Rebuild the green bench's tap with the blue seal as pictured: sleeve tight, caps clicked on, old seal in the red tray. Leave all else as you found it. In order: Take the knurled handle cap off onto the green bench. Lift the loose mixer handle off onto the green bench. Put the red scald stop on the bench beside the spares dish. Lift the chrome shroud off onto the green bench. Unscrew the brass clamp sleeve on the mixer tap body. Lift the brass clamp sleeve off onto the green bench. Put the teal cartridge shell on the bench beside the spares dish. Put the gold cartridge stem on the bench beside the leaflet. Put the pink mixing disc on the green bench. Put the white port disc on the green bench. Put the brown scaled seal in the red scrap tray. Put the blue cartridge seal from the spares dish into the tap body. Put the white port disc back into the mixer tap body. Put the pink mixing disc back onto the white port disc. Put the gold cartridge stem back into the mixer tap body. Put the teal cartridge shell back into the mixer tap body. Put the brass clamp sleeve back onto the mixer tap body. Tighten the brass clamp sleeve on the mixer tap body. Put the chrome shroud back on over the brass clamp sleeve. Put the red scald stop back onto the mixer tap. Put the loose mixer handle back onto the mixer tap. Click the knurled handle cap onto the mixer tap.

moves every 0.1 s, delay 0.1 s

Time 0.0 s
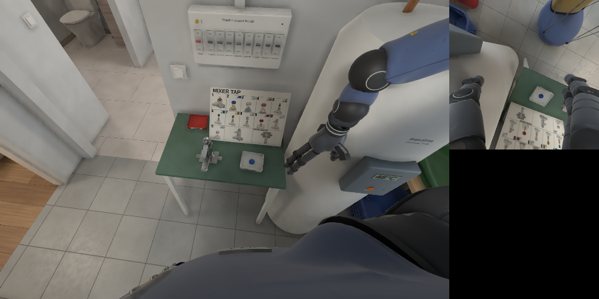C555 R579651341500600500403499477153t500408677i515590678m485590678e659495321 E486554

R499499499
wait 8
R498499498t500501500i500499500m500499500e501500498
R496500497t500509500i500491500m500491500e484481508
R495501496499499500500t500512500i500488500m500488500e464461517
R496501496t500511499i500489499m500489499e453453520
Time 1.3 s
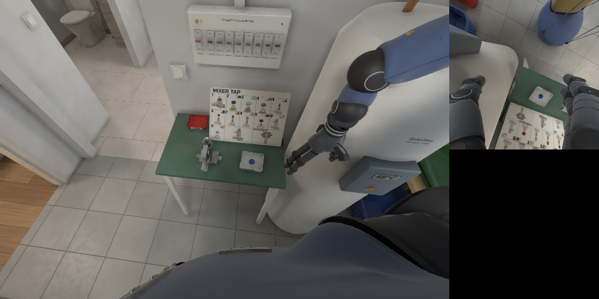C555 R577652341500600499403499477148t500414677i515584679m485584679e655492323 E486554

Rt500508499i500490499m500490499e450454516
R501497499t500507500i500489500m500489500e448456513
R504495501t500506500i500488500m500488500e445459512
R505492503501501501500t500506500i500488500m500488500e442462511
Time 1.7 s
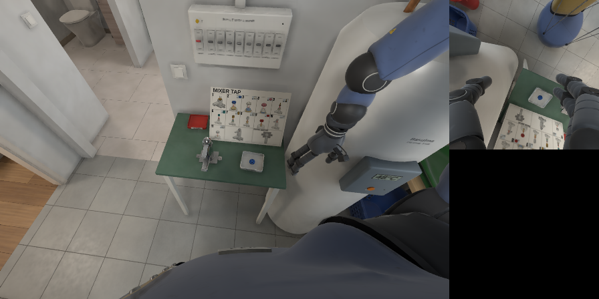C555 R578652340500600498403500476123t500425677i515570678m485570678e632471333 E486554

R504492503t500507500i500488500m500488500e454473508
R501495501501500500500t500508500i500488500m500488500e480489503
Rt500508500i500488500m500488500e499500500
Rt500509500i500488499m500488499
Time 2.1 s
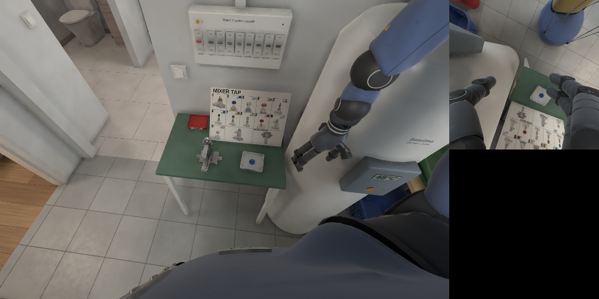C555 R580650341500600499403500476100t500434677i515556678m485556678e612459337 E486554

Rt500509500i500488493m500488493
Rt500510500i500488488m500488488
Rt500510500i500487484m500487484
Rt500510499i500489489m500489489
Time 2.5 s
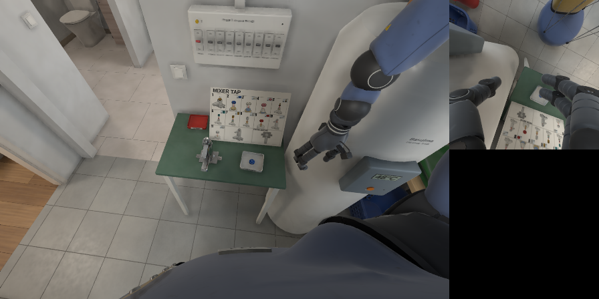C555 R579650341500600499403499476072t500445677i515539669m485539669e612459337 E486554

Rt500512492i500490494m500490494 B501505495
Rt500512486i500492498m500492498 B502516485
Rt500512484 B504527473
Rt500511489 B506538463
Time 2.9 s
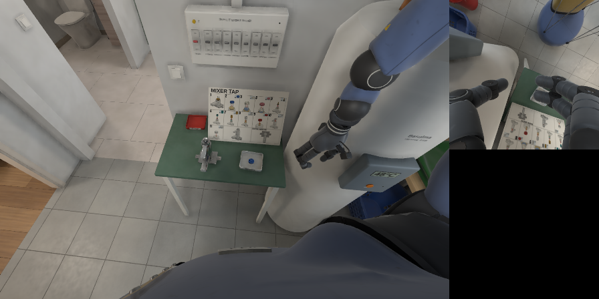C555 R578651341499600499403499476045t500460667i515528661m485528661e610459338 E486554

Rt500508495 B508547454
Rt500507499 B510555446
Rt500500502 B512561441
Rt500499501i500496498m500496498 B512564438
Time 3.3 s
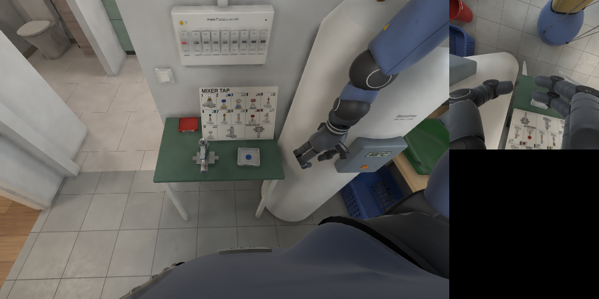C555 R578650341500600500403500476033t500471659i515526660m485526660e611459340 E486554

Rt500502499i500499500m500499500 B512565437
B512564438
Ri500502501m500502501 B511560442
B509553448
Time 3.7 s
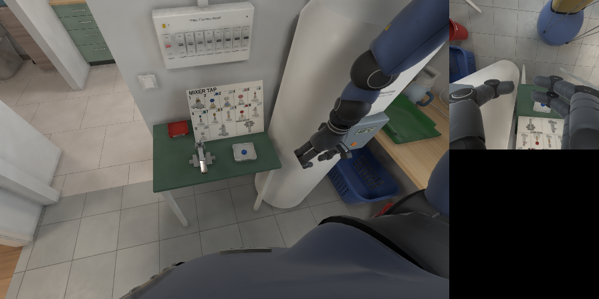C555 R579650342500600499403499476030t500472659i515524660m485524660e613459340 E486554

Rt500501500 B508545456
B506536466
B504524476
B502512488
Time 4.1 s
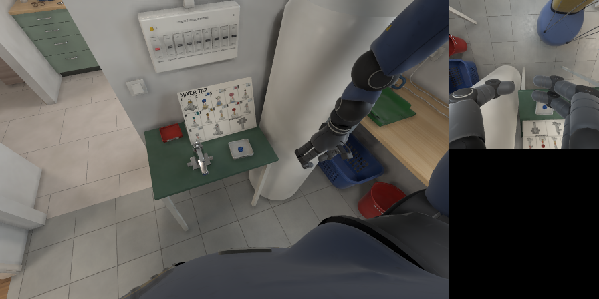C555 R580650342500600500403500476030t500473658i515525660m485525660e614459338 E486554

hold
hold
hold
hold
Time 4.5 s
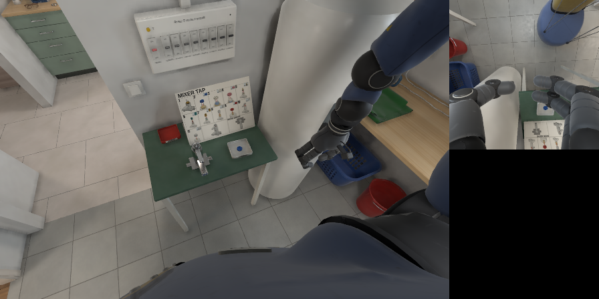C555 R580651341499600499403499476030t500473658i515526660m485525660e612459337 E486554

hold
R498498498
R500499499
R501499499
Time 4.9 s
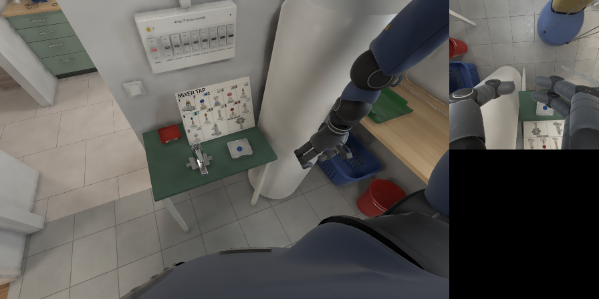C555 R579650341500600499403500476030t500473658i515526660m485526660e612459337 E486554

R501498500501501500500
R501497500501502500500
R502497499
R502497499500502501500
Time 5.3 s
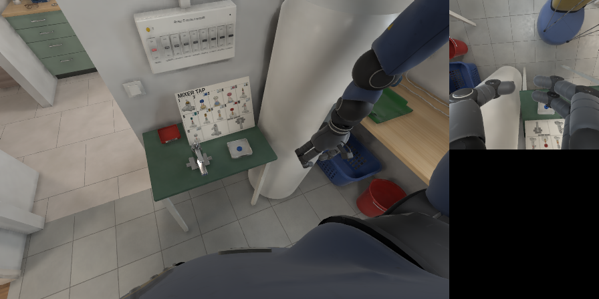C555 R580650342500600500402500478030t500473658i515526660m485526660e613459336 E486554

R503497500501502501500e515503492
R504497501501502500500e515503492
R504496501501503500500e514502492
R504496501501503501500
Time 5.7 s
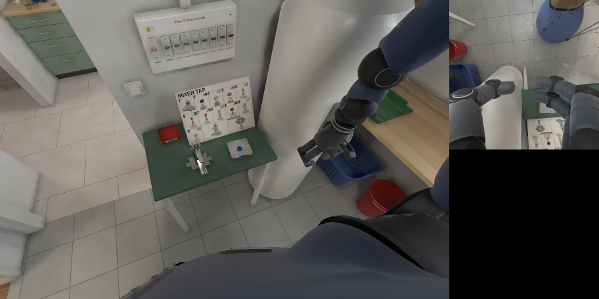C555 R582649342499600501402499481030t500473658i515526660m485526660e617458333 E486554

R505496501501503501500
R505496500501504501500
R506496500502504501500e519503487
R506496500502504501500e522505486
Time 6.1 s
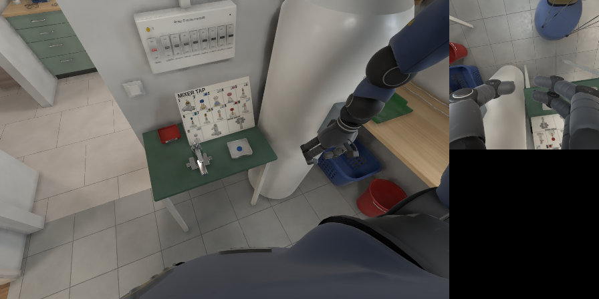C555 R584648343497600503401497486030t500473658i515526660m485526660e621458329 E486554

R506496500501505501500e521505486
R506496501501505501500e520505486
R506496501502505502500e520505485
R506496500502505502500e522505484
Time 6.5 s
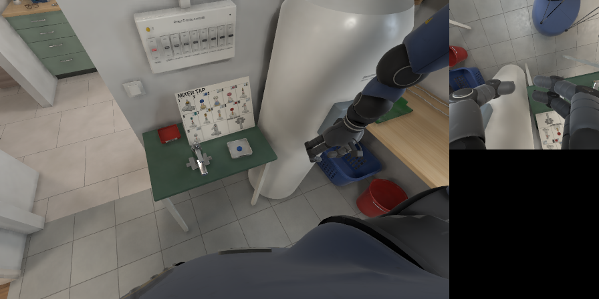C555 R587647344495600505400495493030t500473658i515526660m485526660e629459322 E486554

R506497499501505502500e523507483
R505498500501505502500e524509483
R506498499501506502500e523509482
R505498499501506503500e524510481
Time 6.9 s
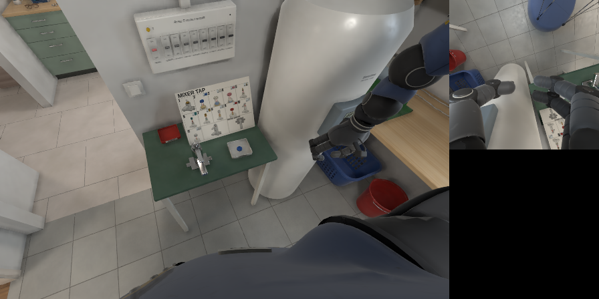C555 R590646345492599507400492501030t500473658i515526660m485526660e638461315 E486554

R504498499501506503500e525511481
R504499498501506503500e525513481
R503500498501506503500e525514480
R502500498501506504500e525516480
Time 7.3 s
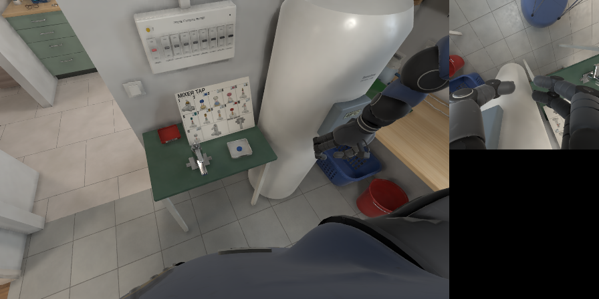C555 R592646345488599510401487510030t500473658i515526660m485526660e647465307 E486554

R501500498501506504500e525517480
R501502497501506504500e525519480
R499503497501506504500e525521480
R498502498500505505500e524522480
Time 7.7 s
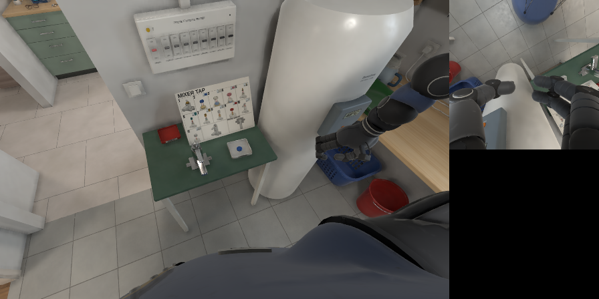C555 R593647345483598512404480518030t500473658i515526660m485526660e657471298 E486554

R496503498500505505500e524524481
R495504498500506505500e523526482
R494505498500506505500e522527483
R492505498500505506500e521528483
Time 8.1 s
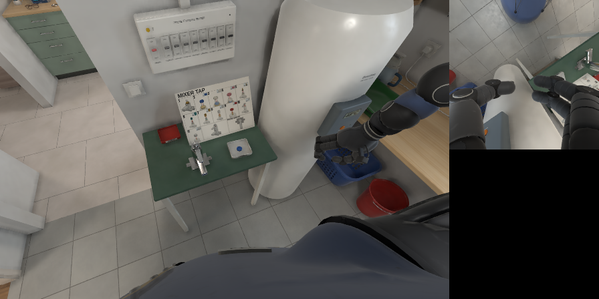C555 R591649344476596514407473526030t500473658i515526660m485526660e667481290 E486554

R490506498500504506500e521529484
R489506498499504506500e520531486
R487506498499504506500e519532486
R485506499499504506500e517533488
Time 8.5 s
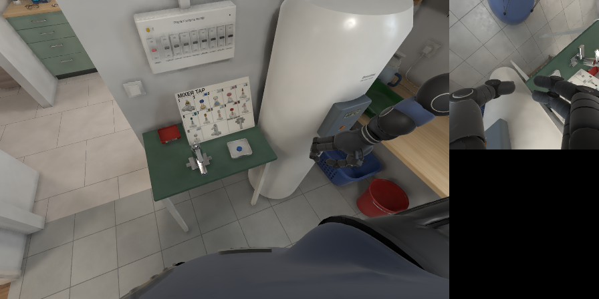C555 R587652344468594515412465532030t500473658i515526660m485526660e675493284 E486554

R483507499499504507500e516533490
R481506500499503507500e514533492
R479506500499503507500e513535493
R478506499499502507500e510534496
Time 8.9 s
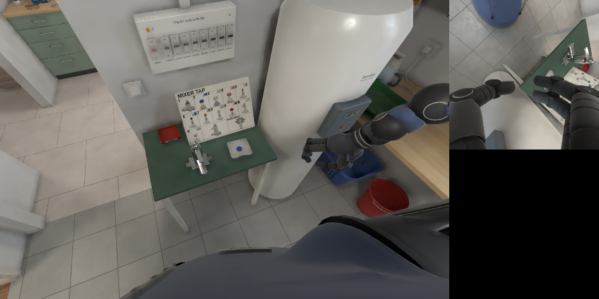C555 R580655345460590515418457538030t500473658i515526660m485526660e682507280 E486554

R476506500499502507500e510535497
R474506500498501507500e508535501
R473505501498501507500e506534503
R472504501498500507500e505533504
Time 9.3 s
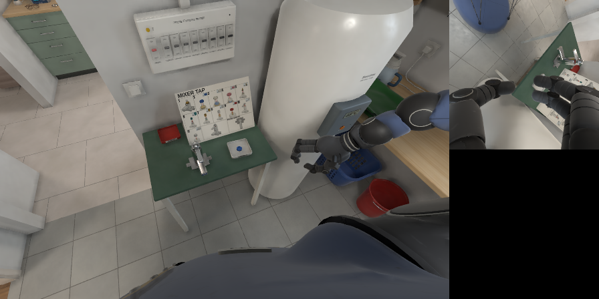C555 R569658345451586514424450541030t500473658i515526660m485526660e687524279 E486554

R470503500498500506500e504535505
R468502500498500506500e502533508
R467501501498499507500e499532511
R467501501498498507500e499529512
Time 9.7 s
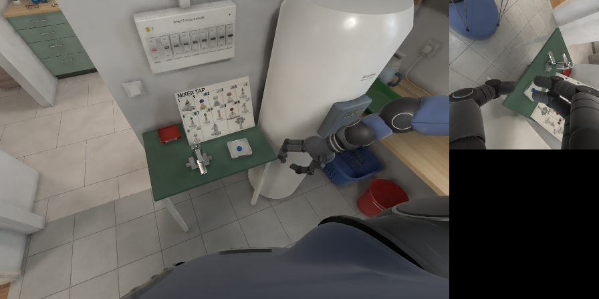C555 R557659346443581512429444542030t500473658i515526660m485526660e688540282 E486554

R466500501499498506500e497529514
R465499499499498506500
R465497499498497506500
R465497499498496505500e493527519
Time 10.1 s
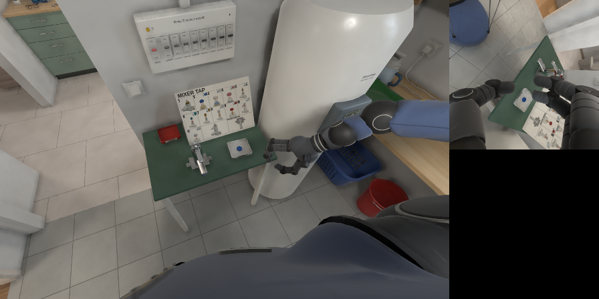C555 R542659346435576508433438542030t500473658i515526660m485526660e687554289 E486554

R464496499499496505500e490523522
R460495499499496505500e489525524
R456494498498495505500e486527529
R461494498498494504500e486520528
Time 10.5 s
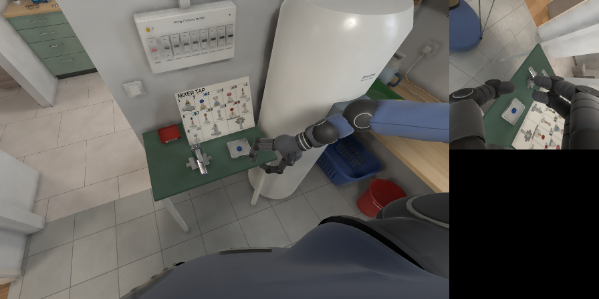C555 R527658347429571502435435539030t500473658i515526660m485526660e683566298 E486554

R466493497499495504500e487515523
R466492496499495503500e486513525
R467492495499494502500e484513527
R467491495499494502500e483511527
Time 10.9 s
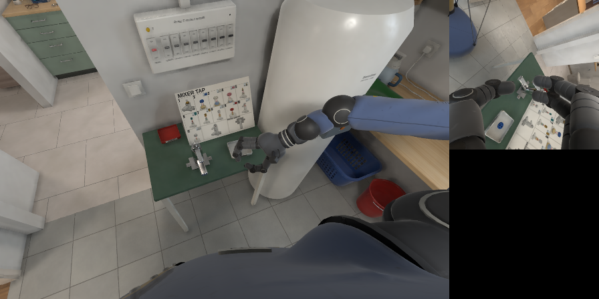C555 R513655345426567495435432535030t500473658i515526660m485526660e676575310 E486554

R468492494499494502500e483509526
R470491494500494502500e481506526
R471491494500494501500e482503526
R472491494500494500500e481502527
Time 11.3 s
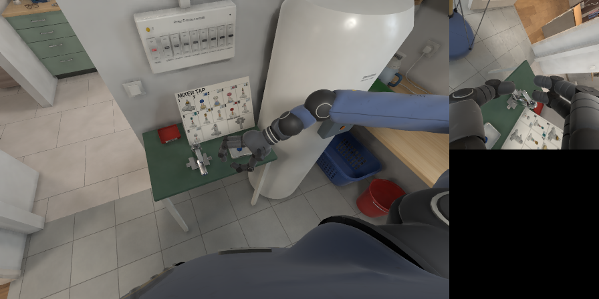C555 R500652343425565487434431530030t500473658i515526660m485526660e668579323 E486554

R473491493500493500500e480500527
R475492492500493500500e480497526
R476492493501494500500e480496524
R477492493501494499500e480496524
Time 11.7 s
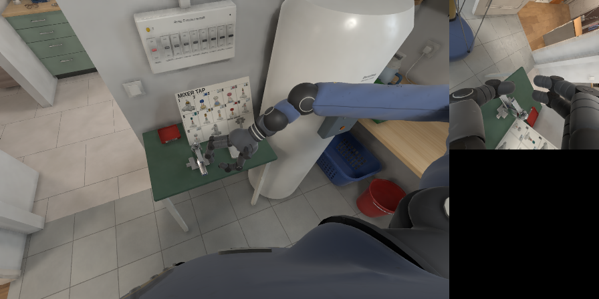C555 R489649341427565480432431524030t500473658i515526660m485526660e659580336 E486554

R478492492501494498500e478494525
R480492492501494498500e478491524
R481492492501494498500e480490522
R483493493501494498500e479488521
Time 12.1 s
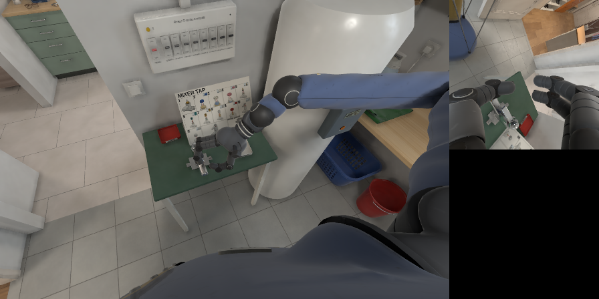C555 R480646338430567475428432516030t500473658i515526660m485526660e648577348 E486554

R484494493501494498500e479488520
R485494493502495497500e480487519
R487495493502495497500e479486518
R488495494502495497500e482485516
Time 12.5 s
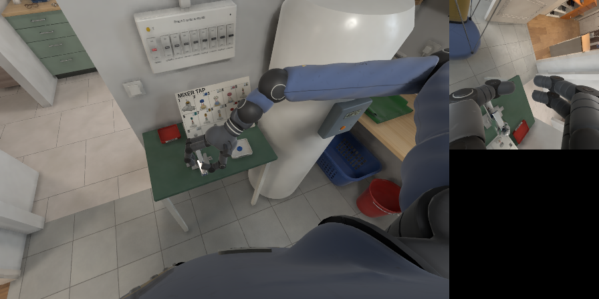C555 R474644335435570471425434509030t500473658i515526660m485526660e639573357 E486554

R489496494502495497500e480484516
R489495494502495497500e481484515
R490496495502496497500e482485513
R492497495502496496500e484484512
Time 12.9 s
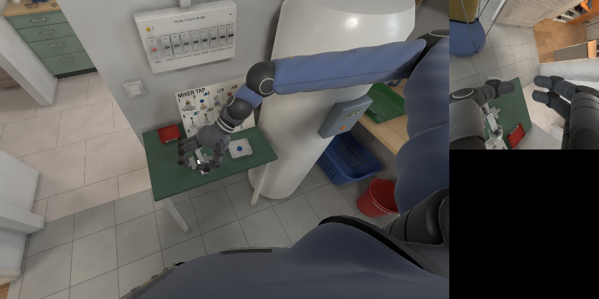C555 R470642333440574468422437502030t500473658i515526660m485526660e629566365 E486554

R493497496502496496500e484485511
R493497496502496496500e483484511
R494497496503496497500e485485509
R495497497503497497500e485484509
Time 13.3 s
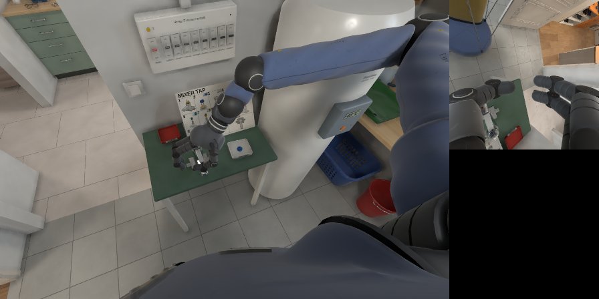C555 R467642332446578467419442495030t500473658i515526660m485526660e621559371 E486554

R496497497502497497500e487483508
R496497498502497497500e488486507
R496497498502497497500e489487506
R497499497502498497500e488487505
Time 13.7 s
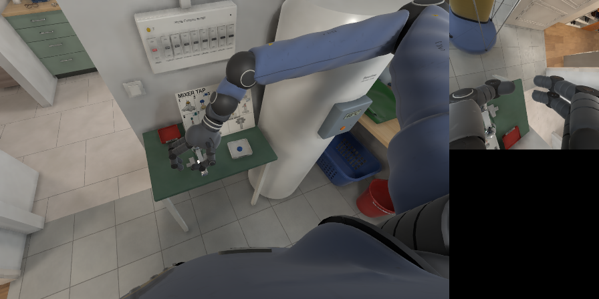C555 R466642331451581467417445490030t500473658i515526660m485526660e614553375 E486554

R498499498502498497500
R497497499502498497500e490486504
R498500498502498497500
R498497499502498498500
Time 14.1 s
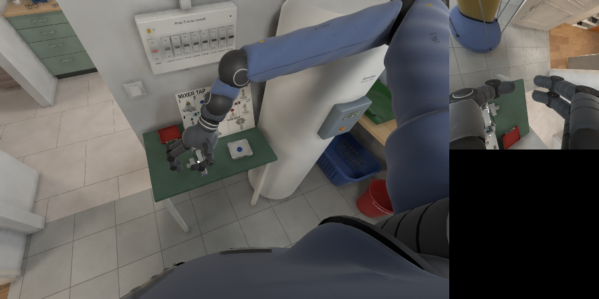C555 R465642331455584468415449486030t500473658i515526660m485526660e608547377 E486554

R498497499501499498500e496489502
R499499498501499498500
R499499498502499498500
hold
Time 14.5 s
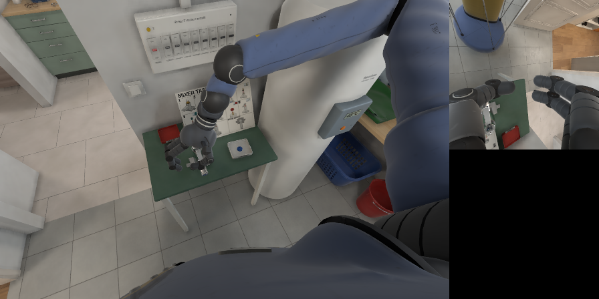C555 R465641331458585469414452483030t500473658i515526660m485526660e605543379 E486554

R498499499501499499500
R499499499e497494499
Re500494499
R499498499500500499500
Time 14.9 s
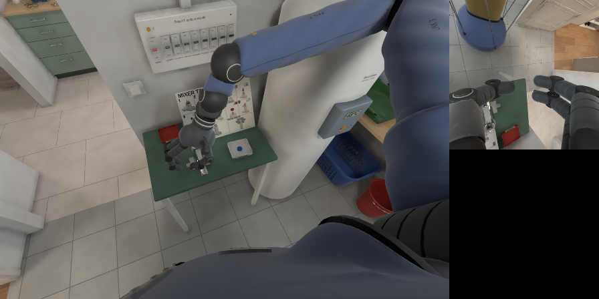C555 R465641331459586470414453482030t500473658i515526660m485526660e602540379 E486554

hold
hold
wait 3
R499499498
R498498497
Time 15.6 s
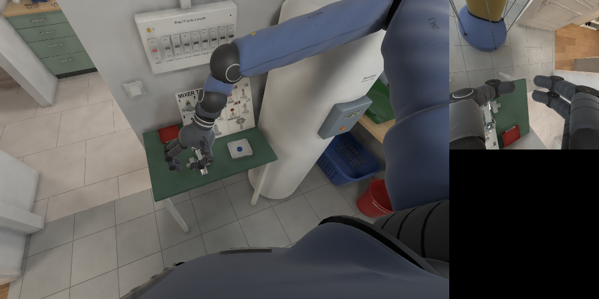C555 R465642331460586469413454482030t500473658i515526660m485526660e602540380 E486554

hold
hold
hold
R499500499
R498501500501500499500
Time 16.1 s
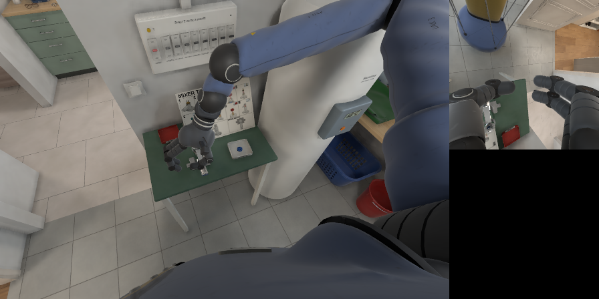C555 R465641331460586469413454482030t500473658i515526660m485526660e601540380 E486554

R497504503
R495507507501499498500e493496502
R494511511502499497500e485491503
R493514514503499495500e481489506
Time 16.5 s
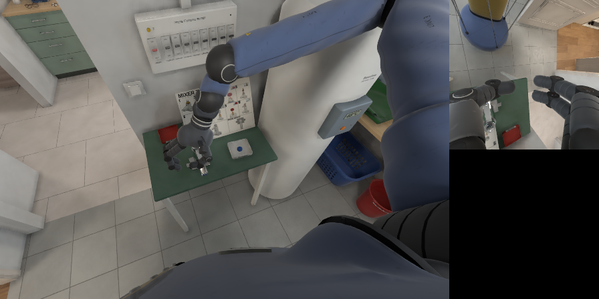C555 R464643334462588470412456480030t500473658i515526660m485526660e599538381 E486554

R493517518503498494500e476489506
R493519521504498494500e474487506
R494520525505498494500e471485505
R495520528506498493500e468482505
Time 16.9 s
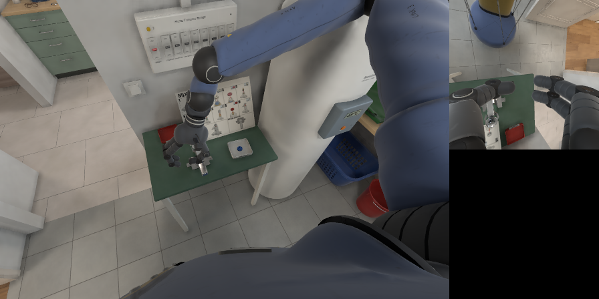C555 R462652342470592473410464477030t500473658i515526660m485526660e588533383 E486554

R495521531507498492500e463482504
R496521533507499492500e461481502
R498519536508498492500e462481501
R499516537508498492500e463481500
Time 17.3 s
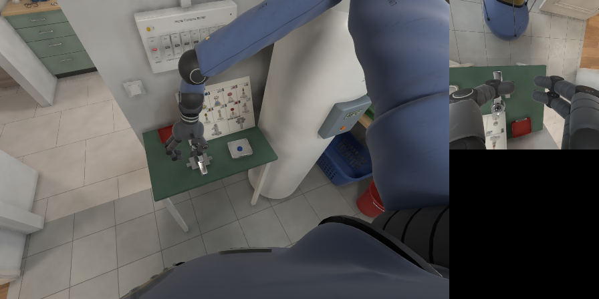C555 R460661356481596480407476471030t500473658i515526660m485526660e572525385 E486554

R500513537509498492500e464482499
R501511536509499493500e465483497
R501508534508499494500e470486497
R502505531507498494500e473488497
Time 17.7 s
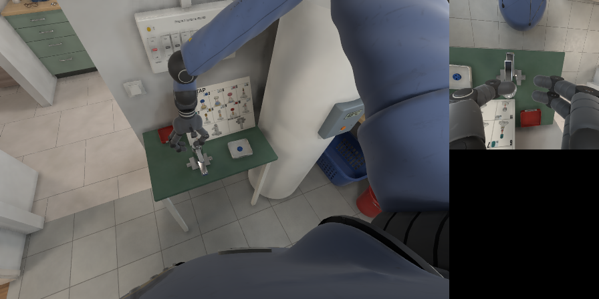C555 R461668373492599491406490467030t500473658i515526660m485526660e557517384 E486554

R502502527506498495500e475488496
R501501521506499496500e482492497
R500500514505500497500e486496498
R501499509e492499499
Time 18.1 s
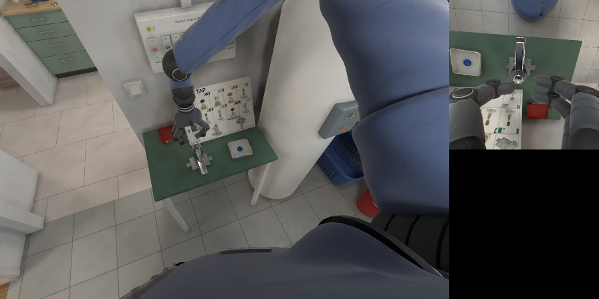C555 R463670384499600498407498464030t500473658i515526660m485526660e547512383 E486554

Re497501500
hold
R499499498
hold
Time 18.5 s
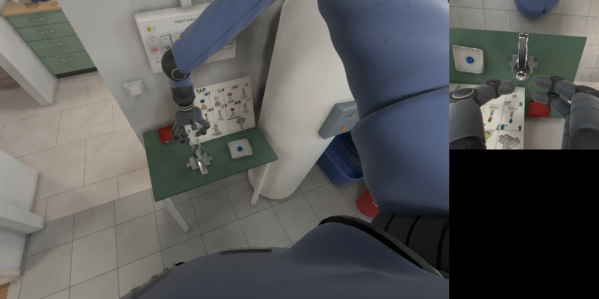C555 R463670386500600500406500465030t500473658i515526660m485526660e545511383 E486554

hold
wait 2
R499498499e499502499
Re500502499
hold
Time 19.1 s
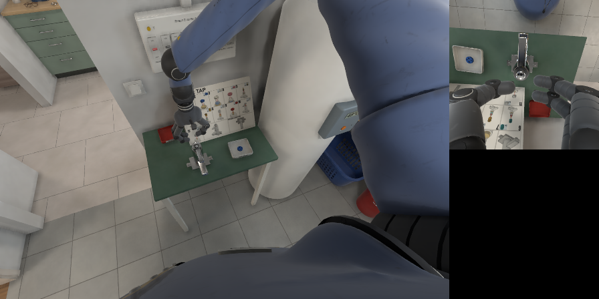C555 R462669386500600500406500465030t500473658i515526660m485526660e545510382 E486554

Re501504500
Re502506499
Re502506498
Re502505498
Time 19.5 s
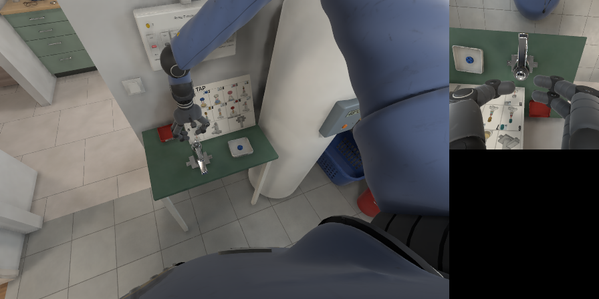C555 R463666386500600500406500465030t500473658i515526660m485526660e546508382 E486554

Re502505499
R499498498e503506498
Re503507498
Re503508497
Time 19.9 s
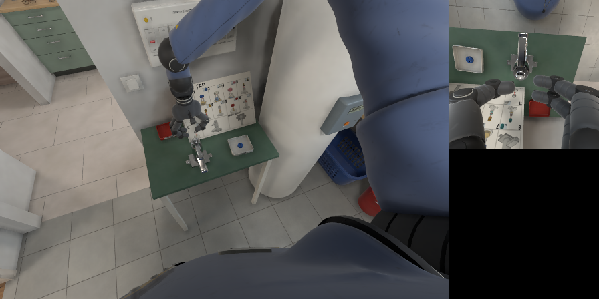C555 R462661386500600500406500465030t500473658i515526660m485526660e547504381 E486554

Re503507497
Re504508497
Re504507497
Re504508496
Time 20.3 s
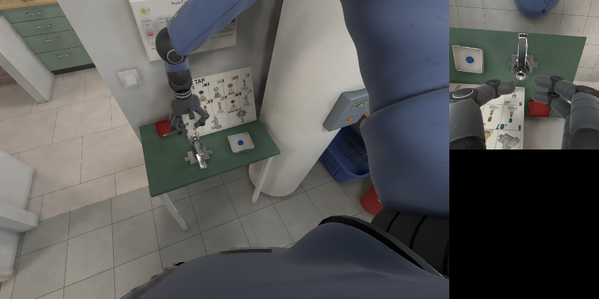C555 R463654386500600500406500465030t500473658i515526660m485526660e549499379 E486554

Re504509496
Re504509496
R499498499e504509496
Re504509495
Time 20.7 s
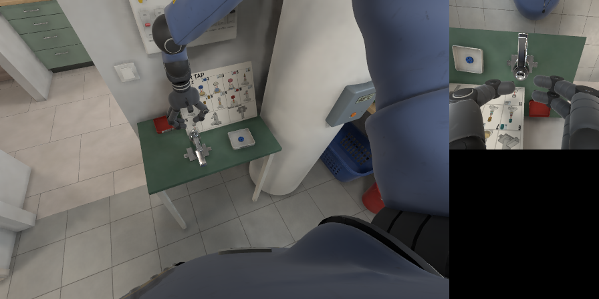C555 R463646386500600500406500465030t500473658i515526660m485526660e551494377 E486554

Re504510495
R499499498e504510495
Re504510495
Re504510495
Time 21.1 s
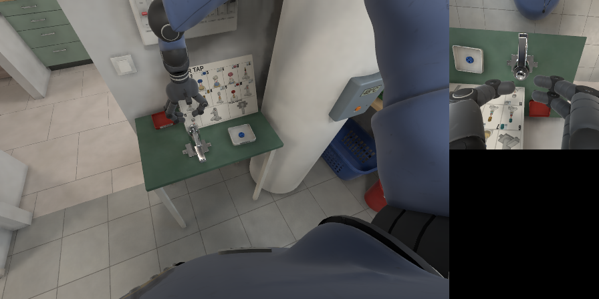C555 R463637386500600500406500465030t500473658i515526660m485526660e553488375 E486554

Re504511495
Re504511495
Re504511495
Re504510494
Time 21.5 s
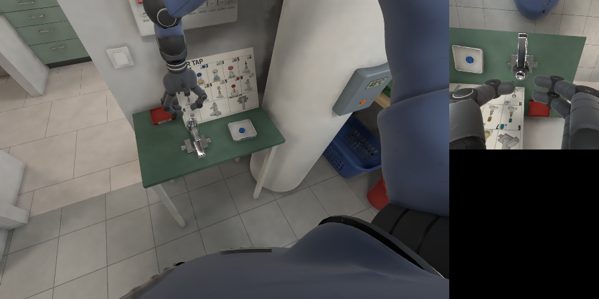C555 R463629386500600500406500465030t500473658i515526660m485526660e555483372 E486554

Re504510494
Re504511494
Re504511494
Re503512494
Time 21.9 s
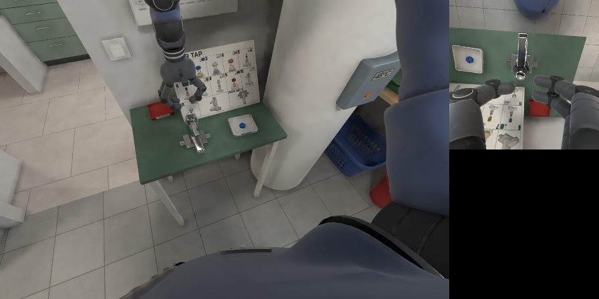C555 R463619386500600500406500465030t500473658i515526660m485526660e557477369 E486554

R499499499e503512494
Re503512494
Re503511494
Re503511494
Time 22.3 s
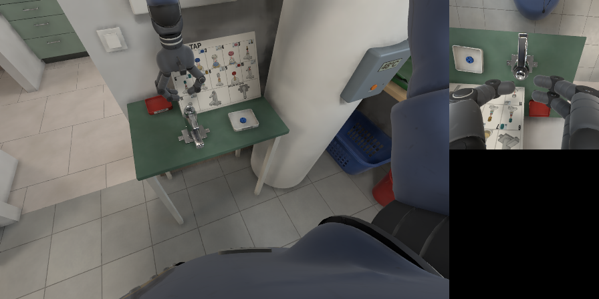C555 R463610387500600500406500465030t500473658i515526660m485526660e559472366 E486554

Re503511494
Re503512494
Re503512494
Re503512493
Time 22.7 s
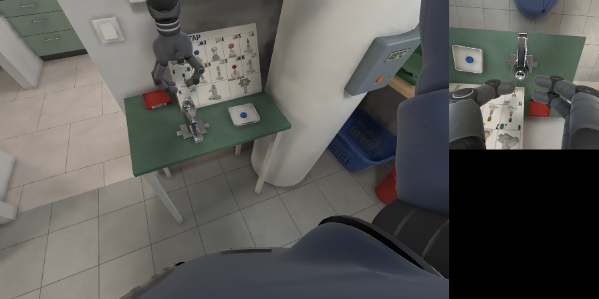C555 R463602387500600500406500465030t500473658i515526660m485526660e560467362 E486554

Re502512493
R499499498e502513493
Re502513493
Re502513493
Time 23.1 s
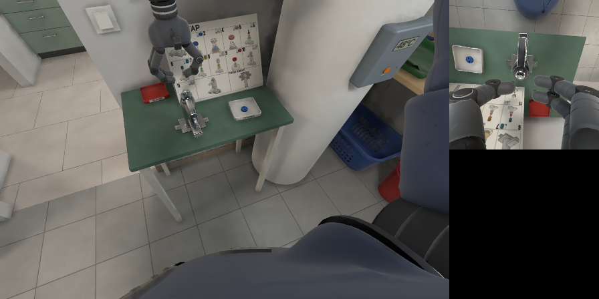C555 R463593387500600500406500465030t500473658i515526660m485526660e562463359 E486554

Re502512493
Re501512493
Re501513493
Re501512494
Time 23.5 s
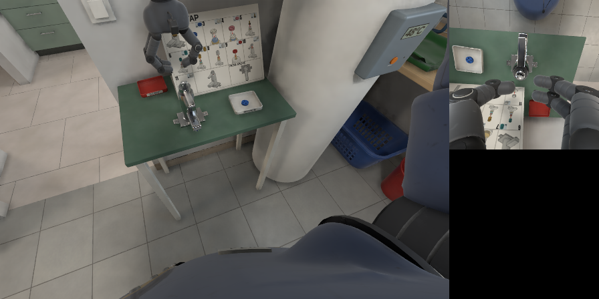C555 R463584387500600500406500465030t500473658i515526660m485526660e563458355 E486554

Re501510495
Re500509496
R499500499e500509497
Re500509497
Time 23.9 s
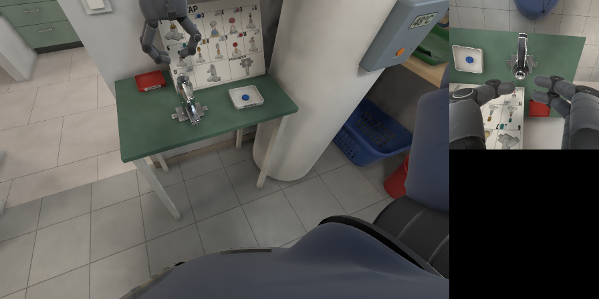C555 R463577387500600500406500465030t500473658i515526660m485526660e564455352 E486554

Re500508497
Re500507497
Re500506498
Re500506499
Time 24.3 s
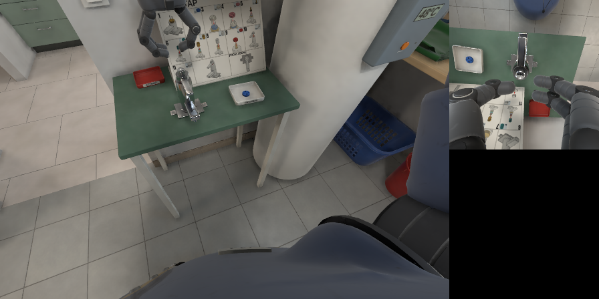C555 R463572387500600500406500465030t500473658i515526660m485526660e564453350 E486554

hold
Re500505500
hold
hold
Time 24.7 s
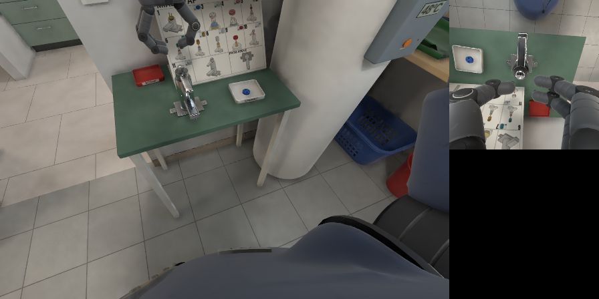C555 R463570387500600500406500465030t500473658i515526660m485526660e564452349 E486554

hold
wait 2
E509488
E527463
E547434
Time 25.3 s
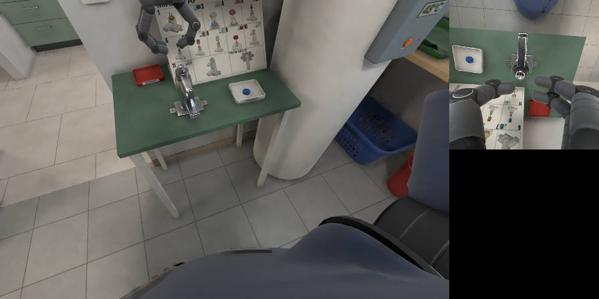C554 R464570387500600500406500465030t500473658i515526660m485526660e565453348 E487554

E559417
E555422
E537448
hold
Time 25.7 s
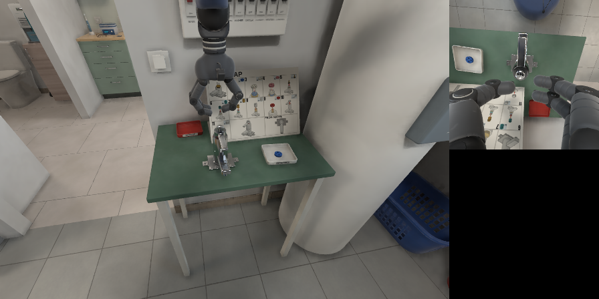C537 R497576388500600500401500486030t500473658i515526660m485526660e588459328 E499537

hold
hold
hold
hold
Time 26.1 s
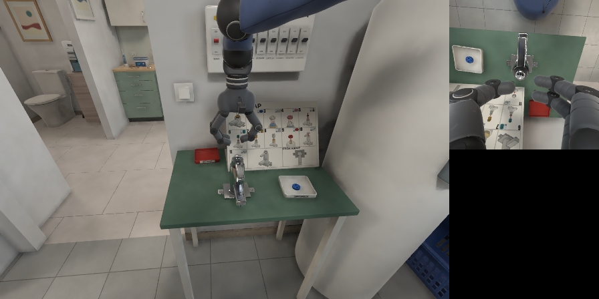C532 R508578387500600500400500493030t500473658i515526660m485526660e594461321 E502532

hold
R501506499
R503513500
R505522500
R506528500e506515511
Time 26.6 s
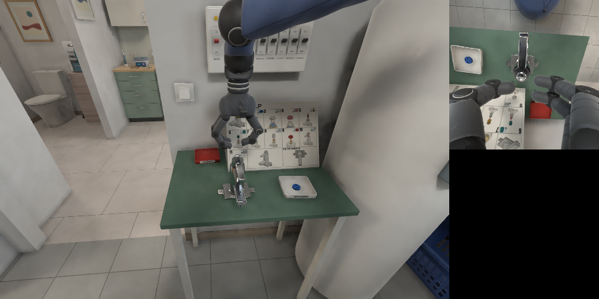C532 R509582387500600500400500493030t500473658i515526660m485526660e595462323 E502532

R504529500e504515511
R501524499
R499517499
R499511499
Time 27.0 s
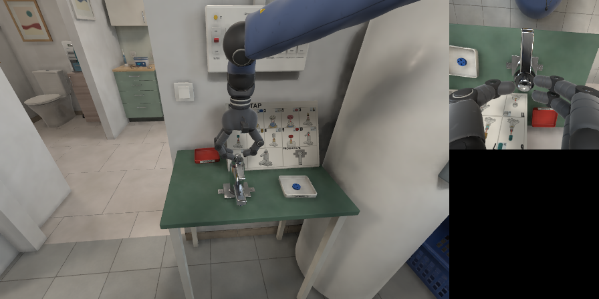C532 R511594387500600500400500493030t500473658i515526660m485526660e597467327 E502532

hold
R499501498
hold
R499501499
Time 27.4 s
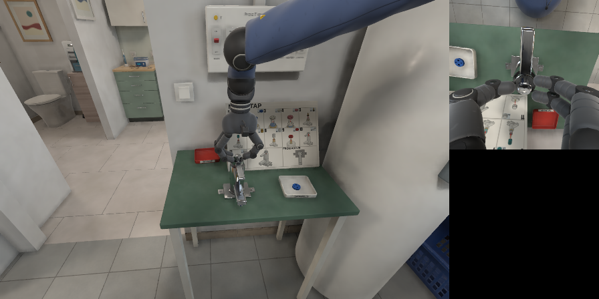C532 R511595387500600500400500493030t500473658i515525660m485525660e597469328 E502532

hold
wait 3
Rt500505501i500495501m500496501
Ri500495500
Rm500495500
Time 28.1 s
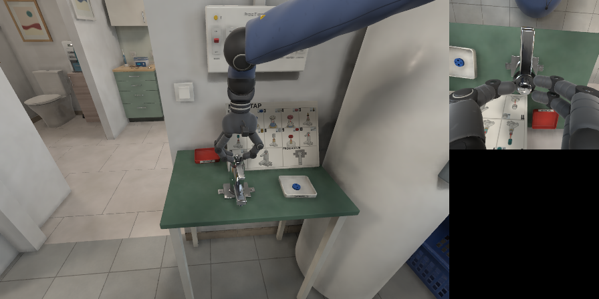C532 R511595387500600500400500493028t500474658i515525660m485525660e597469328 E502532

Rt500503500i500495500m500495500
Ri500495500m500495500
Rt500503500m500496501
Rt500498500i500496500m500496500
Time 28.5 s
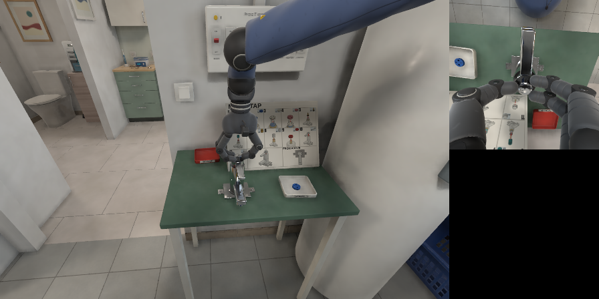C532 R511596387500600500400500493018t500478658i515518660m485519660e597469328 E502532

Rt500505497i500496498m500496498
Rt500513493i500490495m500490495
Rt500519489i500487492m500486492
Ri500487493
Rt500518490i500484492m500484492
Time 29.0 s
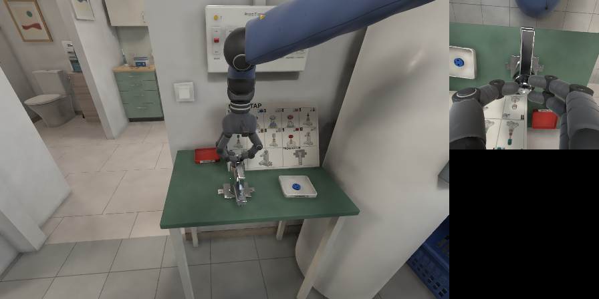C532 R511596387500600500400500493014t500480657i515516659m485517659e597469328 E502532

hold
hold
R499499499
R499497499
R499496499
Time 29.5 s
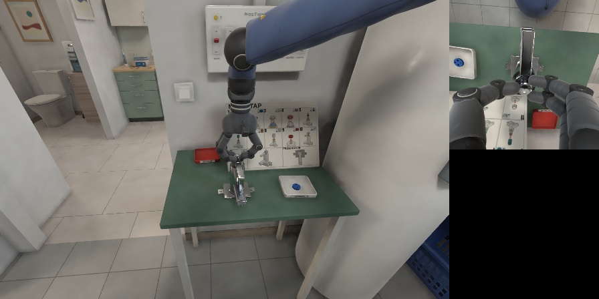C532 R511595387500600500400500493013t500481657i515517660m485517660e598469328 E502532

R499495499
R499494499
R499493499
R499492499
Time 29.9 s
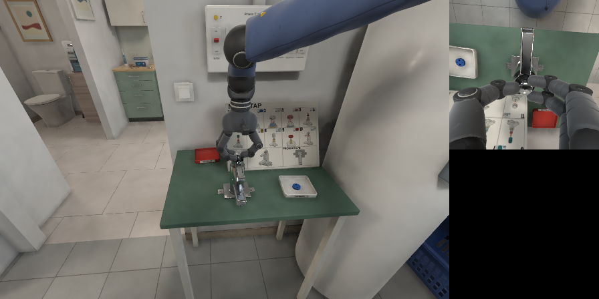C532 R511594387500600500400500493012t500481657i515516660m485516659e597468328 E502532

R499492499
hold
hold
hold
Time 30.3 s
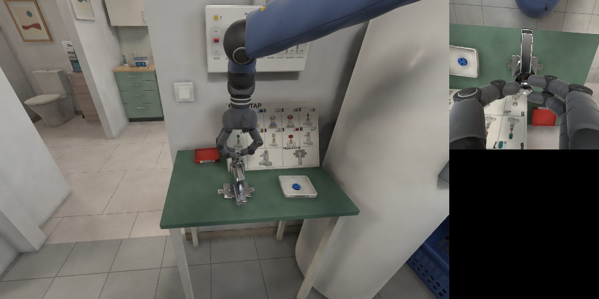C532 R511592387500600500400500493012t500481657i515516660m485516659e597467327 E502532

Rt500509496i500492496m500492496
Rt500500499i500499500m500499500
Rt500498500i500501500m500501500
Rt500497500i500503500m500502500
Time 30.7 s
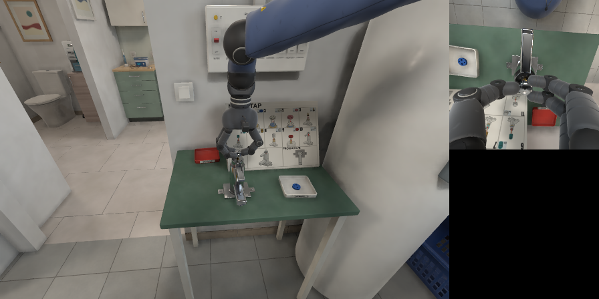C532 R511592387500600500400500493013t500481657i515516660m485516659e597467327 E502532

Rt500497500i500504500m500504500
Rt500495501i500508500m500507500
Rt500495500
Rt500497500
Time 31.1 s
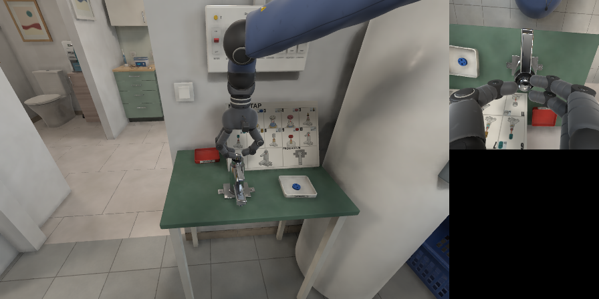C532 R511592387500600500400500493022t500476658i515520660m485520660e597467327 E502532

Rt500499500
hold
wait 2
R499503500
R499506500
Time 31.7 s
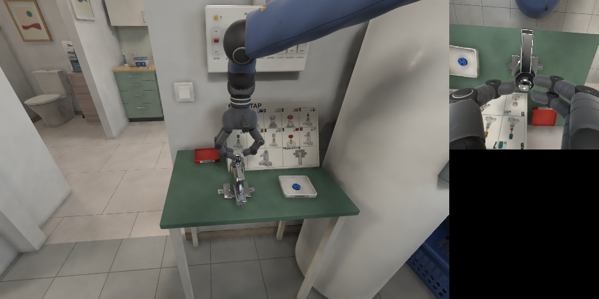C532 R511592387500600500400500493029t500473658i515525660m485524660e597467327 E502532

R499508500e497504504
R498507499
hold
R499500499
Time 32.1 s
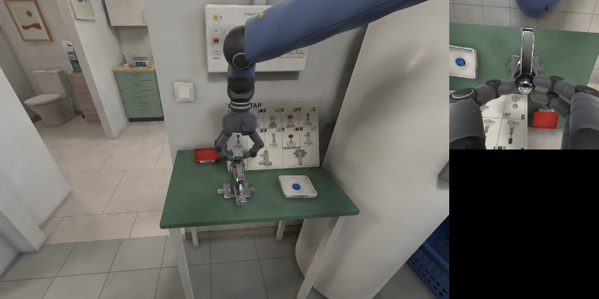C532 R511595387500600500400500493029t500473658i515525660m485524660e597468328 E502532

Rt500501501
Rm500501501
hold
Rt500504500i500497500m500497501
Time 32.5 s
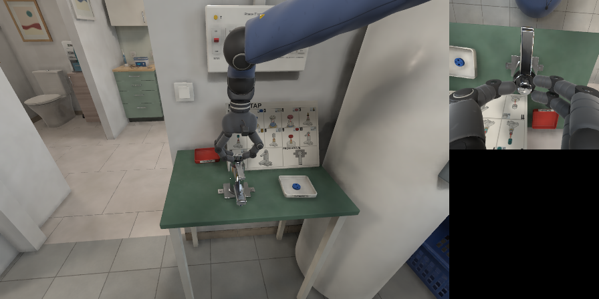C532 R511595387500600500400500493028t500474659i515525660m485524660e597469328 E502532

Rt500505500i500495500m500495500
hold
Rt500503500i500495500m500495500
Rt500498500i500495500m500495500
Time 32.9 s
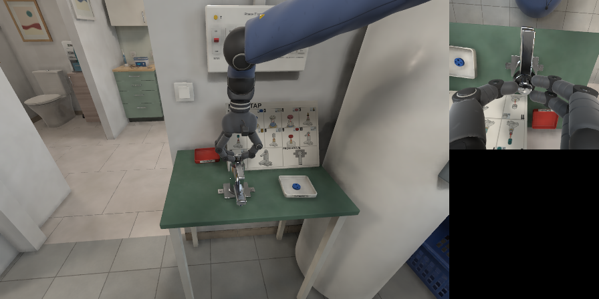C532 R511595387500600500400500493020t500478659i515521660m485520660e597469328 E502532

Ri500495500
Ri500495500m500501500
Rt500503498i500499499m500499499
Rt500511495i500494497m500493497
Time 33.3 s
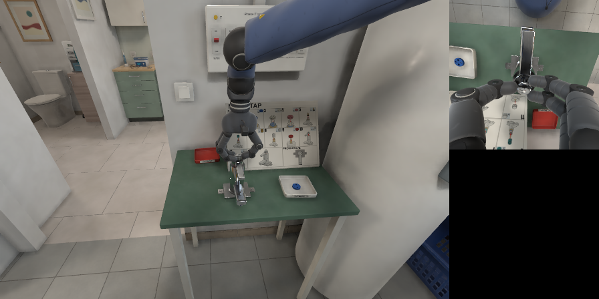C532 R511595387500600500400500493018t500477658i515516660m485517660e597469328 E502532

Rt500517491i500489493m500487494
Rt500512494i500490494m500490495
Rt500512495i500488494m500489495
hold
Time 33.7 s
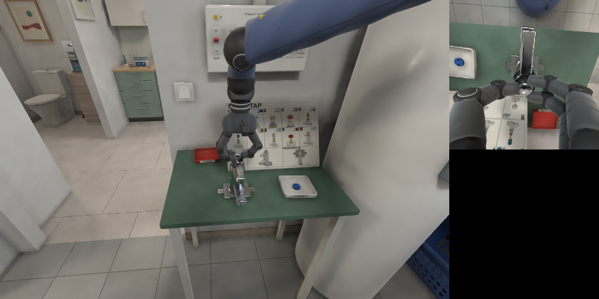C532 R511595387500600500400500493011t500482656i515515659m485515658e597469328 E502532

hold
Rt500513494m500489495
Ri500488494
R499498499t500514493m500488495
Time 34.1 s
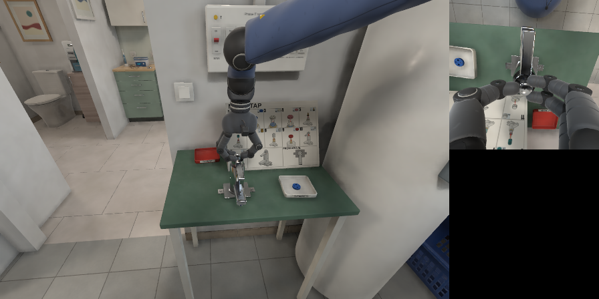C532 R511595387500600500400500493010t500482657i515515659m485514658e597469328 E502532

R499497499i500487493m500488494
R499497499
R499497499i500486493m500487493
R499497499t500515492
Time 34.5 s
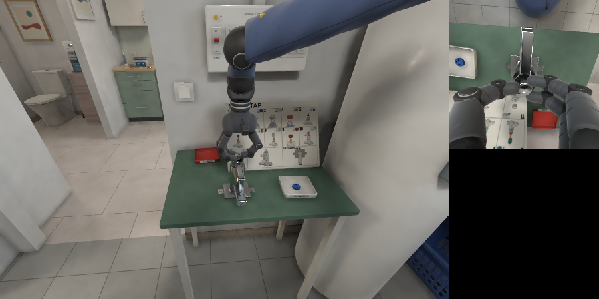C532 R511595387500600500400500493010t500482657i515515659m485514659e597468328 E502532

R499496499
R499496499m500486493
R499496499i500485492
R499496499t500516491m500486492
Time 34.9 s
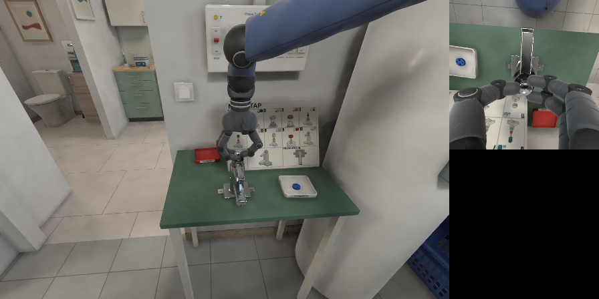C532 R511594387500600500400500493010t500482657i515515659m485514659e597468327 E502532

R498495499
R498493499
R499492499
hold
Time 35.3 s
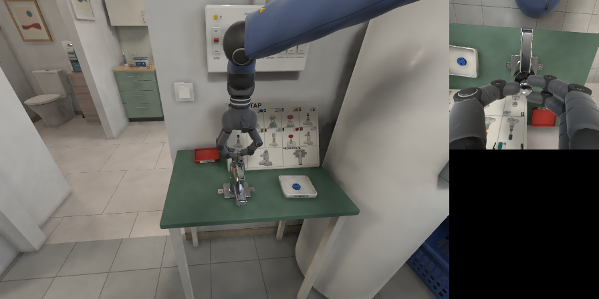C532 R511592387500600500400500493010t500482657i515514659m485514659e597467327 E502532

R499497499
hold
hold
R499497499
R499495498
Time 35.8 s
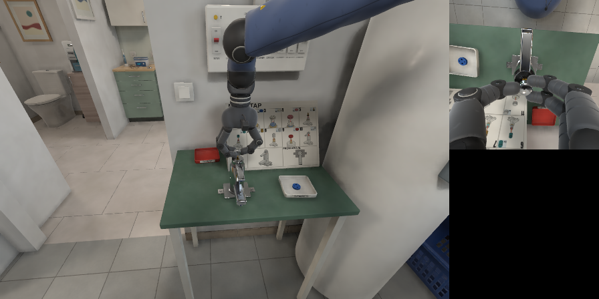C532 R511591387500600500400500493010t500482657i515514659m485514659e597467326 E502532

R496490498
R491487498
R482494498
R473505497e479503510
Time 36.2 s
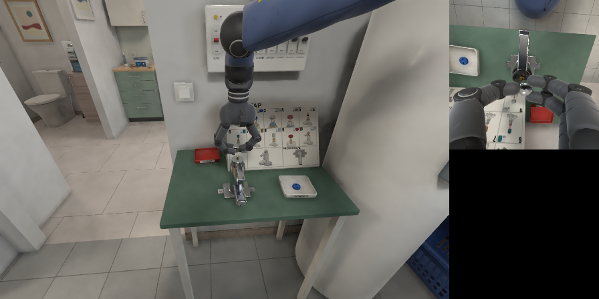C532 R508587387500600500400500493010t500482657i515514659m485514659e596465326 E502532

R463514496e472507516
R456520494e467512521
R455529494e467518524
R460537494e469523525
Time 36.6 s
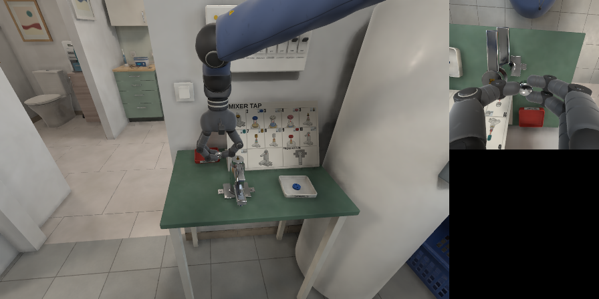C532 R492595385501600500400501493010t500482657i515514659m485514659e584468332 E502532

R468544495e474527526
R475548496e478530526
R478548497e480532525
R481546497e481531522
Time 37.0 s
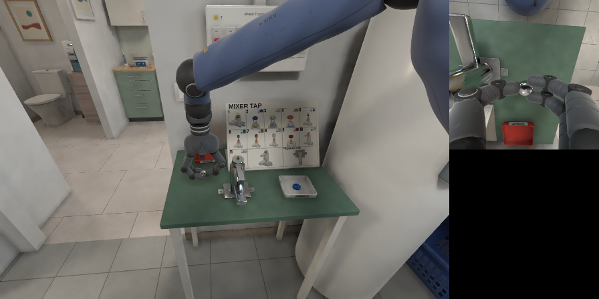C532 R479615384501600499400501493010t500482657i515514659m485514659e572478342 E502532

R486540497
R491533497
R496522498
R498514499
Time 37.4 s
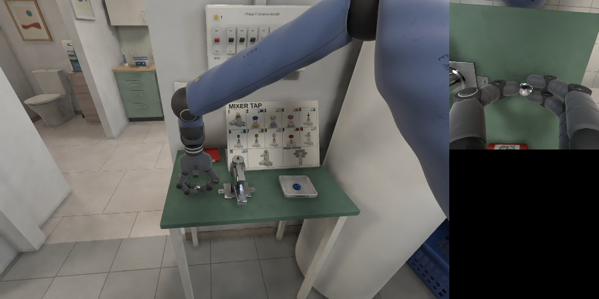C532 R474631383500600499400500493010t500482657i515514659m485514659e565489350 E502532

R499506499500499500500
hold
hold
Rt500512494i500488494m500489494
Rt500504498i500496498m500496498
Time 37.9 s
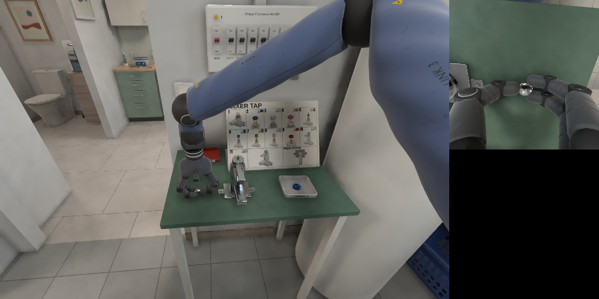C532 R474634383500600499400500492010t500482657i515514659m485514659e564492351 E502532

Rt500499500i500501500m500501500
Rt500498500i500502500m500502500
Rt500497500i500503500m500503500
Rt500496500i500504500m500504500
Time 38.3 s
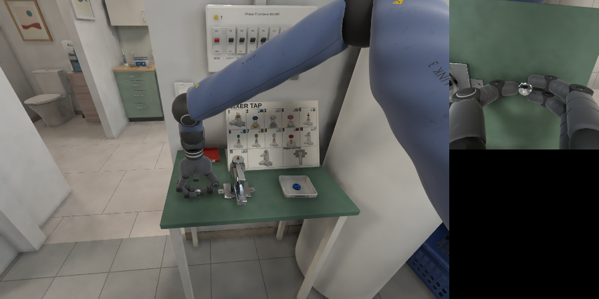C532 R474634383500600499400500492015t500479657i515516660m485516659e564492351 E502532

Rt500492502i500510500m500510500
Rt500494501i500510500
Rt500497501i500506501m500506501
hold
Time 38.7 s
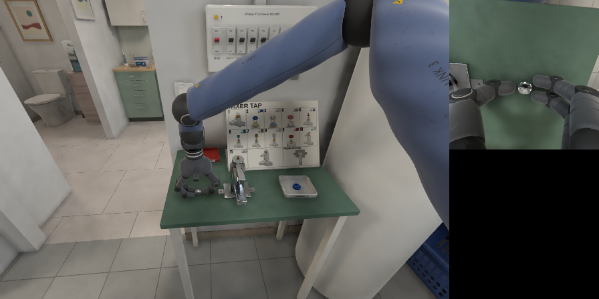C532 R474634383500600499400500492030t500473658i515526660m485525659e564492351 E502532

Ri500499500
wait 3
R502493499t500492500i500508500m500508500
R504484500m500510500
R507473500m500507500e509483490
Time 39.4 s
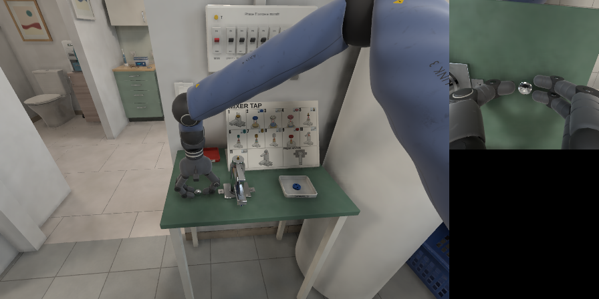C532 R474633383500600499400500492033t500471659i515527660m485527660e565491351 E502532

R510464500e511478486
R513456501e515475483
R514452501e517475481
R515450502e516474480
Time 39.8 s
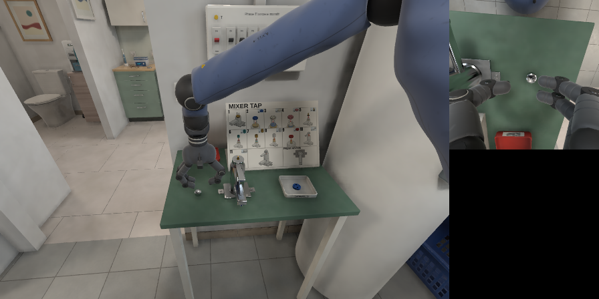C532 R479619383500600500400500492047t500465659i515533660m485534660e570482345 E502532

R515450502e515475479
R515454501e514478480
R516460501e514481482
R522470502e517486485
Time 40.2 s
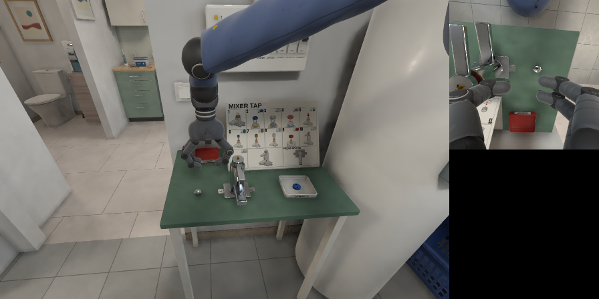C532 R486598384500600500400500492047t500465659i515533660m485534660e578470335 E502532

R529481503e522492488
R536492504e526498490
R539498504e528500492
R535503503e525503495
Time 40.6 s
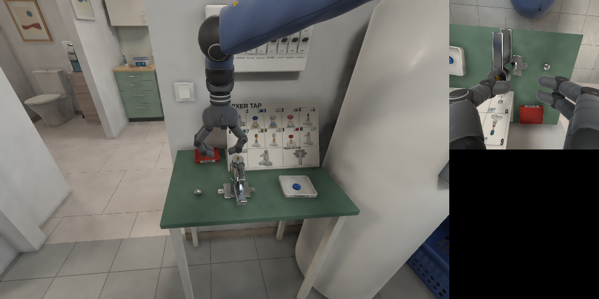C532 R498589386500600500400500492047t500465659i515533660m485534660e588466329 E502532

R526507502e519505498
R515514501
R506518500
R501516499
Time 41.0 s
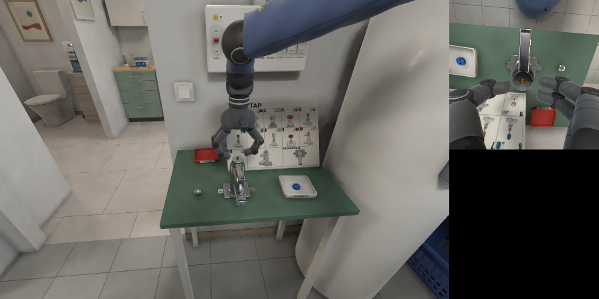C532 R510593387500600500400500492047t500465659i515533660m485534660e596468327 E502532

R500511499
R499505498
R499501498
hold
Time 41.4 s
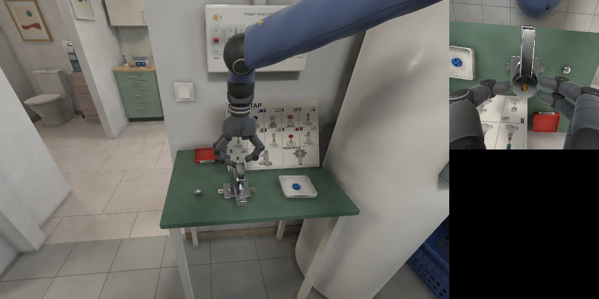C532 R511599387500600499400500492047t500465659i515533660m485534660e597470330 E502532

hold
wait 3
R498498500i500499500m500499500
Rt500505499i500495499m500495499
Rt500501501i500499500m500499500
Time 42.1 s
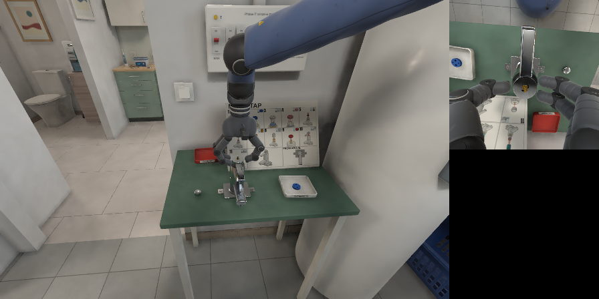C532 R511598387500600500400500492047t500465659i515533660m485534660e597470330 E502532

Rt500506497i500495498m500495498
Rt500501500i500500501m500499500
Rt500500501
Rt500498501m500501501
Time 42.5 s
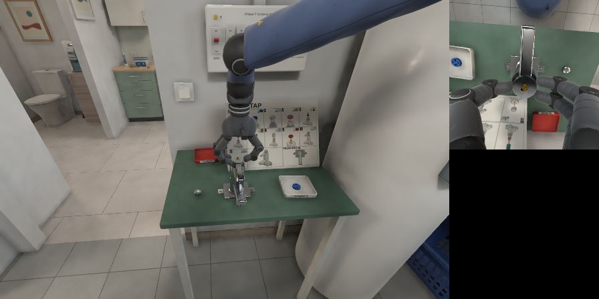C532 R511598387500600500400500492038t500469657i515530659m485530659e597470330 E502532

Rt500503501i500497500m500497501
Rt500505500i500495500m500496501
Rt500505500i500495500m500495500
Rt500499500i500499500m500495500
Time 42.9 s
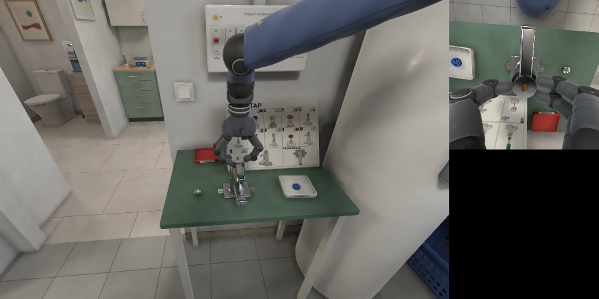C532 R511598387500600500400500492036t500470659i515529660m485528660e597471330 E502532

Rm500498500
Rt500504498i500495498m500497499
Rt500512494i500491496m500493496
Rt500513494i500490496m500492496
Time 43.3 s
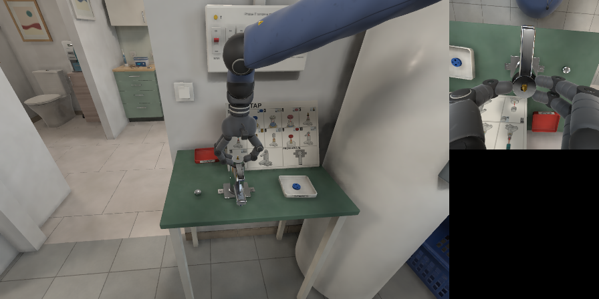C532 R511598387500600500400500492035t500469659i515528660m485526660e597470330 E502532

Rt500510496m500493497
Rt500510496i500490496m500492497
hold
hold
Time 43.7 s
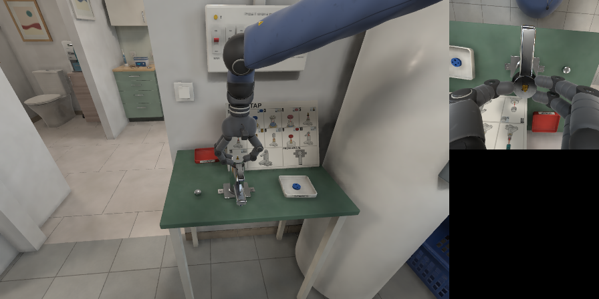C532 R511599387500600500400500492032t500471658i515527660m485525659e597471330 E502532

R499489499
R499478499e499490492
R498469499e498486488
R498467499t500511495i500489496m500492497e497486488
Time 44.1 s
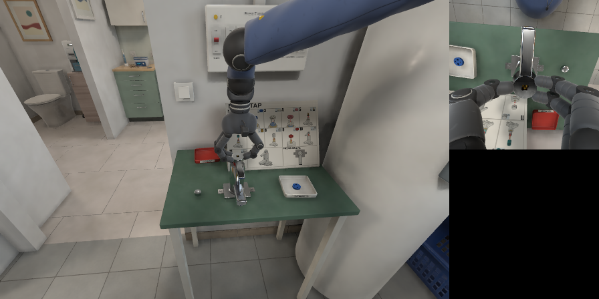C532 R511594387500600500400500492032t500471658i515527660m485525659e597468328 E502532

R495472501t500513495i500488496m500490497
R491480504t500514494i500487495m500489496
R483493508
R476506512m500489495
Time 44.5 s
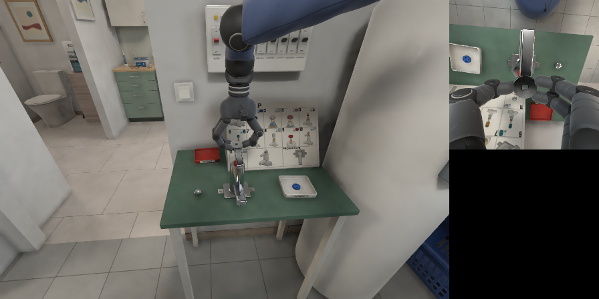C532 R509583389500600500400500492032t500472658i515527660m485525660e594463324 E502532

R471520514e472514522
R470531514e472519525
R473540512e475525527
R477546511e479529528
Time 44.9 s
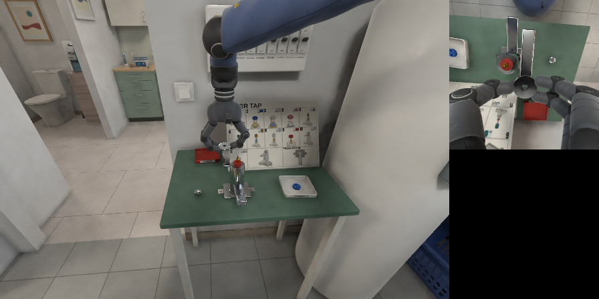C532 R498591394501600499400500492032t500472658i515527660m485524659e583468332 E502532

R479549509e481531528
R479549509e481532527
R480547509e481532524
R483544507
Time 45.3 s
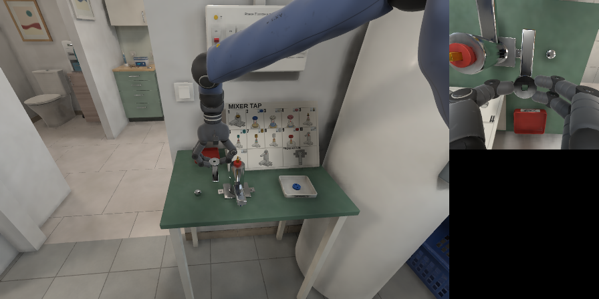C532 R488612399501600499400500492031t500472658i515527660m485524659e573480343 E502532

R490538504
R496532501
R499522499
R499513499e497509505
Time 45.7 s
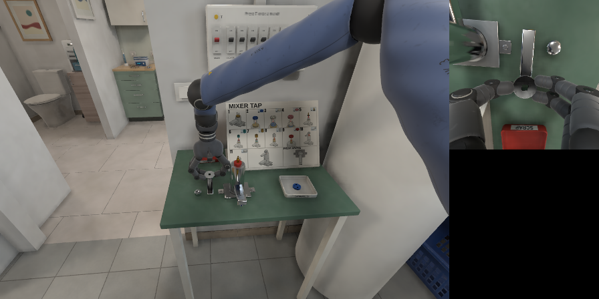C532 R484629401500600499400500492031t500472658i515527660m485524659e569491351 E502532

R499506499501499500500
hold
R499499499501500500500
hold
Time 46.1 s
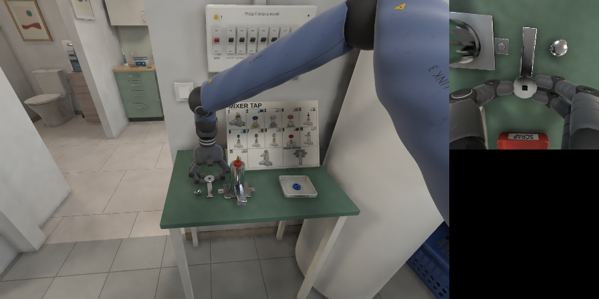C532 R484633401500600499400500491032t500472658i515527660m485524660e568493352 E502532

Rt500511496i500489496m500492497
R499500499t500504499i500496499m500497499
Rt500499500i500501500m500501500
Rt500498500i500502500m500502500
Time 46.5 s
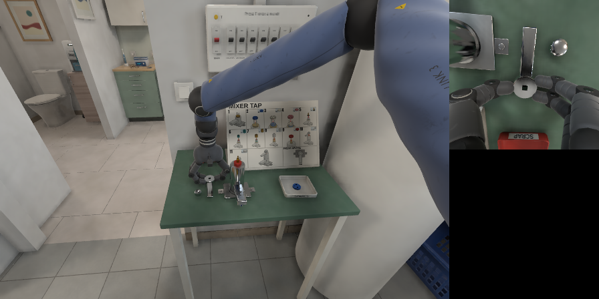C532 R484633401500600499400500491032t500471658i515527660m485525660e568493352 E502532

Rt500497499i500503500m500503499
Rt500496500i500504500m500504499
Rt500494500i500505500m500507500
Rt500497500
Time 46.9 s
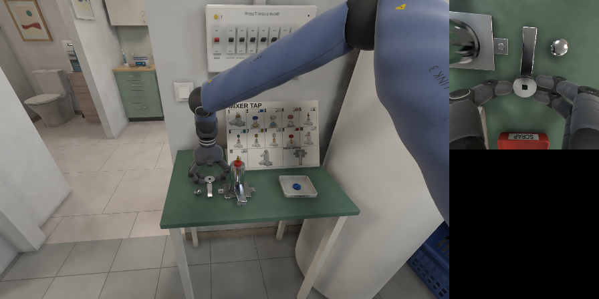C532 R484633401500600500400500491039t500468658i515530660m485528660e568493352 E502532

Rt500499500
hold
hold
hold
R499491499
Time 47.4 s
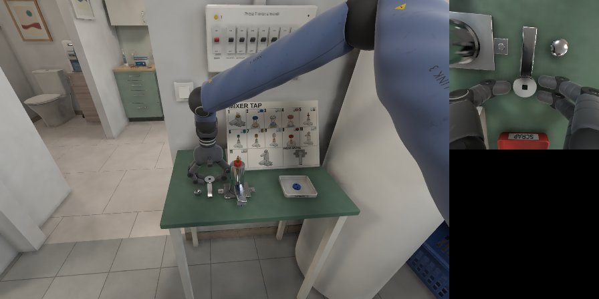C532 R484633401500600500400500491046t500465658i515534661m485534660e568493352 E502532

R500482499
R503470498
R506462495
R511454493e512473483
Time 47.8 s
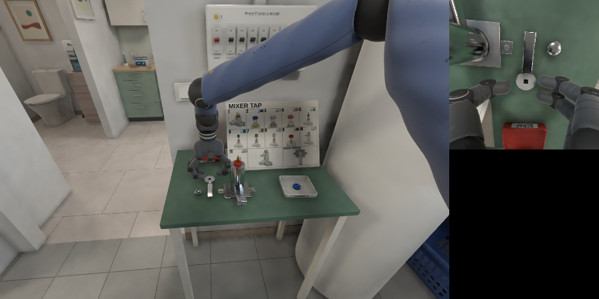C532 R485624401500600500400500491046t500465658i515534661m485534660e570489349 E502532

R515451492e515471479
R515449491e516472478
R515451490e516475479
R515455491e514477480
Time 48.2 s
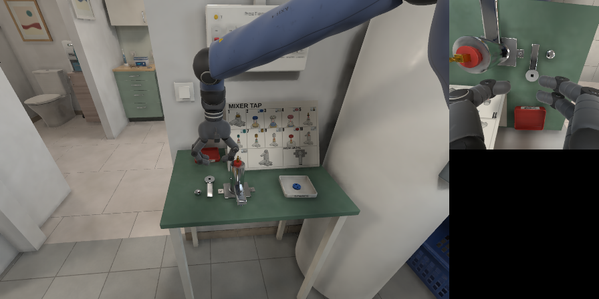C532 R491604398500600501400500491046t500465658i515534661m485534660e577477340 E502532

R516463491499501499500e514482482
R520475488e518487485
R525487486e524492487
R528499485499500500500e527498491
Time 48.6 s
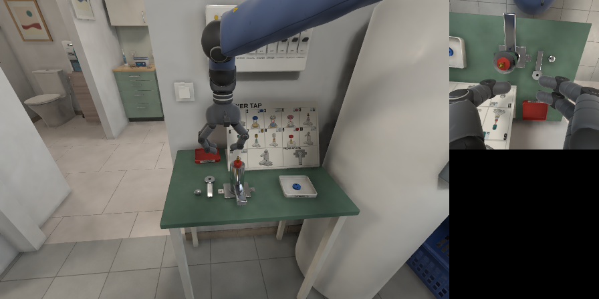C532 R500590393500600501400500492046t500465658i515534661m485534660e584468332 E502532

R526509485
R519517488
R511521492
R505518496
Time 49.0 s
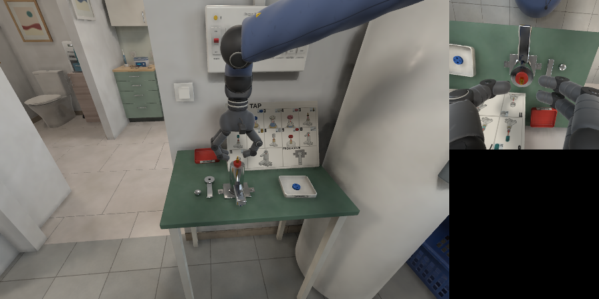C532 R509596388500600500400500492046t500465658i515534661m485534660e595469329 E502532

R501512498
R499505499
hold
R499499499
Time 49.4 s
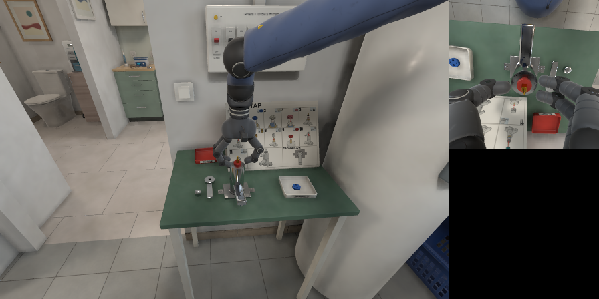C532 R511600388500600500400500492046t500465658i515534661m485534660e597472331 E502532

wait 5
Rt500503500i500496500m500495500
hold
Rt500504500i500494500m500495500
Rt500505500i500495500m500495500
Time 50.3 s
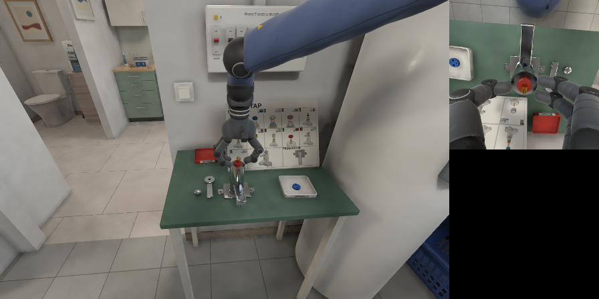C532 R511601388500600500400500492040t500468658i515531660m485530660e597472331 E502532

Rt500505500i500495500m500495500
Ri500495500m500495500
Rt500503500i500495500m500495500
Ri500495500m500495500
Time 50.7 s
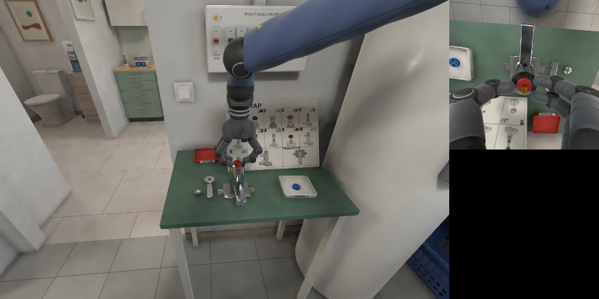C532 R511600388500600500400500492030t500473658i515525660m485524660e597472331 E502532

Rt500503500i500495500m500495500
Rt500504500i500495500m500495500
Rt500504500i500495500m500495500
Rt500504500i500495500m500495500
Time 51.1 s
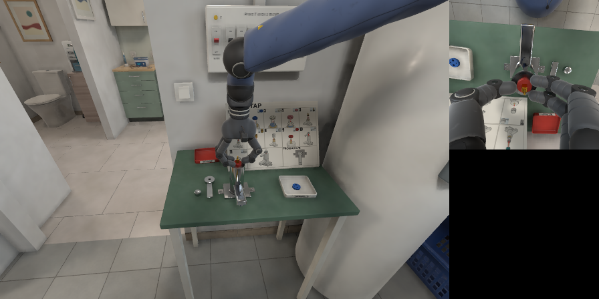C532 R511600388500600500400500492020t500476659i515519660m485518660e597472331 E502532

Rt500499500i500499500m500495500
Rt500501499i500498499m500499499
Rt500504497i500496497m500497497
Rt500507497i500495497m500497497
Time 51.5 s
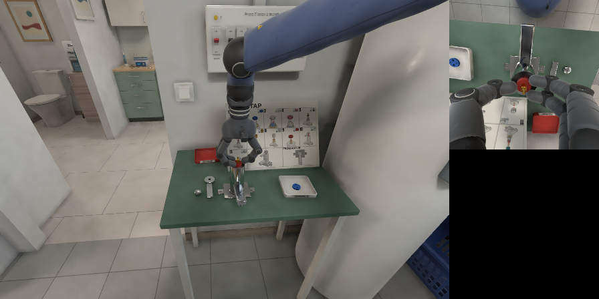C532 R511600388500600500400500492018t500476659i515518661m485516660e597472331 E502532

hold
Ri500494497m500495498
hold
hold
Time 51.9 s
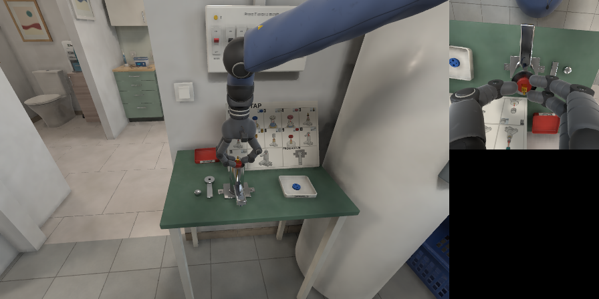C532 R511601388500600500400500492017t500477658i515518661m485516660e597472331 E502532

R499491499t500506498i500493497e499496496
R499483499e499492493
R499474499e499489491
R500471498e500488490
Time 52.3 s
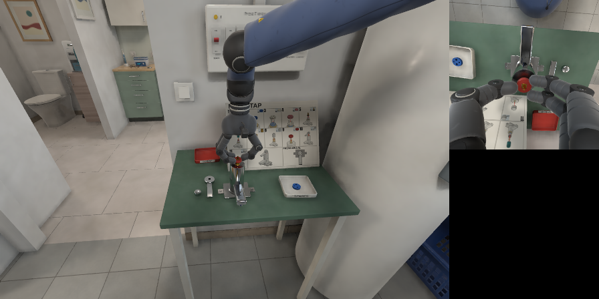C532 R511596387500600500400500492017t500478658i515518661m485516660e596469329 E502532

R502475497
R506482495
R515494491500501500500
R523505487500503500500
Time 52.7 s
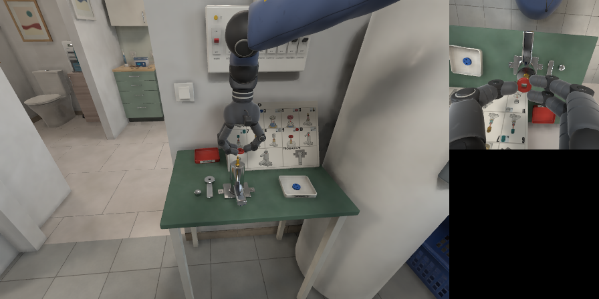C532 R513587386500600500400500492017t500478658i515518661m485516660e598465324 E502532

R532515483500505500500e531508492
R537522480500506499500e534511492
R536530480500508499500e535517496
R531539482499509500500e531522502
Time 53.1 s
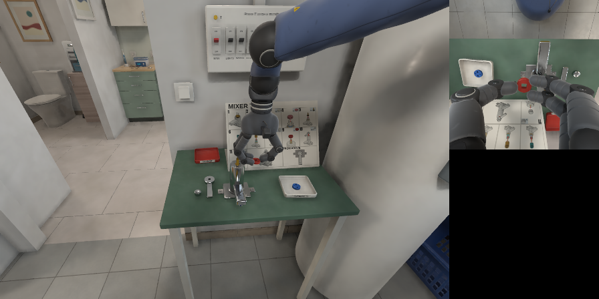C532 R527595379500600500400500500017t500478658i515518661m485516660e611467320 E502532

R525545485499509500500m500494497
R521548488500509499500
R518547489500508499500t500507497i500492496e527544518
R516544490500506500500t500508497i500491496m500493497
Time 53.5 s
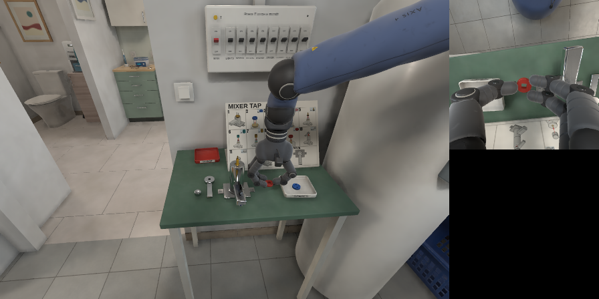C532 R538615374501600500401501514017t500478658i515518661m485516660e622478323 E502532

R512539492e521539513
R506531494500502500500e517538513
R502521496i500491495m500493496e512531511
R500514498
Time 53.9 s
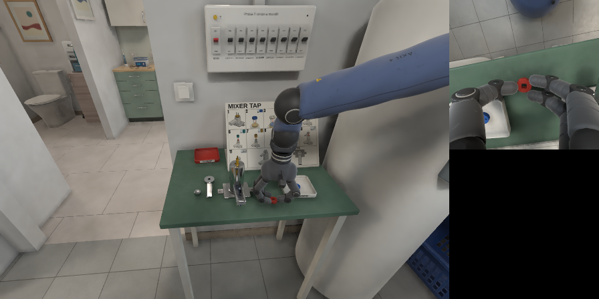C532 R543630371500600499402500519017t500478658i515518661m485516661e631495329 E502532

R499506499
hold
hold
Rt500506498i500493497m500495498
Rt500502499i500498499m500498499
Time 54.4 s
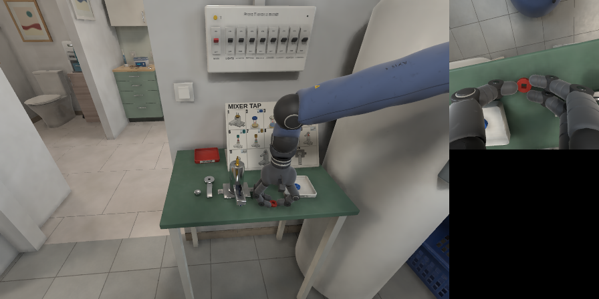C532 R543633371500600499402500519018t500477658i515518661m485516660e632499331 E502532

Rt500499500i500501500m500501500
Rt500498500i500502500m500502500
Rt500496500i500504500m500504500
Rt500495500i500505500m500505500
Rt500494500i500508500m500508500
Rt500499500i500508500
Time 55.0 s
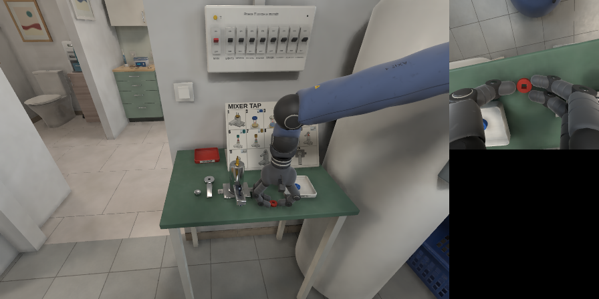C532 R543633371500600499402500519026t500473658i515522661m485520660e632499331 E502532

Ri500506499
Ri500504499
Ri500500499
Ri500498500
Ri500497500
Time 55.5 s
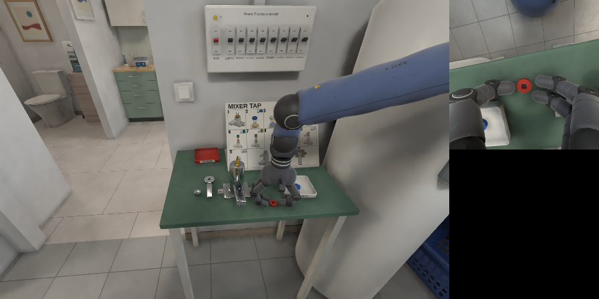C532 R543633371500600499402500519032t500473658i515528660m485525660e632499331 E502532

hold
hold
R499492500t500491501i500508501m500509500
R498483500t500488507i500515511m500516510
R494472501501499500500t500486510
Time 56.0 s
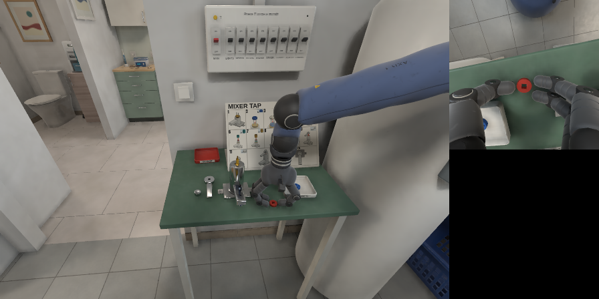C532 R543632371500600499402500519033t500471659i515527660m485527660e632499330 E502532

R490464503501498500500t500491509i500509508e494481492
R486456506500496499500e489475492
R484452508499495499500t500497503e486475493
R482451509500494500500t500497501e486475492
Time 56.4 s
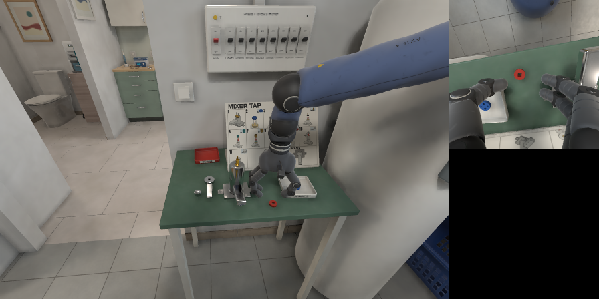C532 R539618372500600500401500515062t500457669i515541670m485542670e629490327 E502532

R483451508500493500500t500500499e486475491
R483453507500493500500e485477492
R482456507500493500500e483479493
R481465509500494500500e481483498
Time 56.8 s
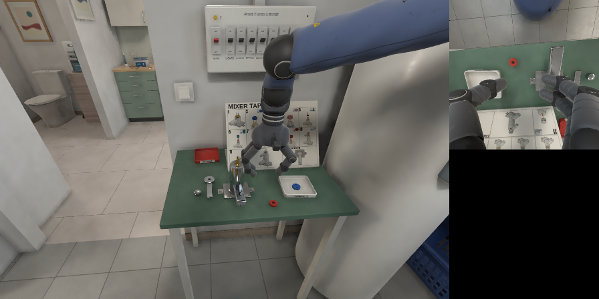C532 R532598376500600500400500506063t500456670i515542671m485542670e623479323 E502532

R477475511499495500500
R471487513500495499500
R467498515500495499500
R468510515500496500500e471506520
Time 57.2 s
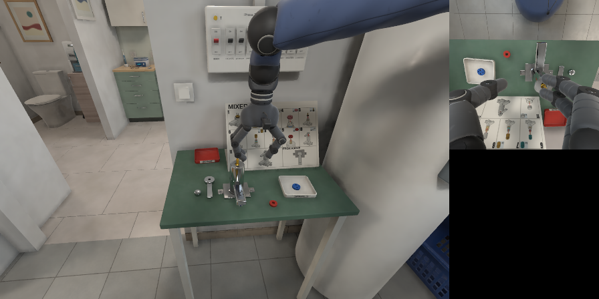C532 R523587381500600500400500497062t500457669i515542671m485542670e613473324 E502532

R473520513e476511520
R481527508501498500500
R489531504
R495530501
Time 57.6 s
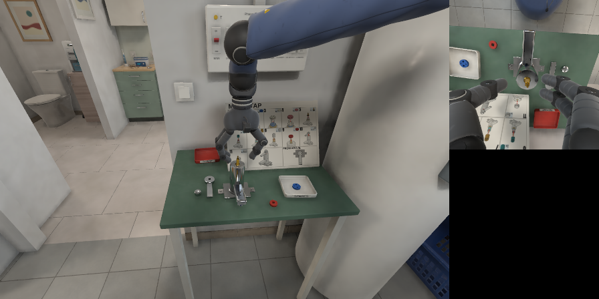C532 R512594387501600499400501493062t500457669i515542671m485542670e602476332 E502532

R498527499
R499519498e502512508
R499512499e501506504
R499505499
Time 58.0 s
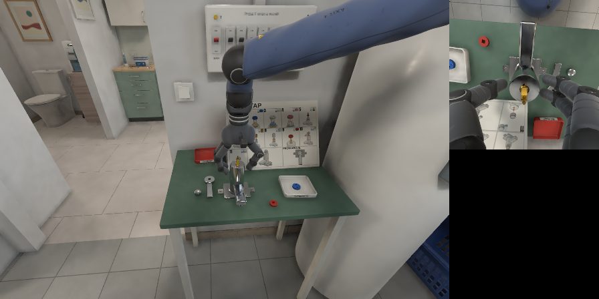C532 R511606387501600499400501492062t500457669i515542671m485542670e601483337 E502532

hold
hold
hold
hold
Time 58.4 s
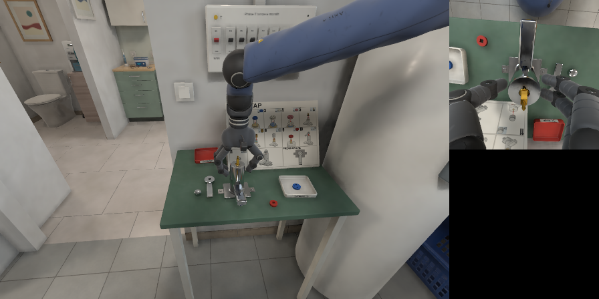C532 R511608387500600500400500492062t500457669i515542671m485542670e601483338 E502532

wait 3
Rt500504495i500495493m500495493
Rt500505492
Ri500496492m500495492
Rt500502496i500496495m500496495
Ri500496497m500496497
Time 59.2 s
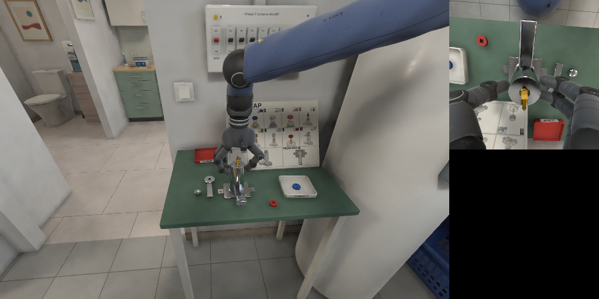C532 R511608387500600500400500492052t500462662i515536664m485536663e601483338 E502532

Rt500501498i500495498m500496498
Rt500502498i500501500m500496500
Rt500502501i500501500m500499500
Rt500506502i500495498m500494498
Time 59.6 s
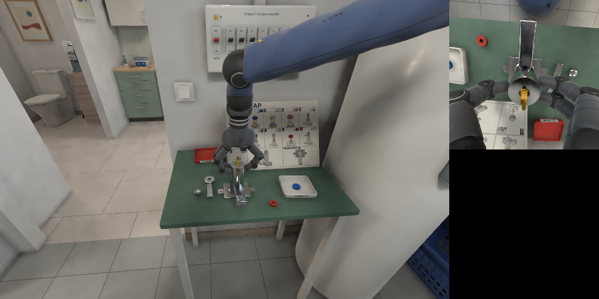C532 R511608387500600500400500492049t500462660i515534661m485533660e601483338 E502532

Rt500514499i500489496m500489495
Rt500519495i500485494m500484493
Ri500486495
Rt500518490i500484494m500482493
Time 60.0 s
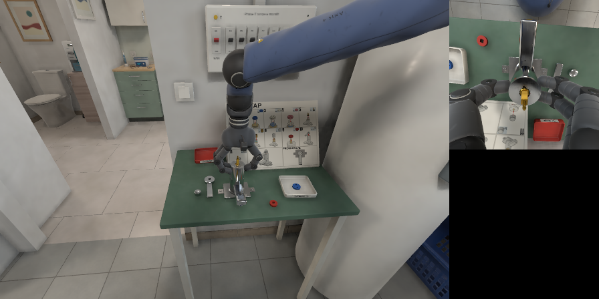C532 R511608387501600500400501492045t500465662i515533660m485532660e601483338 E502532

hold
hold
R499490499t500518491i500485494
R499481499
R499473499
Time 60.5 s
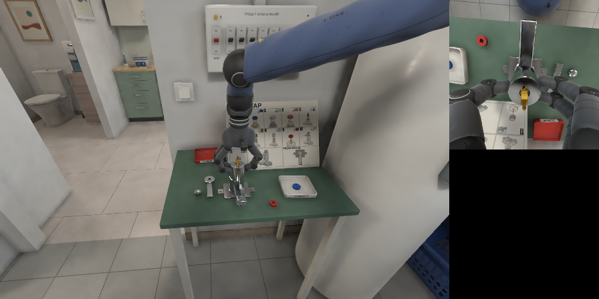C532 R511607387500600500400500492044t500465660i515532660m485532660e601482337 E502532

R498469499
R498467499e499485489
R499467499e498484488
R499467500e498485489
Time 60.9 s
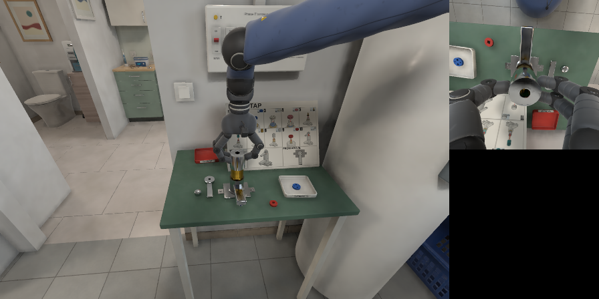C532 R510594387500600500400500492044t500465660i515532660m485532660e602477333 E502532

R498468500e497486490
R495473500e495489493
R490481500e491493497
R482492502e485498504
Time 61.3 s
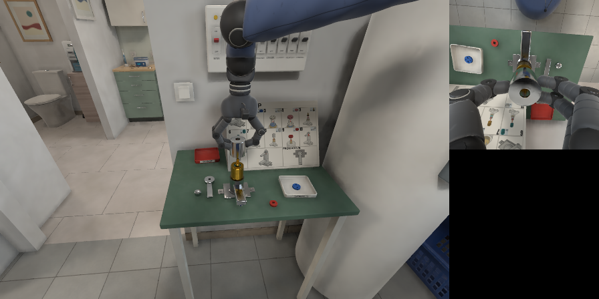C532 R510582388500600500400500492044t500465660i515532660m485532660e600470328 E502532

R474502503e479503511
R467516504e474510518
R464525504e472515522
R463532504e471520524
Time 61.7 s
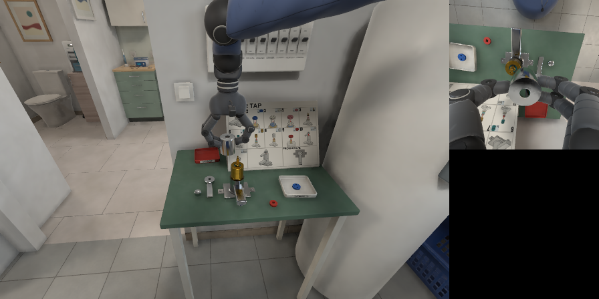C532 R500583389501600500400501492044t500465660i515532660m485532660e591470332 E502532

R463535504e472522524
R464537504e471524524
R464536504e471525522
R464536504e470526521
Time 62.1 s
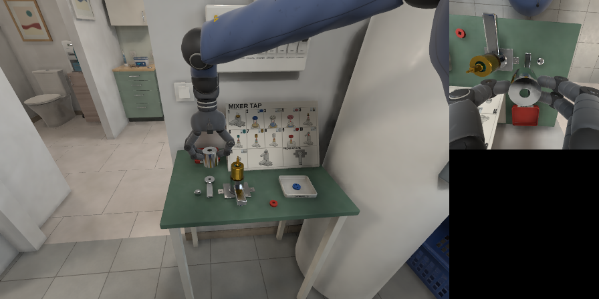C532 R485598391501600499400501492044t500465660i515532660m485532660e577479342 E502532

R465537504e469526520
R467535504e471526518
R470532503e474525515
R479528502e481522512
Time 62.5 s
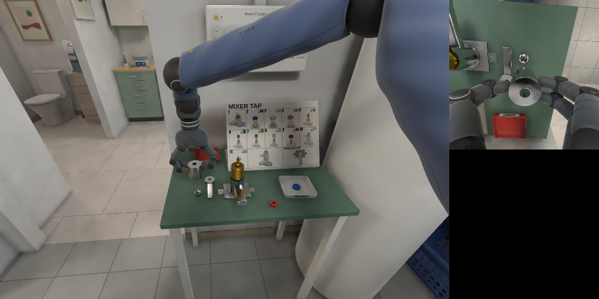C532 R470614393501600499400501492044t500465660i515532660m485532660e563489350 E502532

R488525500e489519510
R494518500e496514507
R497512500
R499505500
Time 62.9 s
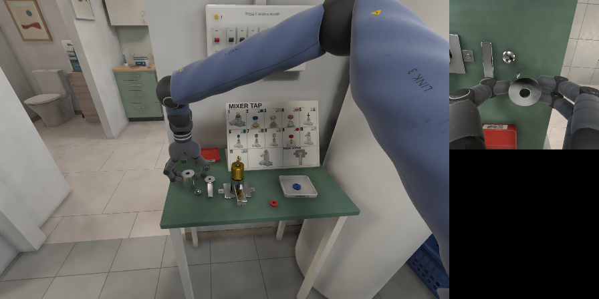C532 R464625394501600499400501492044t500466660i515532660m485532660e557496354 E502532

hold
hold
hold
hold
R500499499
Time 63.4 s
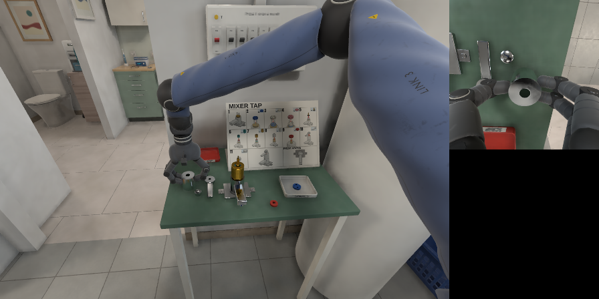C532 R464626394500600500400500492044t500465660i515532660m485532660e557497354 E502532

hold
R500500500
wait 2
Rt500513495i500489496m500487495
Rt500505499i500496499m500495499
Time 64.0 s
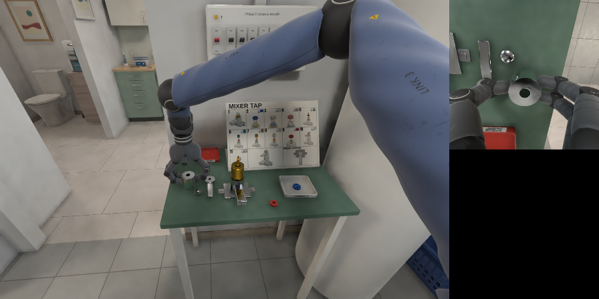C532 R464626395500600500400500492044t500465660i515532660m485532660e558497355 E502532

Rt500500501i500501500m500501500
Rt500499502i500502500m500502500
Rt500497505i500503502m500504501
Rt500497507i500504505m500504504
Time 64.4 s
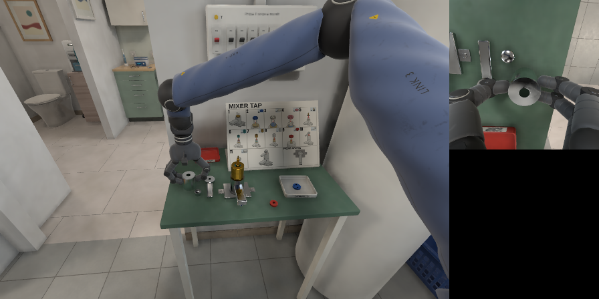C532 R464626395500600500400500492048t500463661i515534660m485533660e558497355 E502532

Rt500492510i500503509m500504509
Rt500497505i500506508m500505508
Rt500495503i500504506m500505507
Rt500500499m500503503
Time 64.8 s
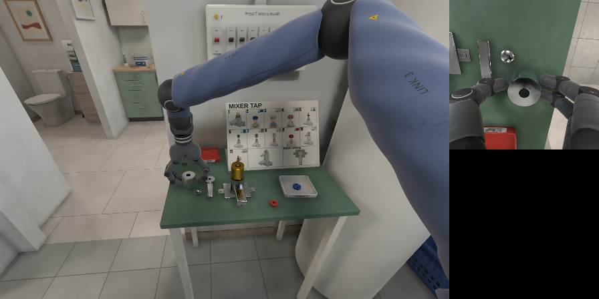C532 R464627395500600500400500492060t500457671i515539668m485539668e558497354 E502532

Rt500497500
Rt500502498
hold
Rt500502499
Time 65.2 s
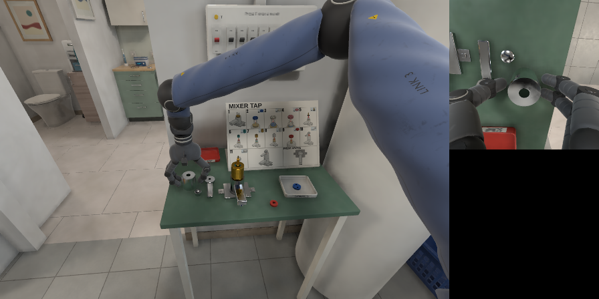C532 R464626395500600500400500492064t500455671i515542671m485542671e558497354 E502532

hold
hold
R499491499
R499481499
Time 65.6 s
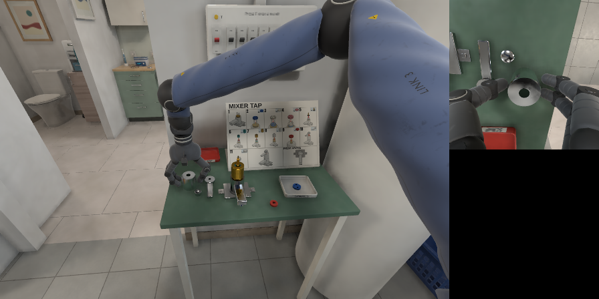C532 R464626395500600499400500492062t500457670i515542671m485542671e558497354 E502532

R500471499
R502465498500501500500e504481490
R510464497500505500500
R520466496500510500500
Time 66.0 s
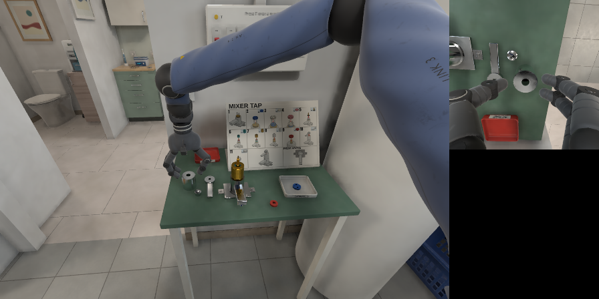C532 R465614394500600500400500494062t500457670i515542671m485542671e559491351 E502532

R531468495500518500500
R537467494500527500500e538489490
R541467493499535500500e540490489
R540466492499539500500e536484483
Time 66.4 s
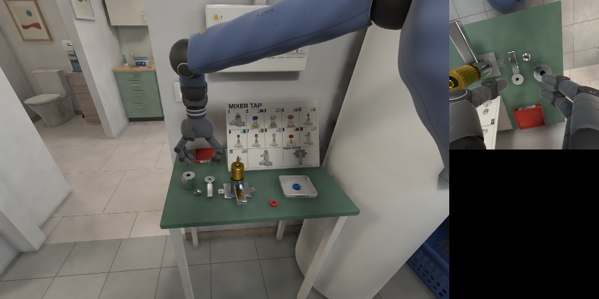C532 R479600392500600500403499526062t500457670i515542671m485542671e573485346 E502532

R539468493499539499500e531480479
R537471493499537499500e530485482
R536481493500531499500e530492486
R535494494500526499500e526490484
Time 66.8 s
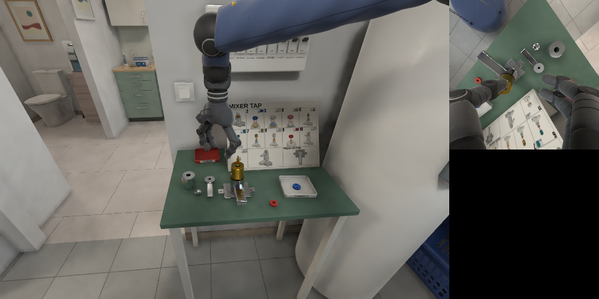C532 R496587390500600500432500573062t500457670i515542671m485542671e589477338 E502532

R530509495499521500500e522498490
R524519495499516500500
R517529496500511499500
R511533497500506499500
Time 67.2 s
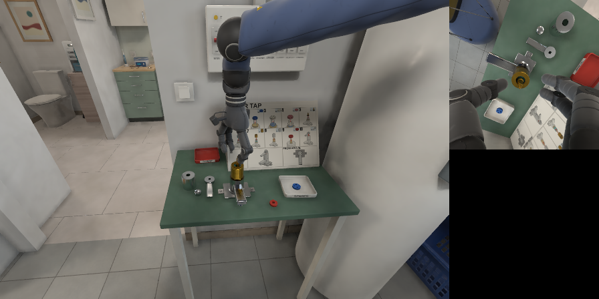C532 R508593388500600500456500590062t500457670i515542671m485542671e600477334 E502532

R505532498500503500500e506519512
R501528498e504523514
R499520498e504521512
R499513499e503515508
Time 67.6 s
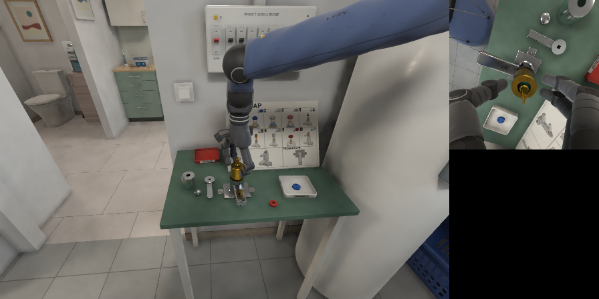C532 R511606387500600499460501591062t500457670i515542671m485542671e603485338 E502532

R499505500
R499501499
hold
hold
hold
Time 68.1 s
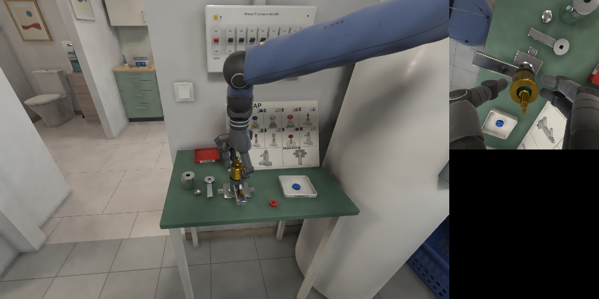C532 R511609387500600500459500591062t500457670i515542671m485542671e604489340 E502532

hold
hold
hold
hold
hold
hold
R499498499
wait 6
R499499498t500504494i500495492m500495492
Rt500505492
Ri500496492m500496492
Ri500497495m500497495
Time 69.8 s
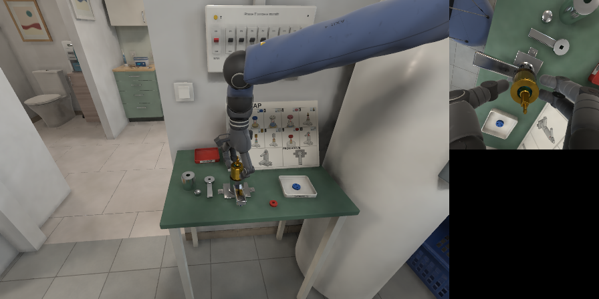C532 R511609387500600500459500591053t500462663i515537664m485537664e604489340 E502532

Rt500501498
Rt500501498
Rt500502497
Rt500501503i500498499m500498499
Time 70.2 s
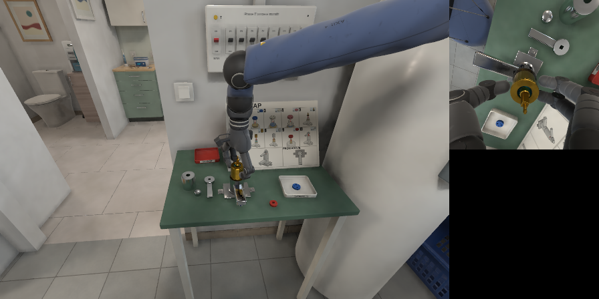C532 R511609387500600500459500591049t500463660i515534660m485534660e604489340 E502532

Rt500499502i500497500m500497500
Rt500504499i500495500m500495500
Ri500495500
Ri500495500m500495500
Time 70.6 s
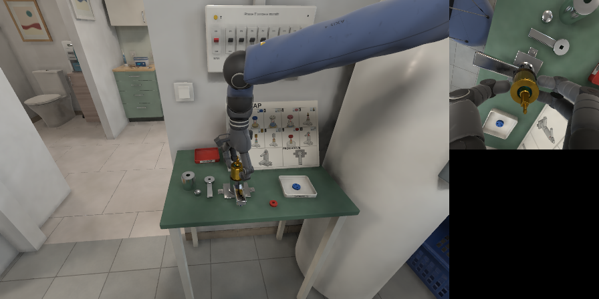C532 R511609387500600500459500591043t500465660i515531660m485531660e604489340 E502532

Ri500499500m500495500
Rt500505498i500497499m500498499
Rt500512496i500492497m500493497
Rt500514494i500489495m500491496
hold
Rt500513495i500489496m500489496
Rt500514495i500488496
Rt500516493i500487495m500487495
Rt500517492i500485494m500486494
Rt500518491m500485493
R500498499500496500500
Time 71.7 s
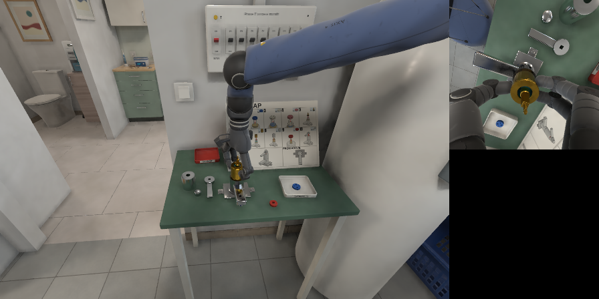C532 R511609387500600500460500591037t500469659i515528660m485528660e604489340 E502532

R500498499500479499500t500518492
R499498499499461499500e493491497
R499498499499452499500
R499498499499450500500e493489495
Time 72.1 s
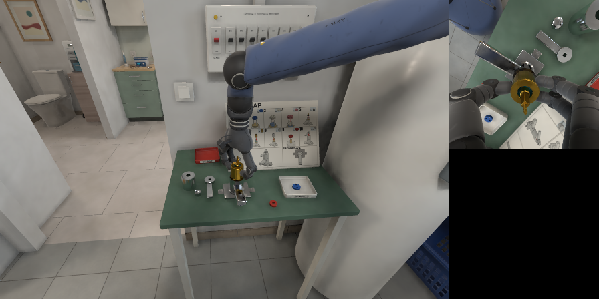C532 R511609387500600500435500576037t500470659i515529660m485528660e603486339 E502532

R500498499499451500500t500516493i500486494m500486494
R499498499500451499500t500518492i500484493m500484493e491487495
R499498499500451499500
R499498499500451499500e489487495
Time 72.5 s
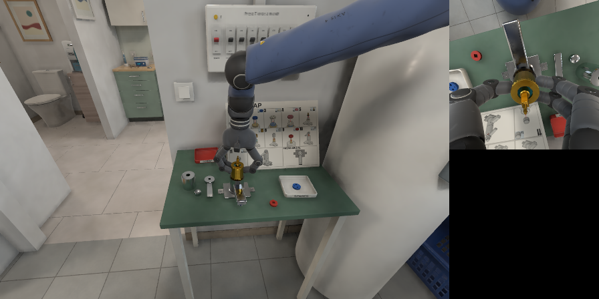C532 R511609387499600500401499513037t500470659i515529660m485529660e601481336 E502532

R499498499500451499500
R499498499500451499500e488487494
R500498499500451499500
R500498499501451499500e488487494
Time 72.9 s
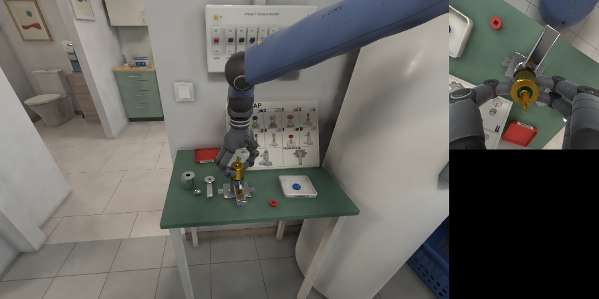C532 R511609387500600499418499443037t500470659i515529660m485529660e597475334 E502532

R500497499501451499500
R500497499501451499500e487487493
R500497499500450499500
R500497499500449500500e486486492
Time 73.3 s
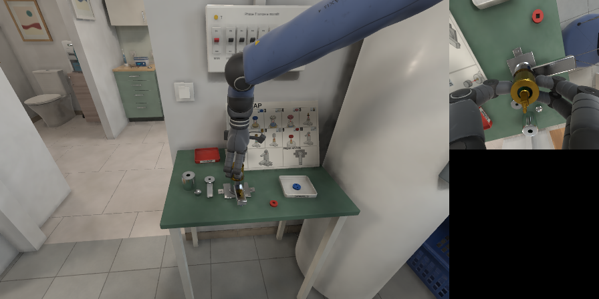C532 R511609387500600499477499403037t500470659i515529660m485529660e592469331 E502532

R500497499501449500500
R500497499501449500500
R500497499501449500500e486487492
R501497499501449500500
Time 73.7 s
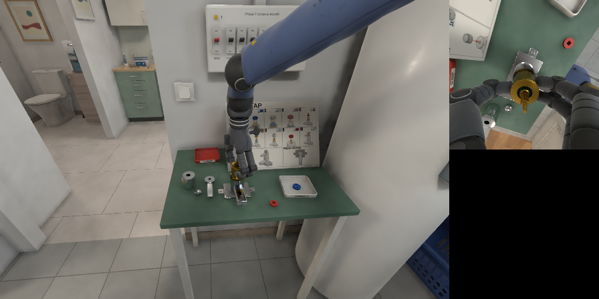C532 R511609387500600499551499414037t500470659i515528660m485528660e586464327 E502532

R501497499501449500500e485487491
R501497499500449500500
R501497499500449500500
R501496499501449500500e483489490
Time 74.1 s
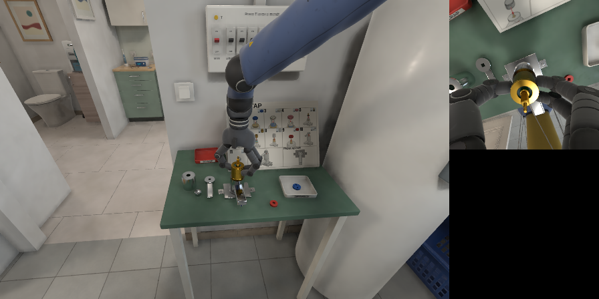C532 R511609387501600499596499473036t500469659i515528660m485528660e579458323 E502532

R501496499501449500500e481488489
R501496500500449500500e482489491
R501496500500450500500e483491492
R501496500500451500500e489494495
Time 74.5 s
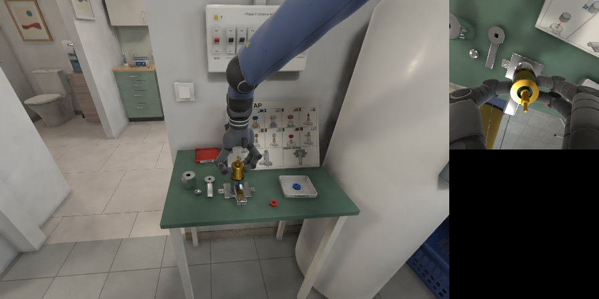C532 R511609387501600500588500548036t500469659i515528660m485528660e570452319 E502532

R501496500500452500500e497498498
R501496500500453500500e502501501
R501496500500468500500e503501501
R501496500500487500500
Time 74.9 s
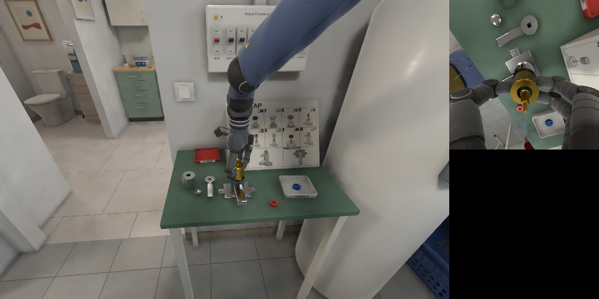C532 R511609387501600500534500594037t500469659i515528660m485528660e567450317 E502532

hold
hold
Rt500516493i500487494m500487494
Rt500507498i500494498m500494498e506504504
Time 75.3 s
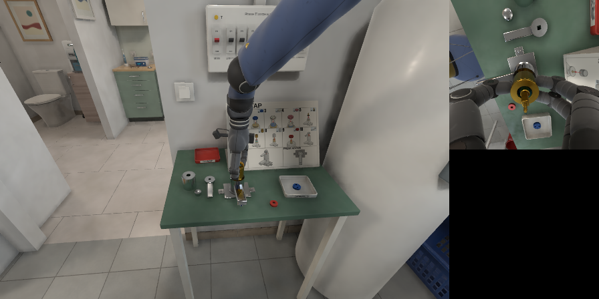C532 R511609387501600500523500597037t500469659i515528660m485528660e567450317 E502532

Rt500499500i500501500m500501500e510506506
Rt500498500i500502500m500502500
Rt500497499i500503500m500504500
Rt500497500i500504500m500505500
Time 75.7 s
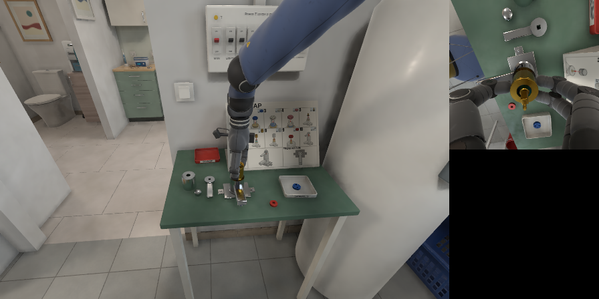C532 R511608387500600500523500597041t500466660i515530661m485529660e569451318 E502532

Rt500497500i500505499m500505500
hold
R499500499500501500500t500500499i500502499
R498500499500516500500e526518516
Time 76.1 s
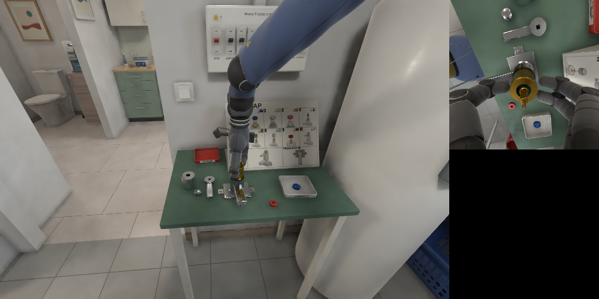C532 R511608387500600500524500597049t500463660i515535660m485534660e569451318 E502532

R498500499500536500500e546532526
R501500500500548500500
R500499499500550500500
R496498498500550500500
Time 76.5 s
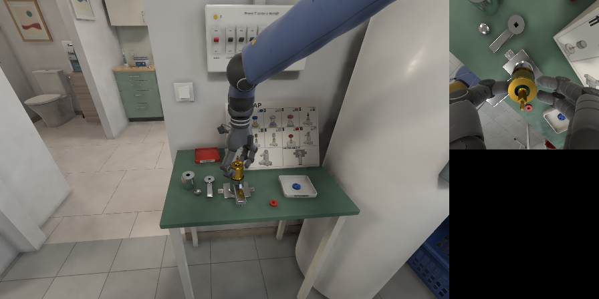C532 R511608387500600500570500571049t500463659i515535660m485535660e582460324 E502532

R497499499500551500500
R499500500500551500500e512515511
R500499500500551500500
R498499499500551499500
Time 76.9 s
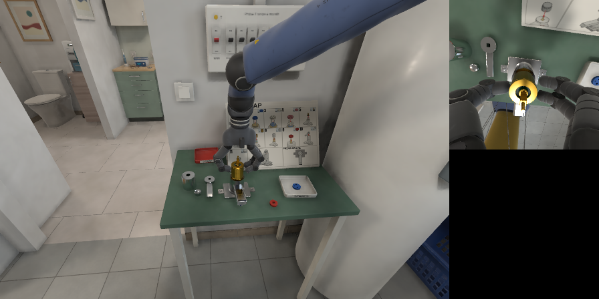C532 R511608387500600500600500503049t500464659i515535660m485535660e589466329 E502532

R499499499500550499500
R499500499500549500500e510515509
R499499499501548500500
R499499498500548500500
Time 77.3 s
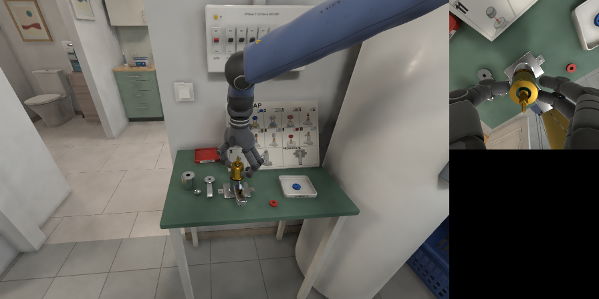C532 R511608387500600500575500434049t500464659i515535660m485535660e595472332 E502532

R499499499500549500500e509515509
R499499500500549500500
R498499499500548499500
R499499499500548499500e506514507
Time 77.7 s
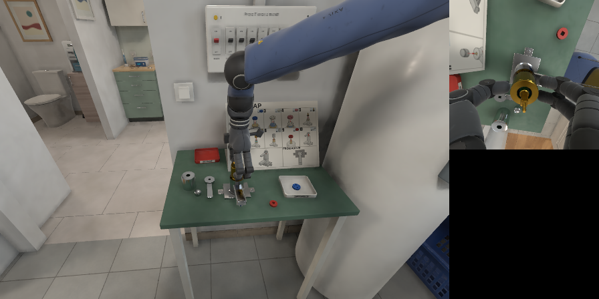C532 R511608387500600500513500401049t500464659i515535660m485535660e599478335 E502532

R499499499500549500500
R499499499500549500500e508513506
R499499499500548500500
R499499499500549500500
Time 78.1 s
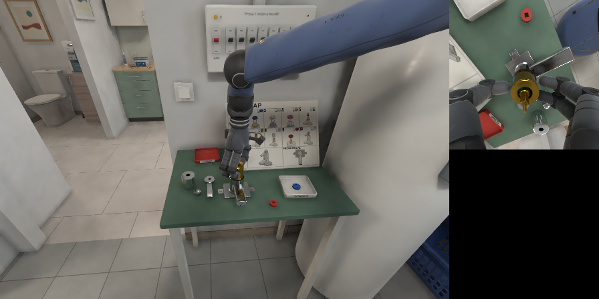C532 R511608387500600500443500418049t500464659i515535660m485535660e602484338 E502532

R499499499500549500500e506514506
R499500499500548500500
R499499498500548499500
R499499498500549499500e504512506
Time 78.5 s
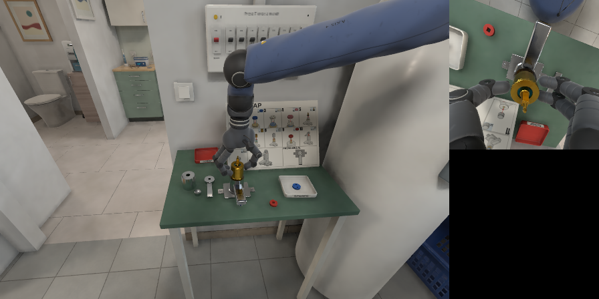C532 R511608387500600500403500476049t500464659i515535660m485535660e605489340 E502532

R499499499501549500500
R499498499501549500500e505512505
R499499499500548500500
R498499499500548500500e503512505
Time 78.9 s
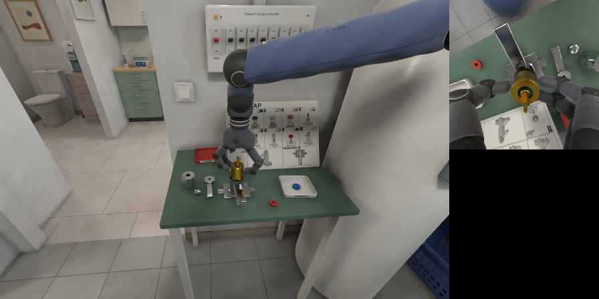C532 R511608387500600500412500548049t500464659i515535660m485535660e607494342 E502532

R499500499500549500500
R499499498500541500500
R499499499500522500500
hold
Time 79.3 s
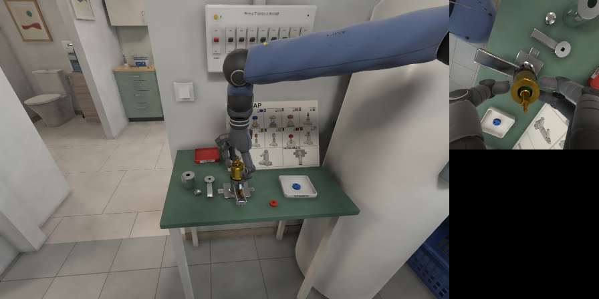C532 R511608387500600500458500591049t500464659i515535660m485535660e608499344 E502532

hold
Rt500502500i500497500m500498500e499498500
Rt500505500i500495500m500495500e498494498
Re498492497
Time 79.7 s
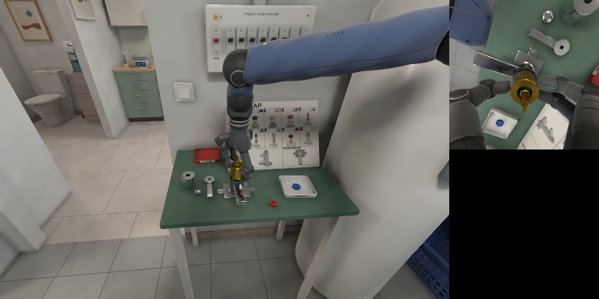C532 R511608387500600500459500591047t500465659i515534660m485534660e608499344 E502532

Rt500503500i500495500m500495500
Rt500501500i500495500m500495500
Ri500500501m500498500
Rt500506498i500497499m500496498
Rt500513494i500491496m500491495
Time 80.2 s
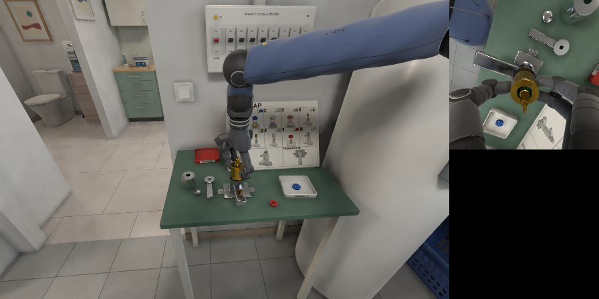C532 R511608387500600500459500591039t500468659i515529660m485529661e607497343 E502532

Rt500519491i500486493m500486493
Ri500486494
Rt500518492i500485494m500485494
R499498499500486500500e495488495
R499498499500467500500
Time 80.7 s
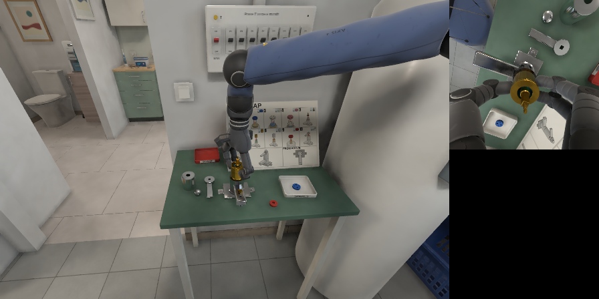C532 R511609387500600500457500590036t500470658i515529659m485528660e607497343 E502532

R499497499500456499500e494487495
R500498499499453499500
R499498499499452499500e494488496
R499498499500451500500
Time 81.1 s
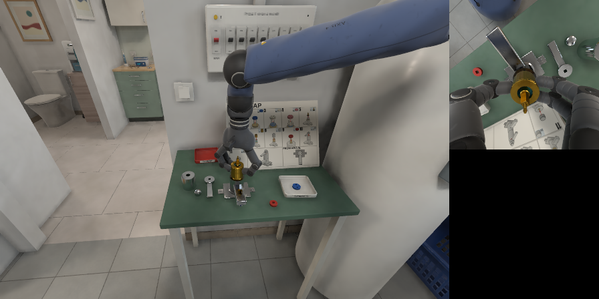C532 R511608387500600500411500546036t500470658i515529660m485528660e605491341 E502532

R499498499500451500500
R500498499500454499500
R499498499500456499500
R499498499500456499500
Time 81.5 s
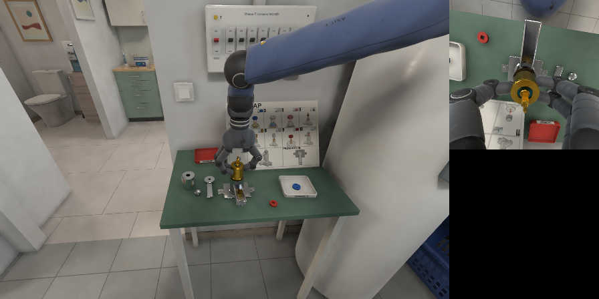C532 R511608387500600500403500477036t500470658i515529660m485528660e603486339 E502532

R499498499500453499500
R499498499500452499500e492489495
R500498498500451499500
R500498498501451499500e492487494
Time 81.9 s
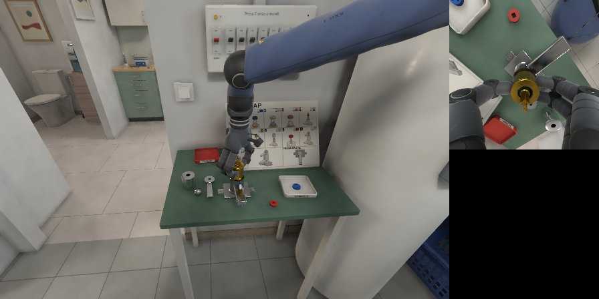C532 R511608387500600499440499420036t500470658i515529660m485528660e601482337 E502532

R500497499501451500500
R500497498500452500500e492487494
R500497499500452499500
R500497499501451499500
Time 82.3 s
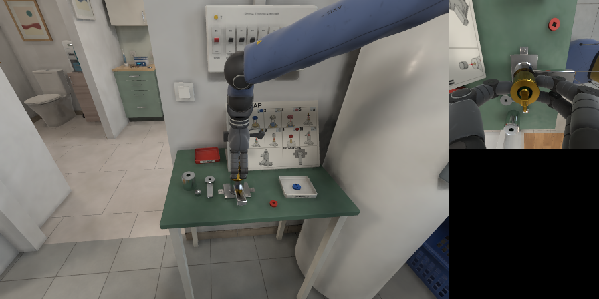C532 R510608387500600499509499400036t500470658i515528660m485528660e597477334 E502532

R501497499501451500500e492488492
R501497499500451500500
R501497499500451500500e490487492
R501497499500450500500
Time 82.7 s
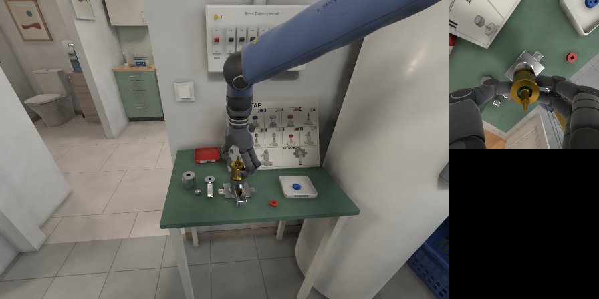C532 R510608387501600499574499432036t500470658i515528660m485528660e592471332 E502532

R501497499501449500500
R501497499500449500500e489487492
R501497500500449500500
R501497500500449500500e487487491
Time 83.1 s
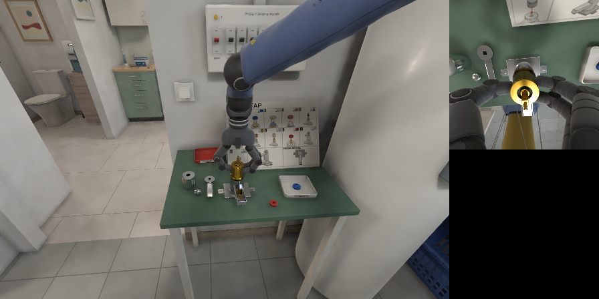C532 R510608387501600499600499502036t500470658i515528660m485528660e587465328 E502532

R501496500500449501500
R501496500500449500500e486487491
R501496500500449500500e484487491
R501496500500449500500e484488491
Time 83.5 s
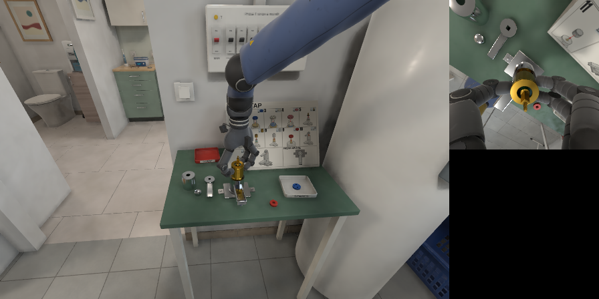C532 R510608387501600500571500571036t500470658i515528660m485528660e581459324 E502532

R501496500500453500500e485490492
R501496500500471500500e491494495
R501496500500490500500e498499499
Re501501501
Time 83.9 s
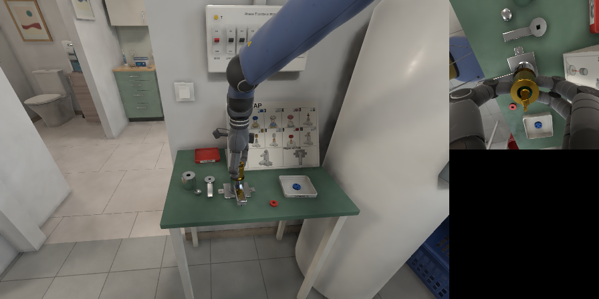C532 R511608387501600500523500597036t500470658i515528660m485528660e574454320 E502532

hold
Rt500514494i500489495m500489495
Rt500505498i500496498m500496498e505504504
Rt500499500i500501500m500501500
Rt500498500i500502500m500502500e507505504
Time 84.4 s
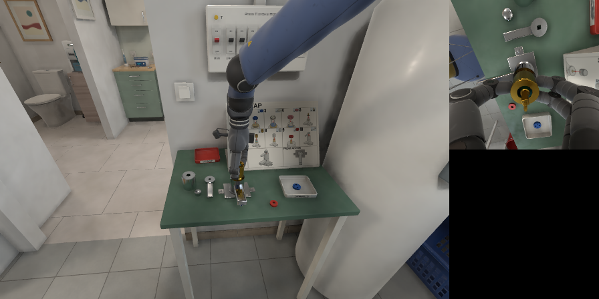C532 R511608387501600500523500597037t500469659i515529660m485528660e575454321 E502532

R500497500t500497499i500503500m500504500
Rt500497500i500504500m500505500
R498499500500500500500t500497500i500505500m500505500
Rt500497501i500503500
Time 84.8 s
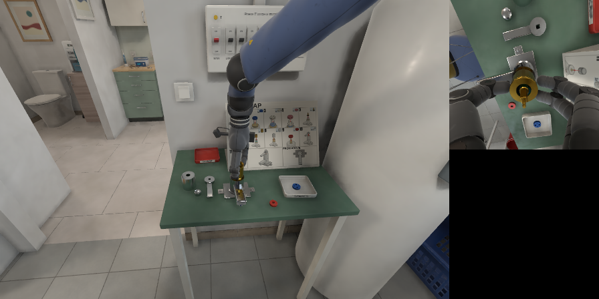C532 R511608387501600500524500597045t500465659i515532660m485532661e576455321 E502532

R499499499500503500500t500499501e506506505
R498500498500521500500t500500499e531525519
R498501498500540500500t500501499e553548534
R501501500500549500500e549550533
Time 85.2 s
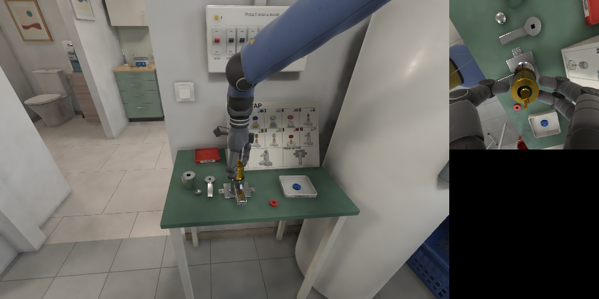C532 R511608387500600500543500590049t500463659i515534660m485535661e582459324 E502532

R501500500500550500500
R497498499500550499500
R496498498500549499500
R498499499500549500500
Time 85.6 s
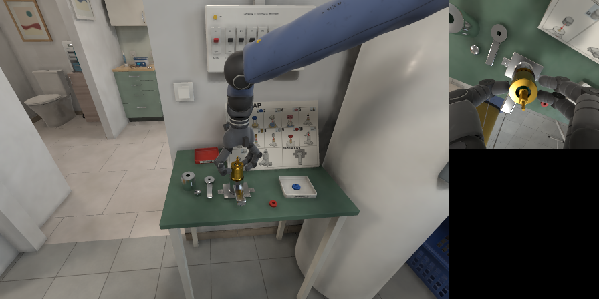C532 R510608387500600500593500537049t500463659i515534660m485535661e596474333 E502532

R501500499500549500500e509515507
R500499500500548500500
R499499499500548499500
R498499499500549499500e506514508
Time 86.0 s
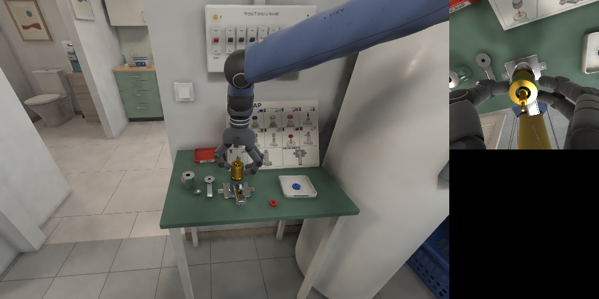C532 R511608387500600500594500466049t500464659i515534660m485535661e600480336 E502532

R498499499501549500500
R499499499501548500500e506513507
R499499499500547500500e503509505
R499499500500546500500e500504503
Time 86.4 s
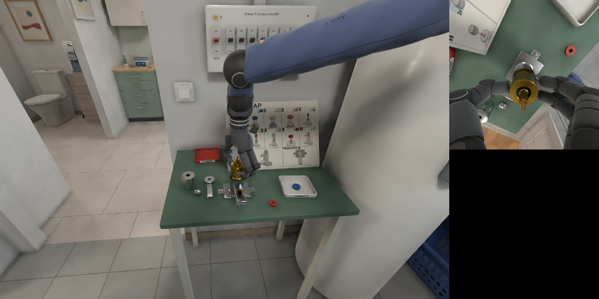C532 R511608387500600500548500412049t500464659i515534660m485535661e603486339 E502532

R499499499500546500500
R499499499500547500500e505512505
R500499499500548500500
R499499499500548500500
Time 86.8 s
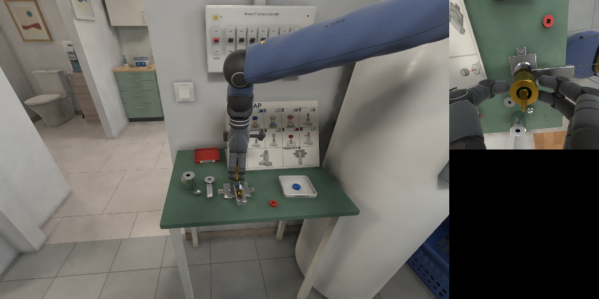C532 R511608387500600500480500402049t500464659i515534660m485535661e604488340 E502532

R499499499500548500500e504512506
R499499499500549499500
R499498499500549499500
R499500499500548500500e504513505
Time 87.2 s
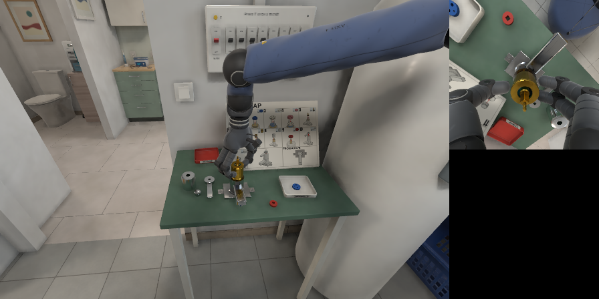C532 R511608387500600500419500441049t500464659i515534660m485535661e606493342 E502532

R499499499501548500500
R499499498501549500500
R499499498500549500500e504513505
R499499499500549500500
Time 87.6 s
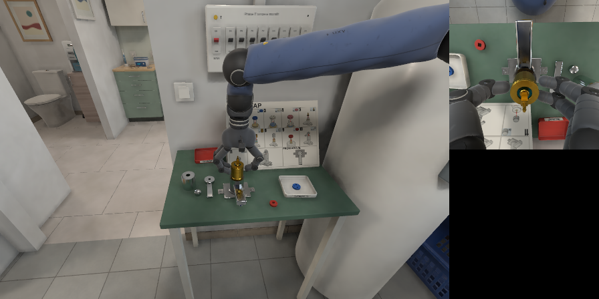C532 R511608387500600500400500509049t500464659i515534660m485535661e608498344 E502532

R498498499500549500500e502510504
R499499499500548500500e500502501
R499499499500546500500e498493497
R499499498501543500500
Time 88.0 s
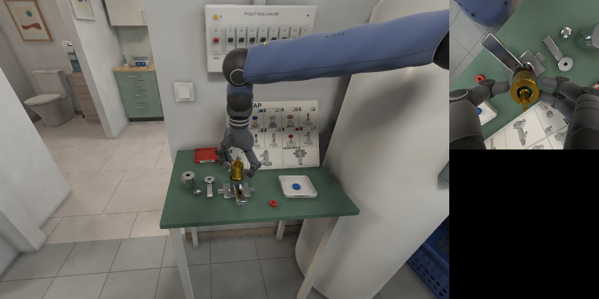C532 R511608387500600500432500573049t500464659i515534660m485535661e608501345 E502532

R499499498501528500500
R500499499500510500500e501502501
hold
hold
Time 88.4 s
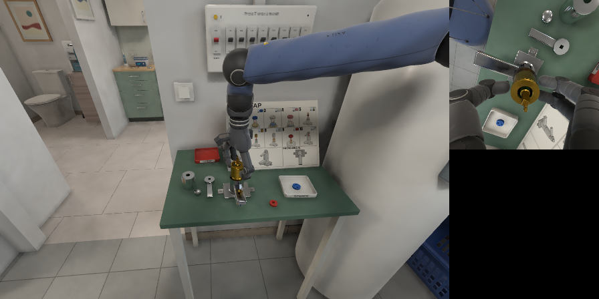C532 R511608387500600500459500591049t500464659i515534660m485535661e608500345 E502532

R498498499500500500500t500503500i500497500m500497500
Rt500505500i500495500m500495500e499498499
Re498493497
Rt500504500i500495500m500494500
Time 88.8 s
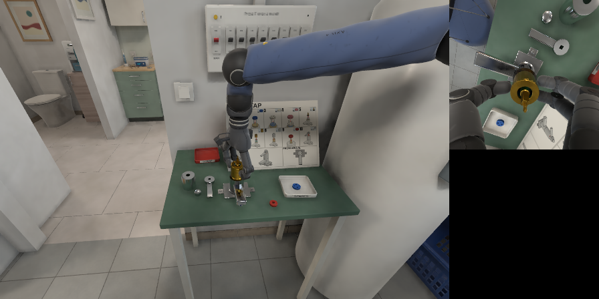C532 R511608387500600500459501591042t500467659i515531660m485531660e608499344 E502532

Rt500501500i500495500m500494500
Ri500499499m500499499
Rt500507497i500495497m500495497
R500499499t500514494i500490495m500490495
Rt500519491i500486494m500485493
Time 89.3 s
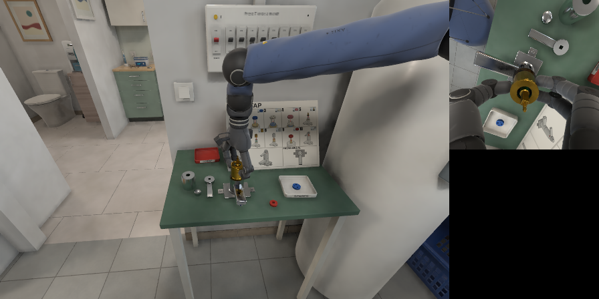C532 R511608387500600500459500591039t500468659i515529660m485529660e607497344 E502532

Ri500486494
R499498499500498500500t500518492i500485494m500485494e498498500
R499498499500483500500e496488496
R499498500500466500500t500515494i500487495m500487495
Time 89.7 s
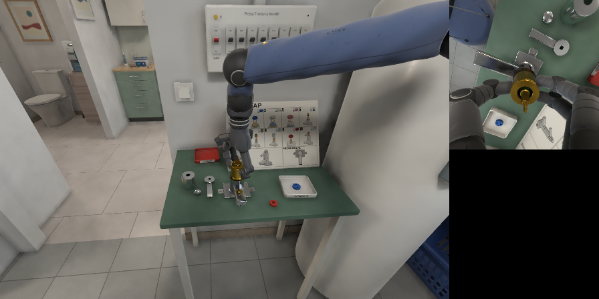C532 R511608387500600500455500590037t500470658i515529660m485528660e607497343 E502532

R500498500500456499500t500513495i500488496m500489496e494488495
R499498500499453499500t500515493i500487495m500487495
R499498499499452499500t500518492i500485494m500485494e494489496
R499498499500451500500
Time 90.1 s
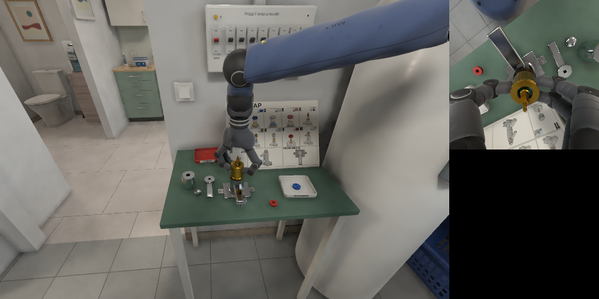C532 R511608387500600500410500544037t500470658i515529660m485528660e605491341 E502532

R499498499500452500500e495488495
R499498499500454499500
R499498499500456499500e496497500
R499498499500455499500
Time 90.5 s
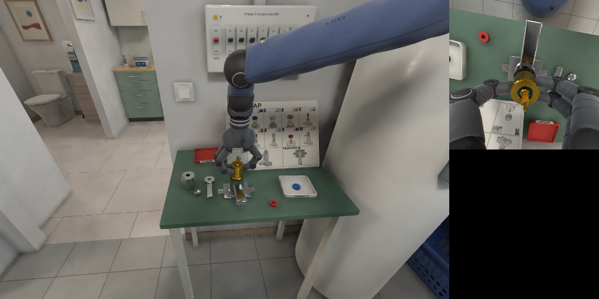C532 R511608387500600500403500475036t500470659i515529660m485529660e603486339 E502532

R499498499500453499500
R499498499500452499500e492490496
R499498499500452499500
R500498498501451499500e492487494
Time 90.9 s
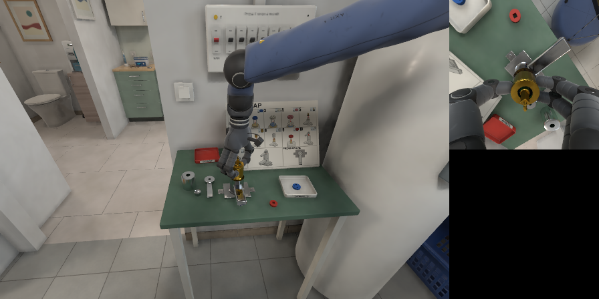C532 R511608387500600499442499419036t500470659i515529660m485529660e602483338 E502532

R500498498501451500500
R500498498500451500500e492487494
R500498499500451500500
R500498499501451499500
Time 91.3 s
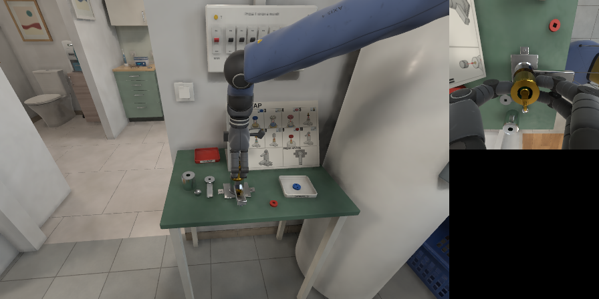C532 R511608387500600499511499401036t500470658i515529660m485529660e598478335 E502532

R501498498501452500500e491487493
R501498499501452500500
R501498499501451500500
R501497499500449500500e490488492
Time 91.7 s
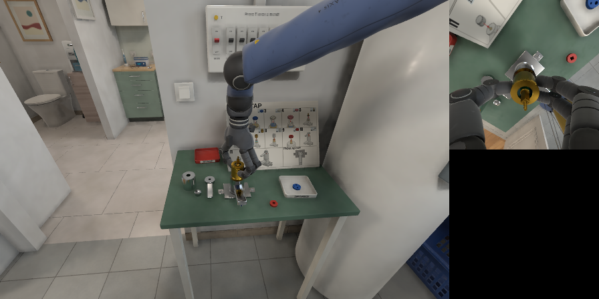C532 R511608387500600500574499433036t500470659i515528660m485528660e594472332 E502532

R501497499500449500500
R501497499500449500500e489487491
R501497500500449500500
R501497500500449500500e488487492
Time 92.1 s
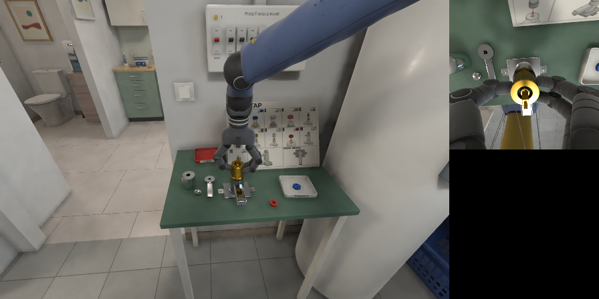C532 R510608387501600499600499504036t500470659i515528660m485528660e588466328 E502532

R501497500500449501500
R501497500500449501500e487487491
R502497500500449500500
R501497500500449500500
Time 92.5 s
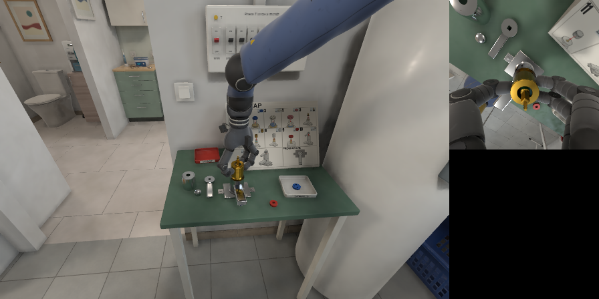C532 R510608387500600499569500572036t500470659i515528660m485528660e582460325 E502532

R501497500500454500500
R501497500500473500500
R501497501500491500500
hold
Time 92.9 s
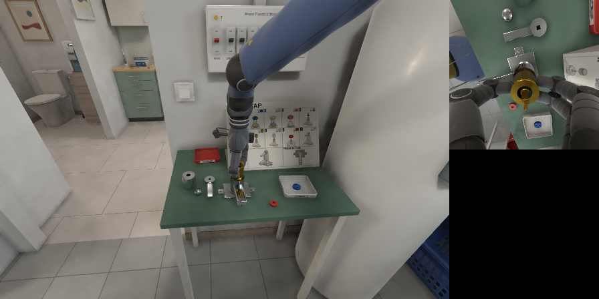C532 R511608387501600500523500597036t500470659i515528660m485528660e576455321 E502532

hold
Rt500513494i500489495m500490495
Rt500504499i500497499m500497499
Rt500499500i500501500m500501500e508506505
Rt500498500i500503500m500503500
R500498500t500497499i500504500m500504500
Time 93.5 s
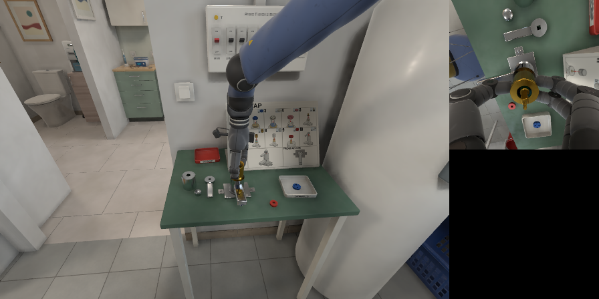C532 R511608387501600500523500597038t500468659i515528660m485528661e578456322 E502532

Rt500497500i500505500m500506500
Rt500497501i500504500
Rt500498501
R499499499500505500500t500500499e508508506
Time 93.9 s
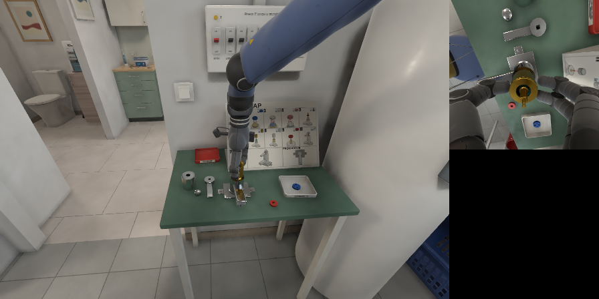C532 R511607387500600500523500597047t500464659i515533661m485534661e578456322 E502532

R499500499500522500500e532528520
R499500499500540500500e545542529
R500500499500548500500
R499499499500550500500
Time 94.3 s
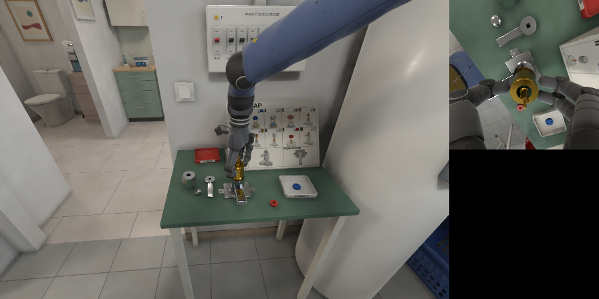C532 R511607387500600500552500586048t500464659i515534661m485535661e589466328 E502532

R497498498500549499500
R498499499500549499500
R499500500500549500500e509515509
R500500500500549500500
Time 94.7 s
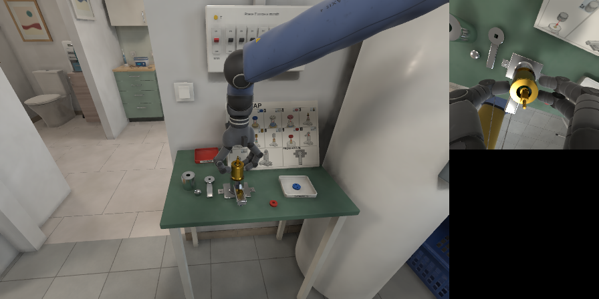C532 R511607387500600500596500528049t500464659i515534661m485535661e595473333 E502532

R499499499501549500500
R499499498500549500500
R499499499500549500500e506514508
R498499499500549499500
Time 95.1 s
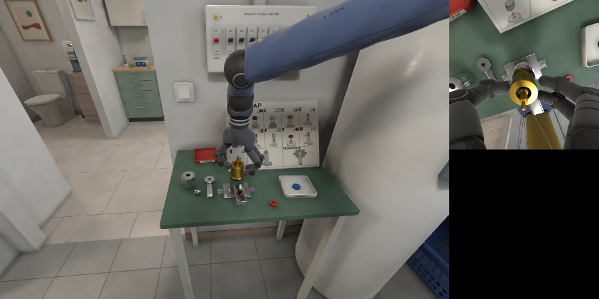C532 R511607387500600500590500456049t500464659i515534661m485535661e600480336 E502532

R498499499500537499500
R499499499500518500500
hold
hold
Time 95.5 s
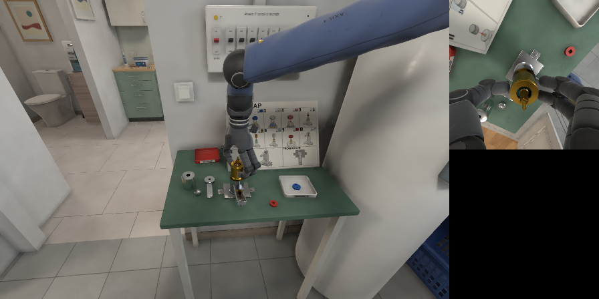C532 R511608387500600500556500417049t500464659i515534661m485535661e602484338 E502532

hold
Rt500505500i500495499m500495499
hold
Ri500495500
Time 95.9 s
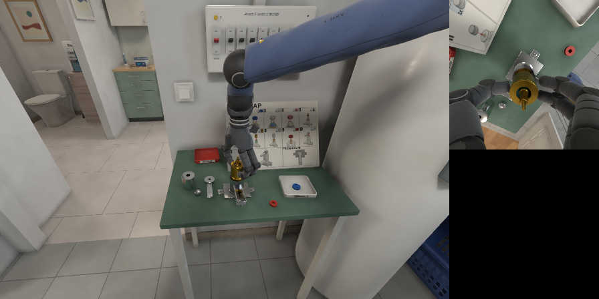C532 R511608387500600500556500417047t500465659i515534660m485534661e602484338 E502532

Rt500497500i500495500m500495500
Rt500497500i500495500m500495500
Ri500495500m500499500
Rt500504499i500500499m500500499
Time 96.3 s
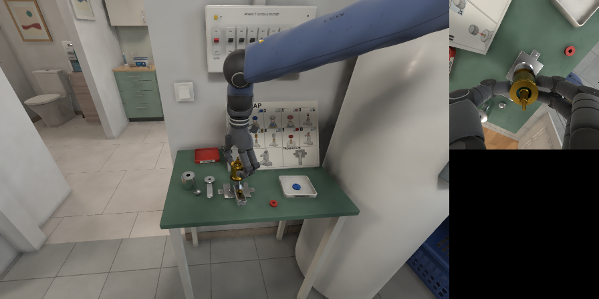C532 R511608387500600499556499417041t500465659i515528660m485529660e602484338 E502532

Rt500511496i500495497m500495497
Rt500518493i500490495m500489495
Rt500517492i500487494m500487494
R499498499t500518493i500485494m500485495
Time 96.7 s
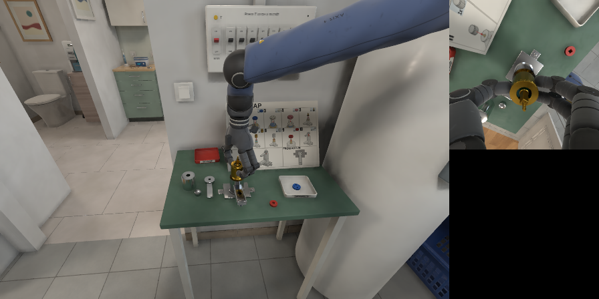C532 R511608387500600499556499417037t500468658i515527659m485528659e602484338 E502532

hold
R499498499501490500500
R499498499501470500500m500485494e496492496
R499498499500456500500
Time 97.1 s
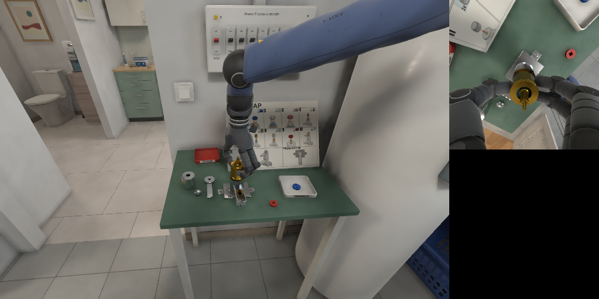C532 R511608387500600500565499424036t500469658i515527660m485528660e601483338 E502532

R499498499500451500500
R499498499500451500500e494488493
R499498498500451500500
R500498498500451500500
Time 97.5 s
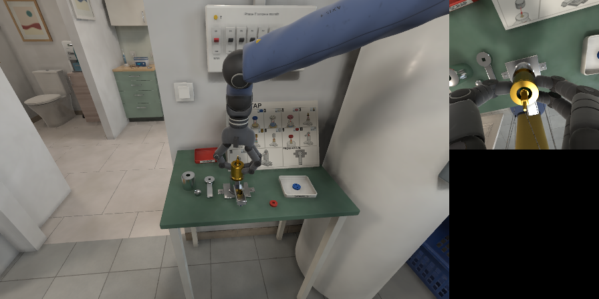C532 R510608387501600499599499486036t500469658i515527660m485528660e597477335 E502532

R500498498500451501500e494488493
R500498498500451501500
R500498498500451500500
R500498499500451500500
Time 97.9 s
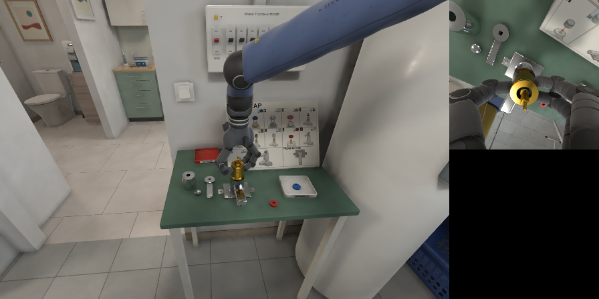C532 R510608387500600500583500556036t500469658i515527660m485528660e594472332 E502532

R501498499500451500500e490487492
R501497499500453500500
R500495499500469500500
R500493499
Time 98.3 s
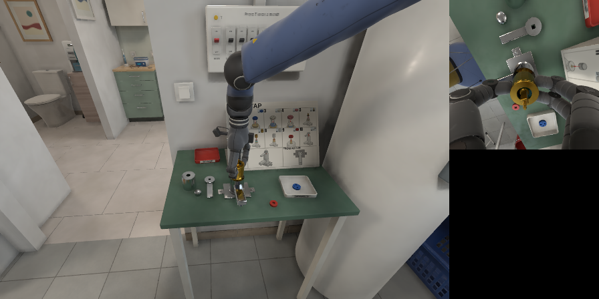C532 R511607387501600500527500596036t500469658i515527660m485528660e589466328 E502532

R500493499
R499495499500500500500
hold
R499498499
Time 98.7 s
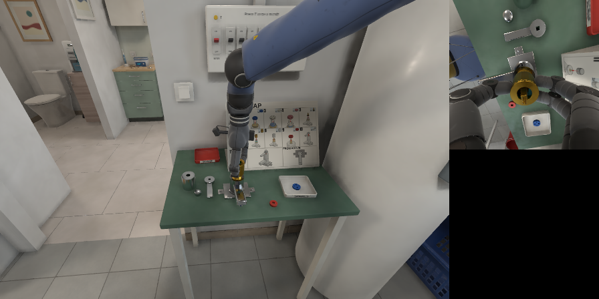C532 R511606387500600500523500597036t500469658i515527660m485528660e588464327 E502532

hold
R499498499500501500500
R499492499500504500500
R499484499500510500500
R499477499500524500500
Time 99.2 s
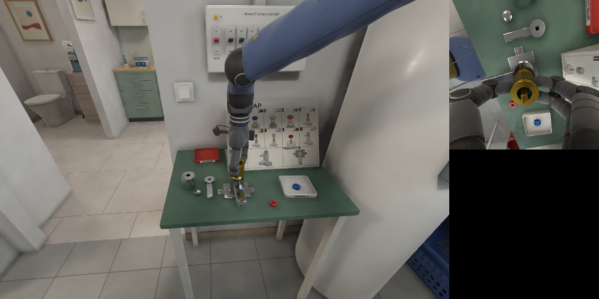C532 R511605387500600500525500597036t500469658i515527660m485528660e589464327 E502532

R499473499500539500500e509500496
R499475499500547500500e510502498
R499478499500550500500e510505501
R498482500500550500500e509508504
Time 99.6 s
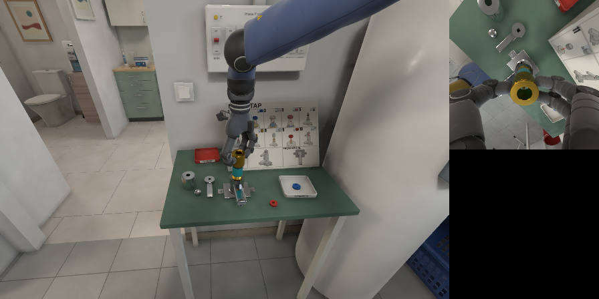C532 R511595387500600500569500572036t500469658i515527660m485528660e593463324 E502532

R498483500500550500500e508508505
R499484499500551500500e508508505
R499484499500551500500e507508505
R498486499500550500500e505509506
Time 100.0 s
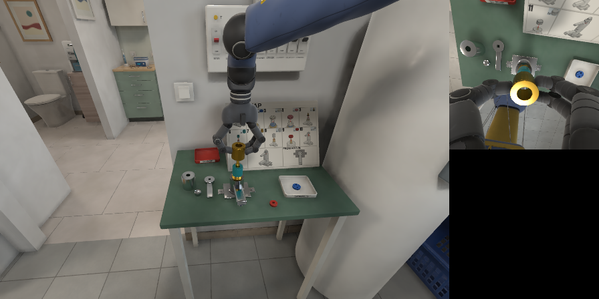C532 R511588387500600500600500504036t500469658i515527660m485528660e597466325 E502532

R498486501500550500500e504509507
R497489505500551500500e502511509
R496493508500552500500e499513512
R495498510500552500500e497515514
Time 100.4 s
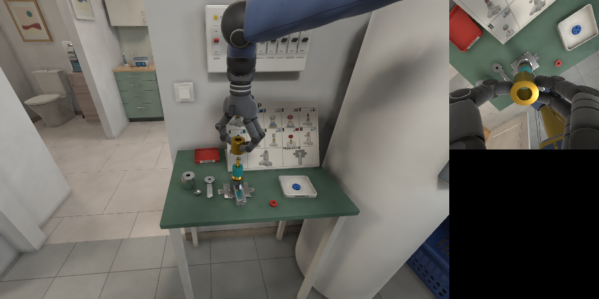C532 R510583389500600500575500434036t500469658i515527660m485528660e600469327 E502532

R495501511500551500500e497516515
R495503510500551500500e497517515
R495503509500550499500e497518515
R495504509500550500500e497518515
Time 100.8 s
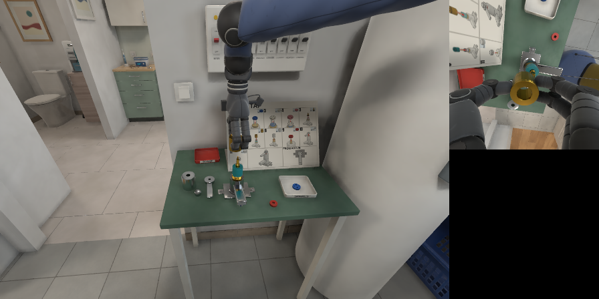C532 R509583393500600500508500400036t500469658i515527660m485528660e599475333 E502532

R495505510501550500500e498518514
R495506509501550500500e497519514
R495507509500550500500e496519514
R495508510500550500500e496519514
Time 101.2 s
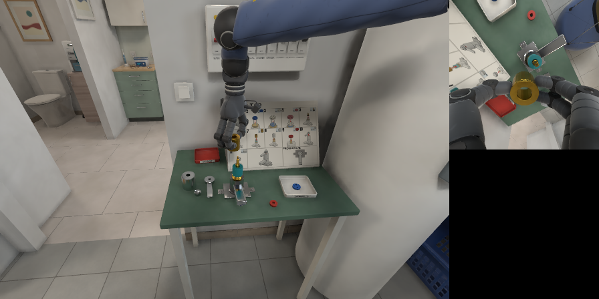C532 R507586398500600500438500422036t500469658i515527660m485528660e598482338 E502532

R495509511501550500500e496520514
R495510511501550500500e495520514
R495512512500551500500e494522515
R494516512500547500500e493520514
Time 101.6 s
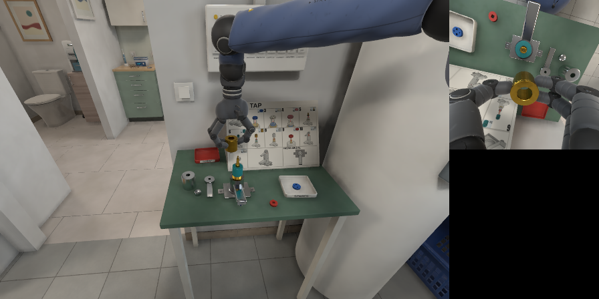C532 R505590403500600500401500486036t500469658i515527660m485528660e596490344 E502532

R495526510501537500500e491511509
R496532507501524500500e490501504
R498537502501512500500e490498502
R500538499e495506504
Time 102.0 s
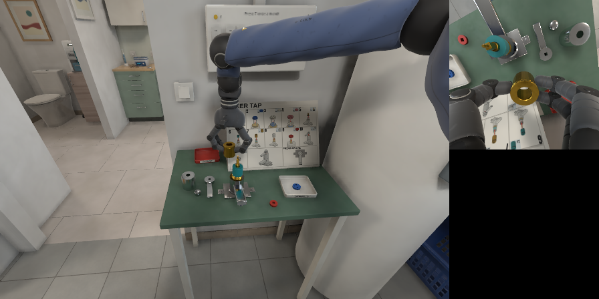C532 R504602408500600499409501540036t500469658i515527660m485528660e592494348 E502532

R500539498e500518509
R501539499e502523511
R500535499e501522511
R499528499e500519509
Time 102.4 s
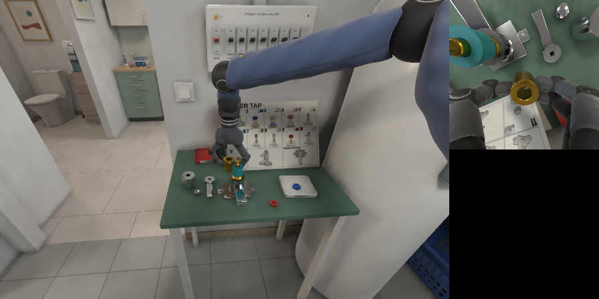C532 R504619408501600499410501543036t500469658i515527660m485528660e591499351 E502532

R499519498
R499511498
hold
R499501499
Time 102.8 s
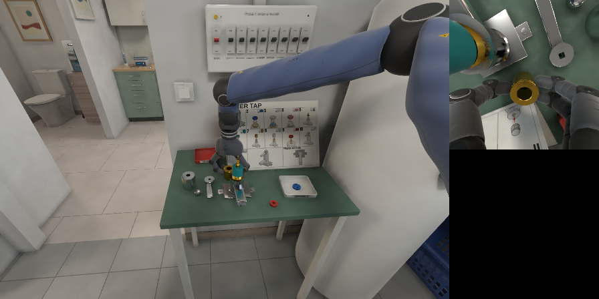C532 R504629408500600500410500543036t500469658i515527660m485528660e591505353 E502532

hold
hold
Rt500511496i500489496m500489496
Rt500503499i500497499m500497499
Rt500499500i500501500m500501500
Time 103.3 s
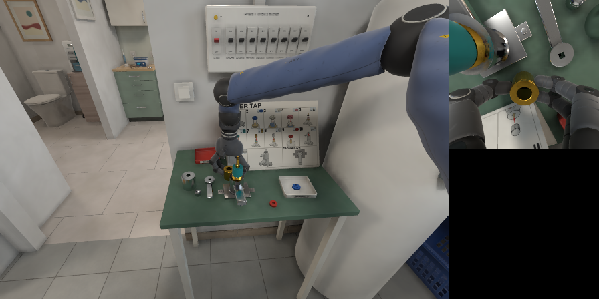C532 R504629408500600500410500543036t500469658i515527660m485528660e592505353 E502532

Rt500498500i500503500m500503500
R499501499t500497500i500504500m500504500
Rt500496502i500507501m500506501
Rt500495504i500507503m500506503
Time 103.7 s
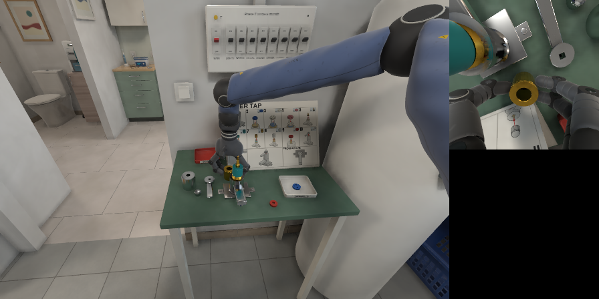C532 R504629408500600500410500543042t500466658i515529660m485530660e591505353 E502532

hold
Rt500499501i500503502
hold
Rt500501500
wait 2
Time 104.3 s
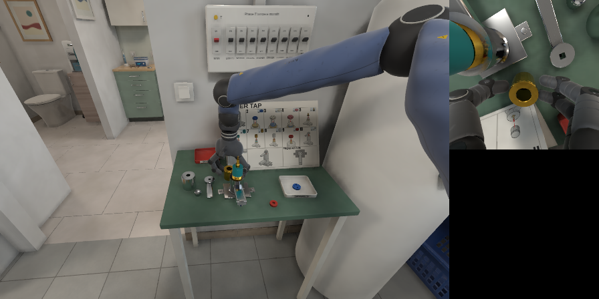C532 R504629408500600500410500543052t500462662i515536663m485536663e591505353 E502532

R500491500
R500483500
R499473499
R499466497e499482492
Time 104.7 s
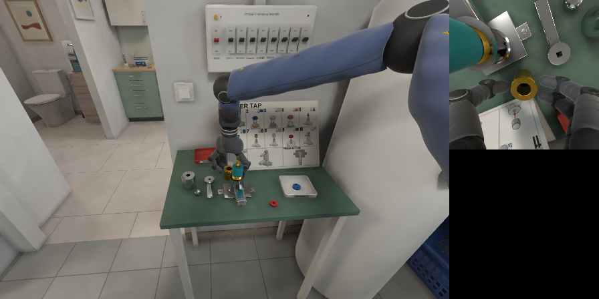C532 R504625408500600500410500543052t500462662i515536663m485536663e592504352 E502532

R501459493500496500500e502477488
R503456486499492500500e506474485
R505456481499486500500e508473482
R506458479500482499500
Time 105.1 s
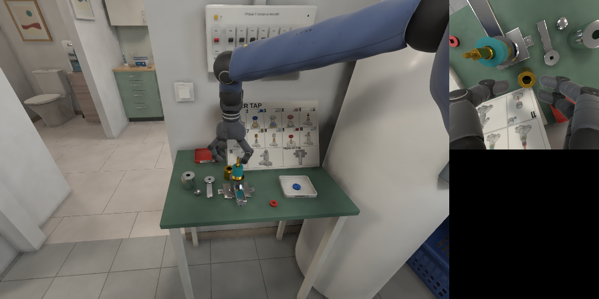C532 R505608404500600500406500535052t500462662i515536663m485536663e594494347 E502532

R506464480500482499500
R505470482499484500500
R504479484499487500500
R504487485499490499500
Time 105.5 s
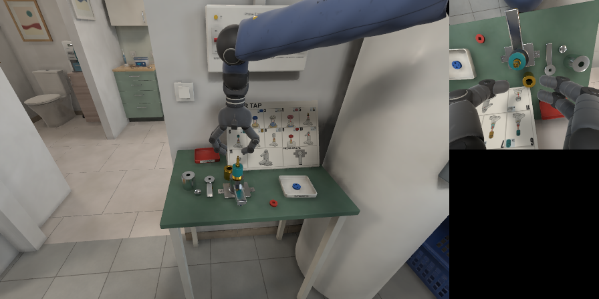C532 R508593396500600501401500511052t500462662i515536663m485536663e598483339 E502532

R504500484499491499500
R504511485499492500500e508502499
R504521486499493500500
R503527487500493500500
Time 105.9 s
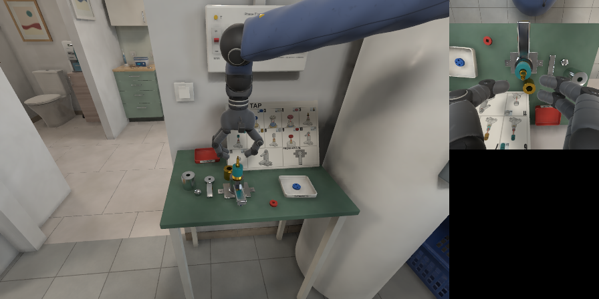C532 R510595390500600500400500498052t500462662i515536663m485536663e601481336 E502532

R502529491
R500526496
R499519498
R499512499e499507504
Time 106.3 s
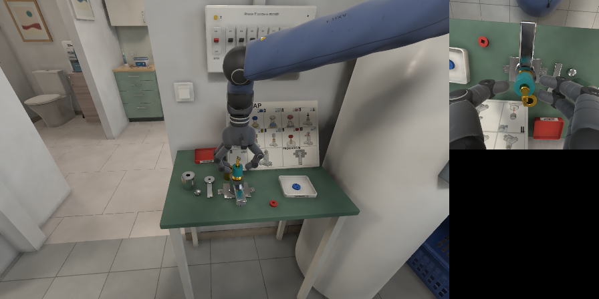C532 R511607387500600500400500493052t500462662i515536663m485536663e604486339 E502532

R499504499e499503502
hold
hold
hold
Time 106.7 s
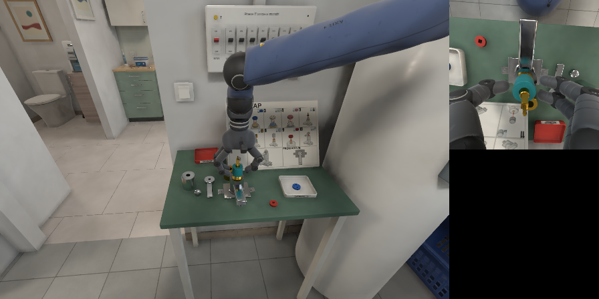C532 R511609387500600500400500493052t500462662i515536663m485536663e603488340 E502532

hold
R499499499
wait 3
R499498499t500505496i500495497m500495497
R500497499
hold
Ri500497499m500497499
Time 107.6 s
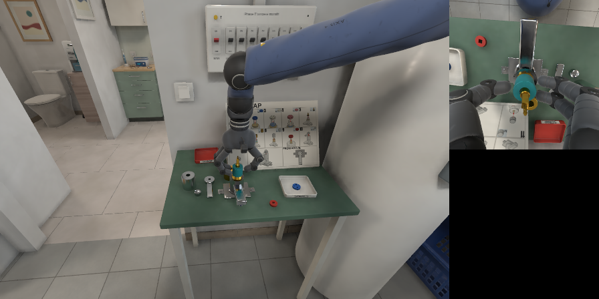C532 R511609387500600500400500493044t500466658i515532660m485532660e604488340 E502532

Rt500501500i500498500
Rt500501501m500499500
Rt500506501i500496500m500496500
Ri500495500m500495500
Ri500495500
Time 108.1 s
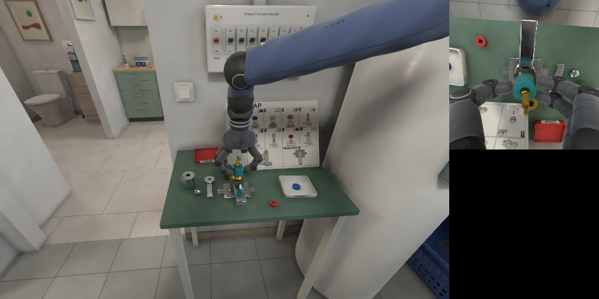C532 R511609387500600500400500493036t500470659i515529660m485529660e604488340 E502532

Rt500503500i500495500m500495500
Rt500498500i500499500m500495500
Rt500499499m500499500
Rt500501498i500498499m500499499
Rt500503498m500500499
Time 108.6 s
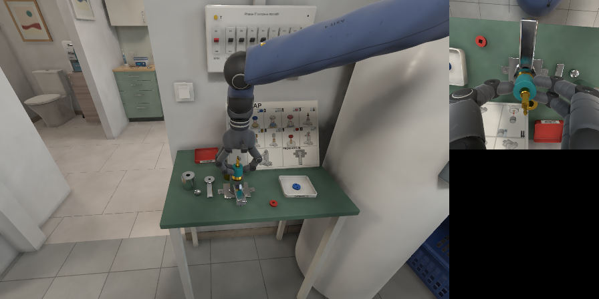C532 R511609387500600500400500493032t500471659i515525660m485524660e604488340 E502532

Rt500502499i500499499
Ri500499499
hold
Rt500503499i500497499m500497499
hold
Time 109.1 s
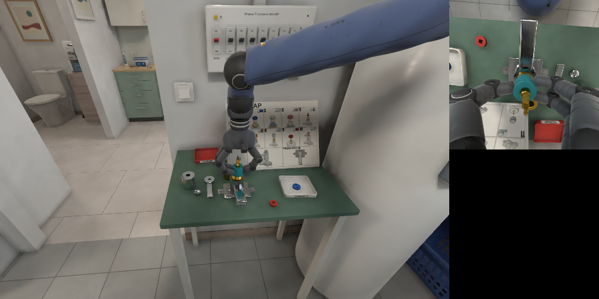C532 R511609387500600500400500493030t500472658i515525660m485525660e604488340 E502532

R499498499
R499492499i500497499
R499485499
R499477499
R499473499
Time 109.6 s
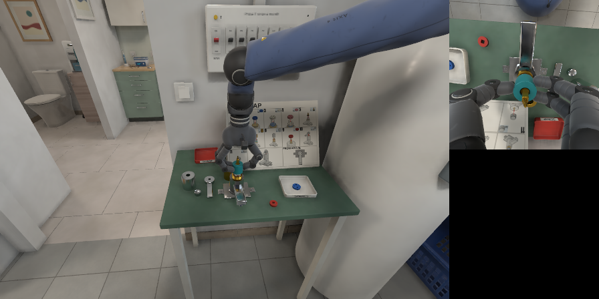C532 R511605387500600500400500493030t500472658i515525660m485525660e604486339 E502532

R499471500e498485491
R498470500e497484490
R498470499e497486491
R500472499e499488491
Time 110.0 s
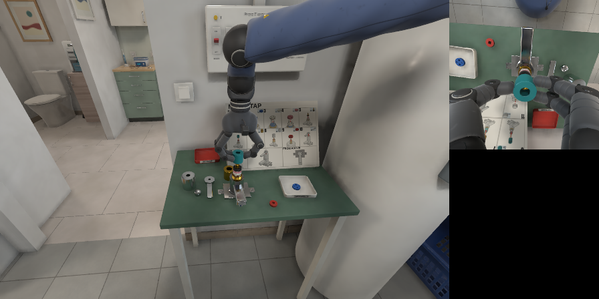C532 R511593387500600500400500493030t500472658i515525660m485524659e604480334 E502532

R503476500
R507482502500501500500
R514494503500504500500
R523506505500508499500
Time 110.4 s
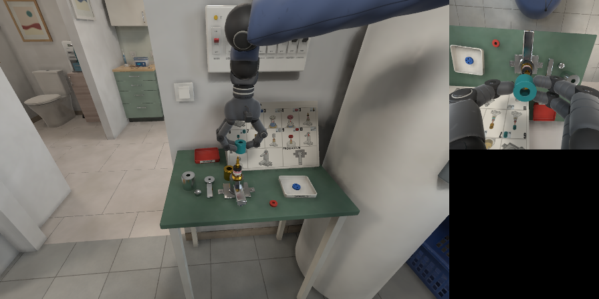C532 R514584388500600500400500494030t500472658i515525660m485524659e605475330 E502532

R532516508500515499500
R538522509500522500500e528520500
R537531508500527500500t500503500i500496499m500497499e528525503
R531538506500529500500t500504500m500496499e525529507
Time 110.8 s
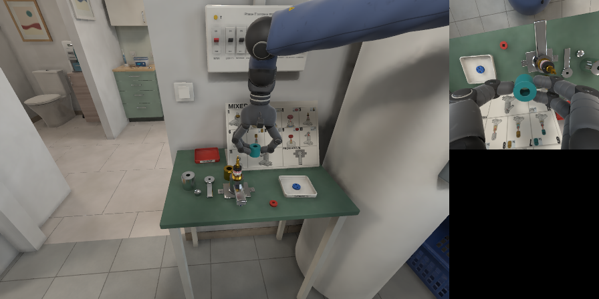C532 R528592392500600500402500520030t500472658i515525660m485524659e614481330 E502532

R521545505500529499500t500504499e519533512
R514549503501527499500t500505499i500496499e514535514
R509548501501521499500e511533513
R506544500501514500500e508530512
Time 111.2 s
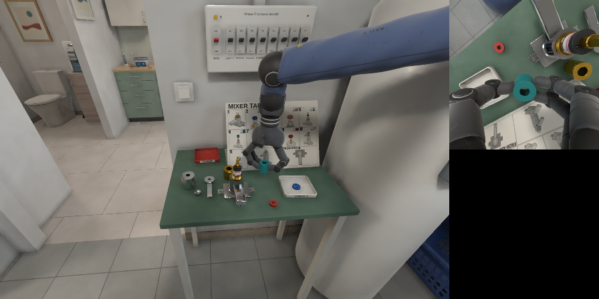C532 R537613394500600499418501558029t500473659i515524660m485524660e622494334 E502532

R503537500501507500500e505526511
R501530499e503520509
R500521498e502514506
R499513499e502510504
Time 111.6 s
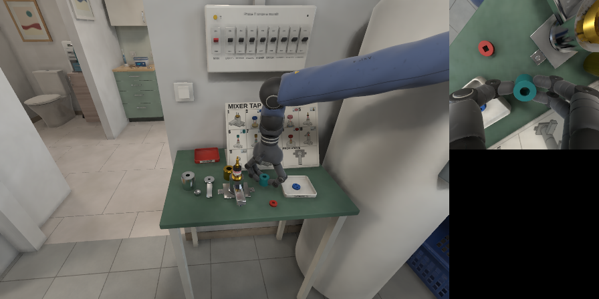C532 R538628394501600499424501565029t500473659i515524660m485524660e624504338 E502532

R499505499e501507502
Re500503501
hold
hold
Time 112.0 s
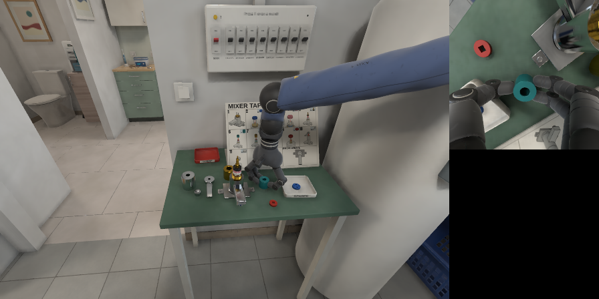C532 R538631394500600500424500565029t500473659i515524660m485524660e624506339 E502532

Rt500503499
Rt500501500i500499500m500499500
Rt500499500i500501500m500501500
Rt500498500i500502500m500502500
Rt500497500i500504500m500504500
Rt500496500i500505500m500505500
Rt500495500i500506500m500506500
hold
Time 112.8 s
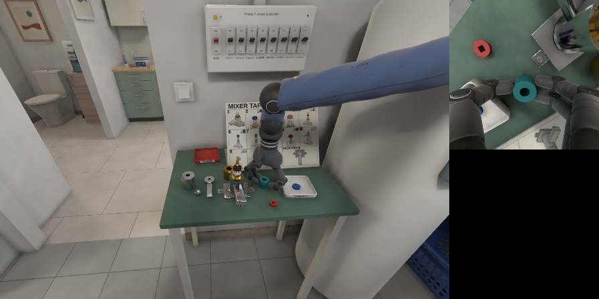C532 R538631394500600500424500565038t500469659i515529660m485529660e624506339 E502532

Rt500498500m500503500
hold
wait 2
R499492500
R499483500
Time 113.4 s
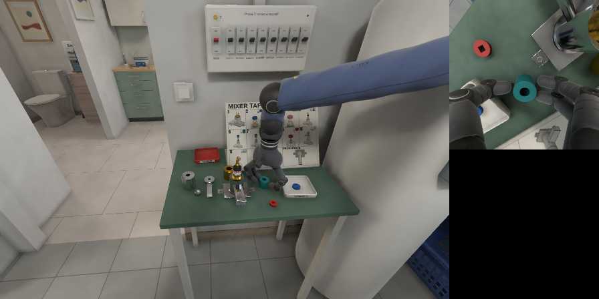C532 R538631394500600500424501565044t500466659i515532660m485532660e624506339 E502532

R499472499
R498464498500499500500e500482491
R494456498500495500500e496477490
R490452498500489500500e492474490
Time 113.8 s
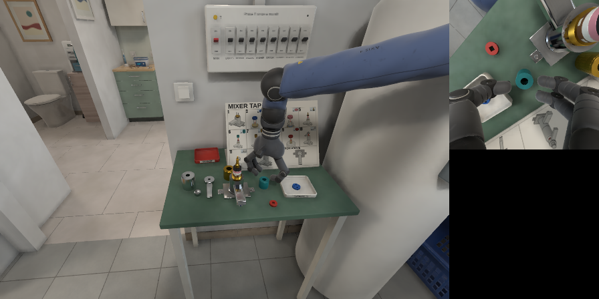C532 R538618394500600500423500564044t500466659i515532660m485532660e624500336 E502532

R488450497499483500500e489472489
R487450496499479499500e486469488
R484457496500479499500e479462486
R480464495500479500500e476463487
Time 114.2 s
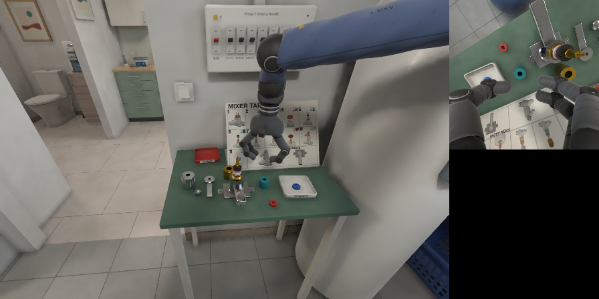C532 R533597393500600500409500541044t500466659i515532660m485532660e620487331 E502532

R472475493499480500500e475476495
R466487491499480500500e475488503
R465498491500482500500e476495508
R468505491500485500500e479499510
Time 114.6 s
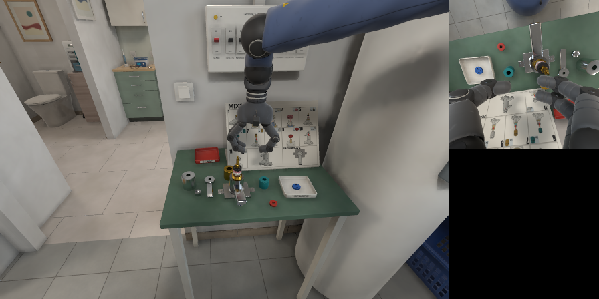C532 R521589390500600500401500512044t500466659i515532660m485532660e609475328 E502532

R475516493500488500500e487511515
R482524495500490500500e494521519
R490528497500493501500e499521517
R494526497500496501500
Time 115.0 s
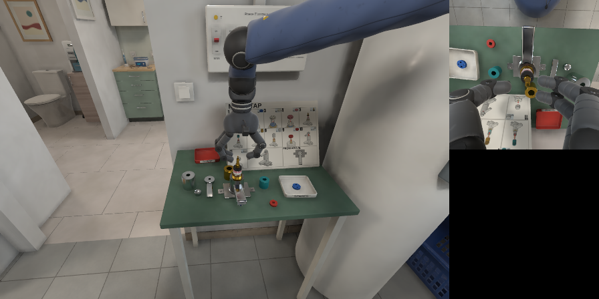C532 R512597388501600500400501495044t500466659i515532660m485532660e603478333 E502532

R496519497
R497512498
R499505499
hold
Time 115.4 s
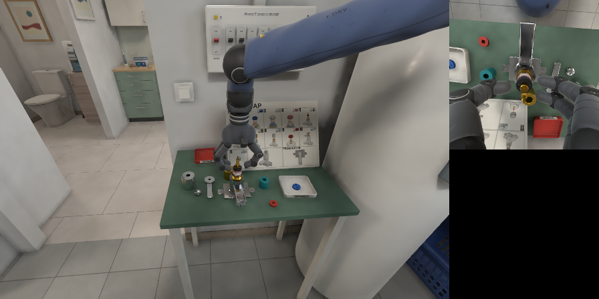C532 R511605387500600500400500493044t500466659i515532660m485532660e602483337 E502532

hold
hold
Rt500502500i500495500m500495500
hold
Rt500506500i500495500m500495500
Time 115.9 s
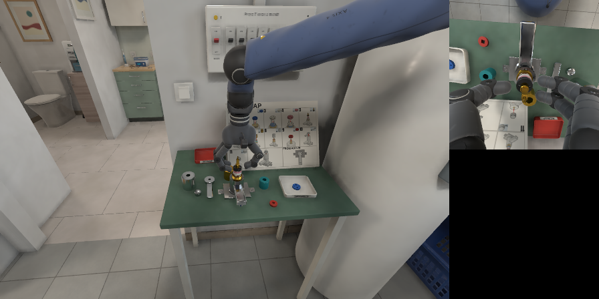C532 R511605387500600500400500493043t500466659i515532660m485532660e603483337 E502532

Rt500506500i500495500m500495500
Ri500495500m500495500
Rt500503500i500495500m500495500
Rt500503500i500495500m500495500
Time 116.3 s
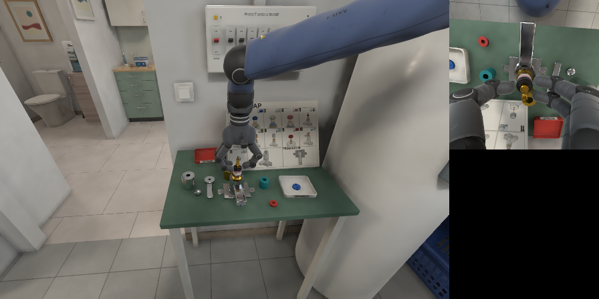C532 R511605387500600500400500493031t500472659i515525660m485525660e603483337 E502532

Rt500503500i500495500m500495500
Rt500504500i500495500m500495500
Rt500504500i500495500m500495500
Rt500499500i500500499m500499500
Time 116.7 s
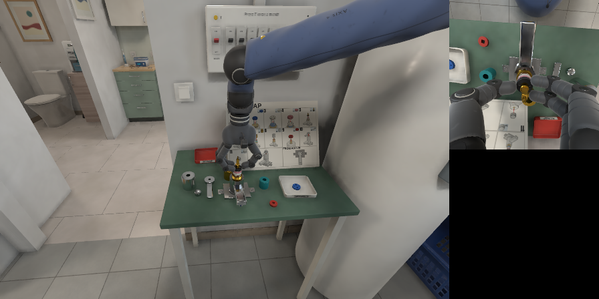C532 R511605387500600500400500493022t500475659i515520661m485520660e603483337 E502532

Rt500502498i500497498m500498499
Rt500505496i500495497m500496497
Rt500508496i500493497m500494497
hold
Rt500504499i500495498m500495498
Rt500504498i500494497m500495497
Rt500505498i500493497m500494497
Rt500506497m500493496
R499495499
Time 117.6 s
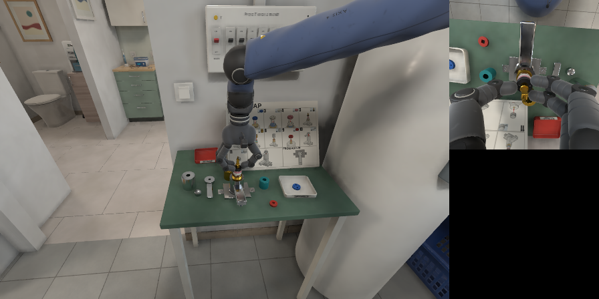C532 R511605387500600500400500493021t500477658i515520660m485519660e603483337 E502532

R499487499
R501481501
R503480503t500504499i500495498m500495498
R508488507
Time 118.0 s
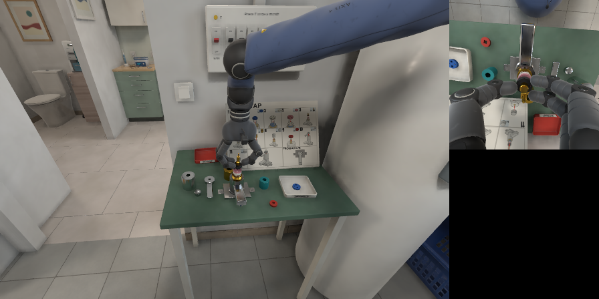C532 R511601388500600500400500493020t500477658i515520660m485519660e603482336 E502532

R515499513e504501498
R522512520m500496498
R527521524
R529530525
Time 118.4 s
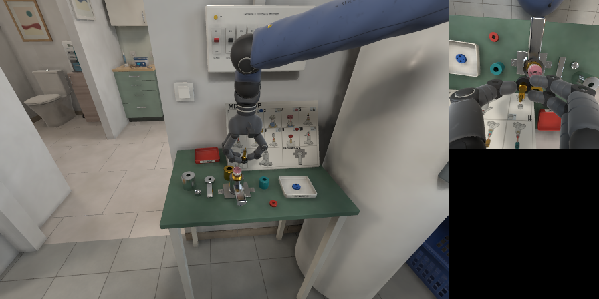C532 R517600394500600499400500493020t500476659i515519660m485518660e605481335 E502532

R527536524501499499500t500506497
R525539521i500494497m500495497e507524512
R523538519t500507496e506523511
R518535515e506522510
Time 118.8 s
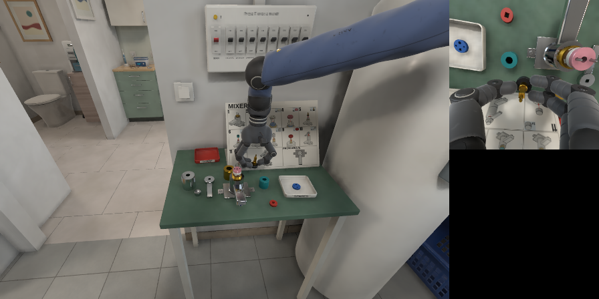C532 R529616404500600499400500492020t500476659i515519660m485518660e609491339 E502532

R512531510
R506524505
R502517501
R499508500t500506497i500495497m500496498
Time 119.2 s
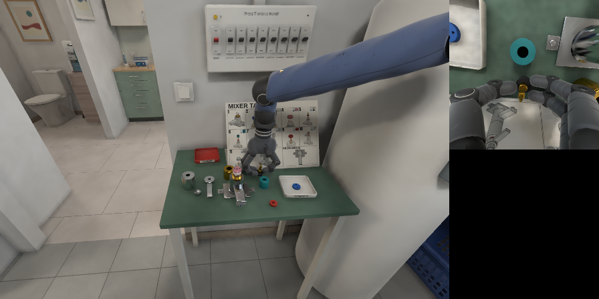C532 R535630409500600499400500492020t500476659i515519660m485518660e611499343 E502532

R499502499t500505497m500497498
Rm500496498
Ri500495498
R499500499
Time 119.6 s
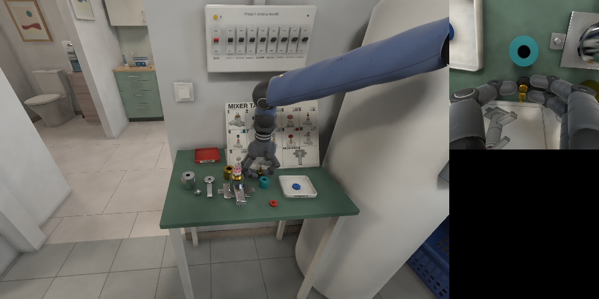C532 R536632409500600500400500492020t500476658i515519660m485518660e611500343 E502532

Rt500502499i500498499m500498499
Rt500500501i500499500m500499500
Rt500498500i500502500m500502500
Rt500497500i500503500m500503500
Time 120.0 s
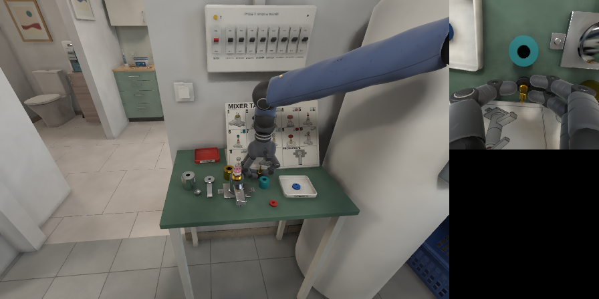C532 R536632409500600500400500492021t500476658i515520660m485518660e611501343 E502532

Rt500495500i500505500m500505500
Rt500496500i500506500m500507500
Rt500498500
hold
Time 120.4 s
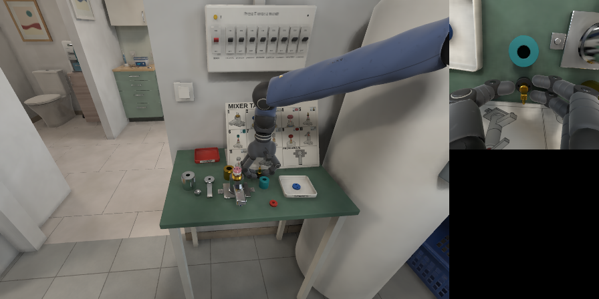C532 R536632409500600500400500492030t500472658i515524660m485523660e611501343 E502532

Rt500501500
hold
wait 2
R499490499
R499481499
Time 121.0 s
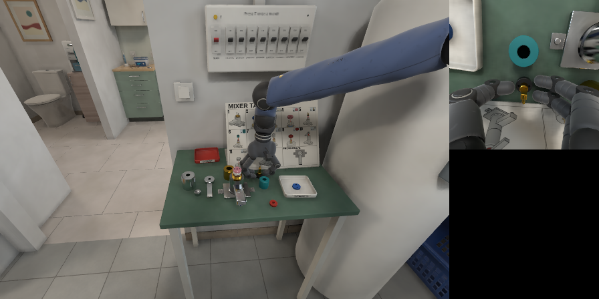C532 R536632409500600500400500492032t500472658i515527660m485526660e611501343 E502532

R499470499e499485493
R497463498e497481491
R491462493e496481491
R485467487e495484493
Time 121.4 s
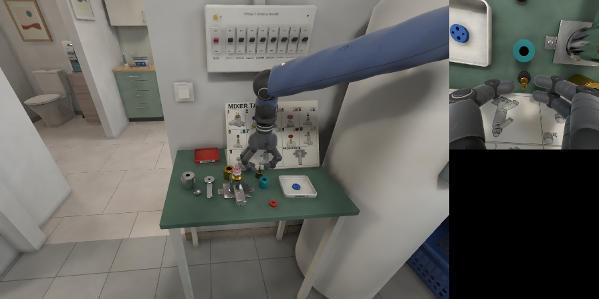C532 R535621409500600500400500492032t500472658i515527660m485526660e611494340 E502532

R476469479e492484494
R469469473e489483494
R465471470e487484495
R466475470e487487497
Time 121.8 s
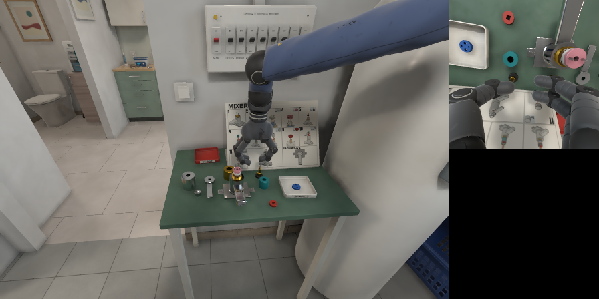C532 R526608401500600501400500492032t500472658i515527660m485526660e608486336 E502532

R469485473e489493500
R474495478e490498503
R482506484e493505506
R488513490e497509508
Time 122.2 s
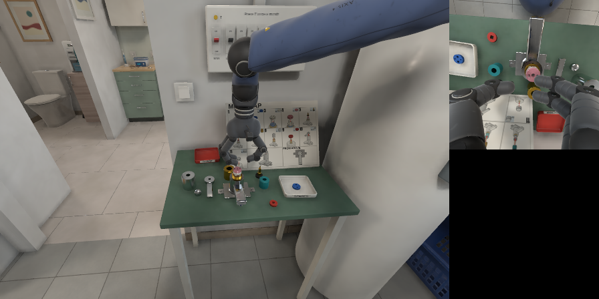C532 R514601390501600501400501492032t500472658i515527660m485526660e603481336 E502532

R494515494e499511508
R497512497e501509506
R499507499e502506504
hold
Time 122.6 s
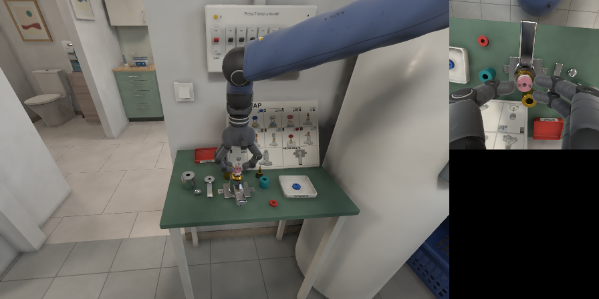C532 R511607387501600500400501492032t500472658i515527660m485526660e602484338 E502532

hold
hold
Rt500505500i500495500m500495500
hold
Ri500495500m500495500
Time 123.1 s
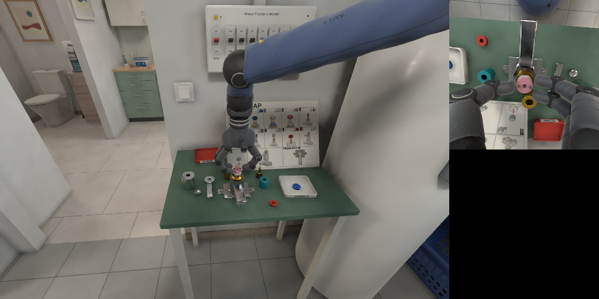C532 R511608387500600500400500492031t500473658i515526660m485526660e602484338 E502532

Rt500503501i500495500m500495500
Rt500497500i500495500m500495500
Rt500497500i500499499m500495500
Rt500501499i500498499m500499500
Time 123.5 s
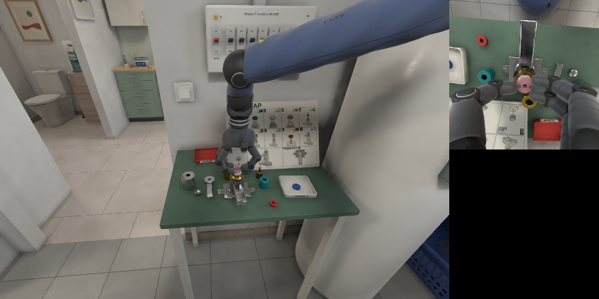C532 R511608387500600500400500492022t500476659i515521661m485520660e602484338 E502532

Rt500506498i500496497m500497498
Rt500510496i500492497m500494497
Rt500507497i500494497m500495497
Ri500493497
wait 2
R499495499
R499490499
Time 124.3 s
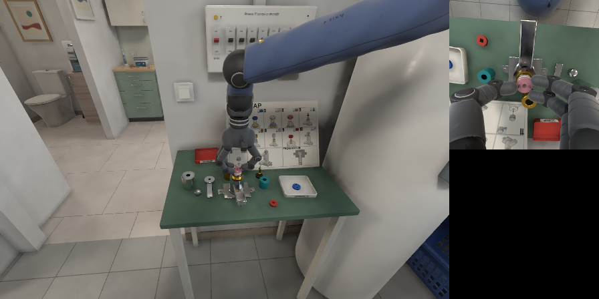C532 R511608387500600500400500492020t500477658i515521660m485519660e602484338 E502532

R499484499
R499481499
R497481501
R493484504
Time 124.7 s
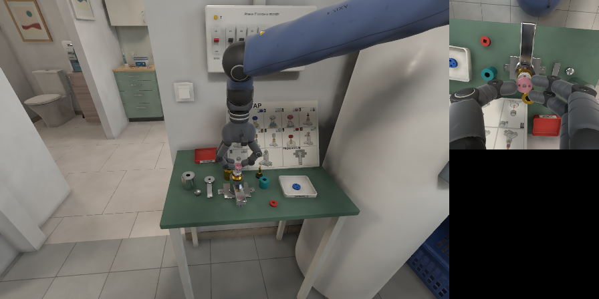C532 R511602387501600500400501492020t500477658i515520660m485519660e602482336 E502532

R486493509e486498504
R480503514e478504511
R474515520e472512518
R469523524e467518522
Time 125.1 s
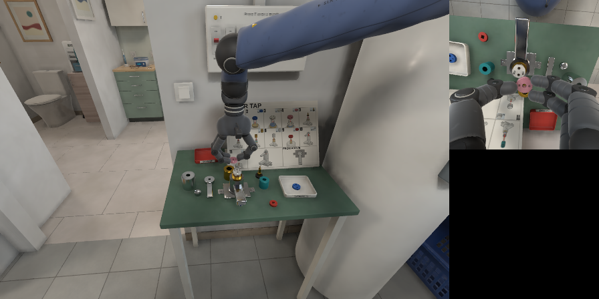C532 R506599392500600500400500492020t500477658i515520660m485519660e596481338 E502532

R467528526i500493496e464522524
R466529526t500507497i500492496m500494497e463524523
R466530526t500508496i500491495m500493496e462526522
R466530525e462527520
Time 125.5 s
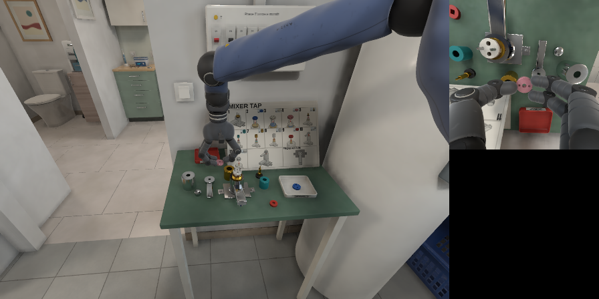C532 R492611403501600499400501492020t500477658i515520660m485518660e580489347 E502532

R467529525t500509495e463526518
R470528523e466526515
R478526516e475525513
R487524509e485521510
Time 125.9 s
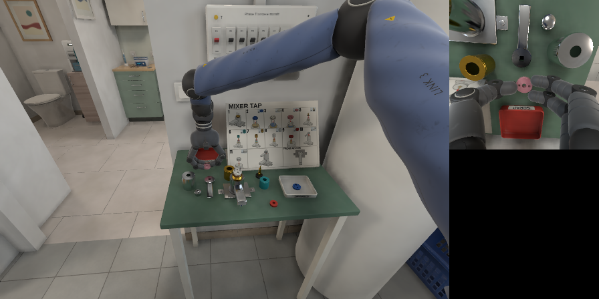C532 R479624413501600499400501492020t500477658i515520660m485518660e564499355 E502532

R494518504
R497513501
hold
R499500499
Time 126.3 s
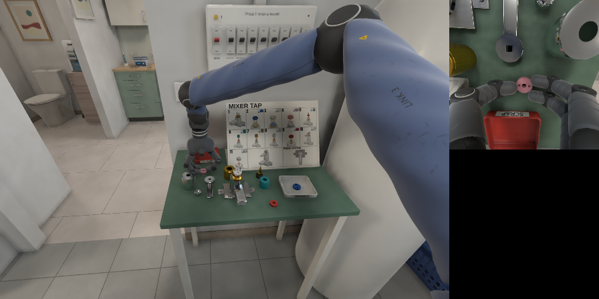C532 R476633416501600499400500492020t500477658i515520660m485518660e560505358 E502532

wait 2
Rt500507497i500493497m500495498
Rt500502499i500497499m500498499
Rt500499500i500501500m500501500
Rt500498500i500502500m500502500
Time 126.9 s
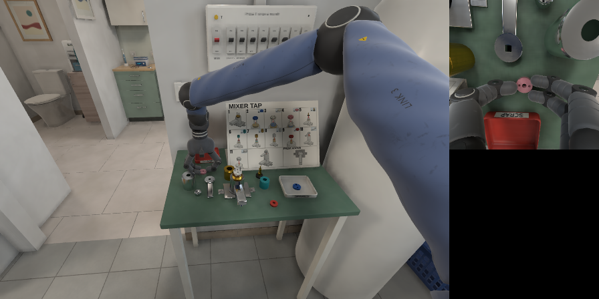C532 R475633416500600500400500492020t500477658i515520660m485519660e560505358 E502532

Rt500496500i500504500m500504500
Rt500495500i500505500m500505500
Rt500497500m500506500
hold
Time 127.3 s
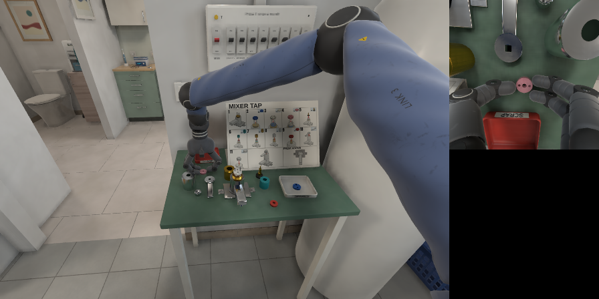C532 R475633416500600500400500492027t500473658i515524660m485522660e560505358 E502532

hold
hold
Rt500501501
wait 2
R500492499
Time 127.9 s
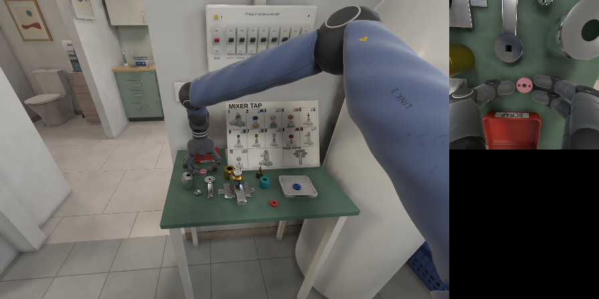C532 R475633416500600500400500492031t500473659i515526660m485526660e560505358 E502532

R501483497
R507476492
R515475486
R524474480e529481489
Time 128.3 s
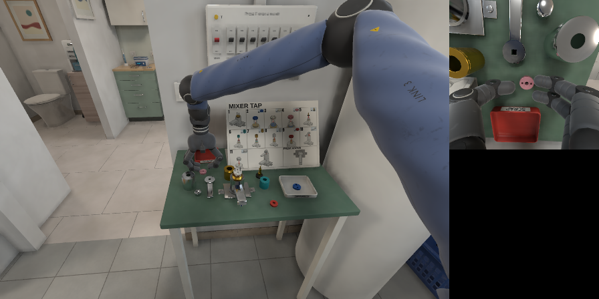C532 R478626414500600500400500492031t500473659i515526660m485526660e563502356 E502532

R531473474e535478486
R534473470e540479484
R535473469e541482483
R535473470e540482481
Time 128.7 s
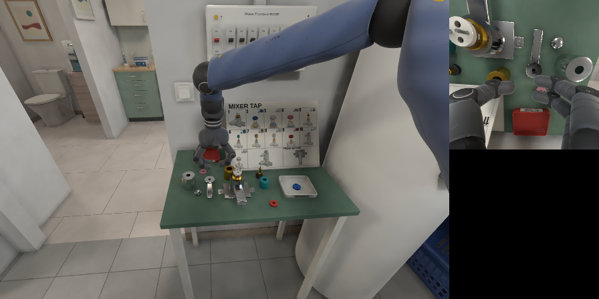C532 R491615403500600501400500492031t500473659i515526660m485526660e578492350 E502532

R533473471e537483480
R529476474e532486482
R525480478e527490484
R519488483e520494489
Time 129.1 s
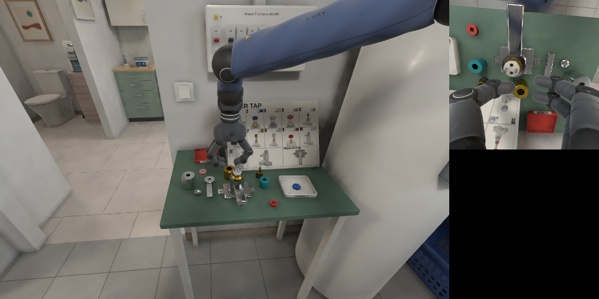C532 R505604392500600501400500492031t500473659i515526660m485526660e595484341 E502532

R514496487e515499494
R508508492e509506501
R503516496499501500500e504511506
R500517498e501511507
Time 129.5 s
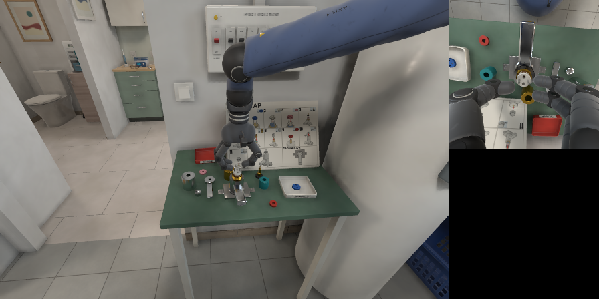C532 R510605388500600500400500492031t500473659i515526660m485526660e602483337 E502532

R500512499
R499505499
hold
hold
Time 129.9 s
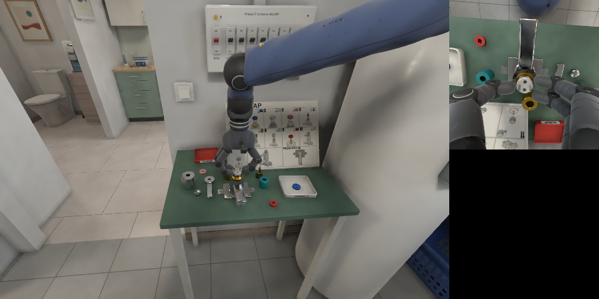C532 R511610387500600500400500493031t500473659i515526660m485526660e602486339 E502532

R499499499
Rt500504500i500495500m500496500
Rt500505500m500495500
Ri500495500m500495500
Rt500503500i500495500m500495500
Rt500498500i500495500m500495500
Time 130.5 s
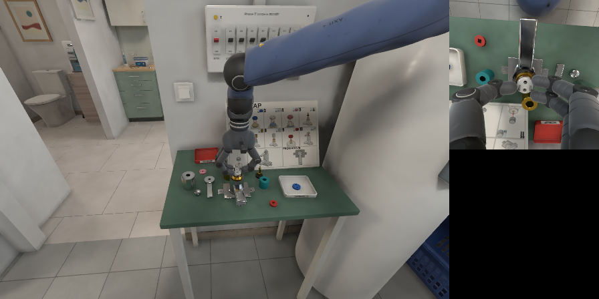C532 R511610387500600500400500493023t500477659i515522660m485522660e602486339 E502532

Ri500500499m500495500
Rt500502498i500498498m500499499
Rt500507496i500496497m500497497
Rt500508496i500494497m500496497
hold
Rt500507498i500493498m500495498
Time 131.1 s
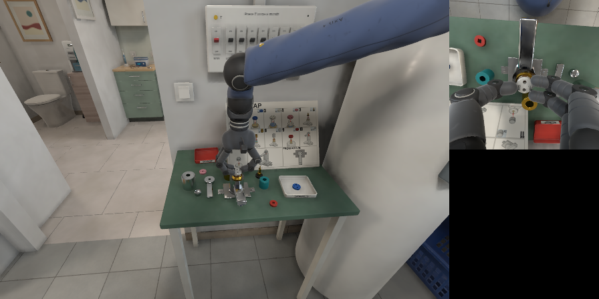C532 R511610387500600500400500493021t500477658i515520660m485519660e602486339 E502532

hold
Ri500493497
R499498499t500508497i500491496m500493497
R499494499t500509496i500490496m500492496
R499488499i500490495
R499480499t500510495i500489495m500491496
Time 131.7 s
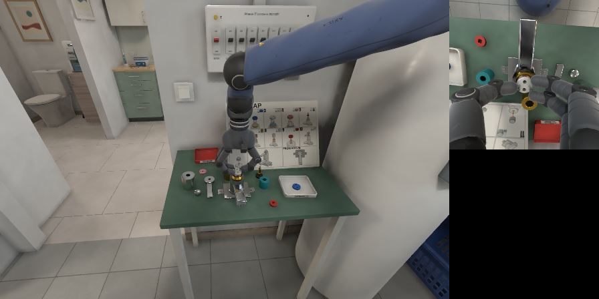C532 R511609387500600500400500493020t500477659i515520660m485519660e602485339 E502532

R499475499
R496476497
R492482495e494491495
R485494490e489495501
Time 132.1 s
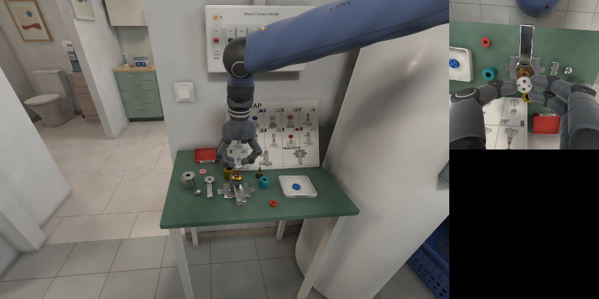C532 R510600387500600500400500493020t500477659i515520660m485519660e603481336 E502532

R478506485
R471521481
R468531478
R466536477e475519520
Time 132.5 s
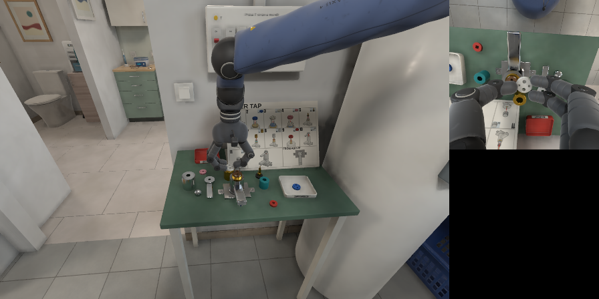C532 R502603382500600500400500493020t500477659i515520660m485519660e597481338 E502532

R466536477e473520520
R466536476e473522520
R469535478e474523519
R477532484e480522516
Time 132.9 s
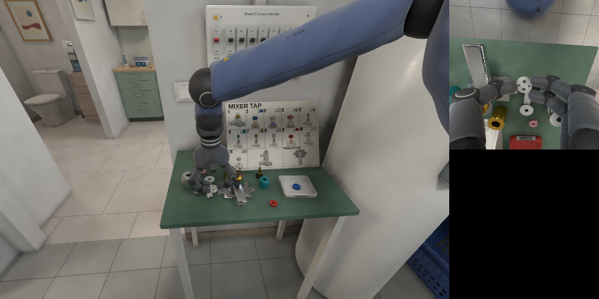C532 R488618372501600500400501493020t500477659i515520660m485519660e585489347 E502532

R486528489
R493520494
R498513497
R499506499
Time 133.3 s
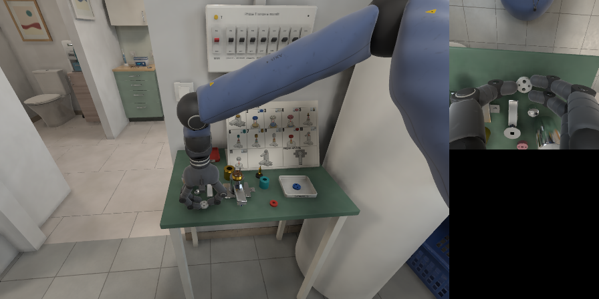C532 R481631367500600500400500493020t500477659i515520660m485519660e578497352 E502532

hold
R499500499500499500500
hold
hold
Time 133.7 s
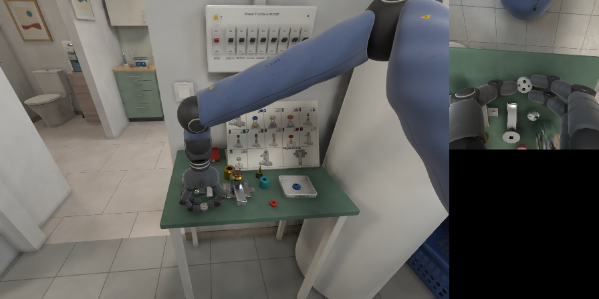C532 R481632367500600500400500492020t500477659i515520660m485519660e578498353 E502532

Rt500508497i500492496m500494497
Rt500503499i500497499m500498499
Rt500499500i500501500m500501500
Rt500498500i500502500m500502500
Rt500496500i500504500m500504500
Rt500495500i500505500m500505500
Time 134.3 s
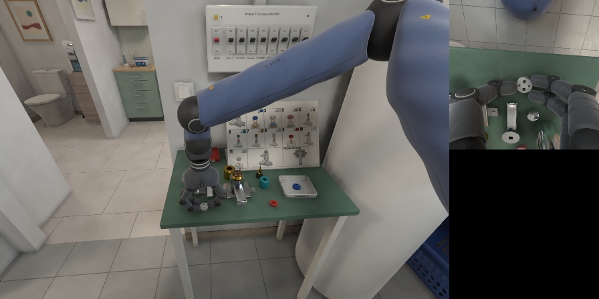C532 R481632367500600500400500492021t500476659i515521661m485519660e578498353 E502532

Ri500505500m500506500
Rt500499500
hold
hold
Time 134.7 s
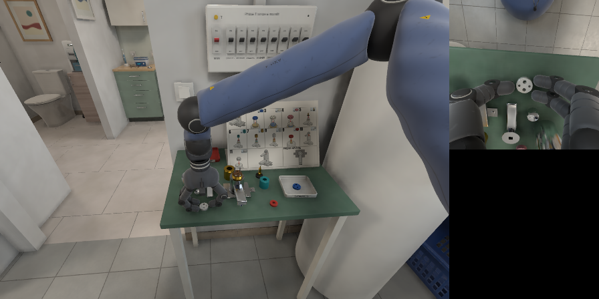C532 R481633367500600500400500492032t500472659i515526661m485525660e578498353 E502532

hold
hold
R499492500
R500485501
R506477504e509486492
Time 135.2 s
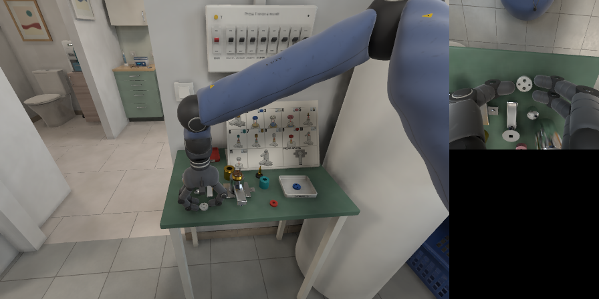C532 R481631367500600500400500492032t500472659i515526661m485526661e578497353 E502532

R513471508e515483488
R520467513e522483486
R526467517e525484485
R529466520e526484484
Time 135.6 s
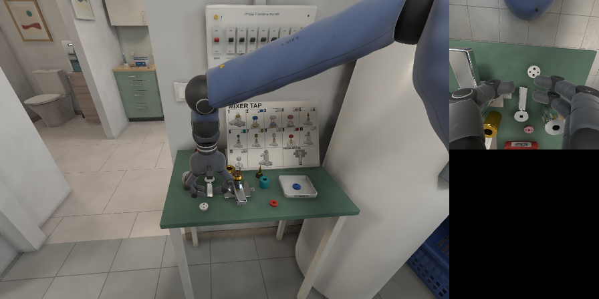C532 R488618372500600500400500492032t500472659i515527661m485526661e584490348 E502532

R530467520e525485483
R529468519e522486484
R528471519e520488486
R525480517e516493490
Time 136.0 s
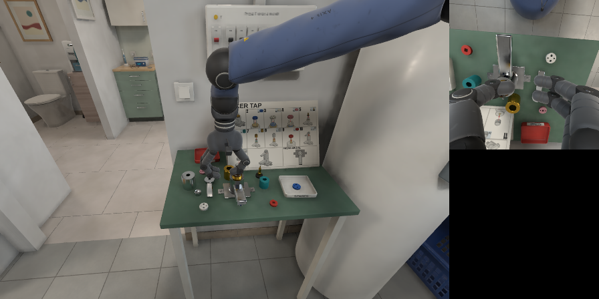C532 R501605381500600500400500492032t500472659i515527661m485526661e595483340 E502532

R523490515e513498494
R517501512e509503498
R511509508
R505517503
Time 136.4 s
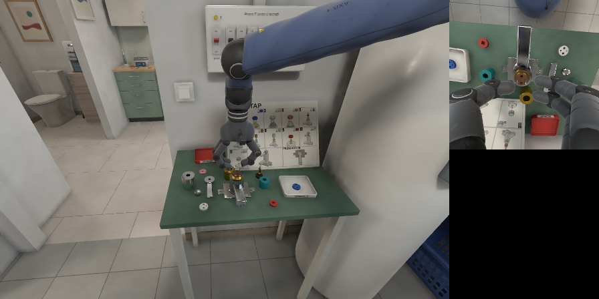C532 R510603387500600499400500492032t500472659i515527661m485526661e601481336 E502532

R501521500
R499518498
R499511499
R499505499
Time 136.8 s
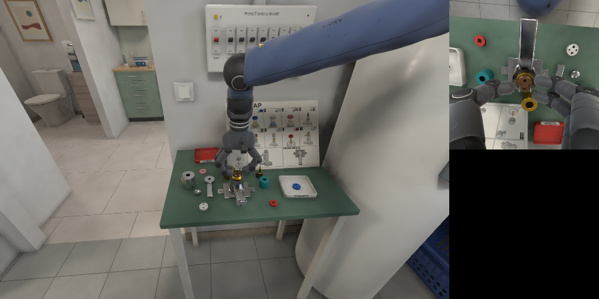C532 R511610387500600499400500492032t500472659i515527661m485526661e602486339 E502532

hold
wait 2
Rt500507500i500494500m500494500
hold
hold
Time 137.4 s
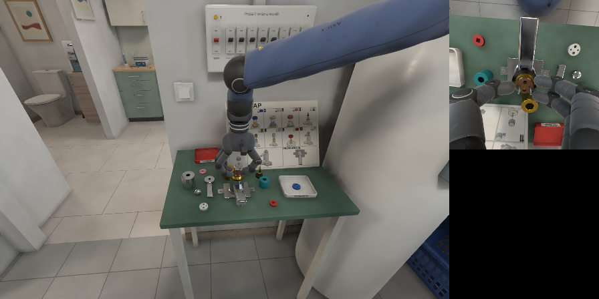C532 R511612387500600500400500492030t500473659i515526661m485526661e602487340 E502532

Rt500498500i500494500m500494500
Ri500499499m500494499
Rt500500499i500498499m500498499
Rt500506496i500496497m500497497
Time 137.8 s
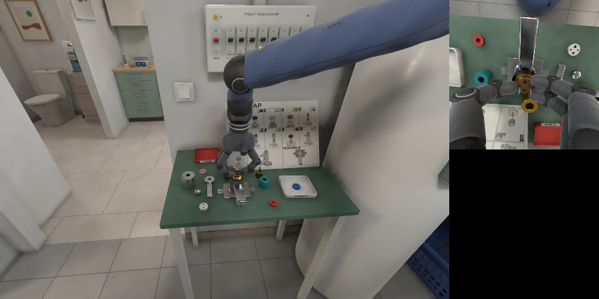C532 R511611387500600500400500492022t500475659i515520661m485519661e602487340 E502532

Rt500510495i500493496m500495496
Rt500507496i500495497m500496497
Rt500507498i500493497m500494498
hold
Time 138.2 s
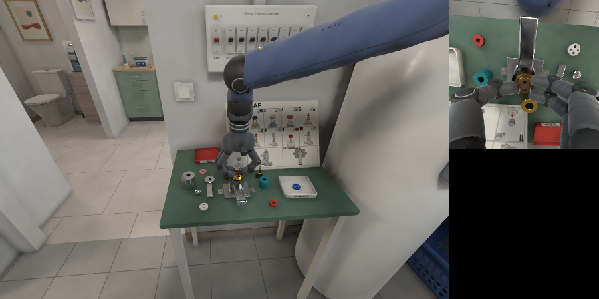C532 R511612387500600500400500492021t500477658i515521660m485520660e602487340 E502532

Ri500492497
Rt500507497m500494497
R499494499
R499485499
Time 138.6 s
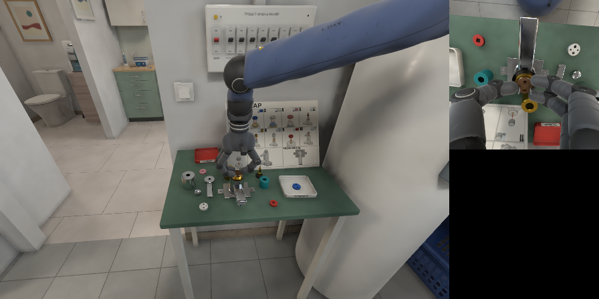C532 R511611387500600500400500492021t500477658i515520660m485519661e602487340 E502532

R499474499e500486491
R499467499e499482489
R497468501500501500500i500492496m500494497e497485491
R495476504500503500500t500508497m500493497
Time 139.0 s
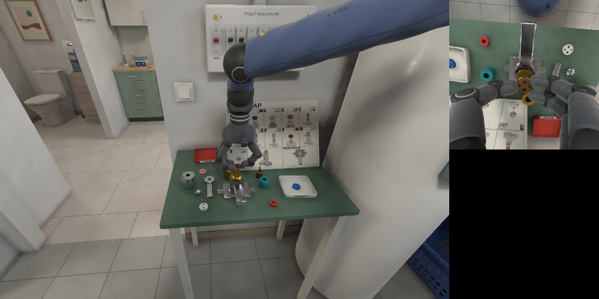C532 R511602387500600500400500492020t500477658i515520661m485519660e602482336 E502532

R490487510500504499500t500508496i500491495
R483499518500506499500m500493496
R475510525500511500500
R469516532500517500500t500509495
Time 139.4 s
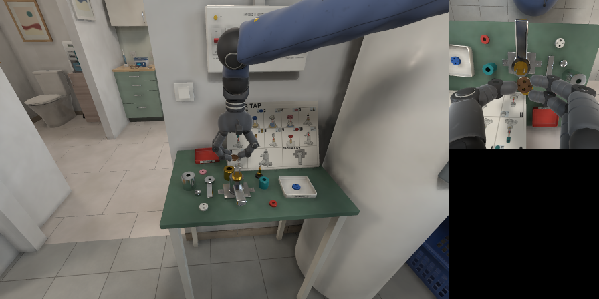C532 R507597392500600500400500498020t500477659i515520660m485519660e597480337 E502532

R466518536501521500500t500510495i500490495m500492496e460522525
R465518538501524500500e458524524
R465518538502524500500e458527524
R466519539502523500500e457529522
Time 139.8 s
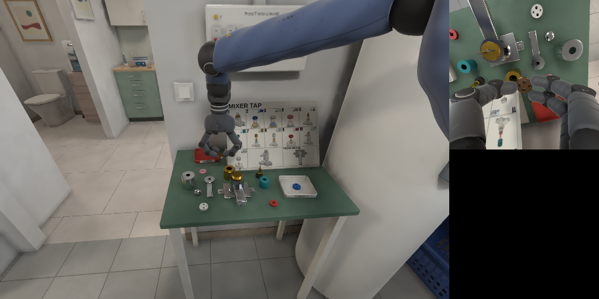C532 R493604407500600498404501527020t500477659i515520660m485519660e581488347 E502532

R470520540502519500500e458529519
R477519540502513500500e461528516
R486518540502508500500e466525513
R493518541
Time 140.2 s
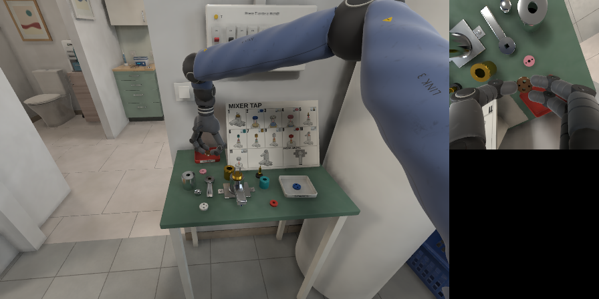C532 R481613424501600498415501553020t500477659i515520660m485519660e563499355 E502532

R497516539
R498515534
R499511526
R499506517
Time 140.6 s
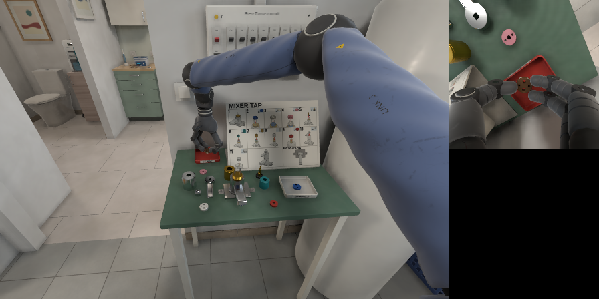C532 R479621441500600498417501556020t500477659i515520660m485519660e550509359 E502532

R500502510
hold
hold
hold
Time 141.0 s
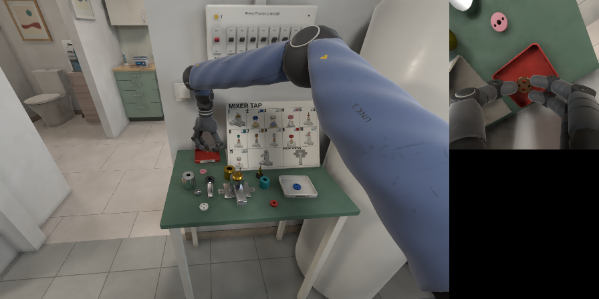C532 R479623446500600499417501555020t500477659i515520660m485519660e546513360 E502532

R499504500
R499510501
R499515501
R499516500e496511503
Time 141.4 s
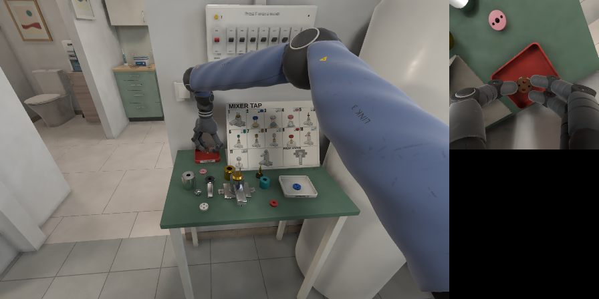C532 R479626447500600500417500555020t500477659i515520660m485519660e546514361 E502532

R500513499
R500508498
hold
R499500499
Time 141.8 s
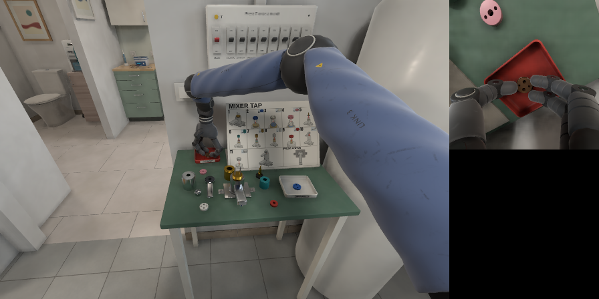C532 R479632447500600500417500555020t500477659i515520660m485519660e546517361 E502532

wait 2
Rt500507496i500492496m500494497
Rt500503499i500497499m500498499
Rt500499500i500501500m500501500
Rt500498500i500502500m500502500
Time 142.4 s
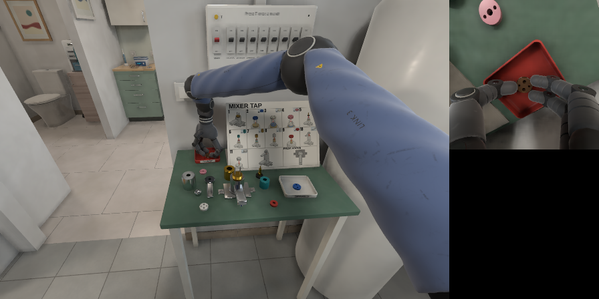C532 R479632447500600500417500555020t500477659i515520660m485519660e546517362 E502532

Rt500496500i500504500m500504500
Ri500504500m500505500
Rt500498500
hold
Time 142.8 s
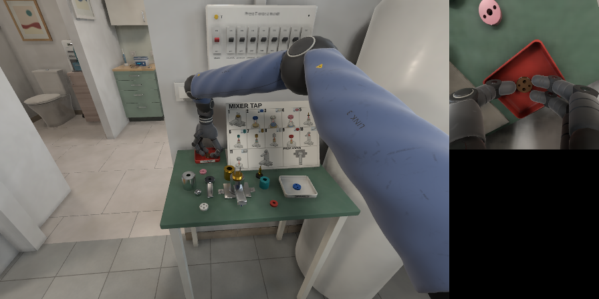C532 R479632447500600500417500555027t500474659i515523660m485522660e546517362 E502532

Rt500501500
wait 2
R499491499
R499483498
R500476495
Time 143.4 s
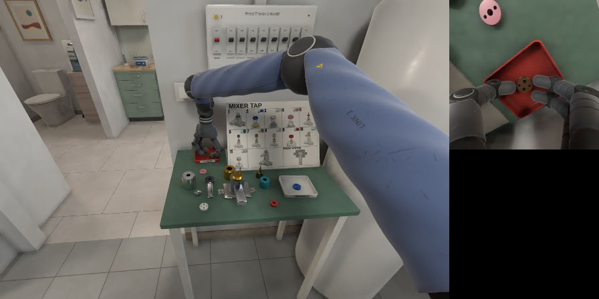C532 R479631447500600500417500555028t500474659i515524660m485524660e546516361 E502532

R500474490
R502475481
R503479469
R506478460e529478492
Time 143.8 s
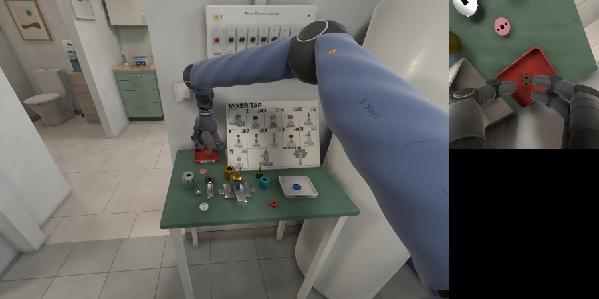C532 R480621443500600500417500555028t500474659i515524660m485524660e550509359 E502532

R507476454e532476490
R511477453e535479490
R518480456e537483490
R528485464498497500500e540486489
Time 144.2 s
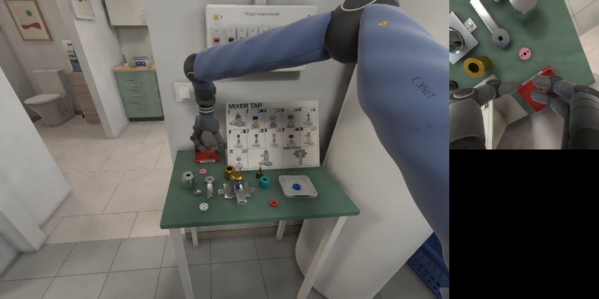C532 R483611425500600501417500555028t500474659i515524660m485524660e566499355 E502532

R537489470498493500500e543489488
R545494477498487500500e544491487
R549497482498481500500e544491485
R550497484499475500500e542490483
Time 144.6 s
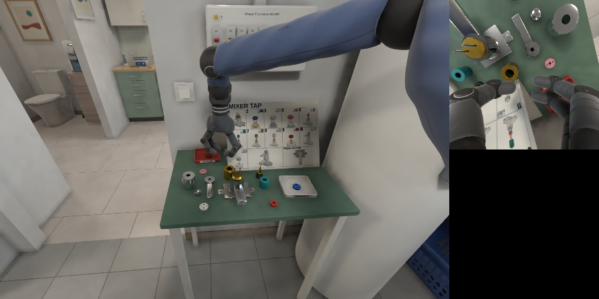C532 R498607412500600501411500546028t500474659i515524660m485524660e585492348 E502532

R551497483499472499500e541490481
R550497483499469499500e539490479
R550498483499467499500e537490478
R550498484499467499500e536491477
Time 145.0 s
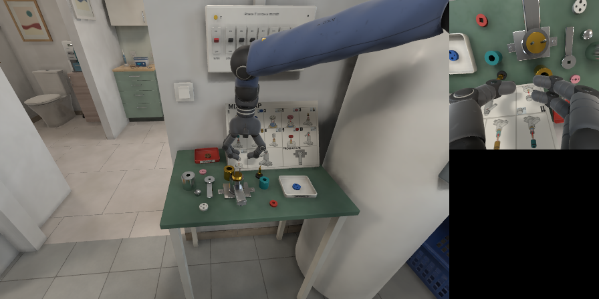C532 R520606405500600501400500507028t500474659i515524660m485524660e603487339 E502532

R549500485499468499500e535493477
R549505485499470499500e536500479
R548509485499472500500e543515484
R548514486499477500500e543520486
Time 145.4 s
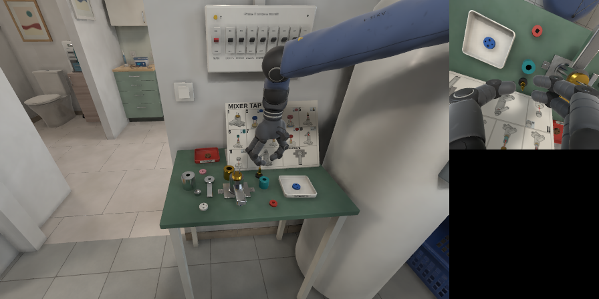C532 R542607398500600500408500460028t500474659i515524660m485524660e619483329 E502532

R548517488500483499500
R543517488500490499500
R536515490500495499500e530520488
R526517492e526528496
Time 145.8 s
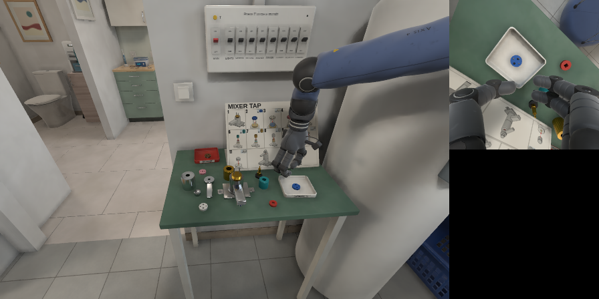C532 R562614393499600500422500437028t500474659i515524660m485524660e636490321 E502532

R516519495
R507517497
R501511499
R499504499
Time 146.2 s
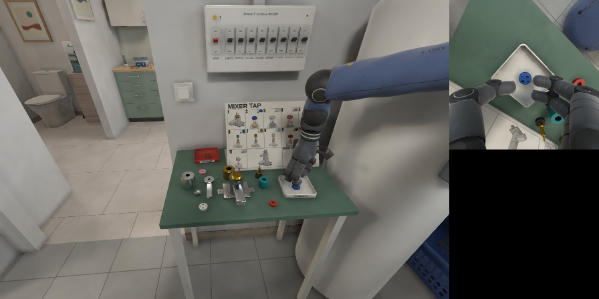C532 R570622391500600500423500436028t500474659i515524660m485524660e644499319 E502532

hold
R499499499
hold
hold
R498504500500501500500
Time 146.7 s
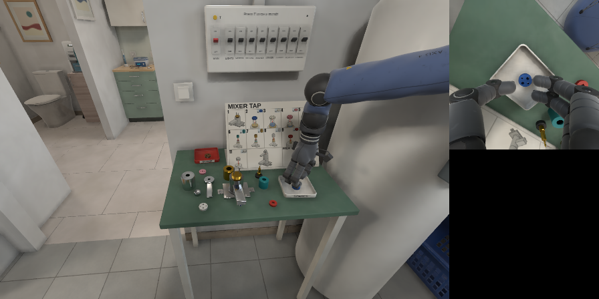C532 R570624391500600500423500436028t500474659i515524660m485524660e644500320 E502532

R497509500500502500500
R498514500500502500500
R499514499500502500500
R499512498
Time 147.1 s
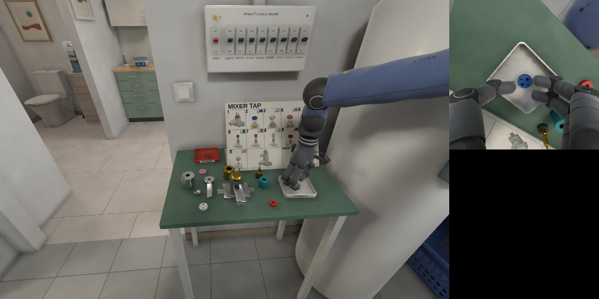C532 R570628391500600500422500437028t500474659i515524660m485524660e644502322 E502532

R499508499
hold
hold
hold
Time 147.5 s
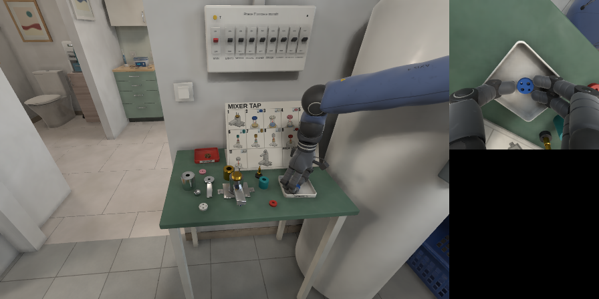C532 R570632391500600499421500438028t500474659i515524660m485524660e644505323 E502532

R499499499t500505500i500495500m500495500
hold
Rt500505500i500495500m500495500
Rt500499499i500499499m500499499
Rt500502498i500497498m500497498
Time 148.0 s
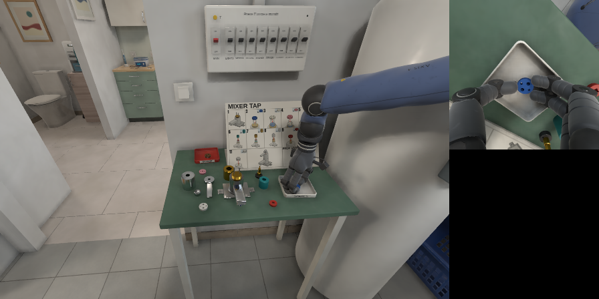C532 R570632391500600500421500438022t500477659i515521661m485521661e644505323 E502532

Rt500506496i500494497m500494497
Rt500510495i500492496m500492496
hold
Ri500491496m500491496
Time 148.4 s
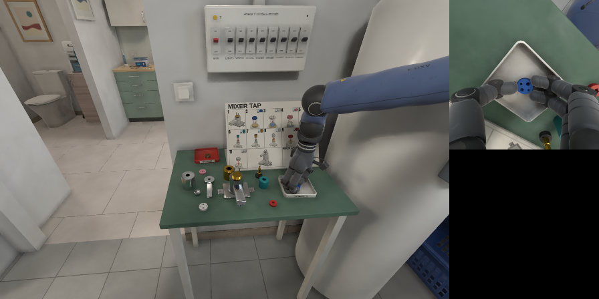C532 R570632391500600500421500438020t500478658i515520660m485521660e644505323 E502532

Rt500509496
hold
hold
R499491499
R498483499e499492496
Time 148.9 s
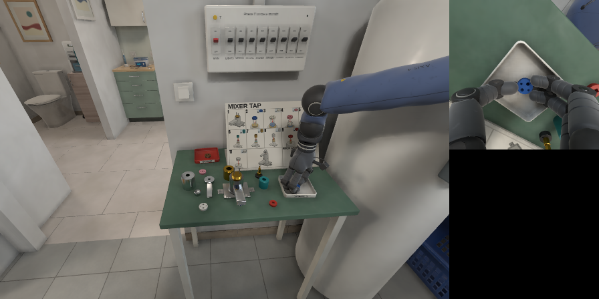C532 R570632391500600500421500438020t500478658i515520660m485520660e644505323 E502532

R496475499e497487495
R492471499
R482474498
R472479498
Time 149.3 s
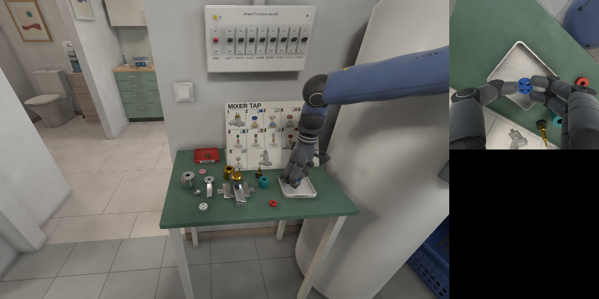C532 R568623391500600500421500438020t500478658i515520660m485520660e643500321 E502532

R462481497500498499500e477488512
R455480496500497500500e472486514
R452479495499497500500e470486515
R451478495499497500500e469488515
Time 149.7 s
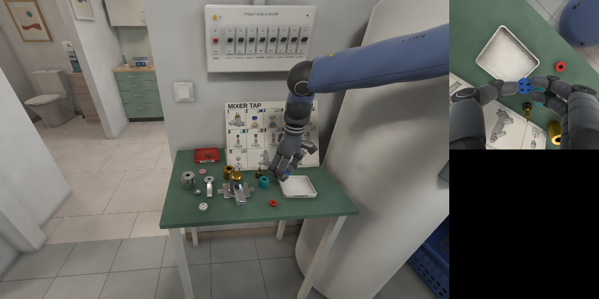C532 R554615390501600500423500436020t500478658i515520660m485520660e634494325 E502532

R451479496500497500500e468489514
R452479496500497500500e468488512
R453480496500497500500e468489512
R455481496499497501500e469491511
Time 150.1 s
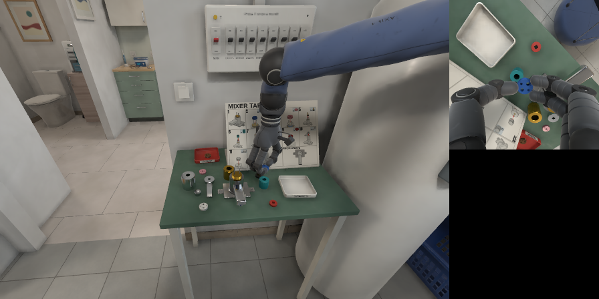C532 R533606389501600500426501433020t500478658i515520660m485520660e620487331 E502532

R460483496
R467486496500499500500
R475492497
R481499498
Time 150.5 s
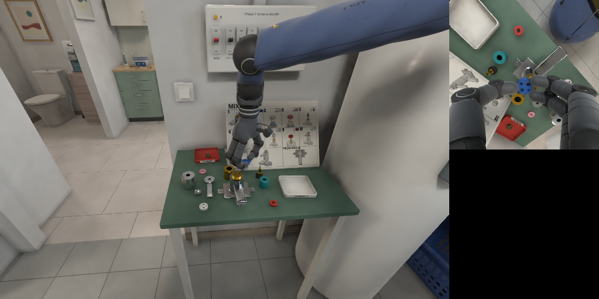C532 R517599387501600499428500431020t500478658i515520660m485520660e607483335 E502532

R489505499
R495508499
R498505499500500501500
hold
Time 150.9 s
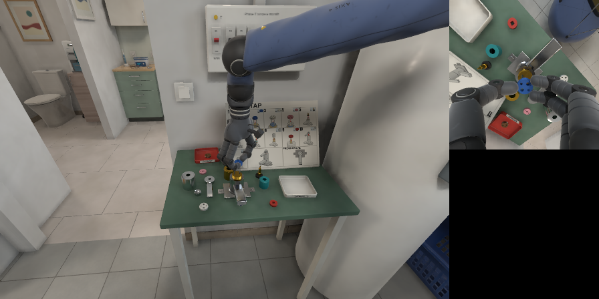C532 R511601387501600499428500431020t500478658i515520660m485520660e603484337 E502532

hold
hold
hold
hold
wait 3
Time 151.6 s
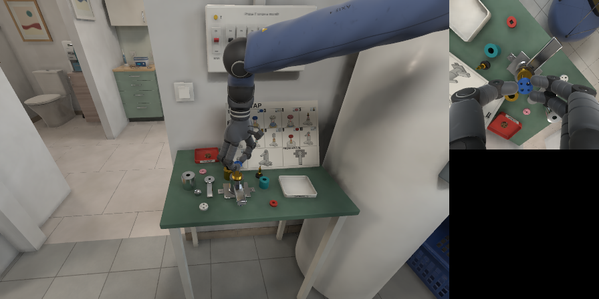C532 R511601387500600499428499431020t500478658i515520660m485520660e604484337 E502532

R499503498499499499500
R499506498498498499500
R498508499
R499507500499500500500
Re499502502
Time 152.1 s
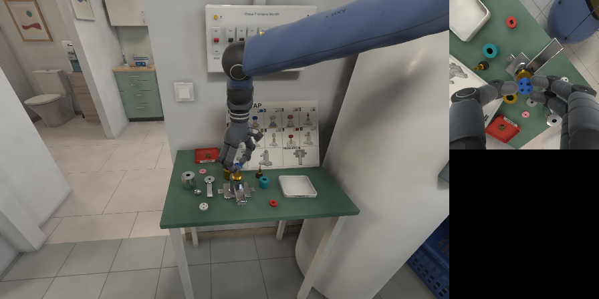C532 R511604387501600497429499429019t500478658i515520660m485520660e603486339 E502532

hold
Rt500508498i500491496m500491496
hold
hold
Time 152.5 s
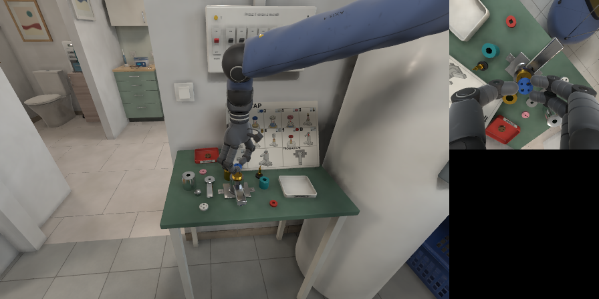C532 R511604387501600497429498430019t500479657i515520660m485520660e603486339 E502532

R499499499
R499495499
R500495499498499500500
R499497499496499500500
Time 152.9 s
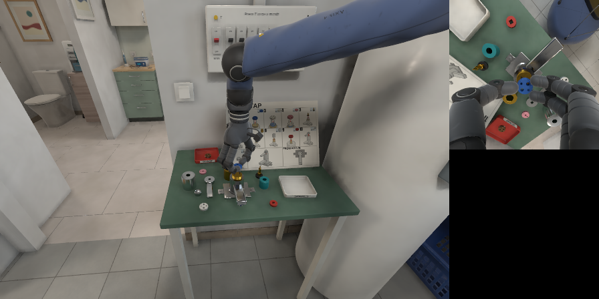C532 R511604387501600496429498430019t500478659i515520660m485520660e602485339 E502532

R499502499496499500500
R499505498
R499504499
hold
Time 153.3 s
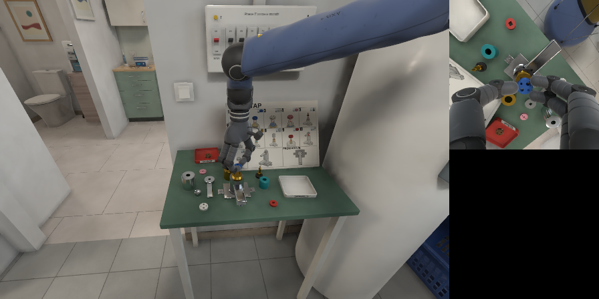C532 R511604387501600492430495429019t500478658i515520660m485520660e602486339 E502532

hold
R499499499
R499497499501500500500
R498499498505501500500
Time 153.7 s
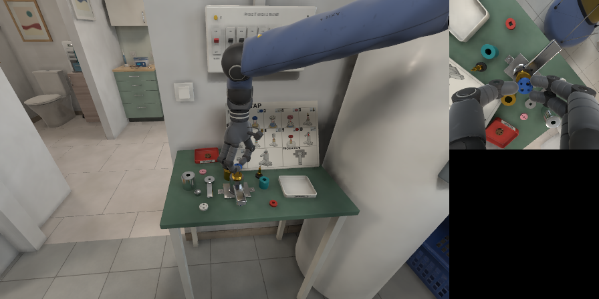C532 R511604387501600492430495429019t500478658i515520660m485520660e601486340 E502532

R497501498508501501500
R498503498506501501500
R499505498
hold
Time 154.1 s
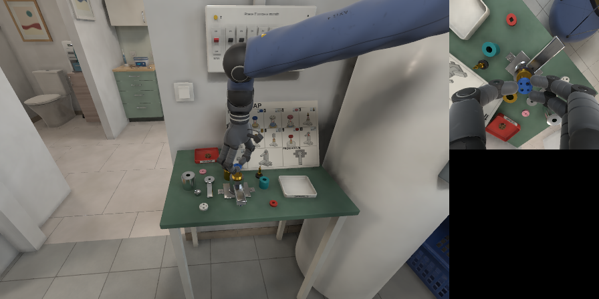C532 R511604387500600500429500430019t500478659i515519660m485520660e604486339 E502532

R499504498
hold
hold
R499507498
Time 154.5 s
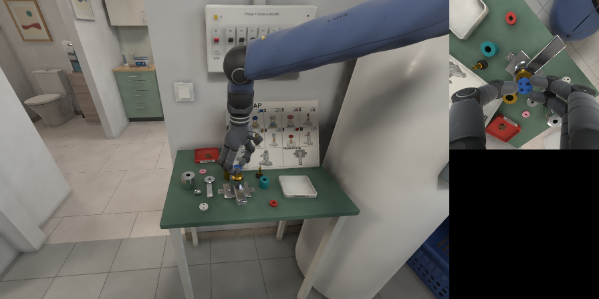C532 R511606387500600500429500430019t500478659i515519660m485519660e604487339 E502532

R499514498e498507505
R500516498t500510495e497508506
R500512498
R500507498
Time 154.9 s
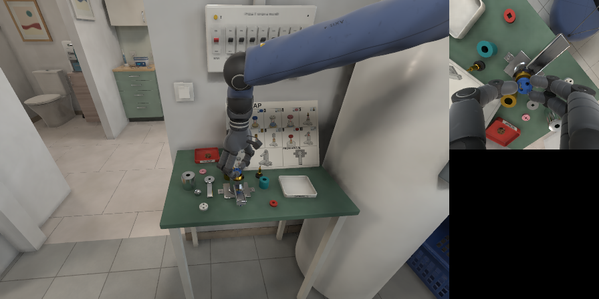C532 R511610387500600500429500430019t500477659i515519660m485519660e604488340 E502532

hold
hold
Rt500505498i500496498m500496498
Rt500501500i500499500m500499500
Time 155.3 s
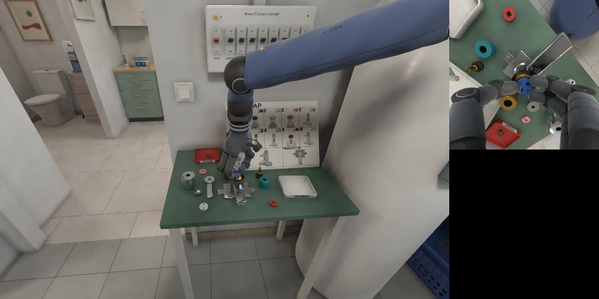C532 R511612387500600500429500430020t500477659i515519660m485519660e604489341 E502532

Rt500498500i500501500m500502500
Rt500497500i500503500m500503500
Rt500496500i500504500m500504500
hold
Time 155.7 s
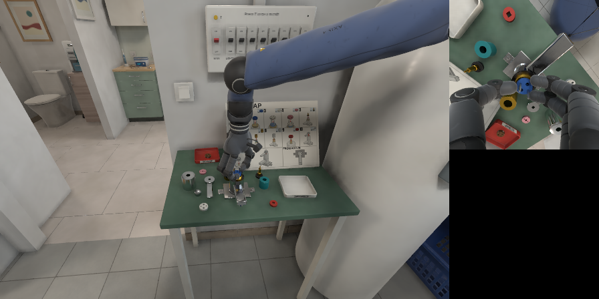C532 R511612387500600500429500430023t500475659i515520660m485521660e604489341 E502532

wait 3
Rm500501500
Rt500501500
hold
hold
R499491499t500499500i500503500m500502500
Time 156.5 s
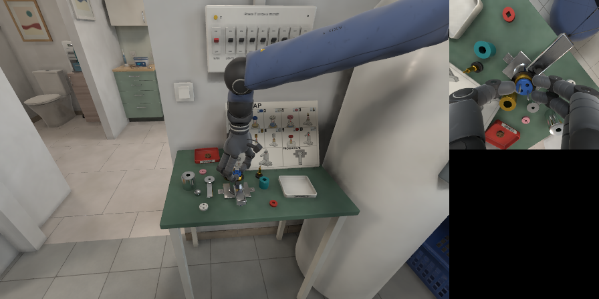C532 R511612387500600500429500430028t500473659i515523660m485524660e604490341 E502532

R498482499
R497475499
R495474497500501499500
R489481492500503499500
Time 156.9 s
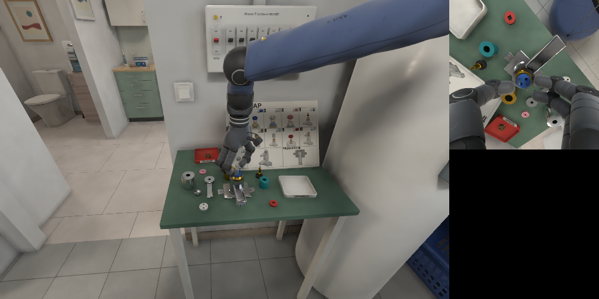C532 R510605387500600500429500430031t500473659i515526660m485526660e604487339 E502532

R481490487500507500500
R472499481500514500500e484501507
R465508476500522500500e478506512
R462519474500528500500e476516518
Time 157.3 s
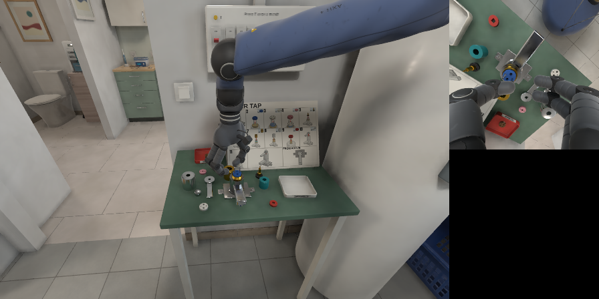C532 R501602381500600500419500442031t500472659i515526660m485526660e599484339 E502532

R465529476500531500500e477525522
R469532478500529500500e479527522
R472532480500524501500e480526520
R477527483500516501500
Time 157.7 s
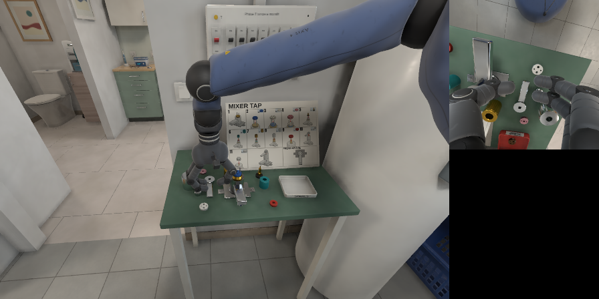C532 R487614371501600500402501481031t500472659i515526660m485526660e589492347 E502532

R483522487500509501500
R490516492
R495511496
R498505499500500500500
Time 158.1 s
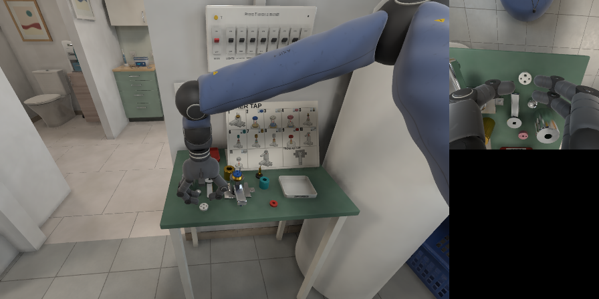C532 R481624367500600500400500493031t500472659i515526660m485526660e583500353 E502532

R499501499
hold
hold
R499504499
R499510499
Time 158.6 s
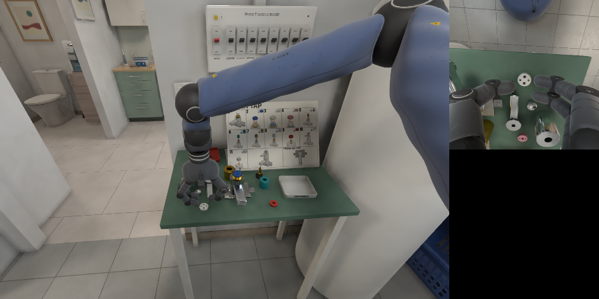C532 R481625367500600500400500493031t500472659i515526660m485526660e582501354 E502532

R500515500
R500516500
R499513499e498507503
R499508499e498505502
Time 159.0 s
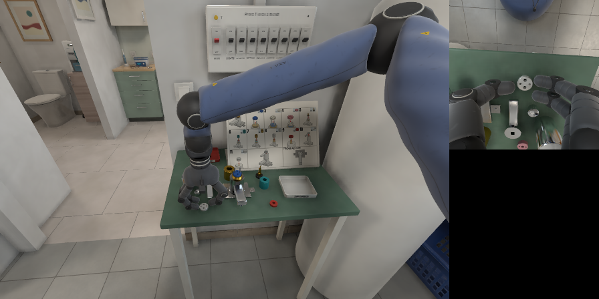C532 R481631367500600500400500493031t500472659i515526660m485526660e582505356 E502532

R499503499
hold
hold
Rt500506500i500495500m500495500
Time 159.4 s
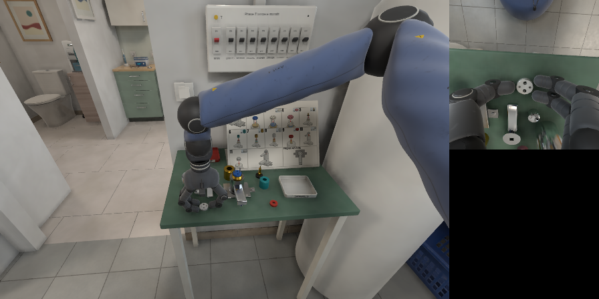C532 R481633367500600500400500493031t500472659i515526660m485526660e581506356 E502532

hold
Ri500495500m500495500
Rt500503500i500495500m500495500
Rt500498500i500495500m500500499
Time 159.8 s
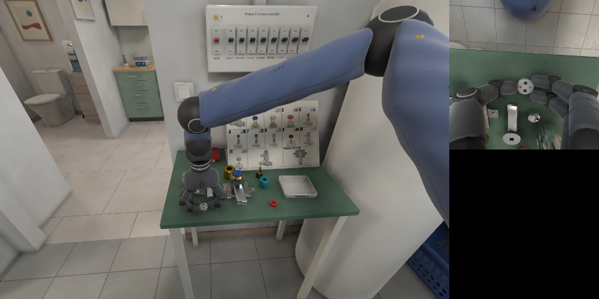C532 R481633367500600500400500493022t500477659i515521660m485522660e581506356 E502532

Rt500499499i500499500m500499500
Rt500503497i500497498m500497498
Rt500508496i500495497m500494498
Rt500505497i500497498m500495498
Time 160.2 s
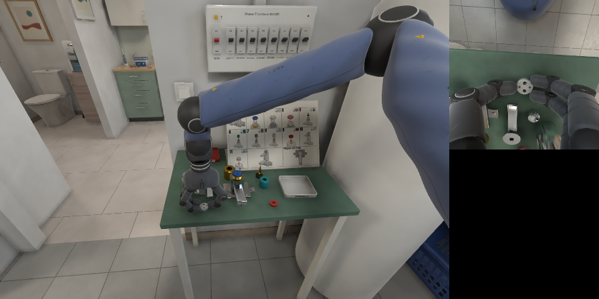C532 R481633367500600500400500493021t500477658i515519660m485521660e581506356 E502532

Rt500505498i500496498
Rt500506498m500494498
Ri500495497m500493497
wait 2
R499493499
R501485500
R506477503
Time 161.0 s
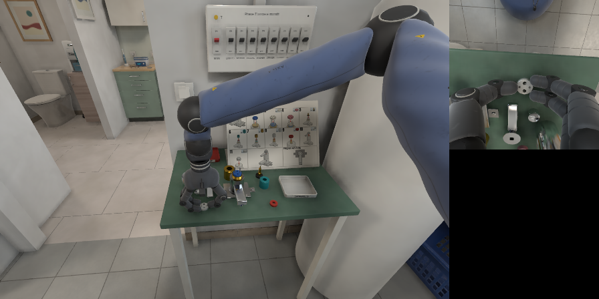C532 R481632367500600500400500493021t500477658i515519660m485521660e581505356 E502532

R511471508
R519467513e521482487
R525466517e524480484
R528464519500501500500t500507497i500495498m500493497
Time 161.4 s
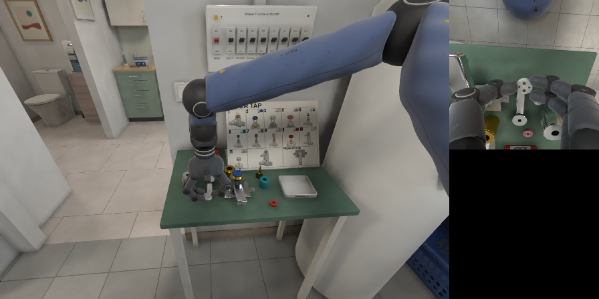C532 R486621370500600500400500493020t500477659i515519660m485521660e587499351 E502532

R527464519
R527466519500501499500e517474480
R526468518500501499500t500509495i500494497m500492496e511467476
R524474516e511477481
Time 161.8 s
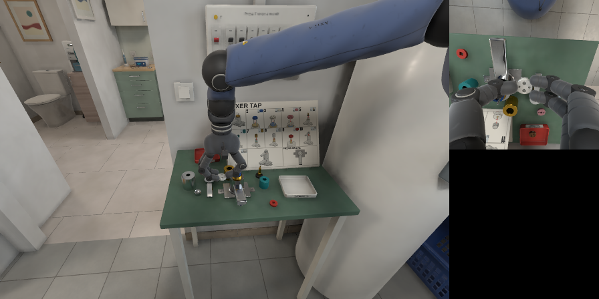C532 R498606378500600500400500494020t500477659i515519660m485521660e597489343 E502532

R523483515m500491496e513491489
R519493513e511499495
R514501509
R507506505t500510495i500493497
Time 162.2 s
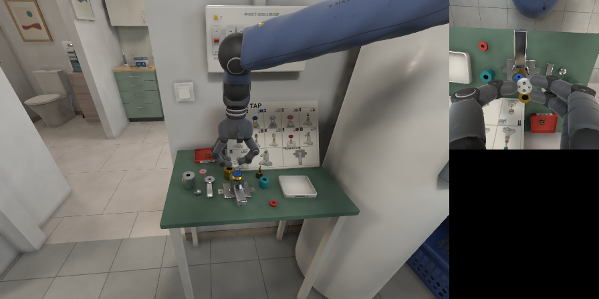C532 R508599385500600500400500495020t500477659i515519660m485521660e603482337 E502532

R502507501
R499504499m500490495
hold
R499499499
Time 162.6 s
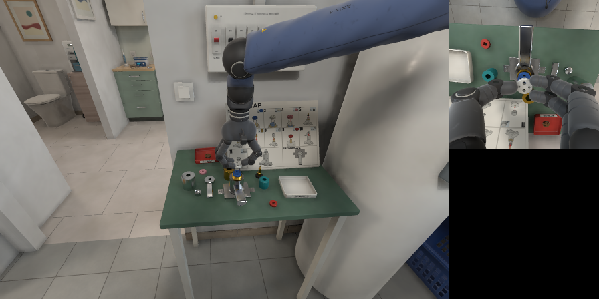C532 R511602387500600500400500495020t500477659i515519660m485521660e604484337 E502532

hold
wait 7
R499502500500500499500
R499506500501500498500
R499508500
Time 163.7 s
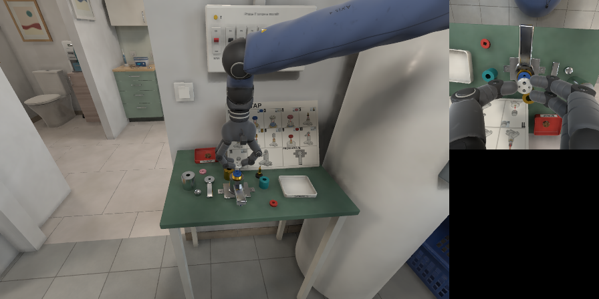C532 R511602387501600500400501495020t500477659i515519660m485521660e603484338 E502532

R499506499
R499503499
hold
hold
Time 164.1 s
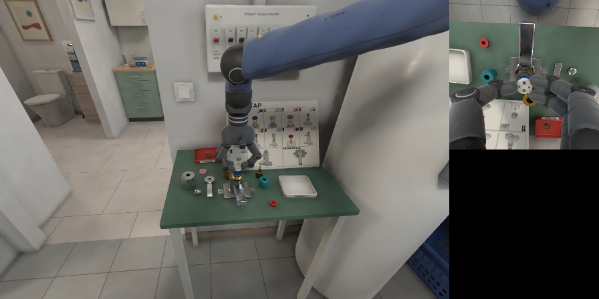C532 R511605387502600501400502495020t500477659i515519660m485521660e602486339 E502532

hold
R499504499
R499509499
R499510499
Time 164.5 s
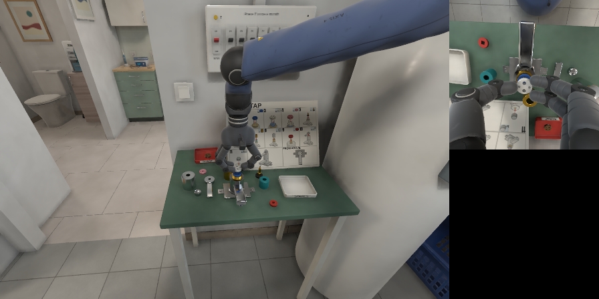C532 R511607387502600501400502495020t500477659i515519660m485521660e602486339 E502532

R499507499e498503503
R499503499
hold
hold
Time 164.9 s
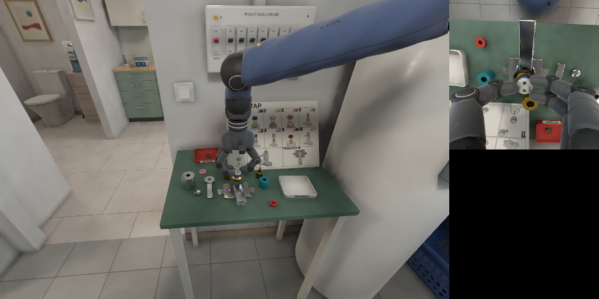C532 R511610387502600501400502495020t500477658i515519660m485521660e602487340 E502532

Rt500507497i500495498m500492496
Rt500502499i500498499m500497499
Rt500499500i500501500m500501500
Rt500498500i500502500m500502500
Rt500496500i500504500m500504500
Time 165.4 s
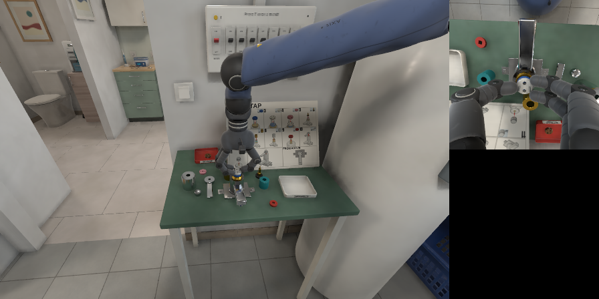C532 R511610387502600501400502495021t500477658i515519660m485521660e602487340 E502532

Rt500495500i500505500m500505500
Ri500505500
Rm500502500
hold
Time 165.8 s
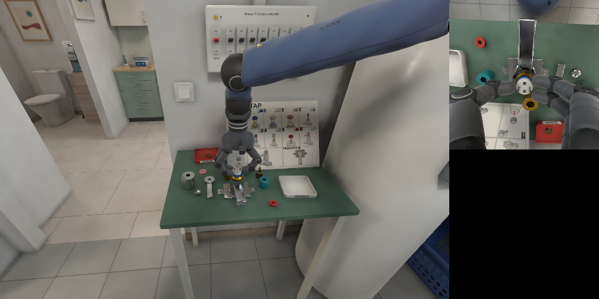C532 R511610387502600501400502495030t500472658i515524660m485526660e602488340 E502532

Rt500500501
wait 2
R499492499
R499485500
R498480501
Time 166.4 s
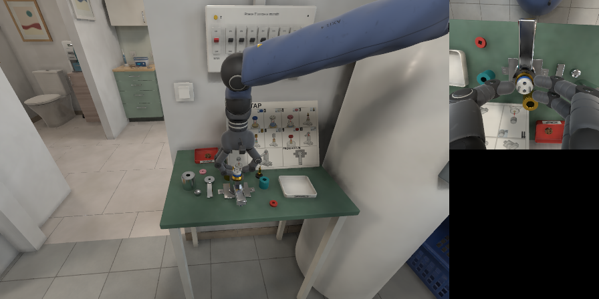C532 R511609387502600501400502495032t500472659i515526660m485526660e602487340 E502532

R495481502
R490489506
R485499511
R478508516
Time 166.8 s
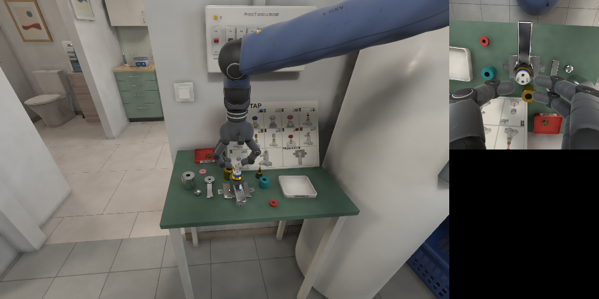C532 R509602389502600501400502495032t500472659i515526660m485526660e600484339 E502532

R473514521e470511516
R468519524500499500500e465514519
R465519526e463517520
R464520527501499501500e463520519
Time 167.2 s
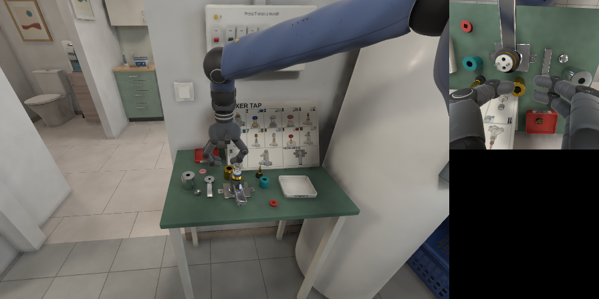C532 R498608397502600500400502494032t500472659i515526660m485526660e588488345 E502532

R465520527e463521517
R467519525501500501500e465520515
R470517523501500501500
R476515519
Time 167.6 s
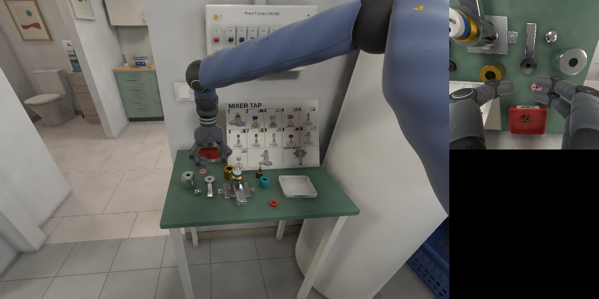C532 R484617409501600499400501494032t500472659i515526660m485526660e571496353 E502532

R481512514
R488510507
R494508502
R499504500
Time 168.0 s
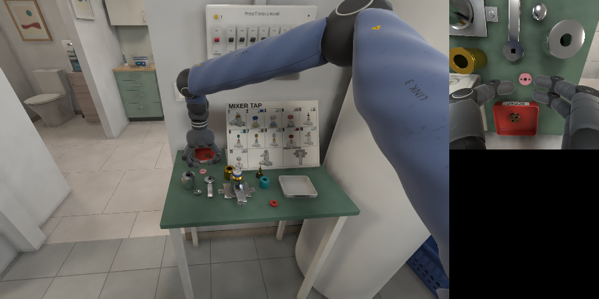C532 R476623415501600499400501494032t500472659i515526660m485526660e562501356 E502532

R500501500
hold
hold
R499504499
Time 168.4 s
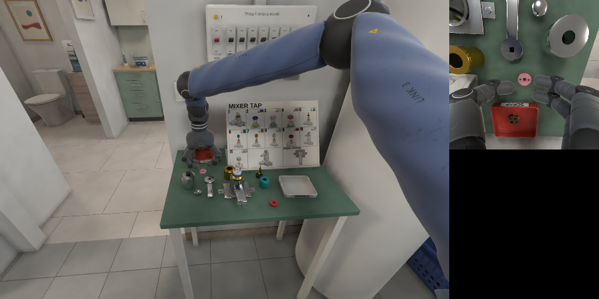C532 R476624416500600500400500494032t500472659i515526660m485526660e562502357 E502532

R499510499
R499515499
R499516499
R499512499e498508503
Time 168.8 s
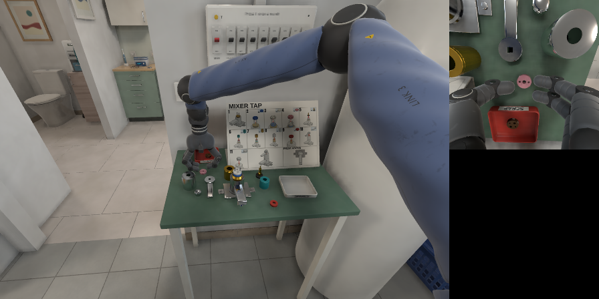C532 R475629416500600500400500494032t500472659i515526660m485526660e562505358 E502532

R500508499
hold
R499501499
R499499499
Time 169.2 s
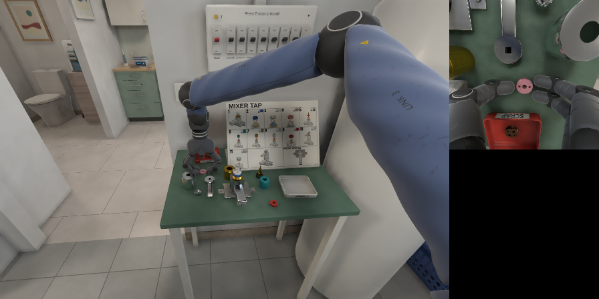C532 R476633416500600500400500494032t500472659i515526660m485526660e562507359 E502532

hold
Rt500505500i500496500m500496500
Rt500506500i500495500m500495500
Ri500495500m500495500
Rt500503500i500495500m500495500
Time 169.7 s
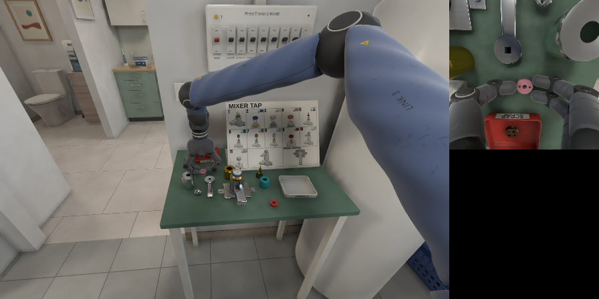C532 R476633416500600500400500494024t500476659i515522660m485523660e562507359 E502532

Rt500499500i500495500m500498500
Rt500500499i500499499m500498499
Rt500504497i500497498m500496498
Rt500507496i500496497m500495497
Rt500506497
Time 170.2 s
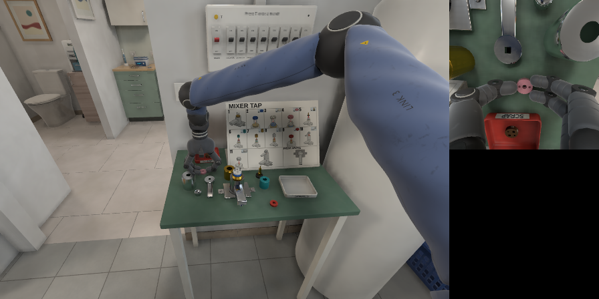C532 R476633416500600500400500494021t500477658i515520660m485521660e562507359 E502532

Rt500507497i500494497m500493497
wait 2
R500491499t500508497i500493497
R501483497m500492497
R508476492
R516472485
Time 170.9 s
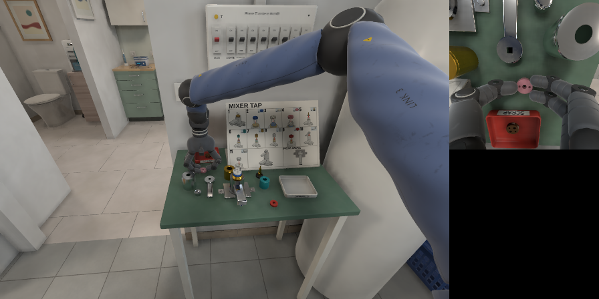C532 R476630415500600500400500494020t500477658i515519660m485521660e562505358 E502532

R524468479t500509496i500492497m500491496e529478488
R530468474t500510495i500492496e535476485
R533468472499499500500e538477483
R533468472
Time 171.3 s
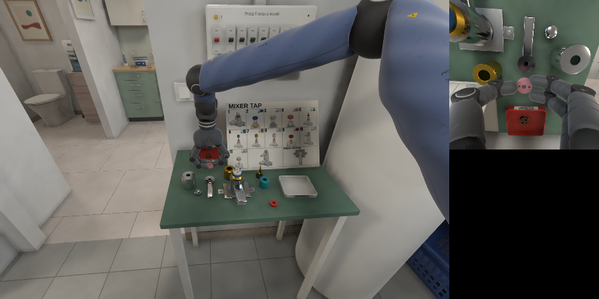C532 R486617407500600501400500493020t500477659i515519660m485520660e575496352 E502532

R533468472
R532468472
R530473474
R526480477e527488483
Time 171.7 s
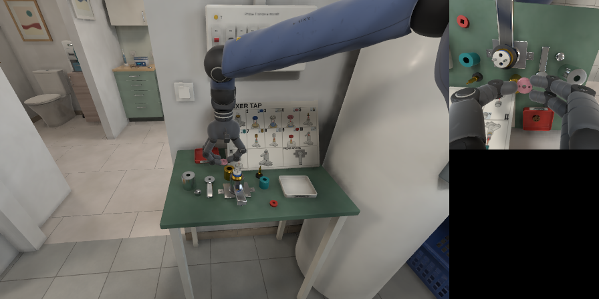C532 R500604396500600501400500493020t500477659i515519660m485520660e593486343 E502532

R520490482e521493488
R515498486e515499493
R509505491
R503508496
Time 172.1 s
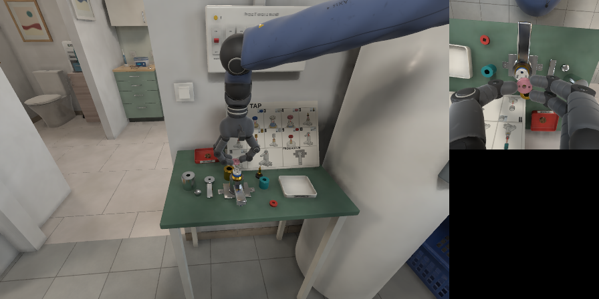C532 R510599388500600501400500493020t500477659i515519660m485520660e603483337 E502532

R500505498
hold
hold
hold
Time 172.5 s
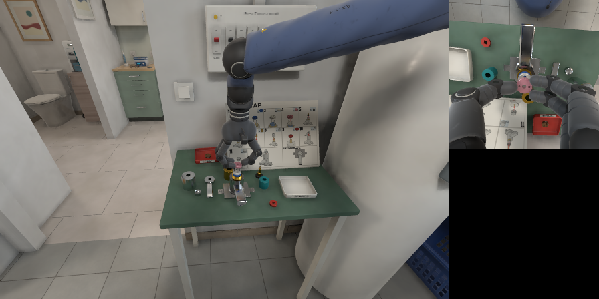C532 R511602387500600500400500493020t500477659i515519660m485520660e604484337 E502532

hold
hold
hold
R499503500
R498507500501501499500
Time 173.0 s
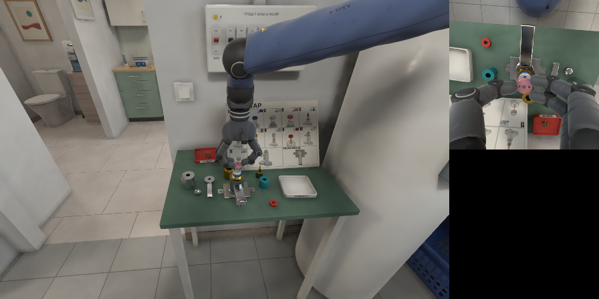C532 R511602387500600500400500493020t500477659i515519660m485520660e604484337 E502532

R498508499
R499506499
hold
R499500499
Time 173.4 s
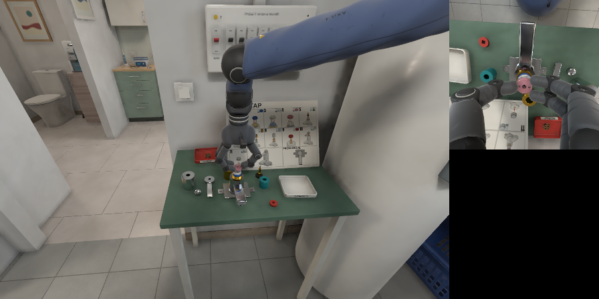C532 R511605387501600500400501494020t500477659i515519660m485520661e603486339 E502532

hold
hold
R499502500
R499504500
R499505500
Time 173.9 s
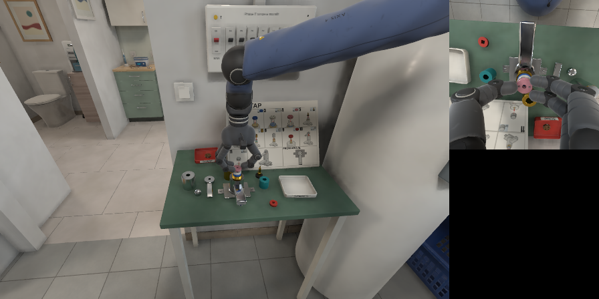C532 R511606387501600501400501493020t500477659i515519660m485520661e603486339 E502532

R499504499
hold
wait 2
Rt500505498i500496498m500495498
Rt500500501i500499500m500499500
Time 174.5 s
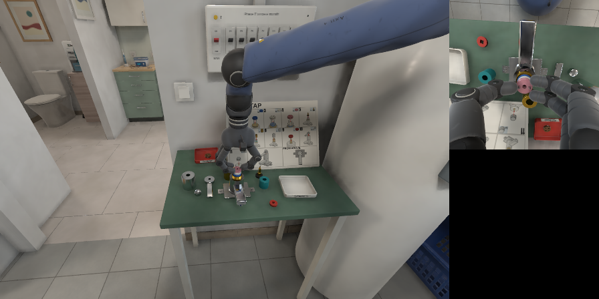C532 R511607387501600501400501494020t500477659i515519660m485520661e603487340 E502532

Rt500498500i500502500m500502500
Rt500497500i500503500m500503500
Rt500495500i500505500m500505500
Rt500495500i500506500m500505500
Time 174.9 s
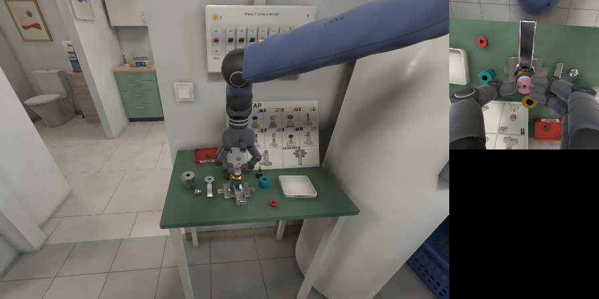C532 R511608387501600501400501493023t500476659i515521660m485522661e603487340 E502532

R499499499t500498500
hold
Rm500500499
hold
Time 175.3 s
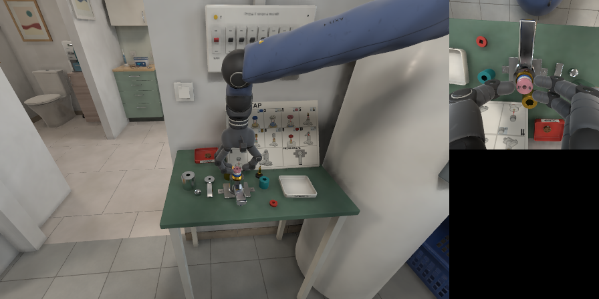C532 R511608387501600501400501493032t500472659i515526660m485526660e603487340 E502532

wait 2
R499491499m500501500
R500484500e500492495
R504482503e502491494
R508485508e505495495
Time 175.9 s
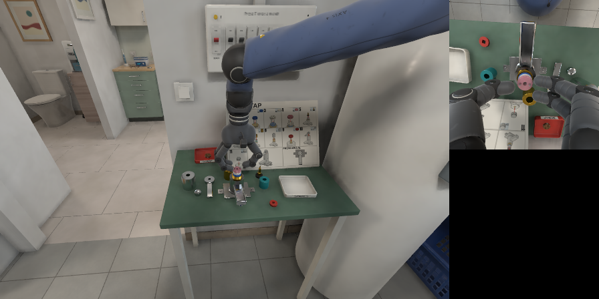C532 R511604387501600501400501493032t500472659i515526660m485527660e603485338 E502532

R516491515500499500500e508500496
R523500520e511505498
R529510525500499500500e513511501
R532517528500498500500e513515504
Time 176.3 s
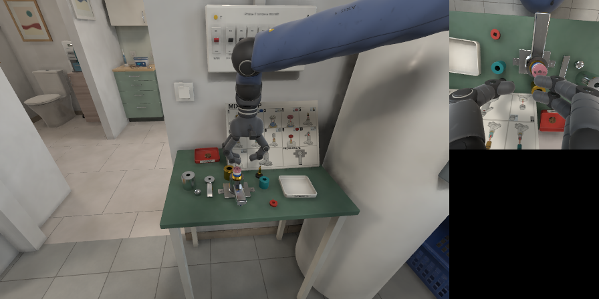C532 R519602395501600500400501492032t500472659i515526660m485527660e606484336 E502532

R531519527500498500500e512516505
R527518524e510515505
R521517518500499500500e507513505
R516514514
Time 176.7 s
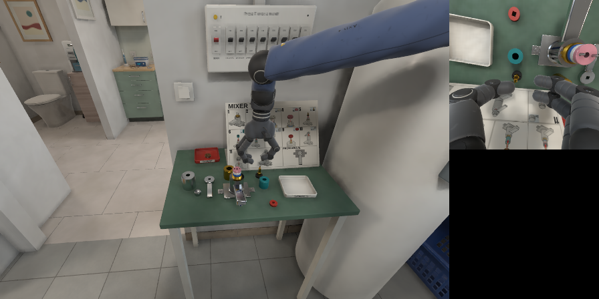C532 R532611406500600499400500490032t500472659i515526660m485527660e611490338 E502532

R510511508
R504509503
R500504500
R499500499
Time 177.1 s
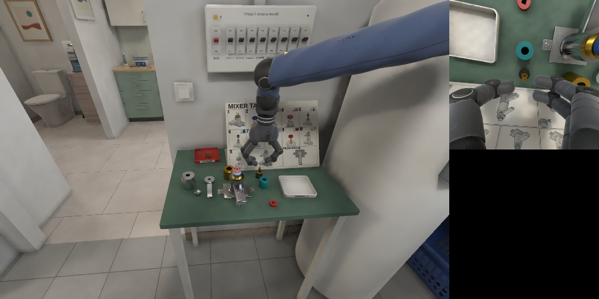C532 R536616409500600499401500490032t500472659i515526660m485527660e613494339 E502532

hold
hold
R499505499
R499513499
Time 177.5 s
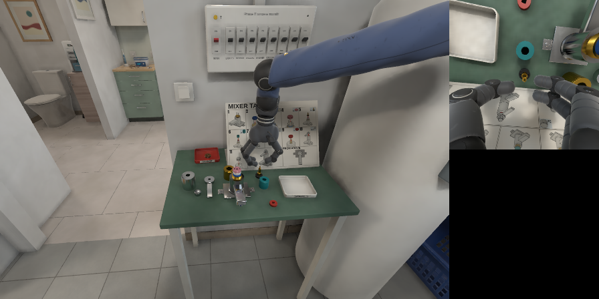C532 R536616409500600499401500490032t500472659i515526660m485527660e613494339 E502532

R499520499
R499524499
R499525499e499515508
R499522499
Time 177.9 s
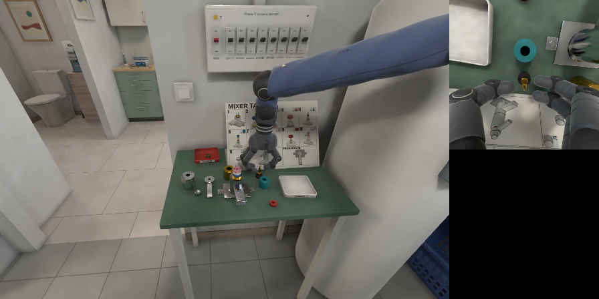C532 R536626409500600499401500490032t500472659i515526660m485527660e613499342 E502532

R499516499
R500510499
R500503499
hold
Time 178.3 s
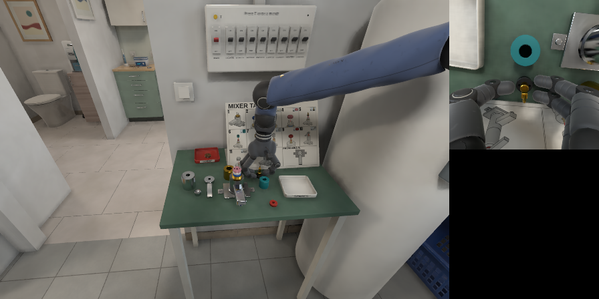C532 R536632409500600499401500490032t500472659i515526660m485527660e613503344 E502532

R499499499
R499499499
Rt500504500i500495500m500496500
Rt500505500m500495500
Ri500495500
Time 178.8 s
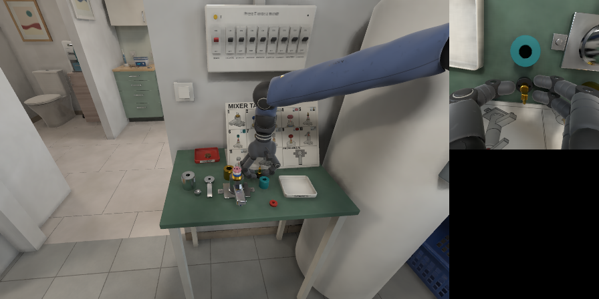C532 R536632409500600499401500490028t500474659i515524660m485525660e613503344 E502532

Rt500503500i500495500m500495500
Rt500498500i500495500m500495500
Ri500499499m500495500
Ri500500499m500495500
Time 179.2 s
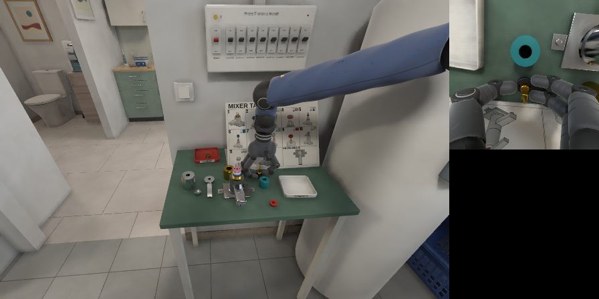C532 R536632409500600499401500490022t500476659i515520661m485519660e613503344 E502532

Rt500504499i500498499m500500499
Rt500507497i500495498m500499498
Rt500505498i500496499m500500499
Ri500495498
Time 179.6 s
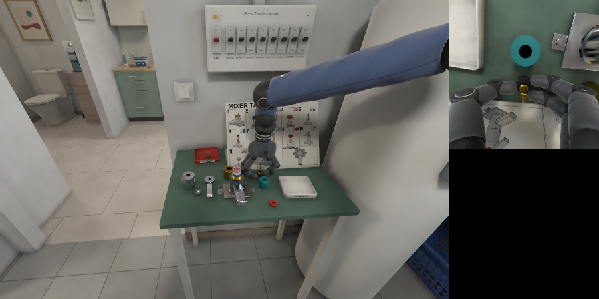C532 R536632409500600499401500490021t500476658i515520660m485518659e613503344 E502532

Rt500504498m500498499
Rt500505498i500494497
Rt500506498i500493497m500497499
hold
R499498499i500492497m500496499
R498491499t500507497i500491496m500495498
R497482497i500492496m500496498
R492470493t500505498i500493497m500497499
R485462487500501500500e494479492
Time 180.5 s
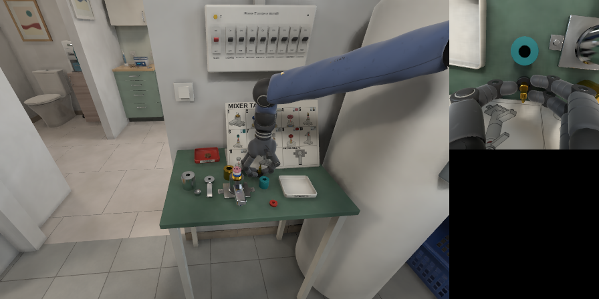C532 R535629409500600499401500490020t500477658i515520661m485518660e613501343 E502532

R478457482t500506498
R474456478500502499500
R471458477i500492496
R470462475499502500500t500507497m500496498e487480493
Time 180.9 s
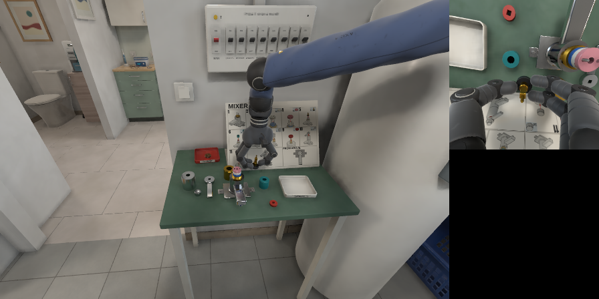C532 R528612402500600500400500491020t500477659i515520661m485518660e611491339 E502532

R470470475499502500500t500508496i500491496e487483495
R471480476e488489499
R476489481500501500500i500491495e490496502
R482497485e493500503
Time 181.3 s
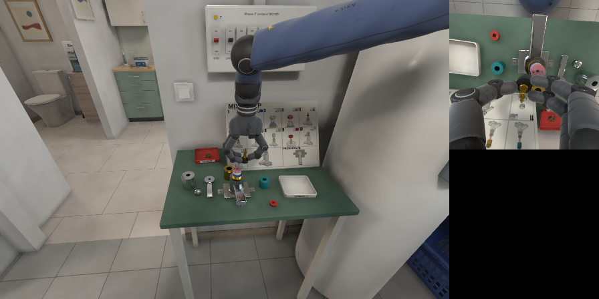C532 R515600392501600500400501494020t500477659i515520661m485518660e605483336 E502532

R490504490e497504504
R495508495e499507505
hold
R498501499
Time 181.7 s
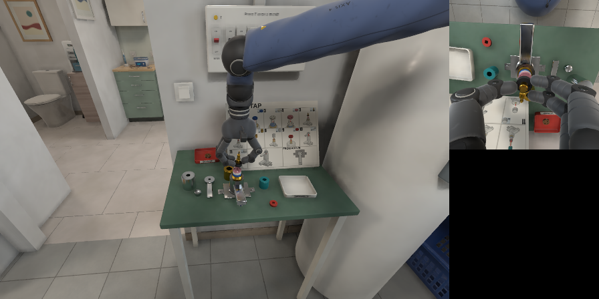C532 R511601388501600500400501495020t500477659i515520661m485518660e603484337 E502532

hold
hold
hold
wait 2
R499502499500497500500
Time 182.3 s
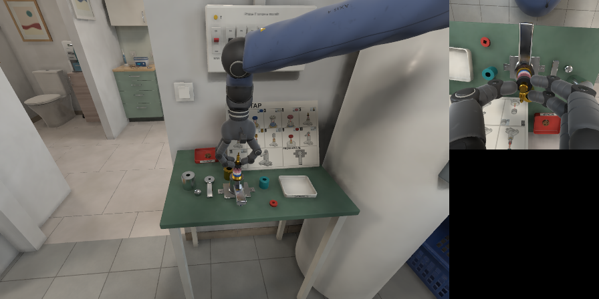C532 R510601388500600500400500495020t500477659i515520661m485518660e603484338 E502532

R499506498500494500500
R499507499500495500500
R499506499
hold
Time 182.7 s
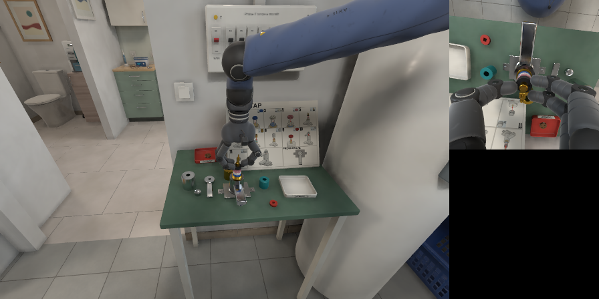C532 R510604388500600500401500489020t500477659i515520661m485518660e603485338 E502532

hold
hold
Rt500505497i500492496m500498499
hold
R499500499
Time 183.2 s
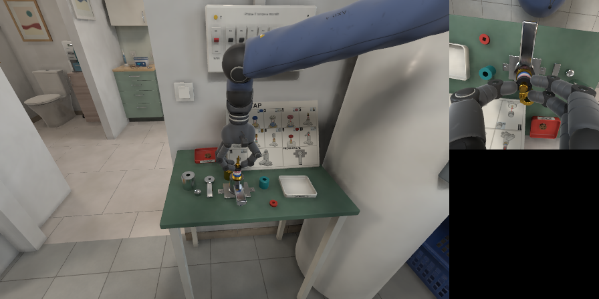C532 R510605388500600500401500488020t500477659i515520661m485518660e603486339 E502532

R499501499
hold
Rt500506497
Rt500507497i500491495m500497499
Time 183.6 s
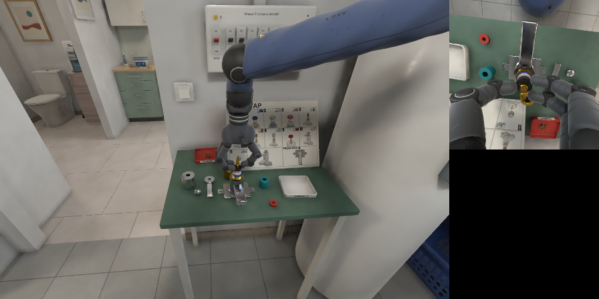C532 R510605388500600500401500488020t500476658i515520661m485518660e603486339 E502532

Rt500508497
Rt500504498i500495497m500498499
Rt500499500i500499500m500499500
Rt500498500i500502500m500502500
Rt500497500i500503500m500503500
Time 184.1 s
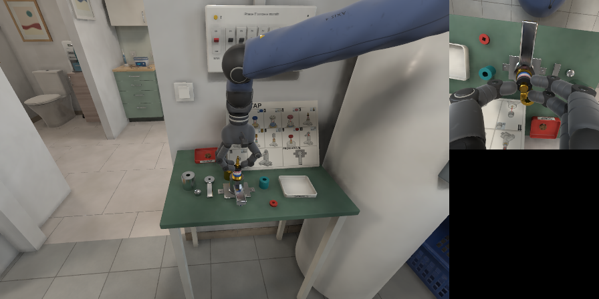C532 R510605388500600500401500488021t500476658i515520661m485518660e603486339 E502532

Rt500496500i500505500m500505500
Rt500495500i500506500m500507500
Rt500498500m500506500
Ri500502499
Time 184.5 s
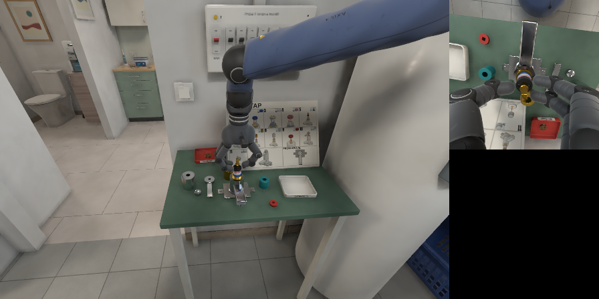C532 R510605388500600500401500488031t500471658i515525661m485524660e603486339 E502532

hold
hold
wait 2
R500491499t500494500i500506500m500506500
R500482500500501500500
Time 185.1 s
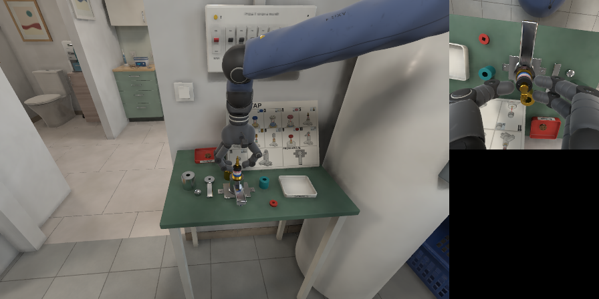C532 R510605388500600500401500488033t500471658i515527660m485526660e603486339 E502532

R503472500500503500500e502487491
R506467501500506500500e504485488
R512469502500508500500m500501500e509489488
R519477504500510500500e513495489
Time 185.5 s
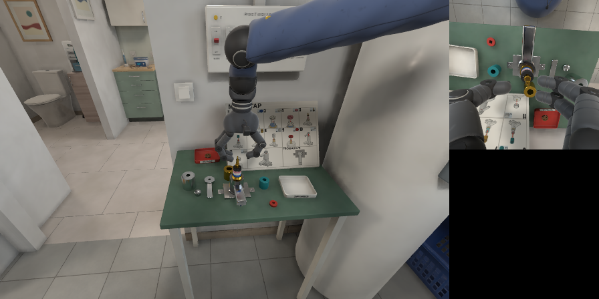C532 R513593388500600500400500495044t500466658i515532660m485532660e605481335 E502532

R528487506500514500500e517495488
R535496508500518499500e517492485
R535506508500519499500e517498490
R529516506500519500500e519511498
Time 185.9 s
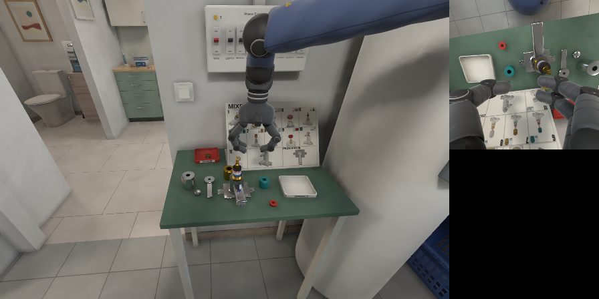C532 R526590391500600500401500517045t500465658i515532660m485532660e611477328 E502532

R522529504500520500500e518522506
R516540503500520499500e515528512
R512544502500518499500e512530515
R509542501501514500500e511529514
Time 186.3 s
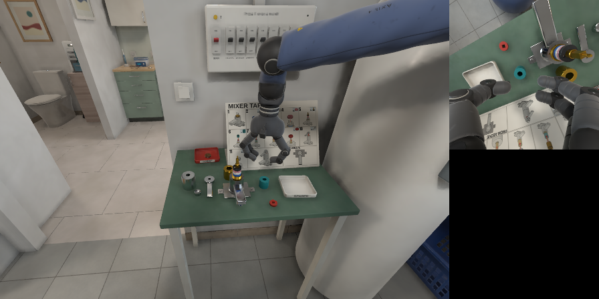C532 R535604394500600499411500545045t500465658i515532660m485532660e618484330 E502532

R507536500501509500500e513531512
R506528499501505500500e510528510
R503519499
R500512499
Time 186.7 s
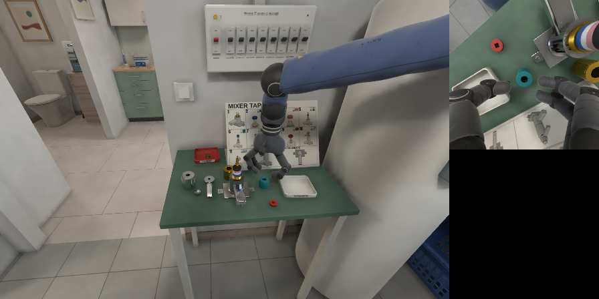C532 R538618394500600500417500556045t500465658i515532660m485532660e623496334 E502532

R499505499500500500500
hold
hold
R499504500
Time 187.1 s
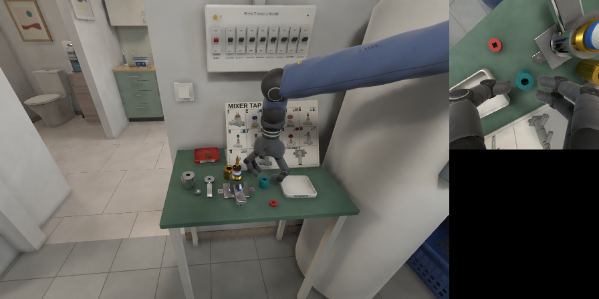C532 R538621394500600500417500556045t500465658i515532660m485532660e623498336 E502532

R499511500
R499517499
R500518499
R500514499e499508505
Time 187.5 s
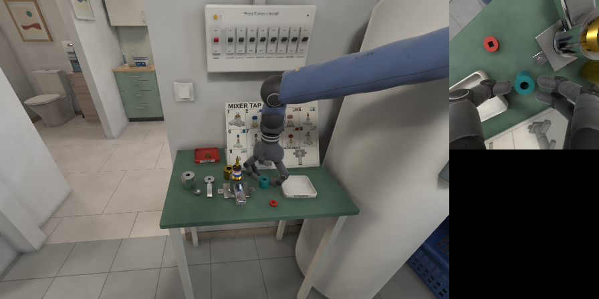C532 R538626394500600499417500556045t500465658i515532660m485532660e623501337 E502532

R499509499
R498503498
hold
hold
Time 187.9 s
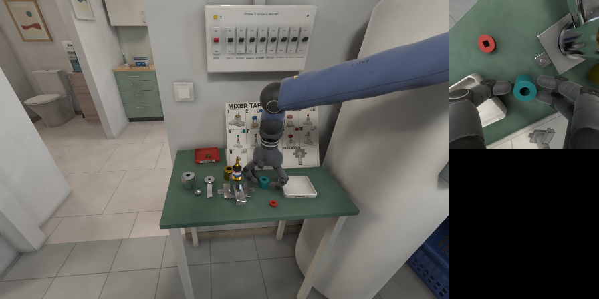C532 R538631394500600499417500556045t500465658i515532660m485532660e623503339 E502532

hold
Rt500503500i500495500m500495500
hold
Rt500506500m500495500
Ri500495500m500495500
Rt500504500i500495500m500495500
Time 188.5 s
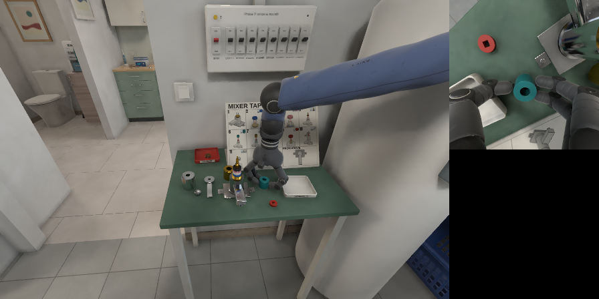C532 R538631394500600500417500556037t500469658i515528660m485528660e623503338 E502532

Rt500503500i500495500m500495500
Rt500498500i500500501m500499500
Rt500500499i500500499m500499499
Rt500502499i500498499m500498499
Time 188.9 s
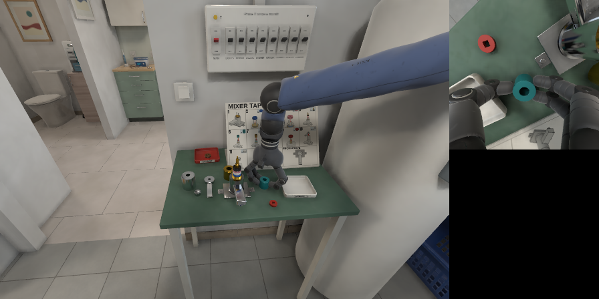C532 R538630394500600500417500556032t500471659i515525660m485524660e623503338 E502532

Rt500505498i500496498m500497498
Ri500497499
Rt500505499i500496499m500496499
hold
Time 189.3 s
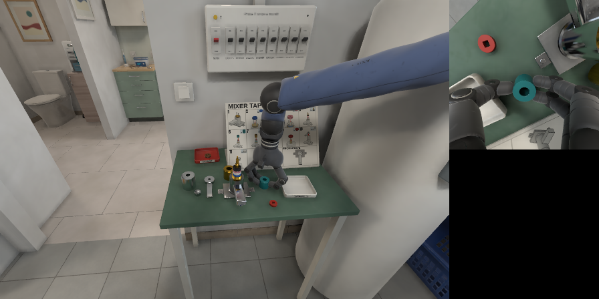C532 R538631394500600500417500556030t500472658i515524660m485524660e623503338 E502532

Rm500496499
Ri500495499
R499495500
R499487500
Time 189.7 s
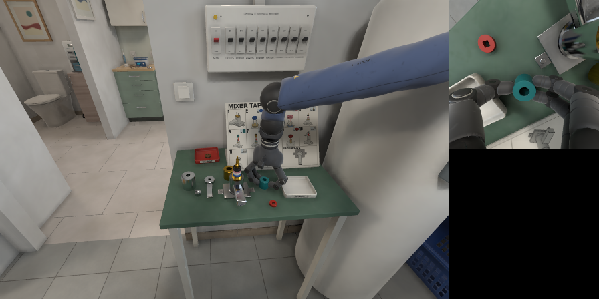C532 R538630394500600500417500556029t500472658i515524660m485524660e623503338 E502532

R499476499
R497465498500498500500
R495456498500493500500e496476489
R491449498500487500500e491470487
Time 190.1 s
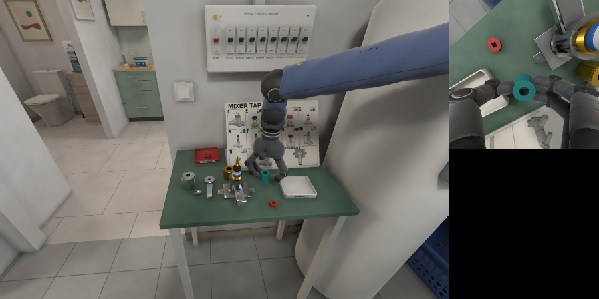C532 R538619394500600500416500554029t500472658i515524660m485524660e624499336 E502532

R487447497500481499500e488469488
R484448496499477499500e485470489
R478453494499476500500e481472491
R469462492499476500500e476476495
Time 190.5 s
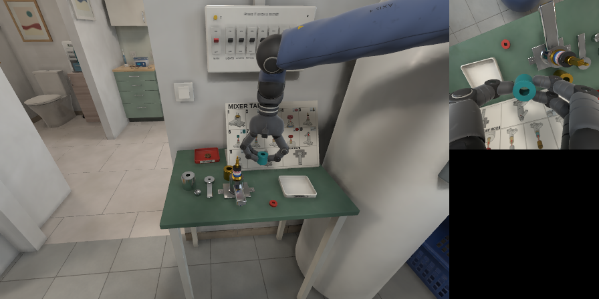C532 R532597393500600500404500527029t500472658i515524660m485524660e619485330 E502532

R463471490499478500500e472481501
R461479490499483500500e472486504
R466486491500488500500
R473493492500493500500
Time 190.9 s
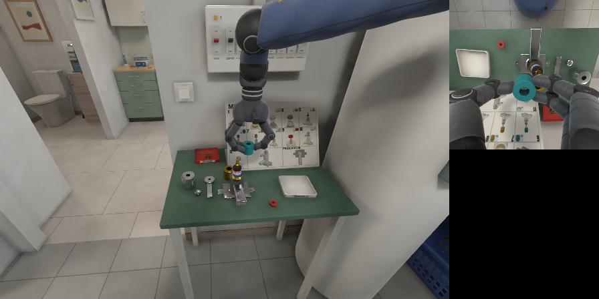C532 R517586389500600499400500498029t500472658i515524660m485524660e608476329 E502532

R481502494500496500500
R489514496
R494523498
R498527499e500515511
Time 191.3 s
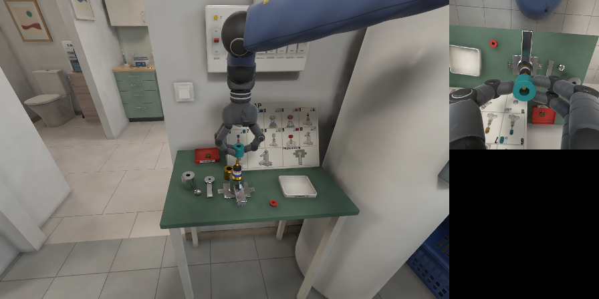C532 R511589387500600499400500492029t500472658i515524660m485524660e602475332 E502532

R499523499e501512509
R499516498e502510507
R499509498
hold
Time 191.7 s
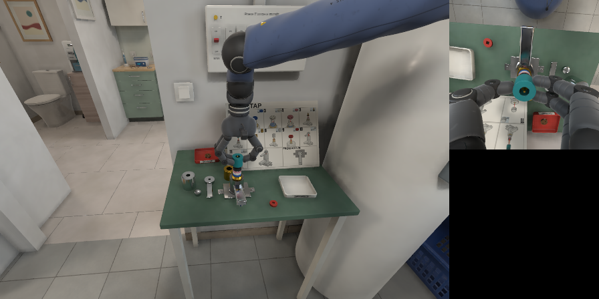C532 R511599387500600499400500492029t500472658i515524660m485524660e602480335 E502532

R499499499
hold
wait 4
R499502499
R499506500499500500500
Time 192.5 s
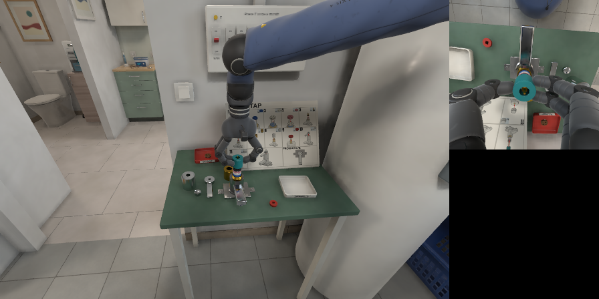C532 R511600387500600499400500492029t500472658i515524660m485524660e602481336 E502532

R499507500
R499506499
hold
R499500499
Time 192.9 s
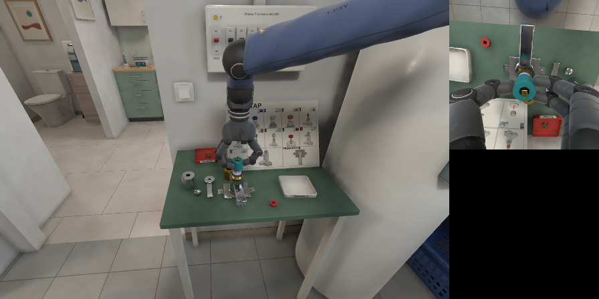C532 R511603387500600498400500492029t500472658i515524660m485524660e602483337 E502532

R499499499
hold
R499500499
R499506499
R499513499
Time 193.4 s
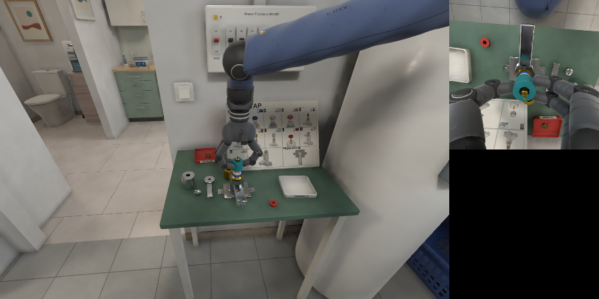C532 R511603387500600498400500492029t500472658i515524660m485524660e602483337 E502532

R499514499
R499511499
R499506499
hold
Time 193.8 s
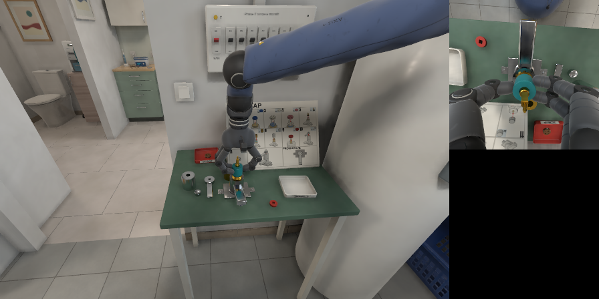C532 R511609387500600498400500492029t500472658i515524660m485524660e602487339 E502532

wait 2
Rt500502499i500498499m500498499
Rt500499500i500499500m500499500
Rt500498500i500502500m500502500
Rt500497500i500503500m500503500
Rt500497500i500504500m500505500
Rt500494500i500508500m500508500
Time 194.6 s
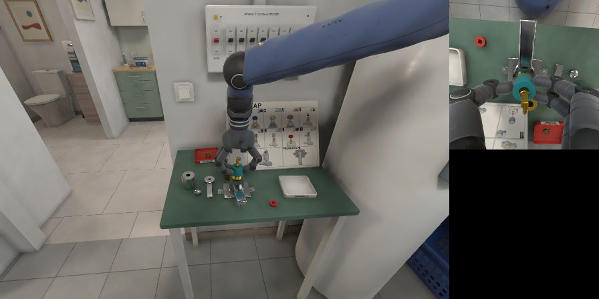C532 R511609387500600498400500492034t500469658i515526661m485526660e603487340 E502532

Rt500497500
Rm500504500
hold
hold
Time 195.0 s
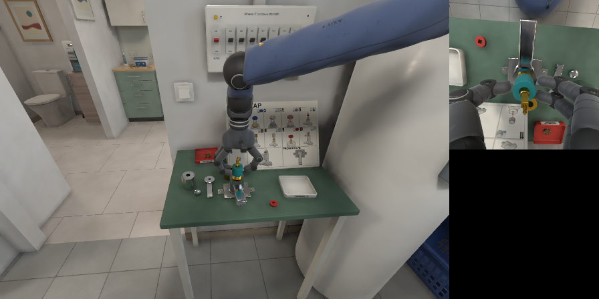C532 R511609387500600498400500492045t500466658i515533661m485532660e603487340 E502532

R499492499t500497503i500504503m500504503e498495497
R499484499t500496503
R498478500i500503502
R498477504500501499500
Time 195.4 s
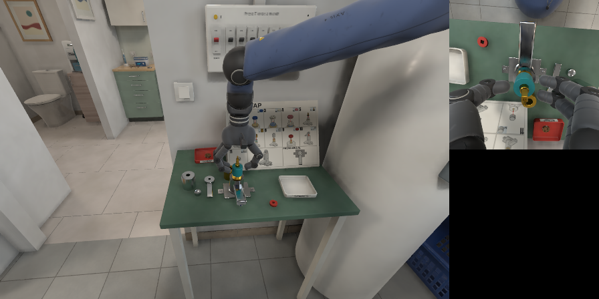C532 R511605387500600498400500492051t500463661i515536663m485535663e602484338 E502532

R495484512500504499500
R492494519500507500500
R491506525501513500500
R490515529501517500500e484516517
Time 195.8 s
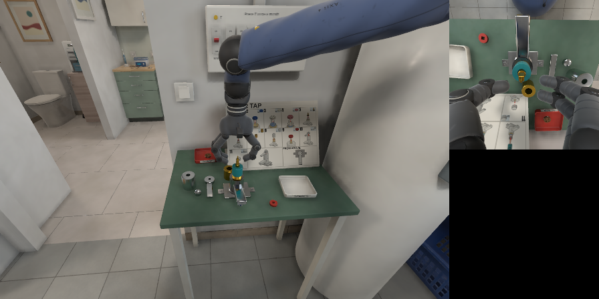C532 R509600394500600498400500500052t500462661i515536663m485536663e599483338 E502532

R490523528501519500500e483520519
R491527525502518500500
R493527518502513500500
R495523512502507500500
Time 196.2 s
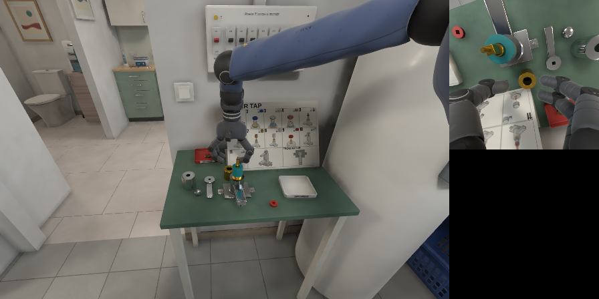C532 R505611405500600499404500527052t500462661i515537663m485536663e593491346 E502532

R497517505501503500500
R499510501
R499504499
hold
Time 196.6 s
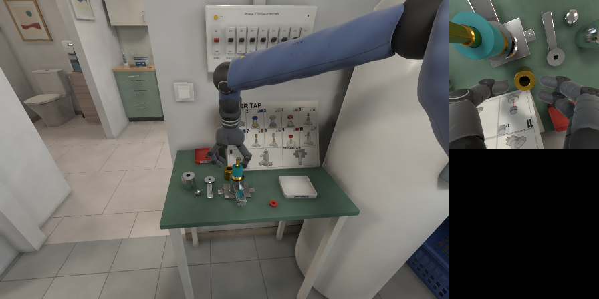C532 R504618408500600499405500531052t500462661i515537663m485536663e591497349 E502532

R499499499
hold
R499500499
R499505499
R499511499
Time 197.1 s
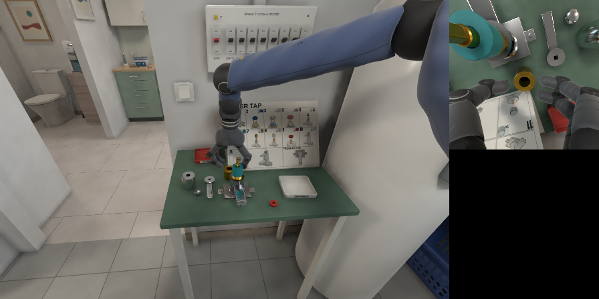C532 R504619408500600500405500531052t500462661i515537663m485536663e591497350 E502532

R499517499e497510505
R499519499
R499516499
R500510499
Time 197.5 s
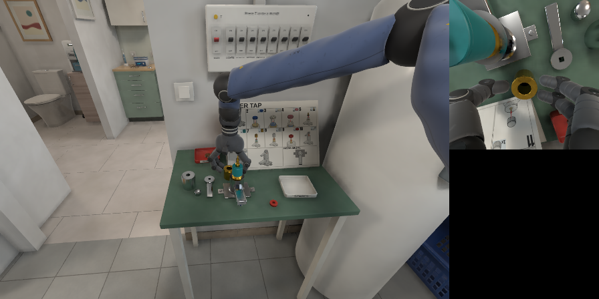C532 R504626408500600499405500531052t500462661i515537663m485536663e590500351 E502532

R500504499
hold
R499499499
hold
Rt500506497i500496497m500496497
Ri500495497
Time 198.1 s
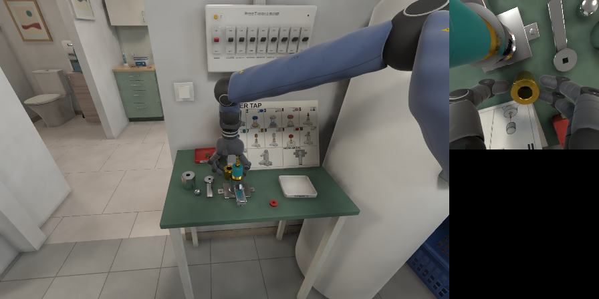C532 R504628408500600500405500531052t500462661i515537663m485536663e591502352 E502532

hold
Ri500497499m500497499
Rt500498501i500494500m500495500
Rt500496502m500495500
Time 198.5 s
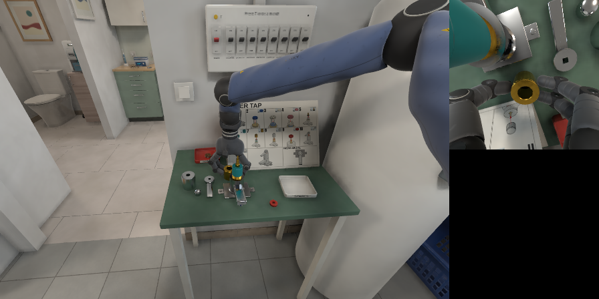C532 R504628408500600500405500531042t500467658i515531660m485532660e591502352 E502532

Rt500496502i500499500m500495500
Rm500495500
Rm500498499
Rt500507497i500493498m500495498
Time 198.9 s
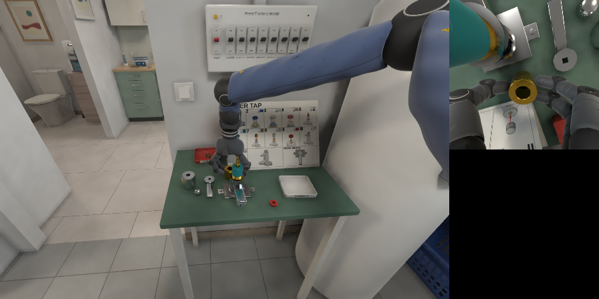C532 R504628408500600500405500531042t500463660i515529660m485526661e591502352 E502532

Rt500514493i500487495m500491495
Rt500519491i500484493m500486493
Rt500517493
Rt500515494i500486495m500486494
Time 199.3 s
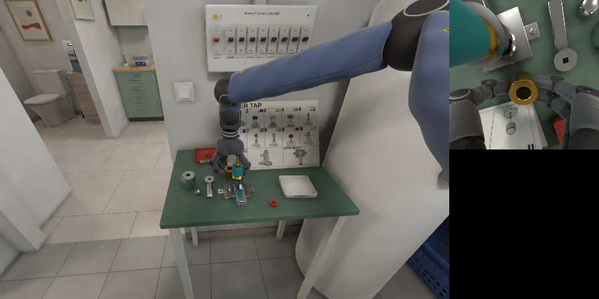C532 R504628408500600500405500531036t500467658i515526659m485526660e591502352 E502532

Rt500512495i500488496m500487495
hold
hold
R499490499
R499481499
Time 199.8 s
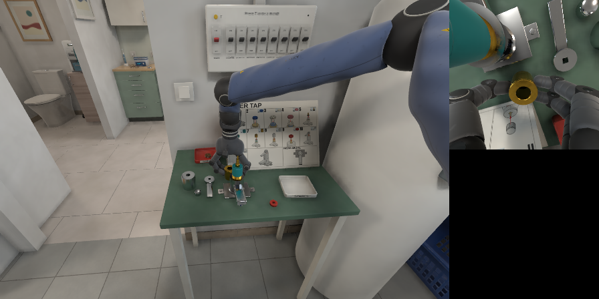C532 R504628408500600500405500531036t500467658i515525660m485525660e591502352 E502532

R499469499t500514495i500488495
R499460499e497479491
R498455500t500516494i500486494m500486494e496475489
R498454500t500517493i500485493m500484493e496477489
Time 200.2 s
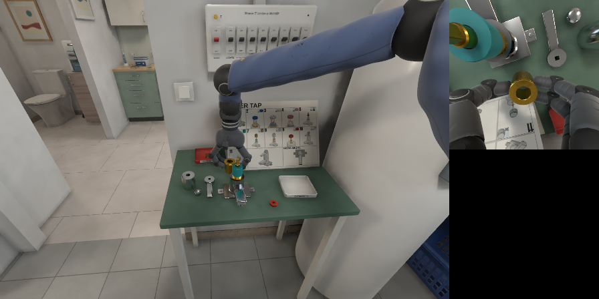C532 R504617408500600500405500531036t500467659i515525660m485525660e591496349 E502532

R499458499500499499500t500518493i500484493e496480489
R500462498500494499500m500483492e496481489
R500469496499477500500e495480488
R500477495499460500500e495479487
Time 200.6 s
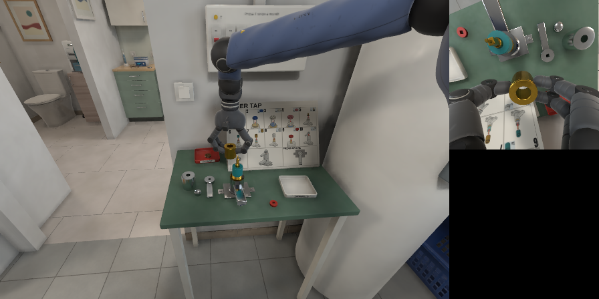C532 R504599408500600500404500527036t500467659i515525660m485525660e590486343 E502532

R501484494500452500500e494480488
R501488493500451500500e494481488
R501490493500450499500e493482488
R501491493500449500500e492482488
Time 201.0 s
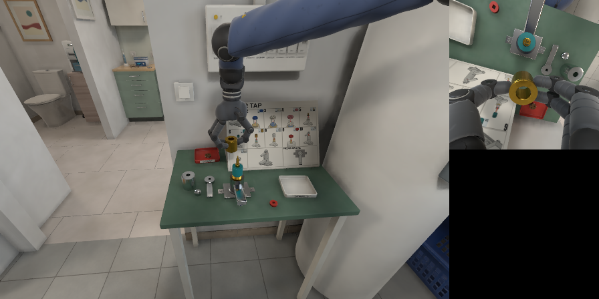C532 R505592405500600500407499463036t500467659i515525660m485525660e588476337 E502532

R501491493499448500500e492482488
R502492493499448500500e491482488
R501493493500449500500e490482487
R500492493500449500500e488482486
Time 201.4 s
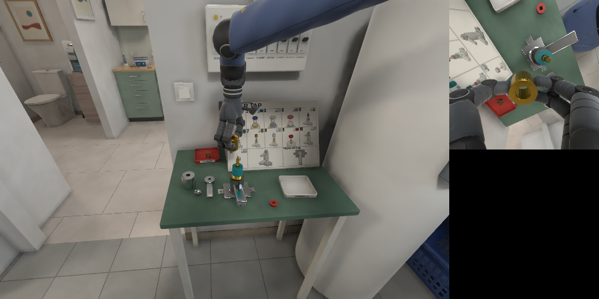C532 R506590403500600498460499408036t500467659i515525660m485525660e585468331 E502532

R500491493500448500500e487482486
R501492494500448500500e487483486
R501493494500448499500e486483486
R501493494500448499500e485483485
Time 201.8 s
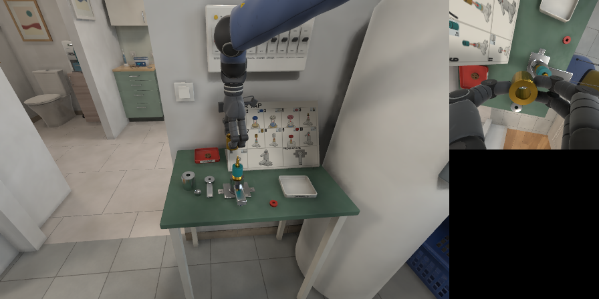C532 R507587400501600499535498406036t500467659i515525660m485525660e580459324 E502532

R501492493500448500500e485483484
R501493492499448500500e485484483
R501493492500449499500e485484484
R501493493500449499500e485485483
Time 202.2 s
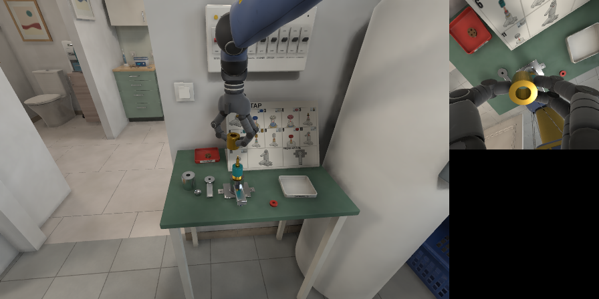C532 R507585398502600499591498459036t500467659i515525660m485525660e573451316 E502532

R501494492500448500500e486485483
R502494491500448500500e487486482
R502494490500449500500e487486482
R502495489500450500500e491490485
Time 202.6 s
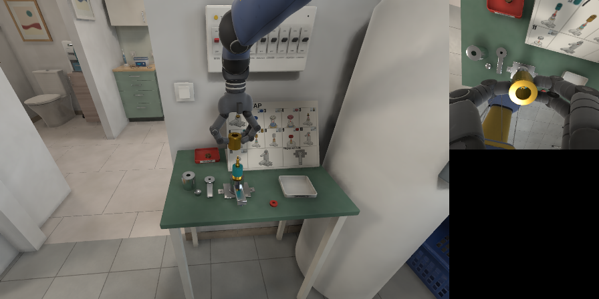C532 R508583395502600501594498534036t500467659i515525660m485525660e566444308 E502532

R503496488500451500500e500493489
R503498487500452500500t500517494i500484492m500483491e507496493
R503506489500462500500e512502502
R501516491500475500500e515510513
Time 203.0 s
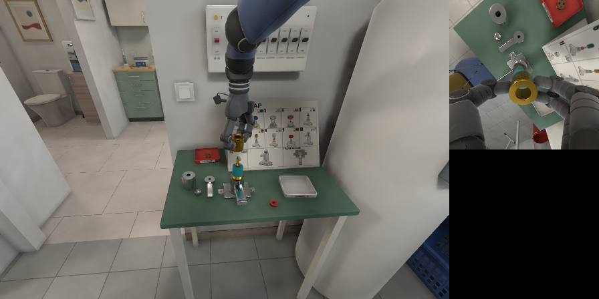C532 R510582390501600502546498589036t500467659i515525660m485525660e565439302 E502532

R500523495500487500500e518516522
R500526498e518520527
R499522498e515520525
R499515499e511516519
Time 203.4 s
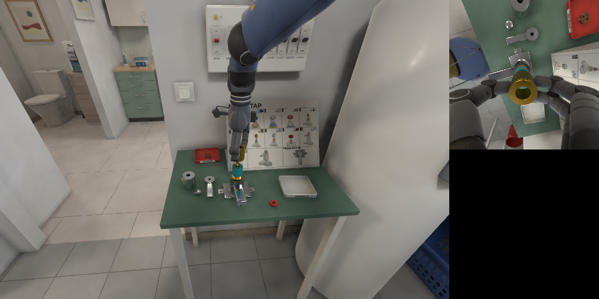C532 R511592388500600502523498597036t500467659i515525660m485525660e572445309 E502532

R498506498e507510512
R499501498e503505506
Re500502503
hold
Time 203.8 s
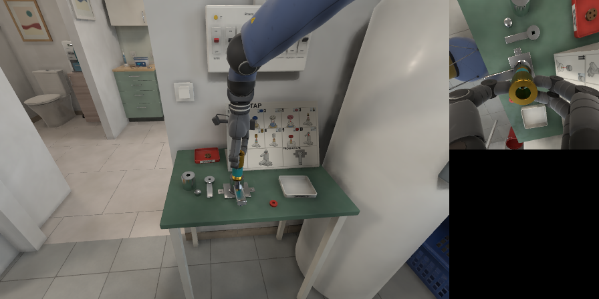C532 R510597388500600502524498597036t500467659i515525660m485525660e576449313 E502532

hold
hold
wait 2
R499502499e504507506
R500506498e508511511
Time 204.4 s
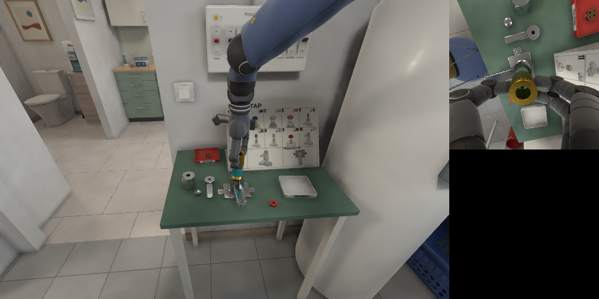C532 R511597388500600502524498597036t500467659i515525660m485525660e575449313 E502532

R500507498e510512513
R499506498500499499500e508511512
R499503499
Rt500517495i500483491
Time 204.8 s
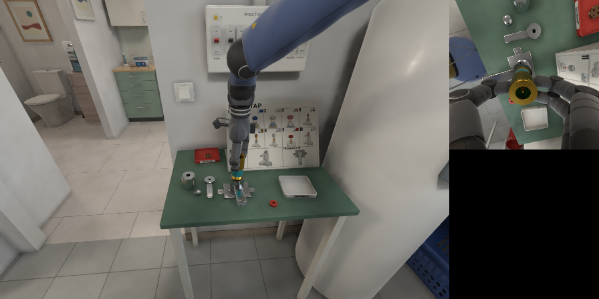C532 R511600388500600502523498597036t500467659i515525660m485525660e579452317 E502532

hold
hold
R499504499
R499509499
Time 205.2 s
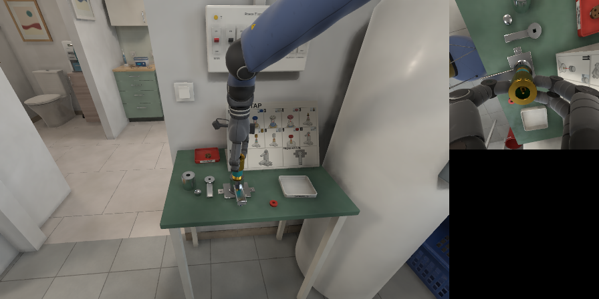C532 R511600388501600502523497597036t500466660i515525660m485525660e579453318 E502532

R499513499
R499513499
R499510499
R500506498
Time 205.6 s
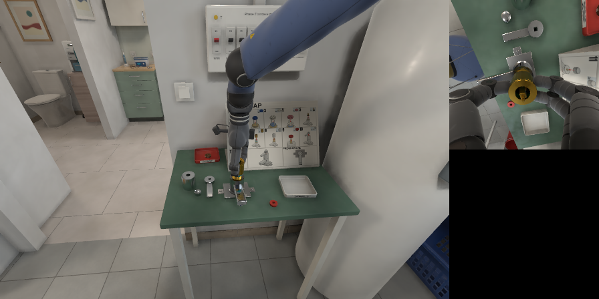C532 R511606388501600502523498597036t500466660i515525660m485525660e579455321 E502532

R499502498
R499500499
hold
hold
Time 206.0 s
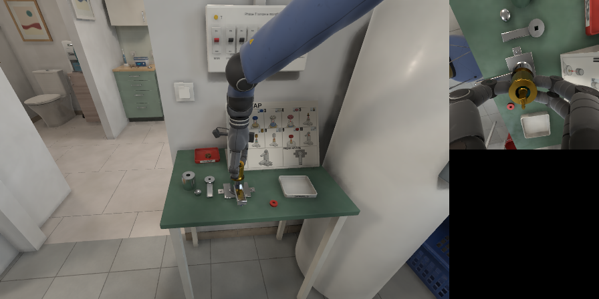C532 R511608388501600502523498597036t500466660i515525660m485525660e579457322 E502532

R500499498499521501500e521519515
R500499499498542501500
R500499499498548501500e515517512
R498499498499546500500
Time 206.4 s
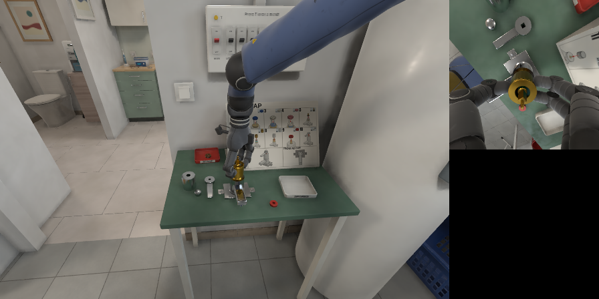C532 R511608388500600500558500581036t500466660i515525660m485525660e585462326 E502532

R498499498500546500500e510513509
R498499499501548501500
R498499499501550501500
R498499499500550500500e511516511
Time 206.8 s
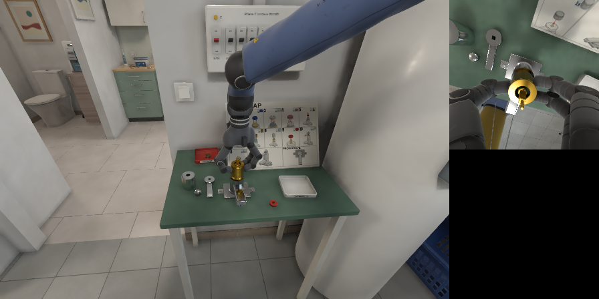C532 R511607387500600500597500524037t500466660i515525660m485525660e589466329 E502532

R497499500500549500500
R497499500500549500500e510515510
R498499501500549501500
R498499501501549500500e510516509
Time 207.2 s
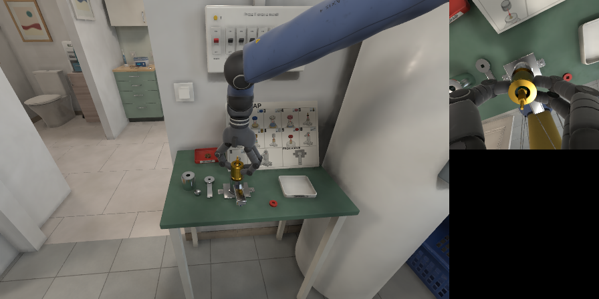C532 R511608387500600499588499453037t500466660i515525660m485525660e594472332 E502532

R498499501501549500500
R498499501500549500500e508515508
R498499502500549500500
R499499502501550500500e508514507
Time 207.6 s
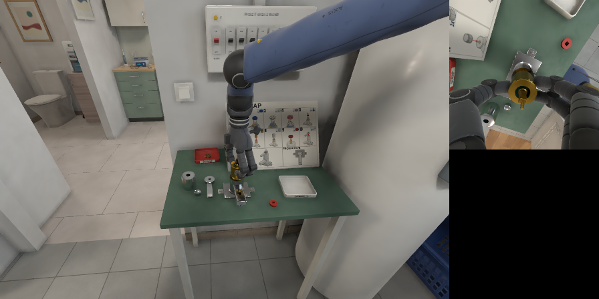C532 R511607387500600499535499406037t500466660i515525660m485525660e598478336 E502532

R499499501501550500500
R500499501501549500500e508515507
R500499501501549500500
R500499501501549500500e507514506
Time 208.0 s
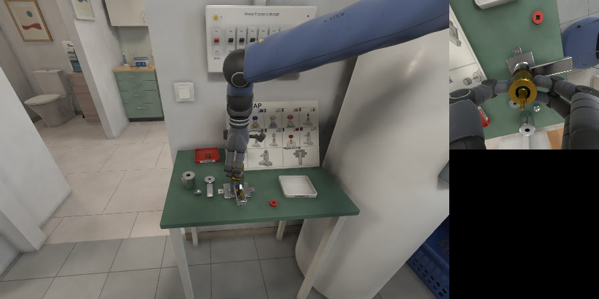C532 R511607387500600500463500407037t500467660i515525660m485525660e602484338 E502532

R501499501501549500500
R501499500500549500500e506513506
R501499500500550500500
R501499499500550499500e505513506
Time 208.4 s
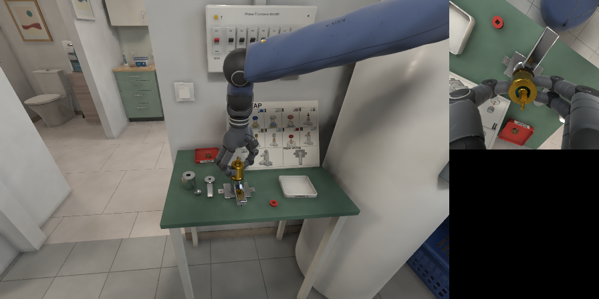C532 R510607387500600499410499455037t500467660i515525660m485525660e605489340 E502532

R502499499500549499500
R502499498501549499500e504512505
R502499498501549499500
R501499497500549500500e505511504
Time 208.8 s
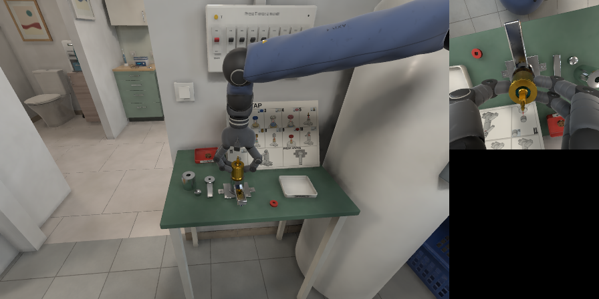C532 R510607387500600500404500527037t500467660i515526660m485526660e607494342 E502532

R501499497500549500500
R501499497500549499500
R501499496500545499500e502511505
R500499496500527500500e502505502
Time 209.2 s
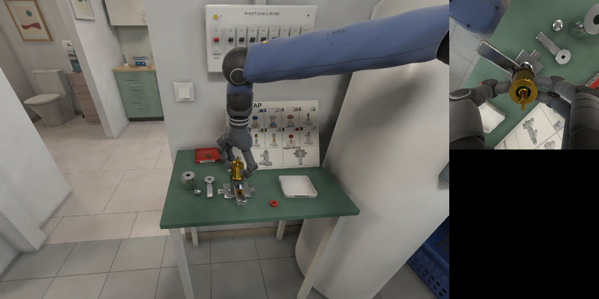C532 R510607387500600500446500584037t500467660i515526660m485526660e608499344 E502532

hold
R500499496499501500500
hold
Rt500512496i500487494m500486494
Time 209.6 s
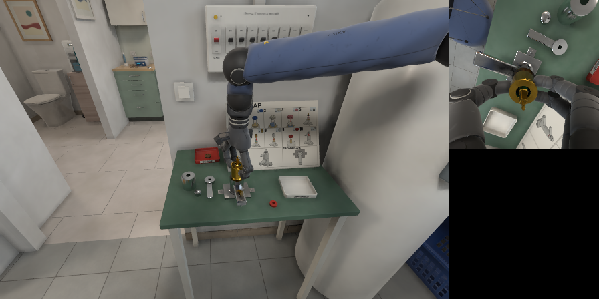C532 R510607387500600500460500591037t500467660i515526660m485526660e609500344 E502532

Rt500504499i500496499m500496499e498497499
Rt500499500i500501500m500501500
R500499496t500497500i500502500m500502500e498496498
Rt500496500i500502500m500502500
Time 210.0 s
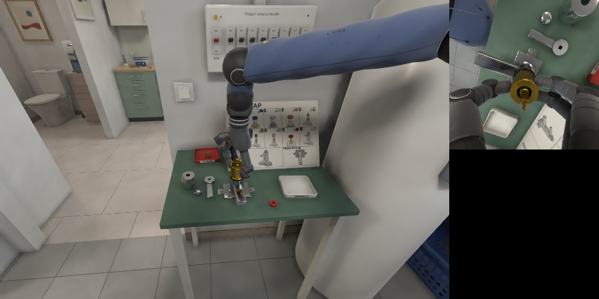C532 R511607387500600500460500591039t500467661i515528661m485528661e608498344 E502532

Rt500495500i500504500m500504500
Rt500497499i500506499m500506499
Rt500499499
R499499499500496500500t500501498e498496499
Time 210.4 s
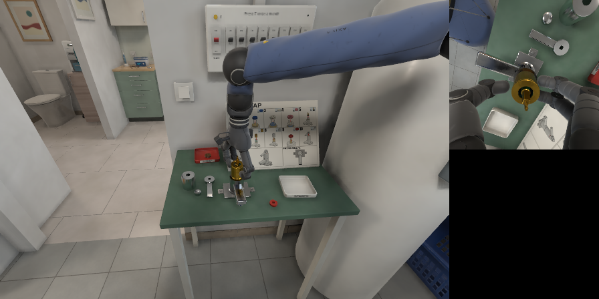C532 R511607387500600500459500591049t500462660i515534660m485534660e608497343 E502532

R499499500500480500500i500501500m500501500e496488496
R499498499500463500500i500499500m500499500
R499498499500455500500e496490496
R499499500500453500500
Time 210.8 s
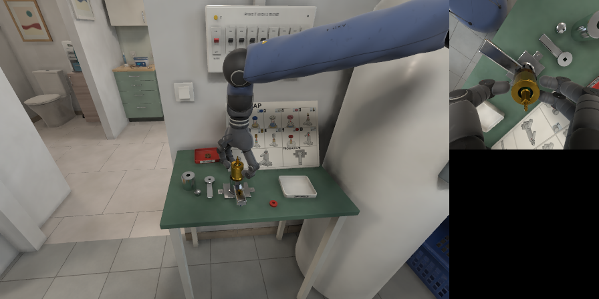C532 R511608387500600499429501570049t500464658i515535660m485535660e606493342 E502532

R500499500500452500500e495489495
R499498499500451500500
R499498499500452500500
R499498500500454500500e496491496
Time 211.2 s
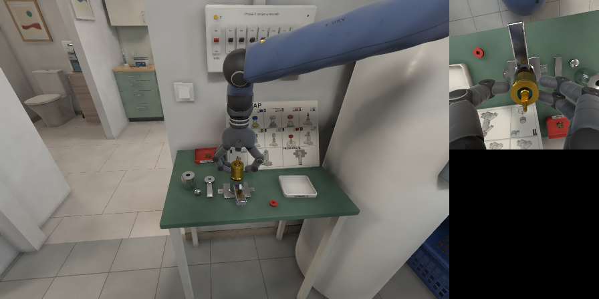C532 R511607387500600499400500505049t500464658i515535660m485535660e604488340 E502532

R500499500500456500500e499496498
R499498499500456500500
R499499499500453500500
R499498499501452500500
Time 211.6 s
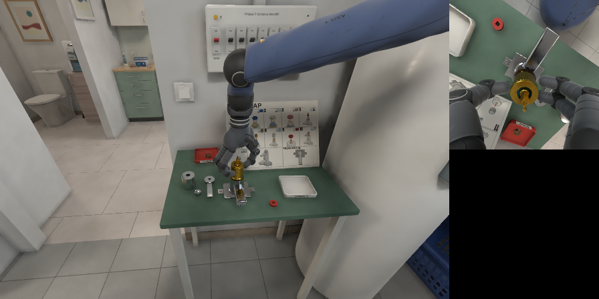C532 R511607387500600499419500442049t500464658i515535660m485535660e603485338 E502532

R499498499500452500500e494489495
R499498499500451500500
R499499499500451500500
R499499500500451500500e491488494
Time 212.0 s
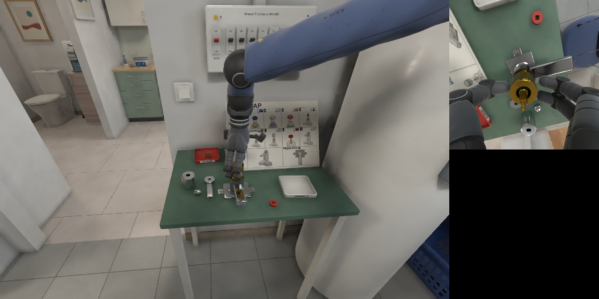C532 R511607387500600500479500402049t500464658i515535660m485535660e600480336 E502532

R499499499500452500500
R499498499501452500500
R499498499500451500500e491488494
R499499499500451500500
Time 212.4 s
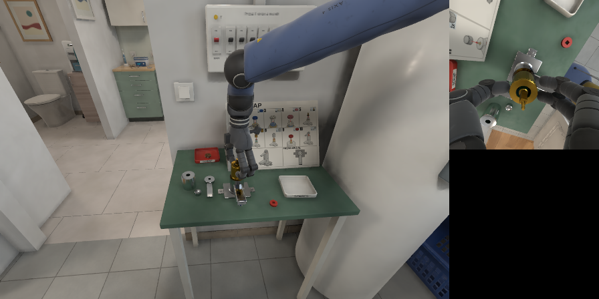C532 R511607387500600500549500413049t500464658i515535660m485535660e597475333 E502532

R499498499500452500500
R499499499500452500500e489488494
R499498499500451500500
R499498499501450500500
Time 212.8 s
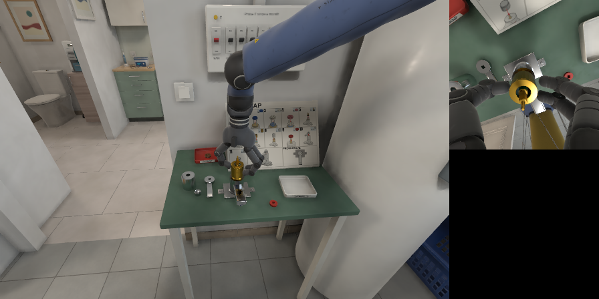C532 R510608387500600499595500468049t500464658i515535660m485535660e592469330 E502532

R499498499501449500500e488488492
R500498499500449500500
R499498499500449500500
R499498499500449500500e484488492
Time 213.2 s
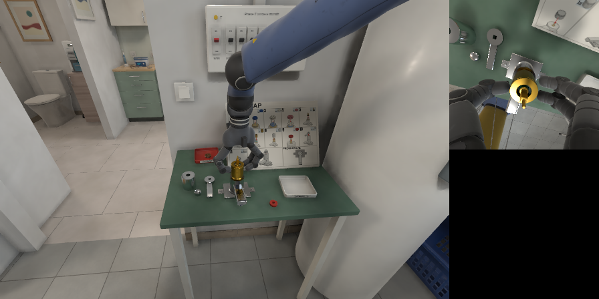C532 R511607387500600500591500542049t500464658i515535660m485535660e586463326 E502532

R499499499500449500500
R499498499500449500500
R500498499500455500500
R500498499500475500500
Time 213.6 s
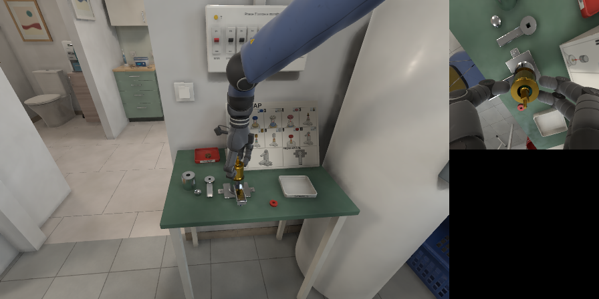C532 R511607387500600500537500593049t500464658i515535660m485535660e579457323 E502532

hold
hold
R499499499500500500500
R499499499
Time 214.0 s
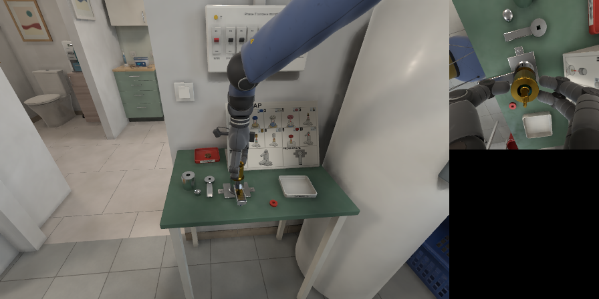C532 R511607387500600499523501597049t500464658i515535660m485535660e578456321 E502532

hold
Rt500505500i500495500m500495500
hold
Ri500495500m500495500e504505505
Rt500501500i500495500m500495500
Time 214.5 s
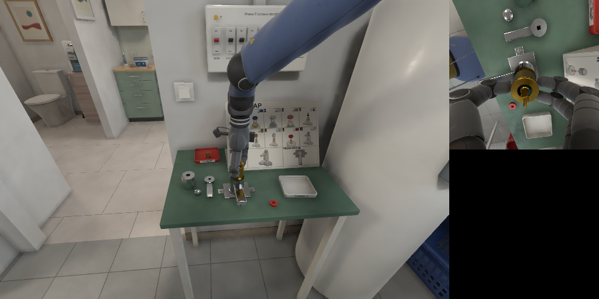C532 R511607387500600499523501597041t500467658i515531660m485531660e578456321 E502532

Ri500501500m500495500
Ri500501500m500495500
Rt500505499i500496499m500498499
Rt500511496i500490497m500493497
Rt500512496
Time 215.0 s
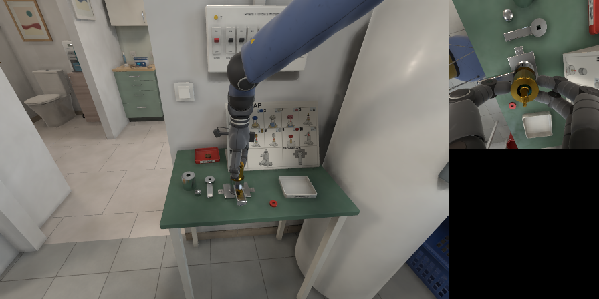C532 R511607387500600499523501597039t500468658i515530660m485528660e579457322 E502532

Rt500512495i500490496m500491496
R499499499500506499500t500513495i500490496m500490496e509509508
R498500499500524500500t500514494i500488496m500488495e532530522
R498500499500541500500t500516493i500486495m500486494e544543529
R499500500500549500500t500517492i500485494m500485493
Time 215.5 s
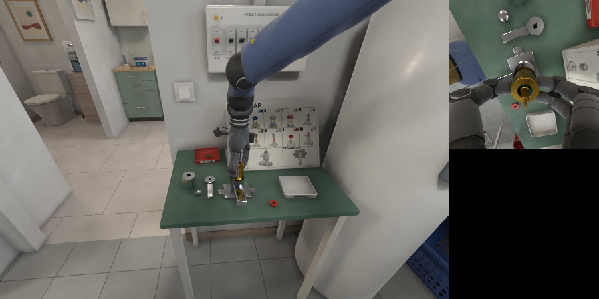C532 R511608387500600500538500593037t500470658i515529660m485528660e585461326 E502532

R499500500500550500500
R498500500500550500500i500486494m500486494
R499500500500549500500
R499500500500549500500e509516509
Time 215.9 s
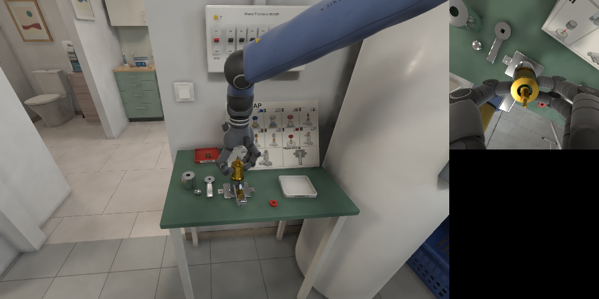C532 R511607387500600500590500544036t500469658i515529660m485527660e595472332 E502532

R500500500500549500500
R500500500500549500500
R500500500500550500500e510515508
R500500500500550500500
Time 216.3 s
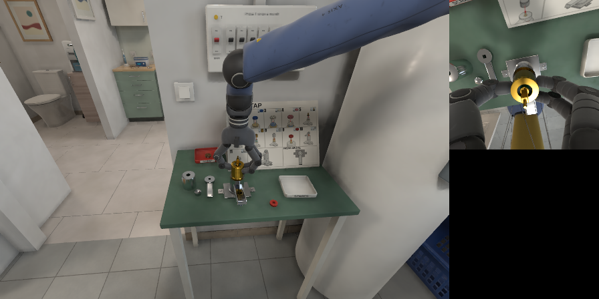C532 R510607387501600500596499474036t500469658i515529660m485527660e599478336 E502532

R501500499501549500500
R501500499501549500500e510515507
R501500499500548500500
R501500499500546500500e506510504
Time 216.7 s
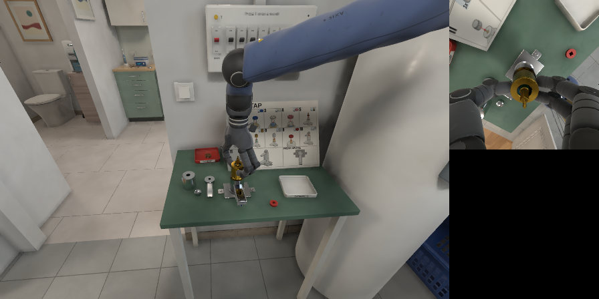C532 R510607387501600500554500416036t500469658i515529660m485527660e602484338 E502532

R501500498501546500500e504505501
R501500498501548500500
R501500498501549500500e507512505
R502500498500549500500
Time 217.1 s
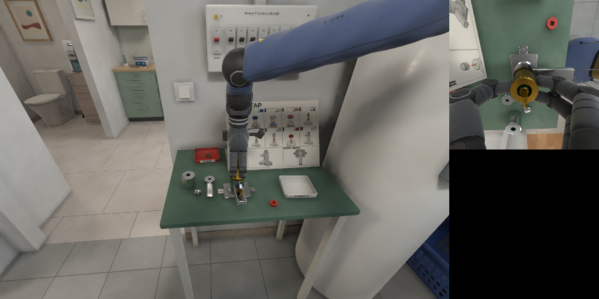C532 R510607387500600500488500401036t500469658i515529660m485527660e603487339 E502532

R501500497500549500500e506513506
R501500497501550500500
R501500496501550499500e505513506
R501500496500549499500e504512505
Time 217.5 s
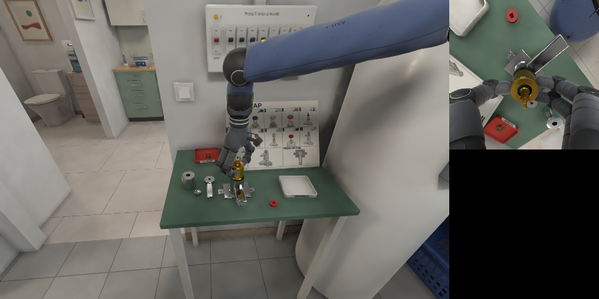C532 R510607387500600500424499435037t500469658i515529660m485527660e606492341 E502532

R500501496500549499500e503512505
R500500496500549499500e504513505
R500500496500549499500e503513506
R499501496500549499500e503513506
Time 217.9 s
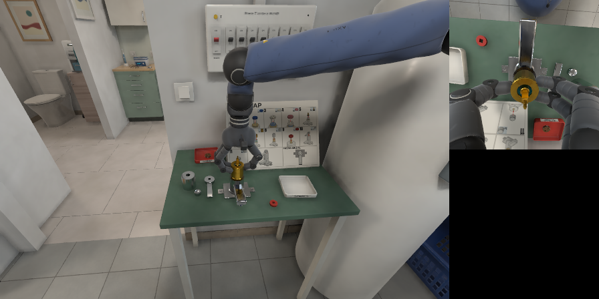C532 R511607387500600500400500502037t500469658i515529660m485527660e608496343 E502532

R499501496500549499500e502511505
R498500496500548499500
R498501496500547499500
R498501496500543499500e499503502
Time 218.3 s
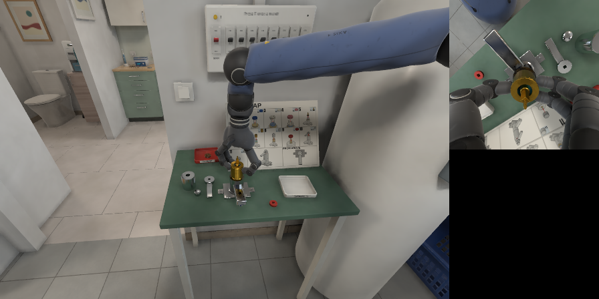C532 R511607387500600500426500568037t500469658i515529660m485527660e609501345 E502532

R498500496500526499500e497497500
R498500497500509499500e497498500
hold
R497500497499500500500
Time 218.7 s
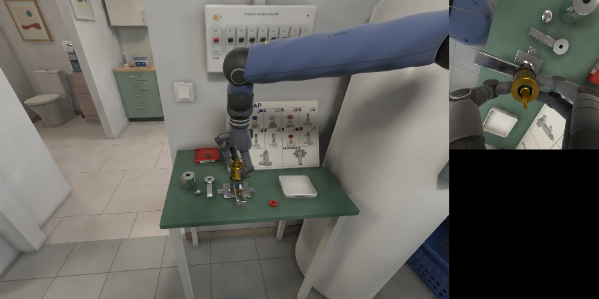C532 R511607387500600501459499591036t500470658i515529660m485528660e609501345 E502532

Rt500513495i500489496m500489495
Rt500504499i500496499m500496499e497497500
Rt500499500i500501500m500501500e496493499
Rt500498500i500502500m500502500
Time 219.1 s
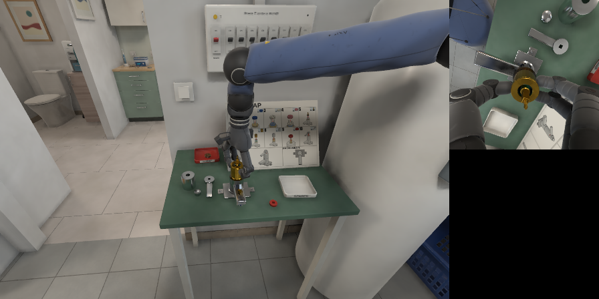C532 R511607387500600500460500592037t500469658i515529660m485528660e609500344 E502532

R498500498t500497500i500503500m500503500
Rt500496501i500504501m500504500
Rt500496500i500503500
Rt500498500
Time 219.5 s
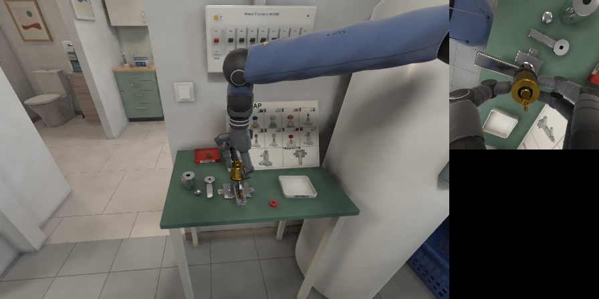C532 R511608387500600500460500591044t500466658i515533660m485532660e608499344 E502532

R499499499500497500500m500502500e499496498
R499499499500481500500e495488495
R499498499500465499500
R499498499500456500500e496489496
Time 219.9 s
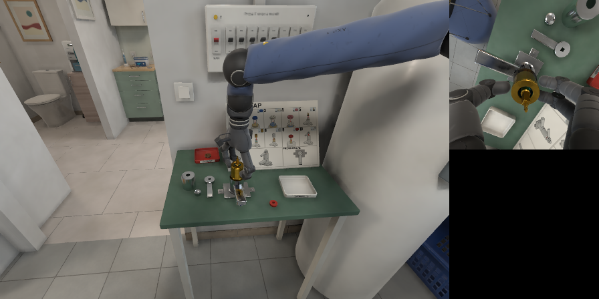C532 R511608387500600500449500586048t500464658i515534660m485534660e607496343 E502532

R499499500500453500500
R500499500500451500500e496490496
R500499499500451500500
R499498499500451500500e496490495
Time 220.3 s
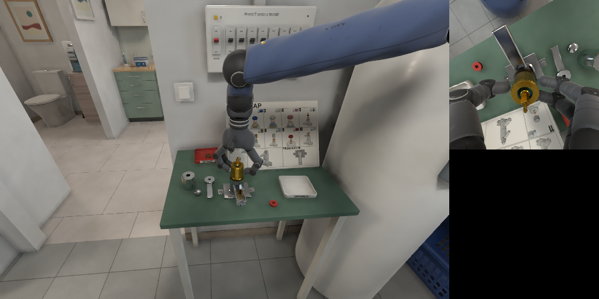C532 R511608387500600500406500534048t500464658i515534660m485535660e605491341 E502532

R499499499500452500500
R499498500500452500500
R499498500500454500500
R499499499500456500500
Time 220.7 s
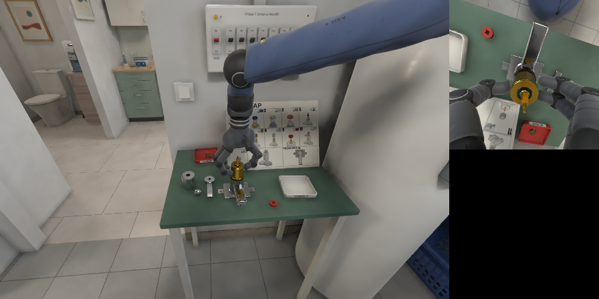C532 R511608387500600500407500463048t500464658i515534660m485535660e603486339 E502532

R499499499500456499500
R499498499500454499500
R498498499500452500500
R499499499500451500500e494489495
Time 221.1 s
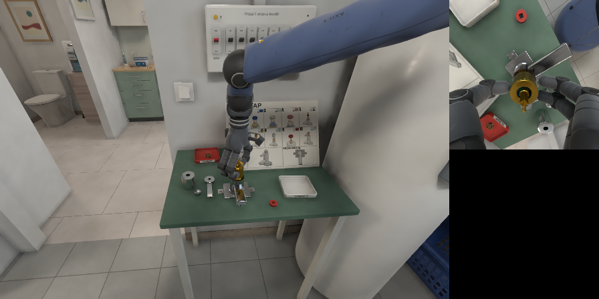C532 R511608387501600500451500413048t500464658i515534660m485535660e601483337 E502532

R500499499500451500500
R499498499500452500500e492488494
R499499499500452500500
R499498500500451500500
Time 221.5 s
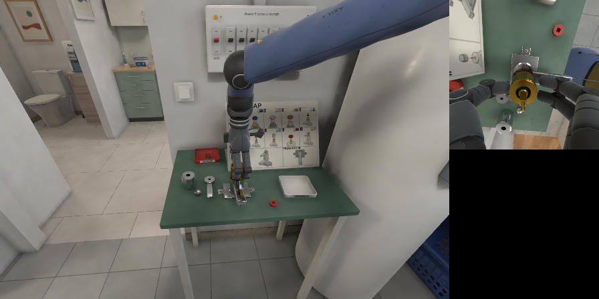C532 R511608387500600500522500402048t500464658i515534660m485535660e598477335 E502532

R499498499500451500500e491488494
R499498499500451500500
R499498499500452500500
R499499499500451500500e489488493
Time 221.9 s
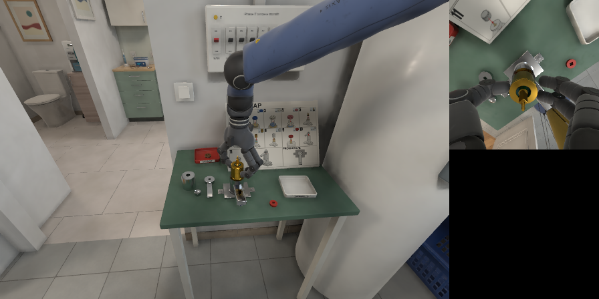C532 R511608387500600500582500442048t500464658i515534660m485535660e594471332 E502532

R499499499500450500500
R499498499500449500500
R499498499500449500500e488488492
R500498499500449500500
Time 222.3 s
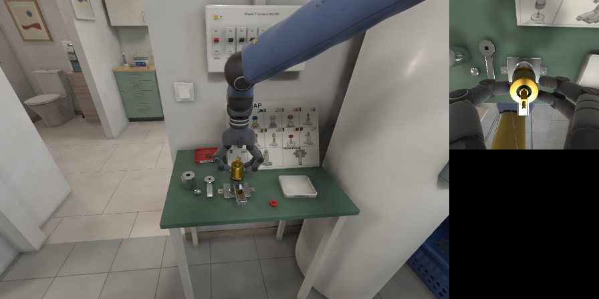C532 R511608387500600499599500513048t500464658i515534660m485535660e589466328 E502532

R499498499500449500500
R499498499500449500500e485488493
R500499499500450500500
R499498499500454500500
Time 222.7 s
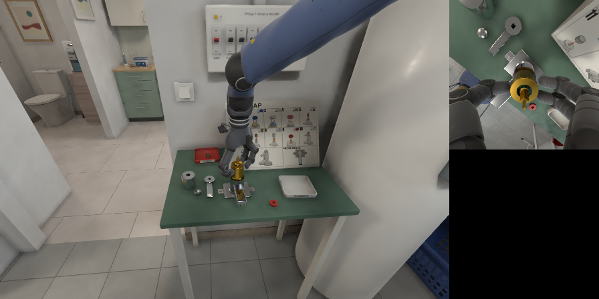C532 R511608387500600499562500578048t500464658i515534660m485535660e582460324 E502532

R499499499500472500500
hold
hold
R499498499
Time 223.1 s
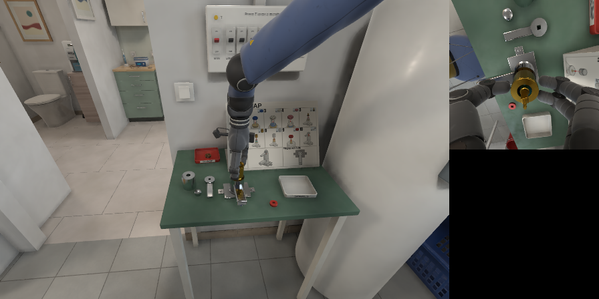C532 R511608387500600500523500597048t500464658i515534660m485535660e579457322 E502532

hold
Ri500499500m500499500
R499499499t500504500i500495500m500495500
hold
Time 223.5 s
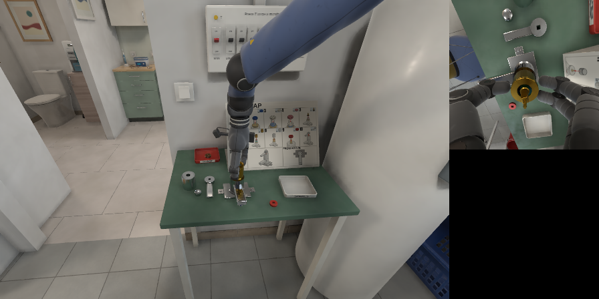C532 R511608387500600500524500597048t500464658i515534660m485534660e579457322 E502532

Ri500495500m500495500
Rt500501500i500495500m500495500
Ri500499500m500495500
Rm500499500
Rt500508497i500494497m500495497
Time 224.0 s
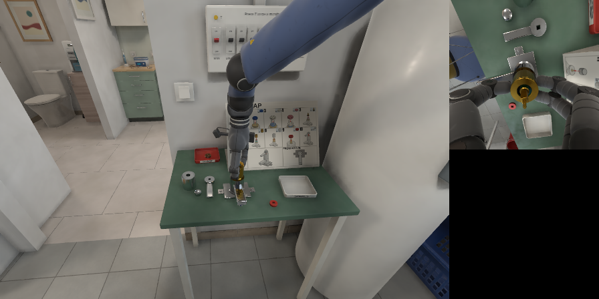C532 R511608387500600500524500597038t500468658i515529660m485528660e579457322 E502532

Rt500514494i500489495m500490495
hold
Rt500513495i500489496m500490496
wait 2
R498499499500513500500e516514511
R498499499500534500500e541539527
R499500499500547500500t500514494i500487495m500488495e546548531
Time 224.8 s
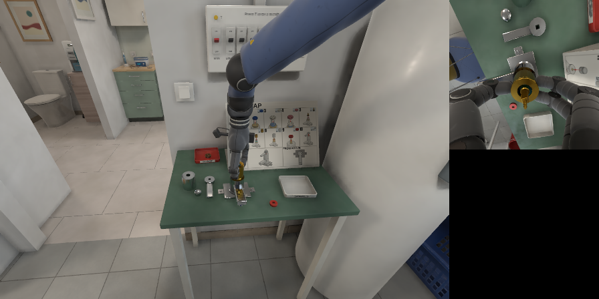C532 R511608387500600500531500595037t500470658i515529660m485528660e581459324 E502532

R499500500500550500500t500515493i500485494m500486494
R498500499500550500500t500518492i500484494m500485494
R498500499500549500500
R499500500499549500500
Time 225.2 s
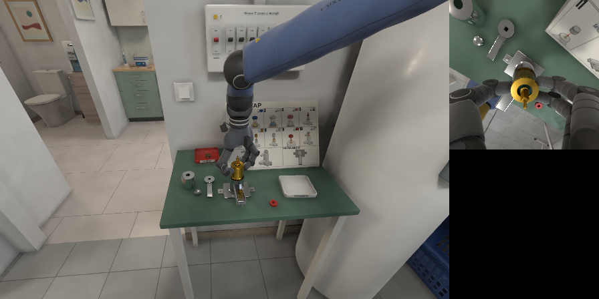C532 R510607387500600501585499552036t500469658i515529660m485528660e595472332 E502532

R500500500499549501500e509515509
R500500500500549501500
R500500500500549500500
R500500500500550500500
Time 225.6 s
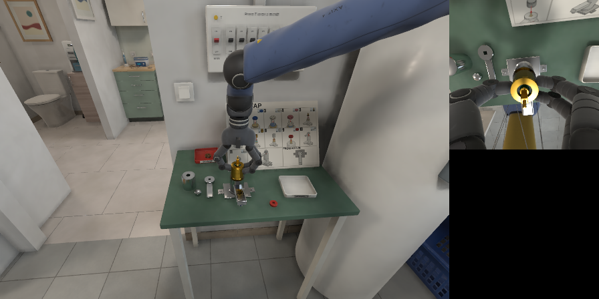C532 R510608387500600500598500482036t500469658i515529660m485527660e599478336 E502532

R500500499500549500500e509515507
R500500499501549500500
R501500499501548500500
R501500499500547501500e507509503
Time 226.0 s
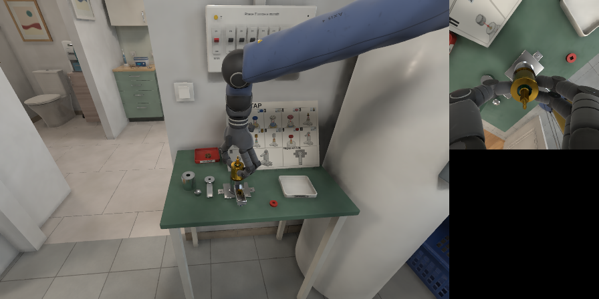C532 R510608387501600500561499421036t500469658i515528660m485527660e601484338 E502532

R501500499500546501500e504505501
R501501498501547500500
R501501498501548500500e507513506
R501501498501549500500
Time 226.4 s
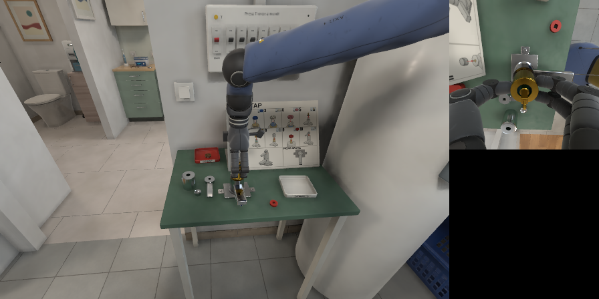C532 R510607387500600499496499400036t500469658i515528660m485527660e603487340 E502532

R501501497501549500500
R501501497501549500500e506514505
R501501497501549499500
R500501497501549499500
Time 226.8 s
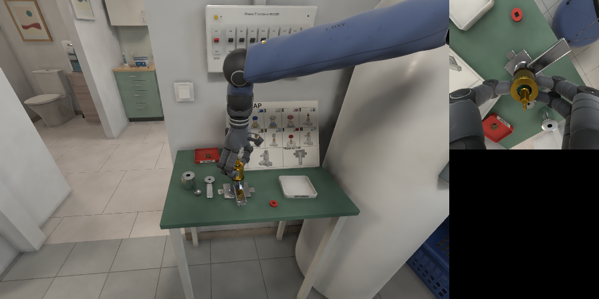C532 R510608387500600499431499428036t500469658i515528660m485527660e606492341 E502532

R500501496500549500500e505513505
R500501496500549500500e504511504
R500501496501549499500e502512505
R499501496501549499500e502513506
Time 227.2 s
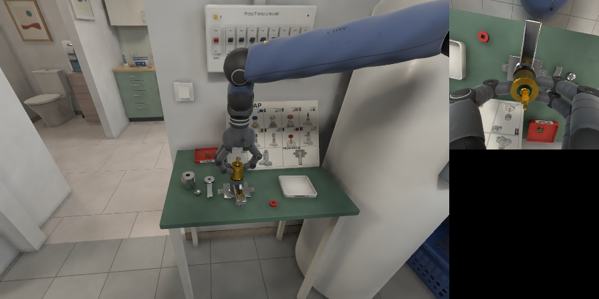C532 R511608387499600499400499493036t500469658i515528660m485527660e608497343 E502532

R499501496500549499500e501513506
R499501496500549499500e501512506
R499501496500547499500e497499501
R498501496500545499500e494493499
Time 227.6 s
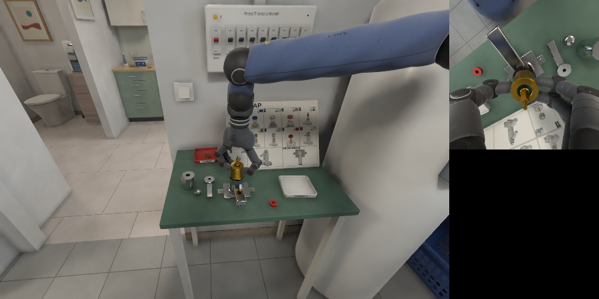C532 R511608387499600500421499561036t500469658i515529660m485528660e609502345 E502532

R498501497500535499500e496498500
R498501497499518500500
hold
hold
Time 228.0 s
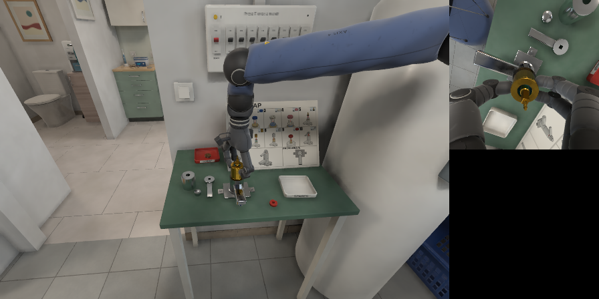C532 R511607387499600501460499592036t500470658i515529660m485528660e609500344 E502532

Rt500513494i500488495m500489495
Rt500505499i500496499m500496499e495496500
Rt500499500i500501500m500501500
Rt500498500i500502500m500502500e495495500
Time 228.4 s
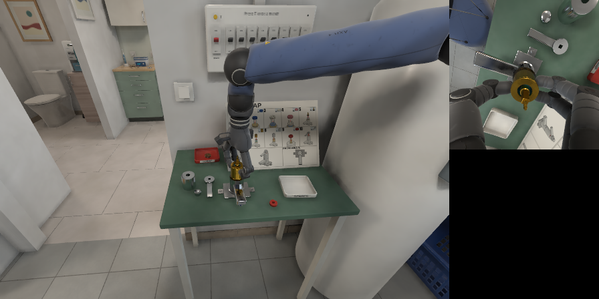C532 R511608387499600500460499592037t500469658i515529660m485528660e609499344 E502532

Rt500496500i500503500m500503500
R499499498500499499500t500496500i500504500m500503500
Rt500496501i500504500m500505500
R499499499t500498500m500505499
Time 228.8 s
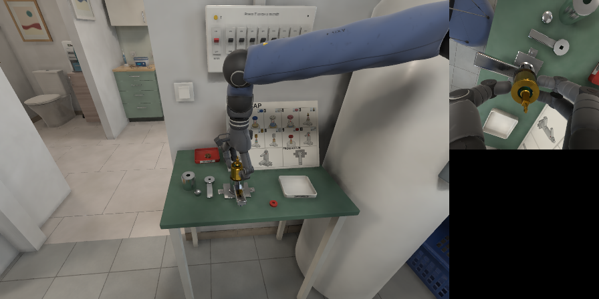C532 R511608387500600500460500591044t500466658i515532660m485532660e607497343 E502532

R499499499500497500500m500503500
R499499500500481500500m500501500e496490496
R499499500500464500500m500499500
R499498499500455500500e495487495
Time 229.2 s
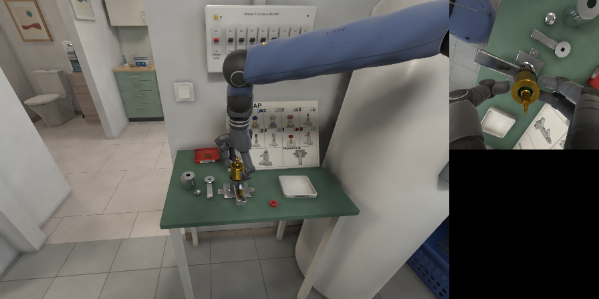C532 R511608387500600500449500586049t500464658i515535660m485536660e606495343 E502532

R500499499500452500500
R500498499500451500500e496489495
R500499499500451500500
R499498499500451500500e494490495
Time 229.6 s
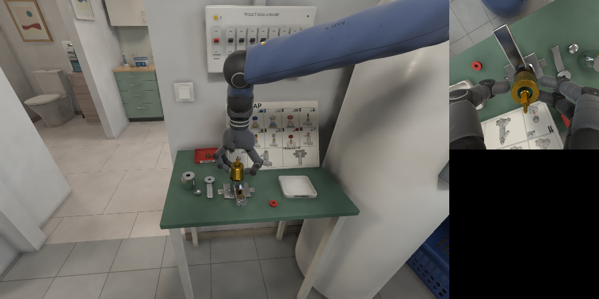C532 R511608387500600500406500533049t500464658i515535660m485535660e604489340 E502532

R499498500500453500500e497495498
R499498500500455500500
R499499499500455500500
R499499499500453499500
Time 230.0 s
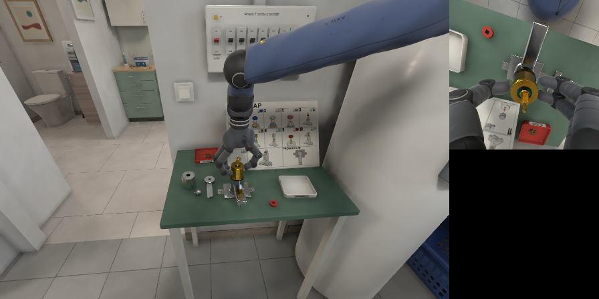C532 R511608387500600500407500463049t500464658i515535660m485535660e603486339 E502532

R499498499500451499500e493490496
R498498499500450500500
R499499499500458500500e495491495
R499499500500477500500
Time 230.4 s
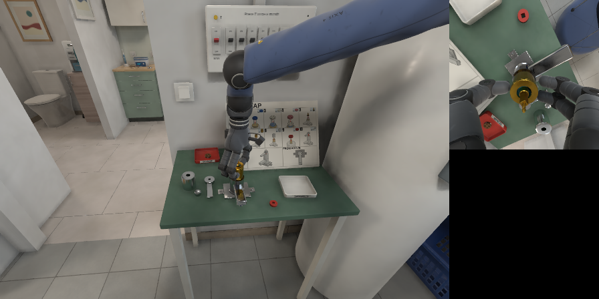C532 R511608387500600500455500411049t500464658i515535660m485535660e600481337 E502532

hold
R499499499
hold
Rt500505500i500495500m500495500
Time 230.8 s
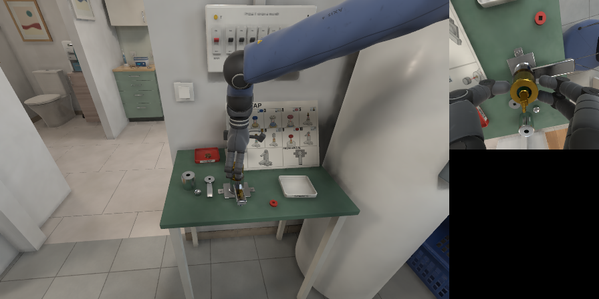C532 R511608387500600500474500403049t500464658i515535660m485535660e599479336 E502532

hold
Rt500504500m500495500
Rt500501500i500495500m500495500
Ri500495500m500495500
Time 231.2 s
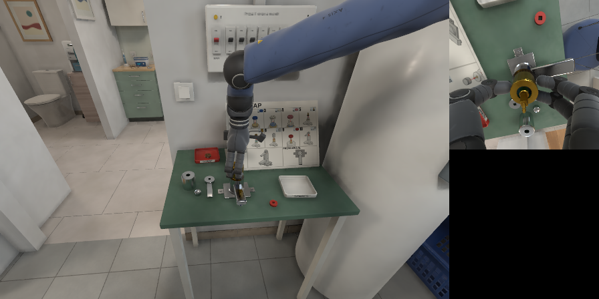C532 R511608387500600500473500404041t500467659i515530660m485530660e599479336 E502532

Ri500495500m500499500
Rt500503499i500499499m500499499
Rt500511496i500494497m500493497
Rt500517493i500489494m500487495
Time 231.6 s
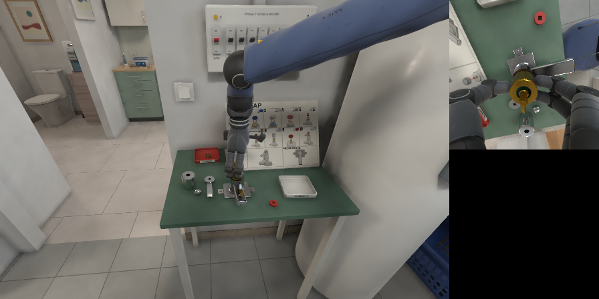C532 R511608387500600500473500404039t500467659i515528661m485529660e599479336 E502532

Rt500519492i500486494m500485494
Ri500486494
Rt500518492i500485494m500484494
R499498499501508500500
R499498498501527500500
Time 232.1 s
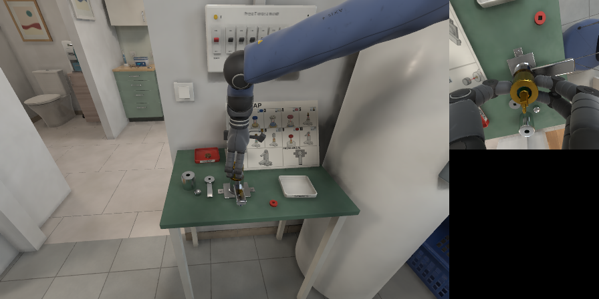C532 R511608387500600499473499404036t500469658i515527660m485528660e599479336 E502532

R499499498501542500500e506512506
R499499499500549500500
R499499499500550499500e506513507
R499499499500550499500
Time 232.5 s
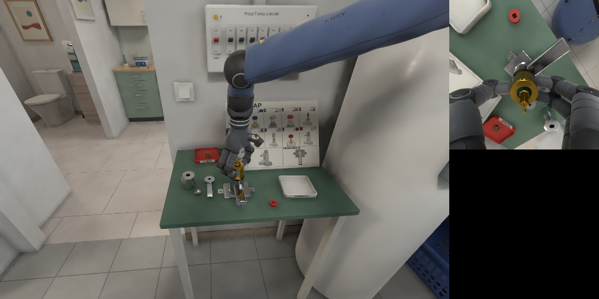C532 R511608387500600500428499431036t500469658i515527660m485528660e602484338 E502532

R499499499501550499500e505513507
R500499499501550500500
R500499499501550499500e504513506
R500499499500549499500
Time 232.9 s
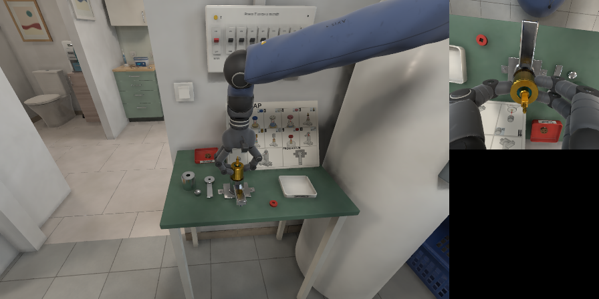C532 R511608387499600500400499498036t500469658i515527660m485528660e605490340 E502532

R499499499500549499500e502512506
R500499499500550499500
R500499499500550499500e502511506
R500499499500546500500
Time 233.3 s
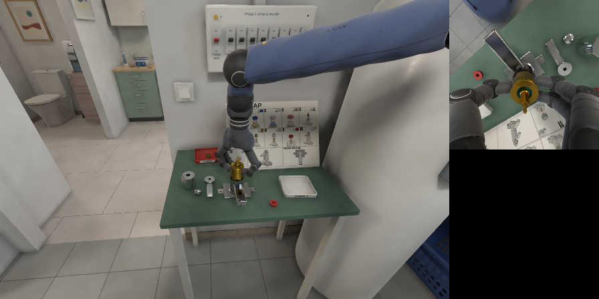C532 R511608387500600500425500566036t500469658i515527660m485528661e607495342 E502532

R501499500500529499500
Rm500481491
hold
hold
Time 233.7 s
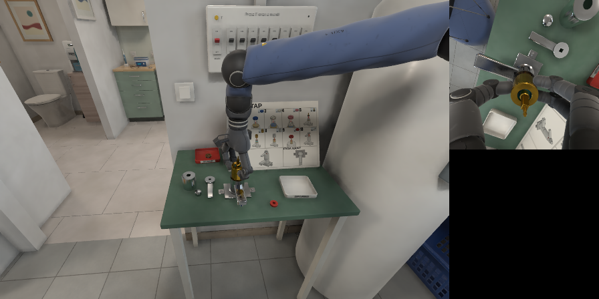C532 R510608387500600500458500591035t500470658i515524660m485530661e608498344 E502532

Rt500512495i500492496m500486495
Rt500504499i500497499m500496499
Rt500499500i500501500m500501500
Rt500498500i500502500m500502500
Rt500497500i500503500m500503500
Rt500496500i500504499m500504500
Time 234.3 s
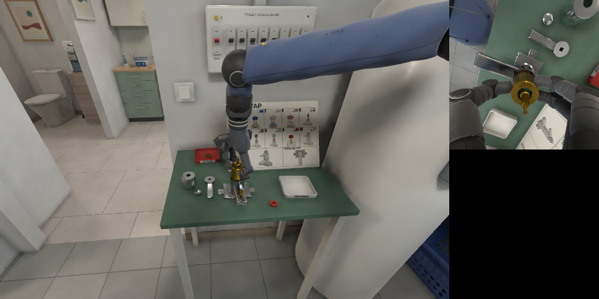C532 R510608387500600500459500591039t500468659i515528661m485532661e608497344 E502532

Rt500492505i500509502m500505502
R499499498t500496503i500509503
R499499499500500500500m500502502
R499499499i500501501
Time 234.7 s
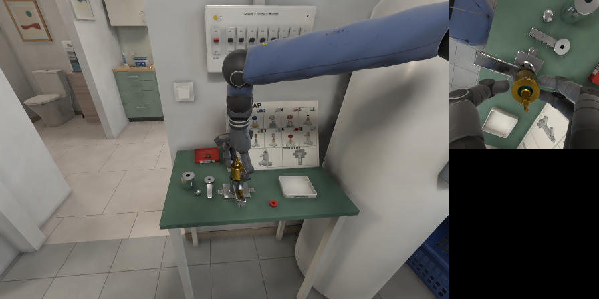C532 R511608387501600500459500591052t500461662i515536662m485536663e607497344 E502532

hold
hold
R499497499t500499501m500500501e500497498
R499491499t500496507i500504507m500504507e497486493
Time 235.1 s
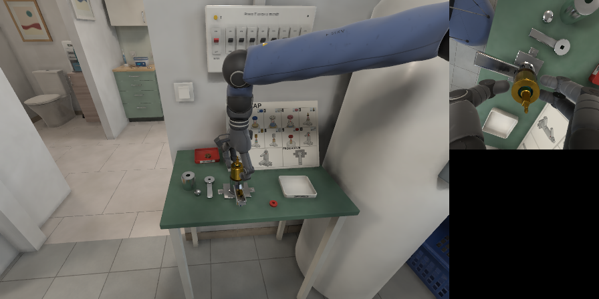C532 R511608387500600500459500591053t500462662i515537664m485537663e607498344 E502532

R499483499500499500500t500495507e495476488
R498471499500495500500e493468484
R497463500500491500500e489461479
R491461501500486500500e485464481
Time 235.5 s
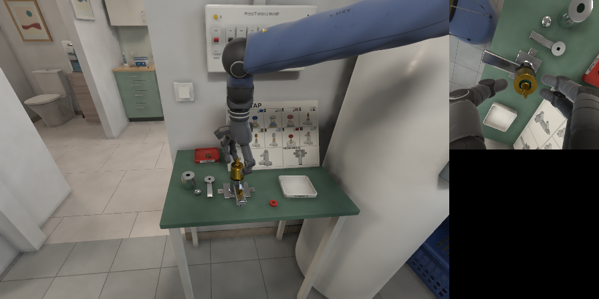C532 R510600387500600500455500589062t500457669i515542670m485541670e605487339 E502532

R483463502500482500500e481473488
R476473503500480500500e477483496
R472484504500479500500e473489502
R468498505500477500500e469496507
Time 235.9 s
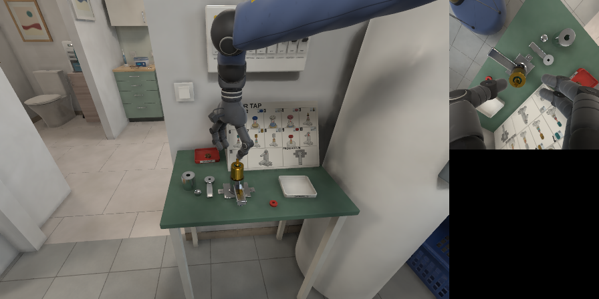C532 R503587388500600500433500574062t500457669i515542670m485541670e597474333 E502532

R465509505500474500500
R462521505500470500500e467513518
R460528505500467500500e466517521
R459531506501468500500e462516519
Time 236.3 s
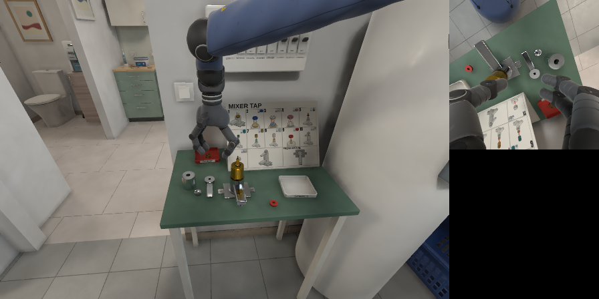C532 R488592391500600499408501540062t500457669i515542670m485541670e583474338 E502532

R459530505501471500500e461514516
R461529505501476501500e463515514
R465527504501482501500
R473524503501489500500
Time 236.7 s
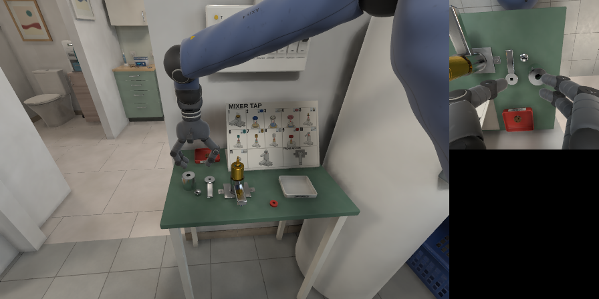C532 R472606393501600499400501501062t500457669i515542670m485541670e566480344 E502532

R480520503501495500500
R488516501501498501500
R495511500
R499504499
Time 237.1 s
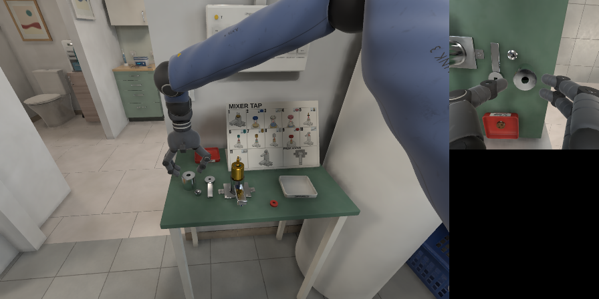C532 R464615395501600500400500493062t500457669i515542670m485541670e557486348 E502532

hold
hold
R499506499
R499513499
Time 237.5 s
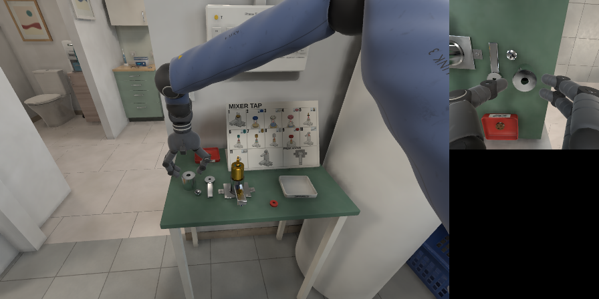C532 R464616395500600500400500493062t500457669i515542670m485541670e557487349 E502532

R499518499e495511506
R499519499
R499516499
R500510499
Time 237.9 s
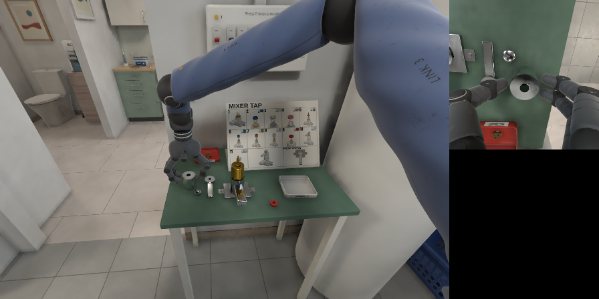C532 R464624395500600500400500493062t500457669i515542670m485541670e556491351 E502532

R500504499
hold
hold
Rt500502498i500496494m500496494
R499499499t500505492i500495493m500495493
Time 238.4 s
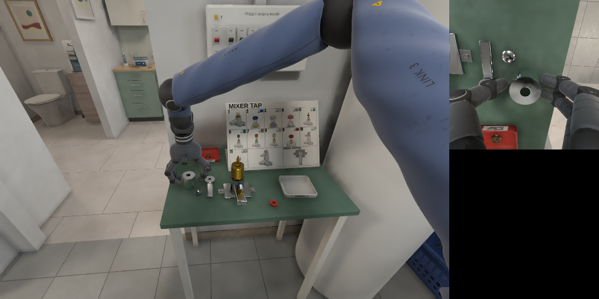C532 R464626395500600500400500493062t500457669i515541670m485541670e556493352 E502532

Ri500495492m500495492
Ri500496494m500496494
Rt500501498i500496497m500496497
Ri500496498m500496498
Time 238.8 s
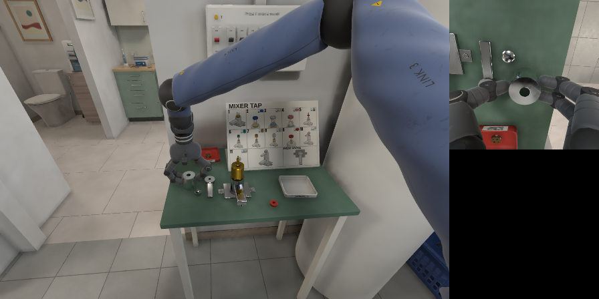C532 R464626395500600500400500493050t500462661i515535661m485534661e556493352 E502532

Rt500499504i500496500m500496500
Ri500501500m500499500
Rt500508500i500497499m500495498
Rt500518494i500492497m500490496
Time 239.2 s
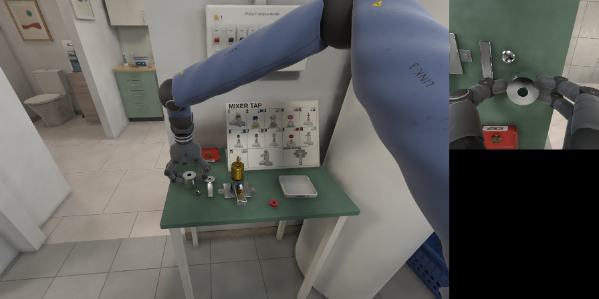C532 R464626395500600500400500493049t500461664i515533661m485532661e556493352 E502532

Rt500522491i500486494m500486494
hold
Rt500519488i500484494m500484494
Ri500485494
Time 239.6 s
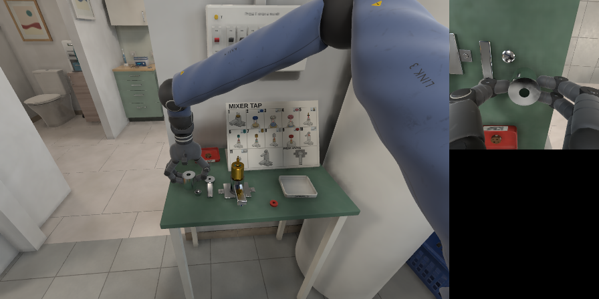C532 R464626395500600500400500493045t500465663i515532660m485531660e556493352 E502532

hold
R499498499t500518491
R500491499
R502482499
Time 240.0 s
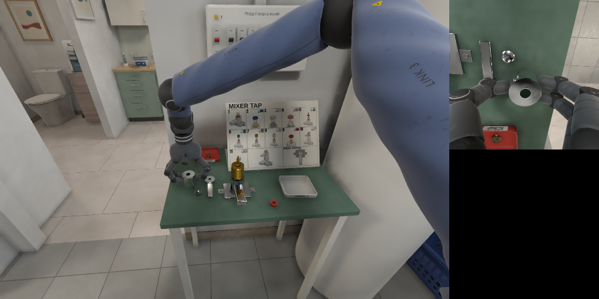C532 R464625395500600500400500493044t500465660i515532660m485531660e556492352 E502532

R510472497
R519466496e518479488
R528461495e526475484
R534460494e531476482
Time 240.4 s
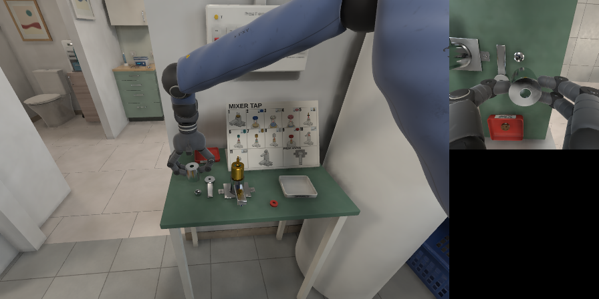C532 R470613394500600501400500493044t500465660i515532660m485531660e562486348 E502532

R537459494e533477481
R537459494e532477480
R536458494499500499500e531478478
R536459493e529480477
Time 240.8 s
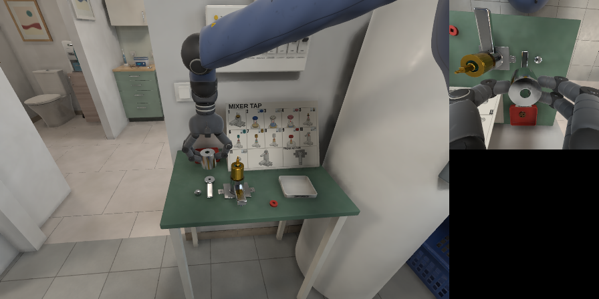C532 R486596391500600501400500493044t500465660i515532660m485531660e576475339 E502532

R537462494e529481477
R537467494e528484478
R534477494e525489482
R530489495e522496488
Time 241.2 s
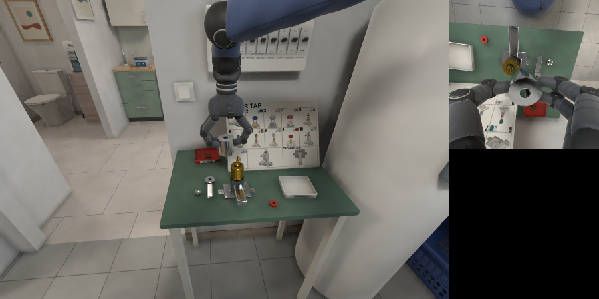C532 R502581389500600501400500493044t500465660i515532660m485531660e590466328 E502532

R521502496e516502496
R513513497e511508503
R505522498e505512509
R501526499e502514512
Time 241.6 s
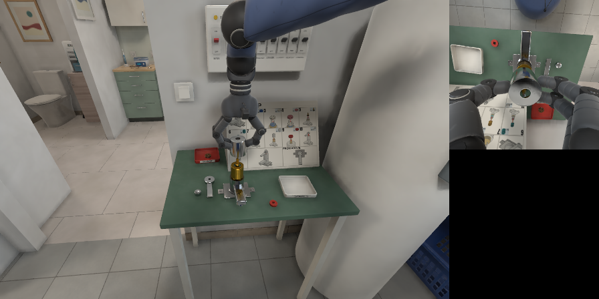C532 R511584388500600500400500493044t500465660i515532660m485531660e598466325 E502532

R499521499e501512511
R499513499e501509508
R499505498e501505504
hold
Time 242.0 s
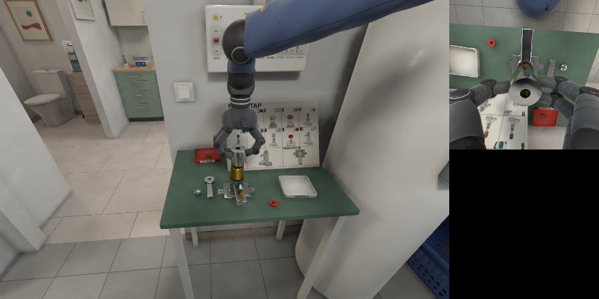C532 R511592387501600500400501493044t500465660i515532660m485531660e598470329 E502532

hold
R499499499
hold
hold
hold
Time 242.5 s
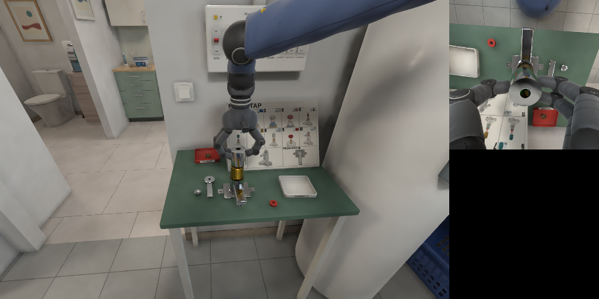C532 R511592387500600500400500493044t500465660i515532660m485531660e599470329 E502532

hold
R498501499500500502500
R497505499501500504500
R499507499501500504500
R499506499
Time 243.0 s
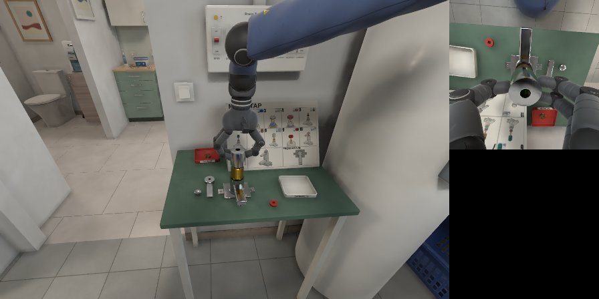C532 R511594388498600500400498493044t500465660i515532660m485531660e601472329 E502532

R498505499500500501500
R498505499
hold
hold
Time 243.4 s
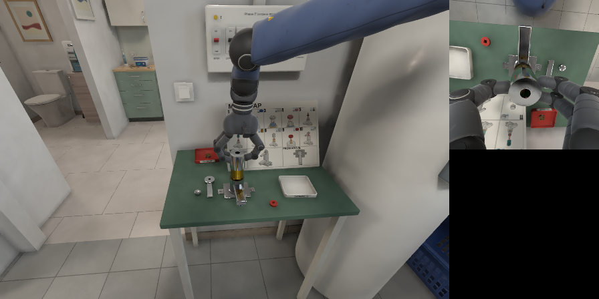C532 R510597387495600501400496493044t500465660i515532660m485531660e603474330 E502532

hold
hold
R499506499
R499514499
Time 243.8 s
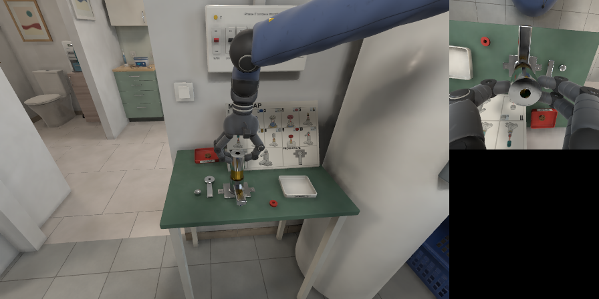C532 R510597387495600501400495493044t500465660i515532660m485531660e603475330 E502532

R499519499e499510509
R499520499e498510508
R499517498
R499513498
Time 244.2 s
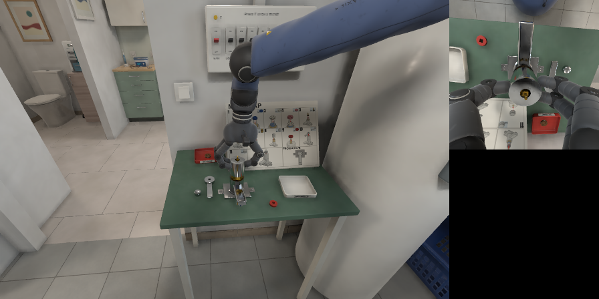C532 R510605387496600500400496493044t500465660i515532660m485531660e603478333 E502532

R499509499
R499508499
R499510499
R500513499
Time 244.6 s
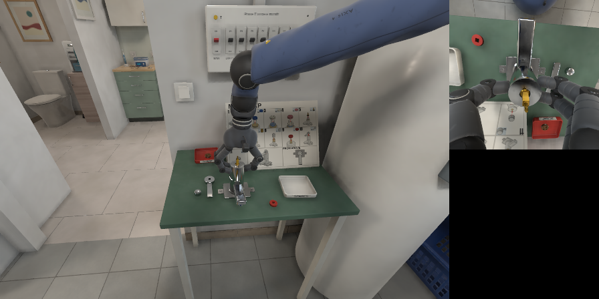C532 R510608388495600501400495493044t500465659i515532659m485531659e603480335 E502532

R500512499
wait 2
R500508499t500518495
R500505499
R500502499
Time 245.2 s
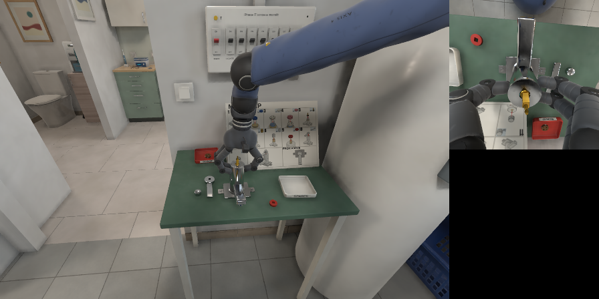C532 R510609388495600501400495493044t500464658i515532658m485531659e603481336 E502532

R499500499
R499498499
R499496499
R499496499
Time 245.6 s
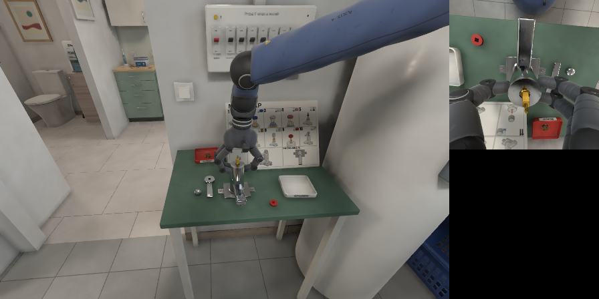C532 R510608388495600501400495493044t500465659i515532659m485531659e603481335 E502532

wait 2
Rt500509497i500492498m500492497
Rt500500499i500499500m500499500
Rt500499502i500501500m500501500
Rt500498504i500503502m500503500
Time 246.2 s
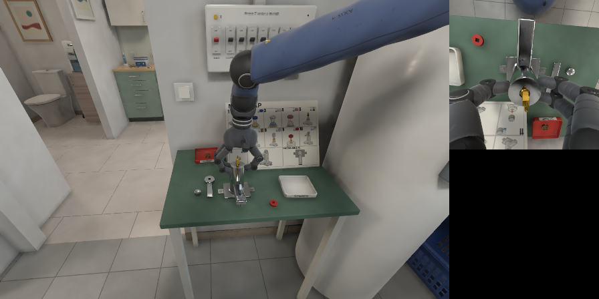C532 R510608387495600501400495493045t500464660i515532660m485531660e603480335 E502532

Rt500497507i500504504m500504502
Rt500494510i500506510m500506509
Ri500506509m500506509
Rt500496503i500504506m500506507
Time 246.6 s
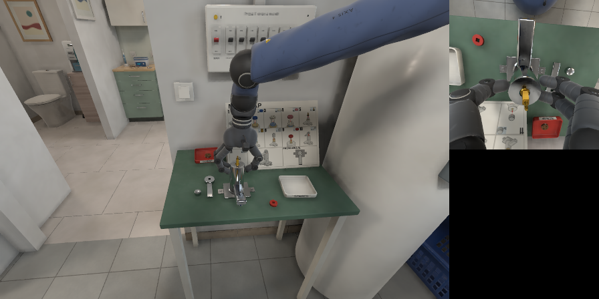C532 R510608388495600501400495493055t500459667i515537665m485536663e603480335 E502532

Rt500497501m500503503
Rt500501498
Rt500501499
Rt500502498
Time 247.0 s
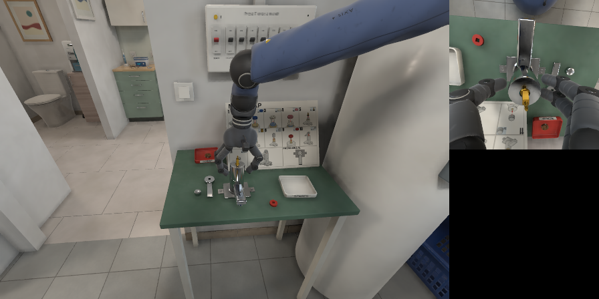C532 R510608387495600501400495493064t500455671i515541670m485542670e603480335 E502532

hold
hold
R499492499e499495497
R499483499
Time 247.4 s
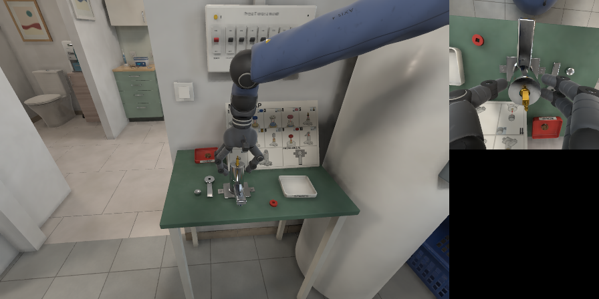C532 R510608387495600501400495493062t500457669i515541670m485542671e603480335 E502532

R499471499
R501464498
R508462494e508482482
R517465490500502499500
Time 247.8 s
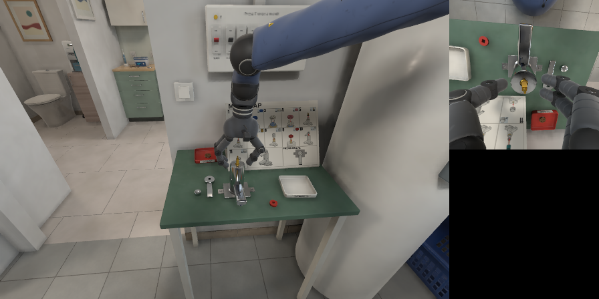C532 R511597387495600501400495493062t500457669i515541670m485542671e604475330 E502532

R524474486500504499500
R529486484499505499500
R530499485499505499500e524501486
R526511486499505498500
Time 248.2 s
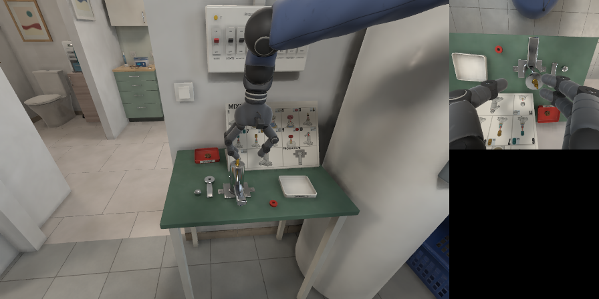C532 R521587382496600501400496498062t500457669i515541670m485542671e613470321 E502532

R521524487499506498500
R519534488499507498500
R520542488499508498500e516521509
R520544488500508498500e515522509
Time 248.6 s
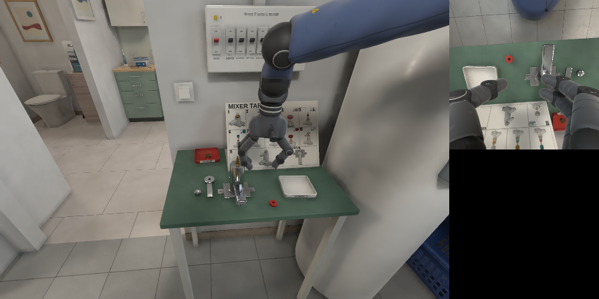C532 R531596377498600500400498506062t500457669i515541670m485542671e621474320 E502532

R519542488500506499500e515524509
R518539489500505499500e515523508
R514533491e512520507
R510526493
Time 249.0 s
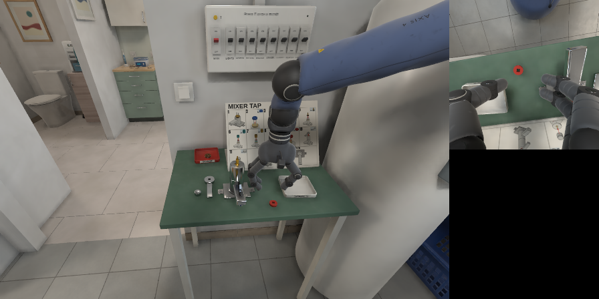C532 R540615372500600500401500516062t500457669i515541670m485542671e627483323 E502532

R506518496e509518506
R502511498e508517506
R499505499500501500500e505512505
R499501499
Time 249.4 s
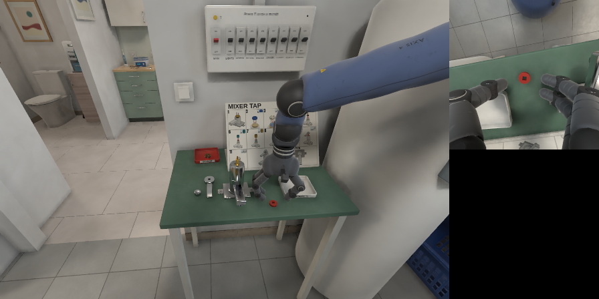C532 R543624371500600500401500517062t500457669i515541670m485542671e630490326 E502532

hold
hold
R499504499t500502498i500496494m500496494
R499511499t500510491i500488489m500488489
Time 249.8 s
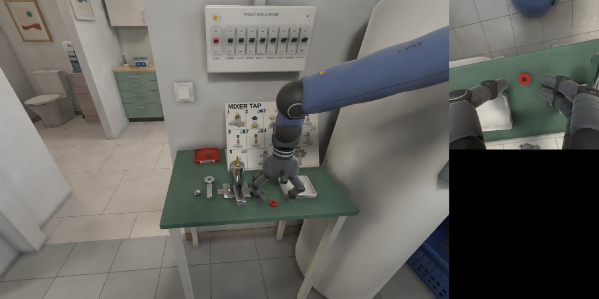C532 R543625371500600500402500518062t500457669i515541670m485542671e631491326 E502532

R499514499t500511490i500489491m500488491
R500513499t500509492i500490495m500490495
R500512499m500494499
R499510499t500502499
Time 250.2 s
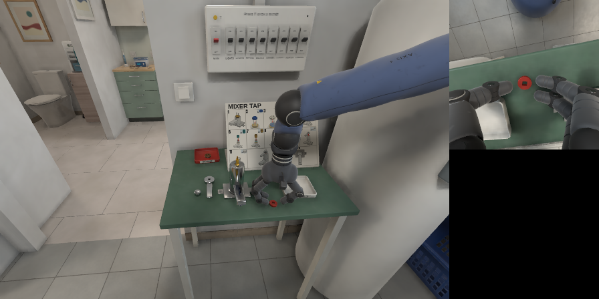C532 R543631371500600500402500518037t500469659i515528660m485529661e631495328 E502532

Rt500502500
R499500499t500496502i500497499m500497499
Rt500503501i500499500m500499500
Rt500503500
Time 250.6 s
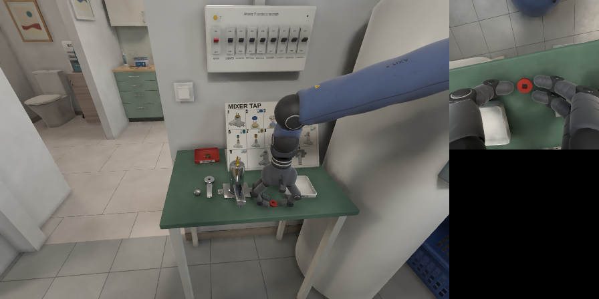C532 R543633371500600500402500518034t500469659i515525660m485525660e631497330 E502532

Rt500506499i500496500m500496500
Rt500505499i500495500m500495500
Rt500504500i500495500m500495500
Rt500504500i500495500m500495500
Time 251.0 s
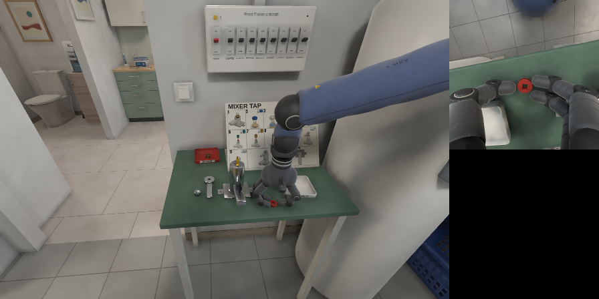C532 R543633371500600500402500518024t500475658i515522660m485521660e631497330 E502532

Rt500503500i500495500m500495500
Rt500503500i500495500m500495500
Rt500499500i500501500m500498500
R499499499t500502498i500498498m500498498
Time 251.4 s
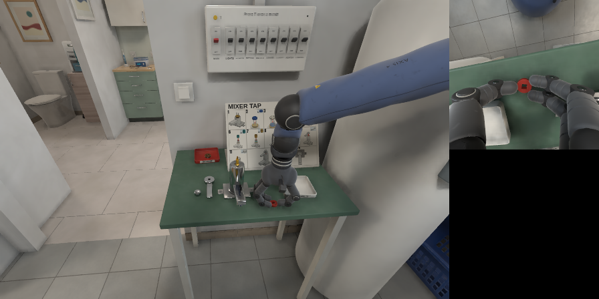C532 R543633371500600500402500518018t500477659i515518661m485517661e631497330 E502532

Rt500505496i500496497m500496497
Rt500506497
Rt500506498i500495498m500495498
hold
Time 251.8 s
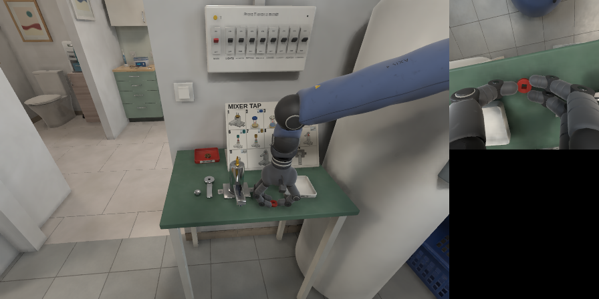C532 R543633371500600500402500518018t500478658i515518660m485517660e631497330 E502532

hold
R499492499i500494498
R498484500e499491495
R495474501500499500500e496484492
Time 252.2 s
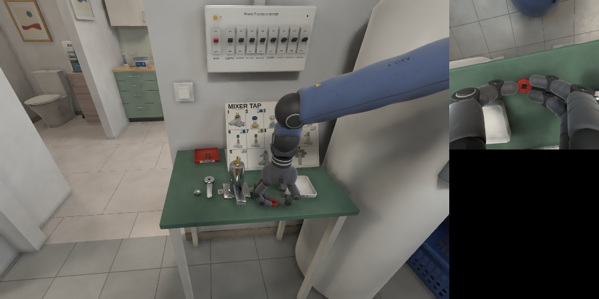C532 R543631370500600500402500518017t500478658i515518660m485517660e631496329 E502532

R490466503500498499500m500494497
R485459506500496499500
R482455508500494500500t500506498i500493497
R481454509500492500500t500507497i500493496m500493496e485476492
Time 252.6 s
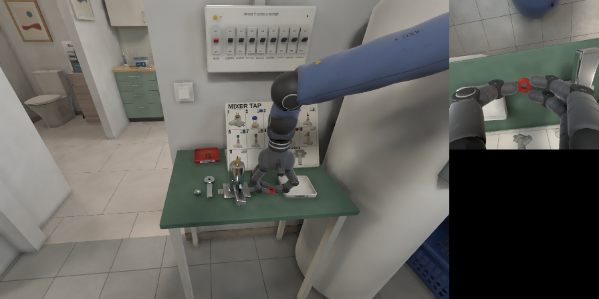C532 R538616373500600500401500513017t500478658i515518661m485517660e628488326 E502532

R480454509500491500500e481475493
R476456511500491500500i500492496e478477496
R472460513499491500500e474480500
R467468516500491500500e469484505
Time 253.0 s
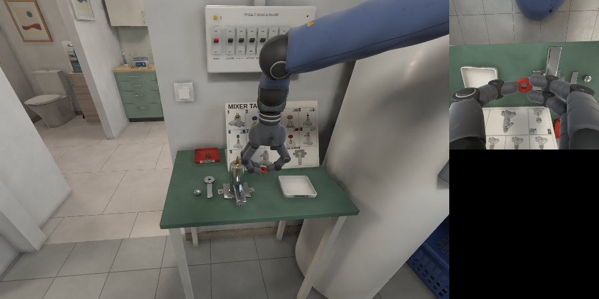C532 R529598378500600500400500500017t500478658i515518661m485517660e620477323 E502532

R465475517500493500500e467489509
R468482515500495500500e469493510
R472487513500497500500
R478493510501498500500
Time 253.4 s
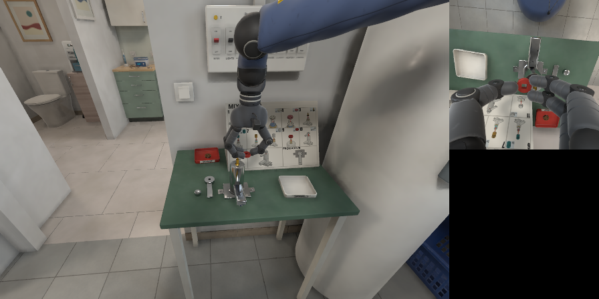C532 R516588384500600499400500490017t500478658i515518661m485517660e606470325 E502532

R484500506
R491505503
R496507501
R498504500
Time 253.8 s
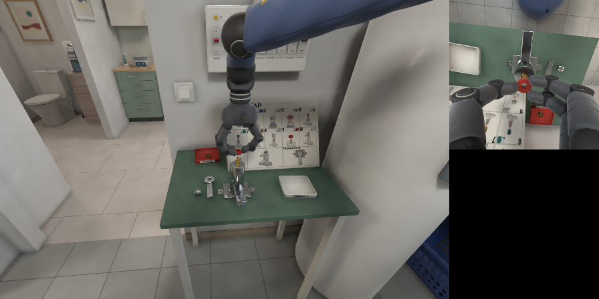C532 R511589387500600500401500489017t500478658i515518661m485517660e600471329 E502532

R499501499
hold
hold
hold
hold
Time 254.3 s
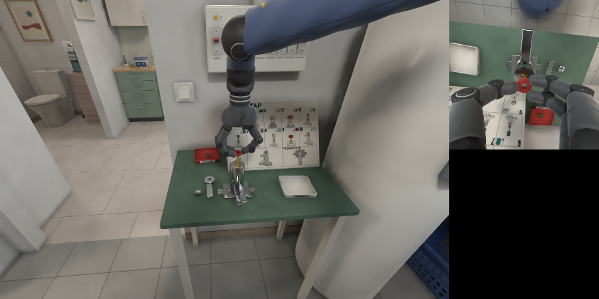C532 R510590387500600500401500489017t500478658i515518661m485517660e600471329 E502532

hold
R499503499500501500500
R499508499500502500500
R499510499500502500500
R499510499
R499509499e499505504
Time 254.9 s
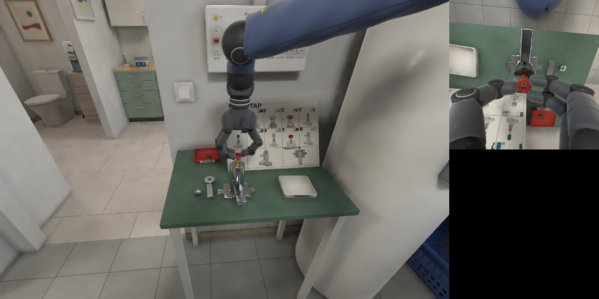C532 R510593387500600500400500492017t500478658i515518661m485517660e600473331 E502532

R499508499
hold
hold
hold
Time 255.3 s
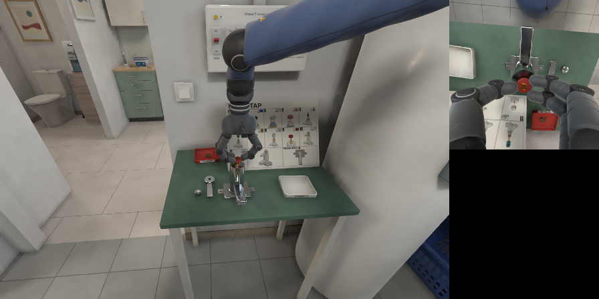C532 R510597387500600500400500492017t500478658i515518661m485517660e600475332 E502532

R499499499
R499500499
R499503499
R499506499
R499507499
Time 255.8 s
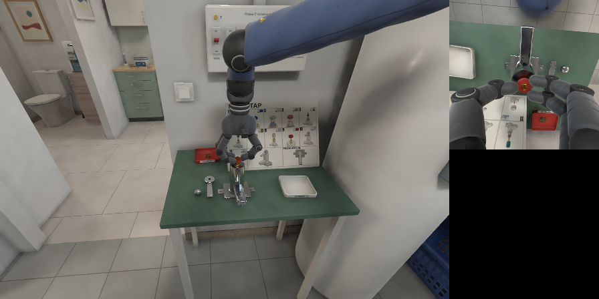C532 R510597387500600500400500492017t500478658i515518661m485517660e600475332 E502532

R499506499
R499503499
hold
hold
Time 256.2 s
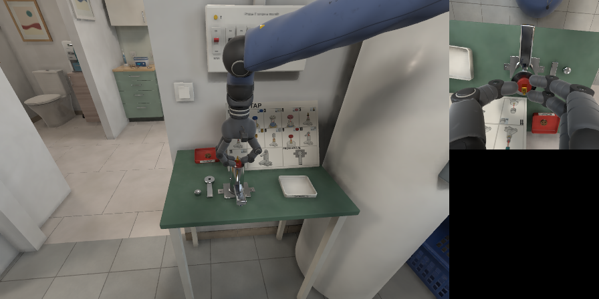C532 R510600387500600500400500492017t500478658i515518661m485517660e600477333 E502532

Rt500503499i500496497m500496498
R499499499t500500499i500499500m500499500
Rt500498500i500502500m500502500
Rt500497500i500503500m500503500
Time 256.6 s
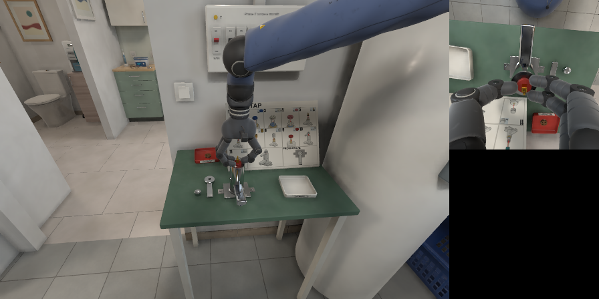C532 R510600387500600500400500492018t500477658i515518661m485517660e600477334 E502532

Rt500496500i500505500m500505500
Rt500495500i500507500m500508500
Rt500498500m500506500
hold
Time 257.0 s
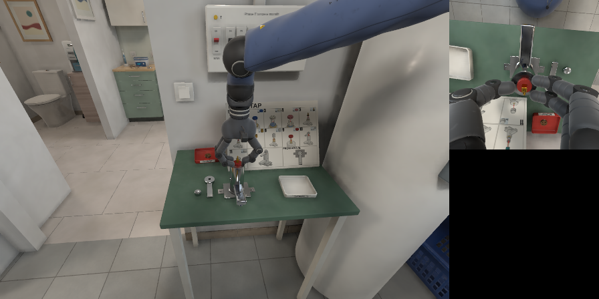C532 R510600387500600500400500492029t500473658i515524661m485523660e600477334 E502532

hold
hold
hold
Ri500500499
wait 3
R499492499t500492500i500508500m500508499
R498484500
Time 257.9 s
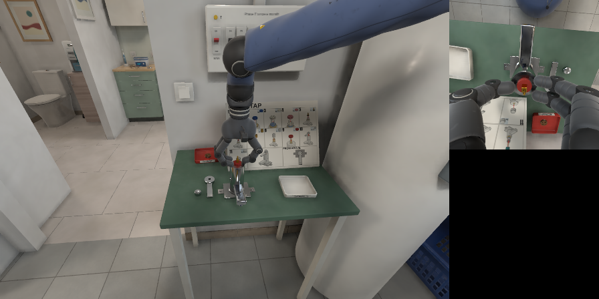C532 R510600387500600500400500492031t500473658i515526660m485526660e600477334 E502532

R493477502m500507500
R486476505e485489497
R479481509
R474489511
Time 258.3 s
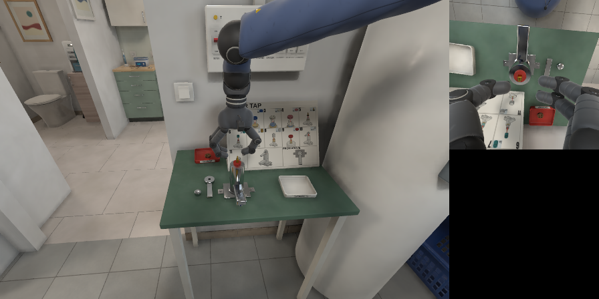C532 R507591389500600500400500492046t500465658i515534660m485533660e597473332 E502532

R473500513
R474509512
R478520510e477513516
R481530508501499500500
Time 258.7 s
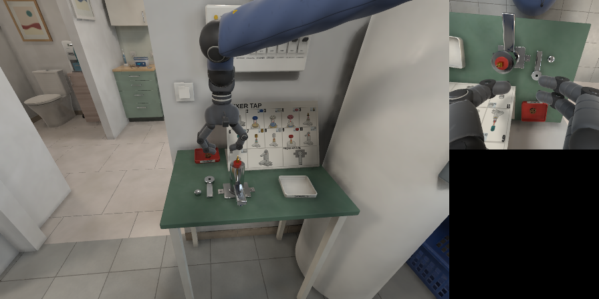C532 R496593395500600499400500492047t500465658i515534660m485533660e587474336 E502532

R482538507
R482542508
R483542507e482526521
R484538506e483523517
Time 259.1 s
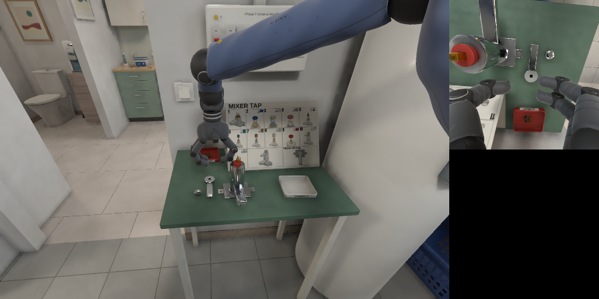C532 R488610399500600499400500491047t500465658i515534660m485533660e578483344 E502532

R487530505
R491524503
R495516501
R497511500
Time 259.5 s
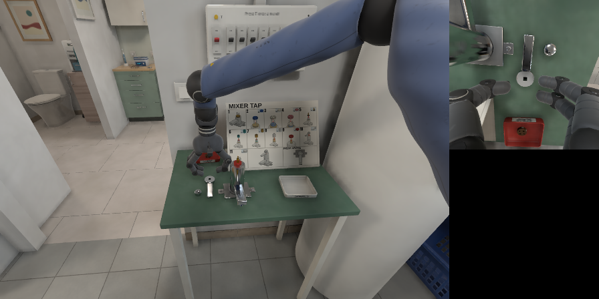C532 R484623401500600500400500491047t500465658i515534660m485533660e573491350 E502532

hold
R499500499
hold
hold
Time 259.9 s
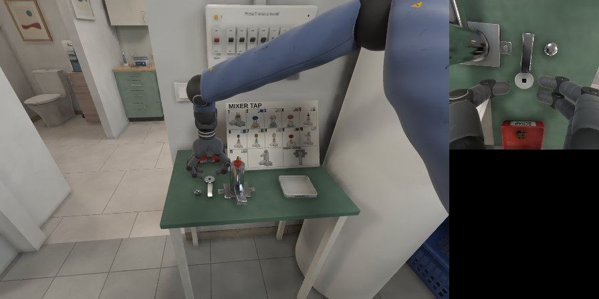C532 R484625401500600500400500491047t500465658i515534660m485533660e572493351 E502532

R499505499
R499511499
R500515499
R500516499e496510506
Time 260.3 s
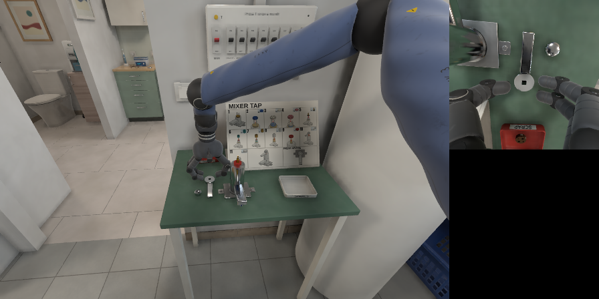C532 R484628401500600500400500491047t500465658i515534660m485533660e572495352 E502532

R499513499
R498508499
hold
R500500499
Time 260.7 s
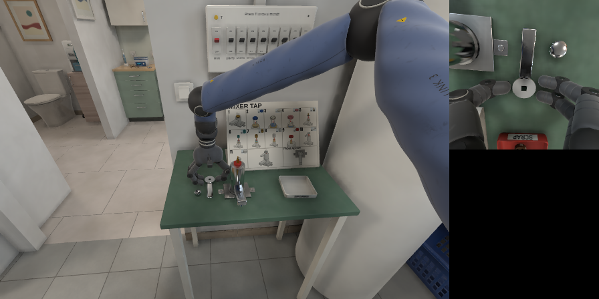C532 R484634401500600500400500491047t500465658i515534660m485533660e571498354 E502532

hold
hold
Rt500503500i500496500m500496500
Rt500504500i500495500m500495500
Rm500495500
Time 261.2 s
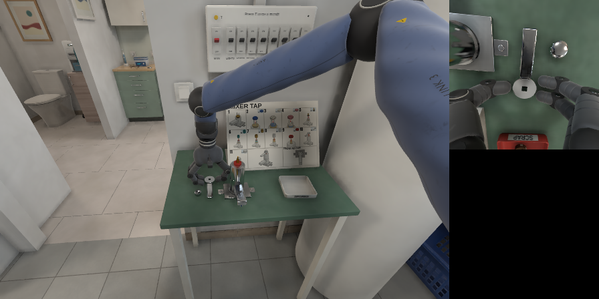C532 R484634401500600500400500491044t500466658i515532660m485532660e572498354 E502532

Rt500506500i500495500m500495500
Ri500495500m500495500
Rt500499500i500495500m500495500
Rt500501499i500499499m500498499
Rt500507497i500495498m500494497
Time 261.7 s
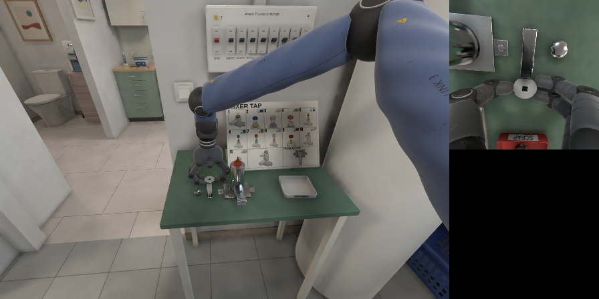C532 R484634401500600500400500491035t500470659i515527660m485527661e572498354 E502532

Rt500514494i500491496m500491495
Rt500515494i500490496m500489495
Rt500515494i500488495m500487495
hold
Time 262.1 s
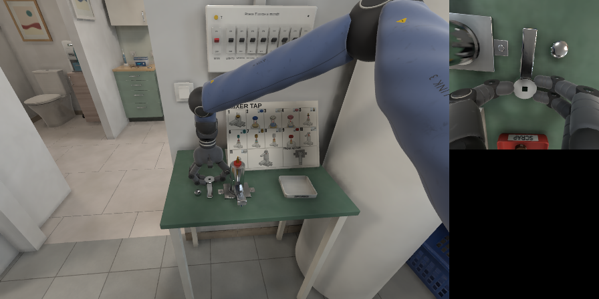C532 R484634401500600500400500491033t500472657i515526660m485526660e572498354 E502532

hold
R499491499
R500482499
R503469497
R507459495e508478487
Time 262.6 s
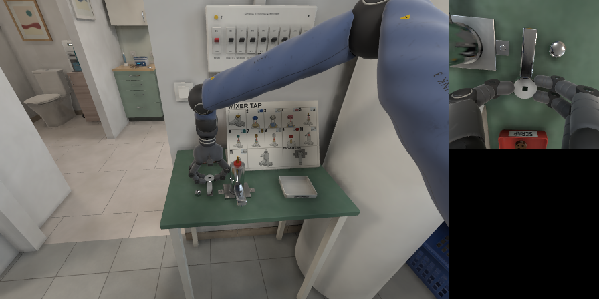C532 R484630401500600500400500491032t500472658i515526660m485527660e572496353 E502532

R512452492e512472482
R515449491e516472480
R517447490499501500500e517472479
R517448490
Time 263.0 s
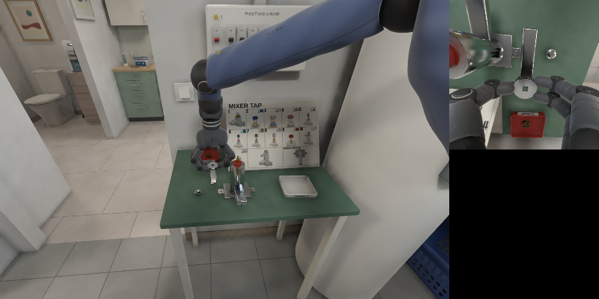C532 R489611398500600501400500491032t500472658i515527660m485527660e579484345 E502532

R521453489499501499500
R525460486499501499500
R529471483e526484480
R530480483e528489482
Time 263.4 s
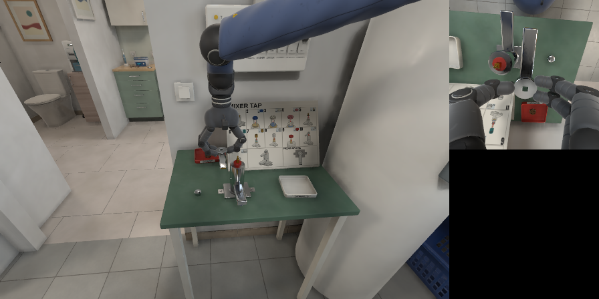C532 R498592393500600500400500492032t500472658i515527660m485527660e589473335 E502532

R525490486e524495488
R518498489e517500494
R510505494e509503499
R504508497
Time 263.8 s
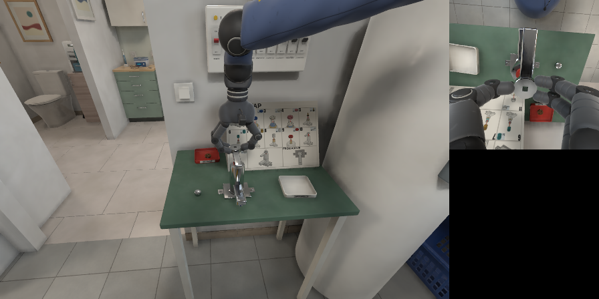C532 R509587388500600500400500492032t500472658i515527660m485527660e599470329 E502532

R500505498
hold
hold
hold
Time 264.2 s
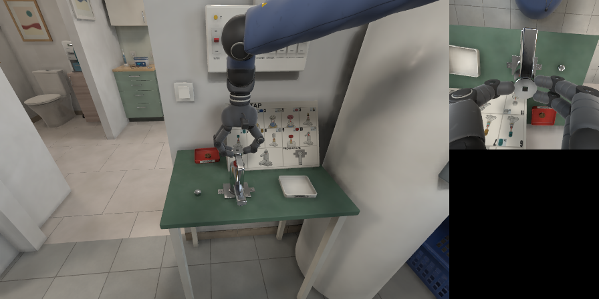C532 R511590387500600500400500492032t500472658i515527660m485527660e600471329 E502532

hold
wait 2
R500502500
R501506500
R500508500
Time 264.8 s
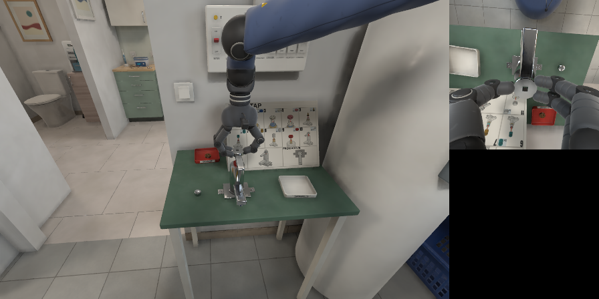C532 R511590387500600500400500492032t500472658i515527660m485527660e600471329 E502532

R499508499t500513495i500487494m500486493
R499508498
R499507498
R499506499
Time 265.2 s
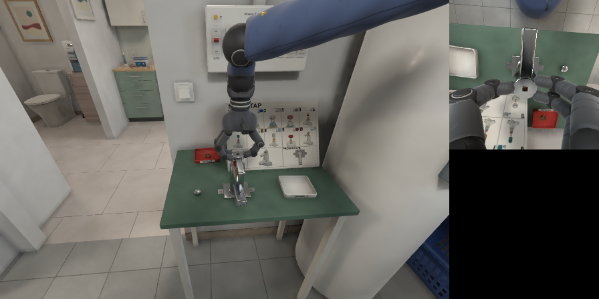C532 R511594387500600500400500492032t500472658i515526660m485527660e600474331 E502532

R499505499
R499503499
hold
hold
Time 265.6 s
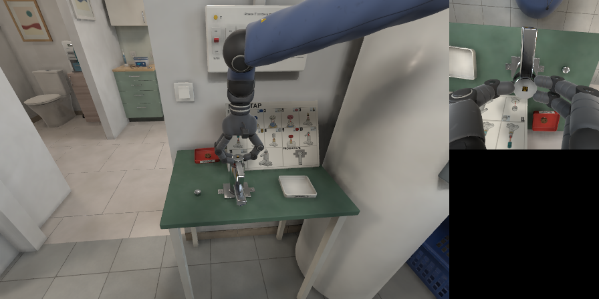C532 R511597387500600500400500492032t500472658i515526660m485527660e601475332 E502532

hold
R499501499
R499504499
R499503499
hold
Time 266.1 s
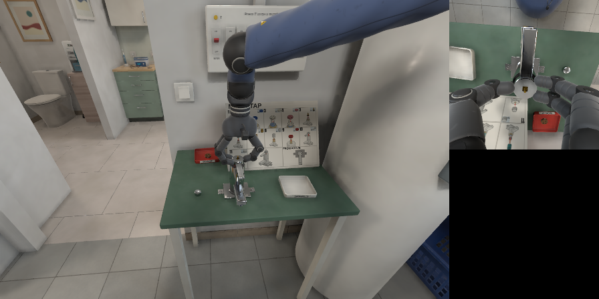C532 R511599387500600500400500492032t500472658i515526660m485527660e601476333 E502532

R499499499
hold
Rt500510497i500490496m500489496
Rt500503499i500496499m500496499
Rt500499500i500501500m500501500
Rt500498500i500502500m500502500
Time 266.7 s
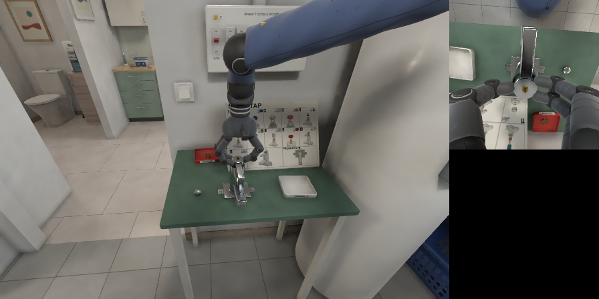C532 R511599387500600500400500492033t500472658i515526660m485527660e601476333 E502532

Rt500497500i500504500m500504500
Rt500496500i500504500m500504500
Rt500495500i500505500m500505500
Rt500497501
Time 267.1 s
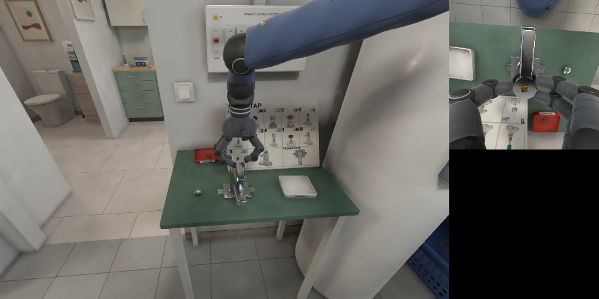C532 R511599387500600500400500492040t500468658i515530660m485530660e601476333 E502532

hold
hold
hold
hold
R499491499e499496497
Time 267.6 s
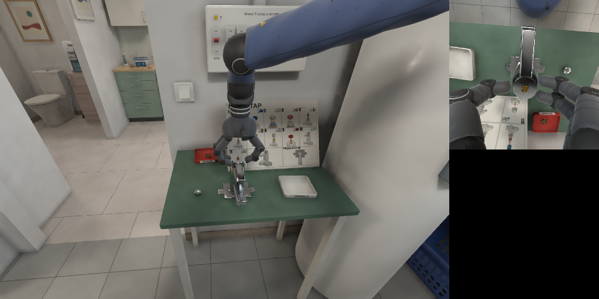C532 R511599387500600500400500492046t500465659i515533660m485534661e601476333 E502532

R498484499e498492494
R493479498e495491494
R486479498e490492497
R475484497e482494502
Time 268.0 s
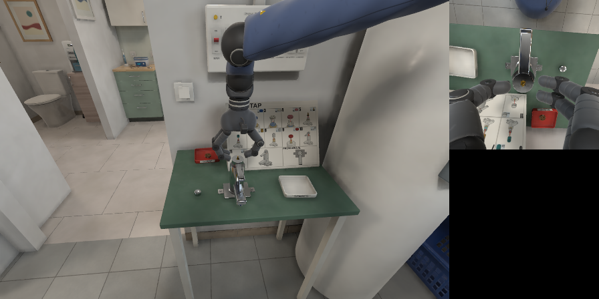C532 R509592387500600500400500492046t500465659i515533660m485534661e599473331 E502532

R465491496e474497508
R459498495e470501511
R459506494e470506514
R465519495e475513517
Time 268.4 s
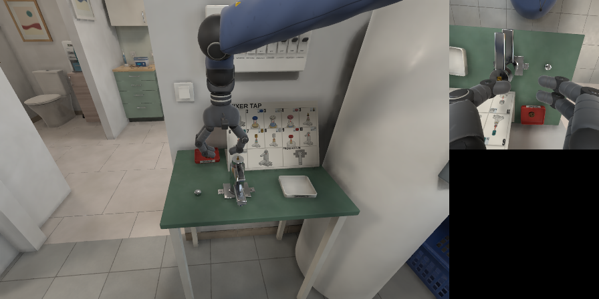C532 R495590385501600500400501492046t500465659i515533660m485534661e589471333 E502532

R471530496e479519520
R475539496e481524522
R476543496e481527523
R478543497501501501500e481527521
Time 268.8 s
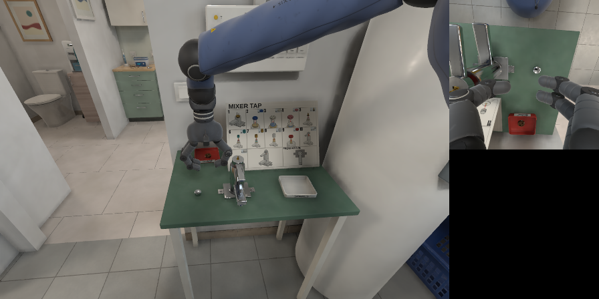C532 R483604384501600499400501492046t500465659i515534660m485534661e578477341 E502532

R480539497
R484532497
R487526497
R492519498
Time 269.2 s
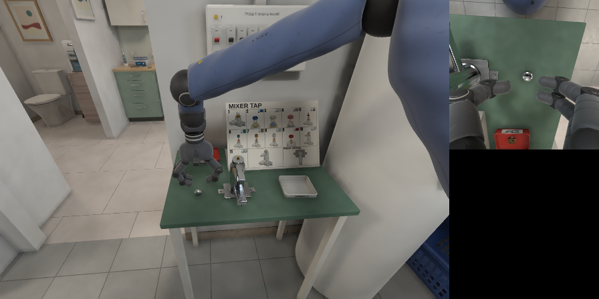C532 R475620383500600500400500493046t500465659i515534660m485534661e571487348 E502532

R497511499
R499505499
hold
hold
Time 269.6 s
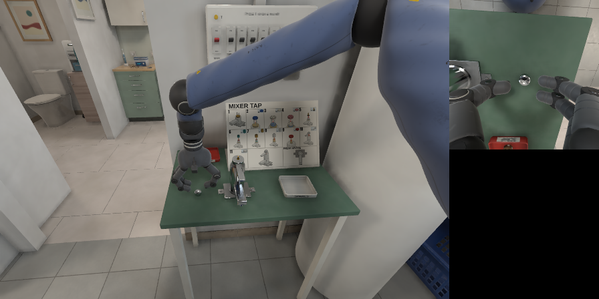C532 R474625383500600500400500493046t500465659i515534660m485534661e569492351 E502532

hold
R499504499t500503500i500495500m500495500
R499510499e496506504
R500514499i500495500m500494500
R499513499t500503500i500499500m500499500
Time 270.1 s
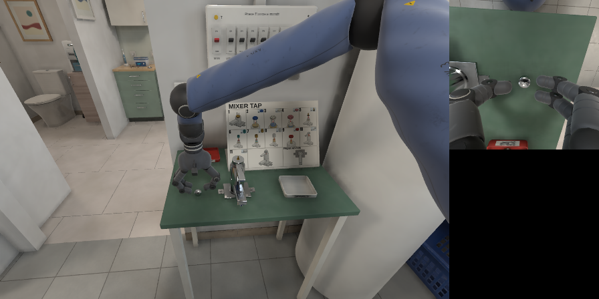C532 R474628383500600500400500493040t500467659i515530660m485530660e568493352 E502532

R499512499t500505498i500497499m500497499
R499509499t500503500i500497500m500497500
R499505499t500503499i500497499m500496499
Rt500507497i500493497m500492497
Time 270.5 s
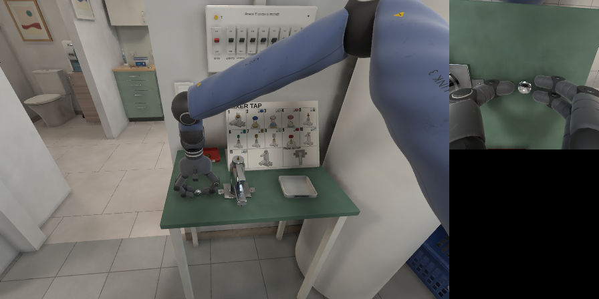C532 R474633383500600500400500493033t500471658i515527660m485526660e568496354 E502532

Rt500501500i500499500m500499500
Rt500504499i500496499m500496499
Rt500500502i500498502m500498502
Rt500503501i500497501m500496501
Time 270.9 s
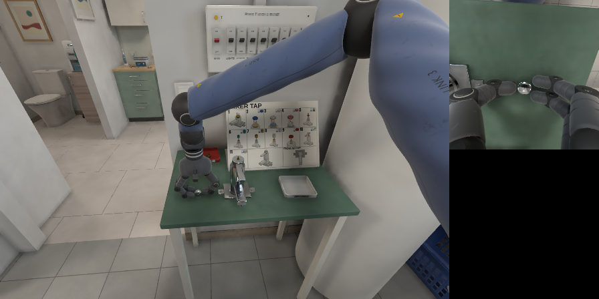C532 R474633383500600500400500493025t500475657i515523659m485522659e568497354 E502532

Rt500503501i500497501m500496501
Rt500504500i500496500m500495500
Rt500504500i500495500m500495500
Rt500504500i500495500m500495500
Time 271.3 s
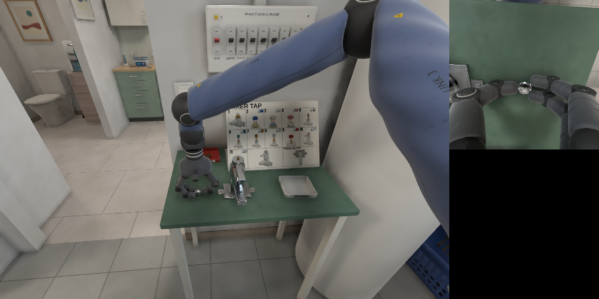C532 R474633383500600500400500493017t500479658i515519660m485517660e568497354 E502532

Rt500498500i500495500m500501500
Rt500502498i500498499m500497498
Rt500510494i500493496m500491495
Rt500515492i500491494m500488494
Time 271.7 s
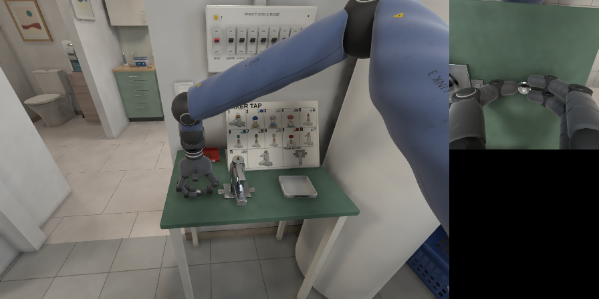C532 R474633383500600500400500493015t500479658i515516660m485516660e568497354 E502532

hold
Rt500513494i500489495m500488495
Rm500488494
Ri500489494
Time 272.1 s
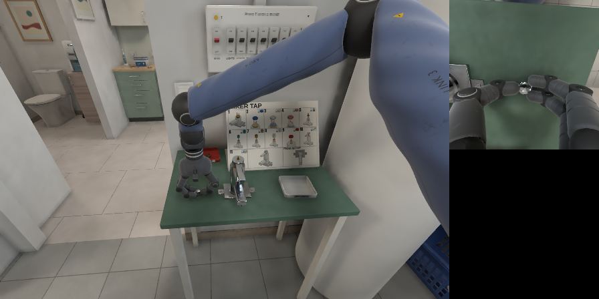C532 R474633383500600500400500493012t500481657i515516660m485516660e568497354 E502532

hold
R499498499
R500492499
R500484499
R503474500e504485491
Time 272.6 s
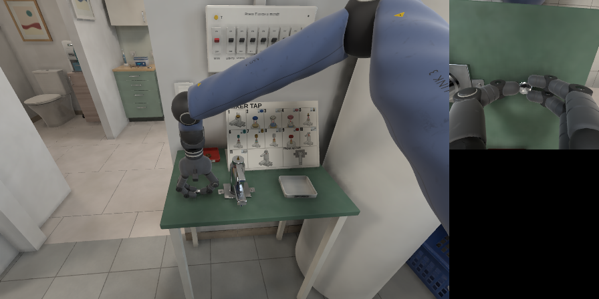C532 R474632383500600500400500493012t500481658i515516660m485516660e568496353 E502532

R508466500e508480488
R514458501e515477485
R518454501e519476483
R519453502t500514493i500487493m500486493e519476482
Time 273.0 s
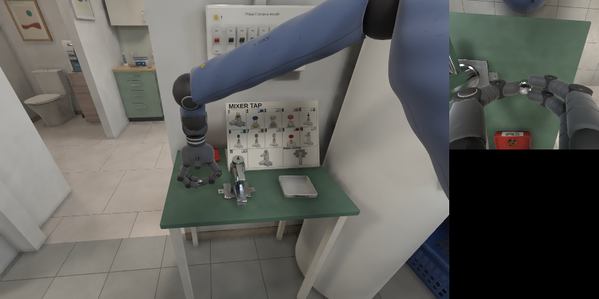C532 R478618383500600500400500493012t500481658i515516660m485516660e573487348 E502532

R520454503t500516491i500485491m500484491e518476481
R525457503499499499500t500518490i500484490m500483490
R531462503
R536469503
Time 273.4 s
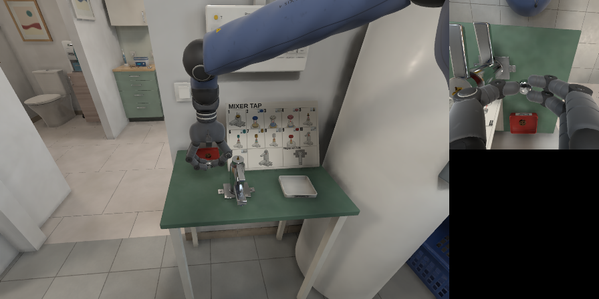C532 R487599385500600500400500493012t500481658i515516660m485515660e582476339 E502532

R539476504e529489483
R536482503e525492485
R529486503e520495488
R521493502e515499493
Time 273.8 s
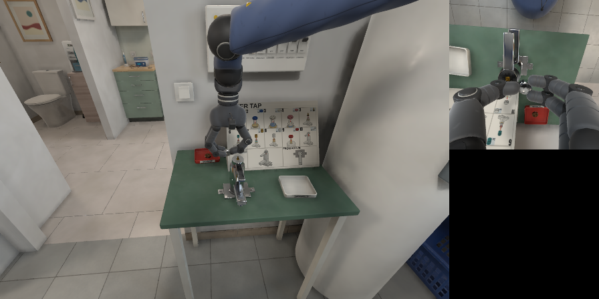C532 R503589386500600500400500492012t500481658i515516660m485516660e595471331 E502532

R515499501t500515493i500486492m500485492e511501497
R509504500t500512494i500488493m500487493e506503501
R504507500e503505503
hold
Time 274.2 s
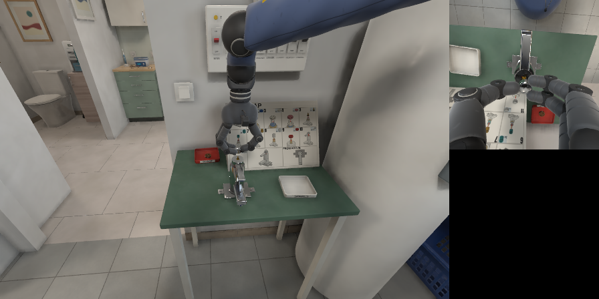C532 R511588387500600500400500492012t500481658i515516660m485516660e600471329 E502532

hold
hold
hold
R499499499
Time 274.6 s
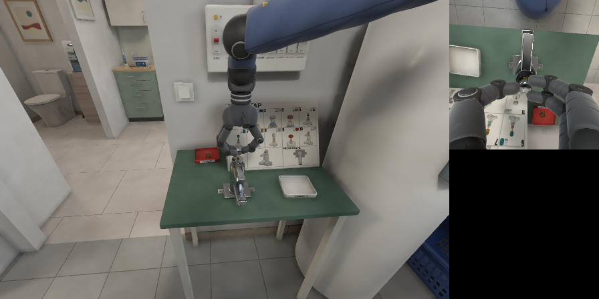C532 R511589387500600500400500492012t500481658i515516660m485516660e600471329 E502532

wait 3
R499502499
R498506499
R499508499
R499506499
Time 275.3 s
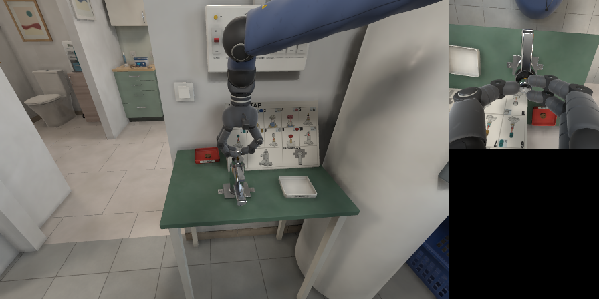C532 R511591387500600500400500493012t500481658i515516660m485516660e600472330 E502532

R499503498
hold
hold
hold
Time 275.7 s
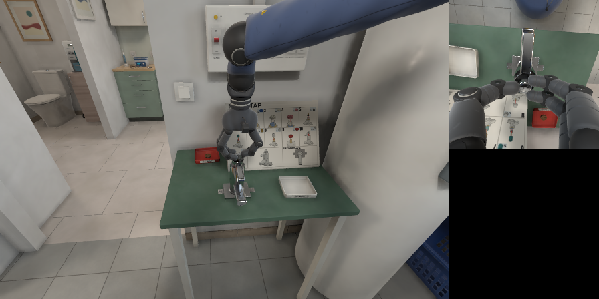C532 R511593387500600500400500493012t500481658i515516660m485516660e600473330 E502532

hold
R499502499
R499504499
R499506499
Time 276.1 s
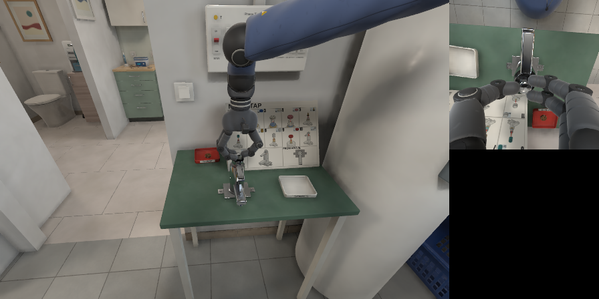C532 R511594387500600500400500493012t500481658i515516660m485516660e600473331 E502532

R499505499
R500507499t500513494i500486491m500486492
R500508499t500515492i500485490m500484491
R500508499t500517491i500483490m500483491
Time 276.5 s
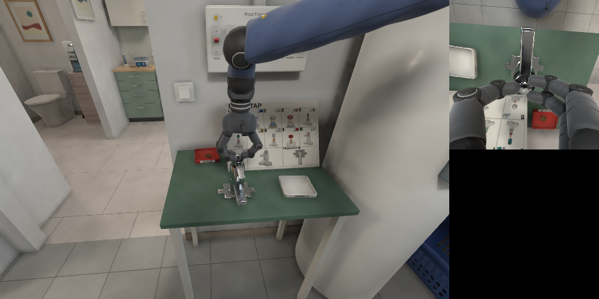C532 R511595388500600500400500493013t500481658i515516659m485515659e601475332 E502532

Rt500519489i500485492
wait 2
R500504499
R500501499
R500498499
R500495499
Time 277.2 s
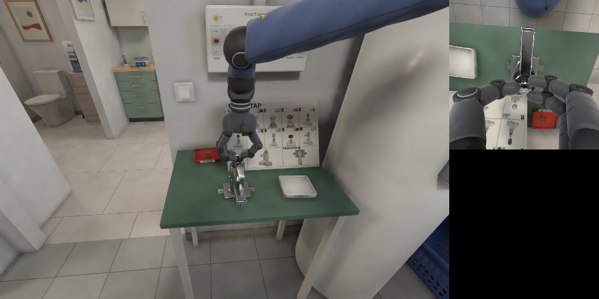C532 R511595388500600500400500493012t500481657i515516659m485515659e601475332 E502532

Re498496498
hold
hold
hold
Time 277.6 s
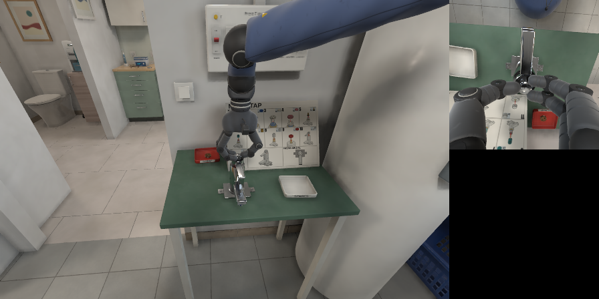C532 R511594387500600499400500492012t500482658i515516660m485516660e601474331 E502532

Rt500513492i500487493m500486493
Rt500505498i500495498m500495498
Rt500499500i500501500m500501500
Rt500498500i500502500m500502500
Rt500497500i500504500m500503500
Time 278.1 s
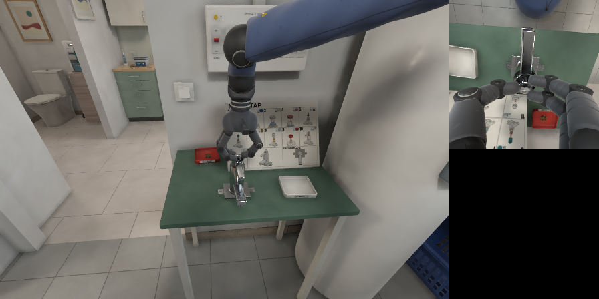C532 R511594387500600500400500493014t500480659i515517661m485517661e600473331 E502532

Rt500496499i500504499m500504499
Rt500492500i500508499m500509499
Rt500494500i500506499m500507499
Rt500497501i500504500
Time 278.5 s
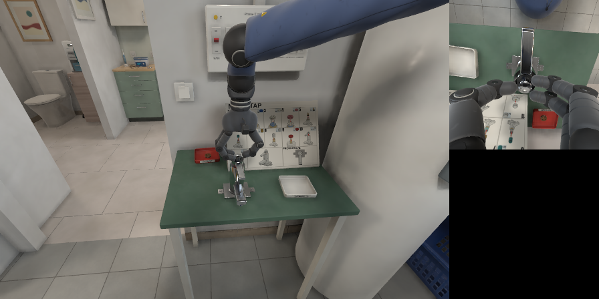C532 R511594387500600500400500493027t500474658i515523660m485523660e600473331 E502532

Rm500501500
hold
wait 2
R499491499
R499483498
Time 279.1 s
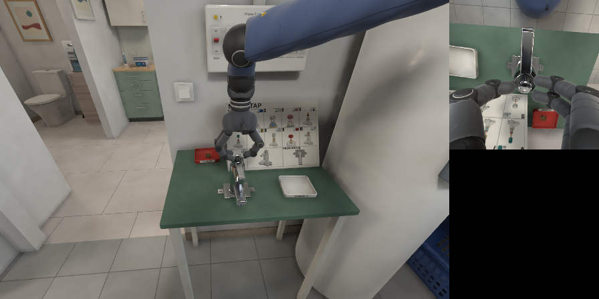C532 R511594387500600499400500492030t500473659i515526660m485526660e600473331 E502532

R499473495
R500468492
R500469487e504485485
R499476484e504487486
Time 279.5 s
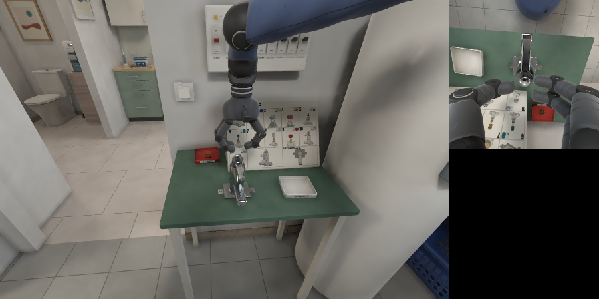C532 R511582385500600500400500493030t500473659i515526660m485526660e601469326 E502532

R499483485
R500490490
R500495495
hold
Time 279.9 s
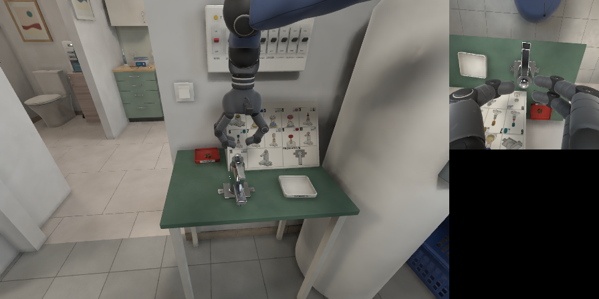C532 R512576380500600500400500492030t500473659i515526660m485526660e603464322 E502532

hold
hold
hold
hold
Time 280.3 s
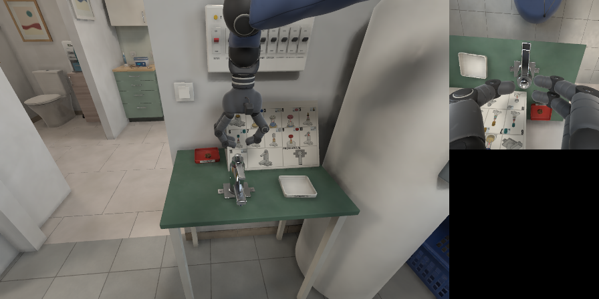C532 R512576380500600500400500492030t500473659i515526660m485526660e603464321 E502532

hold
hold
hold
hold
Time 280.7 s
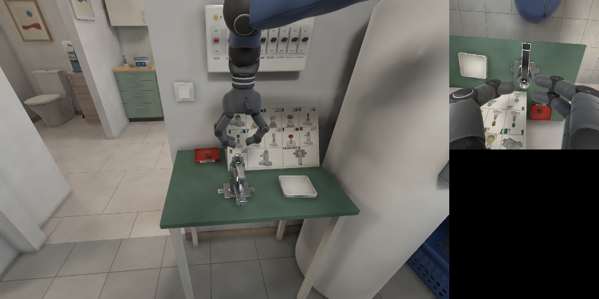C532 R512576380500600500400500492030t500473659i515526660m485526660e603464321 E502532

done
